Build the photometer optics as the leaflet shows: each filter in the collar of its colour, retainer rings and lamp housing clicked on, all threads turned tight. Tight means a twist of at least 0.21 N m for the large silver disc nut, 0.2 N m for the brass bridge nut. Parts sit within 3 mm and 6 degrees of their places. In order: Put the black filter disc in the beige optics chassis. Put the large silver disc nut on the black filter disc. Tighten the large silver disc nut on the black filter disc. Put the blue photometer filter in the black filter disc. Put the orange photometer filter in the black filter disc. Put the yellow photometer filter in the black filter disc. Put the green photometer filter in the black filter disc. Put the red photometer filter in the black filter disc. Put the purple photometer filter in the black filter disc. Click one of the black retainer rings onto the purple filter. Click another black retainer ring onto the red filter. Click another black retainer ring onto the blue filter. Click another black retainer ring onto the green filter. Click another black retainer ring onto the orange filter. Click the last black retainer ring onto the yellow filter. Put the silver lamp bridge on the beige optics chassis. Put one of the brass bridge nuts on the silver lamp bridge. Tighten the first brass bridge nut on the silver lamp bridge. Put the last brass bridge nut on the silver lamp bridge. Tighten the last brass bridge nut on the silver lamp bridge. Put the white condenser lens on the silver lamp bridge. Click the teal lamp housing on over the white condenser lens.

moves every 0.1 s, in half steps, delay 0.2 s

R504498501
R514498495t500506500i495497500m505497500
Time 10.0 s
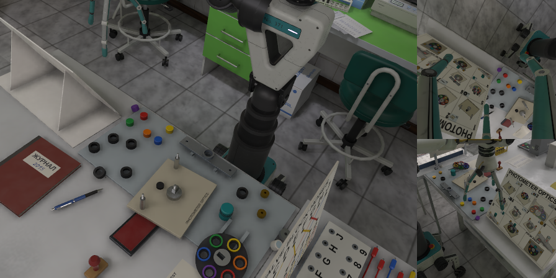C548 R449663489500600500582500442175t500404700i583548700m417548700e485568568

R529498484t500512500i490494500m510494500
R549498469t500511500i490494500m510494500e487506495
R568496457t500511500i491495500m509495500e473514493
R585498447t500511500i490495500m510495500e471508485
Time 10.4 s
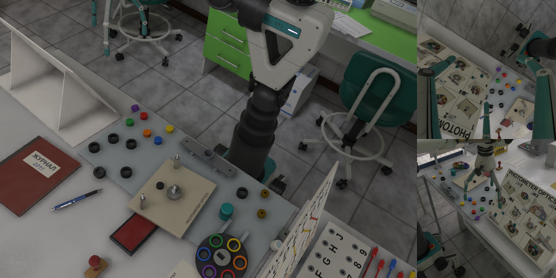C548 R451663488500600500582500442159t500414700i575543700m425543700e485568568

R595496441t500511500i491495500m509495500e474492471
R597498441t500511500i491495500m509495500e481480460
R590498444t500511500i491494500m509494500e470492462
R568498459t500511500i491494500m509494500e465508475
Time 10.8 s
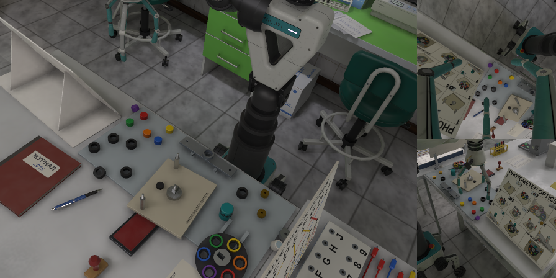C548 R464663480500600500582500442131t500429700i562536700m438536700e481568565

R541498475t500511500i490494500m510494500e471516491
R519498490t500511500i490495500m510495500e483516502
Rt500511500i490495500m510495500
Rt500512500i490494500m510494500
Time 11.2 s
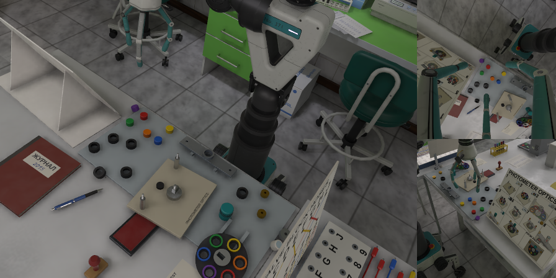C548 R474663473500600501582501442101t500444700i550529700m450529700e477566558

Rt500512500i490494500m510494500
Rt500512500i490494500m510494500
Rt500505500i489494500m511494500
R504496501t500506500i495497500m505497500
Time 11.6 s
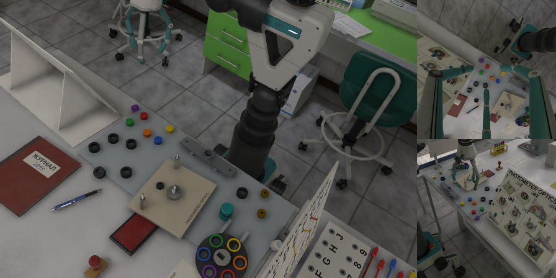C548 R474663473500600500582500442074t500458700i538522700m462522700e477566559

Rt500501500i499499500m501499500
Rt500509498i491495498m509495498
R504496499t500501499i499499499m501499499
Rt500506499i492496498m508496498
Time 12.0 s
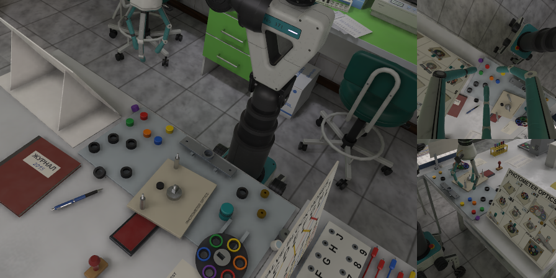C548 R474663473500600500582500442055t500467700i530517700m470517700e477566559

Rt500498501i503502501m497502501
Rt500498501
Ri504502501m496502501
R505498497
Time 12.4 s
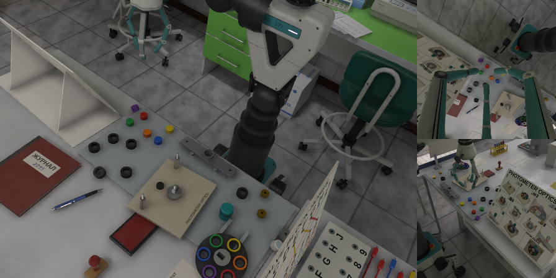C548 R474663473500600500582500442043t500472699i524514698m476514698e477566559

R507498496
R508498494
hold
hold
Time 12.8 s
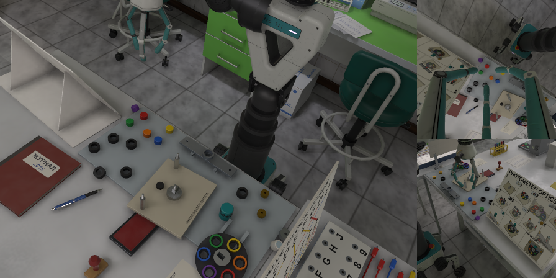C548 R475663472500600500582500442051t500469700i528516699m472516699e477566558

hold
R502498500
hold
R500498498498500501500
R499498496494500499500
R496498491490498498500
R493498486486498497500
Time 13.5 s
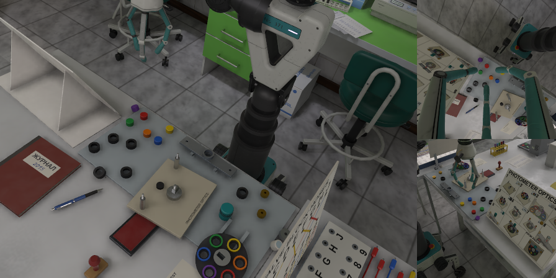C548 R475663472500600500582500442051t500469700i528516699m472516699e477566558

R489498479483496496500e478550532
R488498472479496495500e472564536
R485498468475494492500e467576541
R485498461471492491500e464588538
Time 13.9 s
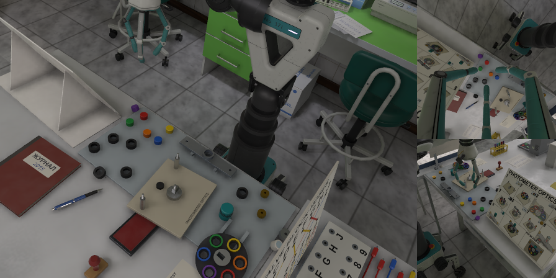C548 R474663470502600495582496443051t500469700i528516699m472516699e475570561

R484496455467490492500e462598538
R486498447465488491500e457608531
R487496437463486491500e452616521
R489496427461484490500e448622510
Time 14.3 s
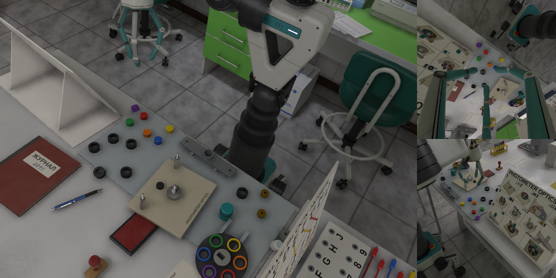C548 R471663464507598481584484447051t500469700i528516699m472516699e469583567

R496494417459480492500e445626497
R502492408458476494500e441628479
R511488398458472496500e439624462
R519486387460470496500e434620441
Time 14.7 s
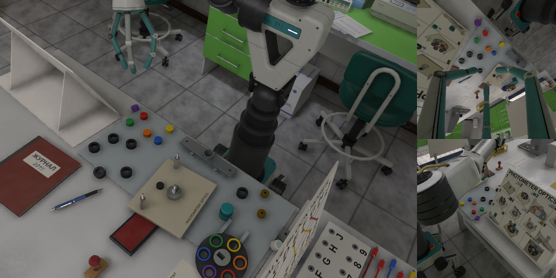C548 R469662451515590459586468461051t500469700i528516699m472516699e461602569

R532480378459466498500
R544474371460464503500e437590406
R559470368462462505500e442574391
R575474380472462504500e447556382
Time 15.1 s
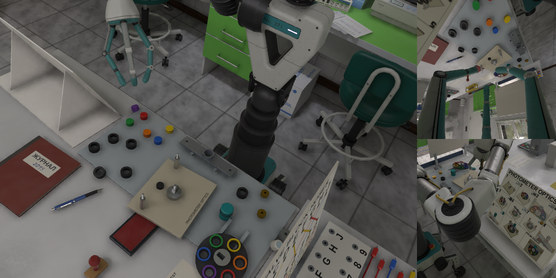C548 R471660435524580445589460481051t500469700i528516699m472516699e450623560

R588486408489462501500e453534379
R597500439506466501500e462514379
R597510464517468504500e469494383
R594516478525470508500e475478385
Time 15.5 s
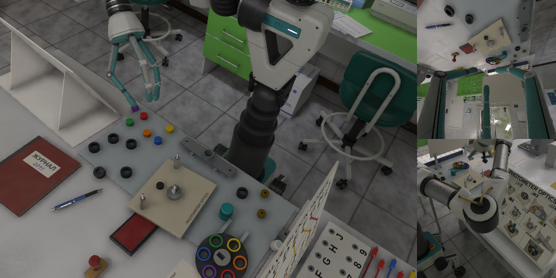C548 R483655413538569438591460511051t500469700i528516699m472516699e440634539

R586518486528472513500e482460389
R578518492531474518500e487446392
R566516498530478522500e495440396
R555516503531480526500e500434401
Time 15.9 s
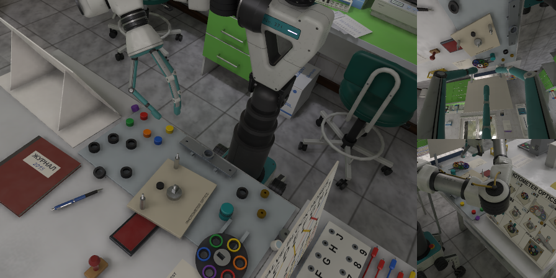C548 R496658408545575452589460521051t500469700i528516699m472516699e435632519

R542514506530482530500e505428411
R531512510527484533500e511422420
R520510511524488535500e517420430
R509508513524492535500e522420437
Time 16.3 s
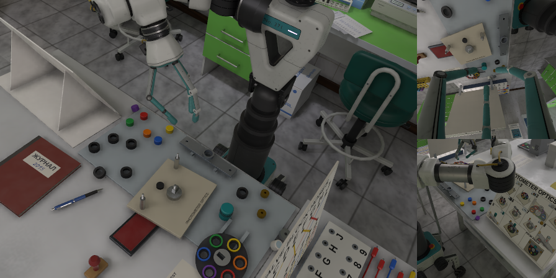C548 R507662409539588473591468527051t500469700i528516699m472516699e435621502

R501506513522494534500e524424446
R497502512521496532500e524428454
R493500511517496531500e524436463
R491498510514498526500e523442473
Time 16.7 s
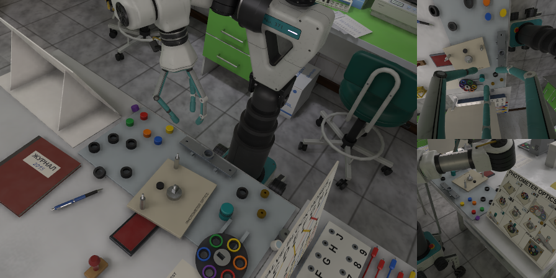C548 R508664412523597488594482529051t500469700i528516699m472516699e438608490

R489496510511500523500e522452479
R490494508510500519500e518460484
R492494506506500516500
R497496505505500512500
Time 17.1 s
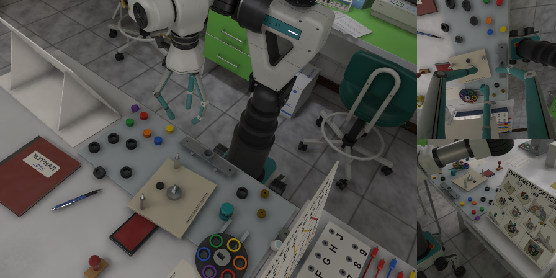C548 R505665414508600497595494529051t500469700i528516699m472516699e442597484

hold
hold
hold
R511508480500496500500
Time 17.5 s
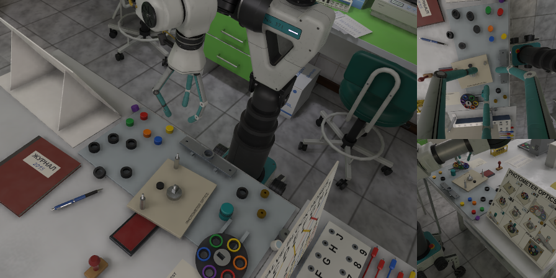C548 R503665416500600500596500529051t500469700i528516699m472516699e444593482

R521518458500490498500
R534536428502478499500
R544550406505468497500
R550562391505458497500e538536386
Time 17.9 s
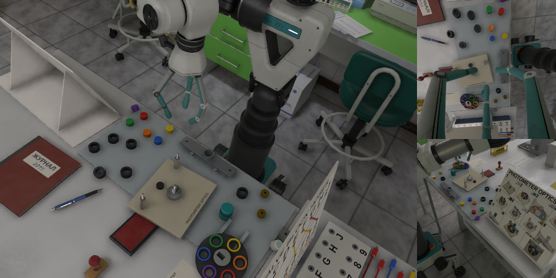C548 R504666413500600500595500531051t500469700i528516699m472516699e445593479

R553566383505452495500
R554568381504448493500
R554568381504446493500
R552568381502444490500
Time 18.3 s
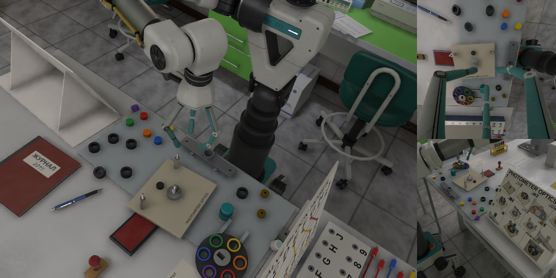C548 R511675397502600504587496550051t500469700i528516699m472516699e451598461

R552568381502442490500
R552568381500442490500
R554568381500442490500
R554568381500444490500
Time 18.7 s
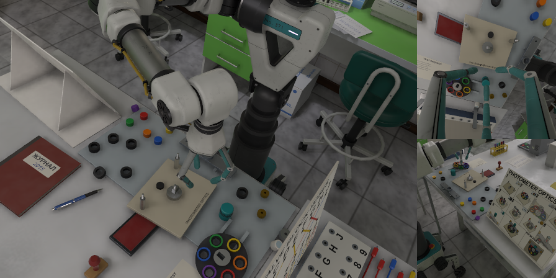C548 R519686378505599509567490573051t500469700i528516699m472516699e462608443

R554568381500448490500
R551568385500454492500
R549568395498460491500
R540562419497468495500
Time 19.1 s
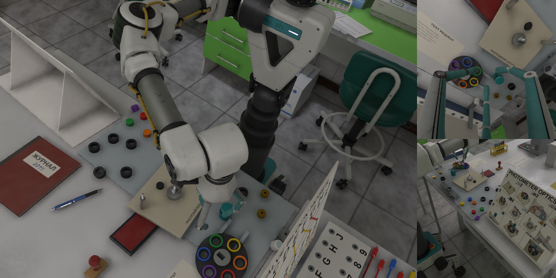C548 R528697359508599513540485590051t500469700i528516699m472516699e478619427

R530554446497478497500
R515536473
hold
hold
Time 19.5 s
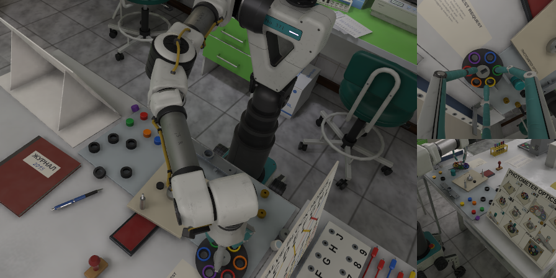C548 R535708344510598515521483596051t500469700i528516699m472516699e496628417

hold
hold
R505510503
R508524508499500498500
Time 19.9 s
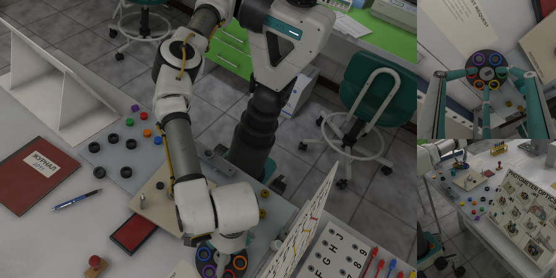C548 R535710343509598514519484597051t500469700i528516699m472516699e498630417

R510534511
R506532508
R505520505
R503510503
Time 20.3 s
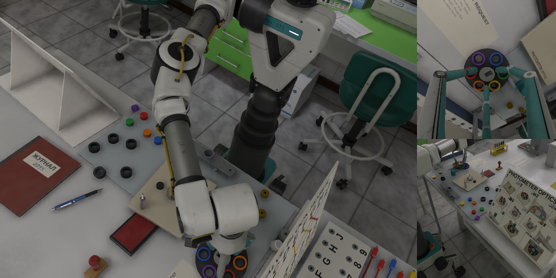C548 R536713344510598514519484597051t500469700i528516699m472516699e497631417

hold
hold
hold
hold
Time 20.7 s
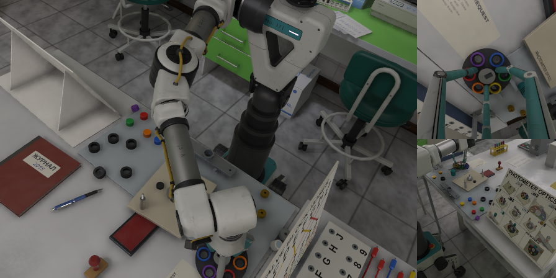C548 R536716344511598514519484597051t500469700i528516699m472516699e497633417

hold
R501498502
hold
hold
R501498502
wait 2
Rt500503500i498499500m502499500
Rt500505500i496498500m504498500
Rt500505500i496498500m504498500
Rt500505500i496498500m504498500
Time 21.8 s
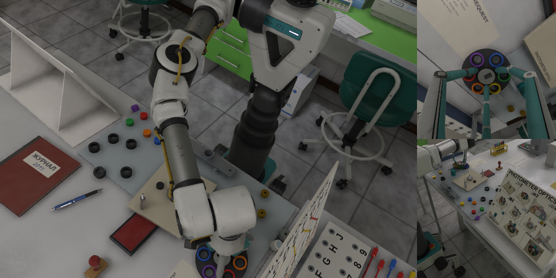C548 R536716344511598514519484597048t500471700i527515699m473515699e496633417

Rt500501500i499499500m501499500
Rt500507498i491495498m509495498
Rt500515495i482489494m518489494
Rt500520493i476486491m524486491
Rt500518494i478487491m522487491
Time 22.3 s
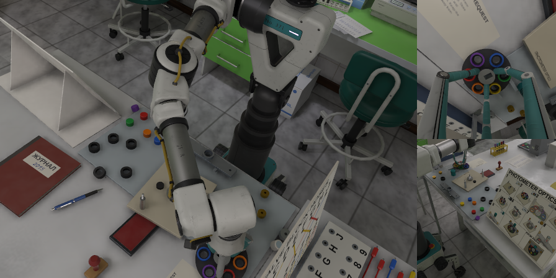C548 R536716344511598514519484597037t500475699i522513699m478513699e496633417

Rt500517495i478487492m521487492
R502492500i478486492m522486492
R498474500500502502500t500518494i477485491m523486491
R493450502500506502500
R475430525499526506500
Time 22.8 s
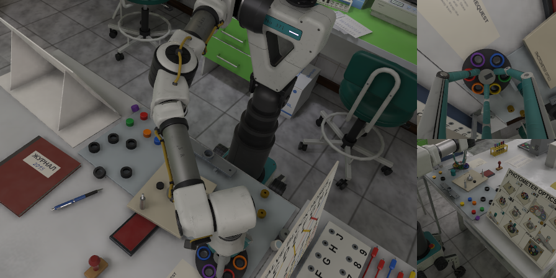C548 R536716344511598514519484597036t500476698i521513699m479513699e496633417

R456424553500548510500t500519495i476485491m524485491e414438541
R438434584499572514500t500520494i474484490m525485490
R432452603499586514500
R431466613497594514500
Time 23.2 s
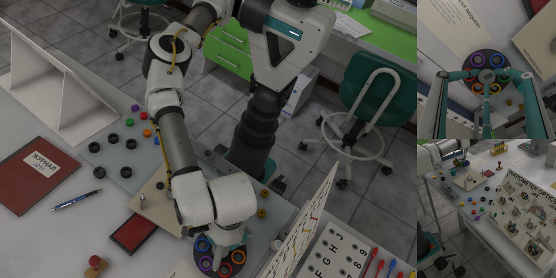C548 R533708347509599512530486594035t500476698i521513699m479512699e490627420

R431474613497598514500i475484490
R431476613497600514500
R431478613495600511500
R431480613496594509500
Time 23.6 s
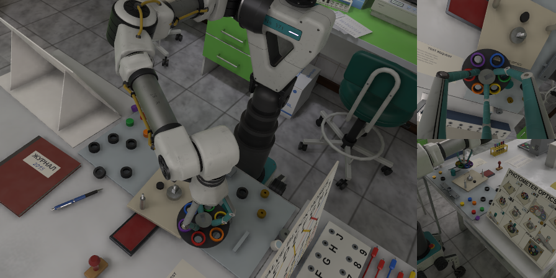C548 R523702361506600507567491574035t500476698i521513699m479512699e469616434

R434486609494584507500
R447498588497564503500
R464508563498544501500e463488559
R481512535500524502500e480498532
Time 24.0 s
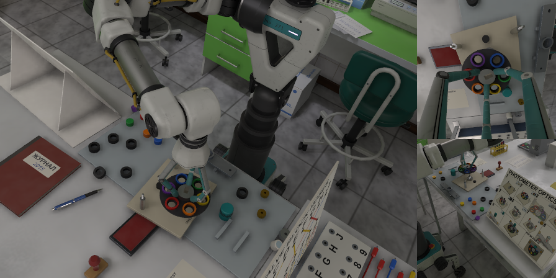C548 R509699381501600500597499523035t500476698i521513699m479512699e455609450

Re493498513
hold
R501498502
R502498500502500500500
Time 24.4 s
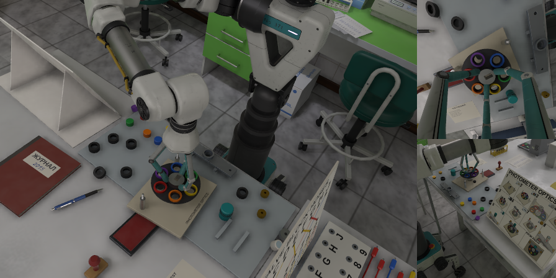C548 R504700389500600498600500503035t500476698i521513699m479512699e450608458

hold
hold
R504496501
Rt500519495i475483490
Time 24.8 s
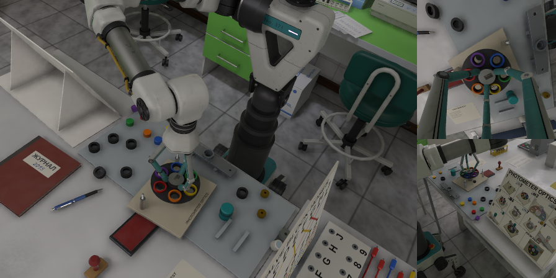C548 R504701389500600499600500503035t500476698i521513699m479512699e450608458

hold
hold
hold
Rt500519495i476484490m523485491
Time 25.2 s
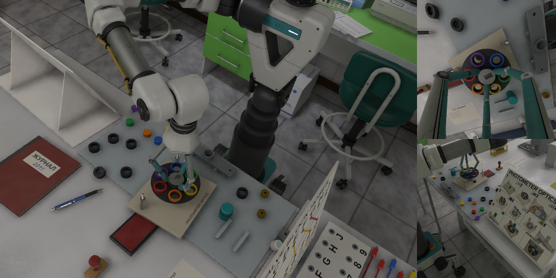C548 R504701389500600499600500503035t500476698i521512699m480512699e451608458

R502500499500498498500
R501506496500496498500
R501510496
R500510498
R502510500
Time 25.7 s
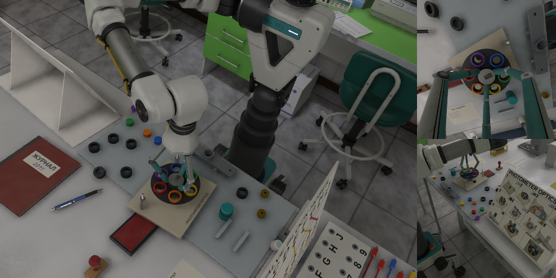C548 R504701388501600499600499504035t500476699i521512699m479512699e450609458

R504510501t500518495i477484491m523487491
R504512501
R504512501
R502512500
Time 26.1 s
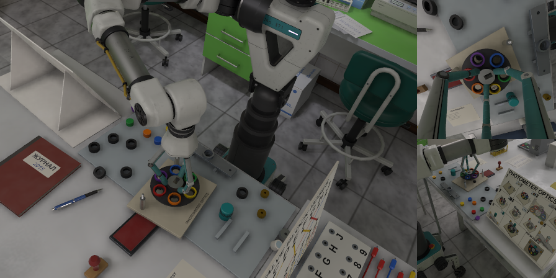C548 R504704388501600499600499505036t500476699i521512699m479512699e450610457

R502512500
R502512500
R502512500
R504512501
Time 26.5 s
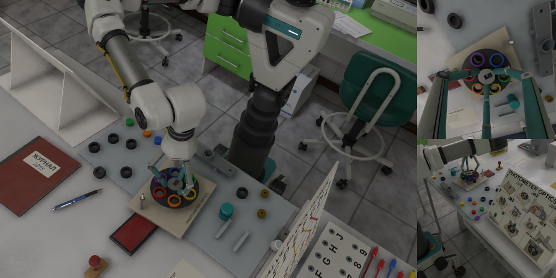C548 R504706388501600500600499505035t500476699i521512699m480512699e450611457

R504512501
R504512501
R502512500t500519495i476484490m523485491
R502512500
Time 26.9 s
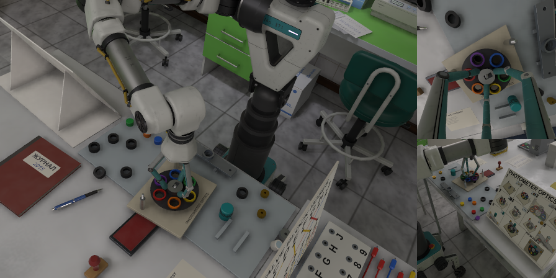C548 R504709388501600499600499505035t500476699i521512699m480512699e450612456

R502508500
hold
hold
hold
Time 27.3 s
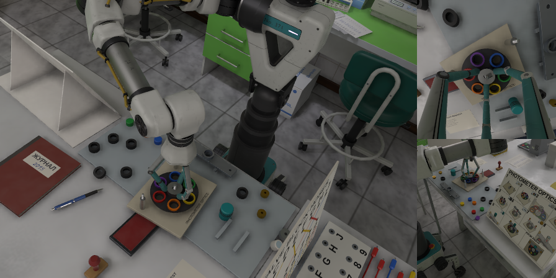C548 R504711388501600500600499505035t500476699i521512699m479512699e450614456

R502498500
hold
R500500500
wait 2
Rt500510497i487491495m512492496
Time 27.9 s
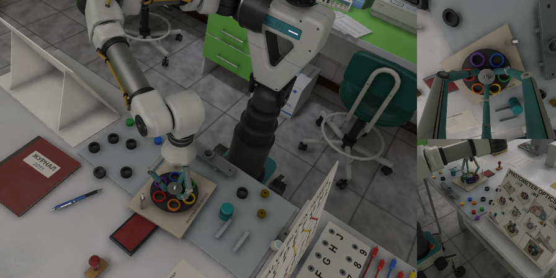C548 R504711388501600499600499505035t500476699i521512699m479512698e450614456

Rt500501500i499499500m501499500
Rt500499500i501500500m499500500
Rt500498500i501500500m499500500
Rt500498500i501500500m499500500
Rt500497500i501501500m498501500
Rt500495500i505503500m494503500
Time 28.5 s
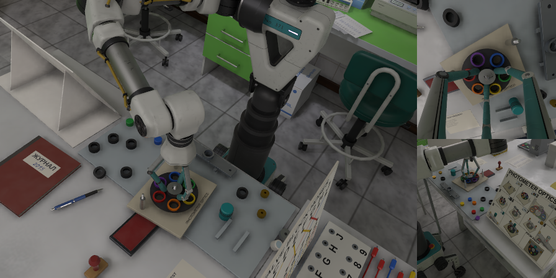C548 R504711388501600499600499505040t500474699i524513699m477513699e450614456

Rt500495500
hold
Rt500498500
R504488499t500498501
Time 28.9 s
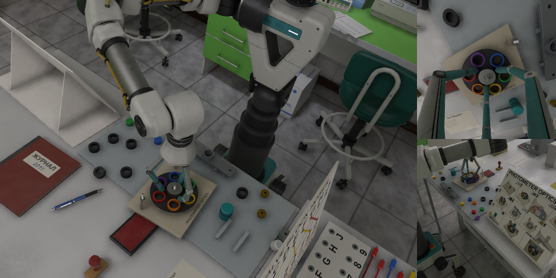C548 R504711388501600499600499505052t500468699i528516699m472516699e450614456

R506466499
R524446494499502498500
R558438483497508495500
R595448474498512491500
R620468464499516489500e546492439
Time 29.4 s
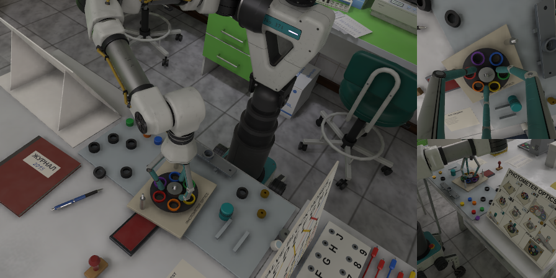C548 R504707388501600499600499505054t500466700i529516699m471516699e450612456

R633488461499518487500e552502432
R640500458498520485500e559510428
R640506458498520483500
R640506458498520483500
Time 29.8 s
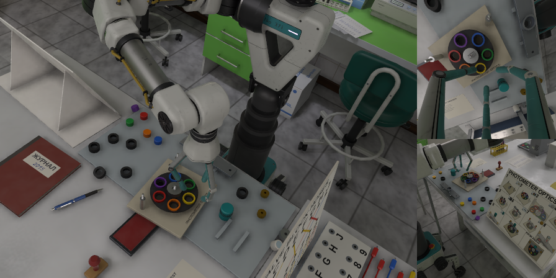C548 R521701383506600498600494497054t500466700i529516699m471516699e457610448

R640508460498520483500
R640508460498522483500
R638508460498520483500
R635510461498518485500
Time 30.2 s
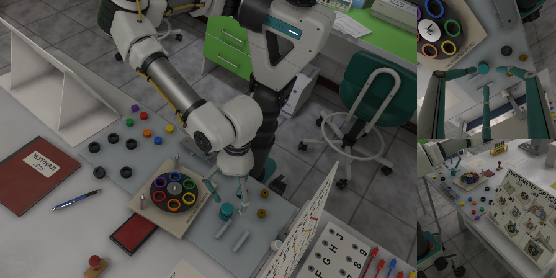C548 R544702376515599496598485486054t500466700i529516699m471516699e468613436

R622514466499514487500
R595522474499510489500
R564524483
R533518490499504496500
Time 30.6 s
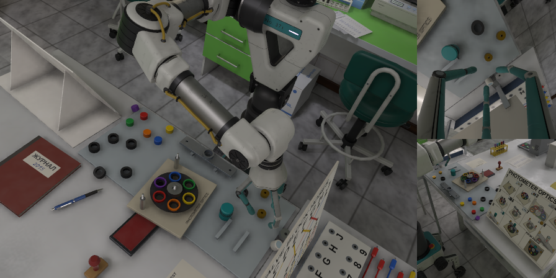C548 R566704369522597494594477476054t500466700i529516699m471516699e480617426

R515508498
hold
hold
hold
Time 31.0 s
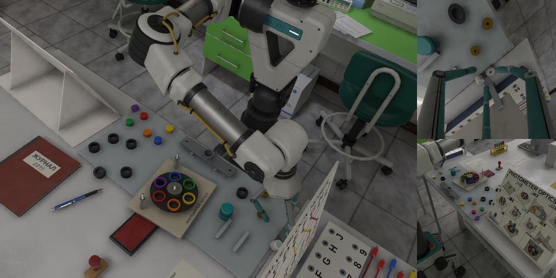C548 R574707367525597493593474473054t500466700i529516699m471516699e485620423

R502498500t500510500
Rt500515499
Rt500524493
Rt500523492
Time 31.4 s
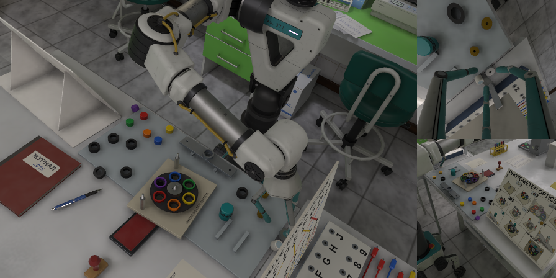C548 R574707367525597493593474473049t500473700i529516699m471516699e485620423

Rt500522491
Rt500521489
Rt500521488
Rt500520487
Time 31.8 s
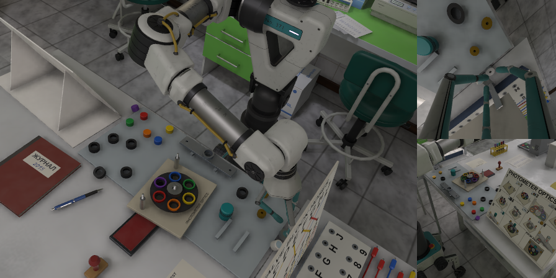C548 R574707367525597493593474473034t500504689i529516699m471516699e485620423

Rt500518486
Rt500516487
Rt500514489
Rt500512492
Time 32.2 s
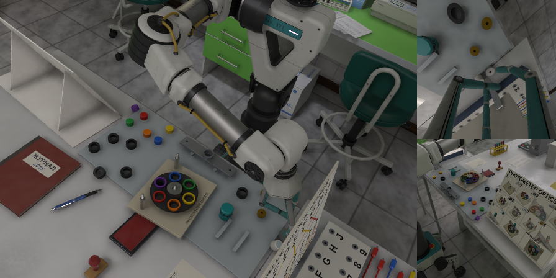C548 R574707367525597493593474473052t500531670i529516699m471516699e485620423

Rt500511492
Rt500510492
R504508499502496500500t500507495
R508524494506492499500
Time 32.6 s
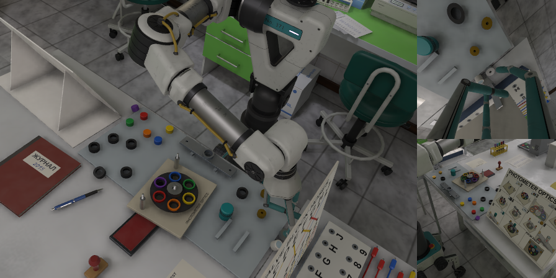C548 R574707367525597493593474473063t500548658i529516699m471516699e485620423

R511540490509488498500
R513550489511486497500
R515554491511486499500
R516552496
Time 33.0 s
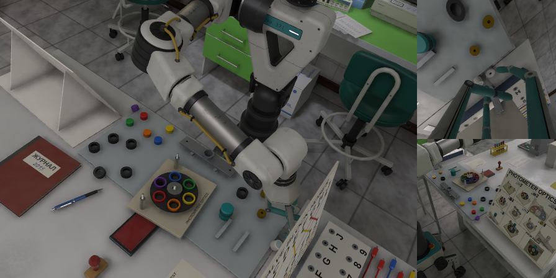C548 R575711366526596497594474476067t500553654i529516699m471516699e486623422

R515542499
hold
R504510501
hold
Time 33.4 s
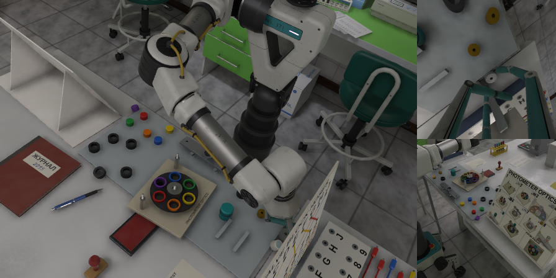C548 R577720366527596503595474480067t500553654i529516699m471516699e490630420

hold
hold
Ri488493501m511494501
Ri480489495m519489495
Ri480488494m520489494
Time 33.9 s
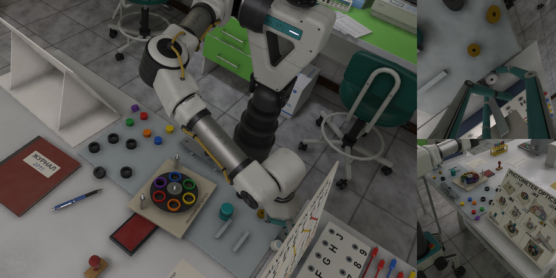C548 R577720365527596502595474480067t500553654i529516699m471516699e491631420

Ri480489493m520490493
Ri479491492m522494492
Rm523497493
hold
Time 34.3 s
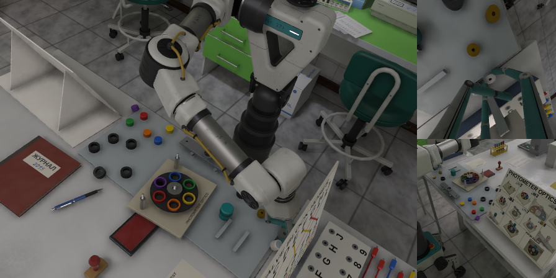C548 R577720365527596502595474480049t500553654i519508698m482505697e491631420

Rm522499493
hold
hold
R494482501
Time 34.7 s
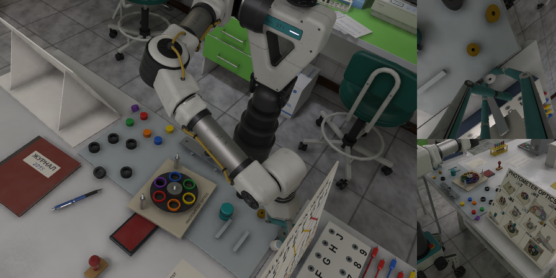C548 R577720365527596502594474480049t500553654i519508698m482505697e491631420

R485464502
R462446511497494495500
R438444524496486491500
R415460537494476484500
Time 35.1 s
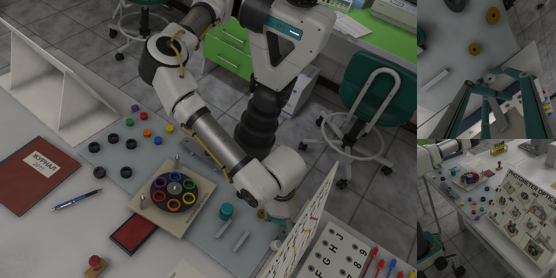C548 R576717365527596502595474480048t500553654i519505698m483506697e490630420

R398480545492470482500
R397502551490470481500
R405514551490472481500
R430522541493480486500
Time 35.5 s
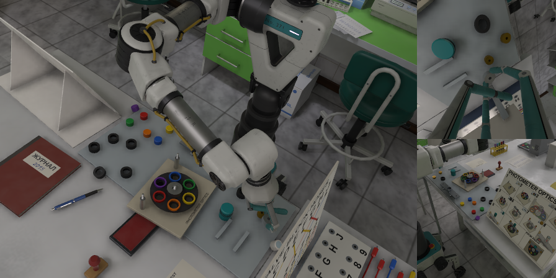C548 R563711371534594502594466493048t500553654i520503697m483507697e476629428

R458526529496486491500
R482520514
R497512505
hold
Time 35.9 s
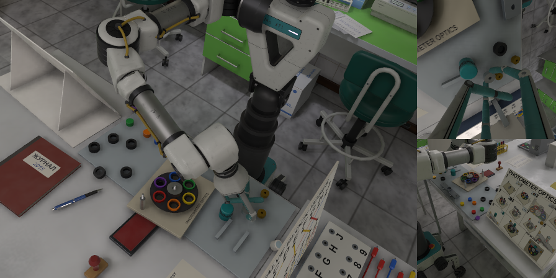C548 R552715377541591502591458505048t500553654i520503697m483507697e462635440

hold
hold
hold
R502504499503500497500
R503508497508498494500
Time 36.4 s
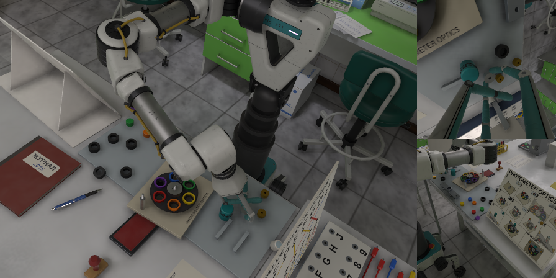C548 R551716377542591503591458506048t500553654i520503697m483507697e462637440

R503512497510498492500
R503512497
R502508499505500497500
R502506500
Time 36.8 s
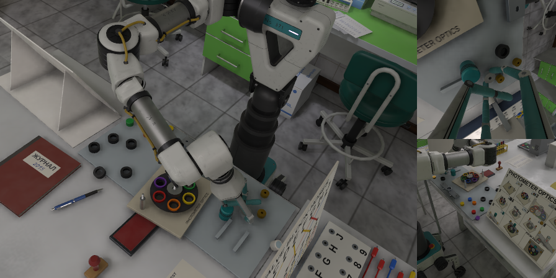C548 R552717377544590506590456505048t500553654i520503697m483507697e463639440

R502506500
R502506500
hold
R502502500
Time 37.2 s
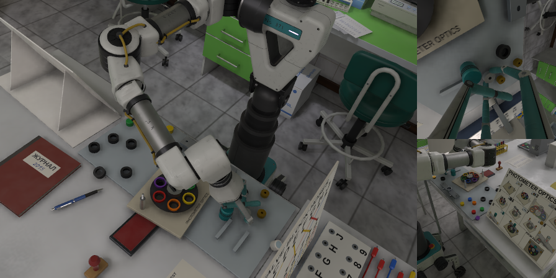C548 R552719377545589508589454504048t500553654i520503697m483507697e463640440

hold
hold
Ri494500498m506500498
Ri513508500m487507500
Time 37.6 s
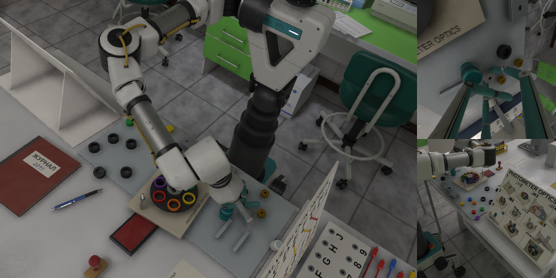C548 R552719377545589508589454504048t500553654i520503697m483507697e463641440

Rm488507499
Ri514508500m487507499
Ri509508501m489507501
Ri502507502m495504503
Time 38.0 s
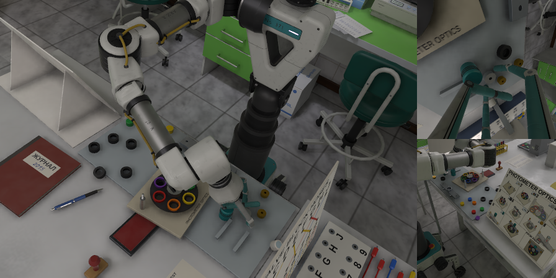C548 R552719377545589508589454504065t500553654i531510697m472514696e463641440

Ri498504502m499502503
Ri497502501m502500502
Ri498501501
Rm501500500
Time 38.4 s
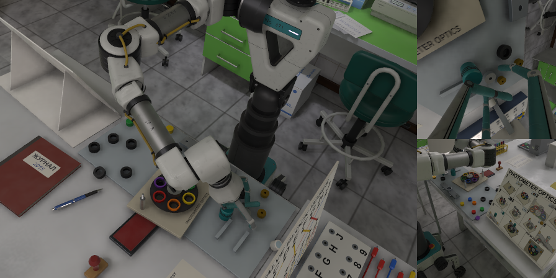C548 R552719377545589508589454504075t500553654i535518699m466519699e463641440

Ri499500500
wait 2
R496482499
R492462498499500504500
R498438500497500520500
R510424502492500539500
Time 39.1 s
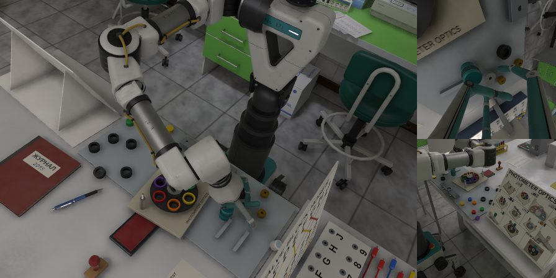C548 R551719377545589508589454504073t500553654i533519699m467519699e463641440

R526420504490498557500
R535424507489500563500e590350434
R535434507490500557500
R531446508492500548500
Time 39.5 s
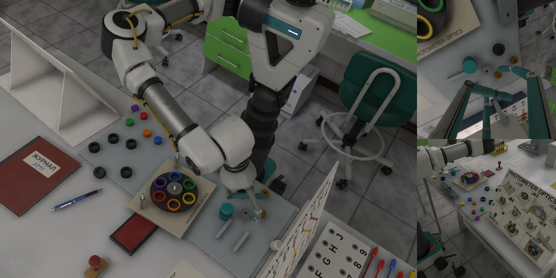C548 R551707377526597504596474506073t500553654i533519699m467519699e467627435

R519464505495500530500
R510480502498500516500
hold
hold
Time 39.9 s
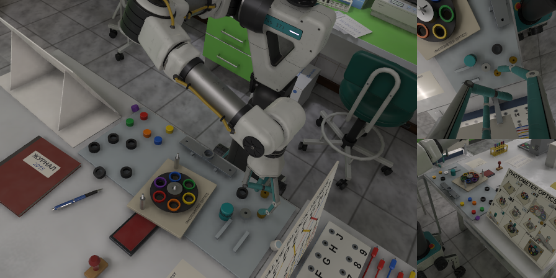C548 R554700377501600500600499506073t500553654i533519699m467519699e481608427

hold
hold
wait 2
R504498501
R506498501
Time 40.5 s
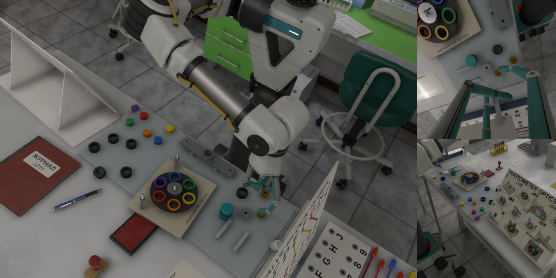C548 R554699377500600500600500506073t500553654i533519699m467519699e482607427

hold
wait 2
Rt500474524i487493500m513493500
Rt500423545i491495500m510495500
Ri494497500
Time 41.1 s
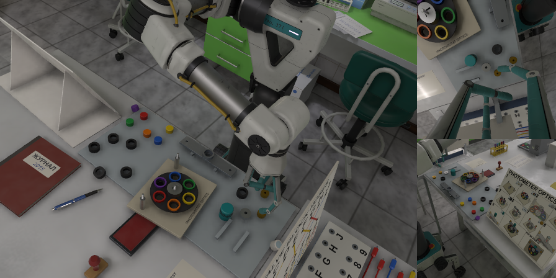C548 R554699378500600500600500506073t500553654i533519699m467519699e482607427

Rt500457514
Rt500488502
hold
hold
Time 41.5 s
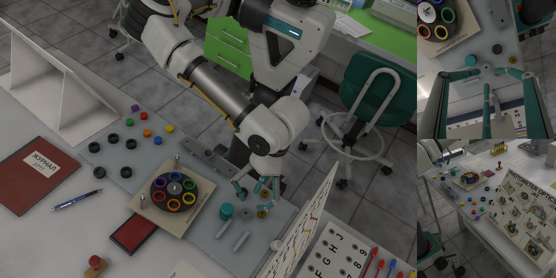C548 R554699378500600500600500506039t500477699i523514699m477514699e482607427

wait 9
R502504500500476500500
R502510500500448500500
R502514500500422500500
R502514500500410500500
R502514500500404500500
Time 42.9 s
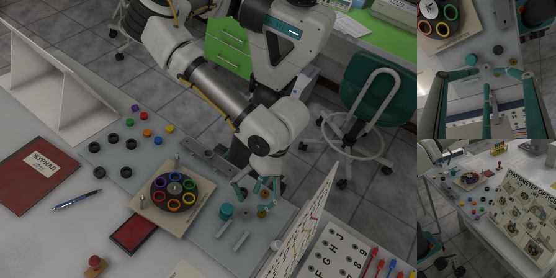C548 R554700378500600500599500516041t500473700i523514699m477514699e482608426

R502512500500402500500
R502512500500400502500
R502512500500398502500
R504510501500398500500
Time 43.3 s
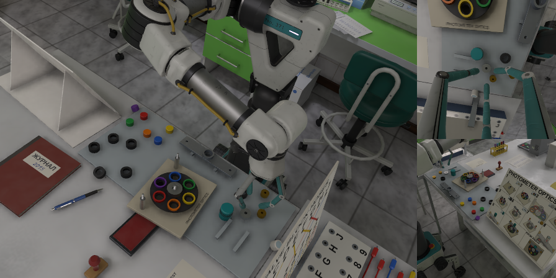C548 R554702378500600500582500558041t500473700i523514699m477514699e481612426

R503512503500398500500
R501510502500400500500
R501510502498400500500
R502510500498400500500
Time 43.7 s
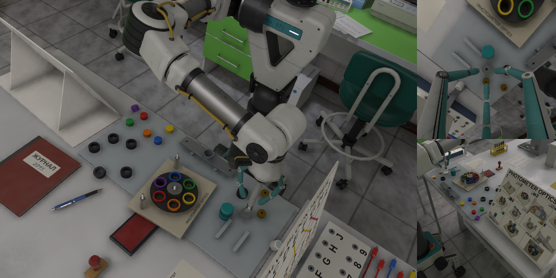C548 R554704378500600500532500595041t500473700i523514699m477514699e481615426

R502512500500400500500
R502512500500400500500
R502512500500400502500
R502512500500398500500e500512498
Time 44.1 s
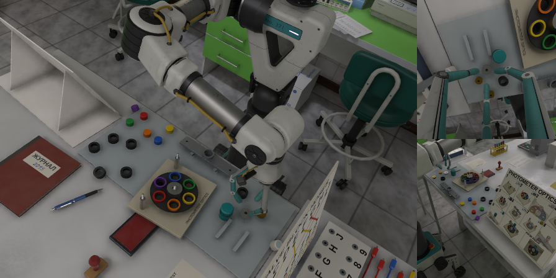C548 R554706378500600500476500597041t500473700i523514699m477514699e480618426

R504514501500400500500
R504516501500412500500
R504520501500426500500
R502514500500452500500
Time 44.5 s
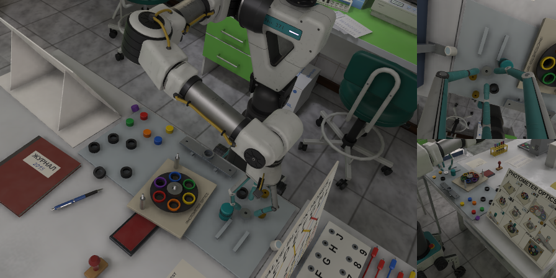C548 R554709378500600500428500569041t500473700i523514699m477514699e481620425

hold
hold
hold
hold
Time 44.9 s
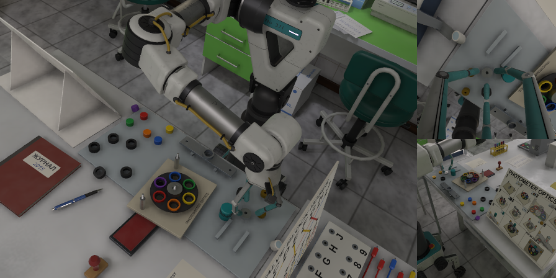C548 R554711378500600500409500542041t500473700i523514699m477514699e481622425

R500514500
R500528500
R500536500
R502534500
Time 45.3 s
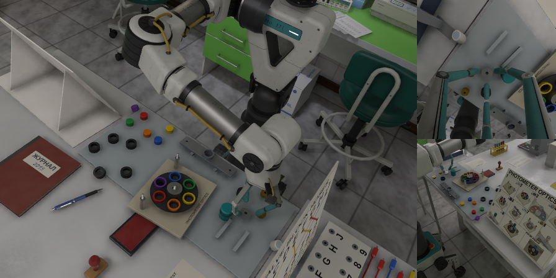C548 R554712378500600500409500542041t500473700i523514699m477514699e481622425

R502522500
hold
hold
hold
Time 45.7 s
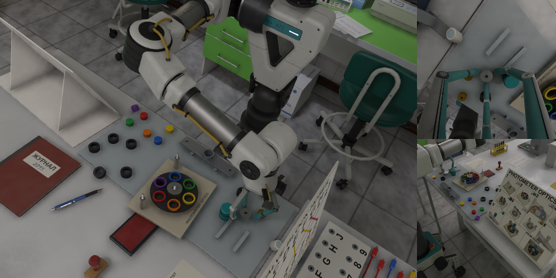C548 R554718378500600501409500542041t500473700i523514699m477514699e481626425

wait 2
Rt500503500i498498500m502498500
Rt500505500i496497500m504497500
Rt500505500i496498500
Rt500505500i496498500m504498500
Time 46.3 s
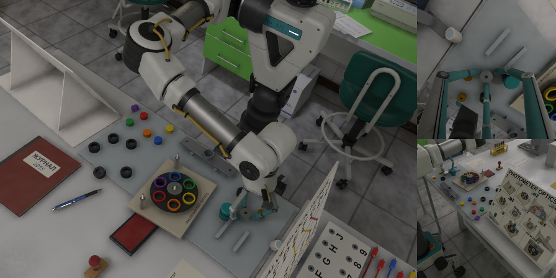C548 R554718378500600500409500542038t500475700i522513699m478513699e481626425

Rt500502500m502499500
Rt500507498i491495497m509495497
Rt500512496i484491495m516491495
Ri487492495m513492495
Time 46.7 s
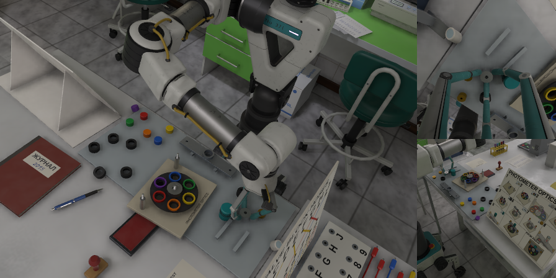C548 R554718378500600500409500542029t500480700i519511700m482511699e481626425

R504494501t500510497m513492496
R502476500500498500500
R500454502500492500500i487493496m514492495
R489430503498468500500
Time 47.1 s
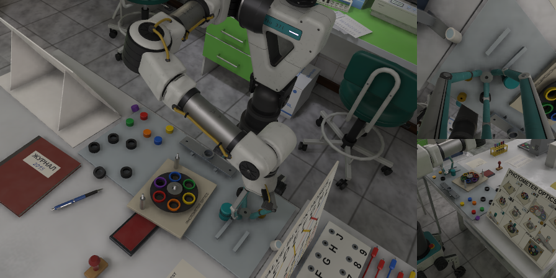C548 R554718378500600500409500542025t500482699i517509699m483510699e481626425

R476418506498440501500
R456424510500418502500
R443440515500408502500t500510497i486492495m515491495
R434460517502404500500t500511496i485492494m516490494
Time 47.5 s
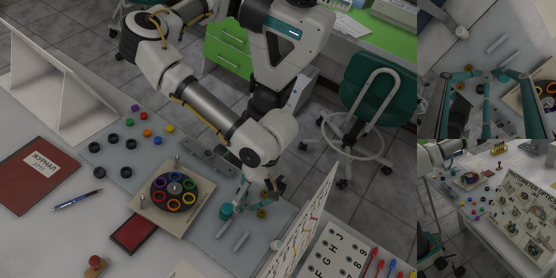C548 R551707378500600499403500523025t500482699i517509699m483510699e478621427

R430474518500402500500t500513496i483491494m518489493
R430484516500402502500
R432490516500402502500t500514496i482490493m520488492e450496545
R434492517501404502500
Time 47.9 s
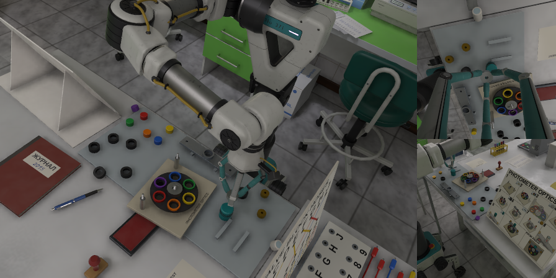C548 R542701380500600499403500477025t500482698i516510699m483510699e470618433

R434492517501404502500t500513496
R432494516501404502500
R430494516500402502500
R428494517500402502500
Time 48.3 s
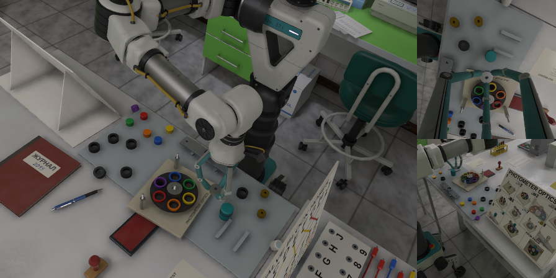C548 R530700383500600499428499430025t500482698i516509699m483510699e463617440

R425492519500402502500
R421494520501404502500
R417498519501408502500
R428508517501422502500
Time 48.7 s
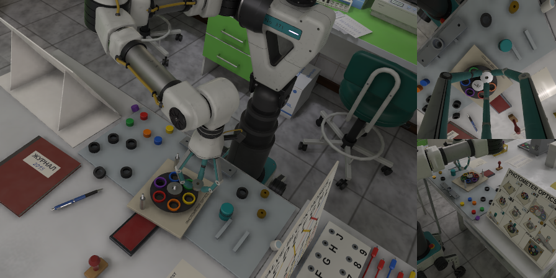C548 R517699386500600499482499402025t500482698i516509699m483510699e455619448

R445516513500442502500
R469516509500466502500
hold
hold
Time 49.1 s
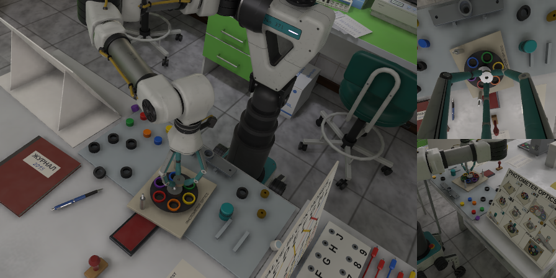C548 R505700389500600499523499403025t500482698i516509699m483510699e449621457

hold
hold
R502498500500494500500
R502498500500490500500
R502498500500484500500
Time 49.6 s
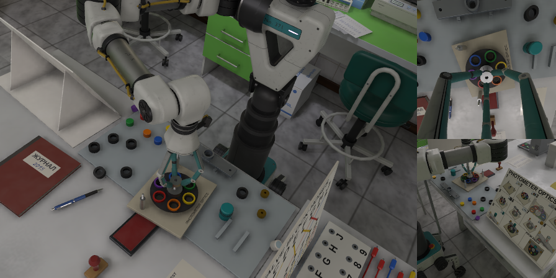C548 R504701389499600499527499404025t500482698i516509699m483510699e448621458

R504500501500484500500e500496502
R504502501
R504506501
R502514500
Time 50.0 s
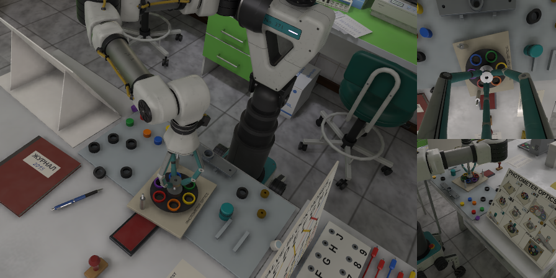C548 R504702389499600499534499406025t500482698i516509699m483510699e448621458

R502524500
R502524500
R502518500
R502510500
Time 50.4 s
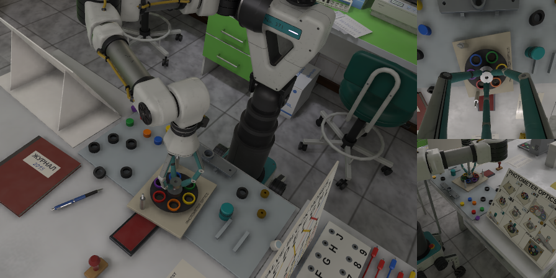C548 R504704389499600499536499407025t500482698i516509699m483510699e448622458

hold
hold
R502500499500520500500
R502498499500548500500
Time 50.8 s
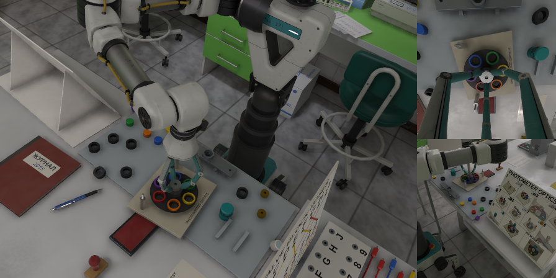C548 R504706389500600499536499407025t500482698i516509699m483510699e448623458

R504498499500588500500i480491493m520488492
R504500499498620500500
R504500499499642498500e500498500
R502500499499650498500
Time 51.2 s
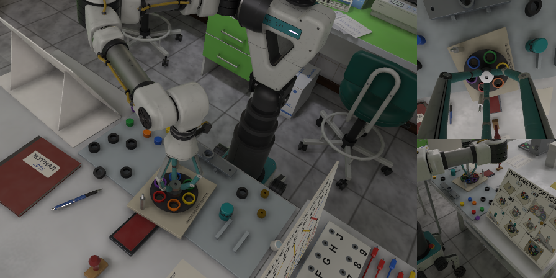C548 R504706389499600499522499403025t500482698i517509699m483510699e448623458

R502498499499654498500
R503500497499654498500
R503500497499654498500
R502500499499654498500e500500500
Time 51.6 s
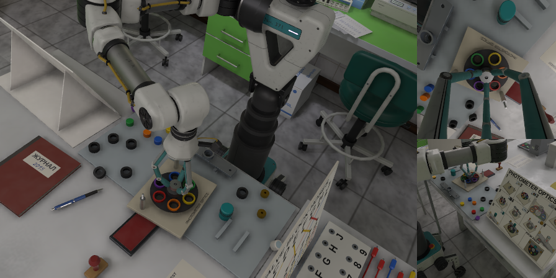C548 R504706389499600498449498414025t500482698i516509699m483510699e449623457

R500500498499654498500
R500498498499656498500
R500500498499656498500
R500500498499656498500e497498505
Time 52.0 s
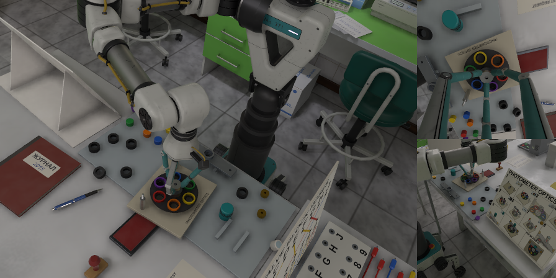C548 R504706388499600499402499483025t500482698i516509699m483510699e449622457

R500500500499654498500
R500498500499654498500
R500500500499654498500
R500500500499656498500e500496502
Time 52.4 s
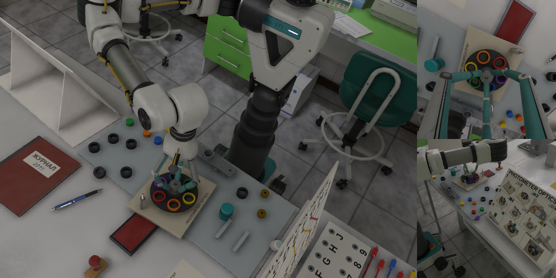C548 R504706388499600499423500564025t500482698i516509699m483510699e449622457

R502500500498656500500
R502500500498656500500
R502500500499654498500
R502500500499654498500
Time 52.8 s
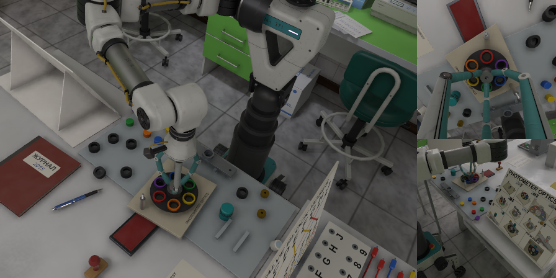C548 R504706388499600499509502600025t500482698i516509699m483510699e448621457

R502500500499654498500i480491493m520486492e497496505
R502500500499656498500
R504500501499656498500
R504500501499656498500
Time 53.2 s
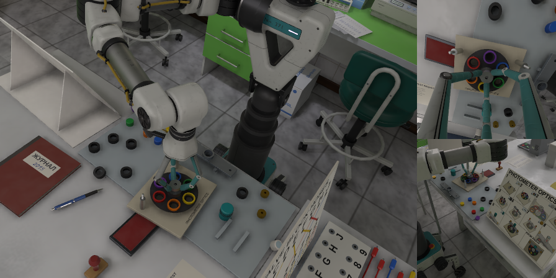C548 R504707389499600498581502559025t500482698i516509699m483510699e448621458

R504500501499654498500
R504500501500646498500e500494500
R504500501500606498500
R502500500500562500500
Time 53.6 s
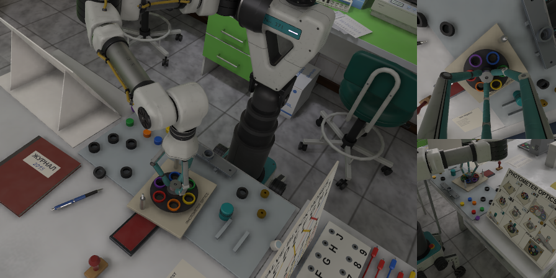C548 R504707389499600498597500476025t500482698i516509699m483510699e448620458

hold
hold
hold
hold
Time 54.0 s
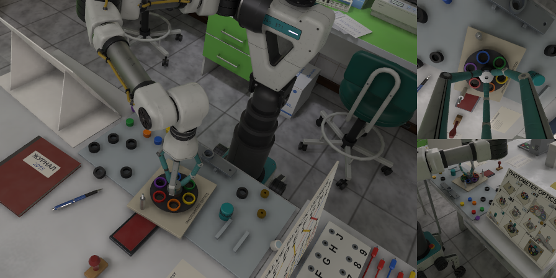C548 R504707389499600498576500435025t500482698i516509699m483510699e449619457

R502498499500490500500t500506499i490496497m510493497
R502498499500474500500t500501500i500500501m500500501
R502498499502434500500t500499500i501500500m499501500
R502498499501392502500t500499500i501500500m499501500
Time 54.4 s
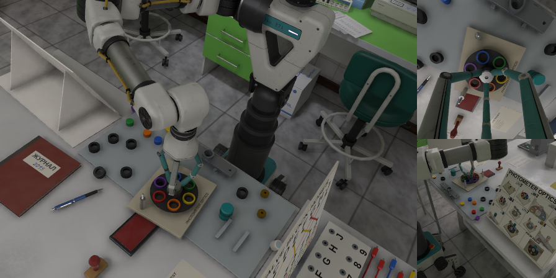C548 R504707389499600498576500435025t500482699i516509699m483510699e449619457

R504498499501360502500t500499499i501501499m499501499
R504498501501346502500t500498499i502501499m498501499
R504498501501344502500t500497500i503501500m498502500e497504503
R502498500501342502500t500498500i502501500m499501500
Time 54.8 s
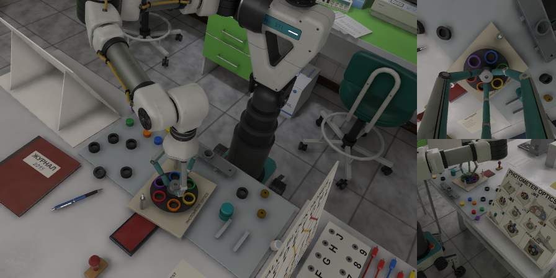C548 R504706389499600499597500477030t500479699i518511699m481510699e449620457

R502496500500342502500i502501500
R502498500500342502500t500498501m499501501
R502498500500342502500i501501501e500504502
R502498500501342504500m499501501
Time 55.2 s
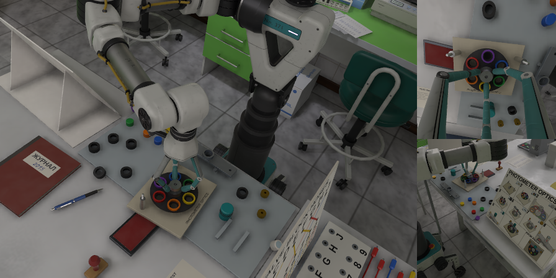C548 R504706389499600499573501569035t500476698i521512699m479512699e449621457

R504498501501342504500
R504498501501342504500
R504498501501342502500
R502498500501342502500
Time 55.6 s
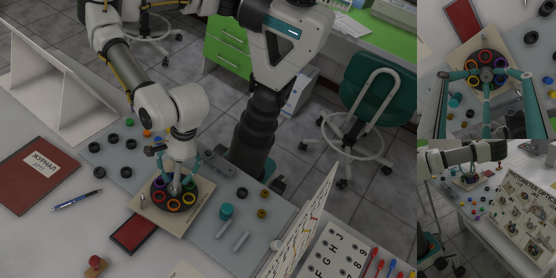C548 R504706389499600499494501600038t500475699i522513700m478513700e449621457

R502498500501342502500e497502505
R502498500501342502500
R502498500501342502500
R504498501501342502500
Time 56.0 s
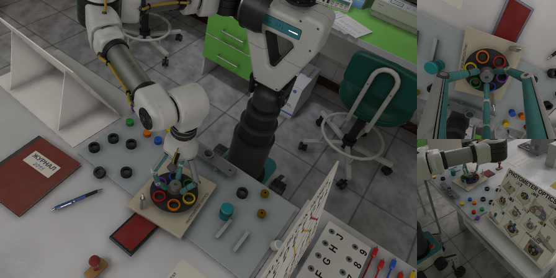C548 R504706389499600499419500559038t500475699i522513700m478513700e448622457

R502498500501342502500
R502498500501342502500e497502503
R502498500501342502500
R502498500501342502500
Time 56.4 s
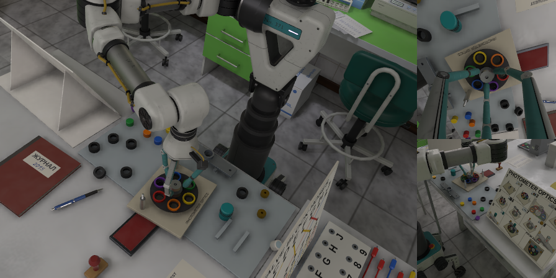C548 R504706389499600499403499475038t500475699i522513700m478513700e448623457

R504498501501342502500
R504498501501342502500
R504498501501342502500e500502502
R502498500501350502500
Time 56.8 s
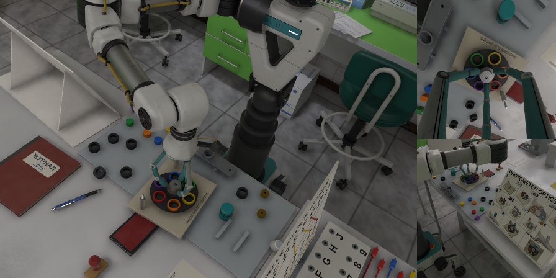C548 R504706389499600498457498409038t500475699i522513700m478513700e448623458

R502498500501390502500
R502498500500438502500
hold
hold
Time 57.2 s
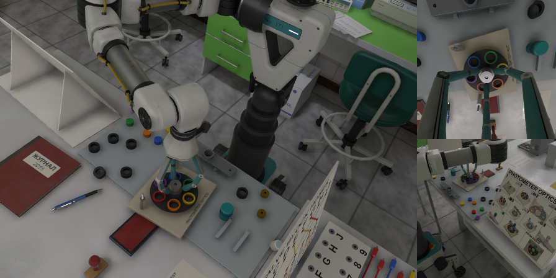C548 R504706389499600499527499404038t500475699i522513700m478513700e448623458

hold
hold
R502498500500502500500t500505500i495497500m505497500
R502498500500506500500
R502498500500516500500t500505500i495497500m505497500
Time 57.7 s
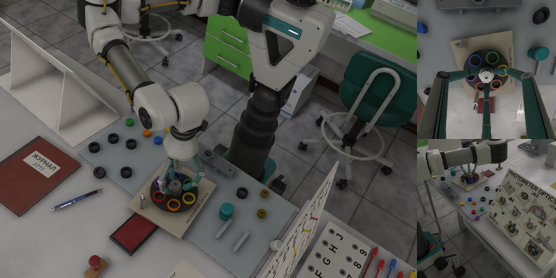C548 R504706389499600498537499407038t500475700i522513700m478513700e448623458

R504498501500528500500t500505499i494497498m506496498
R504498501500554500500t500509497i488493496m512493496
R504498501500580500500t500510496i487493495m512493495
R504498499499608498500t500508497i489494496m510494496e500498500
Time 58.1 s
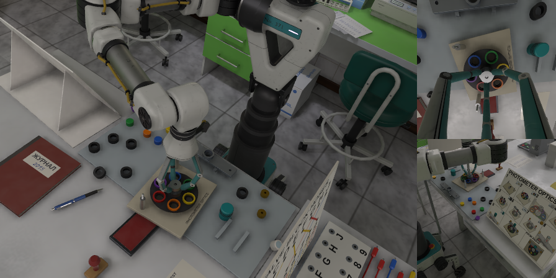C548 R504706389499600498527499404027t500480700i517510700m483510700e448623458

R504498499499628498500t500507498i489495496
R502496500499642498500t500509498i487494496m512492496
R502496500499648498500t500510497i487494495m513492495
R502496500499648498500i486493495m514492495
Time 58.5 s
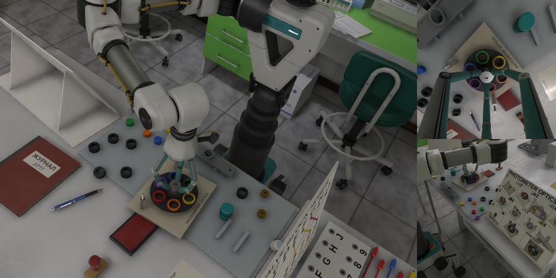C548 R504707389499600498469498405026t500480699i517509699m483510699e448623457

R502498500499648498500e500496502
R502498500499648498500
R502496500499650498500
R502496500499650498500
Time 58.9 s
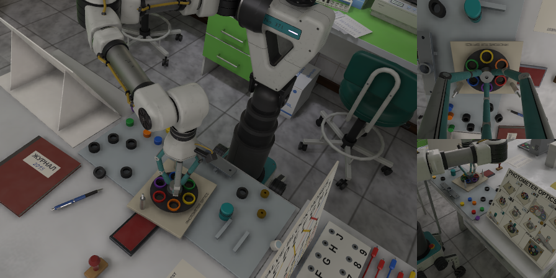C548 R504707389499600498414499449026t500481699i517509699m484510699e448623458

R502496500499650498500
R502498500499648498500e500498500
R504498501499648498500
R504496501500648498500
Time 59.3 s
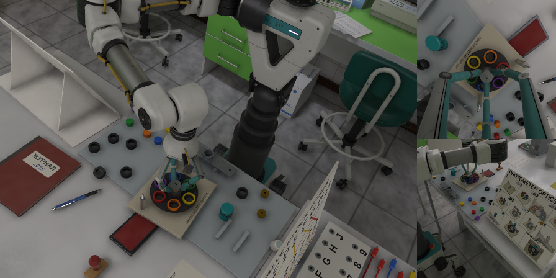C548 R504707389499600498408500539026t500480699i517509699m484510699e448623458

R504496501500650498500
R502496500500650498500
R502498500499650498500e500494502
R502498500498648500500
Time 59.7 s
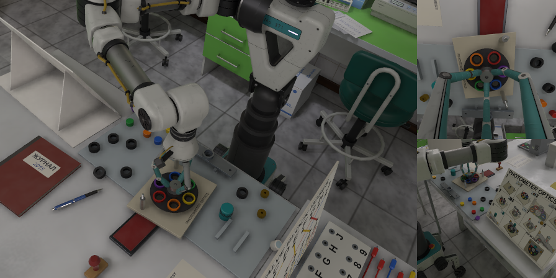C548 R504707389499600499466501594026t500481699i517509699m484510699e448622457

R504496501498648500500
R504496501499648498500
R504498501499650498500
R502498500499650498500t500510497i485494495m512492495
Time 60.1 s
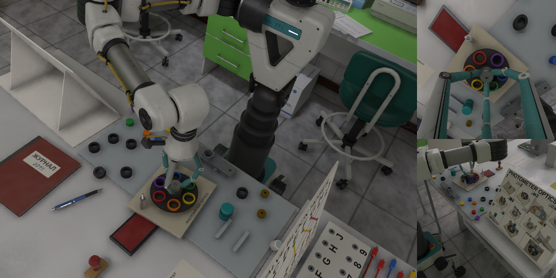C548 R504707388499600499546502589026t500480699i517509699m484510699e449621457

R504498501499650498500e500496502
R504496501499648498500t500511497i484494495m514491495
R504496501499648498500
R504498501499648498500i484493494m514492495
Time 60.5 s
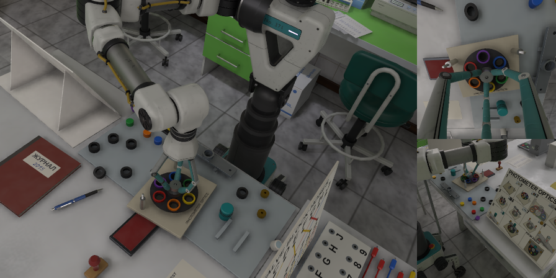C548 R504707389499600498594501535025t500480699i517509699m484509699e449621457

R504498501499642498500t500512497m515492495e500498500
R504496501500604498500t500513496i482492493m516492494
Rm517492494
Rt500514495i482491493m518491493
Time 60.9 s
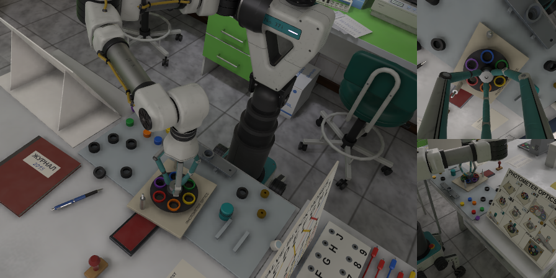C548 R504707389499600498585500448025t500480699i516509699m483509699e449620457

R504496501500506500500t500515495i480490492m520490492
hold
hold
hold
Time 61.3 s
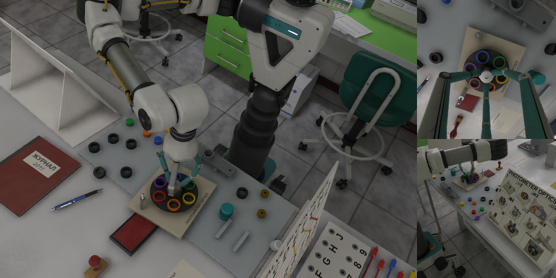C548 R504707389499600499575500434025t500481698i516509699m483509699e449620457

R504496501500490500500t500508498i490494497m510495497
R504496501500474500500t500499500i500500501m500500501
R504496501500434502500i501500500m499501500
R502498500500394502500t500499500i501501500
R502498500501362502500t500499500i502501499m499502499e497504503
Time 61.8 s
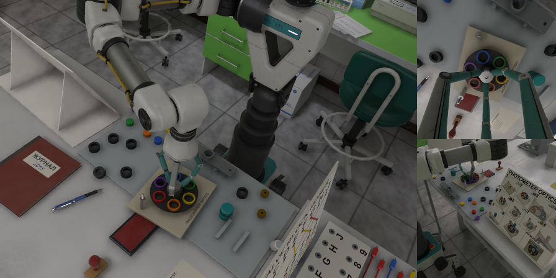C548 R504707389499600499578500437027t500480699i516510699m482508699e449620457

R502500500501348502500t500498500i502501500
R502498500501344504500t500498500i502501500m498501500
R502498500501342504500
R502498500501342502500t500499500i502501500m498501500
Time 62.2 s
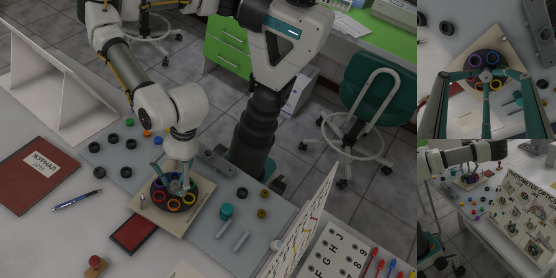C548 R504707389499600499600501498032t500477699i519511699m480510699e449620457

R502498500501342502500t500499500i502501500m498502500e497504505
R502498500501342502500t500498500i502501500
R502498500501342502500
R504498501501342502500
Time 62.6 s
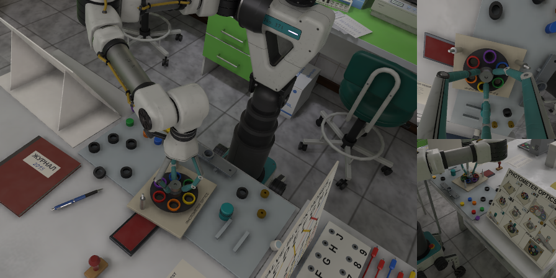C548 R504707389499600499573501568035t500476699i520512699m479511699e449622457

R502498500501342502500
R502498500500342502500e497502505
R502498500500342502500t500500501m500500501
R502498500501342502500
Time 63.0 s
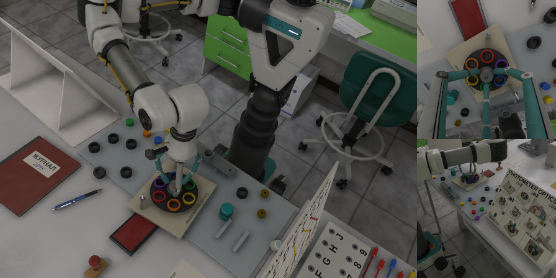C548 R504707389499600499483501599039t500474699i522513699m478513699e449622457

R504498501501342502500
R504498501501342502500
R504498501501342502500e497502503
R502498500501342502500
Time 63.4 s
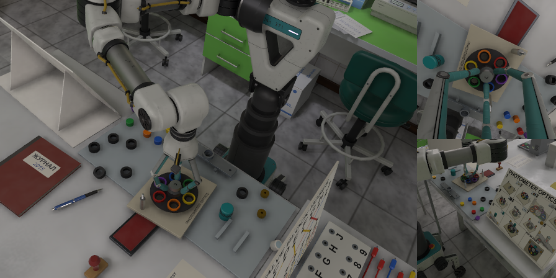C548 R504707389499600499419500559039t500474700i522513699m478513700e448622457

R502496500501342502500
R502498500501342502500
R502498500501342502500
R502498500501342502500e497502503
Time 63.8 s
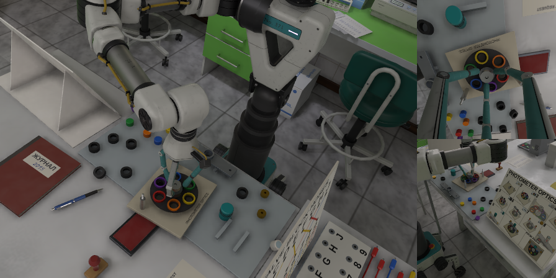C548 R504707389499600499406499465039t500474700i522513699m478513700e448623457

R502498500501342502500
R502498500501342502500
R504498501501350502500
R504498501500390502500
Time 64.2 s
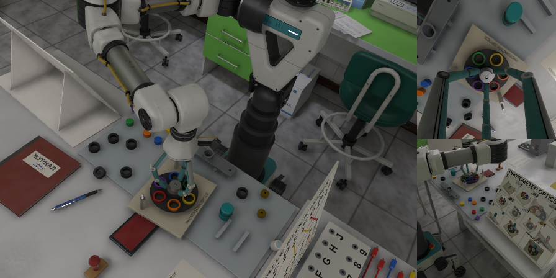C548 R504707389499600499467499405039t500474700i522513699m478513700e448623457

hold
R502498500500476500500
hold
hold
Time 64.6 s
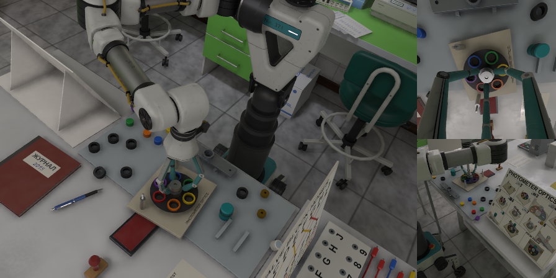C548 R504707389499600498534499406039t500474700i522513699m478513700e448624458

hold
hold
R502498499500502500500t500506500i496497501m505497500
R502498499500506500500
R502496500500516500500t500505500i496497500m505497500
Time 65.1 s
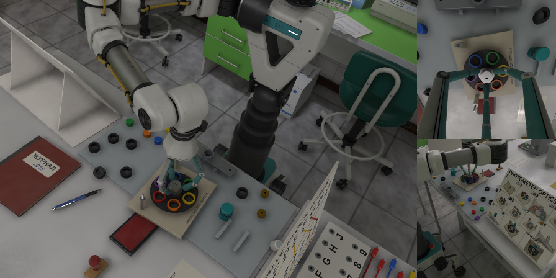C548 R504707389499600499536499407039t500474700i522513699m478513700e448624458

R504496501500528500500t500504499i496498498m505497498e500494502
R504498501500554500500t500508497i491495496m510494496
R504498501500580500500t500506498i493496498m508494497
R504498501498610500500t500506498i493496498m508493497
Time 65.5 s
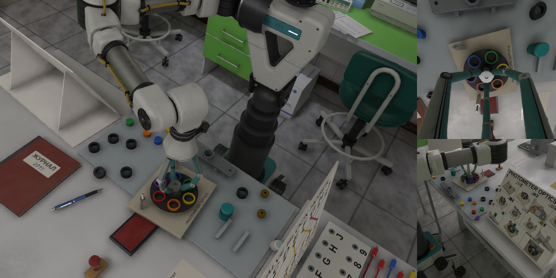C548 R504707389499600499527499404027t500480700i518510699m483511700e448624458

R504496501498628500500t500508497i491495497m511492496
R504498501499642498500e497498505
R502496500499646498500i490494497m511491496
R502496500499648498500t500510497i488493496m513490495
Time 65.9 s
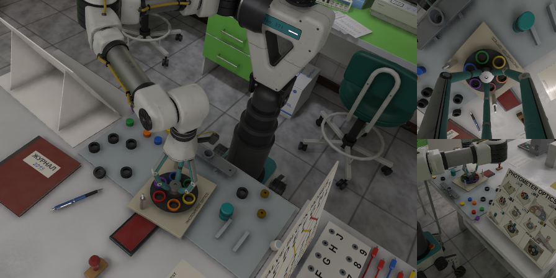C548 R504707389499600499478498403026t500481699i517510699m483511699e448623457

R504496501499648498500m514489494
R504496501499650498500t500511497i487493496
R504496501499650498500e500498502
R504496501499650498500
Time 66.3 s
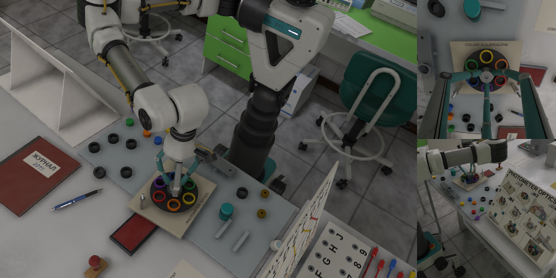C548 R504707389499600499409499458026t500481699i516510699m484511699e448623457

R504496501499648498500
R504498501499648498500i488492496m513488495
R502498500499648498500e500498500
R502496500499648498500
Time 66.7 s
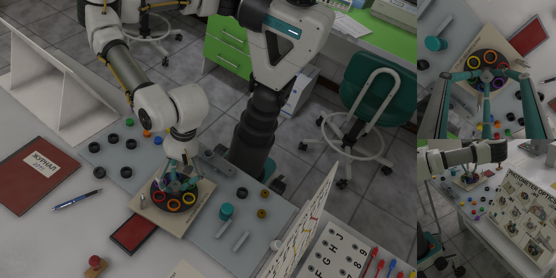C548 R504707389499600498408500539025t500481699i516510699m484511699e448623457

R502496500499650498500
R504498501499650498500
R504498501500650498500t500510497i488494496m512489495e500496500
R504498501500648498500
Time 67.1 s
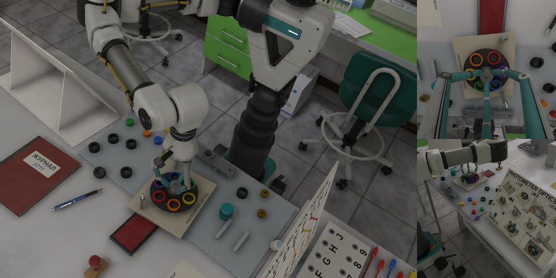C548 R504707389499600498466501594025t500481699i516509699m483510699e448622458

R502496499500648498500
R502496500499648498500
R502496500499650498500
R502498500499650498500e500496502
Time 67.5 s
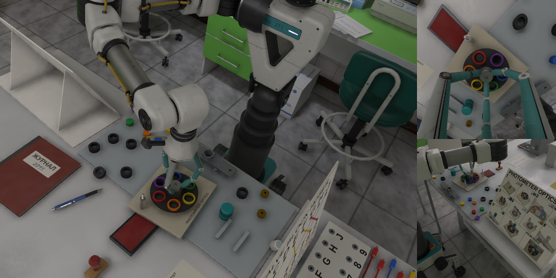C548 R504707389499600499547501588026t500481699i516510699m483510699e449621457

R502498500499650498500
R502496500498648500500
R502496500498648500500i489493496m512488494
R502498500499648498500
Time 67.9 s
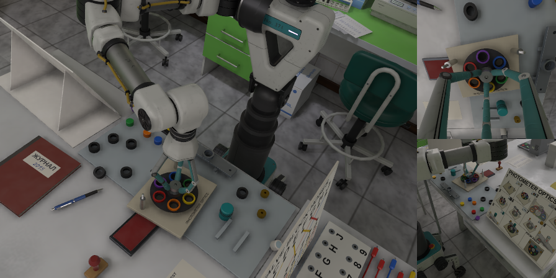C548 R504707389499600498597501525026t500481699i516510699m483510699e449621457

R502498500499642498500
R502498500500604498500m512488495e500496502
Rt500511497i488493496
R502496500500522500500
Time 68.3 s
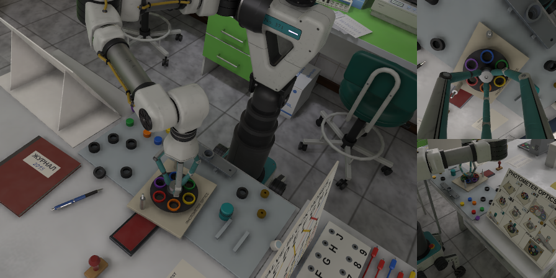C548 R504707389499600498585500448026t500481699i516510699m483509699e449621457

hold
hold
hold
R502496500500492500500t500505499i494496499m507494498
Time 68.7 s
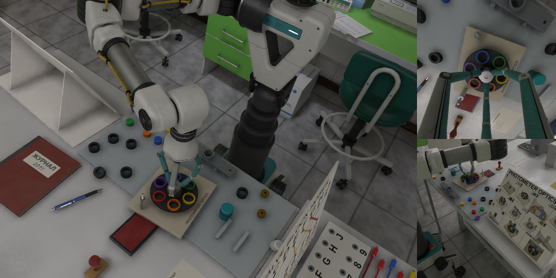C548 R504707389499600498575500434025t500481699i516510699m483509699e449620457

R502496500500476500500t500501500i499500500m500500501
R502498500501434502500t500499500i501500500m499500500
R502498500501392502500t500499499i501500499m499501499
R504498501501360502500t500498499i502500499m498501499
R502498500501348502500t500497500i502500500m497502500
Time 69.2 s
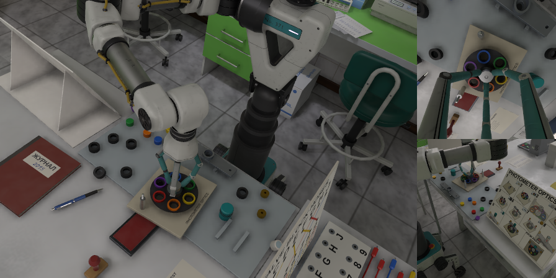C548 R504707389499600498583500444028t500480699i517511699m482510700e449620457

R502498500501342502500t500497500i503501500e498504501
R504498501501340502500m498502500
R504498501501340502500t500499500i502501500
R504498501501340502500t500499501m499501500
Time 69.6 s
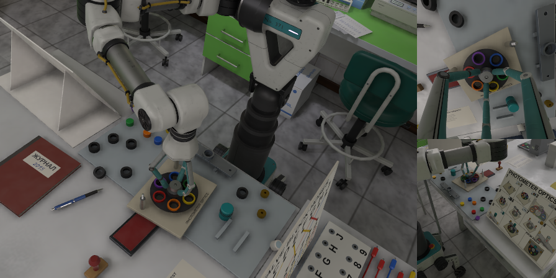C548 R504707389499600499598501521034t500476699i520512699m479511699e449621457

R502498500500340502500e500504502
R502498500500340502500
R502498500500340502500
R504498501501340502500
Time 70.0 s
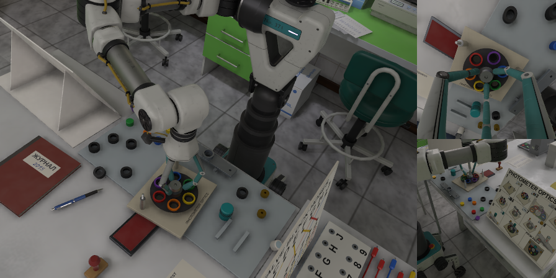C548 R504707389499600499545501589038t500474699i522512699m478513699e449622457

R504498501501340504500
R504498501501340504500e500502500
R502498500501340502500
R502498500501340502500
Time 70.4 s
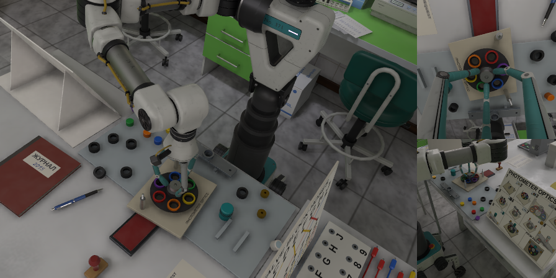C548 R504707389499600499459501591038t500474699i522512699m478513699e448622457

R502498500501340502500
R502498500501340502500e497502503
R502496500501340502500
R502496500501348502500
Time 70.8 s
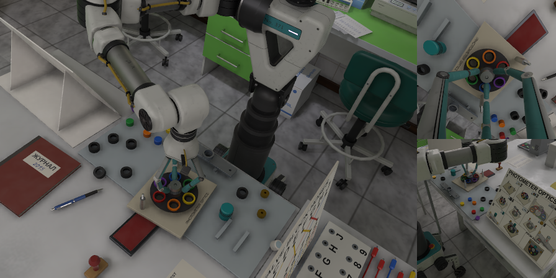C548 R504707389499600499407500536038t500474699i522512699m478513699e448623457

R502498500501390502500
R502498500500438500500
R502498500500476500500
hold
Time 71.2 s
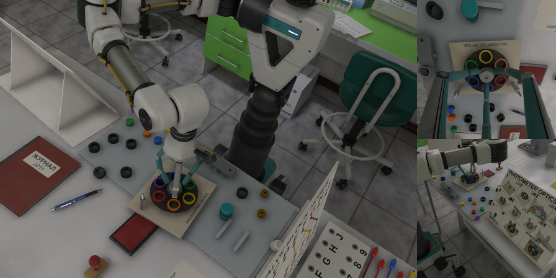C548 R504707389499600499416498446038t500474699i522512699m478513699e448623457

R504498501
hold
Rt500505500i497498501m504498500
R502498500500504500500
R502498500500510500500t500505500i496498500m504498500
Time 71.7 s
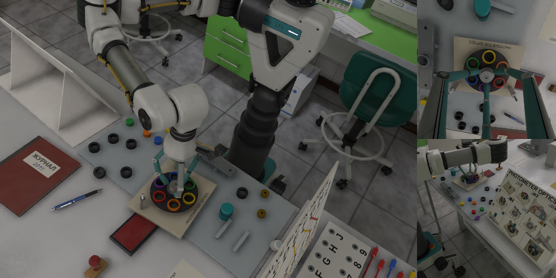C548 R504707389499600499422499438038t500474699i522512699m478513699e448623457

R502498500500520500500t500502500
R502498500500540500500t500507498i492495497m508495498
R502498500500566500500t500508498i490495497m509494497
R502498500498596500500t500509497i489494496m510494496e500496502
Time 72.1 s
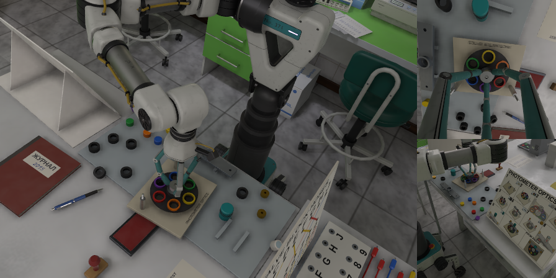C548 R504707389499600499420499440029t500479700i518510700m482511699e448623457

R502498499498624500500t500510497i487494496m510493496
R502498499499642498500m511493496
R502498500499650498500t500510497i486493496
R502498500499652498500m512494496e500498502
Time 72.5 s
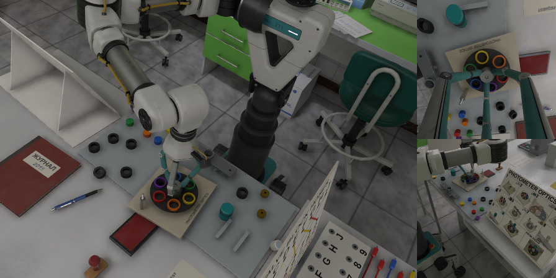C548 R504707389499600499403499474026t500481699i517509699m484510699e448623457

R502498500499654498500
R502498500499654498500t500511497i486492495m513493496
R502498500499654498500
R502498500499646498500t500511496i485492494m514492495e500496500
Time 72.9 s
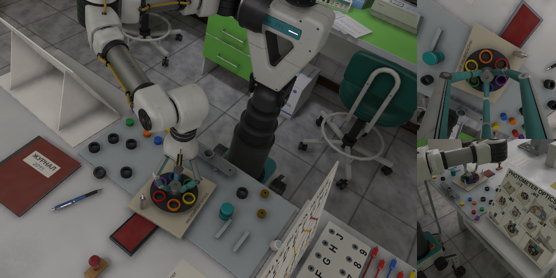C548 R504707389499600498421500562026t500481699i517509699m483509699e448622457

R502498500500634498500
R502498500500618498500
R501496502500604500500t500514496i482491494m516490494
R503496503500592500500t500512497i483494495m512489495
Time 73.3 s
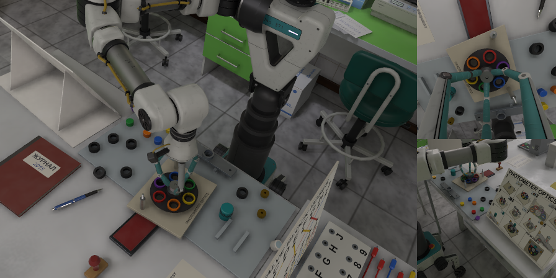C548 R504707388499600498492502600025t500481699i517509699m484510699e448622457

R504496501500582500500t500509498i485499496m509487496
R504496501498576500500t500510497i483501496m510485495
R504498501498574500500t500512496i481501495m511484494
R504498501498566500500t500513496i479501494m512482493
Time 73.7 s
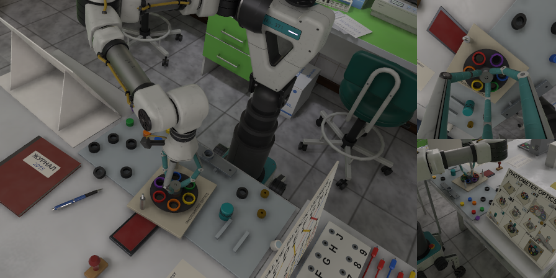C548 R504707389499600499545502589025t500481699i518504699m486513699e448622457

R504498501500482500500i478502494m512481493
Ri478503494m511480493
Rm511479493
hold
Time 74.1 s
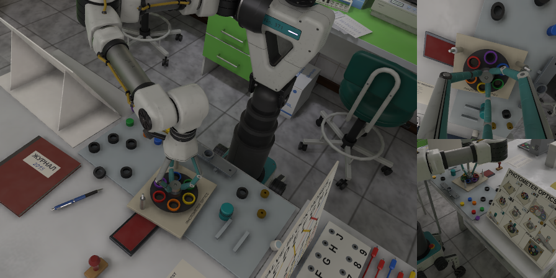C548 R504707389499600498571502570024t500482698i517504699m486513699e448622457

hold
R507496498t500507498i490500497m508490497
Rt500501500i499500500m501499500
Rt500499500i501500500m500501500
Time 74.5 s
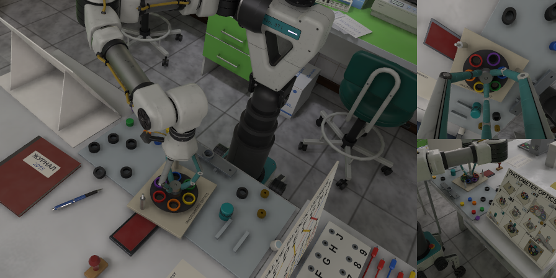C548 R503707389499600498556502583024t500482698i515507699m482510699e448622458

R507496498t500498500i501501500m499501500
Rt500498500m498501500
Rt500498500i500501500m497501500
Rt500495500i504505500m496502500
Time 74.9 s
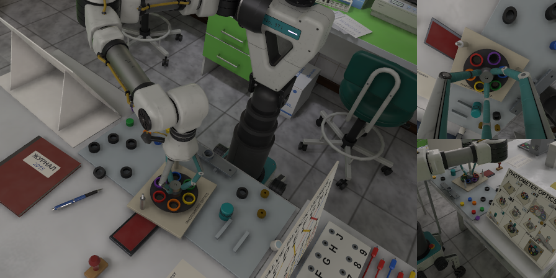C548 R504707389499600498556502583029t500480699i519507699m482511699e448622457

R502498500t500495501i505507500
Rt500496501m498501500
Ri502502500
R500498502t500499500m499500500
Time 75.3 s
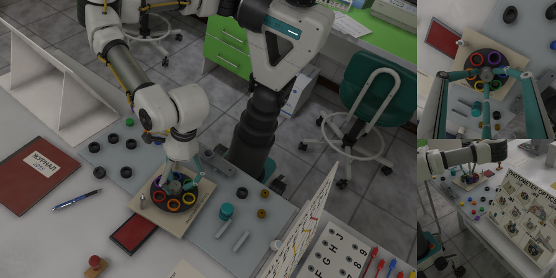C548 R504707388499600498556502583039t500475699i523513699m477513699e449622457

Rt500499500i500499500
hold
hold
hold
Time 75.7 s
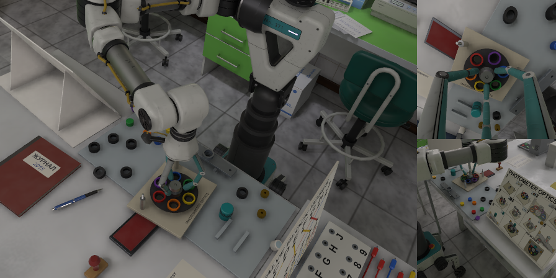C548 R504707388499600498556502583043t500472700i525514699m476514699e448622457

R502498500500536500500t500505500i496498500m504498500
R504498501500568498500
R504498501500568498500t500505500i496498500m504498500
Rt500505500i496498500m504498500
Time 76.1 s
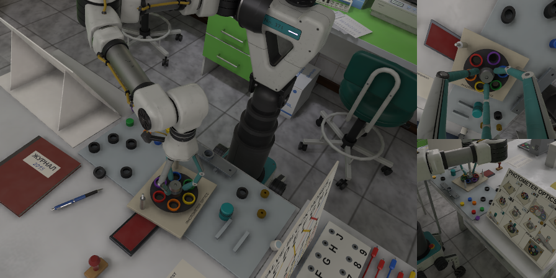C548 R504707389499600498558502581041t500474700i524513699m477513699e448622457

Ri496498500m504498500
R502498500500506502500t500502499m502498499
R502498500500504502500t500506497i493496497m508495497
R502498500500506500500t500510496i488493495m513492495e500494502
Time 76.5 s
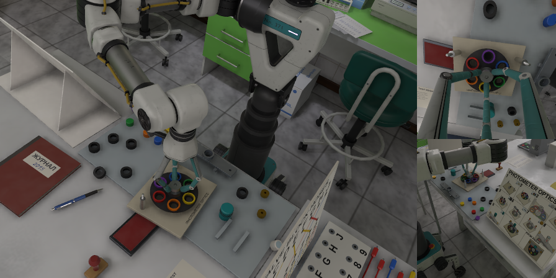C548 R504707389500600499579501561029t500480700i518510699m482511700e448623457

R502498500500508500500t500510497i488493495m514492495
R501498502500512500500i488493496
R501498502500518500500
R501496502500526500500m513491496
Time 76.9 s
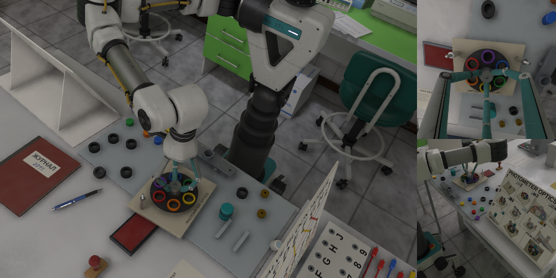C548 R504707388499600499581501558026t500481698i517510698m483511699e448622457

R501496502500532500500t500512497i485493495m515490495
R501496502500534500500t500513496i483492494m516489494
R501498502500534500500t500515495i480492493m517488493
R503498503500534500500i479493493m517487493
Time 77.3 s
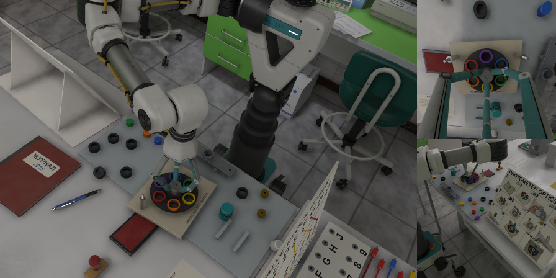C548 R504707388499600499589501546025t500482698i518508699m484510699e448622457

R503498503500528500500i478494493m516487493
R503496505500522500500t500514496
R503496503500516500500i478495493m515485493
R504496501500512500500
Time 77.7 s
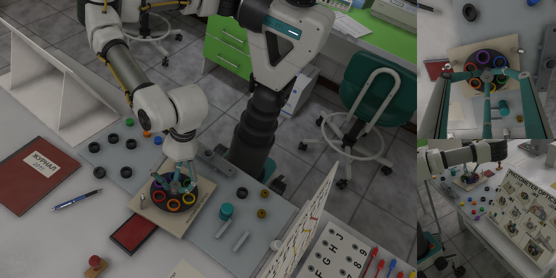C548 R504707388499600499595501531025t500482698i518507698m485512699e448622457

R504498499500512500500i480498494m517483493
R504498499500512500500
R504498499500520500500i479499493m516482492
R504498499500524500500
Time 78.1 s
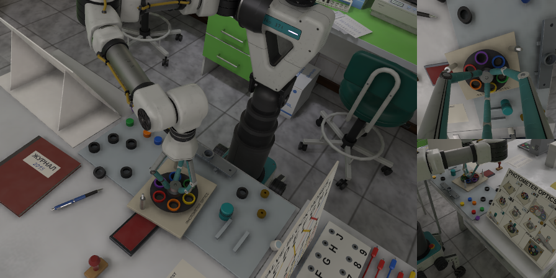C548 R504707389499600499597501524024t500482698i517506698m484512699e448622458

R504498499500524500500i478501493m516481492
R504496499500520500500
R504496499500516500500i477502494m515479492
R504496499500514500500
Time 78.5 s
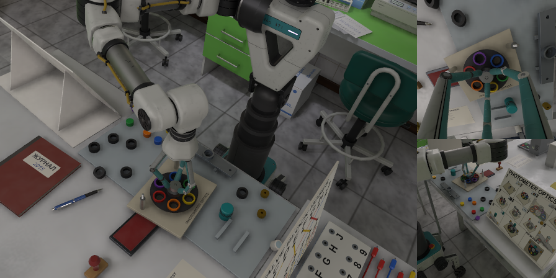C548 R504707389499600499599501512024t500482698i517505698m484512699e448622457

R504498499498514500500i477504493m514479492
R502498499498514500500
R502498500500498500500
Ri477505494m514478492
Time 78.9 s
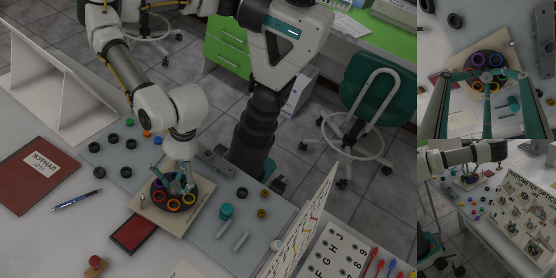C548 R504707389499600499600501505024t500482698i517506698m484512699e449622457

hold
Rm514477492
hold
Rt500508498i488499497m510488496
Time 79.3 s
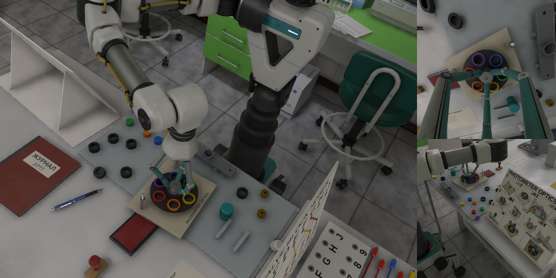C548 R504707389499600499600501508024t500483698i516507698m483511699e448622457

Rt500501500i498500500m502498500
R504496499t500499500i501500500m500501500
Rt500499500i501501500m499501500
Rt500499499i501502499m498501499
R502498500t500498500m497501500
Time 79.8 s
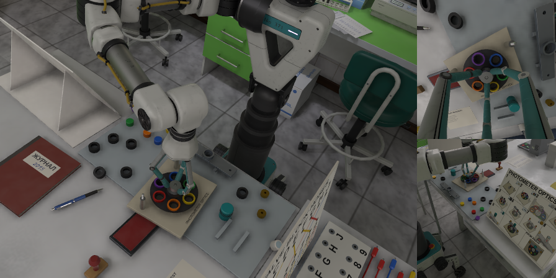C548 R504707389499600499600501507028t500480699i518507699m482512699e448622457

Rt500495500i504504500m496501500
Rt500495501i504504501
Rt500496501i503504501
hold
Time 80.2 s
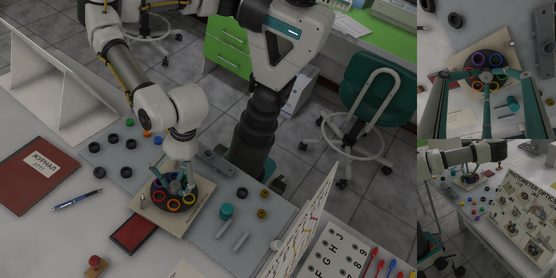C548 R504707389499600499600501507036t500476699i521510698m479514699e448622457

R501490502m499500500
R503468505
R498448518500496500500
R488438549500492500500
R478446583502486500500
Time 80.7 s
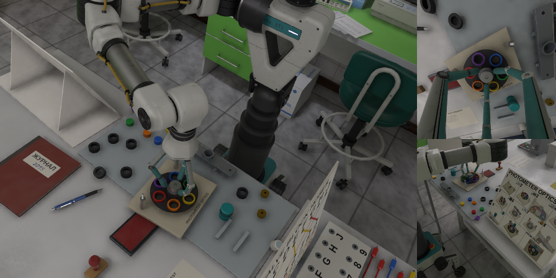C548 R504706389499600499600501507040t500474699i523513699m477514699e448621458

R466464611502480500500
R463484627502476500500
R459498632502474500500
R461506635502474499500e461508635
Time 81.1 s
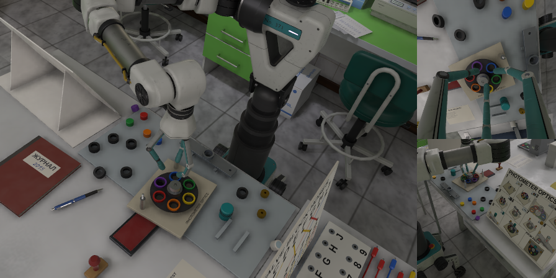C548 R501697399499600499599501513040t500474699i523513699m477514699e443617467

R461510635502474499500
R462522629502474499500
R468542614502476500500
R476562589502480500500
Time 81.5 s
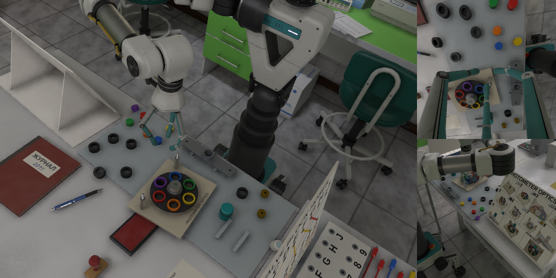C548 R493698421500600499596500528040t500474699i523513699m477514699e436618489

R487568554502486500500
R496558526502490500500
R501536506
hold
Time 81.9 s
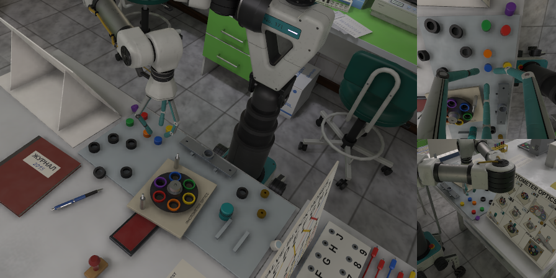C548 R489706437500600499592500539040t500474699i523513699m477514699e434623506

hold
hold
hold
hold
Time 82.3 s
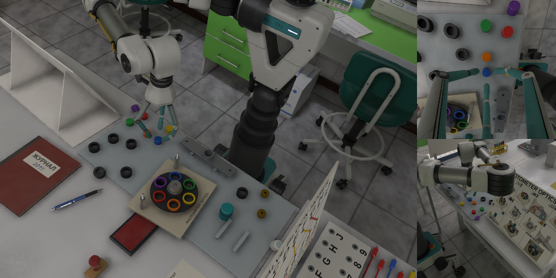C548 R488711438500600500591500541040t500474699i523513699m477514699e434625506

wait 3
R504510501t500503500i497499500m503498500
R504524499t500506498i493496498m507495498
R504532501t500502500i499500500m500499500e500510500
R502532499t500504499i495497499m504497499e500508500
Rt500511497i487492496m513493496
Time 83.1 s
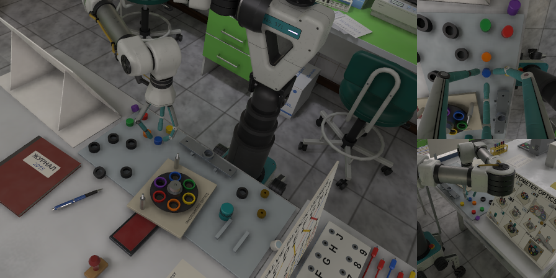C548 R489713438500600500591500541033t500477699i520511699m480511699e434626506

R504510501t500498501i502501501m499501501
hold
Rt500493502i508505503m492505503
Rt500498500i503502501m497502501
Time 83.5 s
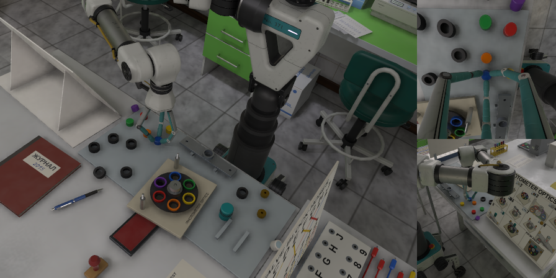C548 R489717438500600500591500541020t500482698i514508697m486508697e434627505

Ri500501500m500501500
Rt500505500i495497500m505497500
hold
R502496500t500505500i495497500m504497500
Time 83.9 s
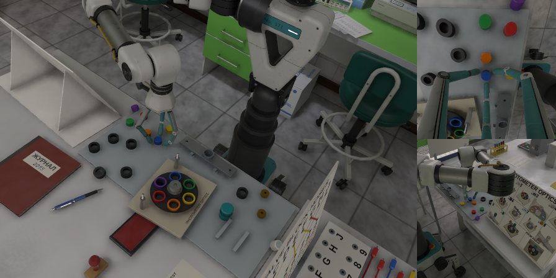C548 R489717438500600500591500541035t500476699i521512700m479512700e434627505

Rt500503499i496497498m504497498
Rt500511497i487492495m514492495
Rt500516494i480489492m520489492
R503488497t500518493i478487491m522488491
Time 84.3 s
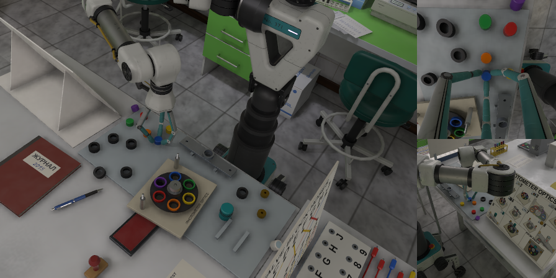C548 R489717438500600500591500541022t500482699i515509699m485508699e434627505

R503468495t500516495m520488492
R512446478500496500500m521487491
R521430456500490500500t500516495i477486491m522486491
R532424430500484500500i478486490m521487491
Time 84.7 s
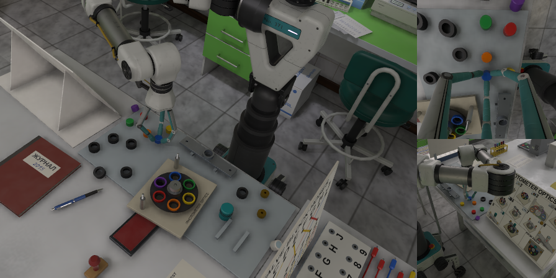C548 R489716437500600500591500541019t500484698i514509699m486509699e434627505

R541424409500478500500t500516495i479487492m521488492
R546428398500474502500e518462393
R547432394500472502500t500515495i480487492m520489492e525462391
R547442392498470501500t500514495i481488492m519489492e533466393
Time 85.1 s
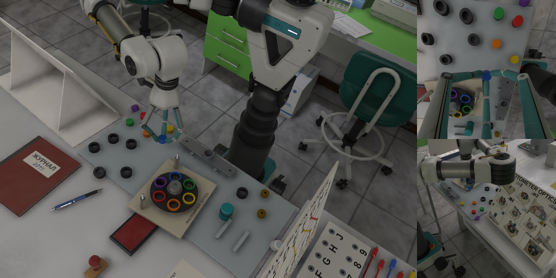C548 R492704428500600500588500547019t500484698i514509699m486508699e435622495

R548456388498470500500t500514496m518489493
R543490399498472500500t500513496i482489493m517489493
R533536424498474500500
R522566454498480501500m517490494
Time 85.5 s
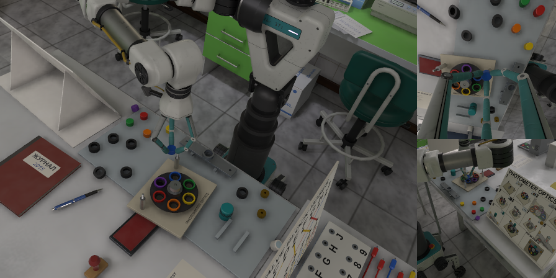C548 R500694408500600499578501563020t500484698i514508699m486508699e440616476

R512572478498486501500
R506554493
R502530499t500512496i483489493
Ri484489493m516491493
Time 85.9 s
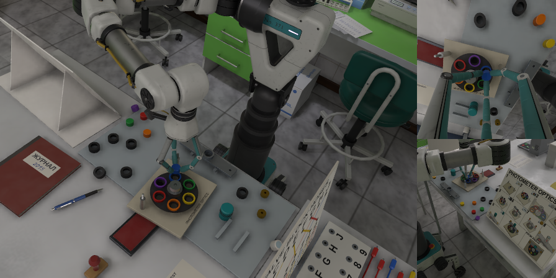C548 R504704400499600499570501571020t500484698i514509699m486508699e444620466

R502502500m516491494
hold
hold
R504502501
R506508499
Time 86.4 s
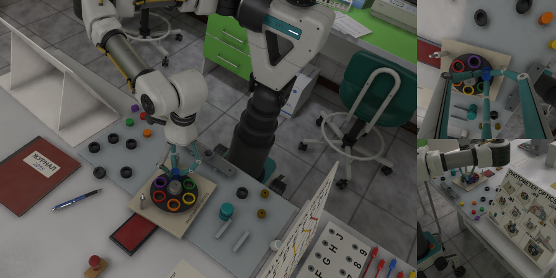C548 R504706400499600499570501571020t500484698i514508699m486508699e444622465

R506516499
R504522499
R502518500
hold
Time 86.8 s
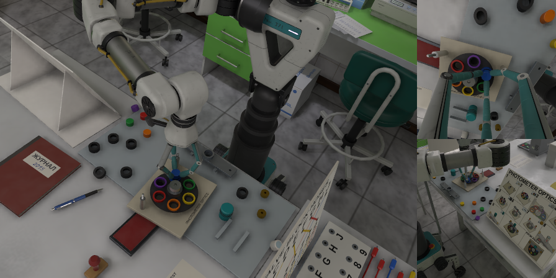C548 R504708400499600499570501571020t500484698i514508699m486508699e444623465

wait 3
Ri482489493m516490493
Rt500506498i491495497m508495497
Rt500501500i500500501m500500501
Rt500499500i501500500m499501500
Rt500499500i501501500m499501500
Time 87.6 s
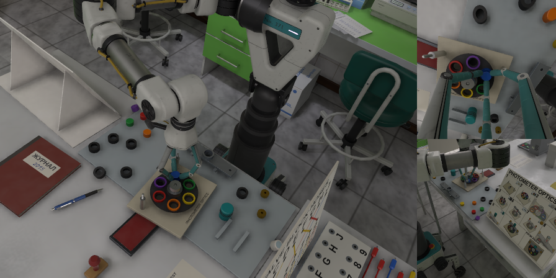C548 R504710400499600499570501571020t500483698i514508699m486508699e444624465

Rt500498499i502501499m499501499
Rt500497500m498501500
Ri502501500m498501500
Ri503501500m497502500
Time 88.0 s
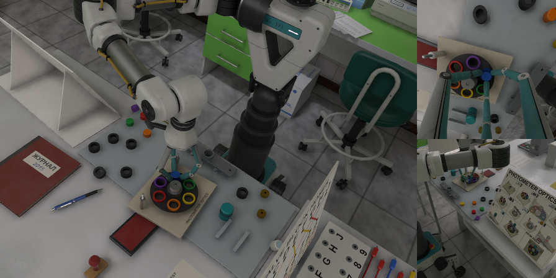C548 R504710400499600499570501571025t500481698i516510699m484509699e444624465

R504484501t500499500i503501500
R503462503t500498500m498501500
R496434516t500498501
R483414537e482454547
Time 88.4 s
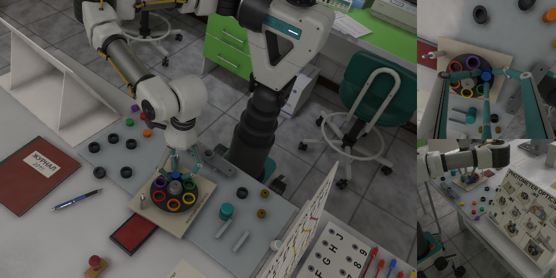C548 R504709400499600499570501571032t500478699i520511699m481511699e444624465

R465420568
R449444597
R438476617i500501501
R432496625502500499500
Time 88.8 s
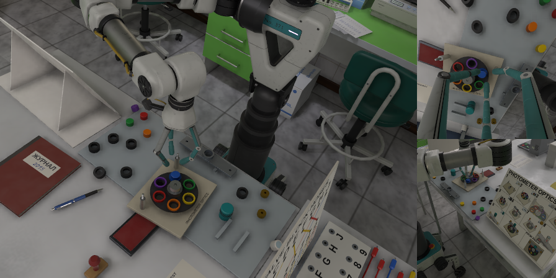C548 R501699404499600498570502571034t500476700i520511699m480512699e442618471

R432508627
R432514627
R438528619504500501500e490524658
R445550606e501528640
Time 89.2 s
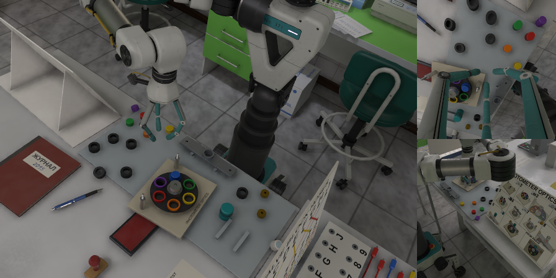C548 R489697426500600498570501571034t500476700i520512700m480512699e435619494

R460566579e506530602
R478572548e505532563
R490558522e503522530
hold
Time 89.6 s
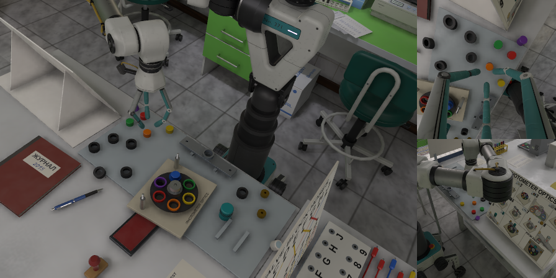C548 R480705443500600499570500571034t500476700i520512700m480512699e435623517

R502514500
hold
hold
hold
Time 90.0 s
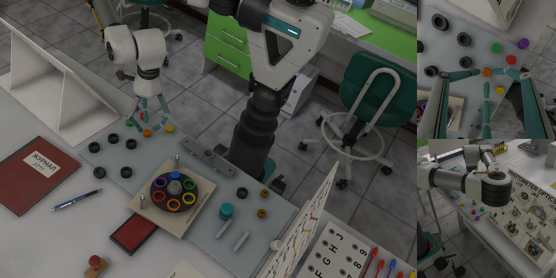C548 R479711444500600500570500571034t500476700i520512700m480512699e435626520

R502512500
R502524500
R502534500
R502532500
R504522501
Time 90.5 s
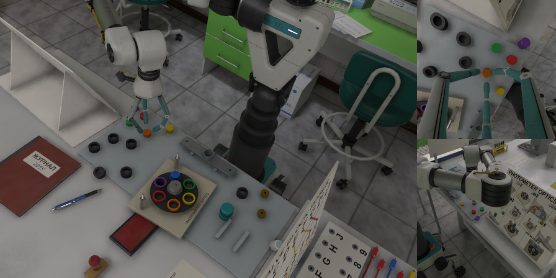C548 R479713444500600500570500571034t500476700i520512700m480512699e435626519

hold
hold
hold
hold
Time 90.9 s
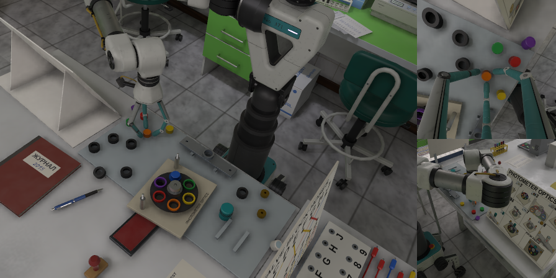C548 R479717444500600500570500571034t500476700i520512700m480512699e435628519

Rt500505500i495497500m503498501
R502496499
Rt500505500i495497500m504497500
Rt500504499i495497498m505497498
Rt500509497i488493496m512493496
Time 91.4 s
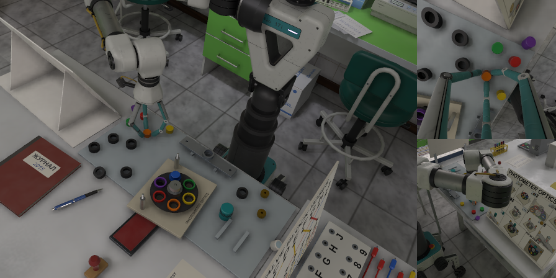C548 R479717444500600500570500571025t500481700i516509700m483510700e435628519

Rt500513496i484491494m516491494
R502486499i485491494
R506468493t500511497i486492495m514492495
R513450472500496500500t500510497i487492495m513492495
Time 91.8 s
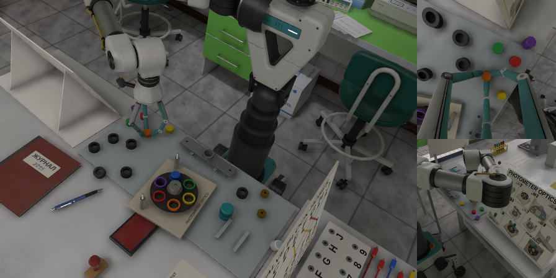C548 R479717444500600500570500571020t500484699i514508699m485509699e435628519

R525442442500492500500t500509497i488493495m512492495
R534444412500488500500i489493496m512493496e495474402
R543454391500484500500t500508497m511493496e502474375
R548462382500480500500i488493496m512492496
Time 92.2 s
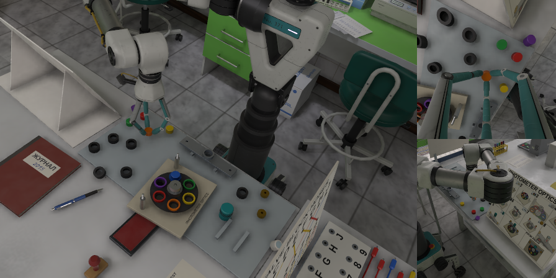C548 R481710439500600500568500573020t500484699i514508699m485509699e434626515

R549466378500478500500
R550466379498476500500t500511497i486491495m515491495
R549468376498476501500t500513496i484491494m516491494
R549468376498476501500
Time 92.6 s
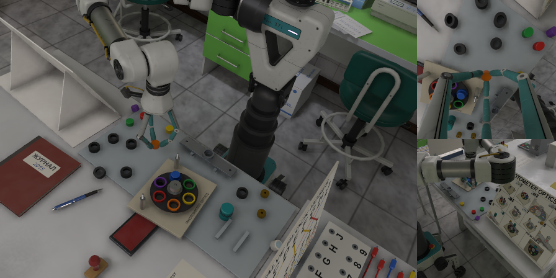C548 R488704420500600500560500580020t500483699i514508699m485508699e435622493

R549468376498476501500t500512497i485491494
R549470376498476501500e548486390
R551474377498478500500e553486394
R547490384498480501500t500510497i487492495m514491495
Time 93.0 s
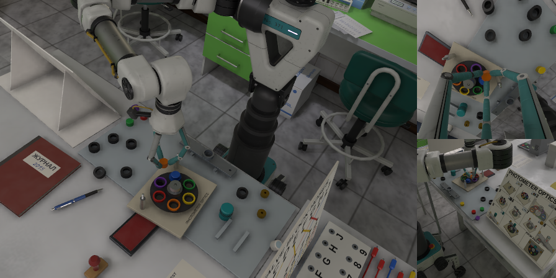C548 R495699400500600500548500588020t500484699i514508699m485509699e441620472

R542518397498482501500t500509497i488493495m512492495
R531542423498484501500i489493496m511492496
R520554453t500508498i489494496m511493496
R509548480496494499500
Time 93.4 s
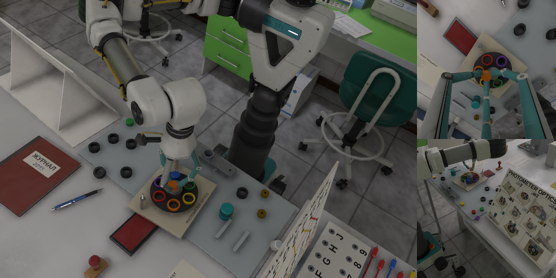C548 R503699381499600500538500592020t500484699i514508699m485508699e450619455

hold
hold
hold
Ri490494496m510494496
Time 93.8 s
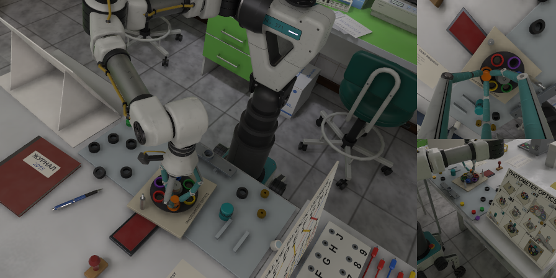C548 R504706377500600499535501594020t500483699i514508699m485508699e453623450

Ri491494497
Rt500508498
R502502500
R504508501
R504518501
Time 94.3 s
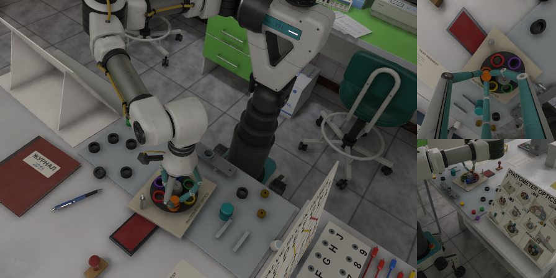C548 R504706377500600498535502594020t500483699i514508699m485509699e453623450

R504522501
R502518500
Rt500507498i491495497m509494497
hold
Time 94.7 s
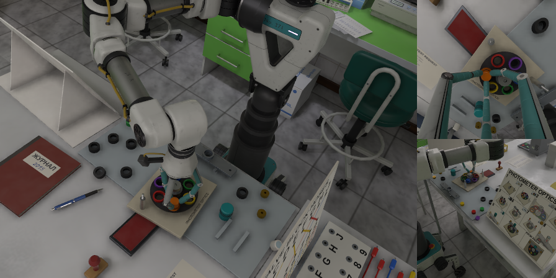C548 R504708377500600498535502594020t500483699i514508699m485508699e453625450

hold
Rt500504499i495498499m505497499
Rt500500501i500500501m501500500
Rt500499500i501500500m499500500
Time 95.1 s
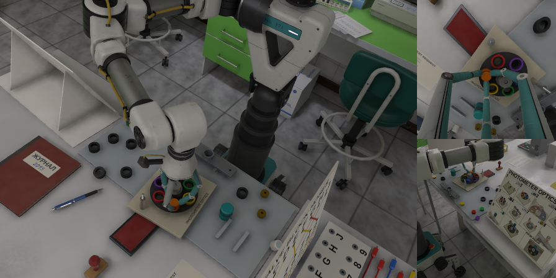C548 R504710377500600498535502594021t500483699i514508699m485508699e453625450

Rt500499500i502501500m499501500
Rt500498499i503501500m499501499
Rt500497499i503502500m498501499
Rt500496500i505503501m497502500
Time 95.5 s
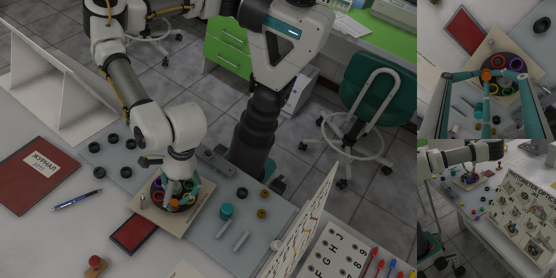C548 R504710377500600498535502594023t500481700i514508699m483509700e453625450

Ri504502500
R504484501
R504460501
R502428507500502502500
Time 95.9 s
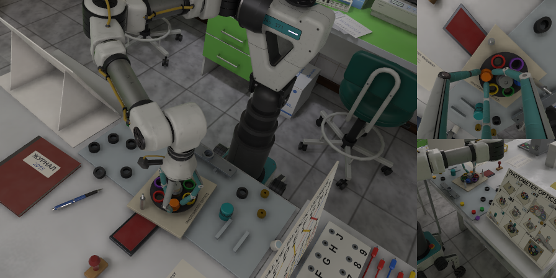C548 R504710377500600498535502594032t500477699i519511699m481511699e453625450

R502398519502504500500
R499398547502508500500
R496422583502510500500
R490462615502514500500
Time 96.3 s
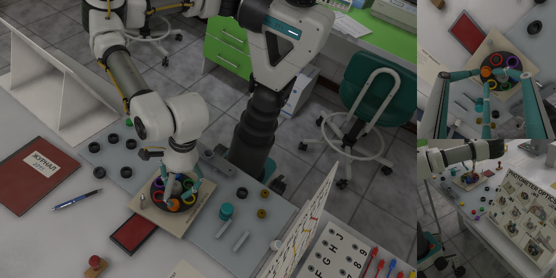C548 R504701378499600498535502593033t500477699i520511699m480511699e453621451

R488498633502514500500
R486520641502516499500e448508604
R488532641502516499500e450512609
R488536641502516499500
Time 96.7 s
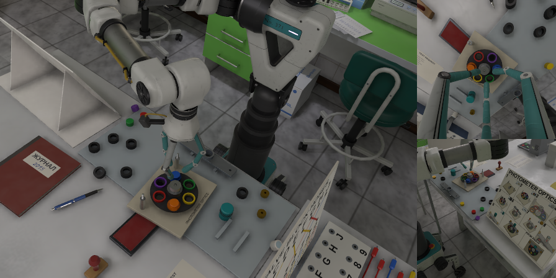C548 R503692391499600498541502591033t500477699i520511699m480511699e446616463

R490536642502516499500
R490536642502514499500
R490536642502514499500
R488538639502514500500
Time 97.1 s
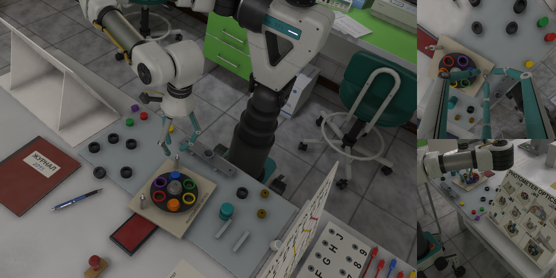C548 R500697413500600499549501587033t500477699i520511699m480511699e438618480

R489540635502512500500e488522631
R492540617502510500500
R495542589
R499534555502504500500
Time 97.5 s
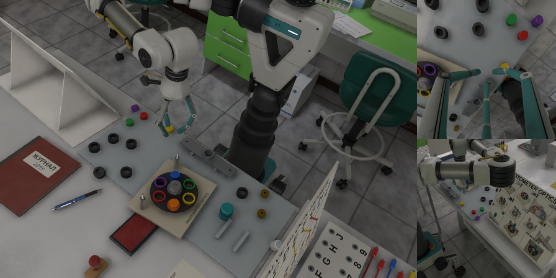C548 R498704439500600499556501583033t500477699i520511699m480511699e435623501

R500522527
R502508509502502500500
hold
hold
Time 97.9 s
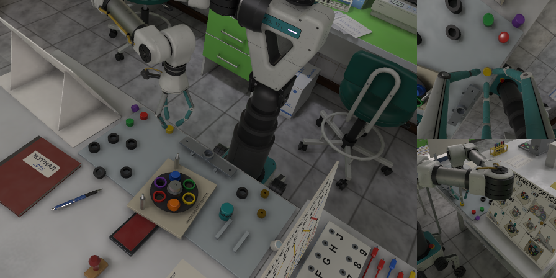C548 R497711450500600499559501581033t500477699i520511699m480511699e434626512

R502512500
R502526499
R502536500
R502534499
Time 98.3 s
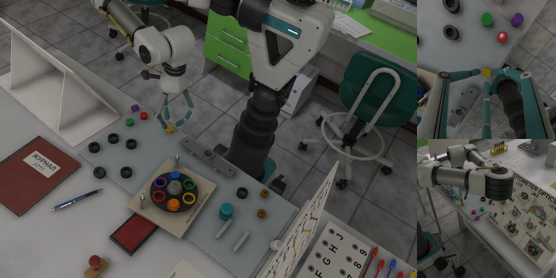C548 R497711451500600500559500581033t500477699i520511699m480511699e434626512

R504522501
hold
hold
hold
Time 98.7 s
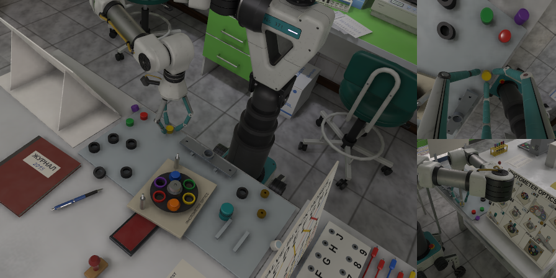C548 R496717451500600500559500581033t500477699i520511699m480511699e434629511

Rt500503500i498499500m502499500
Rt500505500i496498500m504498500
Rt500505500m504498500
Rt500503500i496498500m503498500
Rt500504499i495497499m505497499
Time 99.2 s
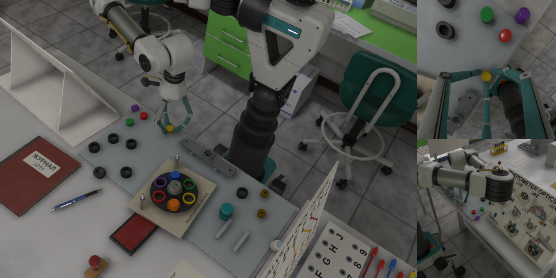C548 R497717451500600500559500581028t500480699i518510699m482510699e434629511

Rt500511496i487492495m514492495
R502494500t500514495i483491493m517490493
R502472500t500512496i485492494m515491494
R502446499t500510497i486492495
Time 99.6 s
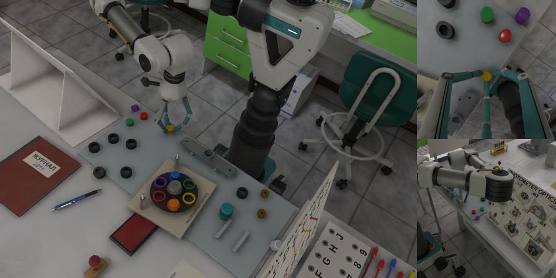C548 R497717451500600500559500581021t500484699i515508699m485509699e434629511

R507412489e501460502
R510390476
R518392443
R526412410500502500500t500511496i485491494m516491493
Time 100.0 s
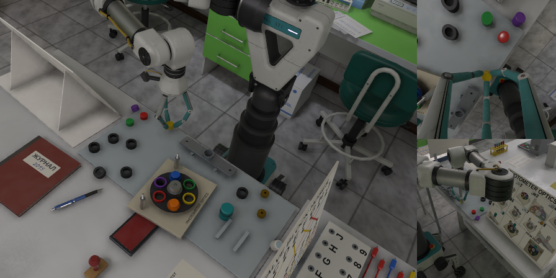C548 R497711450500600500559500581020t500485698i515508699m486509699e434626512

R535444381t500513496i483490494m518489493
R537470365i482490493e519478363
R541486360500502500500t500514495i481490492m519489492e528482363
R541494358498502501500i481490493
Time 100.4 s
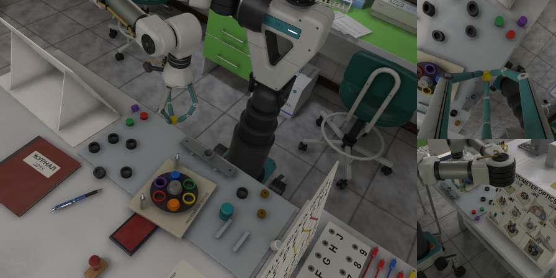C548 R499696438500600500560500580020t500485698i515508699m486509699e435618498

R541496358
R541498358498502501500
R539498357i480489492m520488492
R539504359
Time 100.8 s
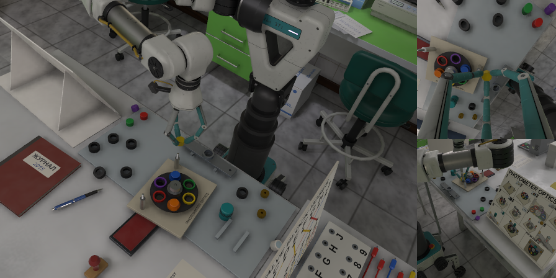C548 R506694416500600500560500580019t500485698i515508699m486509699e441616475

R536524371496502501500
R531548390
R522564427
R512564460
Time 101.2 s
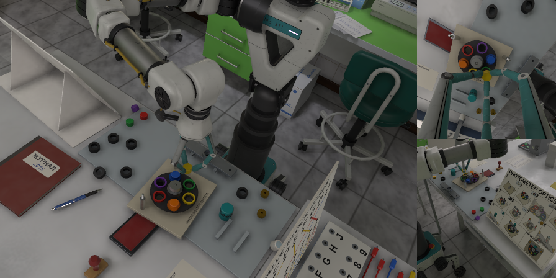C548 R511695393500600500561500579019t500485698i515508698m486509699e450617456

R506546485
hold
hold
hold
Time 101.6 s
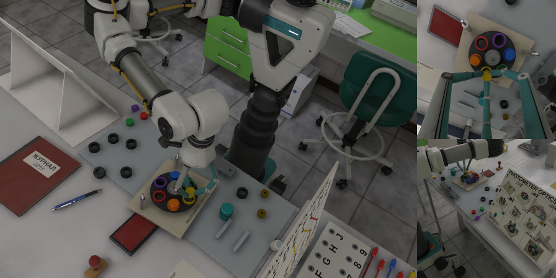C548 R514705383499600499562501579019t500485698i515508698m486509699e454622449

hold
R503502503
R504508501
R504516501e500504500
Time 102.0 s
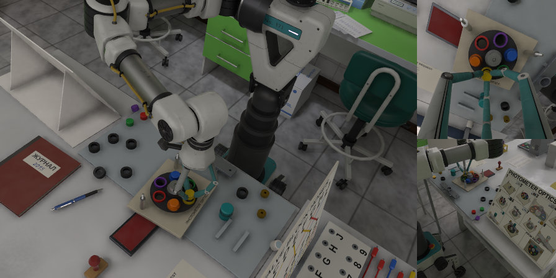C548 R514706383499600498562502579019t500485698i515508698m486509699e454623449

R502522500
R502518500
hold
hold
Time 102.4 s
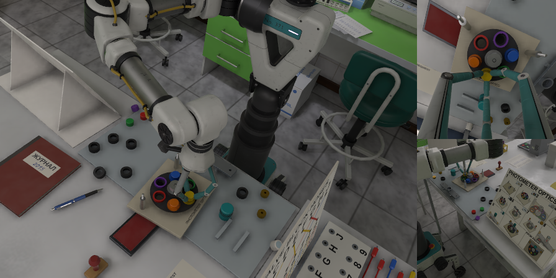C548 R514709383499600499562502579019t500485698i515508698m486509699e455623448

hold
Rt500510497i484492494m516491494
Rt500503499i495497498m505497498
Rt500499500i501500500m499500500
Rt500499500i501501500m499501500
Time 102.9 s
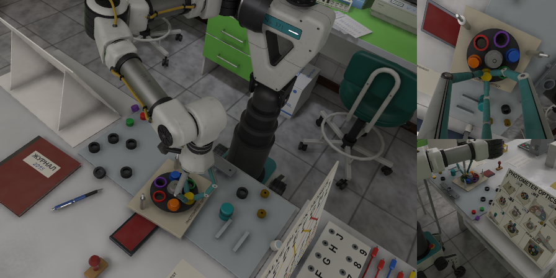C548 R514710383499600498562502579020t500485698i515508698m486509699e455624448

Rt500499500i501501500m499501500
Rt500498500i502501500m498501500
Rt500497500i502501500m498501500
Rt500498500m498501500
R502492500t500498500i501501500m498501500
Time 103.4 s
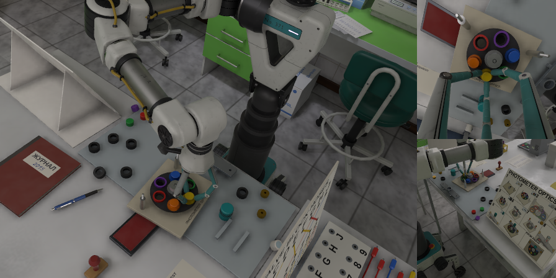C548 R514710383499600499562502579025t500482698i517509699m484510699e455624448

R501474502t500498501i501501501
R498452510t500498501i501501501m498501501
R479438534t500498501
R460436562
R439452590
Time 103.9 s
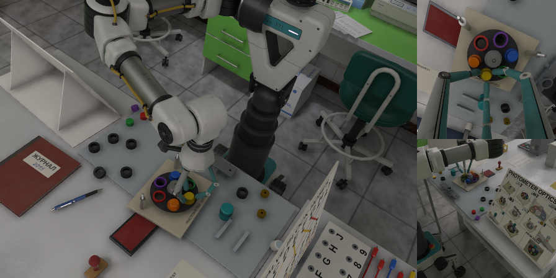C548 R514709383499600499562502579031t500478699i519511699m481511699e454622449

R429470606
R424488615
R422494617i501500500
R421496619504500499500e452502638
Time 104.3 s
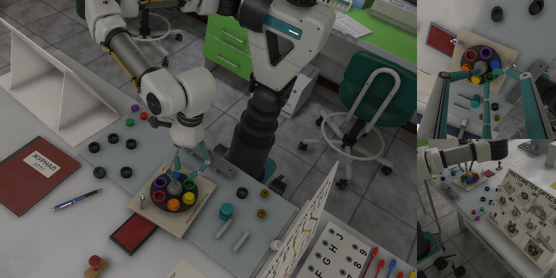C548 R505699395499600498562502579034t500477700i520511700m480512700e446618462

R421496619e457504648
R421498619e469504651
R422498617
R422496617
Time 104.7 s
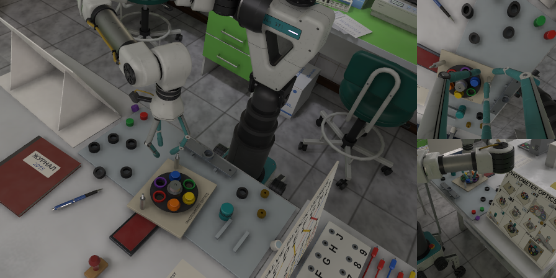C548 R492699414500600498562501579034t500477700i521511700m480512700e437619484

R422498617
R422500617
R424506615
R433528605
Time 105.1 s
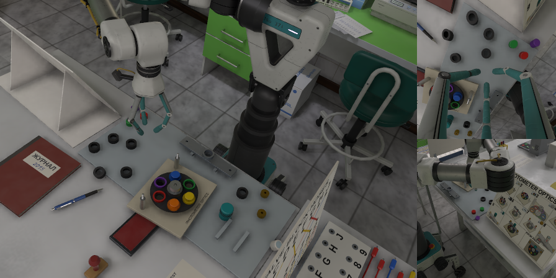C548 R479699433500600499561501579034t500477700i521511700m480512700e435621510

R444550587
R463564559
R480562530
R495544511
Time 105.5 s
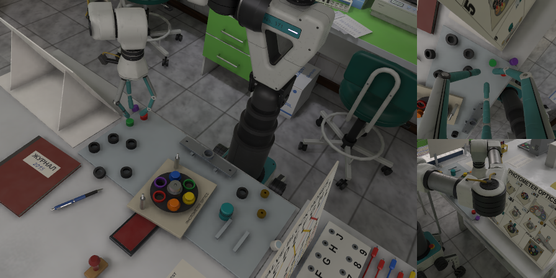C548 R467702451500600499562501579034t500477700i521511700m480512700e438625535

hold
hold
hold
hold
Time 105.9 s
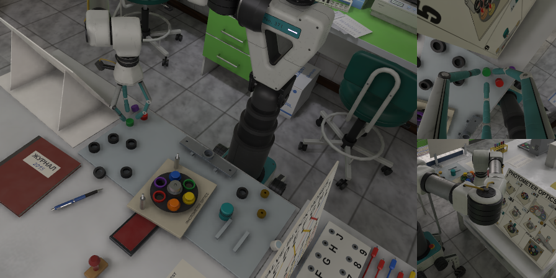C548 R464711454500600500561500579034t500477700i521511700m480512700e440627539

R502512500
R502524500
R502534500
R502532500
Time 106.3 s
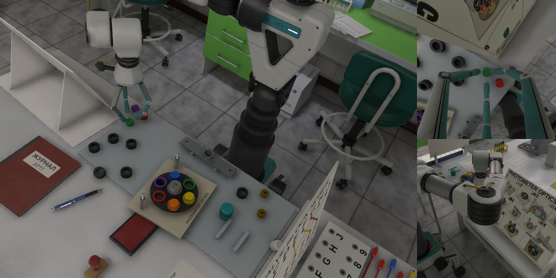C548 R464712454500600500562500579034t500477700i521511700m480512700e440627539

R504522501
hold
hold
hold
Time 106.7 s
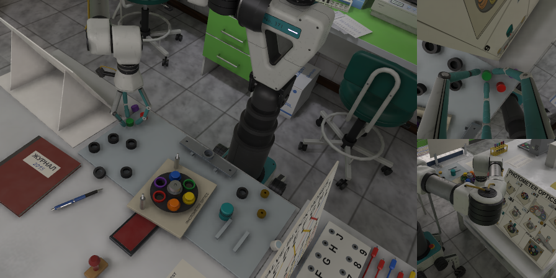C548 R464717454500600500562500579034t500477700i521511700m480512700e439629538

hold
Rt500505500i495498500m505497500
hold
Rt500505500i495497500m505497500
Rt500507498i491495497m509495497
Rt500513496i485491494m515491494
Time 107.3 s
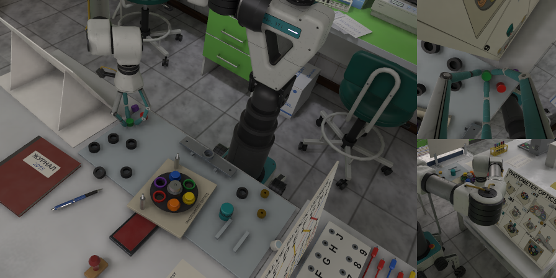C548 R464717454500600500562500579026t500481700i517510700m483510700e439629538

Rt500512496i485492494m515491494
R504486499t500510497i488493496m513492496
R508466494t500508497m512493496
R520448478i489494496m511493496e494482476
R541438452500496500500i490494496
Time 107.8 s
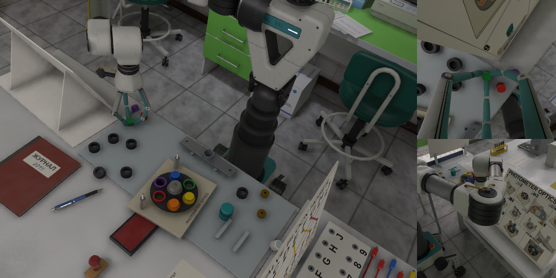C548 R465717454500600500562500579020t500484699i514508699m486509699e439629538

R561440428502492500500i489493496
R575446411502490500500t500510497i487492495m513492494
R584454403500488500500i486492495m514491494
R588456400498486500500
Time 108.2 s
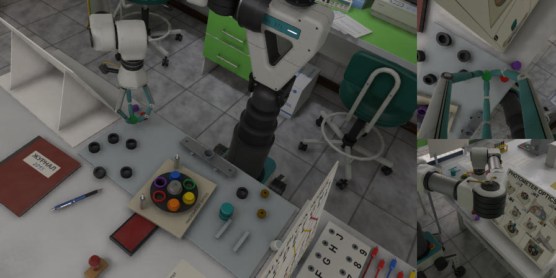C548 R469709449500600500560500580020t500484699i514508699m485509699e437626530

R588460400498484500500t500511496i485492494m515491494e500472358
R589460398498484500500i484492494
R586460400500484500500m516491494
R588460400498484500500t500513496i483490493m518490493
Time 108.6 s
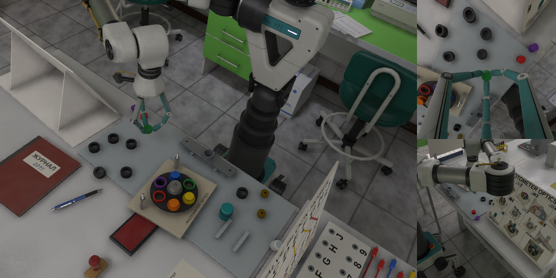C548 R482702433500600500554500584020t500484698i514508699m486508699e434622506

R586460400498484500500t500514496i481489492m519489492
R588460400498484501500
R586470400498486501500e547480378
R588484400498486500500e554484381
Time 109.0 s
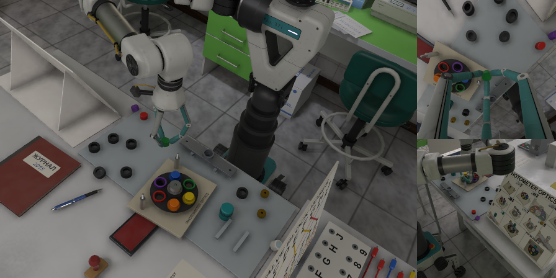C548 R496696416500600500546500589020t500484698i514508699m486509699e438617483

R577516412498486500500t500513496i482490493m518489493e550504399
R558556432498488500500
R535578459498490500500
R517578480t500512496i483491493m517490493
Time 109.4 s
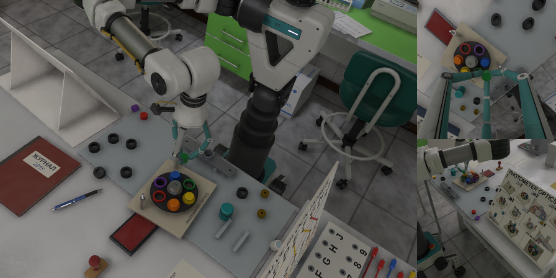C548 R509693400500600499539501592020t500484698i514508699m486509699e447614462

R508558494498496500500
R504532499
hold
Ri482490493m518489493
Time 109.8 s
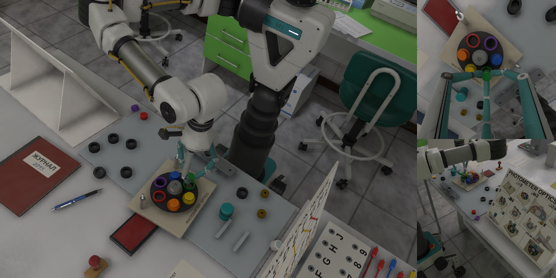C548 R514705395500600499535501594020t500484698i514508699m486509699e450621456

hold
hold
R504502501500500502500
R504508501
R504516501
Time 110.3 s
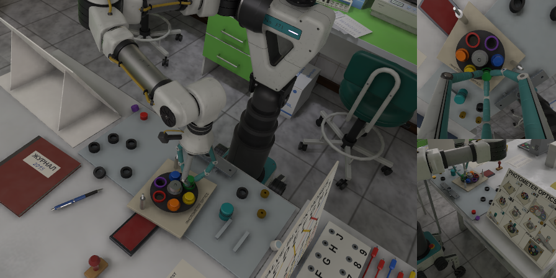C548 R514707394500600499534501594020t500484698i514508699m486509699e450622456

R504522501
R504518501
hold
R502502500
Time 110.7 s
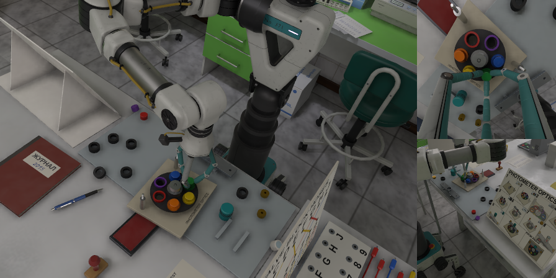C548 R514709394499600499534502594020t500484698i514508699m486509699e450623455

R502500500
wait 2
Rt500506498i491495497m509494497
Rt500499500i500500501m500500501
Ri501500500m499501500
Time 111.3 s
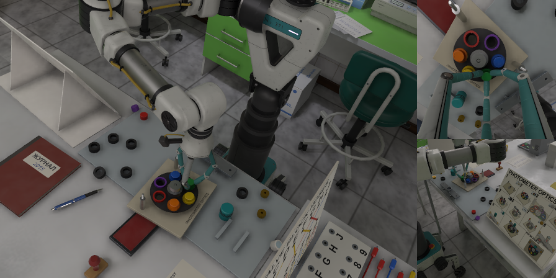C548 R514710395499600499534502594020t500484698i514508699m486509699e450624455

Rt500499500i502501500m499501500
Rt500499500i502501500m499501499
R502498500t500498500i502501500m498501500
Rt500497500i503502500m498501500
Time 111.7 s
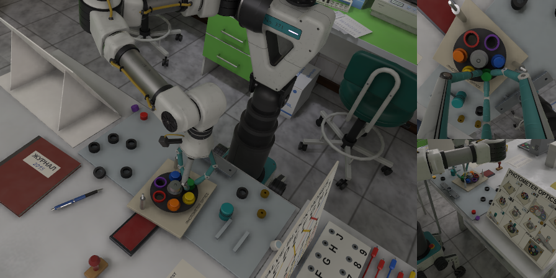C548 R514710394499600499534502594024t500482699i516509699m484510699e450624455

Rt500498500m498501500
Rt500498500i502501500m498501500
hold
R502484500
R502462500t500499501m499500500
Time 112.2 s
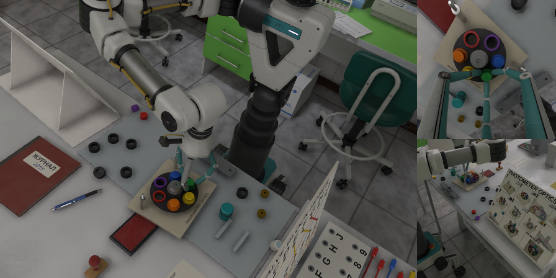C548 R514710395499600499534502594031t500479699i519511699m481511699e450624455

R496434516500502500500
R484416539500506500500
R464422570500508500500e461460577
R447450598500510500500e449476605
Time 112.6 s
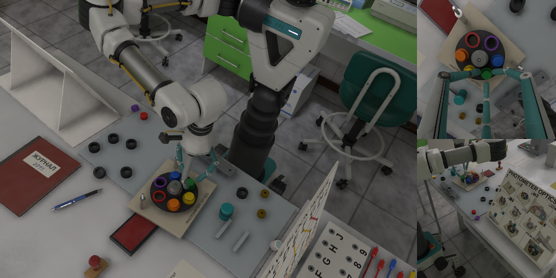C548 R514707394499600498535502594033t500477699i519511699m480511699e450622456

R434480616502512499500e444492628
R430502625502514499500e447506641
R430510627502516499500
R431514629502516500500
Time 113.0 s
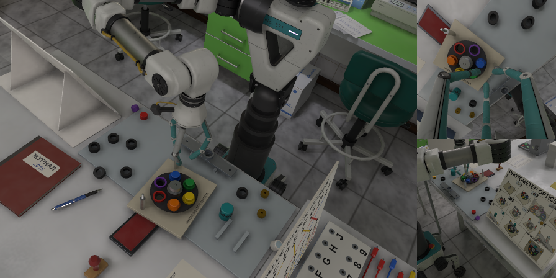C548 R506697408499600498539502592033t500477700i519511699m480511699e442617470

R431516629502516500500
R429516629504516501500
R430516627504516501500
R430516627502514500500
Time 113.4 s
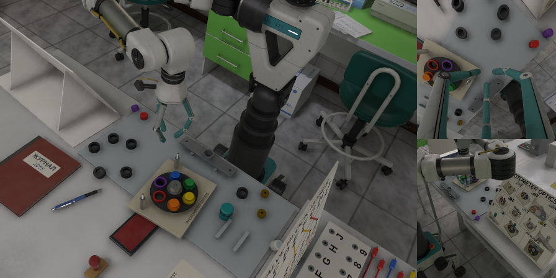C548 R494699429500600498547502588033t500477700i520511699m480511699e435619496

R432522625502514500500
R435530622502512500500
R448540601502510500500
R465550568502508500500
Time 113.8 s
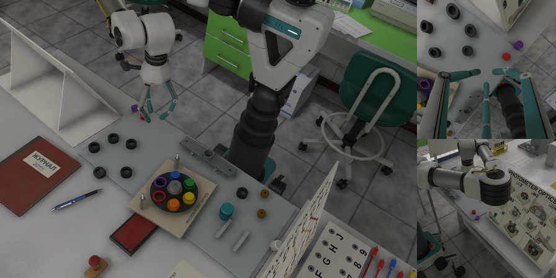C548 R482702449500600499555501584033t500477700i520511699m480511699e436624525

R483544535
R495530513
hold
R502502500
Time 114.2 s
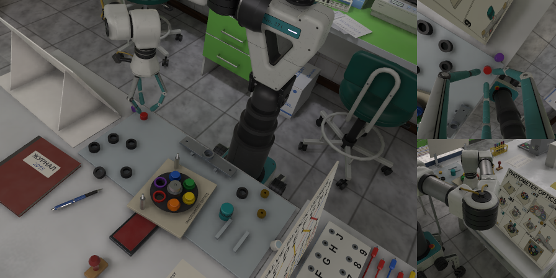C548 R475709463500600499559500581033t500477700i520511699m480511699e441628544

hold
hold
R502512499
R502524499
R502534500
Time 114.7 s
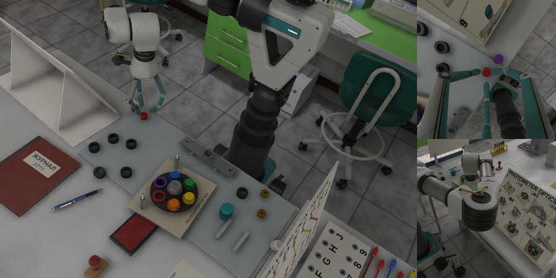C548 R475711463500600500559500581033t500477700i520511699m480511699e442628545

R502532500
R504522501
hold
hold
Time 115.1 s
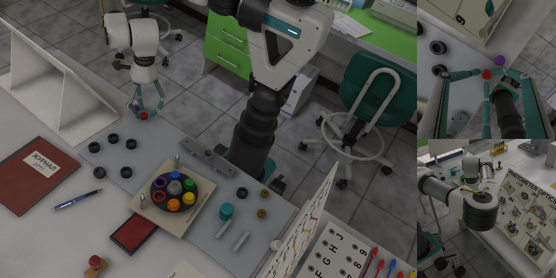C548 R474716463500600500559500581033t500477700i520511699m480511699e441629544

hold
hold
Rt500505500i496498500m504498500
hold
R502496500t500505500m504498500
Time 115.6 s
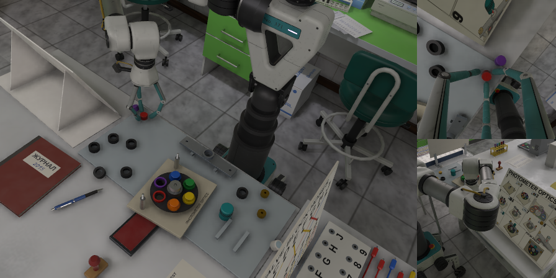C548 R475717463500600500559500581033t500477700i519511699m480511699e441629544

Rt500503499i497498499m503498499
Rt500511497i487493496m513493496
Rt500517493i479487491m522488491
R503486497t500518494i478487491m522487491
R505466489t500514495i481488492m519488492
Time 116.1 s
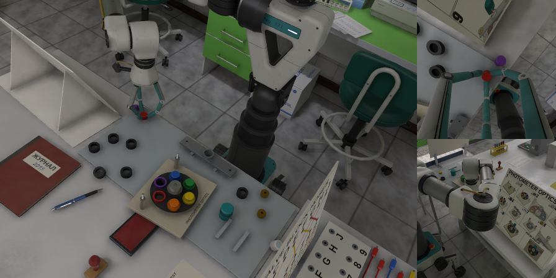C548 R475717463500600500559500581021t500484699i515509699m485509699e441629544

R511450464i482489493e487480462
R520446429t500513496m517489493
R528454396
R535464375500502500500
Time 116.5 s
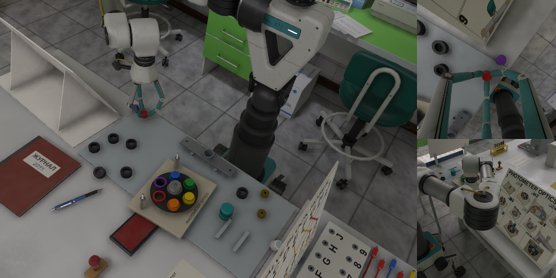C548 R475714462500600500559500581020t500485698i514509699m486509699e441628542

R537472365
R538476363t500512496i483489493
R538478361
R538478361498502501500e506484357
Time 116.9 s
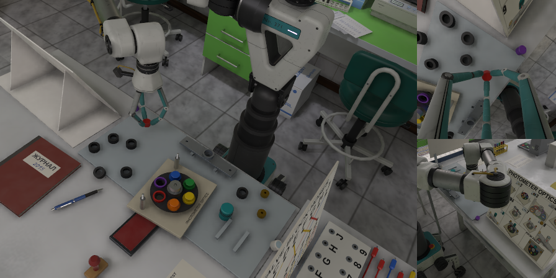C548 R478708446500600500559500580020t500485698i514509699m486509699e435624519

R538478361e515484364
R538478361e525484366
R536478361498502501500e532488372
R538480363e539492376
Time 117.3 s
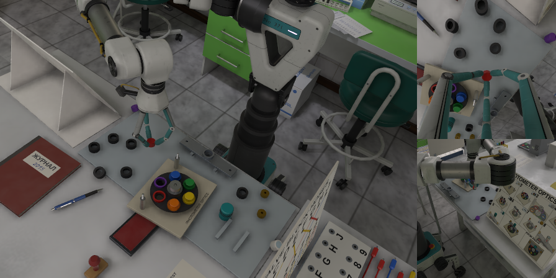C548 R485704421500600500560500580020t500485698i514509699m486509699e435621493

R535486365e543496383
R536496369498502500500
R529512390
R521530425
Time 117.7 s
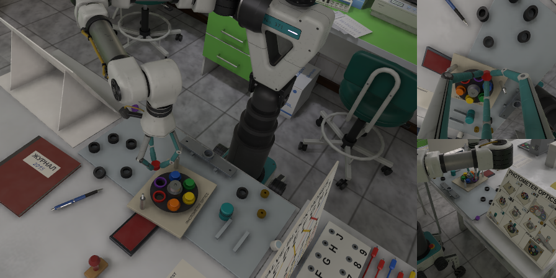C548 R490701398499600500561500579020t500485698i514509699m486509699e442619471

R512534460
R506526485496500501500
hold
hold
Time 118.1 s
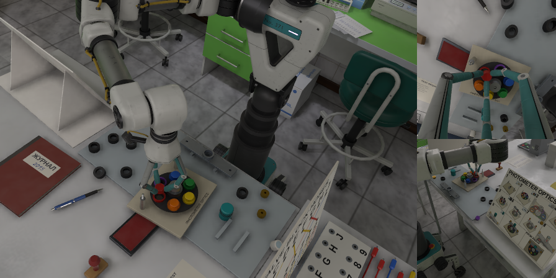C548 R494705383500600500562500579020t500485698i514509699m486509699e448622459

hold
hold
R504500501
R504506499
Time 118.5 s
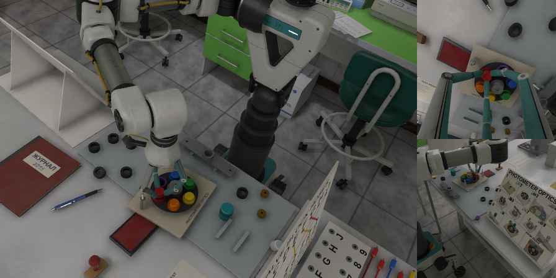C548 R494706383500600498562502579020t500485698i514509699m486509699e447623459

R504514499
R504522499
R504518501
hold
hold
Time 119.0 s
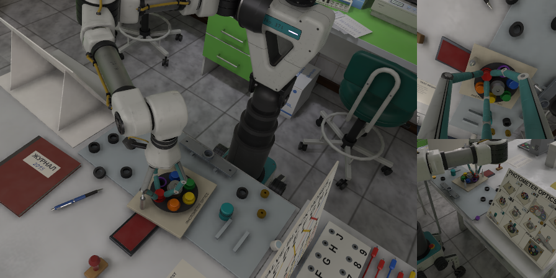C548 R494708382500600498562502579020t500485698i514509699m486509699e448624458

R502500500i481490493m517489493
hold
Rt500513496i481489492m518488492
Rt500507498i490494497m509494497
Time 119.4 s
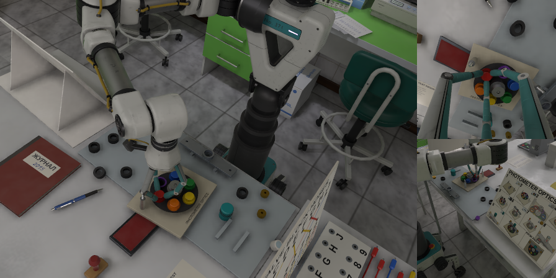C548 R494710383500600498562502579020t500484698i514508698m486508699e448624458

Rt500499500i500500501m501500500
R502498500i501500500m499501500
Rt500499500i502501500m499501500
Rt500499500i502501500m499501500
Rt500498500i502501500m498501500
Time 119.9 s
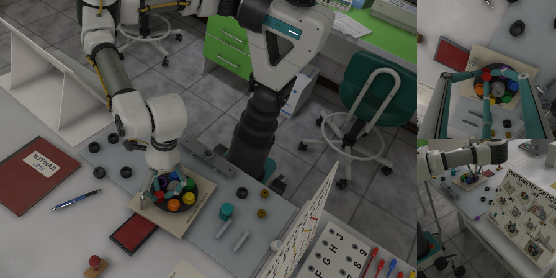C548 R494710383500600498562502579023t500482699i516509699m484509699e448624458

Rt500498500i502501500
Rt500497500i502501500m498501500
Rt500497500i502501500m498501500
hold
R504486501t500499501
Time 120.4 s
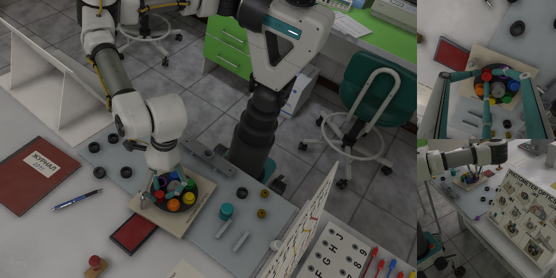C548 R494710383500600498562502579030t500479699i519511699m482511699e448624458

R503466505i501500501
R494448523
R483438553497500495500
R470450587496500493500
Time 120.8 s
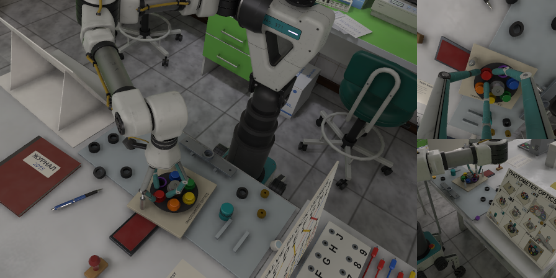C548 R494707383500600498562502579033t500477700i520511700m480511699e448624459

R460468614493500488500
R454490627493500486500e445510657
R453502633493500486500e451516673
R453506633491500485500e466520679
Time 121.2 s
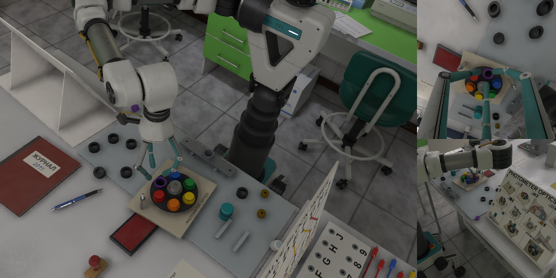C548 R489700396504600495562502579033t500477700i520511700m480511699e441621472

R453508633492500484500e478526688
R453510633492500484500e493528694
R453510633492500484500e510526694
R453510633490500483500e528524696
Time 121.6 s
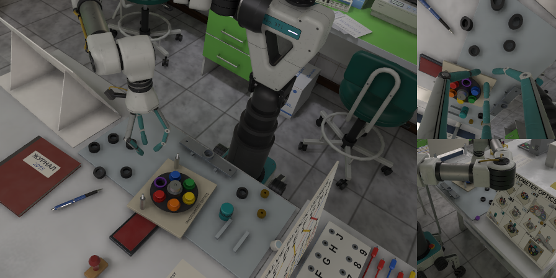C548 R481701417512599490562501579033t500477700i520511700m480511699e434624501

R453508633490500483500e545522694
R453508633490500483500e560516690
R453508633492500484500e573510679
R453510633492500484500e583506667
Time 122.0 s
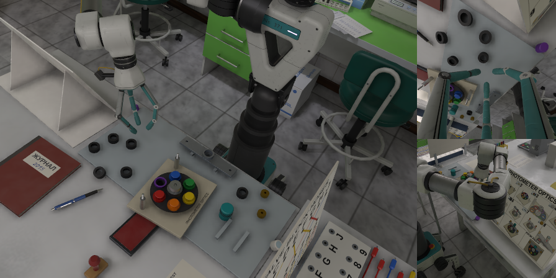C548 R474703438522596484562499579033t500477700i520511700m480511699e437628532

R453510633491500485500e590502652
R454514629493500488500e592504636
R462522622493500488500e590500613
R476534599494500490500
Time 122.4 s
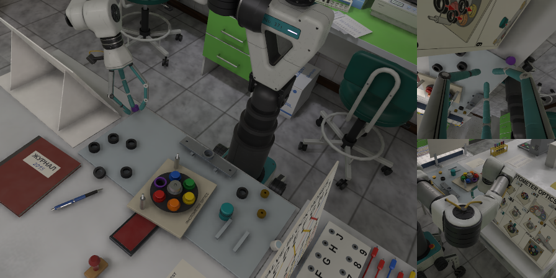C548 R466705459530593479562498579033t500477700i520511700m480511699e450629560

R491544562
R503540530499500496500
R506526508
hold
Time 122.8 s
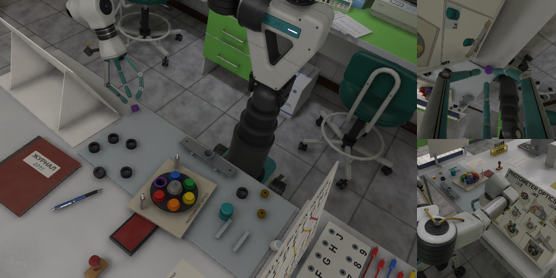C548 R463710474535590475562498579033t500477700i520511700m480511699e462629576

hold
hold
hold
R509510496501500504500
R516520492501500506500
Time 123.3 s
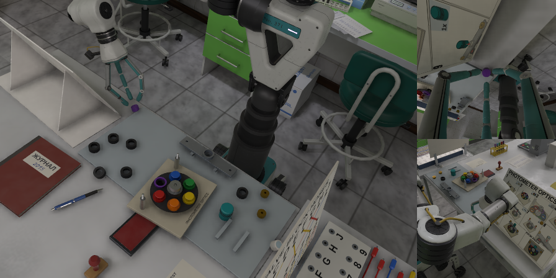C548 R463713475536590476562497579033t500477700i520511700m480511699e463629576

R521528491501500506500
R516528492
R512520495
hold
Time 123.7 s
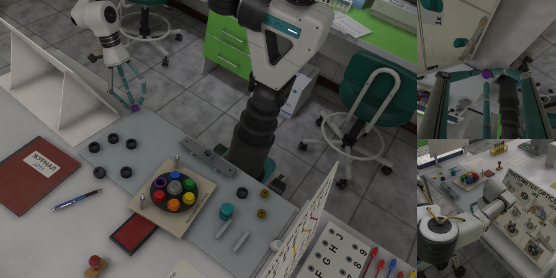C548 R465716473533591476562498579033t500477700i520511700m480511699e462628575

hold
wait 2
Rt500506500i495497500m503498501
R502496500
Ri495498500m504498500
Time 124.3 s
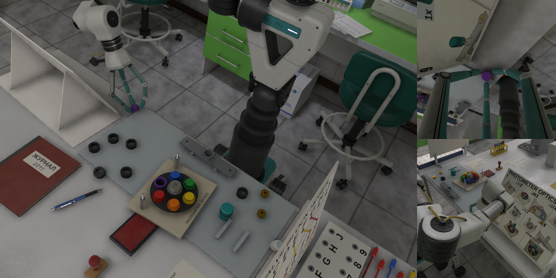C548 R466719473533591476562498579033t500477700i520511700m480511699e461628574

Rt500504499i495498499m504498499
R500486498t500508498i491495497m508495497
R498466493501500502500t500505498i494496497m506497498
R503452470501498504500
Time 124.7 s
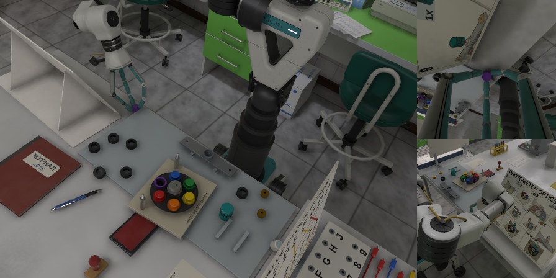C548 R466718473533591476562498579023t500483700i516509700m484509700e461628574

R520450435502494509500t500503499i496496498m504498499
R537458400505490512500t500504499i494495498m506496498
R549468376506488516500t500506498i491494497m508495497
R554476365508486518500t500507498
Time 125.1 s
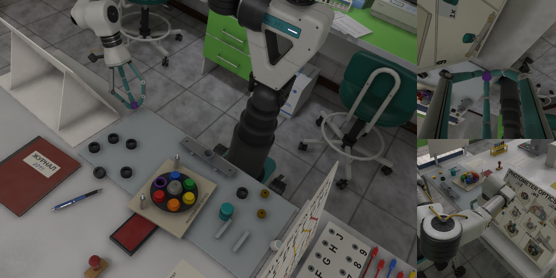C548 R466713469531592477561499579022t500484699i515509699m485509699e459628572

R558480364507486520500m508495497
R561482362507484522500e422494316
R561482362507484522500e437486303
R560482364509482523500e454478293
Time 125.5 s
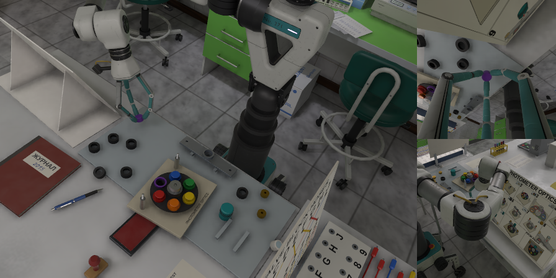C548 R472709452525595482556501583021t500484699i515508699m485509699e444629549

R558482364509482523500
R558482364509482521500
R558482364509484521500
R558484366508486518500
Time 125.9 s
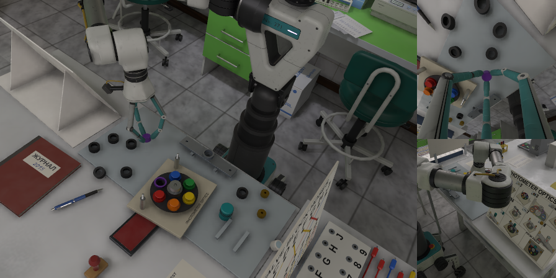C548 R480707430515598489548503588021t500484699i515508699m485509699e434627515

R557486370508488516500e541478323
R550496387507490514500
R539508415504492509500
R525514447502494507500
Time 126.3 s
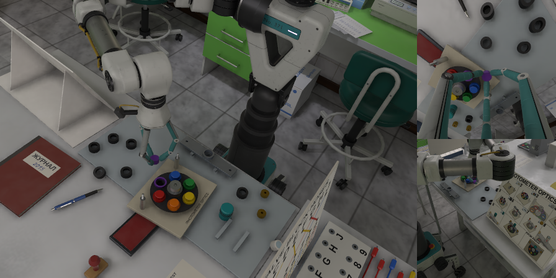C548 R489705406504600496538502592021t500484699i515508699m485509699e438623482

R513512474
hold
hold
hold
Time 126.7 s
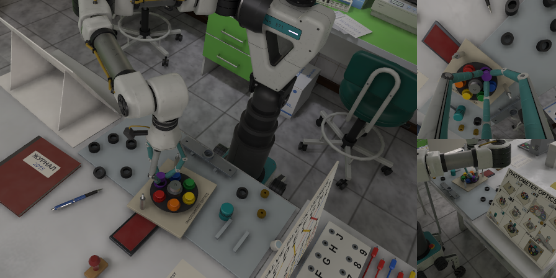C548 R494706395500600499535501594021t500484699i515508699m485509699e443623467

R502502500
R502506499
R502514499
R504520499
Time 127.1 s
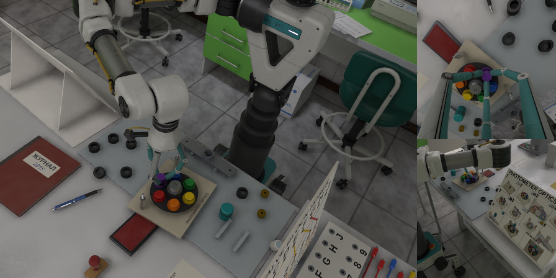C548 R494707394499600499534502594021t500484699i515508699m485509699e443623467

R504518501
hold
hold
Rt500507498m508494497
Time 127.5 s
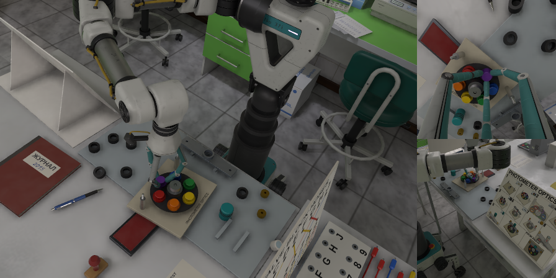C548 R494710394499600499534501594021t500484699i515508699m485509699e443624467

Rt500509497i489494496m510493496
Rt500510497i488493496m511492496
Rt500505498i494496498m506496498
Rt500499500i500500501m500500501
Rt500499500i501501500m499501500
Rt500499500i502501500m499501500
Rt500498500i503502500m499501499
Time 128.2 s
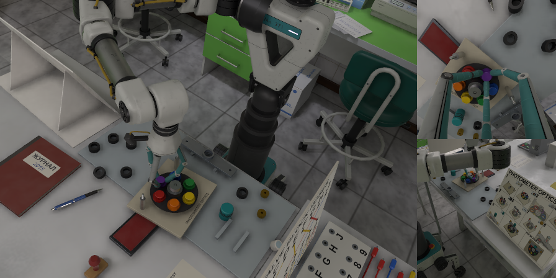C548 R494710394499600499534502594022t500483699i515508699m484509699e443624467

Rt500497500i503502500m498501500
Rt500496500m497502500
Rm498501500
Ri501501500
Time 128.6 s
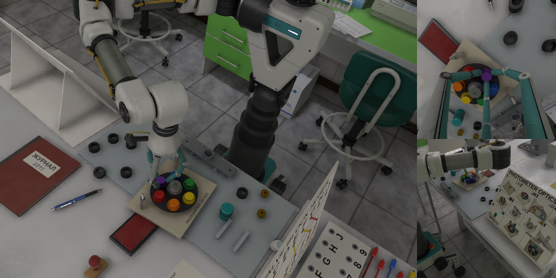C548 R494710394499600499534501594028t500480699i518510699m483510699e443625467

Rt500499500m499500500
R498486501
R490468506
R465460516
R430470532
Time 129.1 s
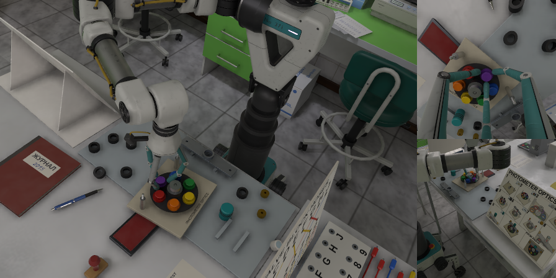C548 R494710394499600499534501594033t500477699i520511699m480511699e443625467

R400494546502500499500
R384514552
R395528548e476514581
R421534536502500500500
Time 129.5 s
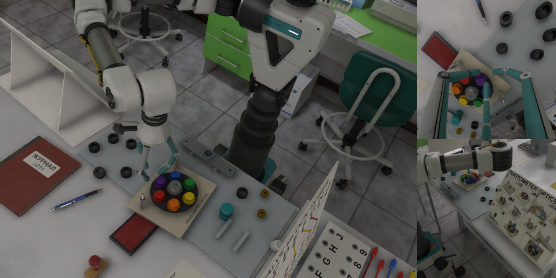C548 R485706398499600499534501594033t500477699i520511699m480511699e440623475

R453530523
R479520511
hold
hold
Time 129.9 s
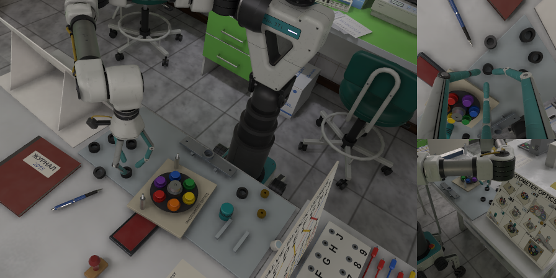C548 R470711405500600500534500594033t500477699i520511699m480511699e437625486

R502498500
hold
R502500500t500496500i504502500m497502500
R502512499m496502500
R504524499
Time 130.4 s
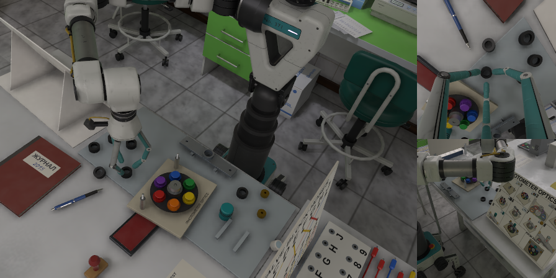C548 R469712405500600500534500594033t500477699i520511699m480511699e436625487

R504532499
R504532501
hold
R502510500
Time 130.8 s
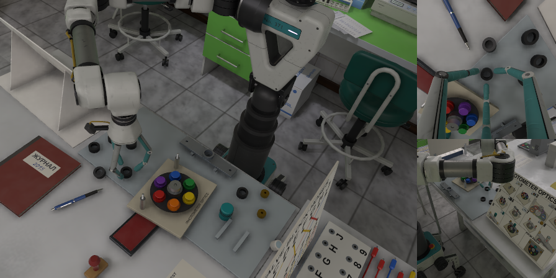C548 R469716405500600500534500594041t500473699i523513699m476513699e437627486

hold
hold
hold
Rt500502500i498499500m502499500
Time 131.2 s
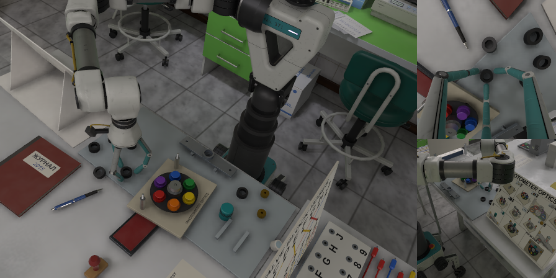C548 R469718405500600500534500594041t500473699i523513699m476513699e437628486

Rt500504500i497498500m504498500
Rt500504500i497498500
Rt500504500i497498500m504498500
Rt500504500i497498500m504498500
Ri497498500
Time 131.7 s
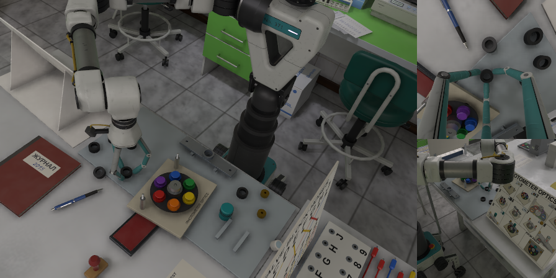C548 R469718405500600500534500594033t500477699i520511699m480511699e437628486

Rt500505499i493496498m507496498
Rt500516494i479488492m521488491
R502494500t500526490i468482485m533481485
R504478501t500522491i471484487m529483487
R509458498t500520493m527483488
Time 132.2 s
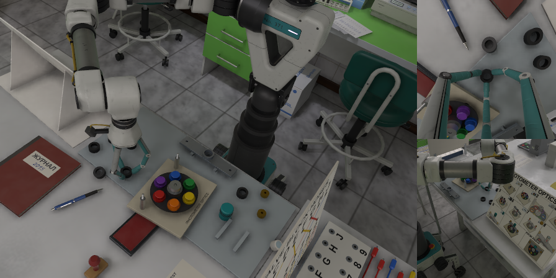C548 R469718405500600500534500594026t500481698i518510699m483510699e437628486

R525438490i472483488
R548426481i471483487m529482487
R576432469
R594446461498500501500e520474435
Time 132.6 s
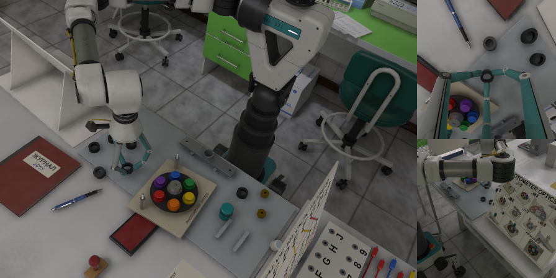C548 R470712404500600500534500594026t500482698i517510699m483510699e437626486

R603464457e524478428
R601478459
R582494469
R557506477
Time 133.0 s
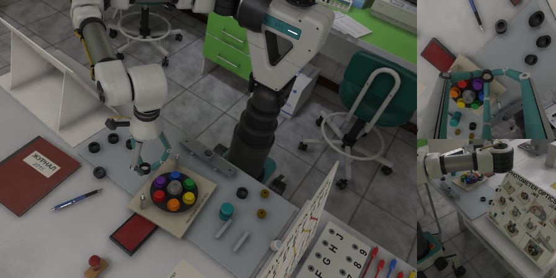C548 R485704398499600499534501594026t500482698i517510699m483510699e440622476

R531510489
hold
R506502499
hold
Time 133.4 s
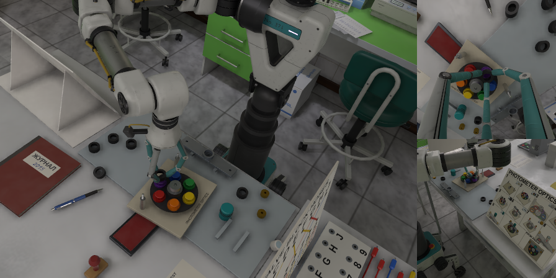C548 R493705394499600499534501594026t500482698i517510699m483510699e443622467

hold
R502502499
R503506497
R503516497
R502524499
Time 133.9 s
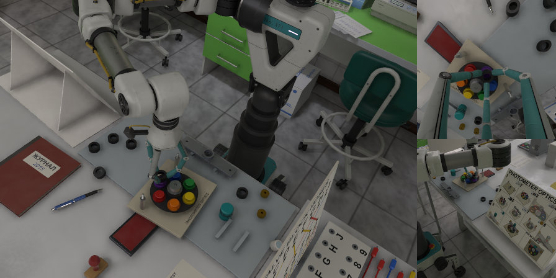C548 R494705394499600499534501594026t500482698i517510699m483510699e443622467

R502530500
R502530500
R502526499
R502524499
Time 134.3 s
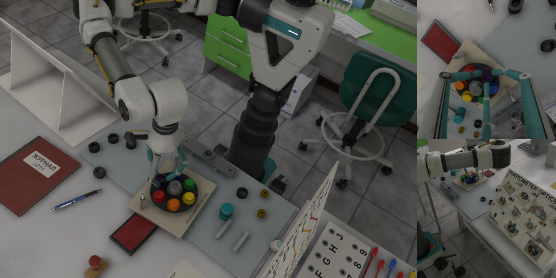C548 R494709394499600499534501594026t500482698i517510699m483510699e443624467

R502524500
R502520500t500522492i470482487m530482487
R502510500i469482487
R502500500t500523492i469481486m531481486
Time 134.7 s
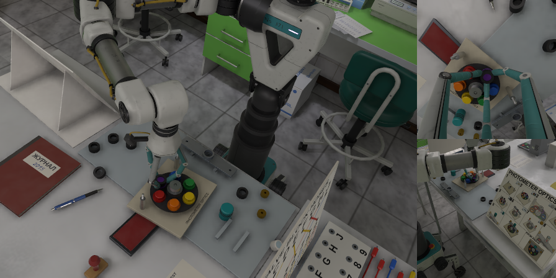C548 R494710394499600498534502594025t500482697i518511698m484510698e443625466

R502494500i468481485m532481485
R502490500t500524491
R504490501
hold
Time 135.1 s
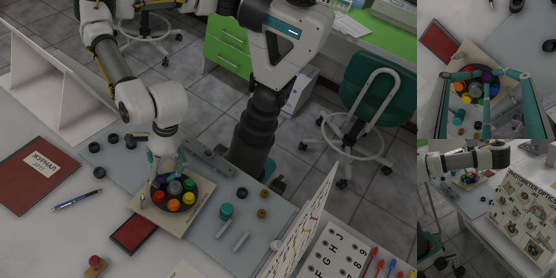C548 R494710394499600499534501594025t500482697i517510698m484510698e444625466

hold
R504498501
hold
hold
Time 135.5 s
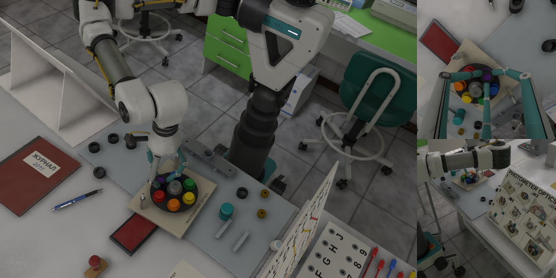C548 R494710394499600499534501594025t500482697i518511698m484510698e443625466

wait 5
Rt500522492i469482486m530482486
R502496500t500511497i485491495m515491495
R502494500t500499500i500500501m500500501
R502492500i501500500m499500500
R502494500t500499499i501501499m499501499
Rt500499500i501501499m499501499
Rt500499500
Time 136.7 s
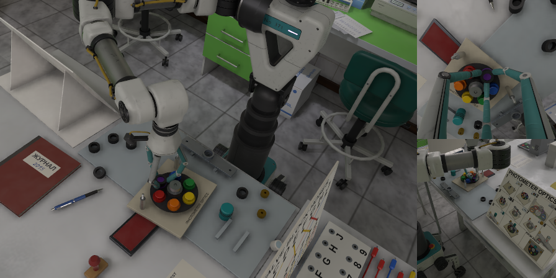C548 R494709394499600499534501594030t500480698i519511699m482511699e443625466

R498486501
R491468502t500498500m498500500
R464462505505486497500t500497501i501500501m498501501
R428468509512468495500t500498501
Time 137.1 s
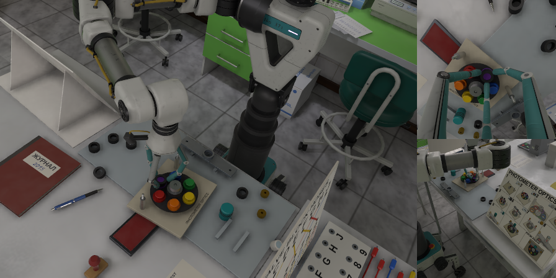C548 R494708394499600499534501594032t500479698i520512698m480512698e443624467

R396488512519446488500t500498501
R378506511523430483500i501500500m499500500
R372518512524420477500t500498501
R370522511525416473500
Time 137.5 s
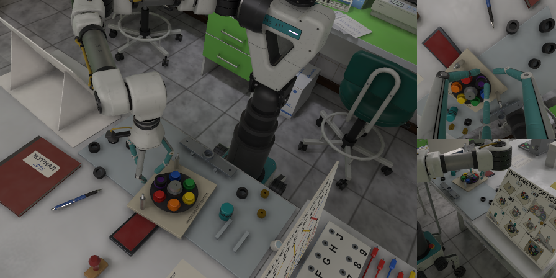C548 R482704395503600506516494599037t500476699i521512699m479513699e442623471

R373524512521418472500
R377526513519424472500
R400528514514438475500
R426532515511456482500
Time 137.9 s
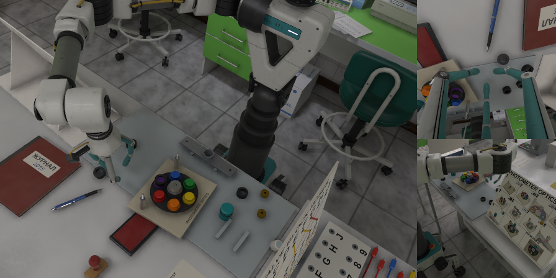C548 R461708398512597522470482594039t500474700i522513699m478513699e441627471

R460526513504474491500
R482516508
hold
hold
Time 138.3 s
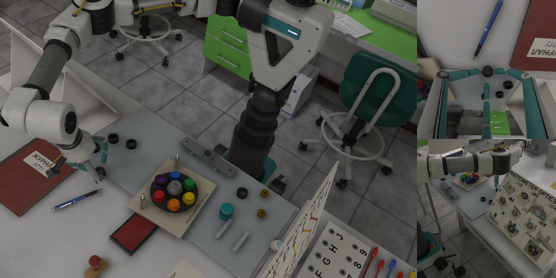C548 R450713401516594531447482583039t500474700i522513699m478513699e443631467

hold
R504498501500500500500
R504500501500500502500t500498500i502502500m498501500
R509510504501498506500
R514522510501498513500t500498500i502501500m498501500
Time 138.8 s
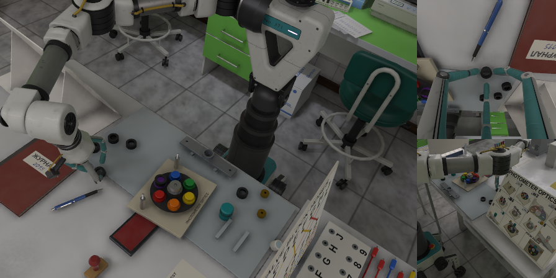C548 R449713401515594531446482582039t500474700i522513699m478513699e443632467

R514530512
R509528513
R506518508
hold
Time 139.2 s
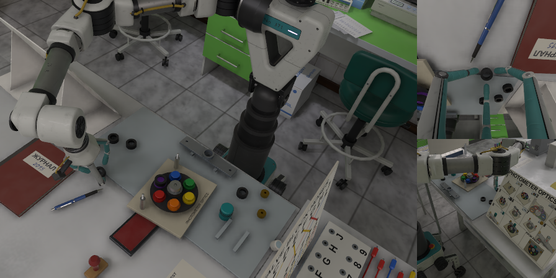C548 R450716402510594532446479581044t500472700i524514699m476514699e443632468

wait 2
Rt500501500
Rt500505500i496498500m504498500
Rt500505500
Rt500505500i496498500m504498500
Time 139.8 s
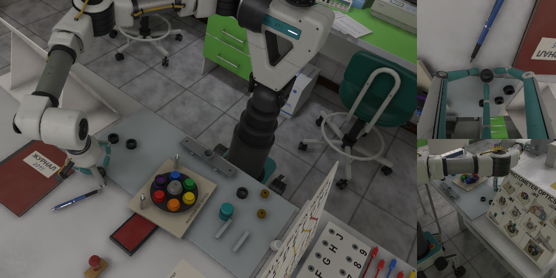C548 R450719403510594532446478581044t500472700i525514699m475514699e443633468

Rt500505500i496498500m504497500
Ri496498500m504497500
Rt500506498i493496498m507496498
Rt500514495i483489494m517490494
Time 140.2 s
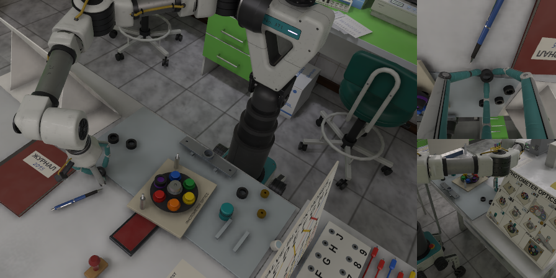C548 R450719403510594532446478581032t500479700i520512699m481511699e443633468

Rt500519493i476486490m523487490
R501482496500500502500t500516495i479487492m520488492
R499460489500502502500t500514496i480488493m519489493
R510432476498514508500t500513496m518489493e506466485
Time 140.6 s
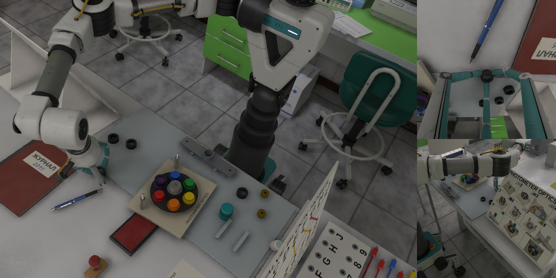C548 R450719403510594532446478581026t500482698i518511699m483510699e443633468

R528408464497532514500i481489493e509454482
R559406455495550521500t500513496i482489493m517489493e512450478
R590416452491566527500
R615434452491576529500t500512496m517490494
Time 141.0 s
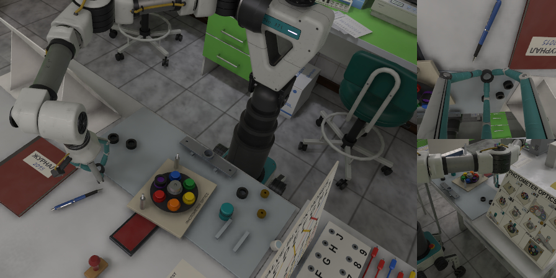C548 R451711400509595530452477585026t500482698i518511699m483510699e443629467

R629450453489584528500
R637458455487588528500t500510497i485491494m514492495
R639466456486588525500t500511497i483490494m515491494
R633484461486584523500t500512497m516490494
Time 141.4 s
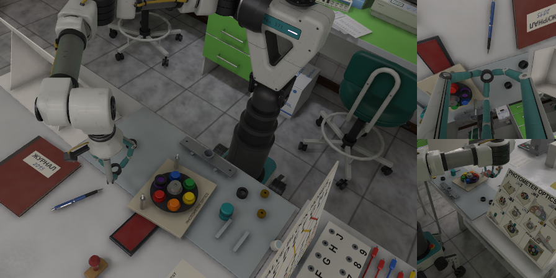C548 R466699391504597523492478597027t500481698i518511699m483510699e446622462

R622512466485576519500t500514496i480488493m519489493
R594538478488562514500t500516495i478487491m521488492
R556554491492544508500t500517494m522488491e511516482
R527546500495526505500
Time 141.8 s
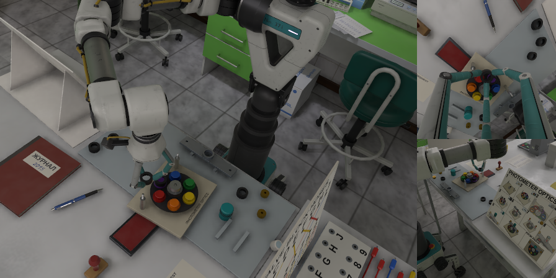C548 R487696384499599514539488591027t500481699i518510699m483510699e451619454

R507530504t500516495m521488492
Rt500516495i477486491m522487491
R502502500498502500500
hold
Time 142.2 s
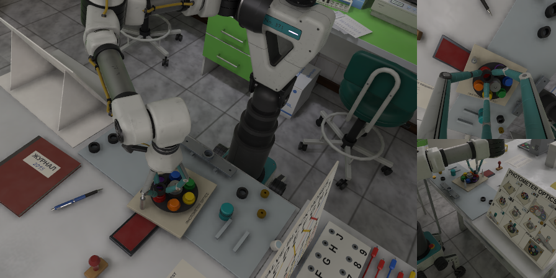C548 R494704383497599511557493582026t500482698i518511699m483510699e452620452

hold
R500500500499500498500
R500506500495500495500
R500514500
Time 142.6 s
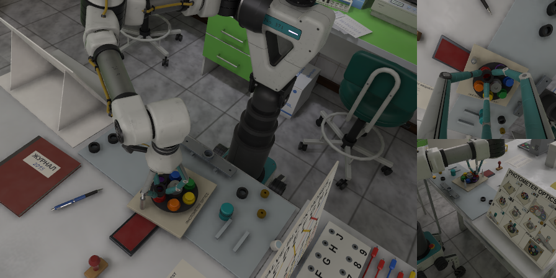C548 R494705383497599510558493581026t500482698i517511699m483510699e452621452

R500524498
R502528499
R502530499
R502526500
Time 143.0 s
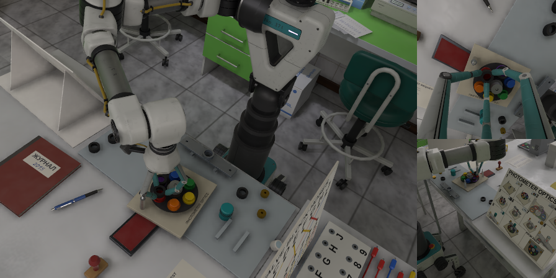C548 R494707382500600508558494582026t500482698i517511699m483510699e451622454

R502522500
R502524500i476486490m523486491
R502520500t500517495i475485489m523486490
R502508500t500519493m524485490
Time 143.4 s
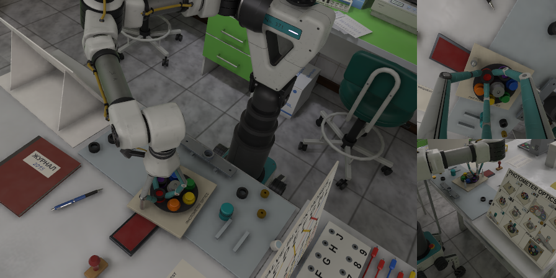C548 R494710382500600508558494582026t500482698i518511699m483510698e451624453

R501498502t500520493i473483489m526484489
R501492502t500522492i470482487m528483488
R501488502t500523492i468481486m530481487
R501488502m531481486
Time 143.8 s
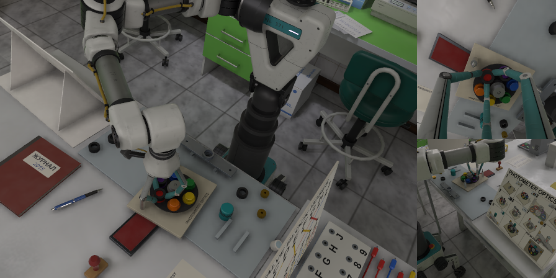C548 R494710382500600508558494581026t500483698i518511698m484511698e451624453

Rt500520493i473483488m527484488
Rt500522492i471482487m529483487
R502490500t500523492i470482487m530482487
hold
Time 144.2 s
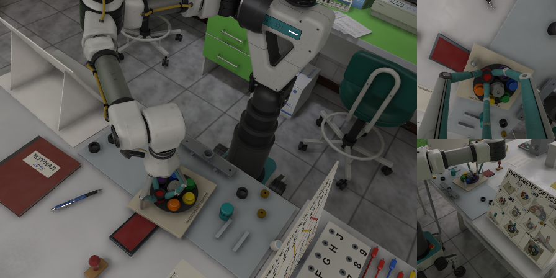C548 R494710382500600508557494582026t500483698i517511699m483510698e451624453

Rt500522492i471482487m530483486
R503498503
hold
hold
hold
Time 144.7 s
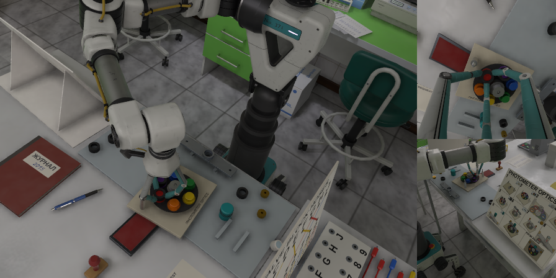C548 R494710382500600508558494582026t500483698i517511699m483511698e451624454

R502498500
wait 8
Rt500513496i482489493m519489493
R502494500t500502499i497498499m503498499
R502490500t500499500i501500500m499500500
Rt500499500i501501500m499501500
Rt500499500i501501500m499501500
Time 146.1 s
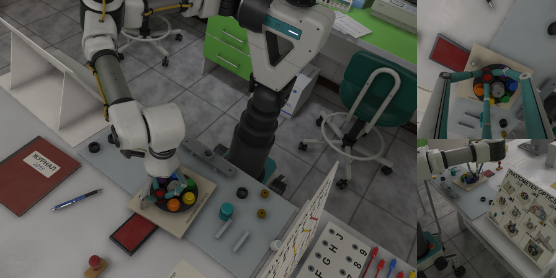C548 R494710382500600508558494582027t500482698i518511699m482511699e451624453

Rt500498500i501501500m499501500
hold
Ri501500500
R502490500t500498501i502500500m499500500
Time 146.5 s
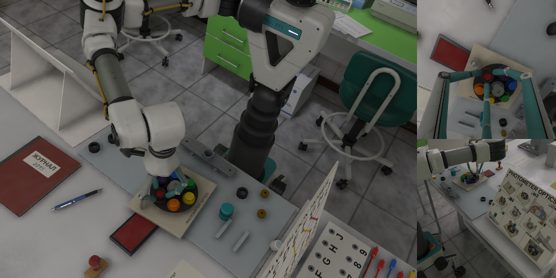C548 R494709382500600508558494582033t500479698i520513699m480512699e451624454

R502470500t500497501m498500500
R495452513t500497501
R479446544498498500500
R462458577t500498500
R449480605496496499500t500499500
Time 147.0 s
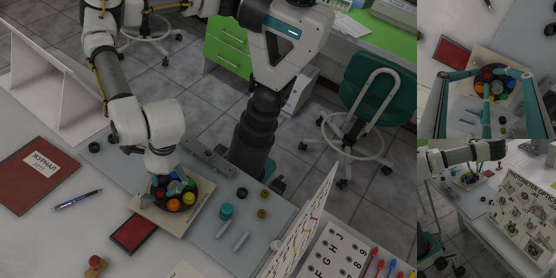C548 R494705382500600508558494582037t500476699i522513699m478513699e451622454

R444502618496496499500
R443516624494494501500
R442522626
R442524626496494501500e462512647
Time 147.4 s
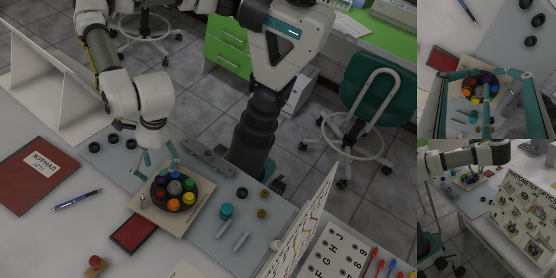C548 R486701396500600505556495583038t500474699i522513699m478513699e442620469

R443526624496494499500e471512651
R446528619496496499500
R453528606496496499500
R466532580
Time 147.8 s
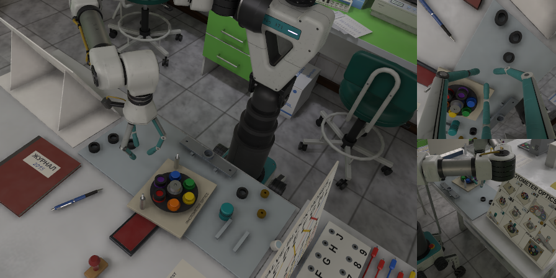C548 R477705414500600502554498584038t500474699i522513699m478513699e435622493

R477530552
R489522526
hold
hold
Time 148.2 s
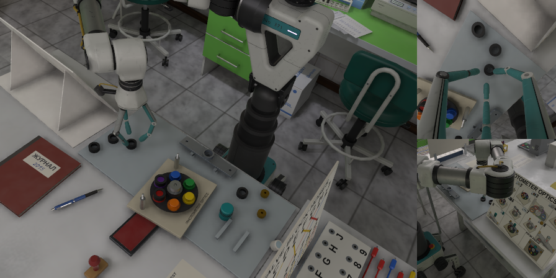C548 R470710430500600500552500585038t500474699i522513699m478513699e434625511

hold
R504512501t500498500i502501500m498501500
R504524501
R504532501
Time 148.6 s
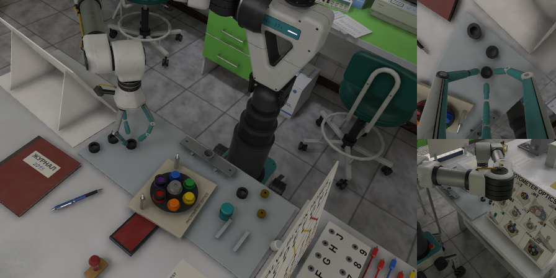C548 R469712432500600500552500585038t500474699i522513699m478513699e434626513

R502530500
R502520500
R502510500
hold
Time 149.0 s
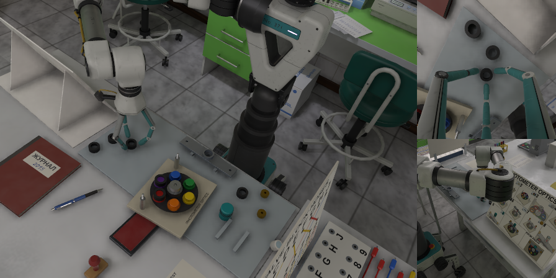C548 R469716432500600500552500585042t500472699i524514699m476514699e434627512

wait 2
Rt500502500i498499500m502499500
Rt500504500i496498500m504498500
Rt500504500i496498500
Rt500504500i496498500m503498500
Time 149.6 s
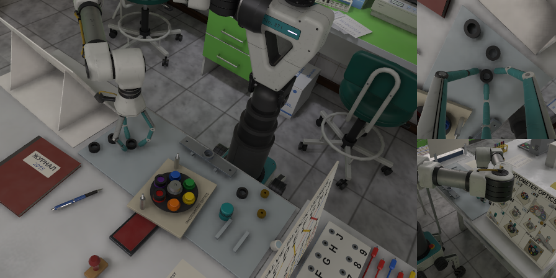C548 R469718432500600500552500585041t500473699i523514699m476513699e434628512

Rt500504500i496497500m503498500
Rt500504500m503498500
Rt500505499i493496498m507496498
Rt500515495i480488492m520489493
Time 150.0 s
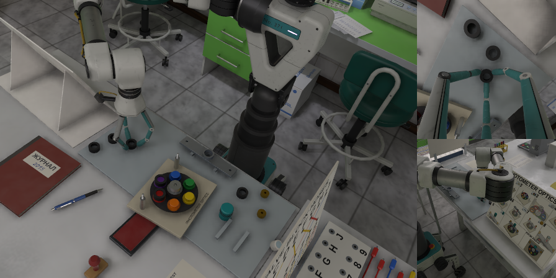C548 R469718432500600500552500585031t500478699i519511699m481511699e434628512

R504494501t500524490i469482485m530483486
R504472499t500521492i473484488m527484488
R512448493t500519494i474484489m526485489
R534428471t500519494i473483488m527484488e499470471
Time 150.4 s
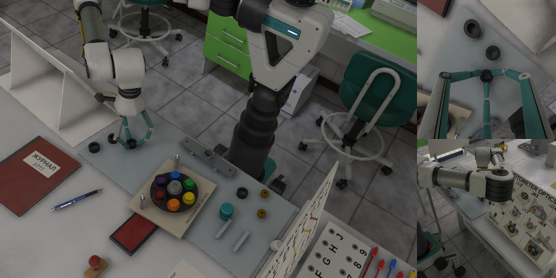C548 R469718432500600500552500585026t500482698i516511699m483510699e434628512

R560422447500498502500m528483488
R585432424500496502500m527484488
R601446409500496502500
R610458405
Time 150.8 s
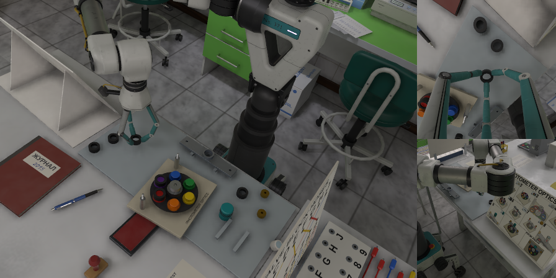C548 R474707427500600500552500586026t500481698i516510699m483510699e434624508

R613466402498496500500e530482361
R612478404e540484364
R605490408
R581514431498498500500
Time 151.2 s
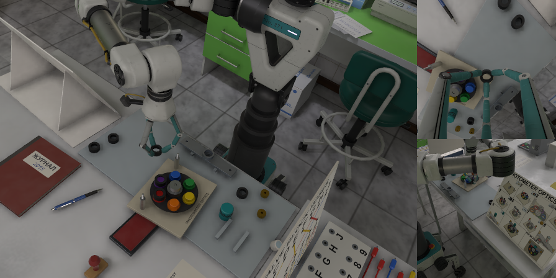C548 R489701414499600500550500586026t500481698i516510699m483510699e437620485

R552532457
R525530481
R510518494
hold
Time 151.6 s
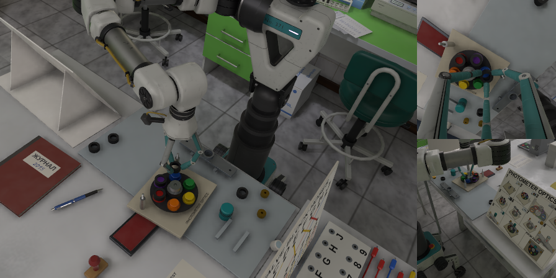C548 R503702401499600500549501587026t500481698i516510699m483510699e444620467

hold
hold
R502502500
R502506499
R502516499
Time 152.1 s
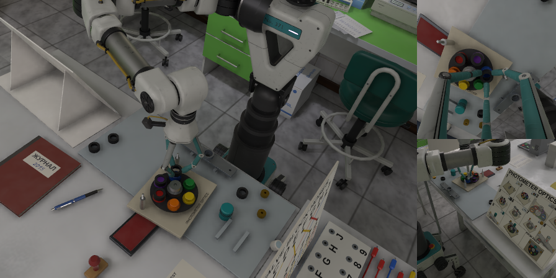C548 R504705400500600499549501587026t500481698i516510699m483510699e444621466

R502524499
R502530500
R502530500
R502526500
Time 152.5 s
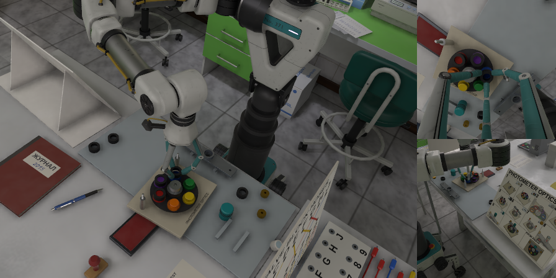C548 R504707400500600499549501587026t500481698i516510699m483510699e444622465

R502524500
R502524500500500502500i472484488m528484488
R502520500t500522492i471483487
R502508500m529483488
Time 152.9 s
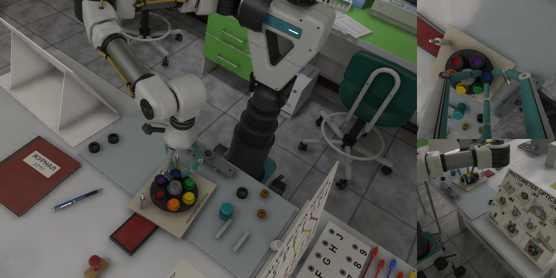C548 R504710400500600498549501587026t500481698i517510698m483510698e444624465

R502498500t500522492i470482486m529483487
R502490500t500524491i468481485m531481486
R502486500i467480485m532481485
hold
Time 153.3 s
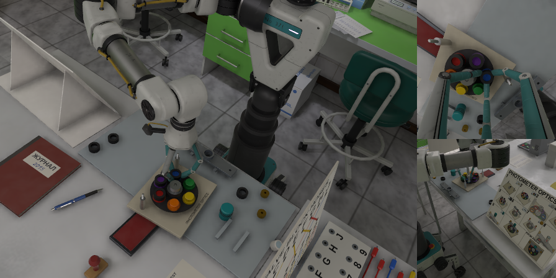C548 R504711400499600498549502587026t500482697i517510698m483510698e444624465

hold
hold
R504498501
hold
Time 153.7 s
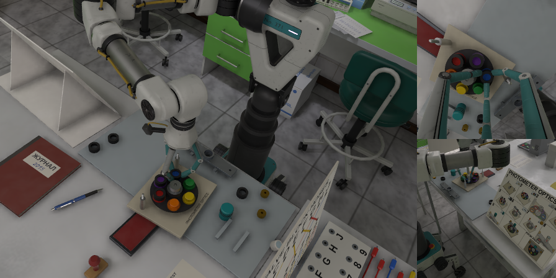C548 R504710400499600499549501587026t500482698i517510699m483510698e444624465

hold
hold
hold
hold
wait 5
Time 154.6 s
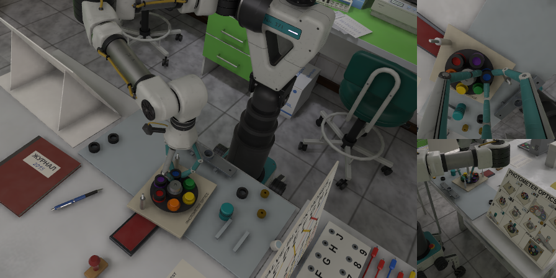C548 R504710400499600499549502587025t500482698i517510699m483510698e444624465

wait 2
Rt500515495i480488492m520488492
R502492500t500502499i496498499m503498499
R502490500t500499500i501500500m499500500
Rt500499500i501501500m499501500
Rt500499500i501501500m499501500
Rt500499500
R502490500t500499500
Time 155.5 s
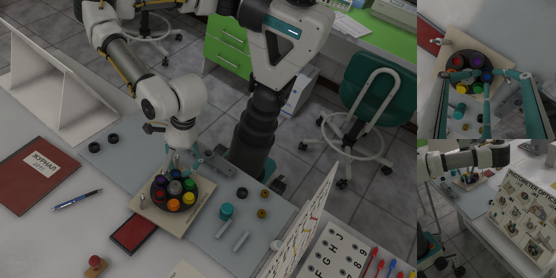C548 R504709400499600498549502587030t500479698i519511699m481511699e444624465

R506468501
R525450500t500501500
R563446497t500501500i502501500m499500500
R601462492t500498501m498501500
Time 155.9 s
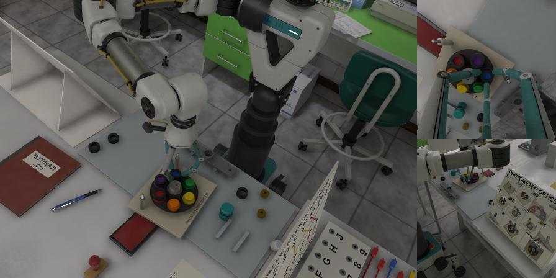C548 R504708400499600498549502587032t500478698i519512699m481512699e444623465

R631488487502500499500t500496501i502501500
R644510486m498501500
R647524487t500498501i501500500m499500501e577512397
R645528486
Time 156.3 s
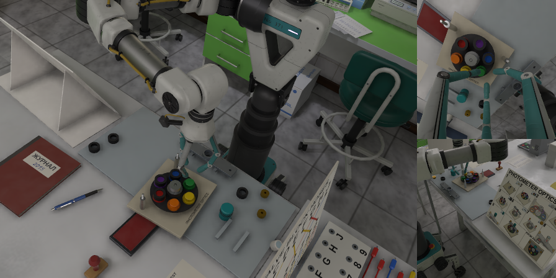C548 R516701399499600498549502587036t500477699i521513699m479513699e449620456

R643532488
R628534490500500498500
R599538491
R565534495
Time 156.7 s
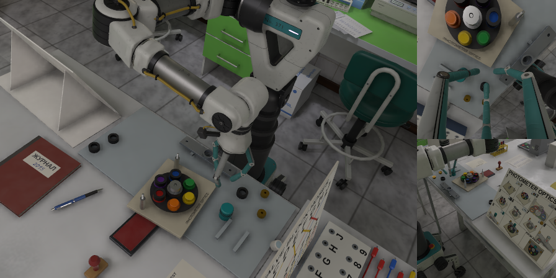C548 R539706396499600500549501587038t500474700i522513699m478513700e463622439

R535524498
R516512500500500500500
hold
hold
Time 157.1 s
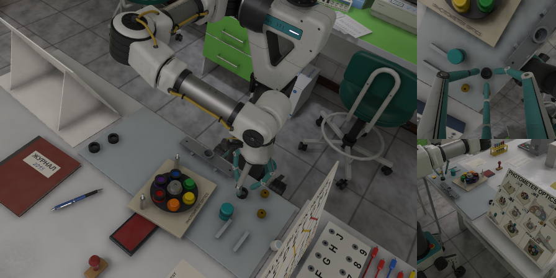C548 R552711395500600500549500587038t500474700i522513699m478513700e472626431

R502498500
Rt500498500i501500500m499501500
R502508500i502501500m498501500
R502522500
R502532500
R502534500
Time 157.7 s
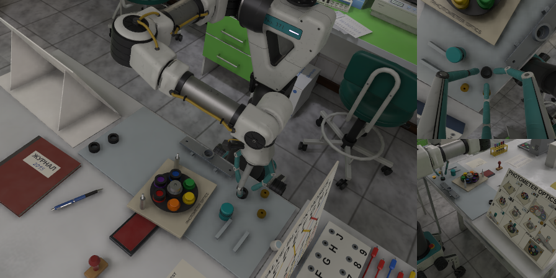C548 R553712395500600500549500587041t500473700i523513699m477513700e473626430

R501524502
hold
hold
hold
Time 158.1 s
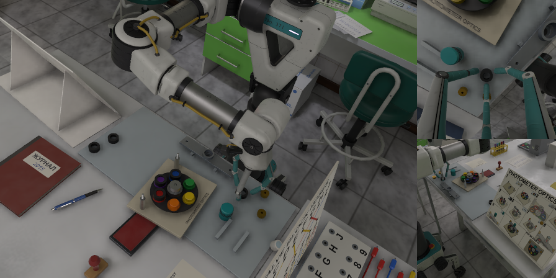C548 R553717395500600500549500587042t500473700i524514699m476514700e473629430

Rt500502500i499499500m502499500
Rt500505500i496498500m505497500
Rt500505500
Rt500505500i496498500m505497500
Rt500504500i496498500
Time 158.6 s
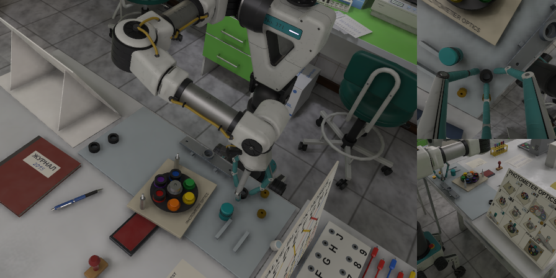C548 R553718395500600500549500587038t500475700i522513699m478513700e473629430

Rt500503499i497498499m504498498
Rt500510497i489493496m513492495
Rt500515495i482489494m519488493
R502496499i483490494m518489494
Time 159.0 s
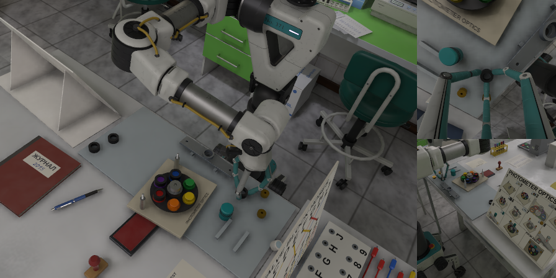C548 R553718395500600500549500587030t500479700i519511700m482511700e473629430

R496480499t500513496m517490494
R488458499t500512496i484491494m516490494
R455444499500498500500i485492495
R419440501500496500500t500511497m515490495
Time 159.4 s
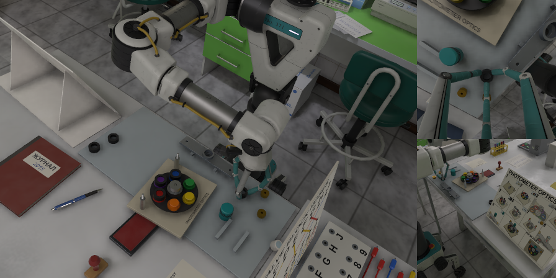C548 R553717395500600500549500587027t500481699i518510699m483510699e473629430

R387446499500494500500i485491495
R369452499498494501500
R364462502498494501500e417474593
R366468500
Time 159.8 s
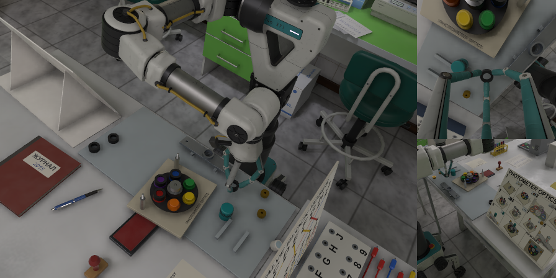C548 R542709395500600500548500588027t500481699i518511699m483510699e465624437

R387484499500496502500
R416500500i486492495m515491494
R451508498
Rt500510497
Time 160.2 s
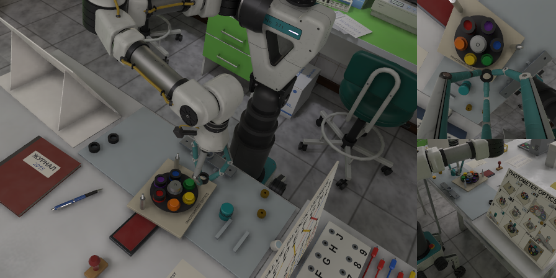C548 R520703395500600498545501589027t500481699i518511699m483510699e452621452

R496502499
hold
Rt500512496i484491494m516491494
Ri484490494m517490494
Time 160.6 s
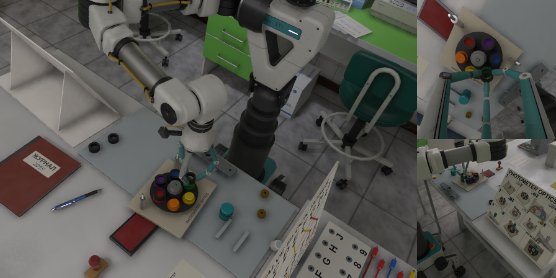C548 R514705394500600499544501590027t500481699i518511699m483510699e450621455

R504500501t500513496i483490494m518490493
R504504501i482489493m519489493
R504510499t500514496
R504518499
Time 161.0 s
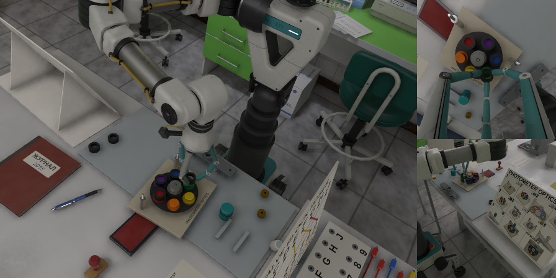C548 R514705394499600499544501590027t500481699i518511699m483510699e450621455

R502526499
R502530500
R502528500
R502524500
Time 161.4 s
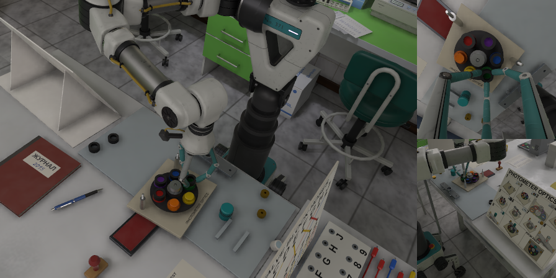C548 R514707394499600499544501590026t500481699i518510699m484510699e450623455

R502524500t500515495i479488492m520487492
Rt500517494i476487491m523486491
R502518500t500520493i475486490m525485489
R502504500t500522493i472484489m528483488
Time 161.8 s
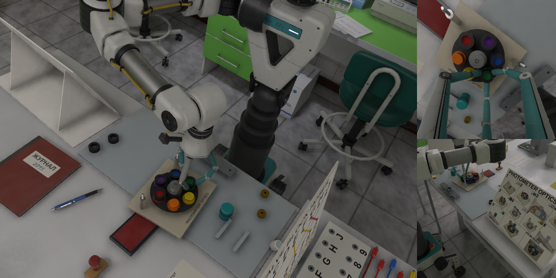C548 R514710394499600498544502590026t500481698i518510698m484510699e450624455

R501496502t500524492i470483488m530482487
R501490502i470483487m530482486
R501486502
hold
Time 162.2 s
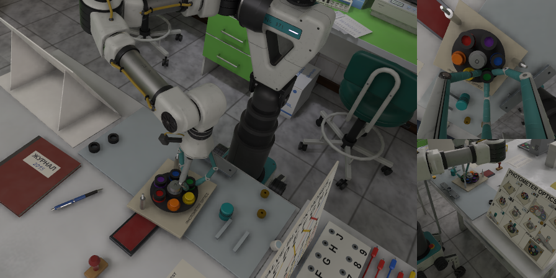C548 R514710394499600499544502590026t500481698i518510698m484510698e450625455

Rt500523492i471484488m529483487
hold
hold
R503498503
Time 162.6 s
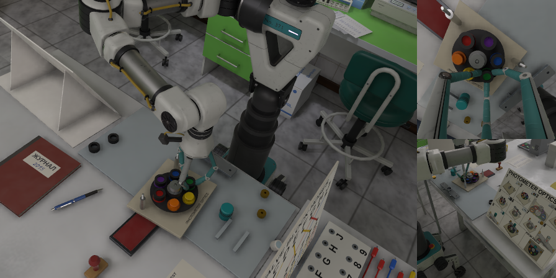C548 R514710394499600499544501590026t500481698i518510698m484510699e450624455

hold
hold
hold
R502498500
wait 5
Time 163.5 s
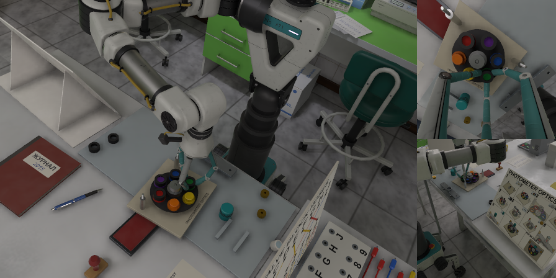C548 R514710394499600499544501590026t500481698i518510698m484510699e450624455

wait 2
Rt500520493i474485489m526484488
R502496500t500509497i488493496m512493496
R504492501t500499500i500500501m500500501
R504490501i501501500m499501500
Rt500499500i501501500m499501500
Rt500499500i501501499m499501499
Rt500498500i501501500
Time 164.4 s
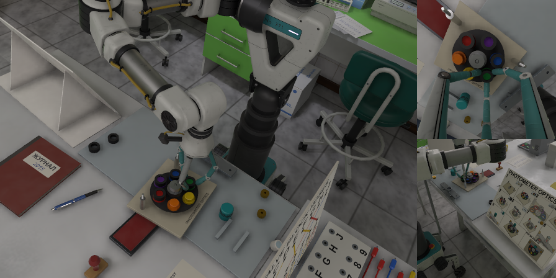C548 R514709394499600499544501590030t500479698i520511699m482511699e450624455

R502498500
R502498500m498501500
R502482500500498500500t500499500i501500500m497501500
R501460502t500498501
R489434512500486502500t500498501i501501500
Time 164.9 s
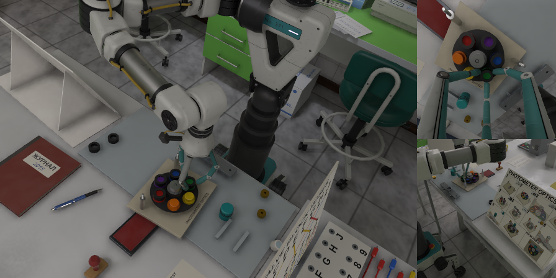C548 R514709394499600499544501590034t500477698i521512699m481512699e450624455

R469416525500470502500m499500501
R441428545500450502500t500499500i501500500
R416454564500438502500
R401488577501428504500
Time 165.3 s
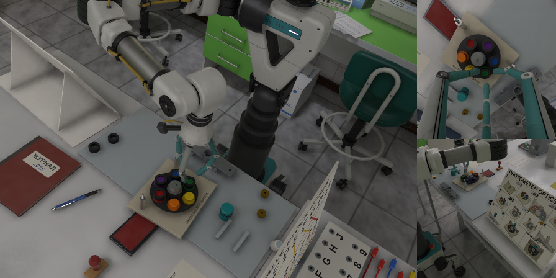C548 R511699396499600498536502593038t500475699i522513699m478513699e449620457

R394506581501422504500e450508628
R392516580503416505500
R392518580503412505500
R391520582502410507500
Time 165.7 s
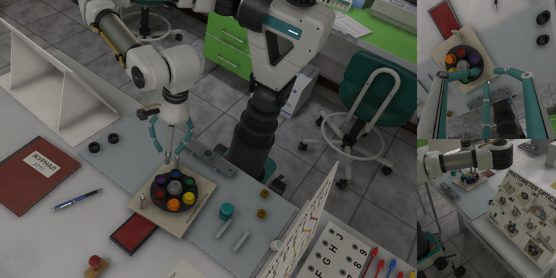C548 R495697408498600497496503600039t500474699i522512699m478513700e440619475

R391520582502410507500
R392520580502414507500
R392522580503418505500e496514635
R395528577503424505500e503516629
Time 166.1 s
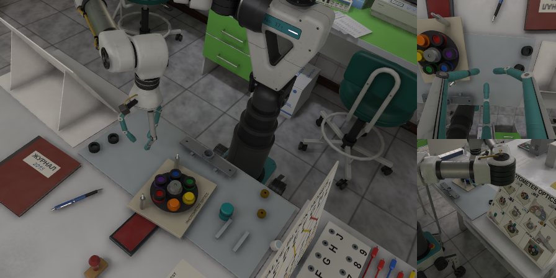C548 R477700421497600497449501586039t500474699i522512699m478513700e435621497

R400538572503432505500e508516617
R425546556503446505500
R453552534501462504500
R478542515501478502500
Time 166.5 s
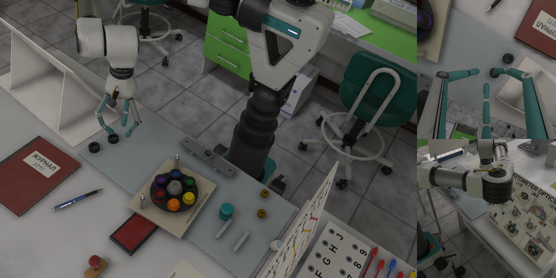C548 R461704432496600497421499562039t500474699i522512699m478513700e435624518

hold
hold
hold
hold
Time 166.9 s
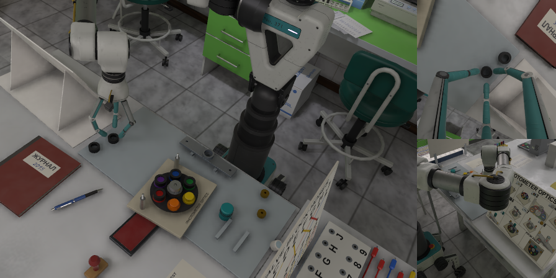C548 R455712436495600497412497547039t500474699i522513699m478513700e436626523

R502512499t500498500i502501500m498501499
R503524497
R502532499m499501500
R502532499
hold
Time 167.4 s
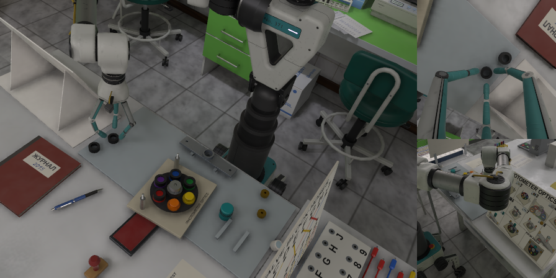C548 R455713436495600497412497547041t500473699i523513699m477513699e436627523

R502510500
hold
hold
hold
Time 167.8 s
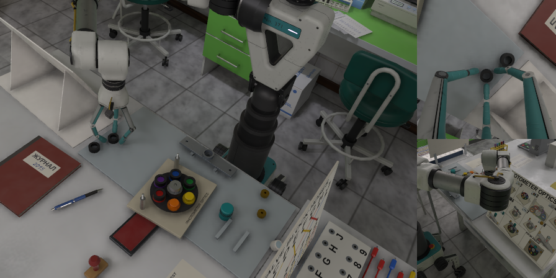C548 R455718436495600497412497547043t500472699i524514699m476514699e435628522

Rt500502500i498499500m502499500
Rt500504500i496498500m504497500
Rt500504500m504497500
Rt500504500i496498500m504498500
Rt500504500i496498500m504498500
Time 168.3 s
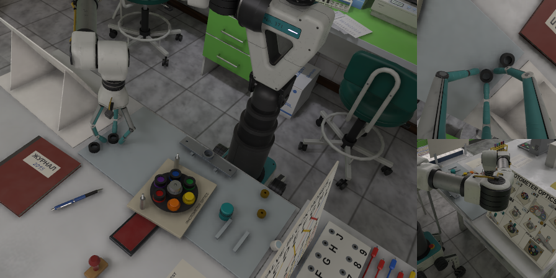C548 R455718436495600497412497547038t500474699i522512699m478513699e435628523

Rt500500501i500501500m501500500
Rt500510497i486492495m514492495
Rt500522492i473484489m528484488
R504494499t500525490i468482486m532482485
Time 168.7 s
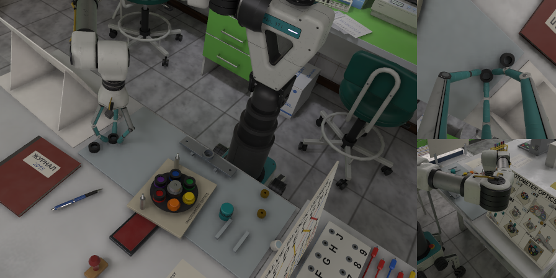C548 R455718436495600497412497547031t500478700i519511699m482511700e435628523

R507476496t500522492i471483487m530483486
R515458487t500520493i472483488m529483487
R535446465500494500500t500519494
R556444440500488500500e492480430
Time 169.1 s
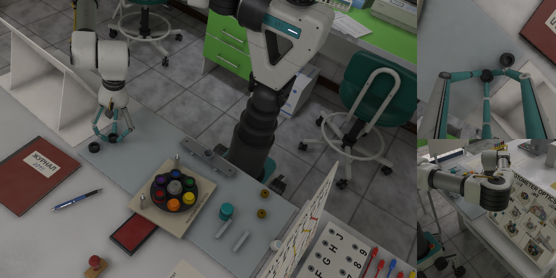C548 R455718436495600497412497547026t500482698i517511698m483510699e435628522

R574452417500482500500e494478398
R585462404500478500500
R588468400500474502500t500518494i473484489m528484488
R591472399500474502500
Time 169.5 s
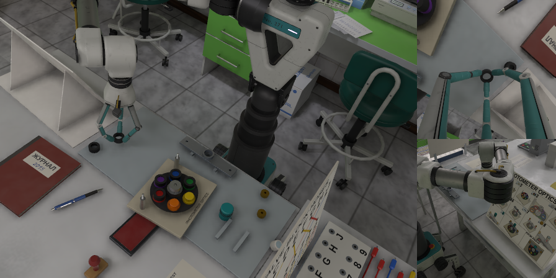C548 R462709428495600496410497543026t500481698i517511699m483510699e434625513

R589474398498472500500
R591474397498472500500e524488376
R591474399498470500500e532484378
R591474399498470501500
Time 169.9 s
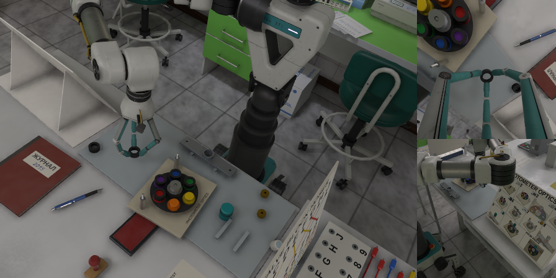C548 R476705412495600496404497529026t500481698i517511699m483510699e436623491

R589474398498472501500
R589476398498474501500
R586486402498476500500
R580500408498480500500
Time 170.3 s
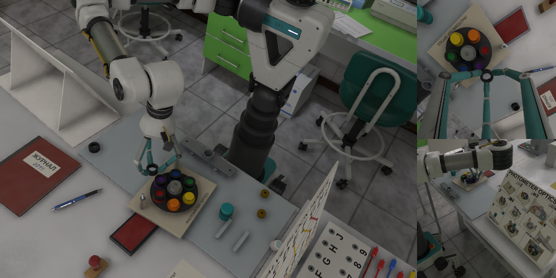C548 R488701397496600495401497515026t500481698i517511699m483510699e442620471

R558520432498484500500
R535532457
R515530481498494500500
hold
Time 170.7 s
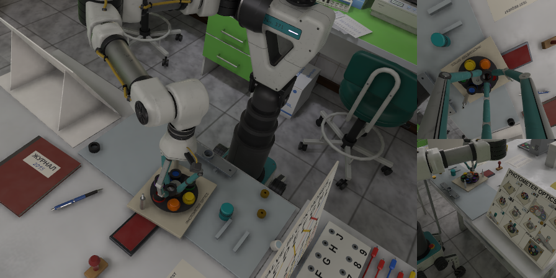C548 R502700380497600494400497501026t500481698i517511699m483510699e451621454

hold
hold
hold
R504502501500500502500
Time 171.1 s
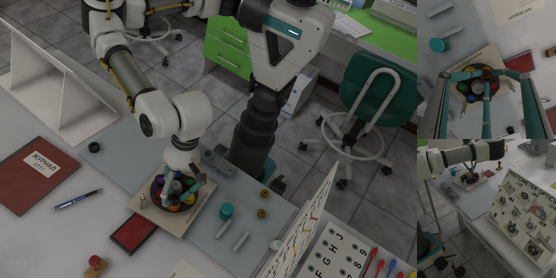C548 R504704377497600494400497499026t500481698i517511699m483510699e452623452

R504506501499500504500
R506516499
R504522499
R504528501t500517494i473485488m528484487
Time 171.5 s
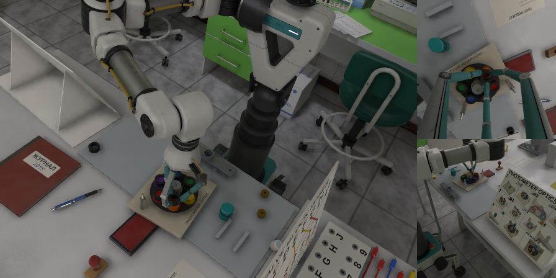C548 R504705377496600493400496499026t500481698i517511699m483510699e452623452

R502530500
R502528500
R502524500t500519494i470484487m530484487
Rt500522493i467482485m534482485
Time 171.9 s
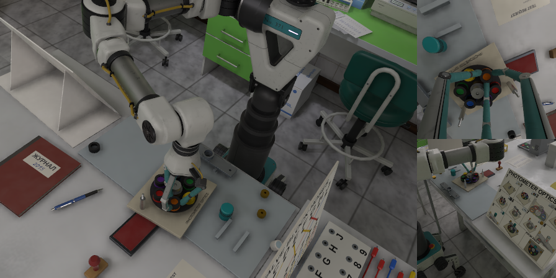C548 R504709377496600493400495499026t500481698i517510698m484510698e452625451

Rt500524492i465480483m536480483
R502510500t500526490i466480484m534479483
R502500500
R502492500
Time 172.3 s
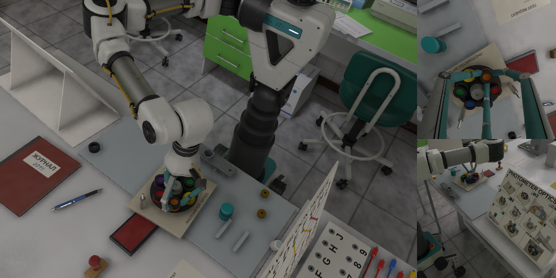C548 R504710377495600492400495499025t500481698i517510698m484510698e452626451

R502490500t500527490i465479483m536479483
R502490500i464479483m536479482
hold
Ri465479483
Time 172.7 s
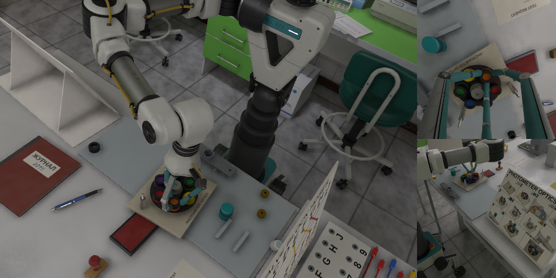C548 R504709377496600493400495499025t500481697i517510698m484510698e453626451

hold
hold
R502498500
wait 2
Rt500526490i465480483m535480483
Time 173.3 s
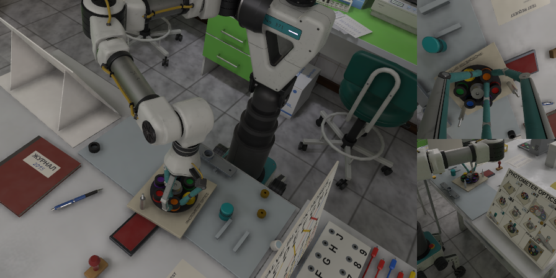C548 R504709377495600493400495499025t500481697i517510698m484510698e452625451

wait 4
Rt500519494i475486490m526485490
R502494500t500505499i492496498m508496498
Rt500499500i501500500m499500500
R502494500t500499500i501500500m499501500
Rt500499499i501501499m499501499
R504496501
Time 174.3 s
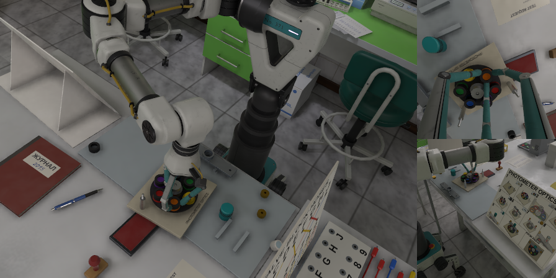C548 R504709377495600493400495499029t500479698i518511699m482510699e452625451

R504492501
R503474503
R495454511502498500500
R472444530502494500500
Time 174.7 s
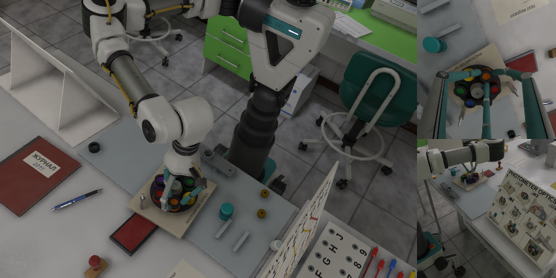C548 R504709377496600493400495499031t500478697i519512698m481511698e452625451

R444448552504490501500t500499501i502501501m498501501
R417470568504486501500t500497502i503501501m497502501
R402490579506482501500i503501501
R396508581508480502500t500498501
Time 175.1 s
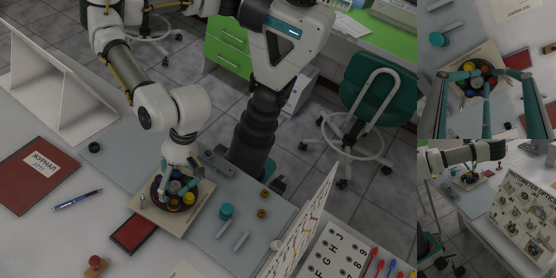C548 R501701381496600494400495496032t500478697i519512698m481511698e450622456

R395514583508478502500
R395516583508478502500e462506604
R395516583508476502500
R393516583508476502500
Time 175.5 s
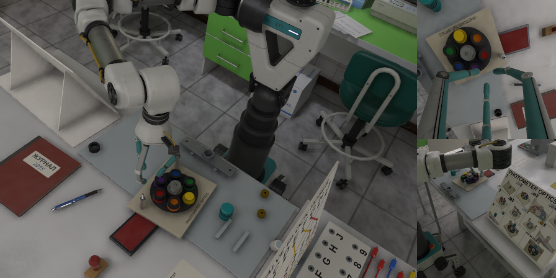C548 R484701394496600496401495485038t500475699i522513699m478513699e441622472

R394516581508476502500
R394518581508478500500
R396518581508478500500
R398520580506480499500
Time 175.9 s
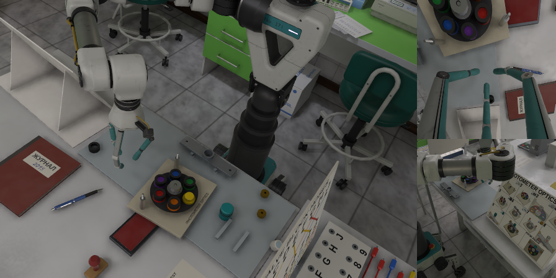C548 R469704405495600499404495474038t500475699i522513699m478513699e436623490

R406522574506484501500e495508585
R428528558504488501500e498506565
R451528539
R476520521502496500500
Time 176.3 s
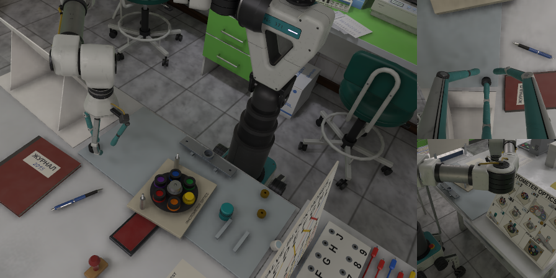C548 R451707419496600502407497462038t500475699i522513699m478513699e434625505

hold
hold
R502498500
hold
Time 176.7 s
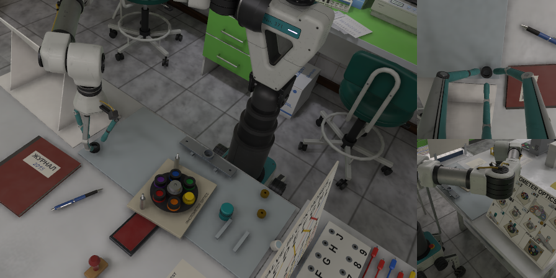C548 R443712425496600503409497458038t500475699i522513699m478513699e434626510

Rt500499500i501500500m499500500
R502506499t500497500i502501500m498501500
R502520499t500498500
R502530500
R502534500
R501526502
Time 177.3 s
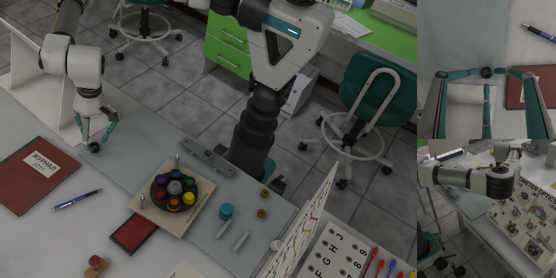C548 R443714425495600504409497458042t500472699i524514699m477514699e434626510

hold
hold
hold
hold
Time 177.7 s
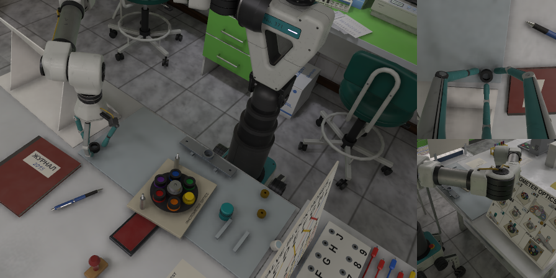C548 R442718425495600504409497458042t500472699i524514699m476514699e434628509

Rt500503500i498499500m502499500
Rt500504500i496498500m503498500
R502496499t500504500m503498500
Rt500504500i497498500m503498500
Rt500504500i497498500m503498500
Rt500503500i497498500m503498500
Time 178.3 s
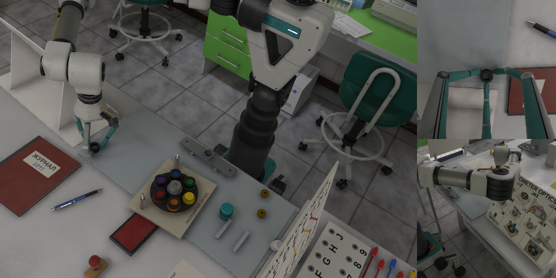C548 R442718425495600504409497458035t500476699i521512699m479512699e434628510

Rt500506498i493496498m507496498
Rt500516494i480488492m520488492
R504492501t500525491i469482486m531482486
R511474497t500522492i471483487m529483487
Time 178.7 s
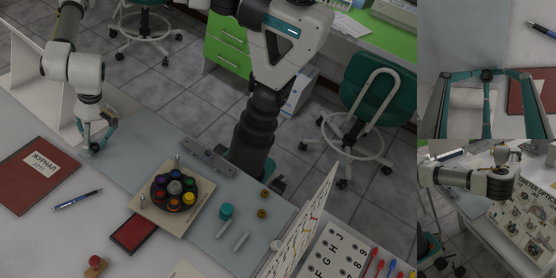C548 R442718425495600504409497458029t500480699i518511699m481511699e434628509

R524454487500502502500
R555444470500506502500t500520493m528483488
R584444451500512500500
R608456438500516500500
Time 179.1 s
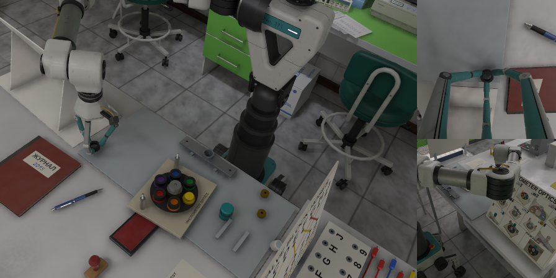C548 R443715425495600504409497458026t500482698i517510699m483511698e434627509

R620466431500520500500e510486401
R625472428500522500500e513486396
R627472428498526500500e520486392
R627474426498526500500e525490391
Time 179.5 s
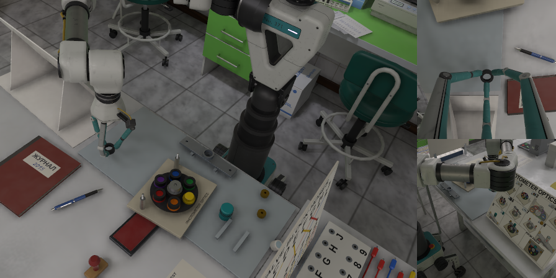C548 R458708416495600504406497465026t500482698i517510699m483510698e435625497

R627474428498526500500e531490390
R627474428498526500500
R627474428498526500500
R627474428498526500500
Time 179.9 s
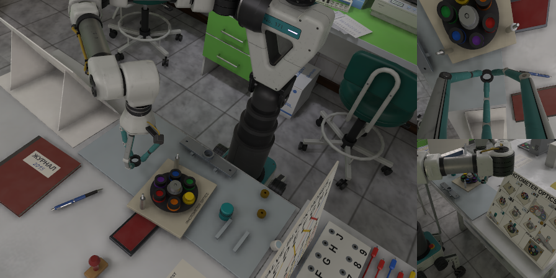C548 R475704405496600504403496477026t500482698i517510699m483510698e439623479

R627478428498524500500
R622486429498522500500
R613500435498520500500
R583520455498514500500
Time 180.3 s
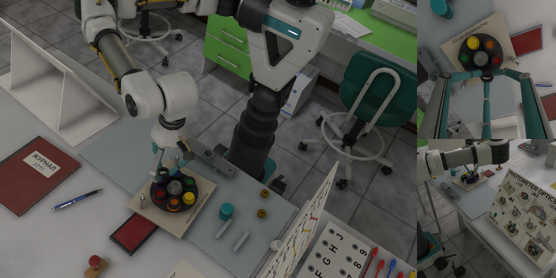C548 R498700392496600504400496494026t500482698i517510699m483510698e447621460

R552534474498510500500
R523530491
R509518498t500519494i472484488m528484488
hold
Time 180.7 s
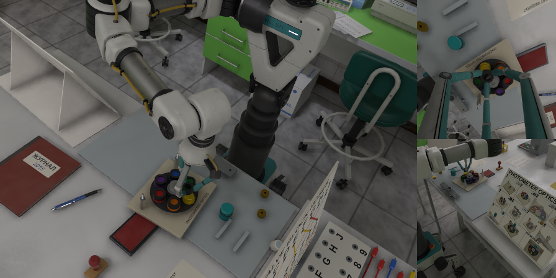C548 R513702383496600504400496503026t500482698i517510699m483510698e456623446

hold
hold
R504502501i472485488m527484488e502496499
R506508501498500501500
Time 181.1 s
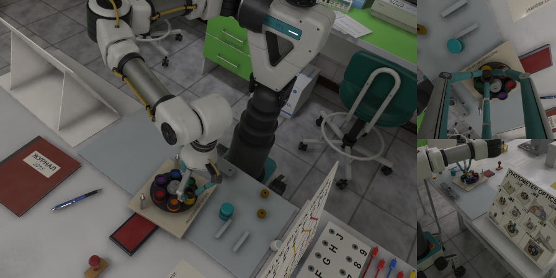C548 R514705383497600503400497504026t500482698i517510699m483511698e456624446

R506516499
R506524499
R504530501500500502500
R502530500
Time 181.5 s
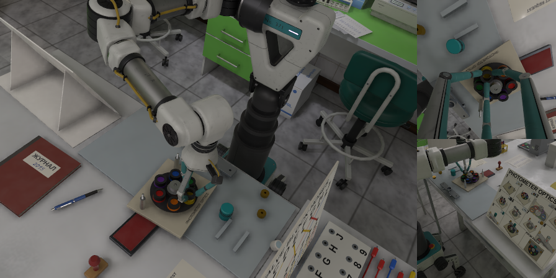C548 R514706383496600502400496504026t500482698i517511699m483511698e457623446

R502526500
R502524500
R502524500i472483488m529483488
Rt500521492
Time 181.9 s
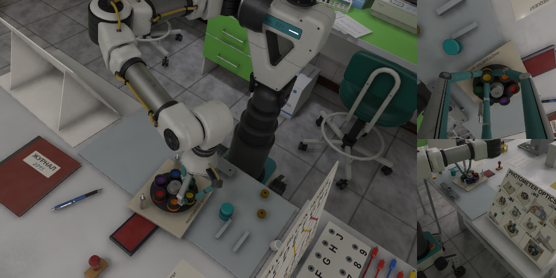C548 R514710383496600502400496504026t500482698i517511698m483511698e457625445

R502510500t500522492i471482487m530482487
R502498500t500522492
R500492500t500524491i468480485m532481485
R502488500
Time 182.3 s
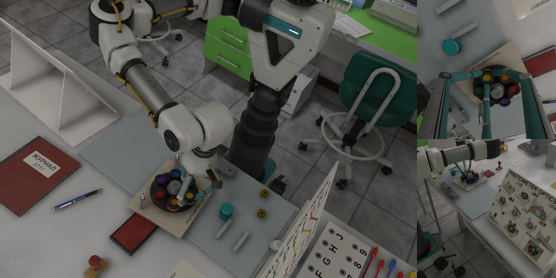C548 R514710383496600502400495504025t500483697i517511698m483511698e457626445

hold
R501490502
hold
hold
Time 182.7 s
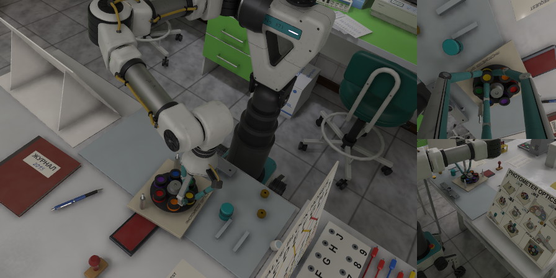C548 R514710383496600502400496504025t500483697i517511698m483510698e457626445

R504498501
hold
hold
hold
R502498500
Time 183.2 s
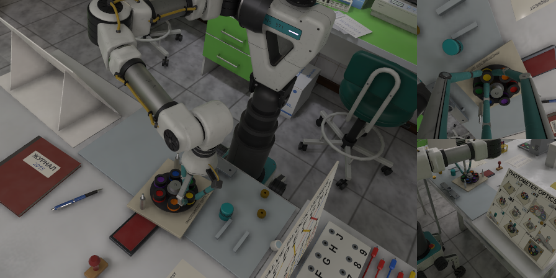C548 R514710383496600502400496504025t500482697i517510698m483510698e457625445

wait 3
Rt500523491i470482486m531482486
R502496500t500511497i485491495m515491495
R502492500t500499500i500500501m500500501
Ri501500500m499500500
Rt500499499i501501499m499501499
Rt500499500i501501499m499501499
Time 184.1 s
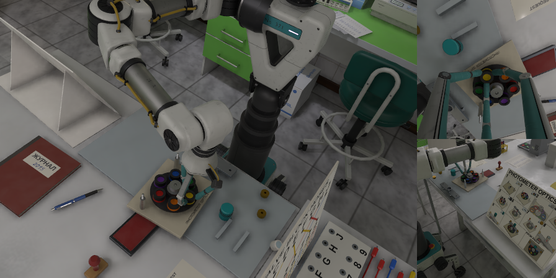C548 R514710383496600502400496504029t500480698i518511699m481511699e457625445

hold
R503486505
R506468510t500499500i501500500
R515458532t500497501i502501501m499501501
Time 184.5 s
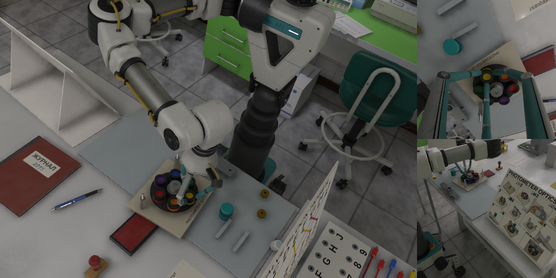C548 R514709383496600502400496504032t500479698i519512698m480512698e457625445

R525460566
R532474596499500498500t500497501i502500501m499500501
R535488616499500496500i501500500m499500500
R538498623499500496500i501500500
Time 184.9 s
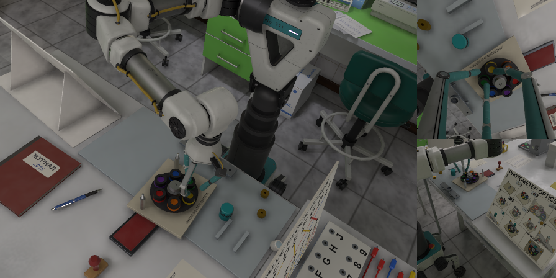C548 R516704389496600502400496504036t500476699i521513699m479513699e456623447

R539504625499500496500
R540508623499500496500e473504543
R538512621
R533518601501500496500
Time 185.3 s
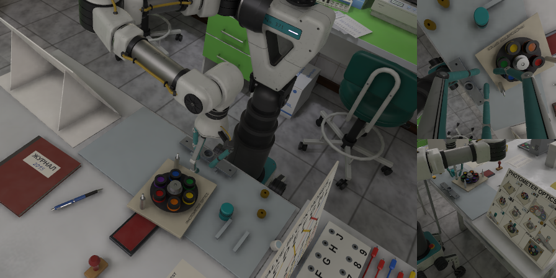C548 R521703406498600500400498504038t500475699i522513699m478513699e450622455

R525524574
R516522543
R507514520
hold
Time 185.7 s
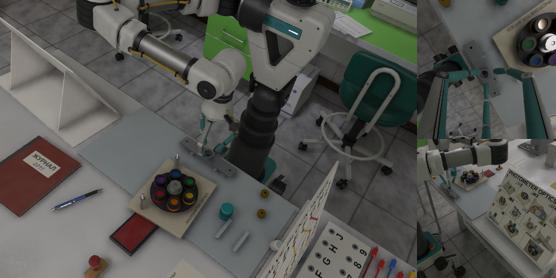C548 R527706423500600500400500504038t500475699i522513699m478513699e447624459

hold
hold
R502514500t500497500i502501500m498501500
R504526499
R504536499i502501500m498501500
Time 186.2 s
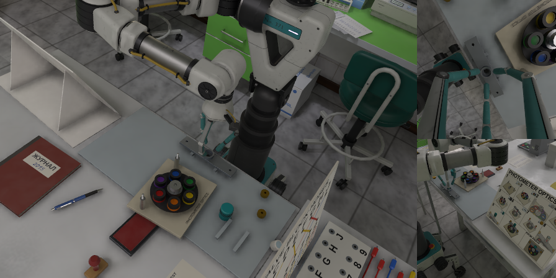C548 R527708425500600500400500504038t500475699i522513699m478513699e447625460

R504534499
R504522501
hold
hold
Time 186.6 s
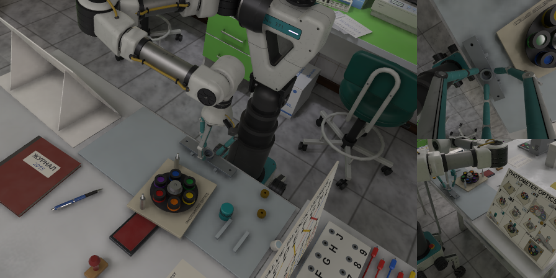C548 R528713425500600500400500504043t500472699i524514699m476514699e447628459

hold
hold
Rt500504500i496498500m504498500
hold
Rt500504500i496498500m504498500
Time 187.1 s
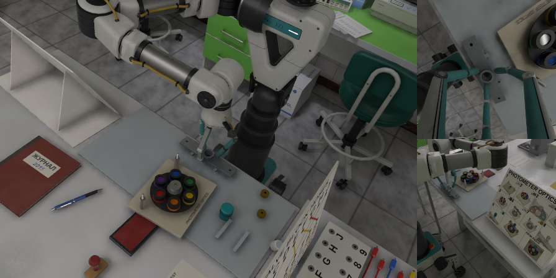C548 R528714425500600500400500504043t500472699i524514699m476514699e447629459

Rt500504500i496498500m504497500
Rt500504500
R502498500t500506498i491495497m509495497
Rt500515495i479488492m521488492
Rt500521492i471483487m529483487
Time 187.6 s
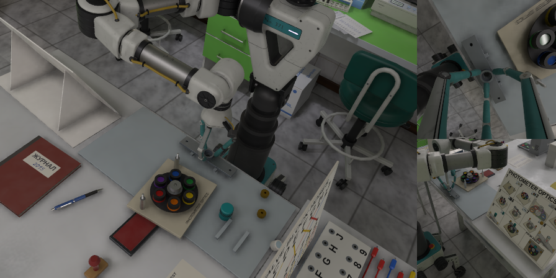C548 R528714425500600500400500504032t500478699i520512700m480511700e447629459

Ri473484488m527484488
Rt500518494i474484489m526485489
R502484500t500518494m527485489
R502462500500502500500t500519494i473484489
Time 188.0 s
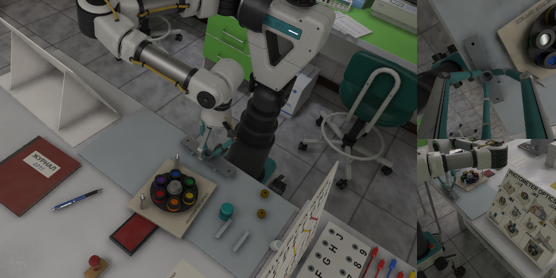C548 R528714425500600500400500504028t500480698i518511699m482510699e447629459

R494434492500518500500
R481410479498544500500e487448528
R460408461498570500500i472483488m528484488e485446535
R444422445500588500500t500520493i471482487m529483487
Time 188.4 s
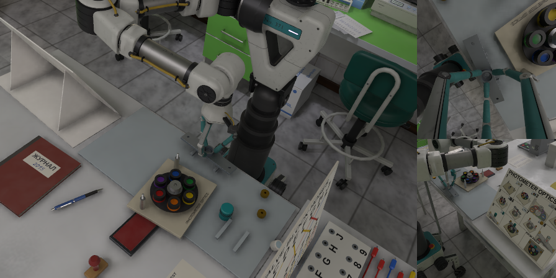C548 R527708425500600500400500509028t500480698i518511699m482511699e447627460

R431446436500596500500
R425464430500600500500
R423474429498600500500
R421480427498600501500
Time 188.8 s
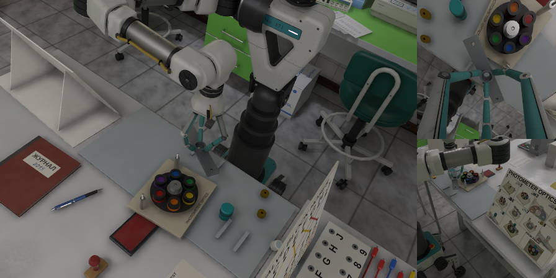C548 R519697417500600500412501547028t500480698i518511699m482510699e444619465

R418482424498598501500e494490517
R414486421498596501500e498490510
R423494428498582500500
R440506444498562500500
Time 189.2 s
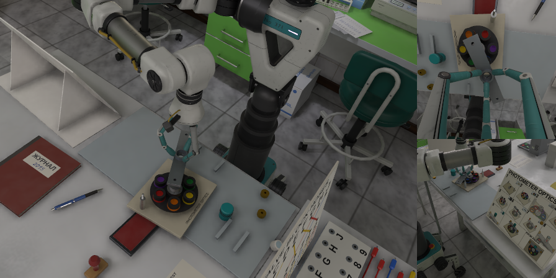C548 R504694404500600499457501590028t500480698i518511699m482510699e443618468

R462512464500538500500m530484487
R482510481
hold
R500500498498502501500
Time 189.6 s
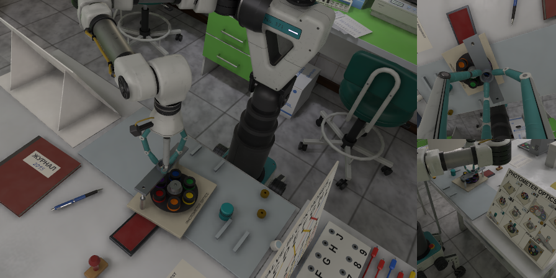C548 R494695395501600499489501599028t500480698i518511699m482511699e443618469

R502498500
hold
hold
R504500499502494500500
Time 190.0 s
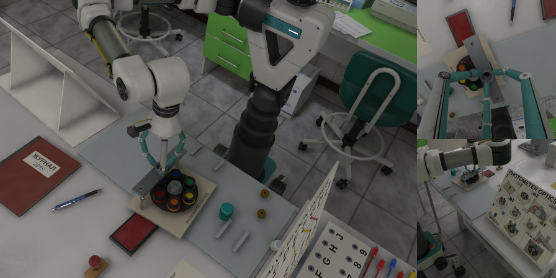C548 R494695394500600498491502600028t500480698i518511699m482511699e443619468

R505504497502490499500
R505508497504490499500
R502510499502494499500
R502512500
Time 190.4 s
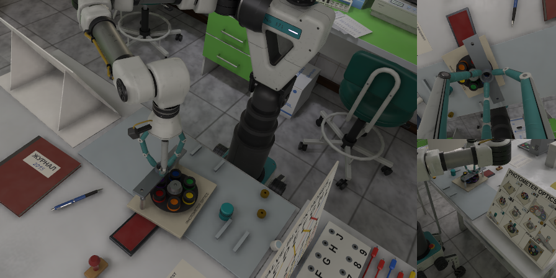C548 R494696394500600499488501599028t500480698i518511699m482511699e443619468

R502512500
R502512500
R502512500
R502512500
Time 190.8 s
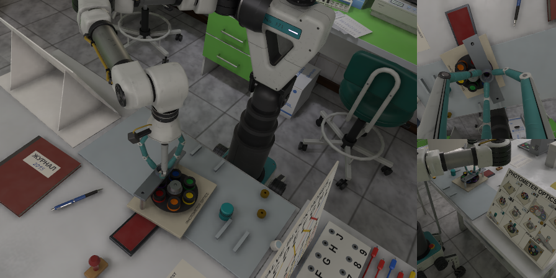C548 R494698394501600500486500599028t500480698i518511699m482511699e443620467

R502512500
R502512500
R504512499
R504510499
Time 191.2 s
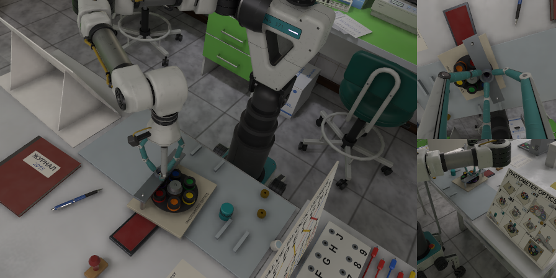C548 R494701394501600500486500599028t500480698i518511699m482511699e443621467

hold
hold
Rt500519494i472483488
R502500500t500509497i486492495m514492495
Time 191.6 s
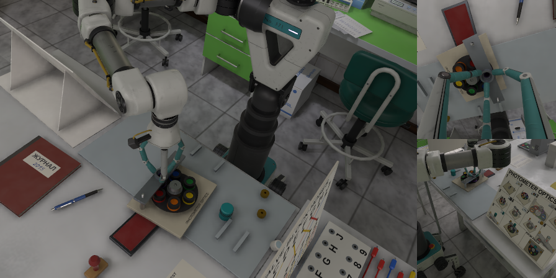C548 R494702394501600500486500599028t500481698i518511699m482511699e443622467

Rt500499500i500500501m500500501
Ri501500500m499501500
Rt500499500i501500500m499501500
Rt500499500i501501500m499501500
Rt500497500i502501500m498502500
Rt500497500i502501500m497502500
Rm497502500
Rt500498500
Rm498501500
R508486500
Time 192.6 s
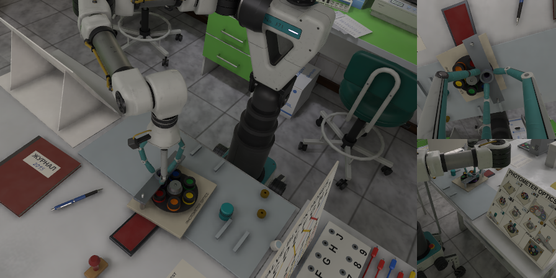C548 R494703394501600500486500599037t500476698i522513699m478513699e443623467

R517466498500498500500
R548458491500490500500i501501500m499501501
R585464482500480500500t500499501m499500501
R619484476500468502500i502501500e547490417
R637498470500460502500t500498501e558494405
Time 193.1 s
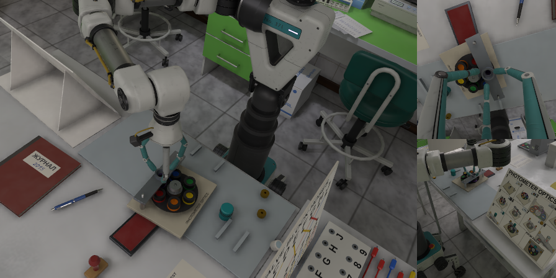C548 R496699394501600500485501599040t500474698i523513699m477514699e444621466

R645508470500454502500e565500403
R645514470500450500500e573506403
R647516472500446500500
R645516470500444500500
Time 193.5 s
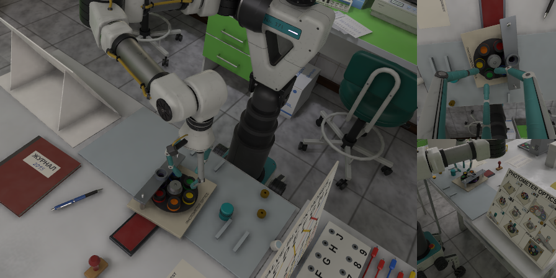C548 R516698389500600500466500594043t500472699i524514699m476514699e453619451

R647516470500446500500
R647516470498448500500
R643522471498452500500
R636532474498456500500
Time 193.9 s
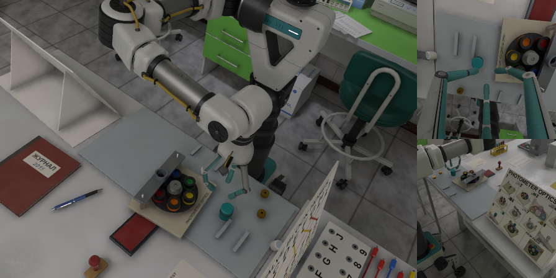C548 R539701384500600501439499579043t500472699i524514699m476514699e467621435

R608542479500464500500
R573552487500474500500
R536544495
R515528499498492500500
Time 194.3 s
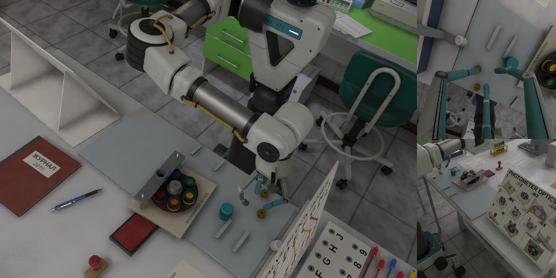C548 R561705380500600501421499561043t500472699i524514699m476514699e484624423

R506510499
hold
hold
hold
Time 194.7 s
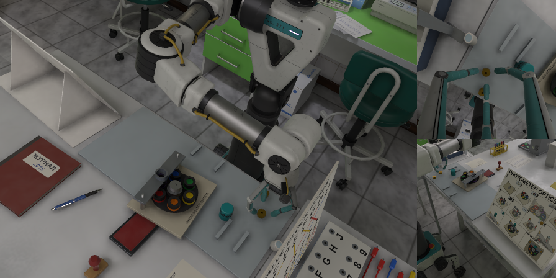C548 R565711379500600500417499556043t500472699i524514699m476514699e488627421

R502512500t500502500i498498500m503498500
R502526500t500504500i496497500m504498500
R502534500
R502532500i497498499m504498499
R502522500t500507498i491495497m510494497
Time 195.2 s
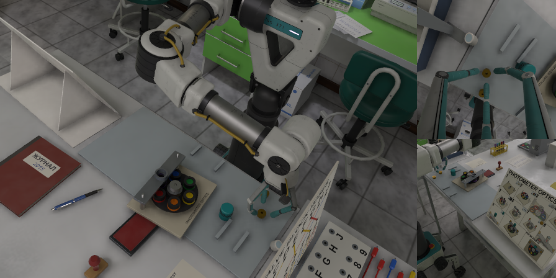C548 R565713379500600500417500556038t500474699i522513699m479512699e488628421

Rt500501500i498499500m502499500
Rt500505499i494497499m505497499
Rt500497502i504503502m494503502
Rt500497501m495503501
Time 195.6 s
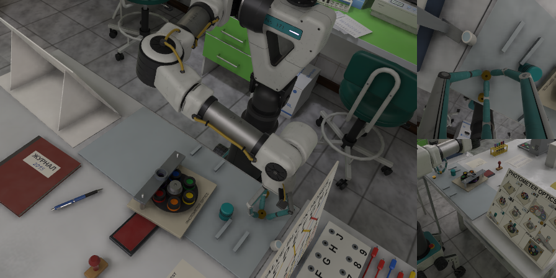C548 R565717379500600500417500556024t500480698i516509697m485509698e488631421

Ri505503501m495503501
Rt500504500i497498500m504498500
Rm504498500
Rt500505500m504498500
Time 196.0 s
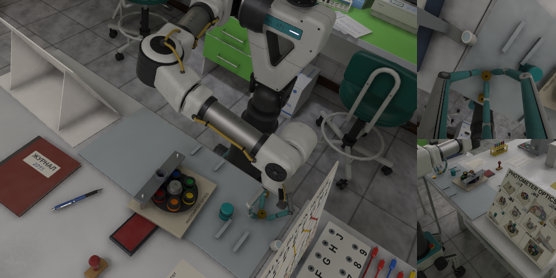C548 R565718379500600500417500556033t500477699i520512699m480511699e488631421

Rt500501500i500499500m500499500
Rt500505498i494497498m506496498
Rt500510496i487493495m513493495
Rt500514495i481489493m518490493
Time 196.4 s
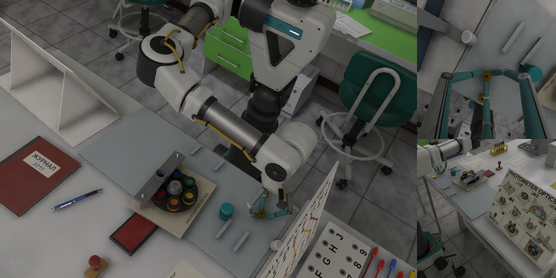C548 R565718379500600500417500556023t500482700i516509699m485509699e488631421

hold
R500492502
R497472505
R485454511500490500500m517492494
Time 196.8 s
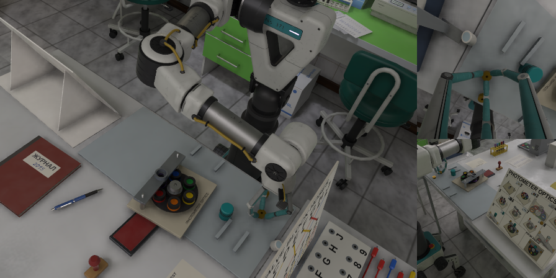C548 R565718379500600500417500556018t500485698i514509699m487507698e488631421

R461442525500464500500i483489493
R435444538500436500500
R421454546500416500500
R418464548500406500500
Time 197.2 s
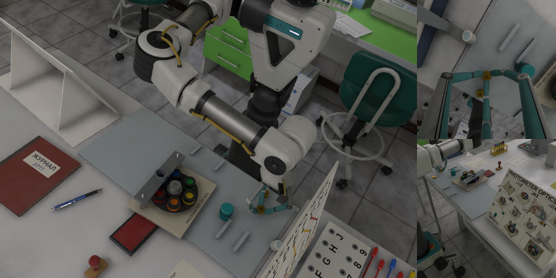C548 R563712380500600500414500551018t500485698i514508699m487507698e485628422

R421470544500402502500
R425476543501402502500
R428478542501402502500
R432480541501402502500
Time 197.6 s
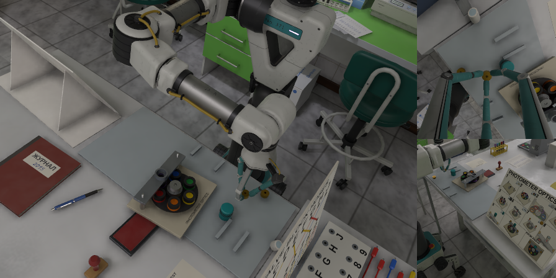C548 R550706387500600499400500504018t500485698i514508699m487507698e472624431

R433478539500402502500e443486558
R435478538500402502500e444486560
R435478538501402502500e446488561
R435480540501402502500e447494565
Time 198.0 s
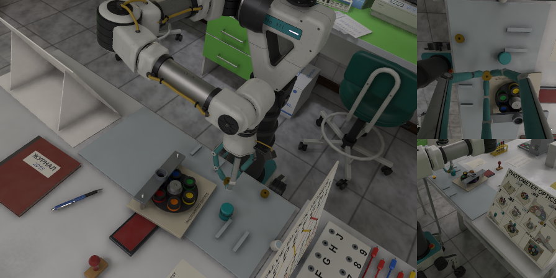C548 R538703394500600499412499452018t500485698i514508699m487507698e462622440

R433480539501402502500t500511497i482488493e448494568
R430478541501402502500
R428478542501402502500
R423478545501402502500
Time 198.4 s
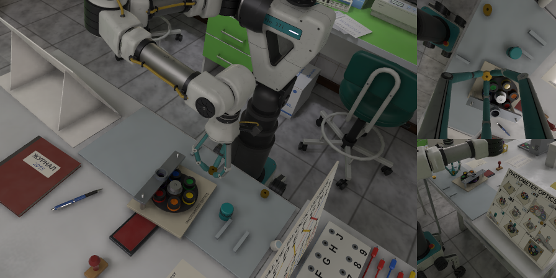C548 R528700399500600499445499417018t500485698i514508699m487507698e454620450

R418478548501402502500
R419482546500410502500
R433496539500428502500t500512496i481490492m516493494
R452506529501450502500
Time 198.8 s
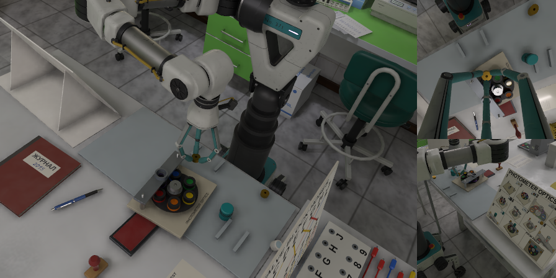C548 R514696407500600498503498400018t500484698i515507699m488507698e445620463

R473510516501472502500
hold
hold
hold
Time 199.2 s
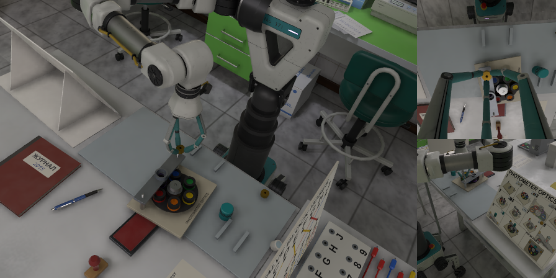C548 R504696412500600498536498407018t500484698i515508699m488507698e440621474

hold
R504498501500494500500
R502498499500488500500
R502498499500484500500
R502500499500484500500e499496504
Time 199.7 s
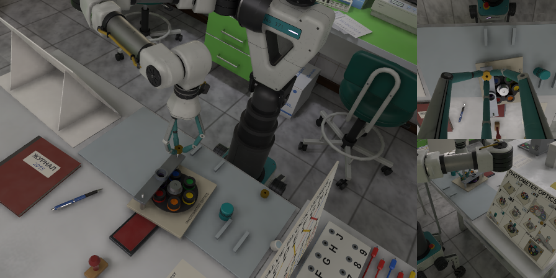C548 R504697413499600498538499407018t500484698i515508699m488507698e440622474

R502502499500488500500
R502504499
R502512499
R502520500
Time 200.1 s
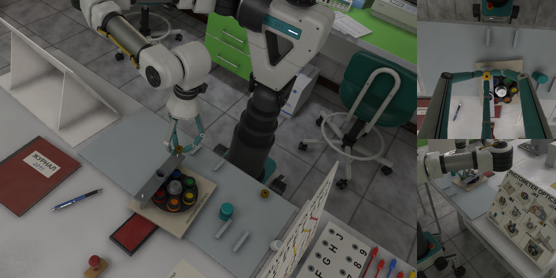C548 R504697412500600498546499411018t500484698i515508699m488507698e440621474

R502522500
R502516500
hold
hold
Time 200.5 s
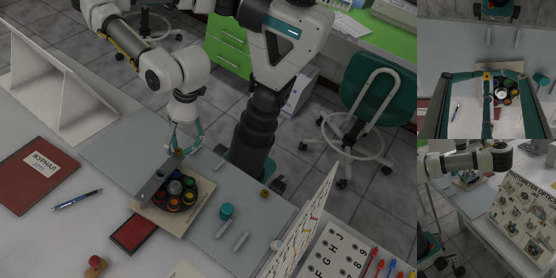C548 R504700412500600498547499412018t500484698i515508699m488507698e440622474

hold
R502500500500522500500
R502500500500548500500
R502500500500588500500t501512497m515492494
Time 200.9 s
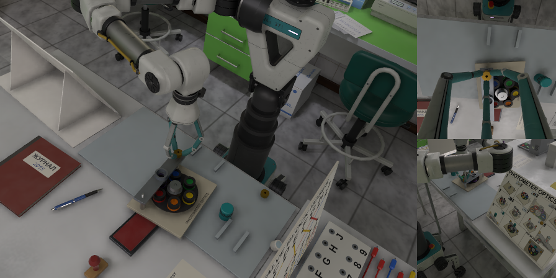C548 R504701412500600498547499412018t500484698i515507699m488507698e440623474

R502500500500620500500
R504500501499642498500e499498506
R503500503499650498500
R503500503499654498500
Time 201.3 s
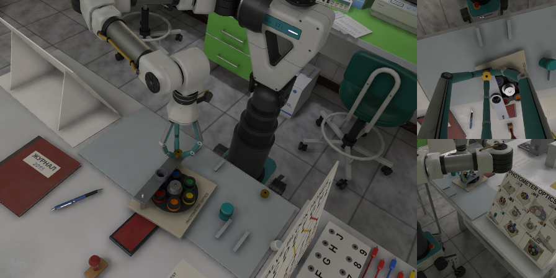C548 R504701412499600499510499400018t500484699i515507699m488507698e440623474

R503500503499654498500
R504500501499654498500e499502504
R504500501499654498500
R504500501499656498500
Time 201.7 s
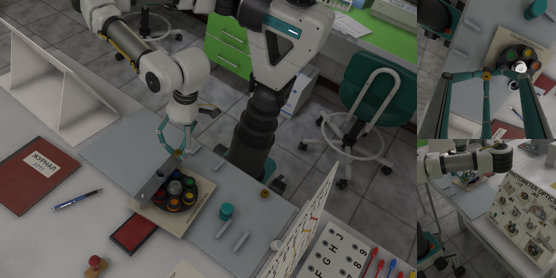C548 R504701413499600498432498427018t500484699i515507698m488507698e440623474

R506500501499656498500e499500504
R504500499499656498500
R504500499499654498500
R504500499499654498500e500500502
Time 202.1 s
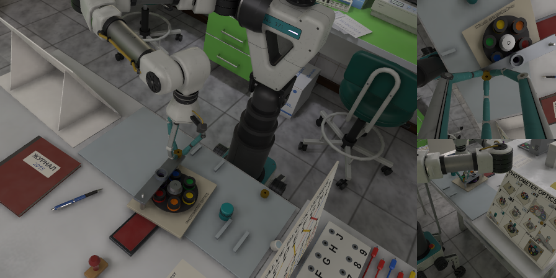C548 R504701413499600498400499504018t500484699i515507698m488507698e440623474

R504500499499654498500t501512496i480491492m515491494
R504500499499656498500
R504500499499656498500e500500502
R504500499499656498500
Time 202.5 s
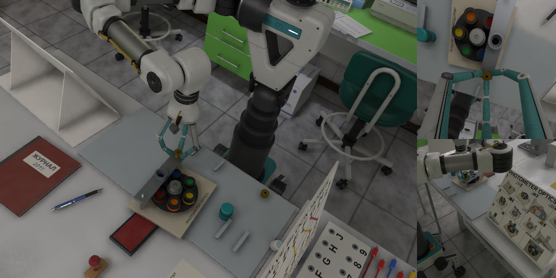C548 R504701413499600498429501571018t500484699i514507698m487507698e440623474

R504500499499654498500
R502500499499654498500e499500504
R502500499499654496500t501511496i481489492
R502500499499656496500
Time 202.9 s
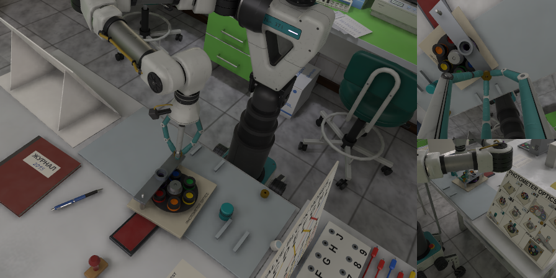C548 R504701412499600498519502598018t500485698i514508698m487507698e440623474

R502500499499656496500e499500504
R500500498499656498500
R500500498500654498500
R500500498499654498500
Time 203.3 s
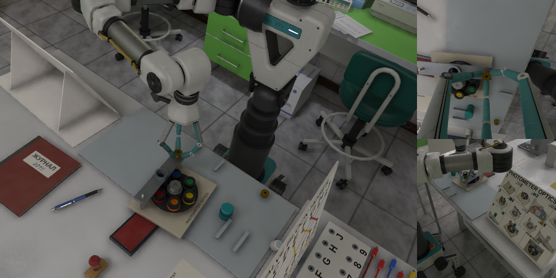C548 R504701412499600498587501550018t500484698i514507698m487507698e440623474

R500500500499646498500e499500506
R500500500499608498500
hold
R502500500500524500500
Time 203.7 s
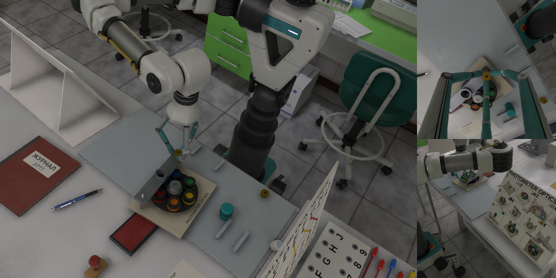C548 R504701412499600498595500467018t500484698i515507698m488507698e440623474

hold
hold
hold
hold
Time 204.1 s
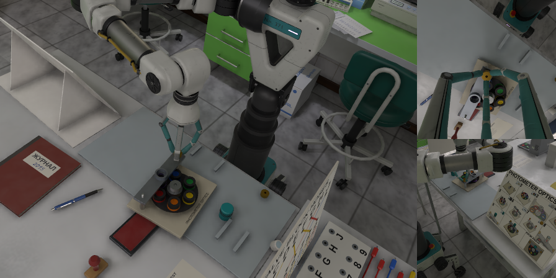C548 R504701412499600498582500443018t500484698i514507698m487507698e440622474

R502498500500490500500t501506499i490495497m507496498
R501498502500476500500t500499500i500500501m500500501
R501498502501434502500i501500500m499500500
R501500502501392502500t500499500i501500500m499501500
R504498501501360502500t500498500i501500499m499501499e499502504
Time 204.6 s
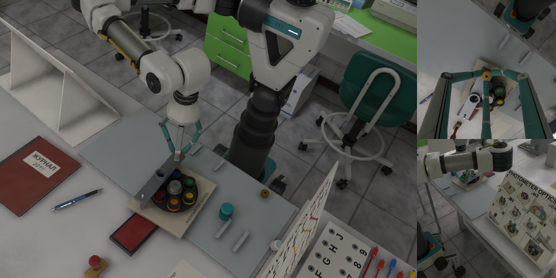C548 R504701412499600498585500447020t500483699i515508699m486507699e440622474

R504498501501348502500i501500499
R502498500501344502500
R502498500501342504500
R502498500501342504500e497500505
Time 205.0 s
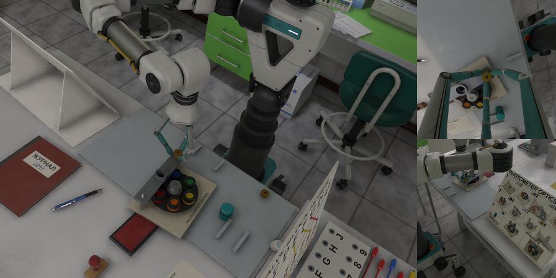C548 R504701412499600499600501510024t500481698i517509698m484508698e440622474

R502498500500342502500
R504498501501342502500
R502498500501342502500e499500506
R502498500501342504500m502501500
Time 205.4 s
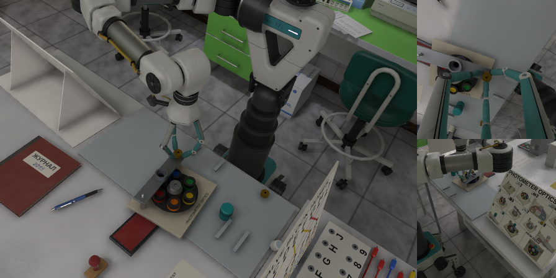C548 R504701412499600499565502576025t500481698i517509698m484508698e440623474

R502498500500342502500
R504498501501342502500m501500500
R502498500501342502500e496502507
R502498499501342504500
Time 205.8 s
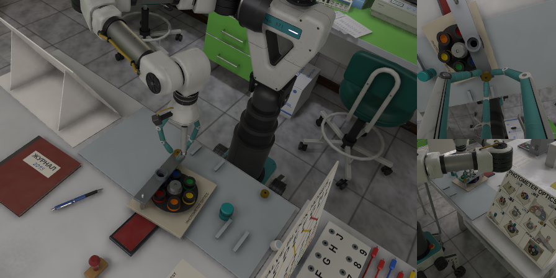C548 R504701412499600498472501596026t500481698i517509698m483509699e440623474

R504498501501342502500
R504498501501340502500
R502498500501340502500e496500507
R502498500501342502500t500499500m499501500
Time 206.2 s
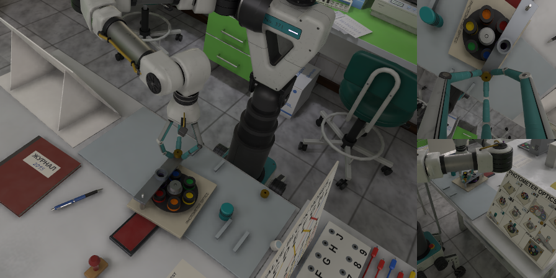C548 R504701412499600498408500540026t500481698i517509698m484509699e440623474

R502498500501342502500i501501501m498501501
R502498500501342502500
R502498500501342502500t500499501i501501501m498501501e499500506
R502498500501342502500t500498501m499501500
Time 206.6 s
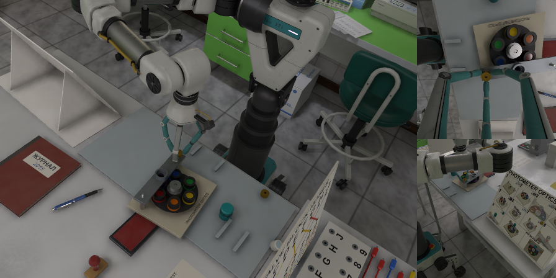C548 R504701412499600499411498454027t500480698i518509699m483509699e440623474

R504496501501342502500m499501500
R504498499501342502500i500501500
R502498499501350502500e497500505
R502498500500390502500
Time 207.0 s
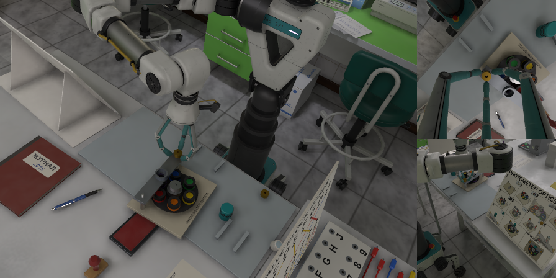C548 R504701412499600499479498402030t500478699i519510699m481510699e440623474

R502498500500438502500
hold
hold
R504498501
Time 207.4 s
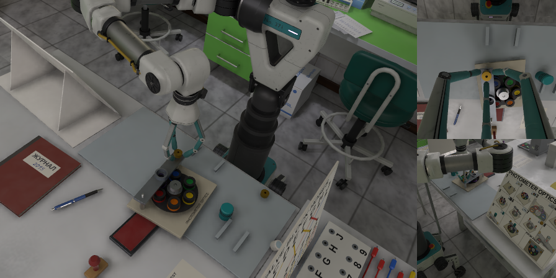C548 R504701412499600498545499411031t500478699i519511700m481511700e440623474

hold
hold
R504498501500502500500t500503500i498498500m503499500
R502498500500506500500t500505500i496497500m504498500
R502498500500514500500t500505500i496497500m504498500
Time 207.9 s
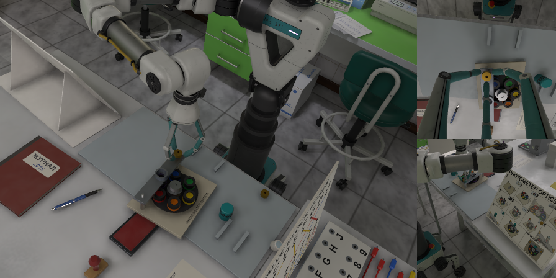C548 R504701412499600498547499412031t500478699i519511700m481511700e440623474

R502498500500528500500t500501500i499500500m501499500
R502498500500554500500t500504499i493496498m506496498
R502498499500580498500t500508497i489494496m510494496
R502498500499608498500t500507498i490495497m509495497
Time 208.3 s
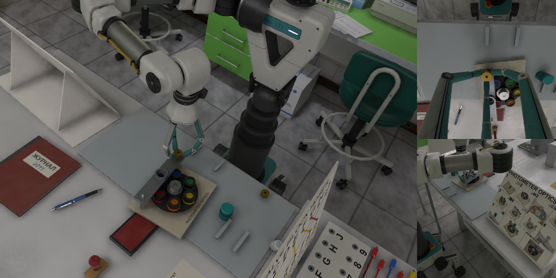C548 R504701412499600498539499408023t500483699i516509700m485509700e440623474

R504498501499628498500t500507497i489495496m509494496e499500506
R504498501499642498500t500509497i487494495m511492496
R504498499499648498500
R504496499499648498500i487494495e499498504
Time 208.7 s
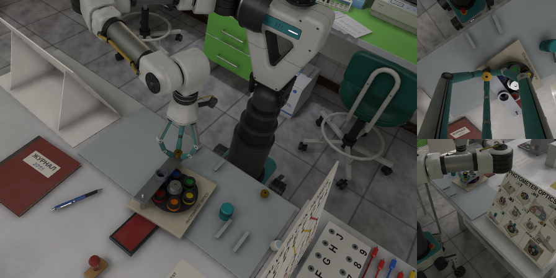C548 R504702412499600498490498400020t500484699i515508699m487508699e440624474

R502496499499648498500t500510497i486493495m513492495
R502496499499648498500t500512496i485492494m515491494
R502498499499650498500t500513496i483491494m517490493
R502498499499650498500e499498504
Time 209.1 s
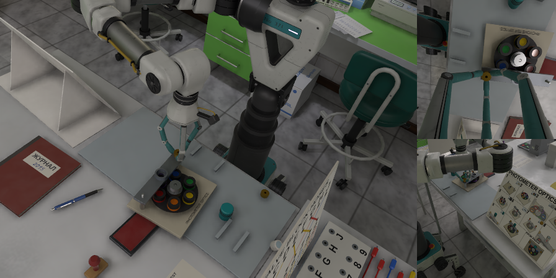C548 R504702412499600498415499448019t500484699i514508699m486508699e440623474

R502498499499650498500
R502496499499648498500
R502496499499648498500
R502498499499648498500i485489494m518489493e499500504
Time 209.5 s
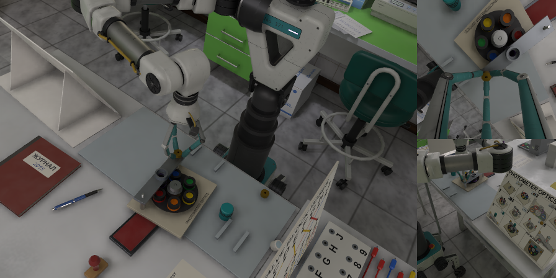C548 R504702412499600498404500528018t500484699i513508699m486508699e440623474

R502498499499650498500
R502498499498650500500
R500498498499650498500
R500498498499648498500e499498506
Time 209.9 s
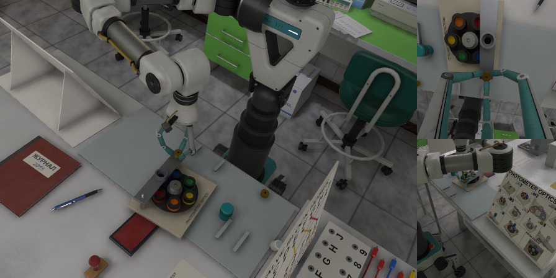C548 R504702413500600498446501584018t500484698i513508699m487508699e440623474

R500498498499648498500
R500498500500648498500i483489493m517488493
R500498500500650498500
R500498500499650498500e499500506
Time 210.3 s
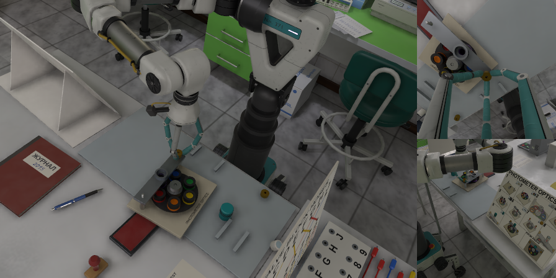C548 R504702412500600498535502594019t500485698i514508699m487509699e440623474

R500498500499650498500
R502498500499648498500
R502498500500648498500
R502498500500648498500e500498502
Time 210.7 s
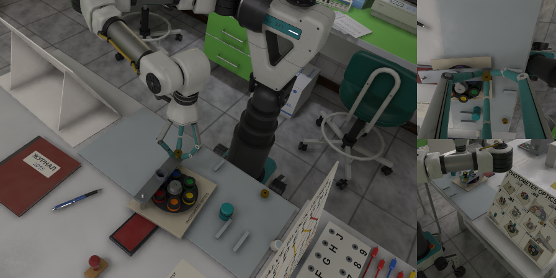C548 R504702412500600498593501537019t500485698i514508699m487508699e440623474

R502498500500642498500
R502498500498604500500
hold
R502498500500522500500
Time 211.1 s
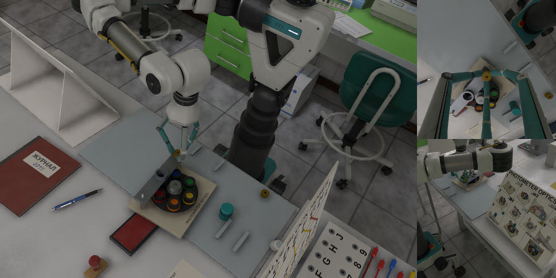C548 R504702412499600498591500459018t500484699i514508699m487508699e440623474

hold
hold
hold
R502498500500492500500t500506498i491495497m508494497
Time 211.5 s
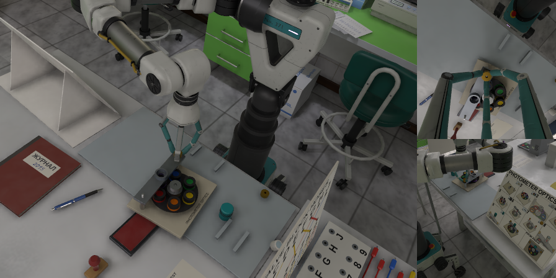C548 R504702412499600498583500444018t500484699i514508699m487508699e440623474

R502498500500476500500t500501500i500500501m500500501
R502498500500436502500t500499500i501500500m499500500
R502498500500394502500t500499500i501500500m499501500
R502498500501362504500t500498500i501500499m499501499e500498502
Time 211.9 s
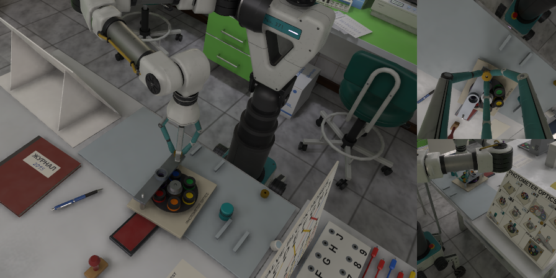C548 R504702412500600498587500450021t500483699i515509700m486508700e440623474

R502498500501348504500t500497500i502500500m498502500
R504496501501344504500i502501500m498501500
R504498501501342502500t500499500
R504498501501342502500t500499500m498501500e499500504
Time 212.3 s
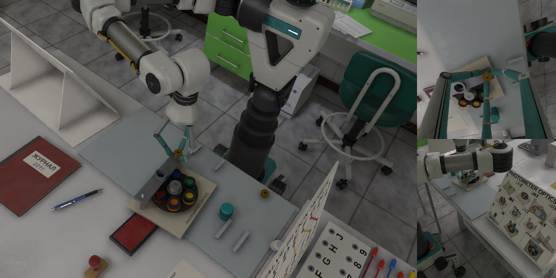C548 R504702412499600498598501521026t500480699i517509700m484510699e440623474

R502498500501342502500m498501500
R502498500501342504500t500499501i501501500
R502498500501342504500t500499501
R504498501501342502500m499500500e499500504
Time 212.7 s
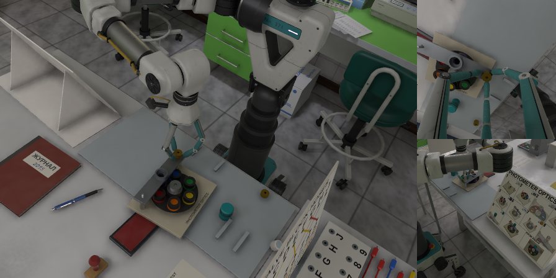C548 R504702412499600498556502583029t500479699i518510700m482511699e440623474

R504498501501342502500
R504498501501342502500
R502498500501342502500
R502498500501342502500e496502507
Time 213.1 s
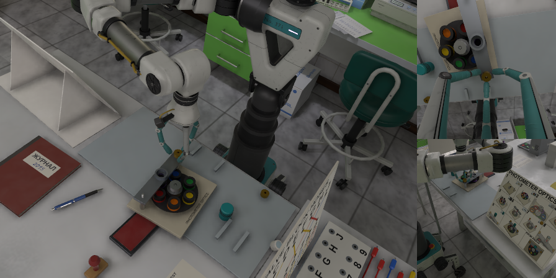C548 R504702412499600499461501592031t500478700i519511700m481511699e440623474

R502498500501342502500
R502498500500342502500
R502498500500342502500e498500508
R502498500501342502500
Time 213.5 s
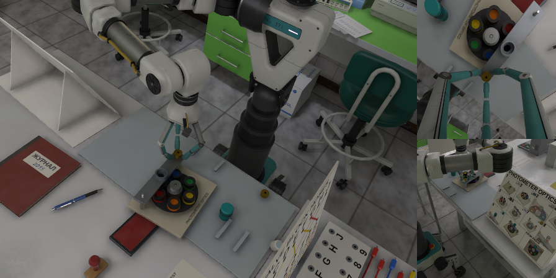C548 R504702412499600499404500529031t500478700i519511700m481511699e440623474

R502496500501342504500
R504498501501342504500
R504498501501342502500e499502504
R504498501501342502500
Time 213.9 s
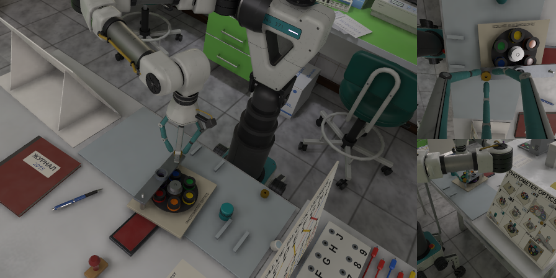C548 R504702412499600498411498454031t500478700i519511700m481511699e440623474

R502498499501342502500
R502498499501342502500
R502498500501350502500e499500504
R502498500501392502500
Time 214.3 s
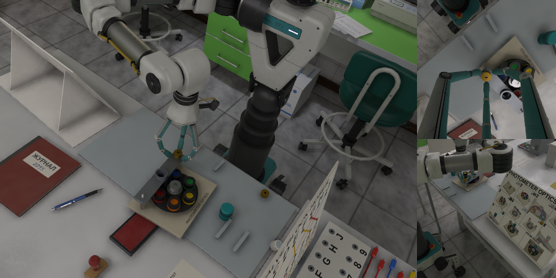C548 R504702412499600498490498401031t500478700i519511700m481511699e440623474

R504498501500438502500
hold
hold
R502498500
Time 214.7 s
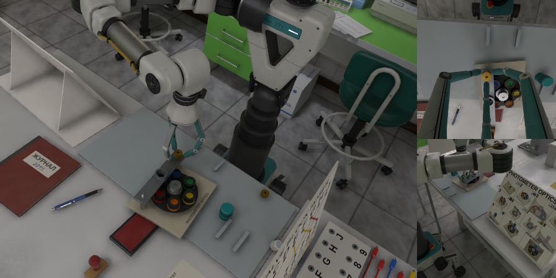C548 R504702412499600498546499411031t500478700i519511700m481511699e440623474

hold
R502498500500502500500t500506500i495497500m504498501
R502498500500504500500
R502498500500512500500t500505500i495497500m504498500
R502498500500520500500t500503498i496498498m504498498
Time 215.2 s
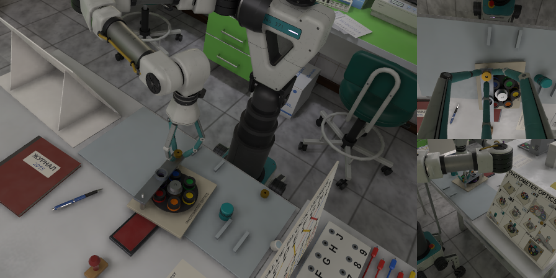C548 R504702412499600498547499412025t500482700i517509700m483510700e440623474

R502498500500540500500t500507497i491495496m508495496
R502498499500566500500i490495496
R502496499500596500500t500509498i487493496m509494497
R504496501499620498500t500510497i486493495m509493496e499498504
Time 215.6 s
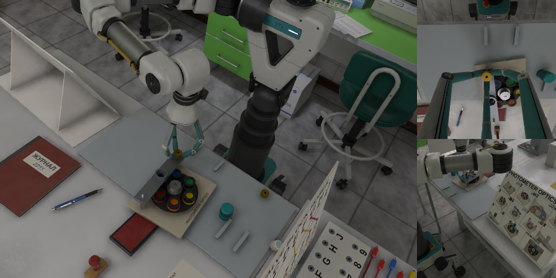C548 R504702412499600498534499406020t500484699i516508699m487508698e440623474

R504496501499636498500
R502496500499644498500
R502496500499648498500
R502496499499650498500t500511496i487492495m510492496e499500506
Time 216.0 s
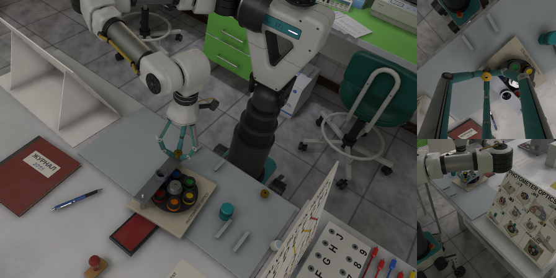C548 R504702412499600498470498405019t500484699i514508699m487508698e440623474

R502496499499650498500t500510497i488493496m509493497
R502496499499648498500t500511496i487493495m510492496
R504498499499648498500e499498504
R502498500499648498500t500513496i486491494m513491495
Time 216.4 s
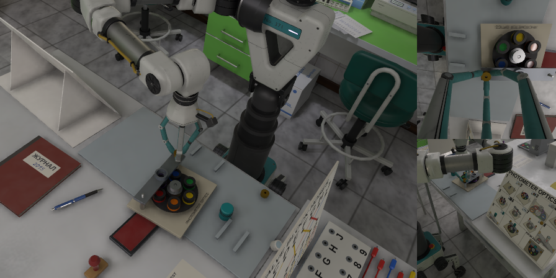C548 R504702412499600499409499458019t500484699i514508699m487508699e440623474

R502496500499650498500t500514496i485490494m515490494
R502496500499650498500t500515495i484489493m516490493
R502496499499650498500e499500504
R502496499499648498500
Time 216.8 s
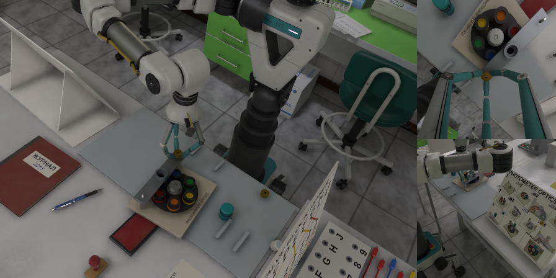C548 R504702412500600498407500538018t500484699i513508699m487508699e440623474

R502496499499648498500
R502496499499648498500e499498504
R502496499500650498500
R502496499500650498500
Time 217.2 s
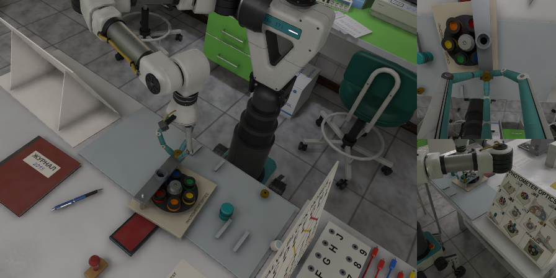C548 R504702412500600498465502594018t500485699i513508699m487508699e440623474

R502498500500650498500i484488493m515488494
R502498500498648500500e496498507
R502496500498648500500
R502496500499648498500
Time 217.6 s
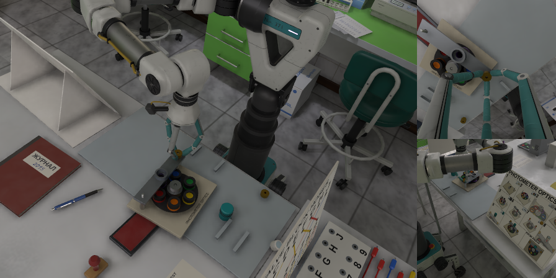C548 R504702412500600499546501589018t500485698i514508699m487509699e440624474

R502498500499648498500e499498504
R500498500499650498500
R502496500500650498500
R502498500500650498500
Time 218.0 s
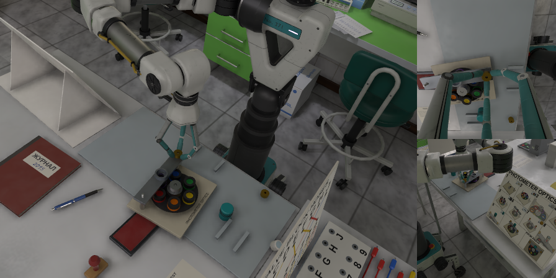C548 R504702412499600498593501536018t500485699i514508699m487508699e440623474

R502498500500624498500
R502498500499580498500t500514496i483488493m514487494
Rt500511497i486490494m511489495
R502496500500512500500t500509497i488492495m508491496
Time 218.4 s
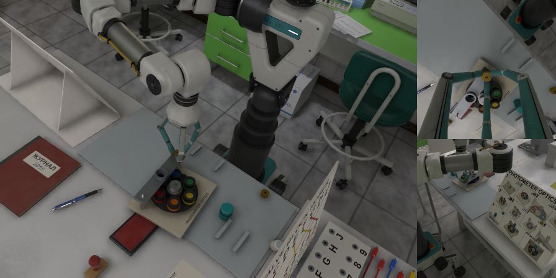C548 R504702412499600499588500452018t500485699i514508699m487508699e440623474

Rm508491496
Rt500510497
Rt500507498i491494497m506493497e499494504
R502498500500492500500t500503499i497498499m502498499
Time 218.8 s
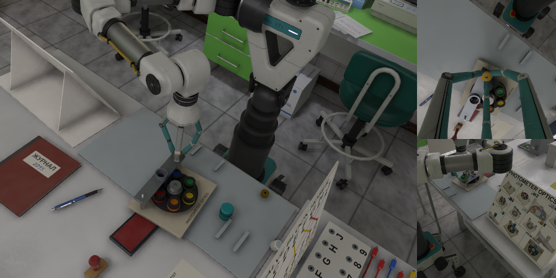C548 R504702412499600499582500443019t500484699i515508699m487508699e440624474

R502498500500476500500t500499500i501500500m500501500
R502498500500436502500t500499500i501500500m499501500
R502498500500396502500t500498500i501500500m498501500
R502498500501366502500t500498500i502500500m498501500e497500505
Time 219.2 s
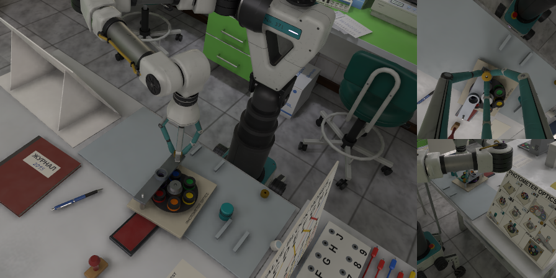C548 R504702412499600499585500447021t500483699i516509699m486509699e440623474

R504498501501352502500t500498500i502501500m498501500
R504498501501348504500t500498500m498501500
R504498501501346504500m498501500
R502498500501346504500t500499500m498501500e499500504
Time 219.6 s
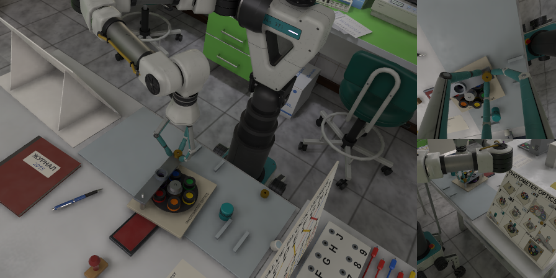C548 R504702412499600499598501518027t500480699i518510699m484510699e440623474

R502498500501346502500t500499500i500501500
R502498500501346502500
R504498501501346502500m499500501e496500507
R502498500501346502500i501500500
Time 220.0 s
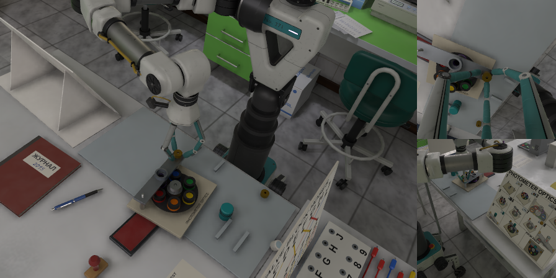C548 R504702412499600498559502580030t500479699i519510700m482511699e440623474

R502496500501346502500
R504496501501346502500
R504498501500346502500e499500506
R502498500500346502500
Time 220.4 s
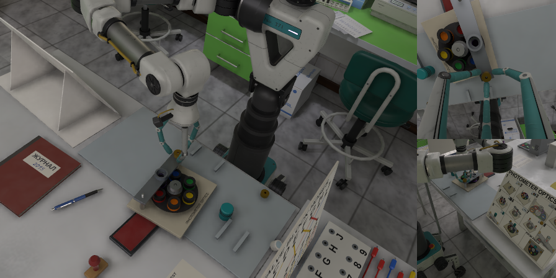C548 R504702412499600499478501598031t500478699i519511700m481511700e440623474

R502498500500346502500
R502498500501346502500
R504498501501346504500e499500504
R504498501501346504500
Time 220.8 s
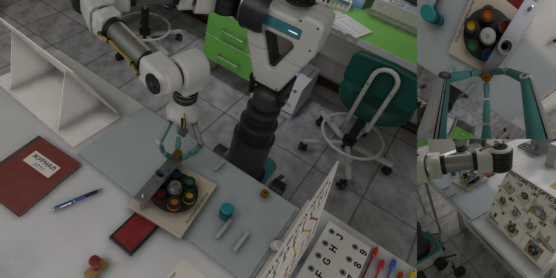C548 R504702412500600498407500537031t500478699i519511700m481511700e440623474

R504498501501346504500
R502498500501346502500
R502498500501354502500e496500507
R502498499501394502500
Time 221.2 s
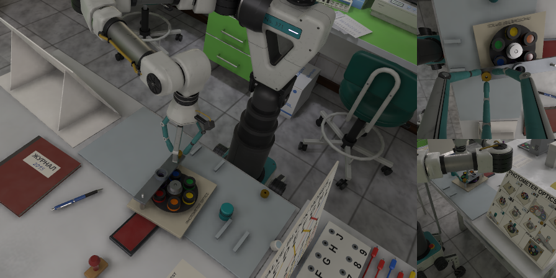C548 R504702412499600498411498454031t500478699i519511700m481511700e440623474

R502498500500440502500
R502498499500476500500
R502498500
hold
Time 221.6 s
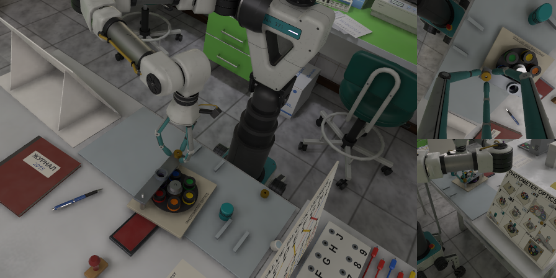C548 R504702412499600498448498415031t500478699i519511700m481511700e440623474

hold
R504498501500502500500t500504501i495498500m505497500
R504498501500506500500
R502498500500516500500t500505500i495498500m505497500
R502498500500528500500t500504499i497498499m504497499
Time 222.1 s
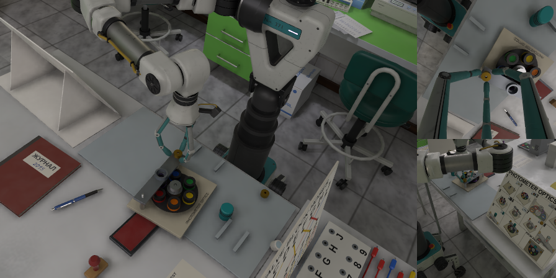C548 R504702412499600498451498413029t500480699i518510700m482511700e440623474

R502498500500554500500t500509497i490494496m510494496
R502498500500580500500t500514495i484490493m516490493
R504498501500608500500i484491493
R504496499499624498500t500514495i483491493m515488493e499498504
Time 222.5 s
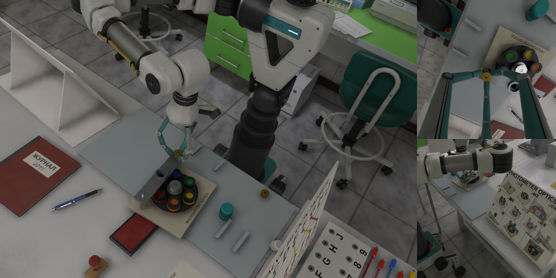C548 R504702412499600498439498421020t500483700i514508699m487509700e440623474

R502496499499636498500i482490493m516488493
R502496499499640498500t500514495
R502496500499642498500m517487492
R502496499499642498500e499498506
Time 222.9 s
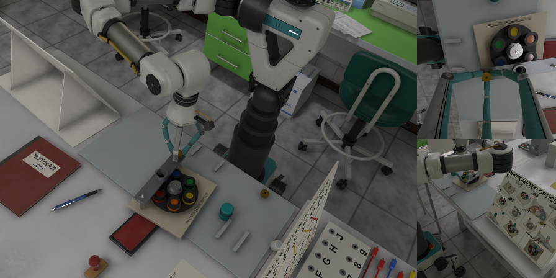C548 R504702412499600499404499473018t500484699i513508699m488509699e440623474

R502496499499642498500
R502496499499642498500
R502496499498642500500
R502496499498640500500e500498502
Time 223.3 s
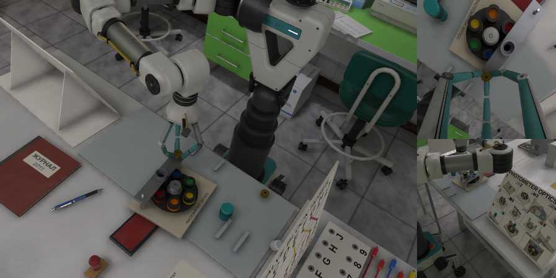C548 R504702412500600499413500549018t500484699i513508698m487508699e440623474

R502496499498630500500
R502496499499620498500
R502496499499608498500
R502496499500598498500i483489493m516485492
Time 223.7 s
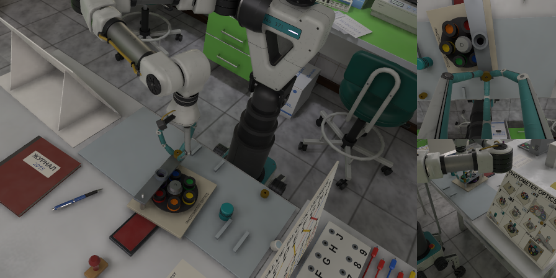C548 R504702412499600498472501596018t500484699i513509699m487509699e440623474

R500496498500588500500e500498502
R500496500500578500500
R500496500498560500500i481492493m514483493
R502498500500496500500i480493493m513481493
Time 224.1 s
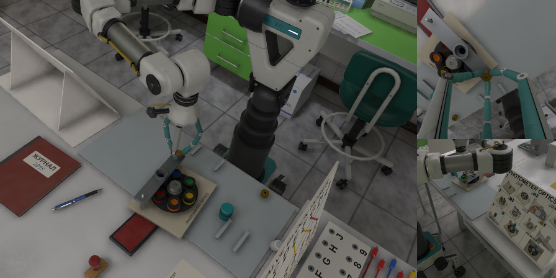C548 R504702412500600498522502597018t500485699i514507699m489510699e440624474

hold
Ri479494493m512479493
hold
hold
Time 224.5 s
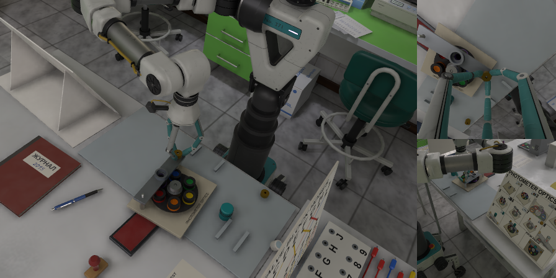C548 R504702412499600498540502592018t500484699i514507699m489510699e440624474

R502496499t500512496i484494494m514486493
R502494499t500505499i493497498m505493498
Rt500499500i501500500m499500500
R502494499i501500500m499500500
Rt500498500i501501500m498500500
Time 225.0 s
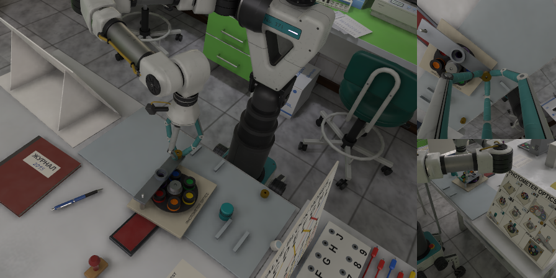C548 R504702412499600499536501593019t500484699i514508699m488510699e440624474

Rt500498500i501501500
Rt500495500i503502500m496501500
Rt500495500i504503499m494502499
Ri504502500m495501500
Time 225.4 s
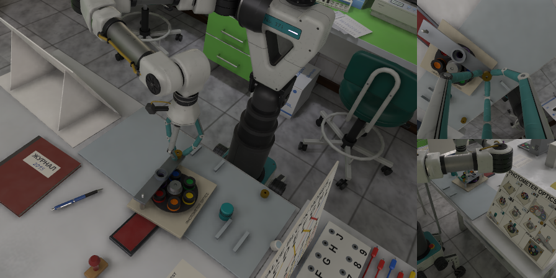C548 R504702412499600499536502593024t500482699i516509699m485511700e440623474

Rt500501501i498499501m502497500
Rt500504500
R503500503500502500500t500504500i496497500m504497500
R503500503500494500500t500505500i495497500m504497500
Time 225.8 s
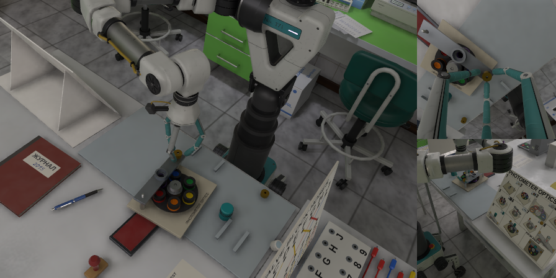C548 R504702412499600499537502593033t500477699i520511700m481512700e440623474

R503500503500482500500
R502498500500480502500t500501499i496498498m504498498
Rt500506497i490494495m510495496
R502498500500496500500t500511496i484490493m517492493
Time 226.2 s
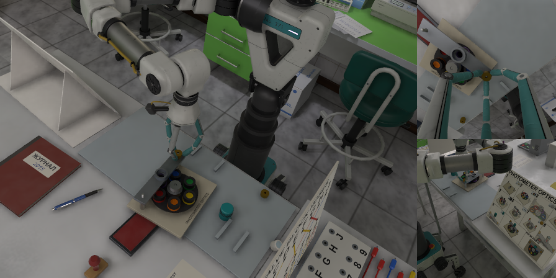C548 R504702412500600499534502594022t500483700i515509700m485508700e440624474

R502498500500502500500t500513496i483489493m519491493
R502496500500508500500m519491493
R502496500500512500500i483489493
R502496500500518500500
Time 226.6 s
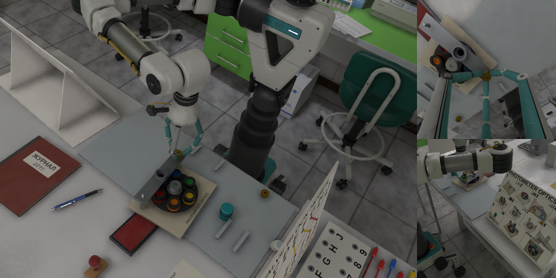C548 R504702412499600499529502596019t500484698i513508699m486507699e440624474

R502496500500526500500
R502498500500530500500
R502498500500534500500
R502498500500534500500
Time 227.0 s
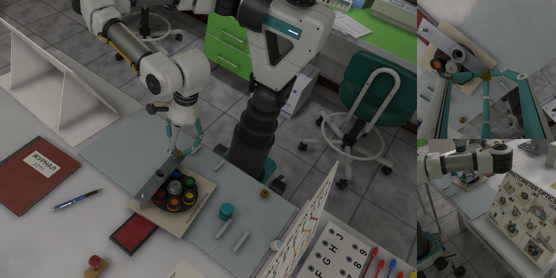C548 R504702412500600499537502593019t500484698i514508699m486508699e440624474

R502496500500534500500
R502496500500534500500i480492492m516489493
R501498502500534500500i479493492m514488493e499494504
R501498502500536500500
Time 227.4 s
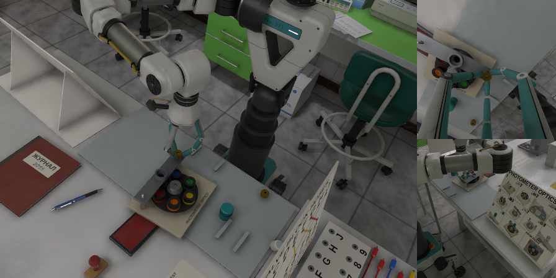C548 R504702412500600499552501586018t500484698i515506699m488509699e440624474

R501498502500534500500i478495492m513487494
R501496502500528500500
R504496501500522500500t500509497i482499495m511486495
R504496501500516500500t500511496i480499494m513484493
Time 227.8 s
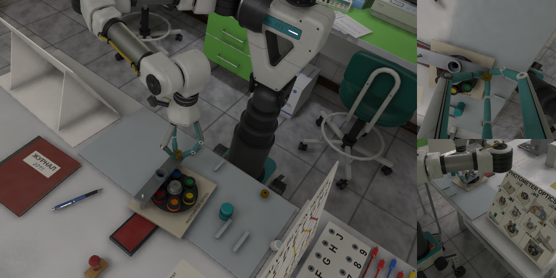C548 R504702412499600499567502574018t500484698i515505699m488510699e440623474

R504498499500512500500t500512496i479499493m514483492
R504498499500512500500m514482492
R504496499500512500500i479500493
R504496499500518500500i478501493m513481492
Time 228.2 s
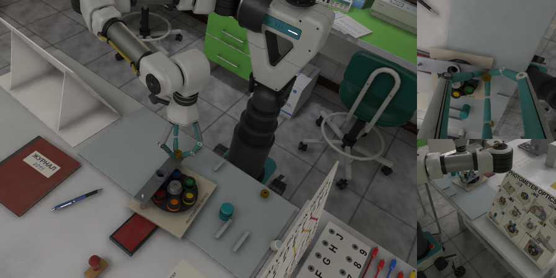C548 R504702413499600499576501565018t500485698i514504698m488510699e440623474

R504496499498524500500
R504498499498524500500i477502493m512480492
R504498499498520500500
R504496499500516500500i477503493m512479492
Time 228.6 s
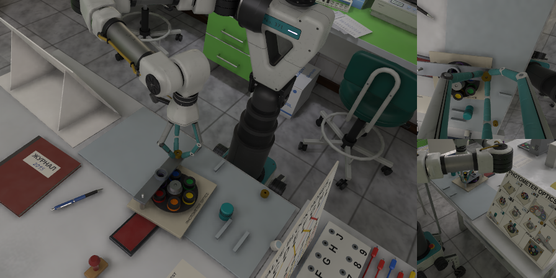C548 R504702413499600499581501558018t500485698i514504698m488510699e440623474

R504496499500514500500
R504496499500514500500
R504498499500512500500
R504498499500512500500
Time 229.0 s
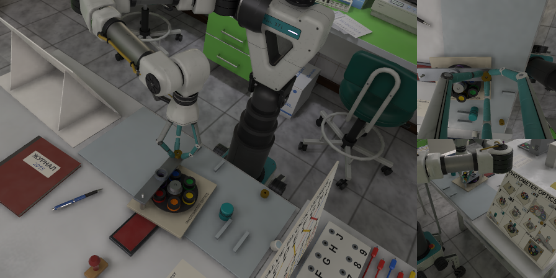C548 R504702413500600498586501551018t500485698i514504698m487509699e440624474

R504498499500512500500
R504496499500514500500
R504496499500514500500
R504496499500512500500
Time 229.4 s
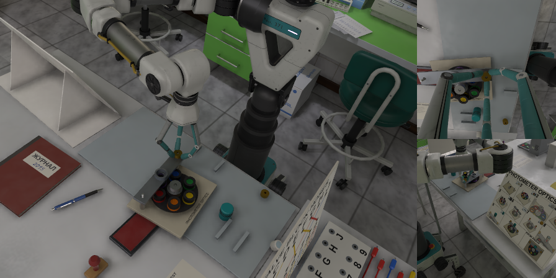C548 R504702413499600499589501545018t500485698i514504698m487509699e440624474

R502498500500498500500
hold
hold
hold
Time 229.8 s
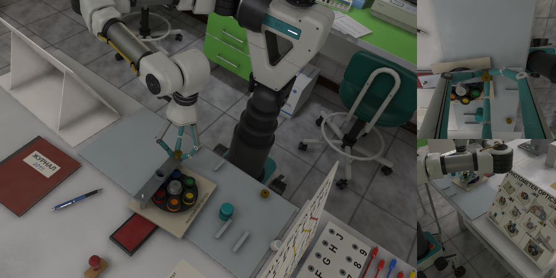C548 R504702413499600499592501540018t500485698i514504698m487509699e440624474

hold
Rt500507498i488499497m509489496
Rt500501500i498500500m501498500
Rt500499500i500501500m499500500
Rt500499500i501502500m498500500
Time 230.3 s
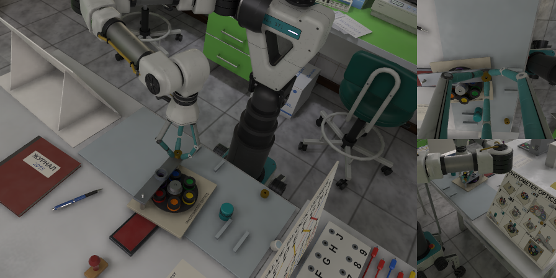C548 R504702413500600499590501543018t500485698i514504698m486509699e440624474

R504498501t500498500i501502500m498500500
Rt500498500i501502500m498501500
Rt500497500i502502500m498501500
Rt500499500
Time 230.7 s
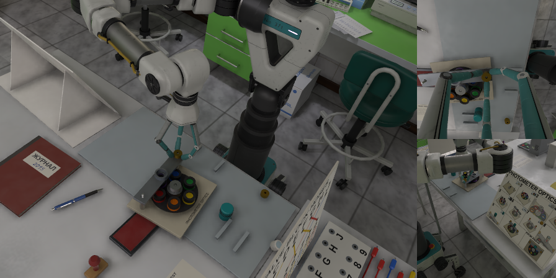C548 R504702413500600499591501542024t500482698i517506699m484510699e440624474

Rt500498500i502503500m498501500
Rt500498501i502503500
R504490499t500498501i501503500m498500500
R511474499500498500500t500498501
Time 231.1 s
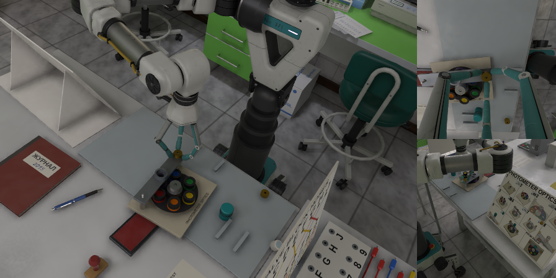C548 R504702413500600499591501542029t500479698i519509699m481512699e440624474

R531462493500492500500
R563466485500476502500i500501500
R596482476500458502500
R621502470502440500500
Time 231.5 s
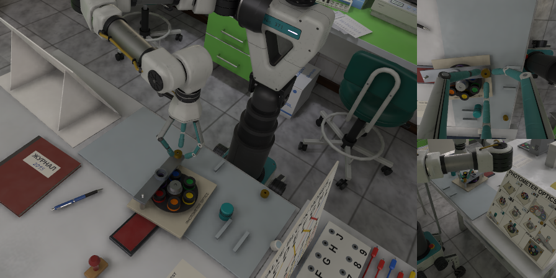C548 R505699412500600499590501543033t500477700i520511699m480511699e441623473

R630514466502428500500
R632522466502420500500e573510388
R632524466500414500500
R631524468500412500500
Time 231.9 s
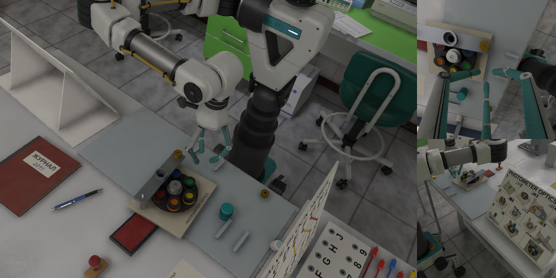C548 R524699407499600499571501571033t500477700i519511699m480511699e449622457

R631524468500412500500
R631524468500414498500
R631526468500418498500
R627528469500426498500
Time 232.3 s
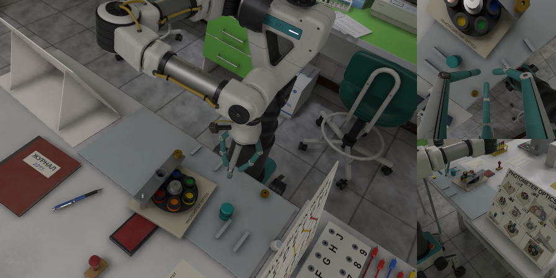C548 R545703402499600500529500596033t500477700i519511699m480511699e463624439

R612530472498440500500
R585534480498456500500
R555532487498474500500
R528522495498486500500
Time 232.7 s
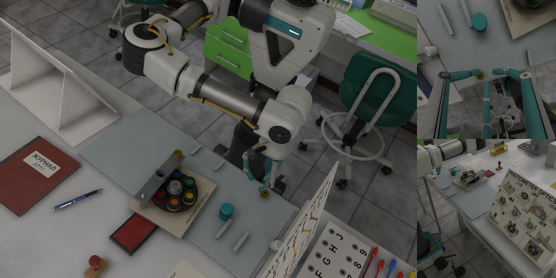C548 R563707397500600501492499600033t500477700i519511699m480511699e480628426

hold
hold
hold
hold
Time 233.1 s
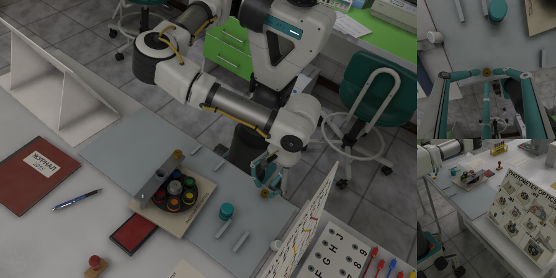C548 R570711396500600500480500598033t500477700i519511699m480511699e485630422

R500512500
R500526500
R500534500
R500534500
R502522500
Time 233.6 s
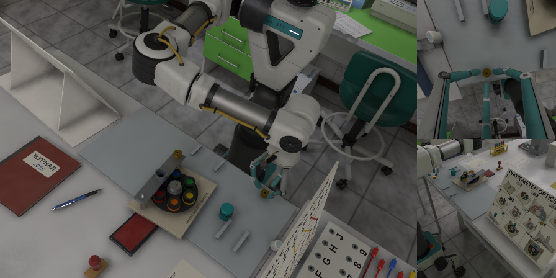C548 R569713396500600500480500598033t500477700i519511699m480511699e485631422

hold
hold
hold
hold
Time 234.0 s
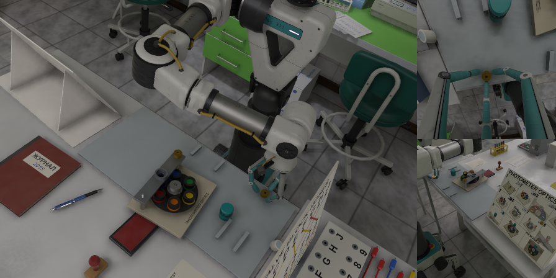C548 R569717395500600500480500598033t500477700i519511699m480511699e485633423

Rt500505500i497498500m504498500
hold
Rt500505500i497498500m504498500
R502498500t500504500i497498500m504498500
Ri497498500m503498500
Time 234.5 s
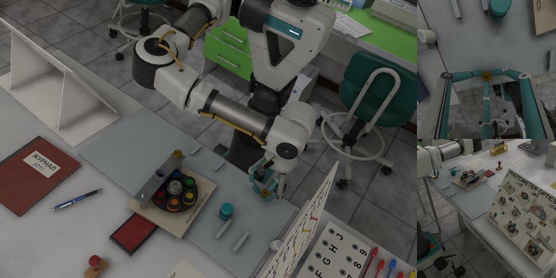C548 R569718395500600500480500598025t500482700i517510699m483510699e485634423

Rt500504498i497498499m504497498
R502498500t500508497i492495497m509494496
Rt500509496i489494495m512493495
R498486500t500509497i488493495m512493495
R492466498500496500500
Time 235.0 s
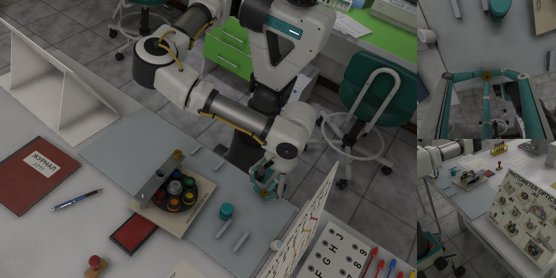C548 R569717395500600500480500598020t500485699i515509699m486508699e485634423

R471450493500480500500m512493496
R438442485500454500500
R410448480500428500500
R395458476500410500500
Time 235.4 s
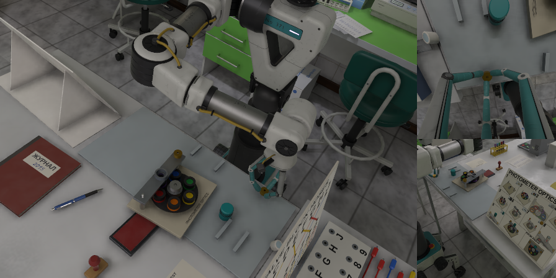C548 R568714395500600500478500597019t500485698i514509698m486508699e484631423

R394468478500402500500t500509497i487492495m514493495
R400474478500398502500t500511496i485491494m516492494
R404478479500398502500t500512496i483490493m517491493
R410478480500398502500t500512496m518490493
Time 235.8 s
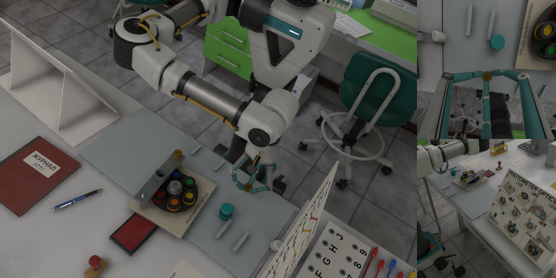C548 R552706391501600500438501579019t500485698i514508698m486508699e472627431

R412480480500398502500i482489493
R414480481500398502500m518491493
R415480479500398502500
R415480479500398502500
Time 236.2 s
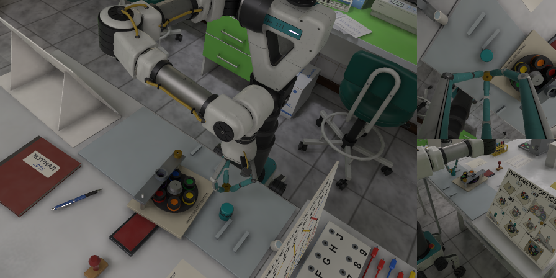C548 R537703388500600500406501533018t500486698i514508698m487508699e463625438

R416480479500398502500
R414480481500398502500
R414480481500398502500e467490541
R410480480500398502500
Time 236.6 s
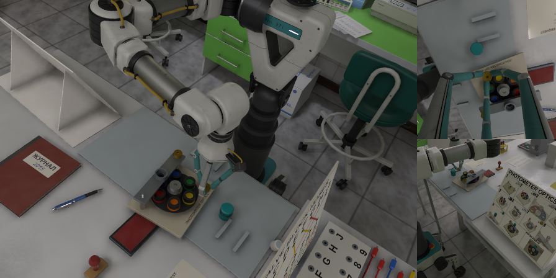C548 R523700385500600499403500477018t500486698i514508698m487508699e457625445

R408478480499398504500
R404478479499398504500
R399478477499398504500
R393478476500400502500
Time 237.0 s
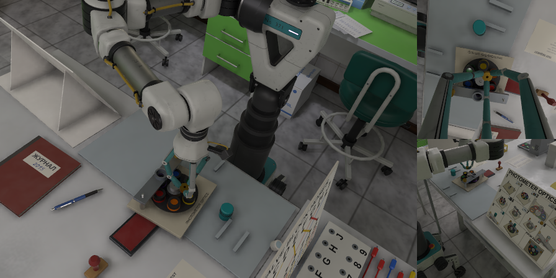C548 R508698381500600499430499429018t500486698i514508698m487508699e452623451

R400486478500414502500
R420500482500434502500
R447510489500458502500
hold
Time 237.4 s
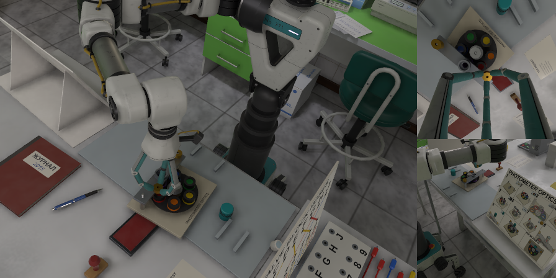C548 R491694377500600498477498403018t500486698i514508698m487508699e449623457

hold
hold
hold
hold
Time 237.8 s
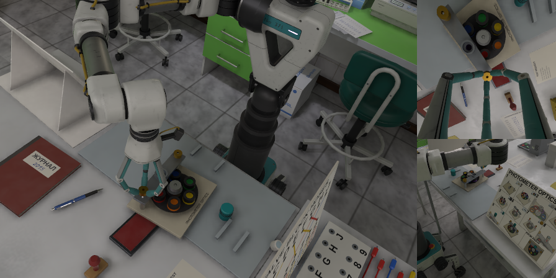C548 R484696376500600498496498400018t500486698i514508698m487508699e448624459

R502498500500490500500
R501498502500482500500
R501498502500476500500
R501500504500476502500
R501502502
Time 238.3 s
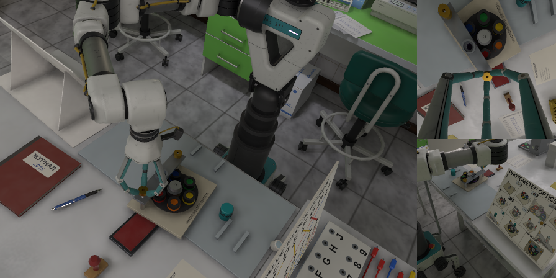C548 R484696376500600498500498400018t500486698i514508698m487508699e448624459

R501506502
R502514500t500511497i481490492m518492493
R502520500
R504520501
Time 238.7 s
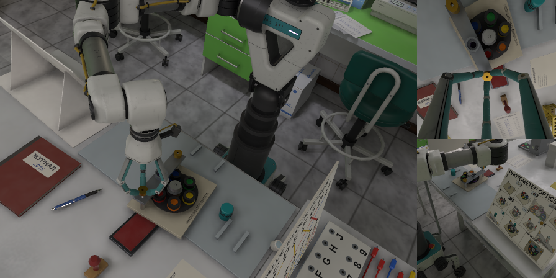C548 R484697376499600498510498401018t500486698i514508698m487508699e447624459

R502516500500500500500t500509498i484491494m515493495
Rt500507498i487493495m512495496
hold
Rt500509497i485493494m514494495
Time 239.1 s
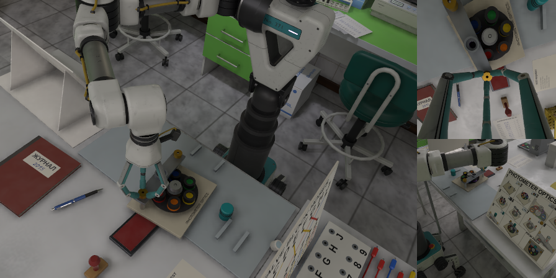C548 R484700377499600498510498401018t500485699i515508698m487508699e447626459

Rt500511497i483491493m516493494
Rt500512496i481490492m518492493
hold
R502500500500512500500
R502500500500532500500i481491493
R504500501500566498500
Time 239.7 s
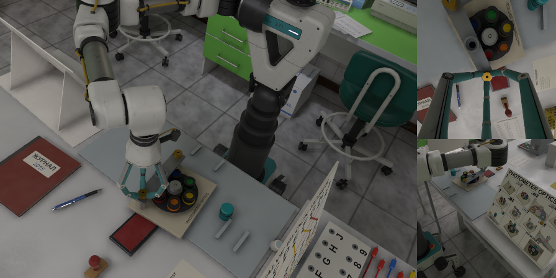C548 R484700377499600498510498401018t500485699i515508698m487508698e447626459

R504500501500604498500e500498498
R504500499500632498500
R504500499500648498500
R504500499499654498500
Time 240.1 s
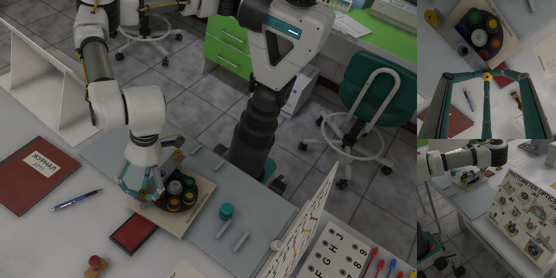C548 R484700377500600498473498404018t500485698i515508698m487508698e447626459

R504500499499656498500
R504500499499656498500
R505500497499656498500e500498500
R505500497499656498500
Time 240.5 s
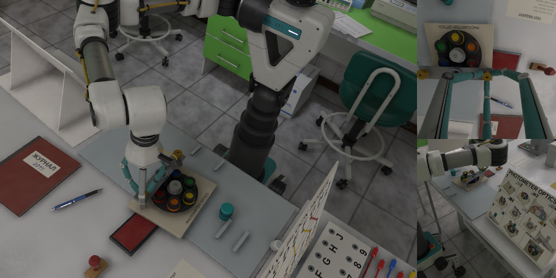C548 R484700377500600498410499457018t500485699i515508698m487508698e447626459

R503500497500656498500
R503500497500656498500
R501500496500656498500
R500500498499654498500
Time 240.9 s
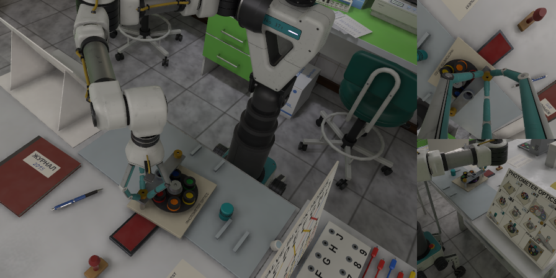C548 R484700376500600498405500530018t500486698i514508698m487509698e448625458

R500500498499654498500e500498502
R500500498499654498500
R500500498500656498500t501511497m517490494
R500502498500656498500
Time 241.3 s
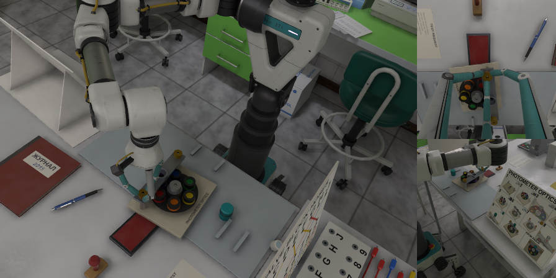C548 R484700376500600498471502596018t500486698i514508698m487509698e448625458

R500500500499656498500
R500500500499654498500
R500500502499654498500e497498503
R500502500500654498500
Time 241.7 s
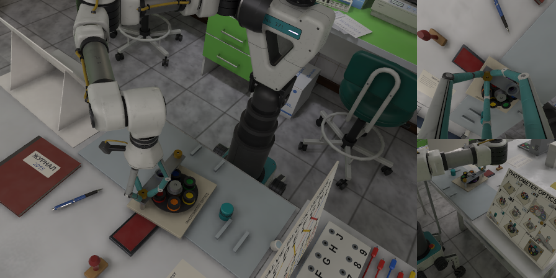C548 R484700376500600498554502584018t500486698i515509698m487509699e448625458

R501502502500656498500
R501502502499656498500
R501500502499656498500
R501500502499654498500i480492492m517490493
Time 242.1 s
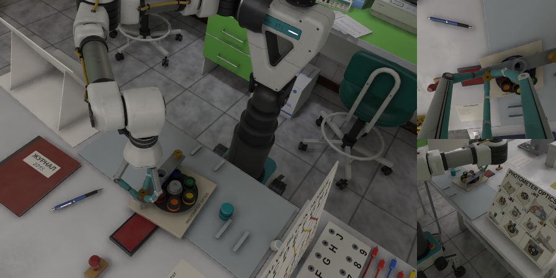C548 R483700376499600499599501514018t500486699i515508698m487509699e448624458

R503502503499654498500e500498502
R504502501500628498500
R504500501500584498500
hold
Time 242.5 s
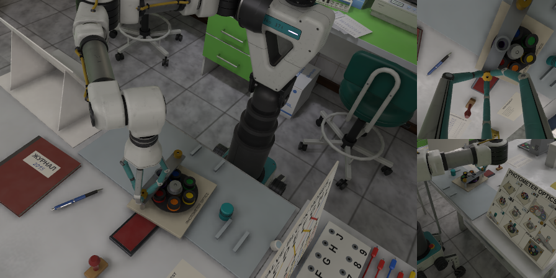C548 R483701376499600498575499434018t500486699i515508698m487508698e448624459

R502500500
hold
hold
R504500499500490500500t501508497i485493495m513494495
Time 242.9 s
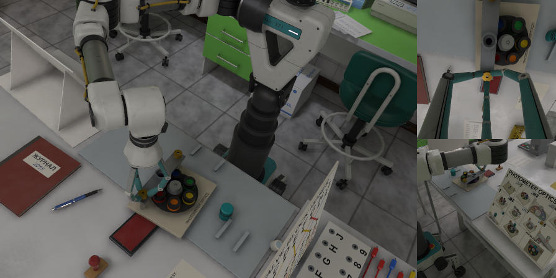C548 R483701376499600499555499417018t500486699i514509698m487508698e448623458

R505500497500474500500t500503500i495498499m504498499
R505498497500434502500t500499500i501500500m499500500
R505498497500392502500t500499500i501501500m499501500
R504498499500360502500t500499499i501501500m499502500
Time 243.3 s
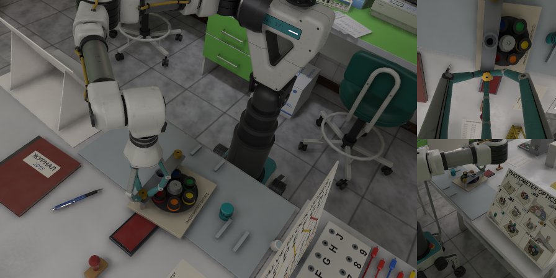C548 R484701376500600499561499421020t500484699i515509698m486507699e448623458

R504498501501348502500t500499500i502501500m499502500
R504498501501344502500t500499500m498502500
R504498501501342504500t500499500e500500500
R504498501499342504500t500497500m498501500
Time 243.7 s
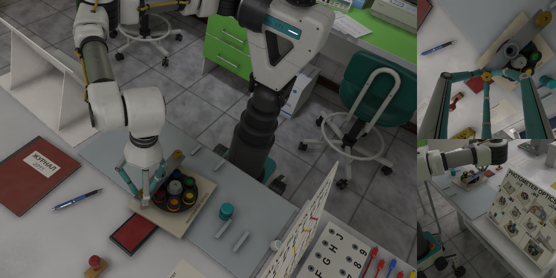C548 R484701376500600498598500482025t500482699i517511698m484509699e448624458

R504498501499342504500t500497500
R502498500501342502500i501500501m498501501
R502498500501342502500
R502498500501342502500
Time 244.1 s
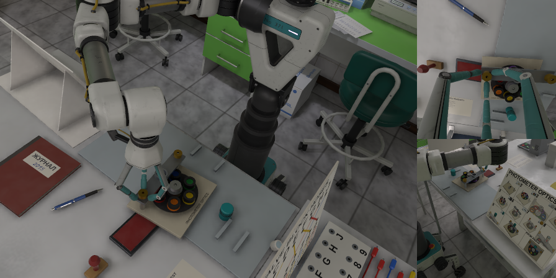C548 R484701376499600498576502565029t500479699i518511698m482511699e448624458

R502498500500342502500t500499500
R502498500499342504500e500500500
R502498500499342504500
R504496501501342504500
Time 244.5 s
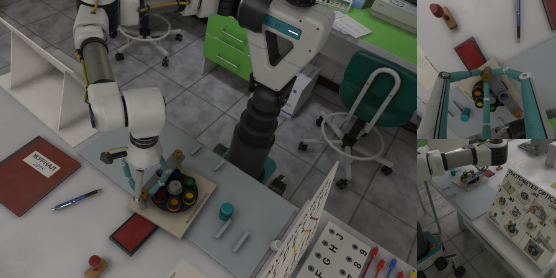C548 R484701376500600499499501600031t500478699i519511699m481511700e448625458

R504496501501342502500
R502498500501342502500
R502498500501342502500
R502498500500342502500
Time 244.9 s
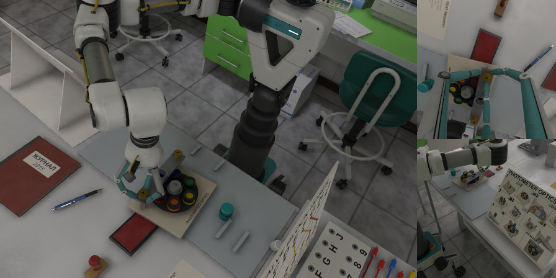C548 R484701376499600499422500563031t500478699i519511699m481511700e448625458

R502498500500342502500
R502498500501342502500e500498500
R502498500501342504500
R504496501501342504500
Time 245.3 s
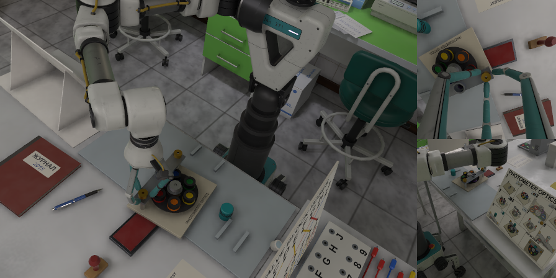C548 R484701376500600498402499480031t500478699i519511699m481511700e448626458

R504498501501342502500
R502498500501342502500
R502498500501350502500
R502498500500392502500
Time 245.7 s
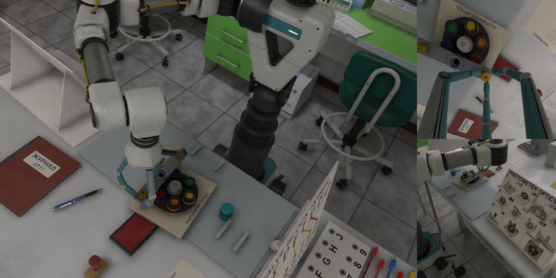C548 R484701376499600499453498412031t500478699i519511699m481511700e448625458

R504498501500438502500
hold
hold
hold
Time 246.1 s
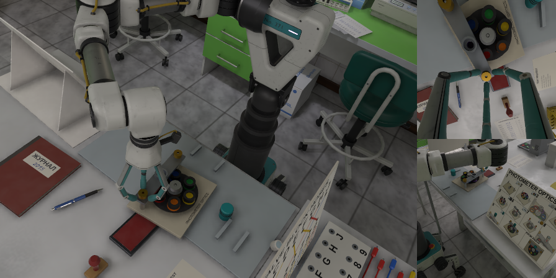C548 R484701376499600498509498400031t500478699i519511699m481511700e448626458

hold
R502496500500504500500t500504500i496498500m504497500
R502496500500508500500
R502496500500516500500t500504500i496498500m505497500
R502498500500528500500t500504500i497498500
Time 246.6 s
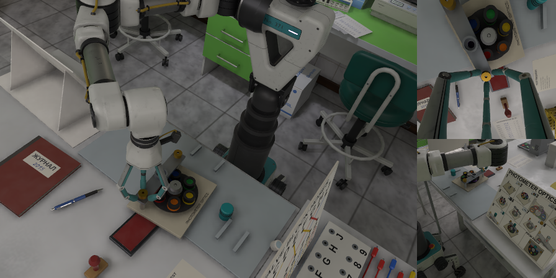C548 R484701376499600498510498400026t500480699i517510699m483510700e448626458

R502498500500554498500t500504499i495497498m506497498
R504498501500580498500t500509497i488493495m512492495e500498500
R504498501499608498500t500514495i481490492m518488492
R504498501499628498500
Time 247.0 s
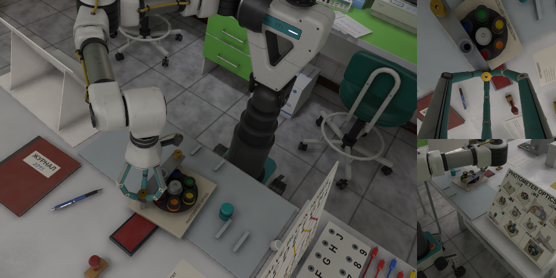C548 R484701376499600498496498400021t500482699i515508699m486509700e448626458

R504498501499642498500i483490493
R504496501499646498500
R504496501500648498500i484489494m517488493
R504496499500648498500e500496500
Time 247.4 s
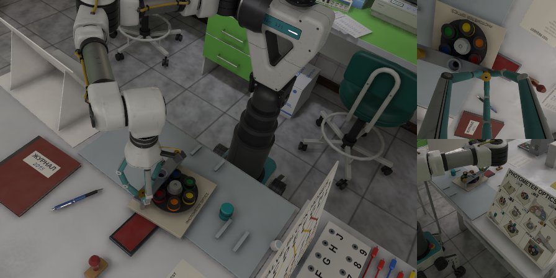C548 R484701376500600498428499430018t500484699i512508698m487508699e448626458

R504498499499650498500
R504498499499650498500
R504498499499648498500
R504498499499648498500
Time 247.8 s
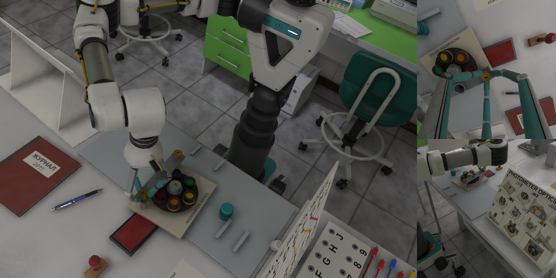C548 R484701376500600499400500505018t500484699i512508699m487508699e448625458

R502498499499648498500m517487492
R502498499499650498500
R502498499499650498500e500496500
R502498499500650498500
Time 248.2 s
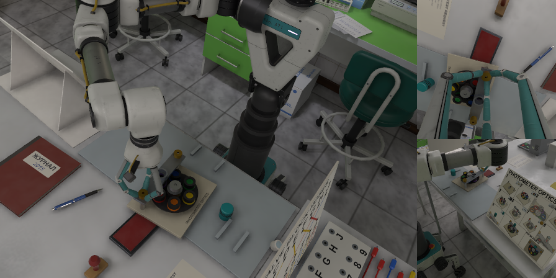C548 R484701376500600498436501577018t500484698i512508699m487508699e448625458

R502496499500648498500
R503498497499648498500
R502498499499648498500
R502498499499650498500i484488493m516486493
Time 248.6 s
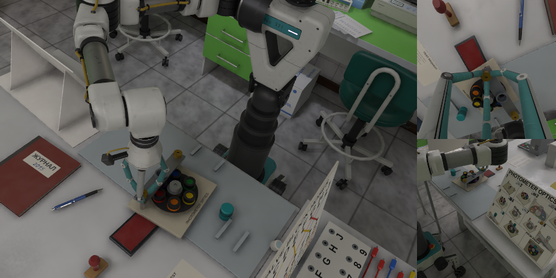C548 R484701376500600499514501599018t500484698i513508699m487508699e448625458

R500498498499650498500
R500498498500650498500
R500498498500648498500e500496500
R500498498500648498500
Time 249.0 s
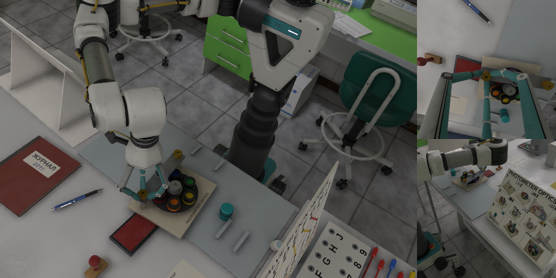C548 R484701376500600498582501557018t500484698i513508699m487508699e448625458

R500498500498648500500
R500498500498650500500
R500498500499650498500
R500498500499642498500
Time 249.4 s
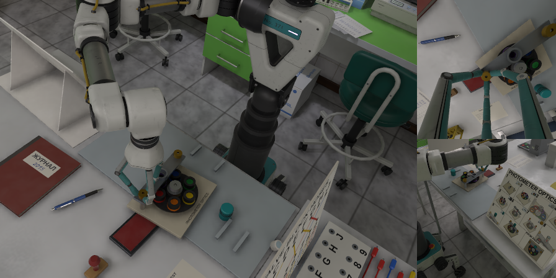C548 R484701376500600498598500478018t500484699i513508699m488508699e448624458

R500498500500602498500i483490493m515486493
R501498502500558500500
hold
hold
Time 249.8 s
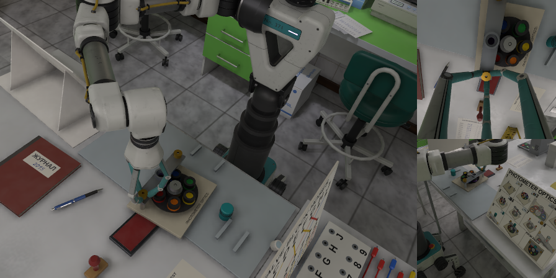C548 R484701376499600498560499420018t500483699i513508699m488508699e448624458

hold
hold
R502498500500492500500t500507498i492494497m508493497
R502498500500476500500t500499500i500500501m500500501
R502498500500434500500i501500500m499500500
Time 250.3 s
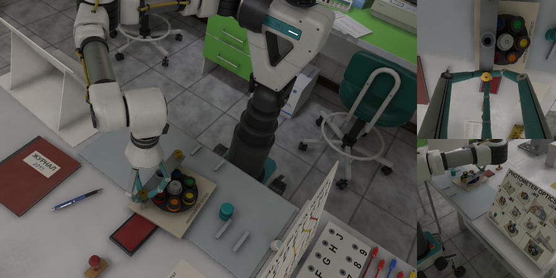C548 R484701376499600498555499417018t500484699i513508699m487508699e448624458

R502498500501392502500t500499500i501500500m499501500e500498500
R502498500501362502500t500498500i502500499m499501499
R502496500501348504500t500497500m498502500
R502496500501344502500t500498500i501500500m498501500
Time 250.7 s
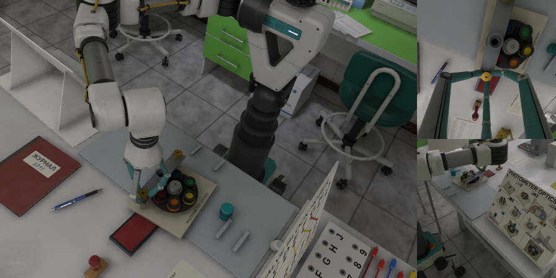C548 R484701376500600498576499435022t500482699i515510700m485508700e448624458

R504498501501342502500t500501500i501501500
R504498501501342502500t500501500
R504498501500342502500i501501500m499501500
R504498501500342502500t500499500i502500500m498501500e500500502
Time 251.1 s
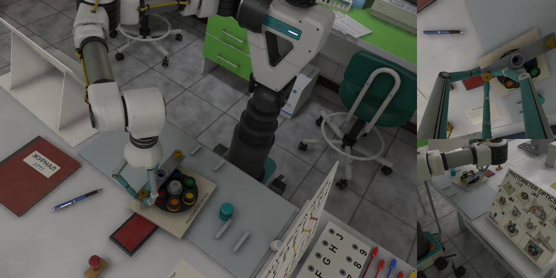C548 R484701376500600499599501515027t500480699i516510699m484510699e448624458

R502498500499342504500t500498500i502500500m498501500
R502498500499342504500t500498501
R504498501499342504500
R502498500501342502500
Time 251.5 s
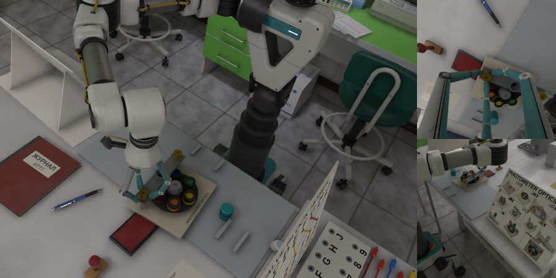C548 R484701376500600499552501586029t500479699i518511699m482511699e448625458

R502498500501342502500
R502496499501342502500
R504498501500342502500
R502498500499342504500
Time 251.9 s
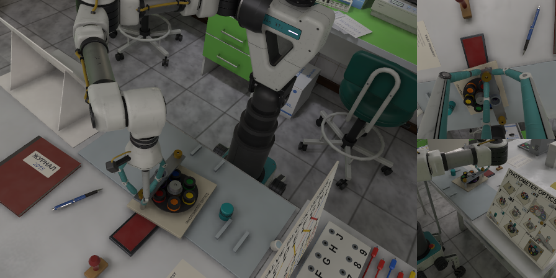C548 R484701376500600498477501597031t500478700i519511699m481511700e448625458

R502498500499342504500e500498500
R502496500501342504500
R502496500501342502500
R504498501501342502500
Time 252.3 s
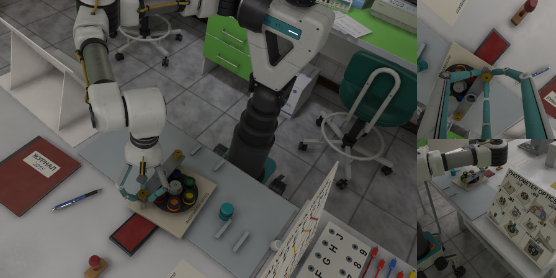C548 R484701376499600498406500535031t500478700i519511699m481511700e448626458

R502498500501342502500
R502498500501342502500
R502498500501342502500
R504498501501342502500
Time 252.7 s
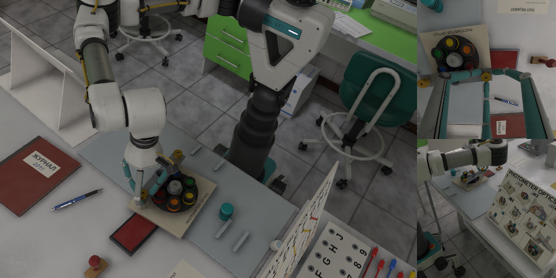C548 R484701376500600498414499450031t500478700i519511699m481511700e448626458

R504498501500348502500e500498500
R504498501500390502500
R502496500500438502500
hold
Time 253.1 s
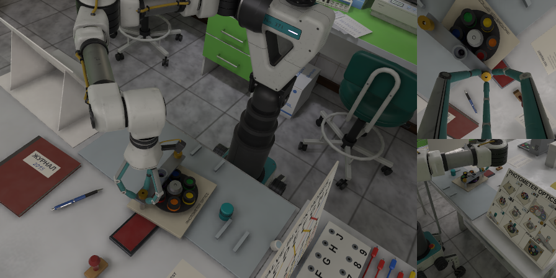C548 R484701376500600499473499404031t500478700i519511699m481511700e448626458

hold
hold
hold
R504498501500502500500t500506500i496498500m504497500
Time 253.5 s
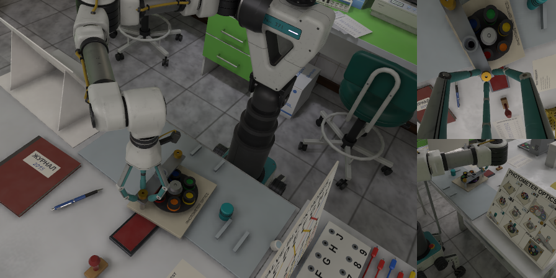C548 R484701376499600498510498401031t500478700i519511699m481511700e448625458

R504498501500506500500
R504498501500514500500t500505500i496498500m504498500
R502498500500528500500t500503499m503499499
R502498500500554500500t500508497i493495497m508496497
R502498500500580498500t500510496i489494496m510494496
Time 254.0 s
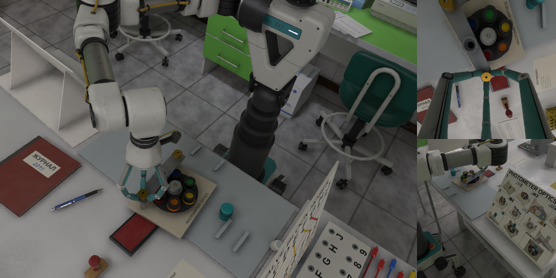C548 R484701376500600498507498400022t500482700i515509699m485508700e448625458

R502498500499610498500t500510496i487493495m511492495
R504498499499630498500t500510497m510491496
R504496499499642498500i488494496
R504496499499646498500m509492496
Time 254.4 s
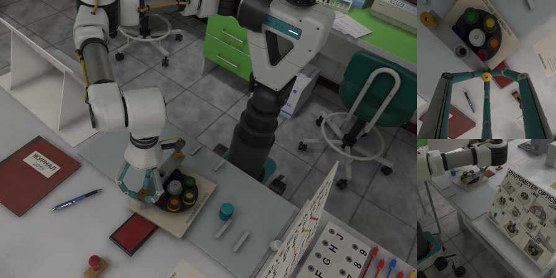C548 R484701376500600499470499405019t500484699i514508699m487509699e448626458

R502496500499648498500
R502496500500648498500t500512496i488493495m512491495e500496500
R502498500500648498500t500513495i486492494m515489494
R504498499500648498500t500515495i484490493m516488493
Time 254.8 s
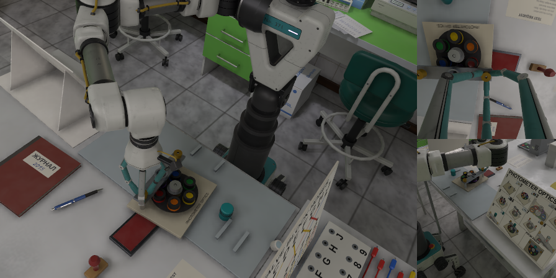C548 R484701376500600498411499455019t500484699i513508699m486508699e448626458

R504496499499648498500t500513496i486491494m514489494
R504496501499650498500t500514496i485490494m516488493
R502496500499650498500
R502496499499650498500
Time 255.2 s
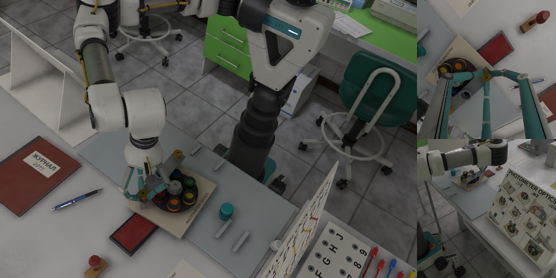C548 R484701376500600499406500535018t500484699i513509698m487508699e448625458

R502498499500648498500m516487493e500496500
R502498499500648498500
R502496499500648498500
R502496499498650500500
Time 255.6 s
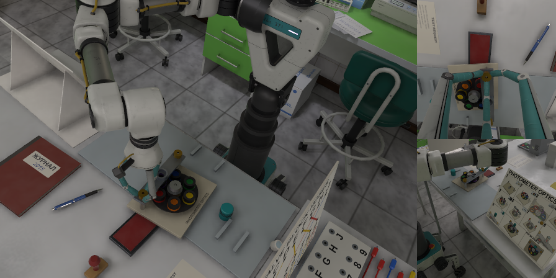C548 R484701376500600498453501588018t500485699i513509698m487508699e448626458

R502498499498650500500
R502498499499650498500
R502498499499648498500i484489493
R502498500499648498500e500498500
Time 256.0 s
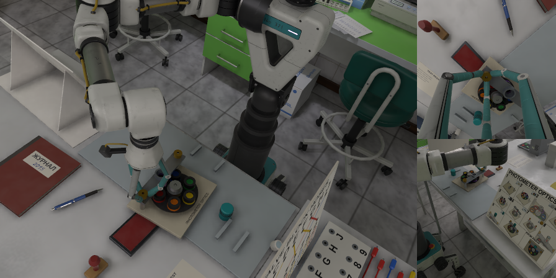C548 R484701376499600498543502590018t500485699i513509699m487509699e448625458

R502498500500648498500
R502496500500650498500
R502498500499650498500i483489493m514486493
R502498500499650498500
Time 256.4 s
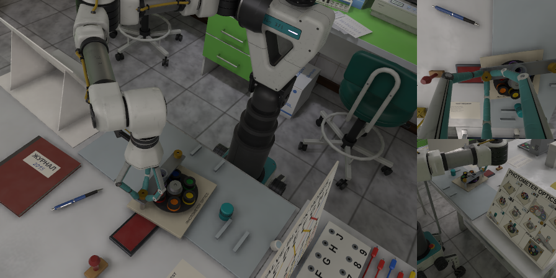C548 R484701376499600498595501530018t500485699i514509699m487508699e448625458

R502498500499648498500
R502498500499640498500e500496500
R502498500500602498500
R502496500500558498500
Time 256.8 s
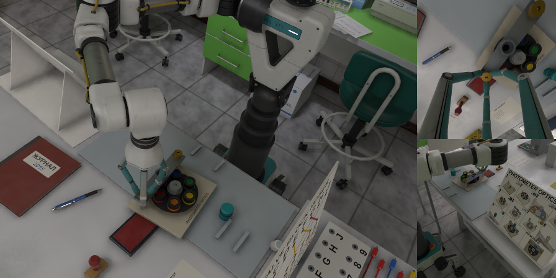C548 R484701376499600498591500459018t500484699i514508699m487508699e448625458

Rt500511497i486491495m511488495
Rt500509497i489493496m508489496
R502498500
hold
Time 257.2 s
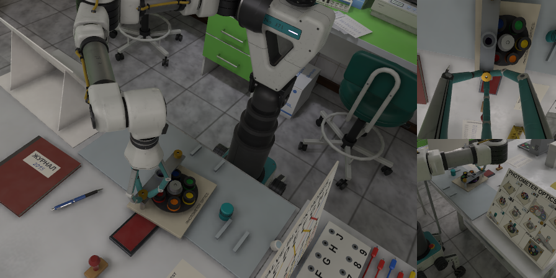C548 R484701376500600499556499417018t500484699i514508699m487508698e448624458

R502498500500496502500t500505499i494496498m505495498
R502498500500488502500t500501500i500500501m500501500
R502498500500458502500t500499500i501500500m499501500
R502498500500416502500t500499500i501501500m499501500
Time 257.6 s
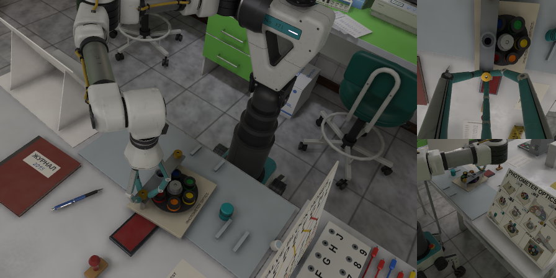C548 R484701376500600499556499417019t500483699i514508699m487507699e448624458

R502498500501378502500t500498500i501500499m498501500
R502498500501358502500t500498500i502501500m497501500
R504498501501350502500t500498500i502501500
R504498501501348502500t500498500m498501500
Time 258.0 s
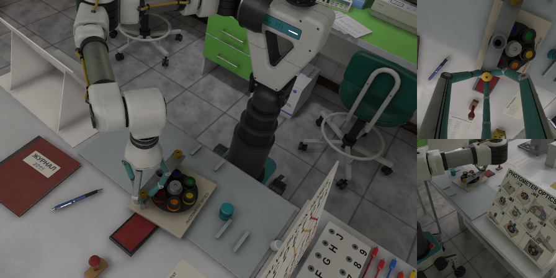C548 R484701376499600498582499443024t500481699i516510699m485509699e448624458

R504498501500346502500i501500500
R502496500500346502500t500499500i501500500e500500500
R502498500499346504500m499501500
R502496500499346504500
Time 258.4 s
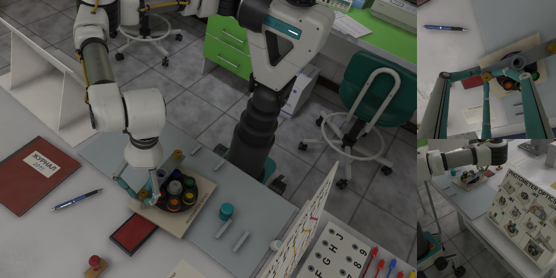C548 R484701376500600499597501522029t500479700i518511699m482510699e448625458

R504498501501346504500m499501501
R502498500501346502500i501500500
R502498500501346502500
R502498500501346502500
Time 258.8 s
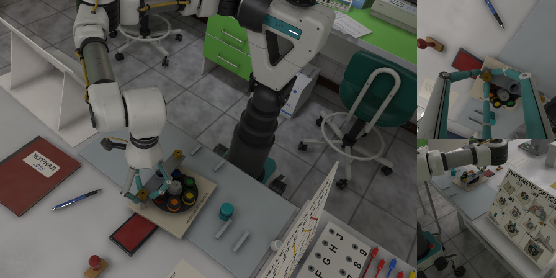C548 R484701376500600498547502588031t500478700i518511699m481511699e448625458

R504498501499346504500
R504498501499346504500e497498503
R504498501500346502500
R502496500501346502500
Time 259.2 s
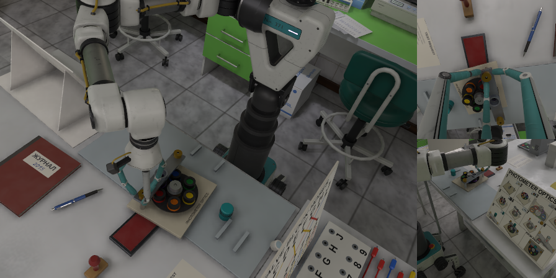C548 R484701376500600499464501593032t500478700i519511699m481511700e448626458

R502496500501348502500
R502496500501348502500
R502498500501346502500
R502498500501346502500
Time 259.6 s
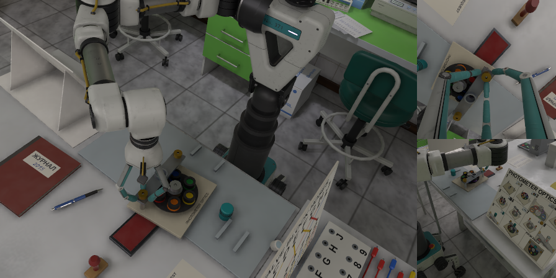C548 R484701376500600498406500534032t500478700i519511699m481511700e448625458

R502498500500372502500
R504498501500418502500
hold
hold
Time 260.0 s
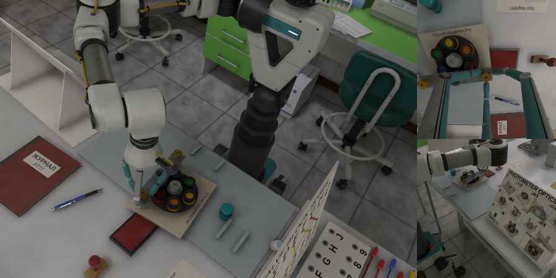C548 R484701376500600499412499453032t500478700i519511699m481511700e448626458

R502498500500496500500
R502498500
hold
hold
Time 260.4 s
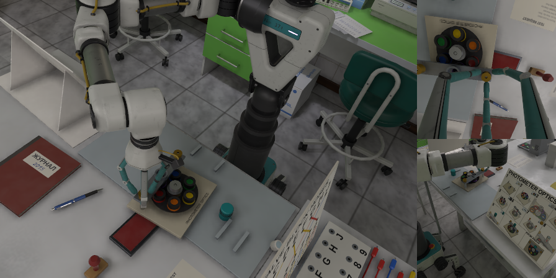C548 R484701376499600498421499439032t500478700i519511699m481511700e448626458

R502498500500502500500t500503500i498499500m503498500
R502498500500506500500t500505500i496498500m505497500
R502498500500516500500t500505500m505497500
R504496501500528500500t500504500i496498500m504498500e500494500
R504496501500554500500t500503499i497498499m504498498
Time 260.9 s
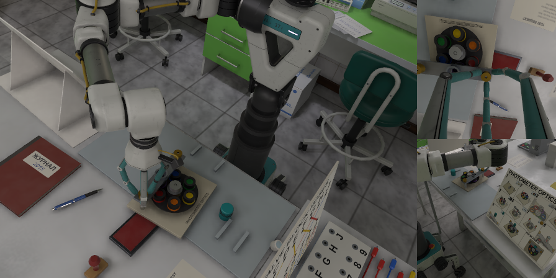C548 R484701376500600498421499439026t500481700i517510699m483510700e448626458

R504496501500580500500t500509497i490495497m511493496
R502498499500608498500t500514495i484491494m517489493
R502498499499626498500t500514495i483491494m517487493
R502498499499636498500i484491493
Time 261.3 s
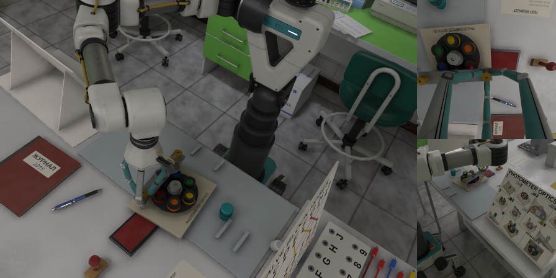C548 R484701376499600499408499461020t500484699i514508699m487509699e448625458

R502496500498640500500i485491494m516487493
R504496501499640498500i486491494
R504496499499642498500m516486492e500496500
R502498499499642498500
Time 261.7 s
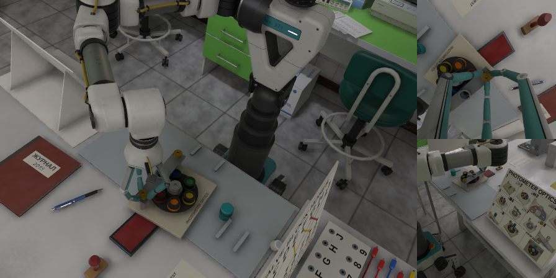C548 R484702376500600498405500531018t500484699i513508699m487509699e448626458

R502496499500642498500i485490493
R502496499500642498500
R502496499500640498500
R502496499499632498500
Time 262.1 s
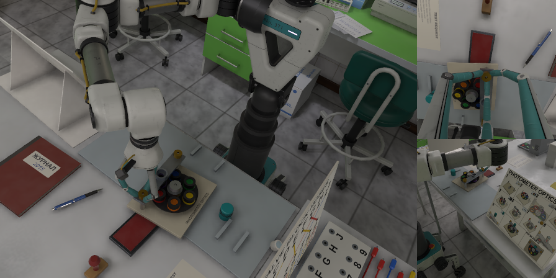C548 R484702376500600498455501589018t500484699i513508699m487509699e448625458

R502496499498620500500m516485492
R502496499498608500500
R502496499500598500500i483491493m514483492
R502496500500588498500e500496502
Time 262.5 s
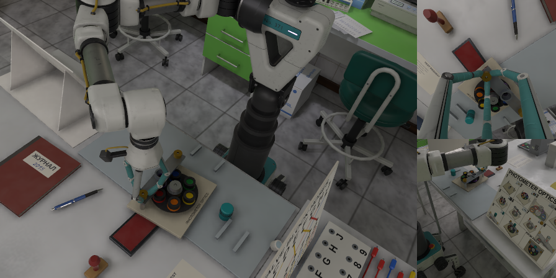C548 R484702376500600498527502596018t500485699i514508698m488510699e448625458

R500496500500578498500
R500496500500560500500i482493493m512482493
R502498500500486500500i481495493m511481493
hold
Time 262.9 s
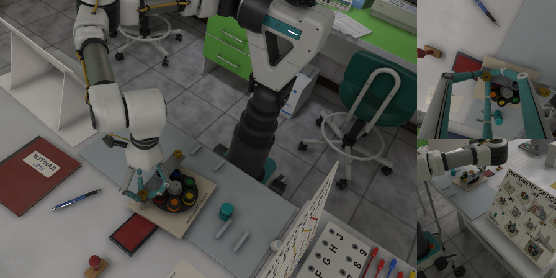C548 R484702376500600499571501571018t500484699i515506698m489510699e448625458

Rm510479493
hold
hold
R502496500t500509497i489496496m509489495
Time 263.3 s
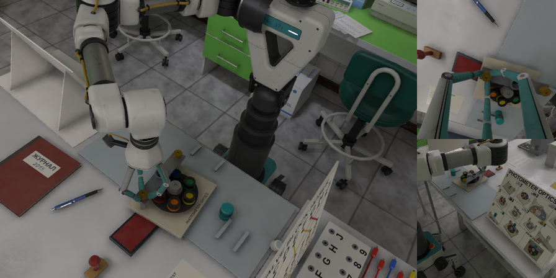C548 R484702376500600499567501574018t500484699i514507698m488509699e448625458

R502494500500500502500t500502499i497499499m502497499
Rt500499500i501500500m499500500
R502494500t500499500i501500500m499500500
Rt500498500i502501500m499500500
R502496500t500498500i502501500m498500500
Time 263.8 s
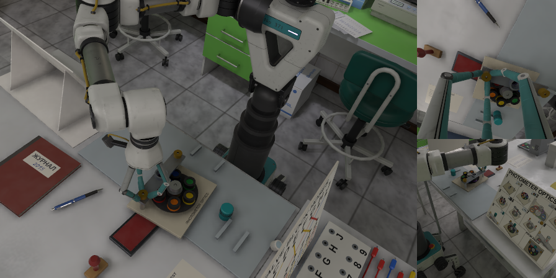C548 R484701376500600499566501575020t500483699i514508698m487510699e448625458

Rt500495500i504502500m494502500
Rm494502500
Ri503502501m496501500
Rt500504501i497499501m504497500
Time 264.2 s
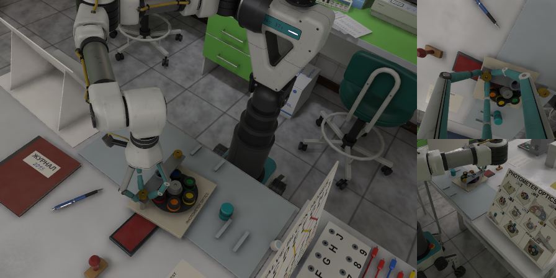C548 R484701376499600498566502575026t500481699i517510699m484511699e448625458

R504500501500504500500t500504501m504497500
Rt500504500i496497500m504497500
R504500501500500500500t500505500i496497500m504497500
Rt500505498i495497498m505497498
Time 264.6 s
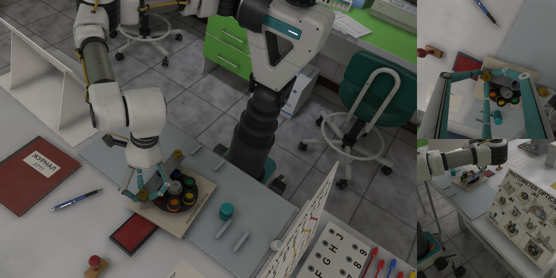C548 R484701376499600498566502575026t500481700i517510700m483510699e448625458

Rt500509497i489494496m511494496
Rt500514495i482490493m518490493
R504496501500502500500t500514495i482490493m518490493
R504496501500506500500
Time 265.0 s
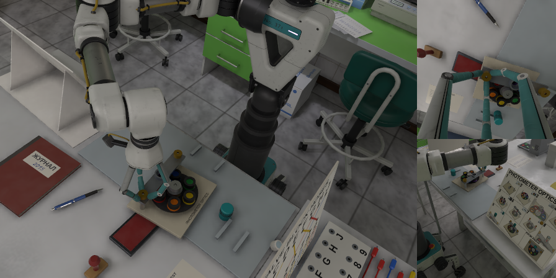C548 R484701376499600498567502575020t500484699i514508699m486508699e448625458

R504496501500510500500
R504496501500514500500
R504496501500522500500
R504496501500528500500
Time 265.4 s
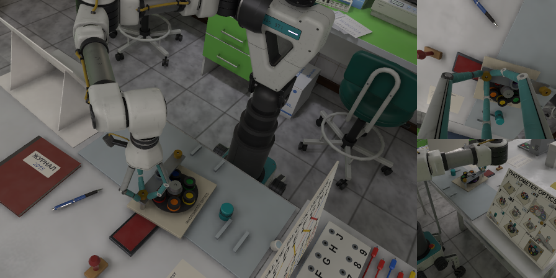C548 R484701376500600499569501572019t500484699i514508699m486508699e448625458

R502496500500532500500
R502496500500534500500
R501496502500534500500i480492492m515489493
R503496503500534500500
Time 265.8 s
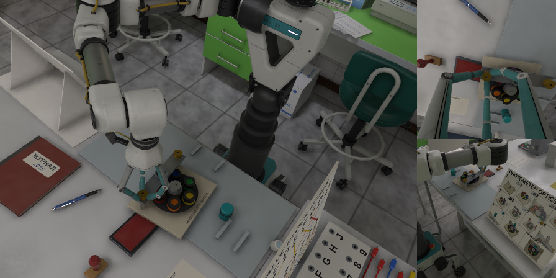C548 R484701376499600499579501561018t500484699i515506699m488509699e448625458

R503496503500534500500i479494493m513488494
R503496503500532500500
R503496503500526500500i478496492m512487494
R503496503500518500500
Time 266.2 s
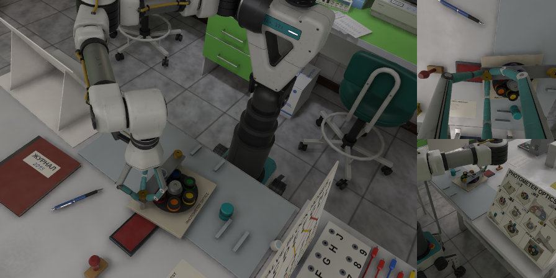C548 R484701376499600499589501546018t500484699i516505699m489509698e448625458

R504496501498514500500
R504496501500512500500i479499493m514485493
R504496499500512500500
R504496499500514500500i479500493m513483493
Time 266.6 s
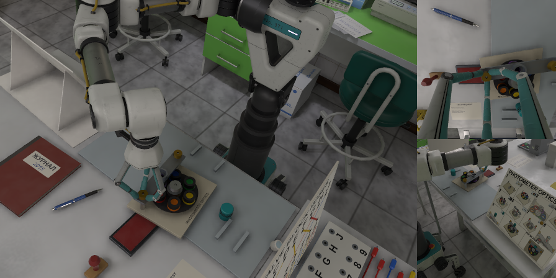C548 R484701376499600499593501537018t500485698i514504698m487510699e448625458

R504496499500522500500
R504496499500524500500
R504496499500522500500i478501493m512482493
R504496499500518500500
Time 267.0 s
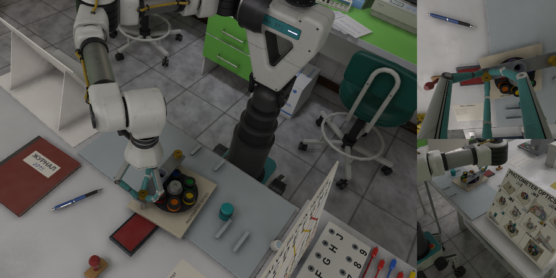C548 R484701376499600499596501529018t500485698i514504698m487510699e448625458

R504496499498514500500i477503493m512481493
R504496499498514500500
R504496499500512500500
R504496499500512500500i477503493m511480493
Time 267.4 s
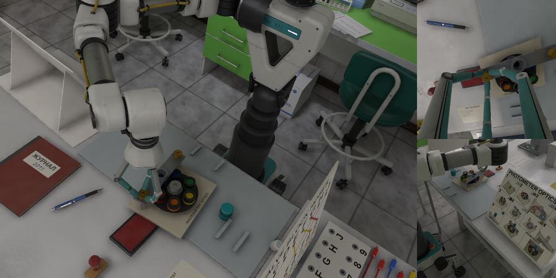C548 R484701376499600499598501518018t500485698i514504698m487510699e448625458

R504498499500512500500
R504496499500512500500
R504496499500514500500t501513496m511479492
R502498500500498500500
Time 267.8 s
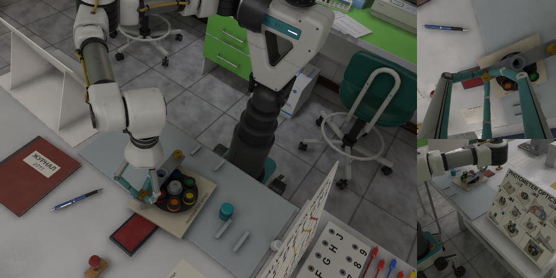C548 R484701376500600499599501512018t500485698i514504698m487509699e448625458

hold
hold
hold
hold
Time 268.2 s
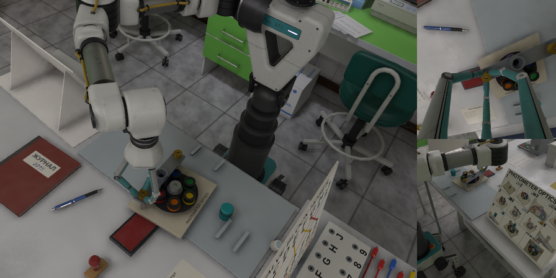C548 R484701376500600499599501512018t500485698i514505698m485508699e448625458

Rt500508498i487498496m510489496
R504496499t500502499i497500499m502497499
Rt500499500i500501500m499500500
Rt500499500i501502500m498500500
Rt500499500i501502500m498501500
Rt500498500i501502500m498501500
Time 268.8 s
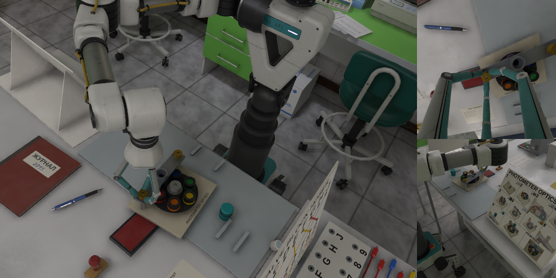C548 R484701376500600499599501512022t500483698i516505699m484509699e448625458

Rt500493500i506505500m494503500
Rt500489500i509508500m492505500
Rt500492501
Rt500496501i503504501
R504492501
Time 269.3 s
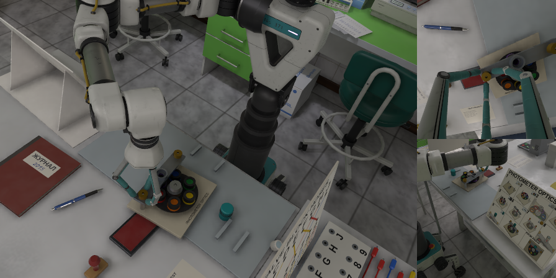C548 R484701376500600499599500512037t500475699i522511699m478512699e448625458

R512474501
R530458497498504500500
R568458490497512495500
R603470484496520493500
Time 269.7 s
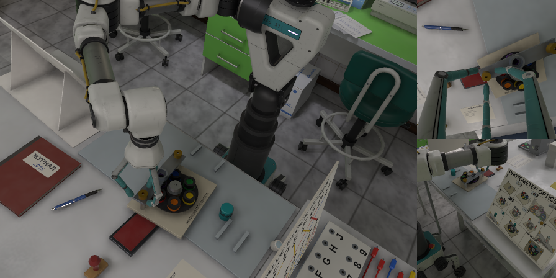C548 R484701376500600499599500512046t500471700i525515700m475514699e448625458

R629488478495526488500
R638500476495532486500
R642508477494536482500
R642510477495540480500
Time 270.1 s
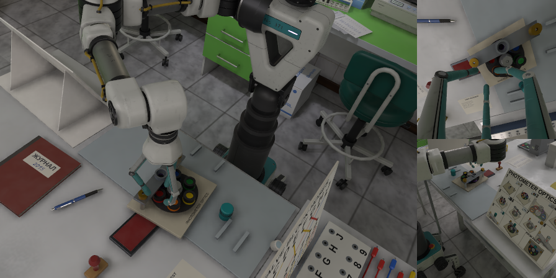C548 R498695374503600496600497503046t500471700i525515700m475514699e451623453

R641512479495542478500
R642510477495542478500
R642510477495542478500
R642510477497540479500e546522454
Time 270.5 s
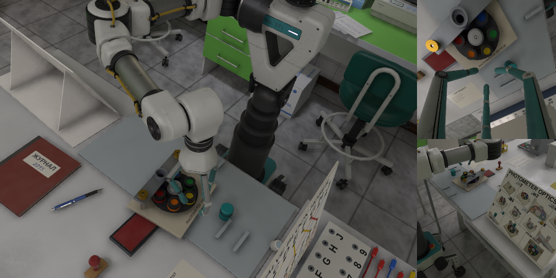C548 R518697370510599493598489485046t500471700i525515700m475514699e457626445

R642510477497538479500e551520453
R640516477499536479500e555524452
R635524478499532479500e557532452
R621534478500528482500
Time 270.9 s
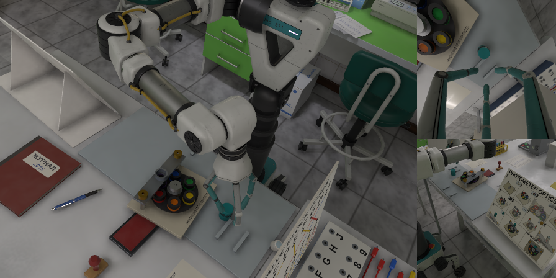C548 R544698365520597486589476461046t500471700i525515700m475514699e465630437

R591542481499520485500
R559542486498514491500
R529530491499508496500
hold
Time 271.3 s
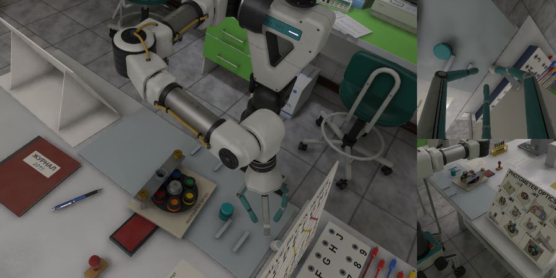C548 R564703361527595483579468447046t500471700i525515700m475514699e475635429

hold
R504500501
hold
hold
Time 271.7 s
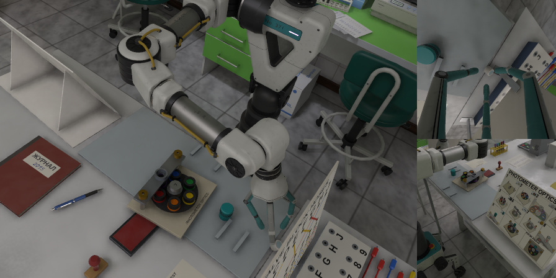C548 R567707360529594482576466445046t500471700i525515700m475514699e476637428

hold
Rt500504501
Rt500511498
Rt500511498
Rt500511497
Rt500511497
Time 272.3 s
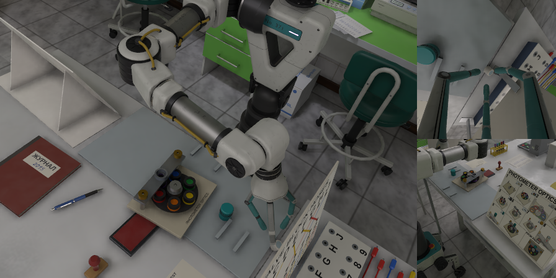C548 R567707360529594482576466445040t500479699i525515700m475514699e476637428

Rt500510497
Rt500510496
Rt500510496
Rt500510496
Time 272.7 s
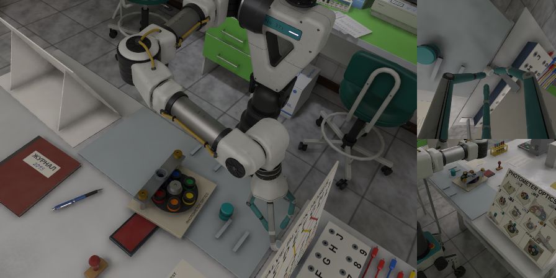C548 R567707360529594482576466445031t500493695i525515700m475514699e477637428

Rt500510496
Rt500510495
Rt500509495
Rt500509495
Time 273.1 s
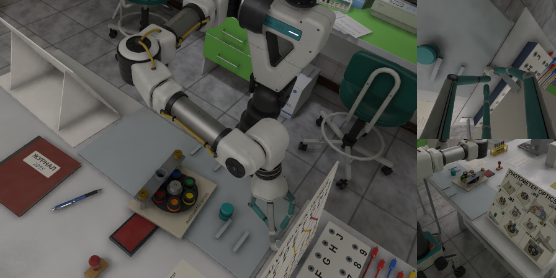C548 R567707360529594482576466445031t500507689i525515700m475514699e477637428

Rt500509495
Rt500509494
Rt500509494
Rt500508494
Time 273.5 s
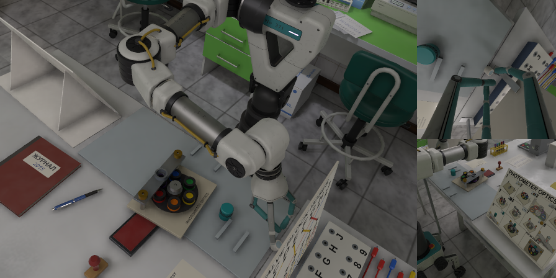C548 R567707360529594482576466445040t500520682i525515700m475514699e477637428

Rt500508494
Rt500508493
Rt500508493
Rt500508493
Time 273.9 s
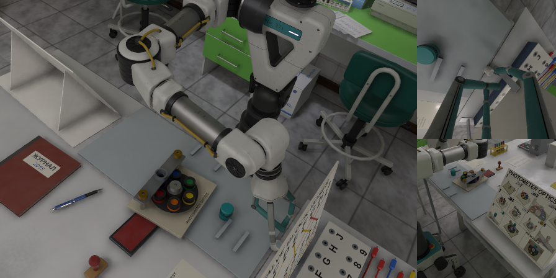C548 R567707360529594482576466445046t500530674i525515700m475514699e477637428

Rt500507493
Rt500507494
Rt500506495
Rt500505496
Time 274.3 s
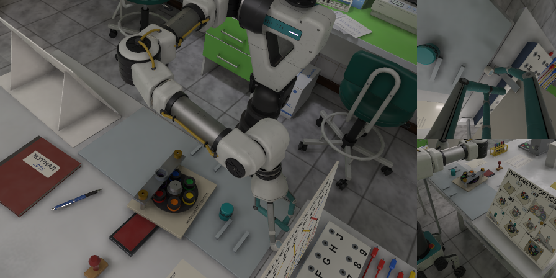C548 R567707360529594482576466445054t500542663i525515700m475514699e477637428

Rt500505496
Rt500505496
Rt500505496
R502502500
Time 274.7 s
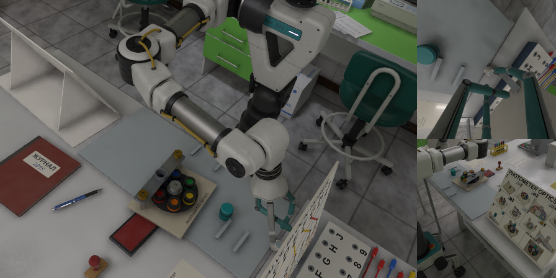C548 R567707360529594482576466445059t500549658i525515700m475514699e477637428

R505514497502496499500
R508530492503490497500
R511542488505486495500
R515548487505486495500
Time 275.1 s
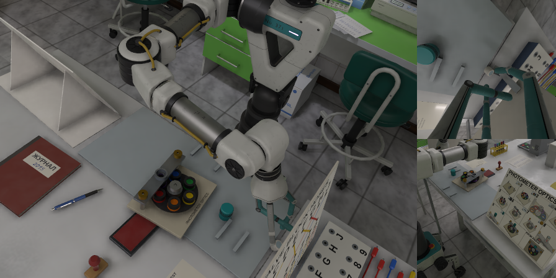C548 R568708360529594482576466445062t500553654i525515700m475514699e477638428

R517548490505490497500
R516544492
R514530495
hold
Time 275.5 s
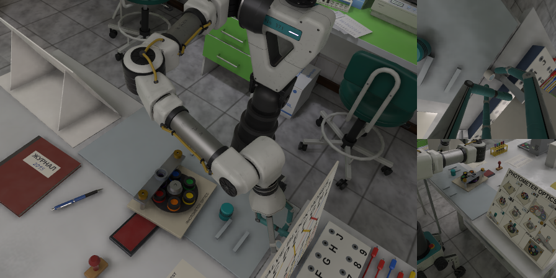C548 R569715358532594487579466449062t500553654i525515700m475514699e480644427

hold
hold
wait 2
Ri490494500m510494501
Ri480488494m519489495
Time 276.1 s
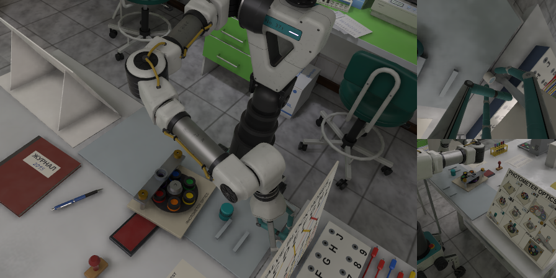C548 R571719358533594488579466450062t500553654i525515700m475514699e481646426

Ri480488493m520489493
Ri480489492m521490492
Ri478493492m522492492
Rm522494492
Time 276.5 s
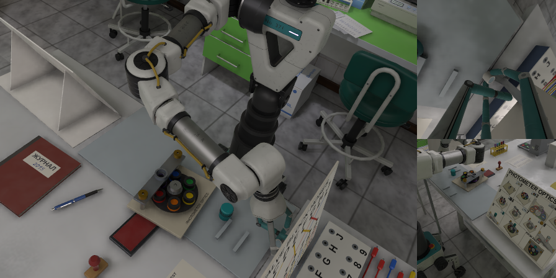C548 R571719358533594488579466450047t500553654i516507698m483508698e481646426

R500502502m522495492
hold
hold
R492484508
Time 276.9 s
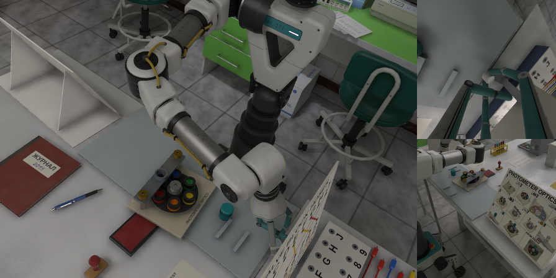C548 R571719358533594488579465450045t500553654i516505697m484506697e481646426

R479468519499496498500
R456460547490486483500
R439466573481476467500
R425486597473468452500
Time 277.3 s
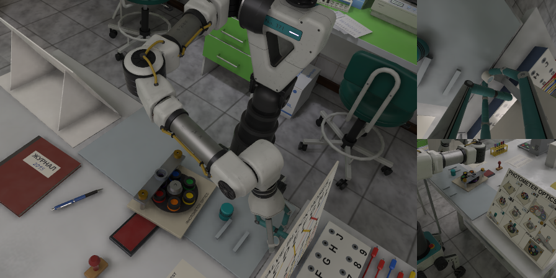C548 R569717359533593487580465451045t500553654i516504697m484505697e480645427

R426500601469466449500
R446514586474472456500
R471520561480482470500
R492518533490490483500
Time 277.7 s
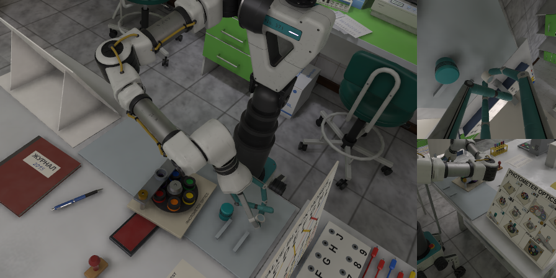C548 R560713371554582483576444468045t500553654i516503697m484505697e460655448

R503510513
hold
hold
hold
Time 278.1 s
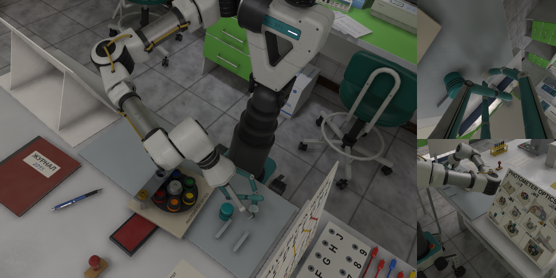C548 R557715379566573481570431479045t500553654i516503697m484505697e454665462

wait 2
R502500500
R504504501
R504508501498500500500
R504512501
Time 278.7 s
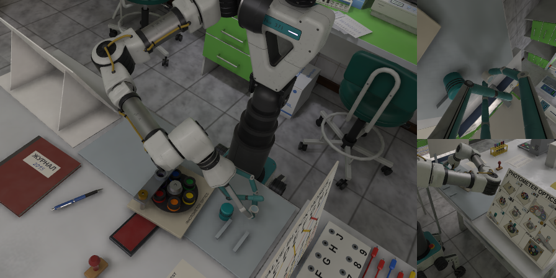C548 R557716379566572481570431479045t500553654i516503697m484505697e454665462

R504512501
R504510501498500500500
R504508501
R502506500
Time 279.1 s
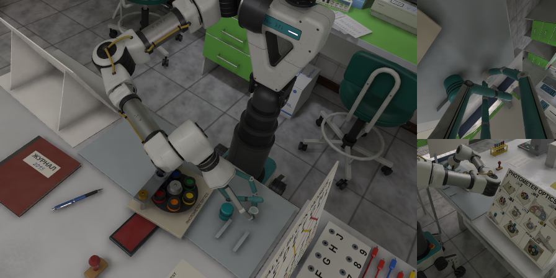C548 R558717379567572481569431480045t500553654i516503697m484505697e454666462

R502504500
R502504500
hold
hold
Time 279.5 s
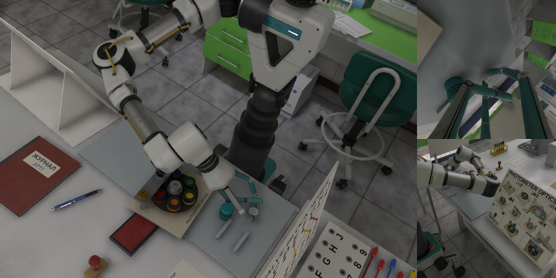C548 R558719379567572480569430480045t500553654i516503697m484505697e454667463

Ri486498496m515497495
Ri512507500m488507500
Ri511506499m489507499
Ri511505499m489506499
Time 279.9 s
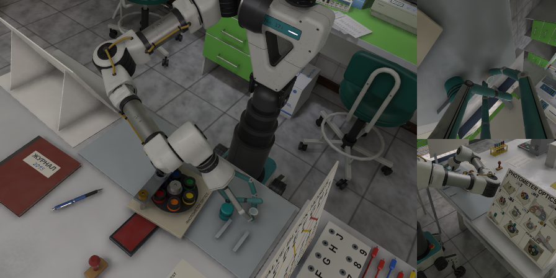C548 R558719379567572480569430480046t500553654i516504697m483505697e455667463

Ri514510501m486510501
Ri508509502m492507502
Ri503506503m497505503
hold
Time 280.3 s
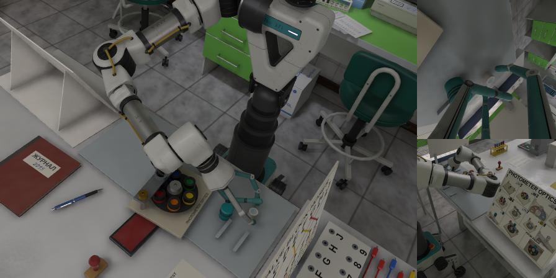C548 R558719379567572480569430480072t500553654i533515697m466517697e455668463

Rm502500501
hold
Ri499501500
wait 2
R491482504
R484464506501500504500
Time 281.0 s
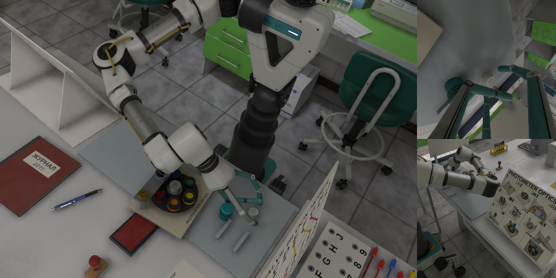C548 R558719379567572480569430480074t500553654i533519700m467519699e455668463

R486444505507500522500
R501434502514500545500
R517432496518500562500
R527436492520500571500
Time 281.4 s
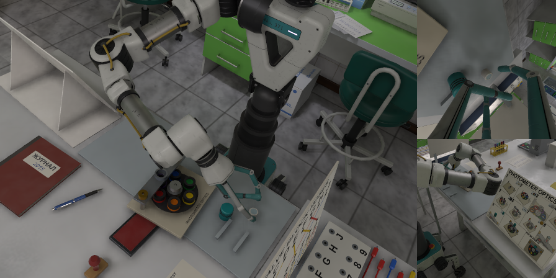C548 R555714380563576481573434479074t500553654i533519700m467519699e453664463

R531440491521502573500
R531442491521502573500
R533444492519502566500
R532450494517500558500
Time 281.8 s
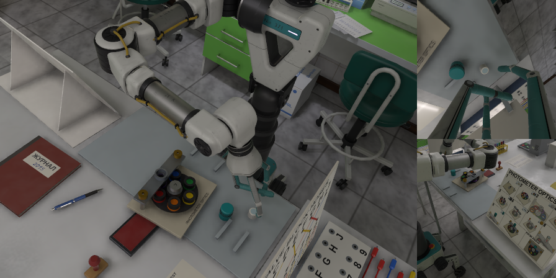C548 R557705379531595491591468474074t500553654i533519700m467519699e461641441

R524464496511500538500
hold
hold
hold
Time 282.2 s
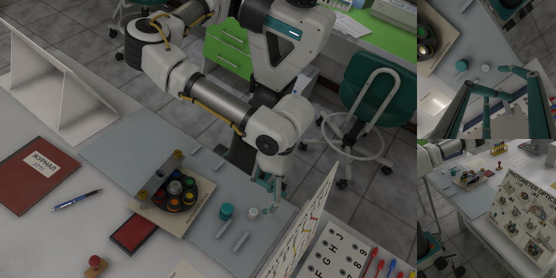C548 R559698378502600500596498472074t500553654i533519700m467519699e481624425

hold
hold
Rt500442540i487492500m513493500
Rt500428544
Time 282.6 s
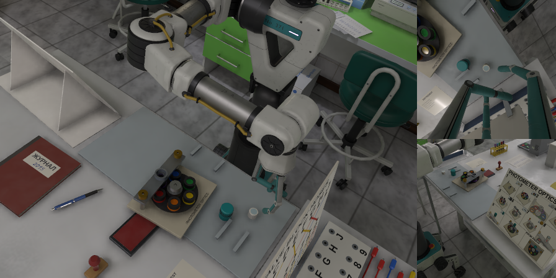C548 R559698378500600500596500472074t500553654i533519700m467519699e483623424

hold
Rt500476507
hold
hold
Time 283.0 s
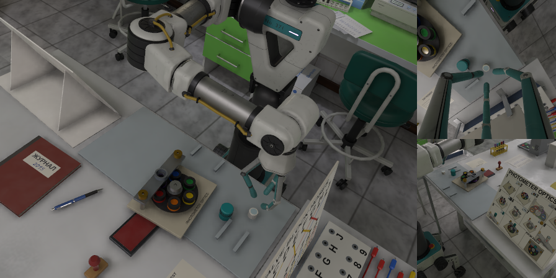C548 R559698378500600500596500472029t500485698i521512700m479512699e483623424

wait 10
R502510500500474500500
R502522500500448500500
R502530500500422502500
R502532499500408502500
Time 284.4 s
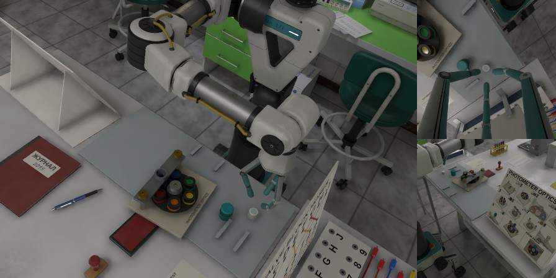C548 R559698378500600500596500472034t500477700i520511699m480512699e483623424

R502530499500402502500
R504532499500402500500
R502534500500412500500
R502534500500424500500
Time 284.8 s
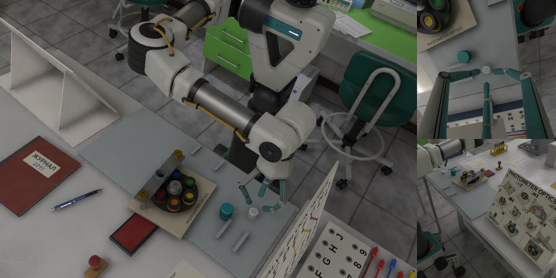C548 R559703378500600500599500514034t500477700i520511699m480512699e483626423

R502526500500450500500
hold
hold
hold
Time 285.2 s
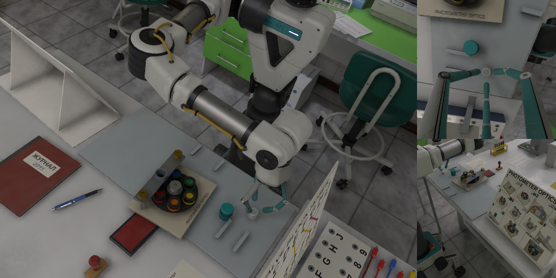C548 R559709378500600500580500561034t500477700i520511699m480512699e483629423

hold
R502512500
R500524500
R500534502
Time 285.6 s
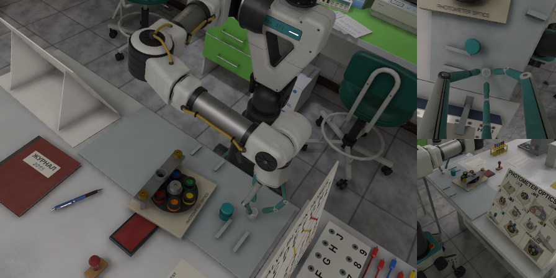C548 R559710378500600500577500564034t500477700i520511699m480512699e483630423

R502532500
R501522502
hold
R502504500
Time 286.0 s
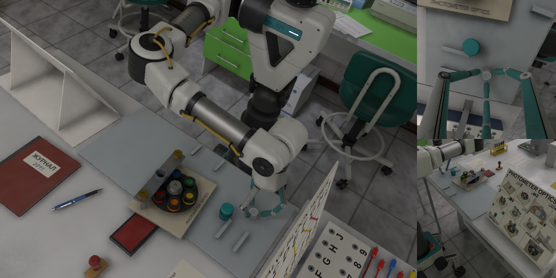C548 R559715378500600500577500564034t500477700i520511699m480512699e483632424

hold
hold
hold
Rt500505500i496498500m504498500
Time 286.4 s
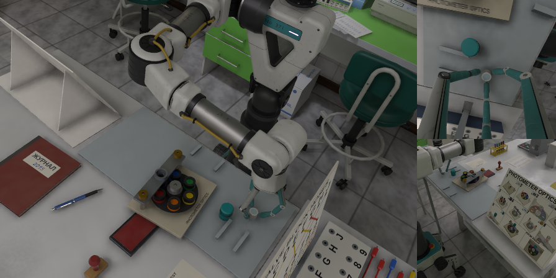C548 R559716378500600500577500564034t500477700i520511699m480512699e483633424

hold
R502496500t500505500i496498500m504498500
Rt500504499i496498499m504498499
Rt500510497i488493496m512493496
Rt500515495i481489493m519489493
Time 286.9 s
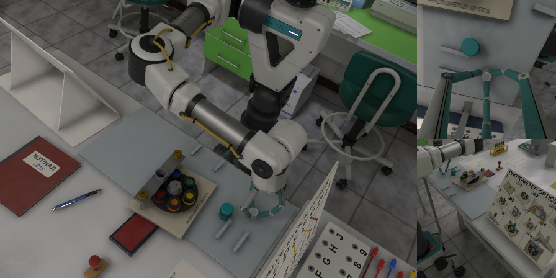C548 R559716378500600500577500564024t500482700i516509700m484510699e483633424

R502486500i483490493m517489493
R500466502t500512496i485491494m515490494
R482442506t500510497i487492495m513491495
R455428514i488493495m513492495e456454526
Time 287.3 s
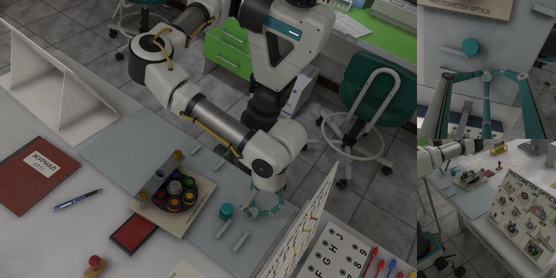C548 R559715378500600500577500564020t500484699i514508699m485509699e483633424

R423428520t500509497i488493496m512492496
R394440528
R379456532500500502500i489493496
R370466534m512493495
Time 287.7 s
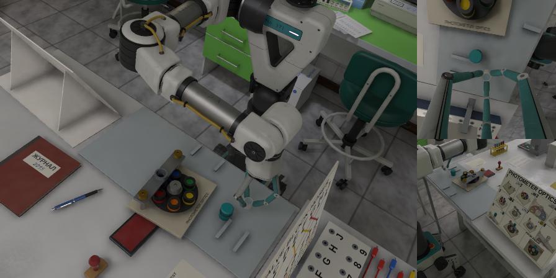C548 R553706380500600500577500564020t500484699i514508699m485509699e478626427

R370470534
R370470534
R370472534500498502500i488493495m512492495
R370472534
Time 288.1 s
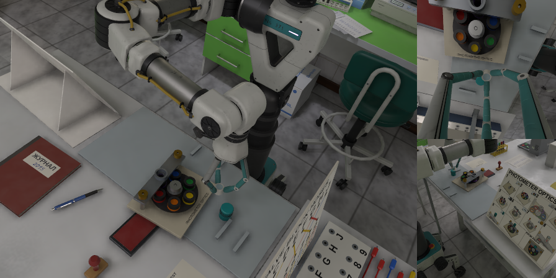C548 R530699385500600499577501564020t500484699i514508699m485509699e462623440

R370474534t500510497i486493495m513491495
R374476533t500511497i486492495m514491495
R392486529
R419500521
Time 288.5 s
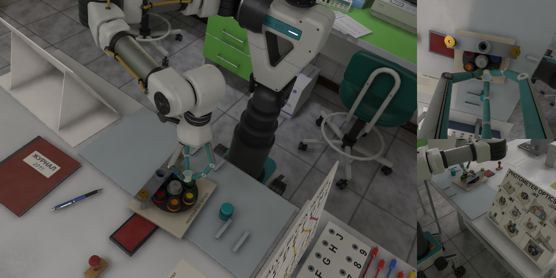C548 R508695391500600499577501564020t500484699i514508699m485509699e450621455

R450510512
R476510506
R491504502500500502500t500510497i487493495m513492495
hold
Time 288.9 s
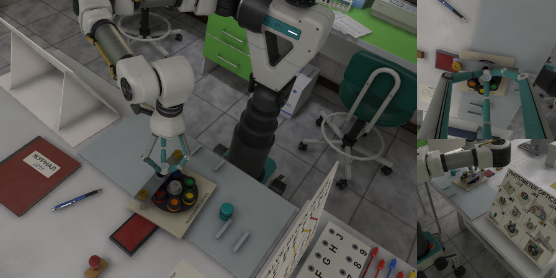C548 R495694394500600499577501564020t500484699i514508699m485509699e443622466

R502498500
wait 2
R502502500
R502506500
R502516500
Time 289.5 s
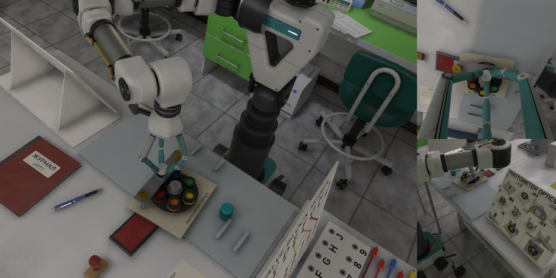C548 R494695394499600499577502564020t500484699i514508699m485509699e443622467

R502522500
R502522500
R502516500
R502508500
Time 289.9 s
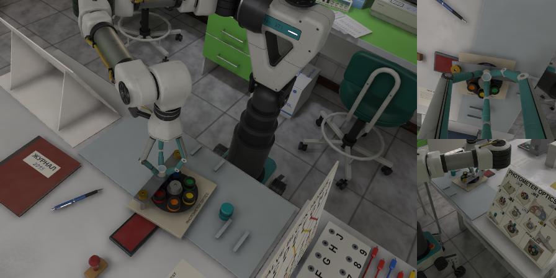C548 R494698394499600499577502564020t500484699i514508699m485509699e443623467

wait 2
Rt500508498i490494497m510493497
Rt500503499i497498499m503498499
Rt500499500i501500500m499500500
Rt500499500i501501500m499501500
Rt500498500i501501500m499501500
Rt500498500i502501500m498501500
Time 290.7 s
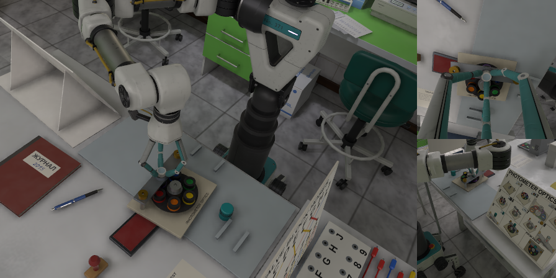C548 R494700394499600499577502564024t500482699i516509699m484510699e443624467

Rt500494500i505503500m495502500
Rt500491500i508504500m493504500
hold
hold
R504494499
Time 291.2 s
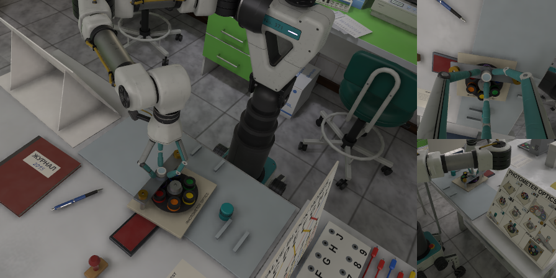C548 R494700394499600499577502564036t500475699i521512699m479512699e443624467

R511478497e503484497
R525462492
R559466479
R594482468
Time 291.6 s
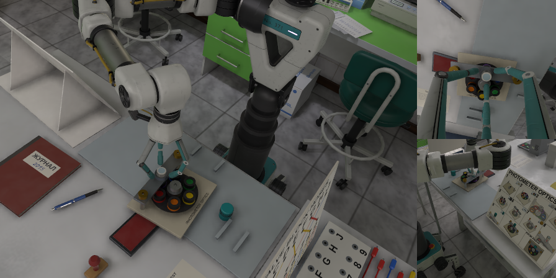C548 R494699394499600499577502564043t500472699i524514699m476514699e443624467

R620506457
R629520451500500498500
R633528452
R633530452500500498500
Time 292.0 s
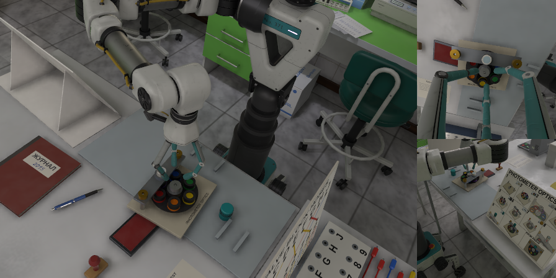C548 R506696390499600499577502564043t500472699i524514699m476514699e448621457

R631532454
R622534456
R597538466500500498500
R567538477
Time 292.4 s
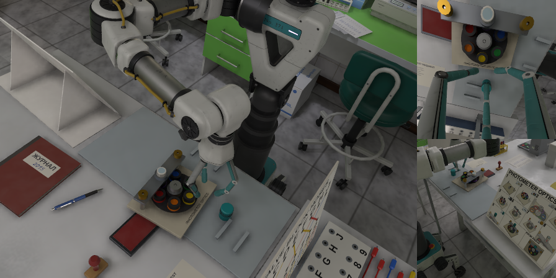C548 R527701382500600499577501564043t500472699i524514699m476514699e461624441

R536528488
R517514496
hold
hold
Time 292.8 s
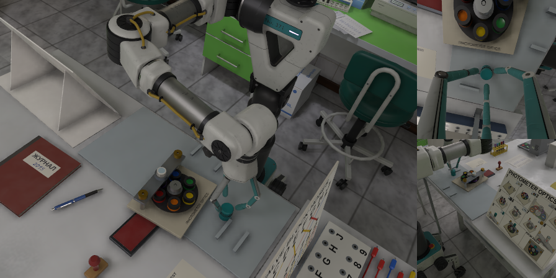C548 R540707377500600500577500564043t500472699i524514699m476514699e470628432

hold
hold
R500514500
R498526500
R498536500
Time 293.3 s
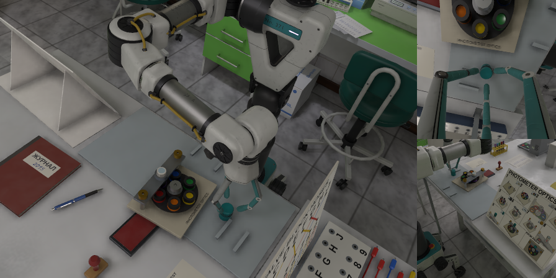C548 R540707377501600500577500564043t500472699i524514699m476514699e470628432

R500534498
hold
R504512501
hold
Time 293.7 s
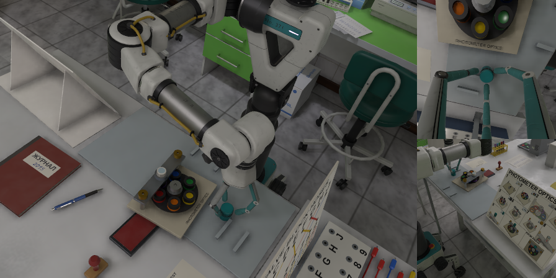C548 R540711377501600500577500564043t500472699i524514699m476514699e470631432

hold
R502498500
hold
Rt500504500i496498500m504498500
hold
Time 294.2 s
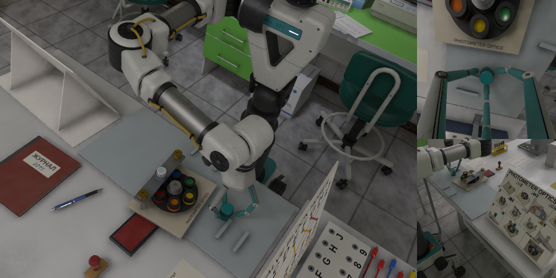C548 R540714377501600500577500564043t500472699i524514699m476514699e470632432

Rt500504500m504498500
Rt500504500i497498500m503498500
Rt500502499i497498499m503498499
Rt500512496i483490494m516490494
Rt500523491i470483487m530483487
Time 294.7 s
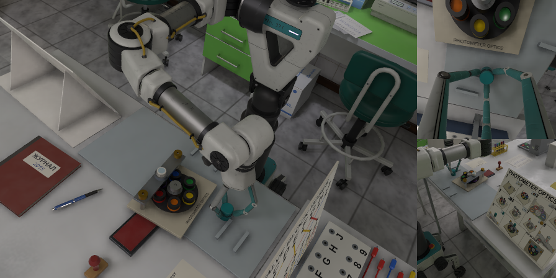C548 R540714377501600500577500564033t500477699i520512699m480512699e470632432

Rt500529489i464480483m536479483
R500486502t500527490i464479483m536479483
R495468503i463479482m537479482e495476503
R479446509e480464516
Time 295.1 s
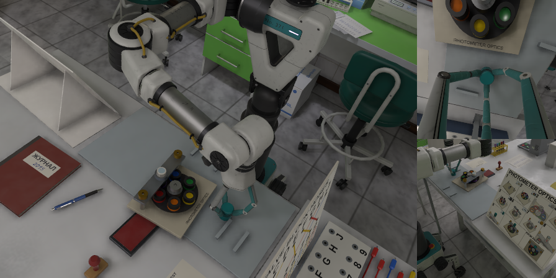C548 R540714377501600500577500564028t500481697i518511698m482511698e470632432

R454430520i464479483m536479483e461458534
R429424530500500502500
R407426537
R397432543
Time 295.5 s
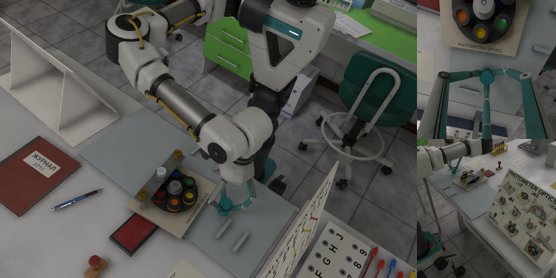C548 R537707378500600500577500564028t500481697i518511698m482511698e468627434

R392438546
R390438545500500502500
R390440545
R392446544t500525491i464480483m536480483
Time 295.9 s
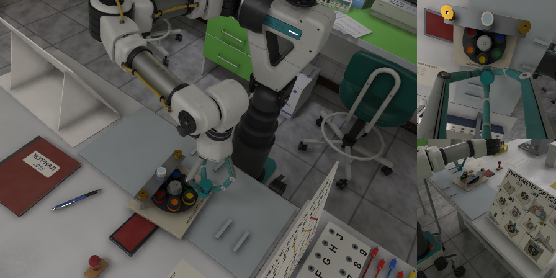C548 R521696384500600499577501564028t500481697i518510698m482511698e456621446

R392456544
R411478536
R438506524
R470522513500500502500
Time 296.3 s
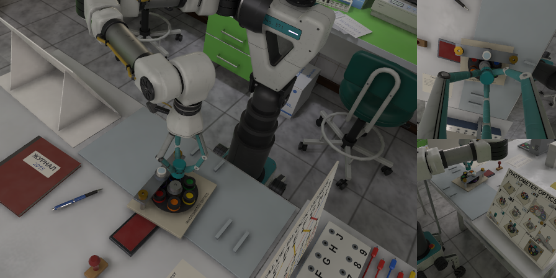C548 R503688391500600498577501564028t500481697i518510698m482511698e447618461

hold
R500510502
hold
hold
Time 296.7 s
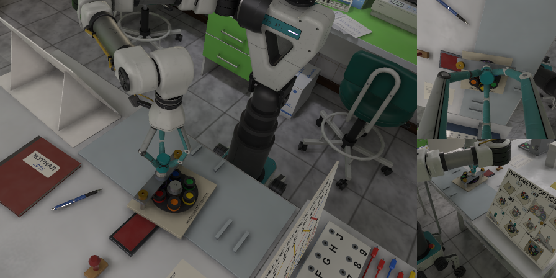C548 R494689394499600498577501564028t500481697i518510698m482511698e443619467

hold
R502502500i463480483
R500508500
R500520498
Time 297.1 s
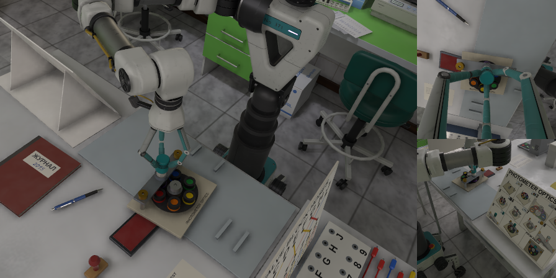C548 R494690394499600498577502564028t500481697i518510698m482511698e443619467

R500528498
R502534499
R502534500
R502530500
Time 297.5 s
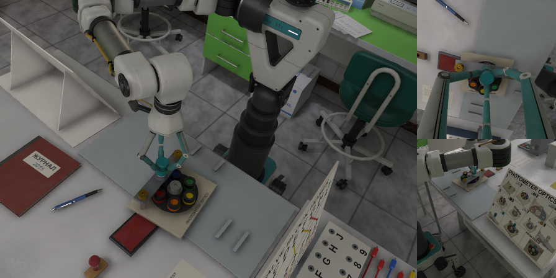C548 R494693394499600498577502564028t500481697i518511698m482511698e443621467

R502530500
R502530500t500525492i462480482m537479483
R502526500t500528489i462479482m537478482
R502514500t500529489i461478481m538477481
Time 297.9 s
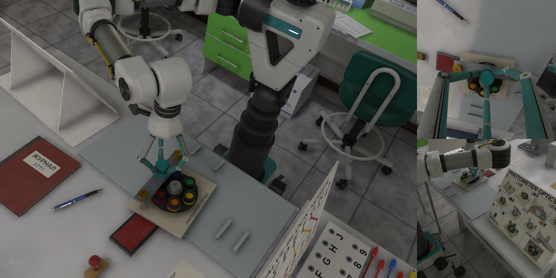C548 R494696394499600498577502564028t500481697i518510698m483511698e443623467

R502502500t500530489i460478481m539477481
R502496500t500532488i458477479m541476479
R502492500i458476479e499490504
R504492501
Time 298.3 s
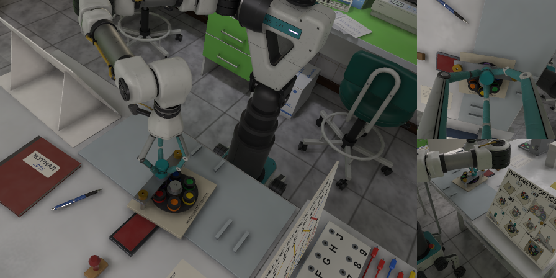C548 R494695394499600498577502564028t500481697i518510698m483510698e443623467

Rt500531488
Ri459477479m540477479
hold
hold
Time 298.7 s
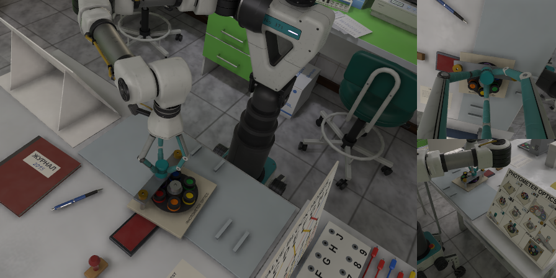C548 R494695394499600499577502564028t500481697i518510698m483510698e443622467

Rt500515495i479488492m521488492
R502496500t500499500i500500501m500500501
Ri501500500m499500500
R502492500t500499500i501501500m499500500
R502482500t500499500i501500499m499500499
R504466501t500498500i501501500m499501500
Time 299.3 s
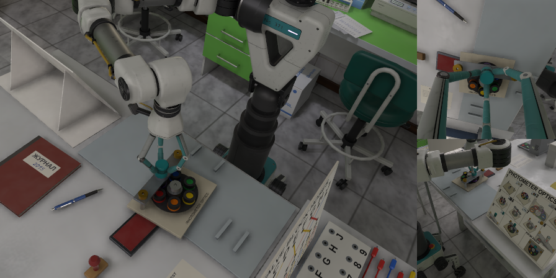C548 R494695394499600498577502564032t500479697i520511699m481511699e443621467

R505442503t500490501i508505500m492505500
R508422508502500499500t500484502i513508501m487508501
R515404514t500486502i512507501m487507501
R523398522t500492500
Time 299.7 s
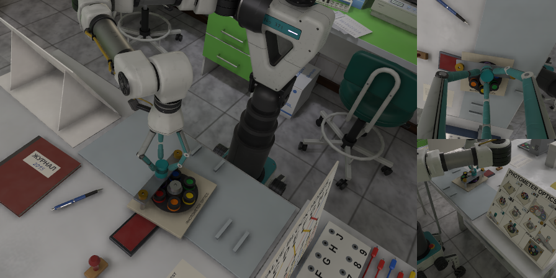C548 R494691394499600498577502564040t500474698i524513699m477513699e443619468

R528408528502500499500t500497500
R528424529i501501500m499501500
R521452522
hold
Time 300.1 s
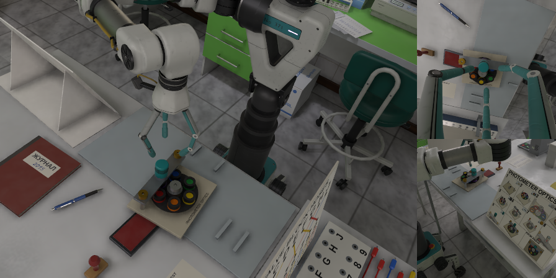C548 R497675397500600499577501564068t500459699i535520700m465520700e444613468

hold
hold
R502498500
hold
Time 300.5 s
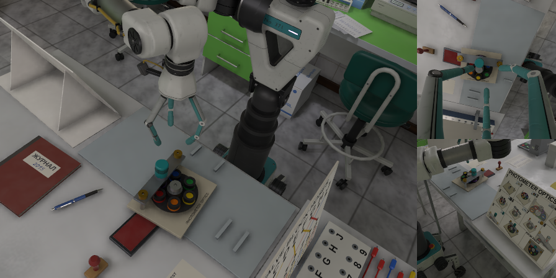C548 R499670400500600499577500564069t500459699i536520700m465521699e444610468

hold
hold
hold
hold
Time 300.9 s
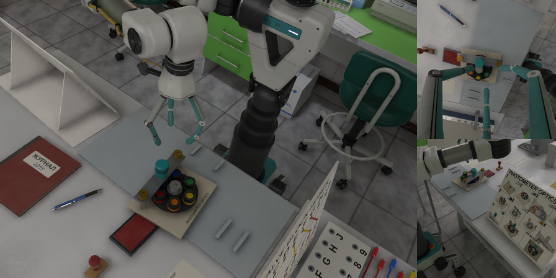C548 R499670400500600500577500564069t500459699i536520700m465521699e444610468

hold
hold
hold
hold
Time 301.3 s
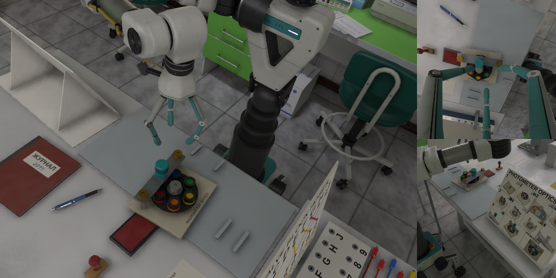C548 R499670400500600500577500564069t500459699i536520700m465521699e444610468

done
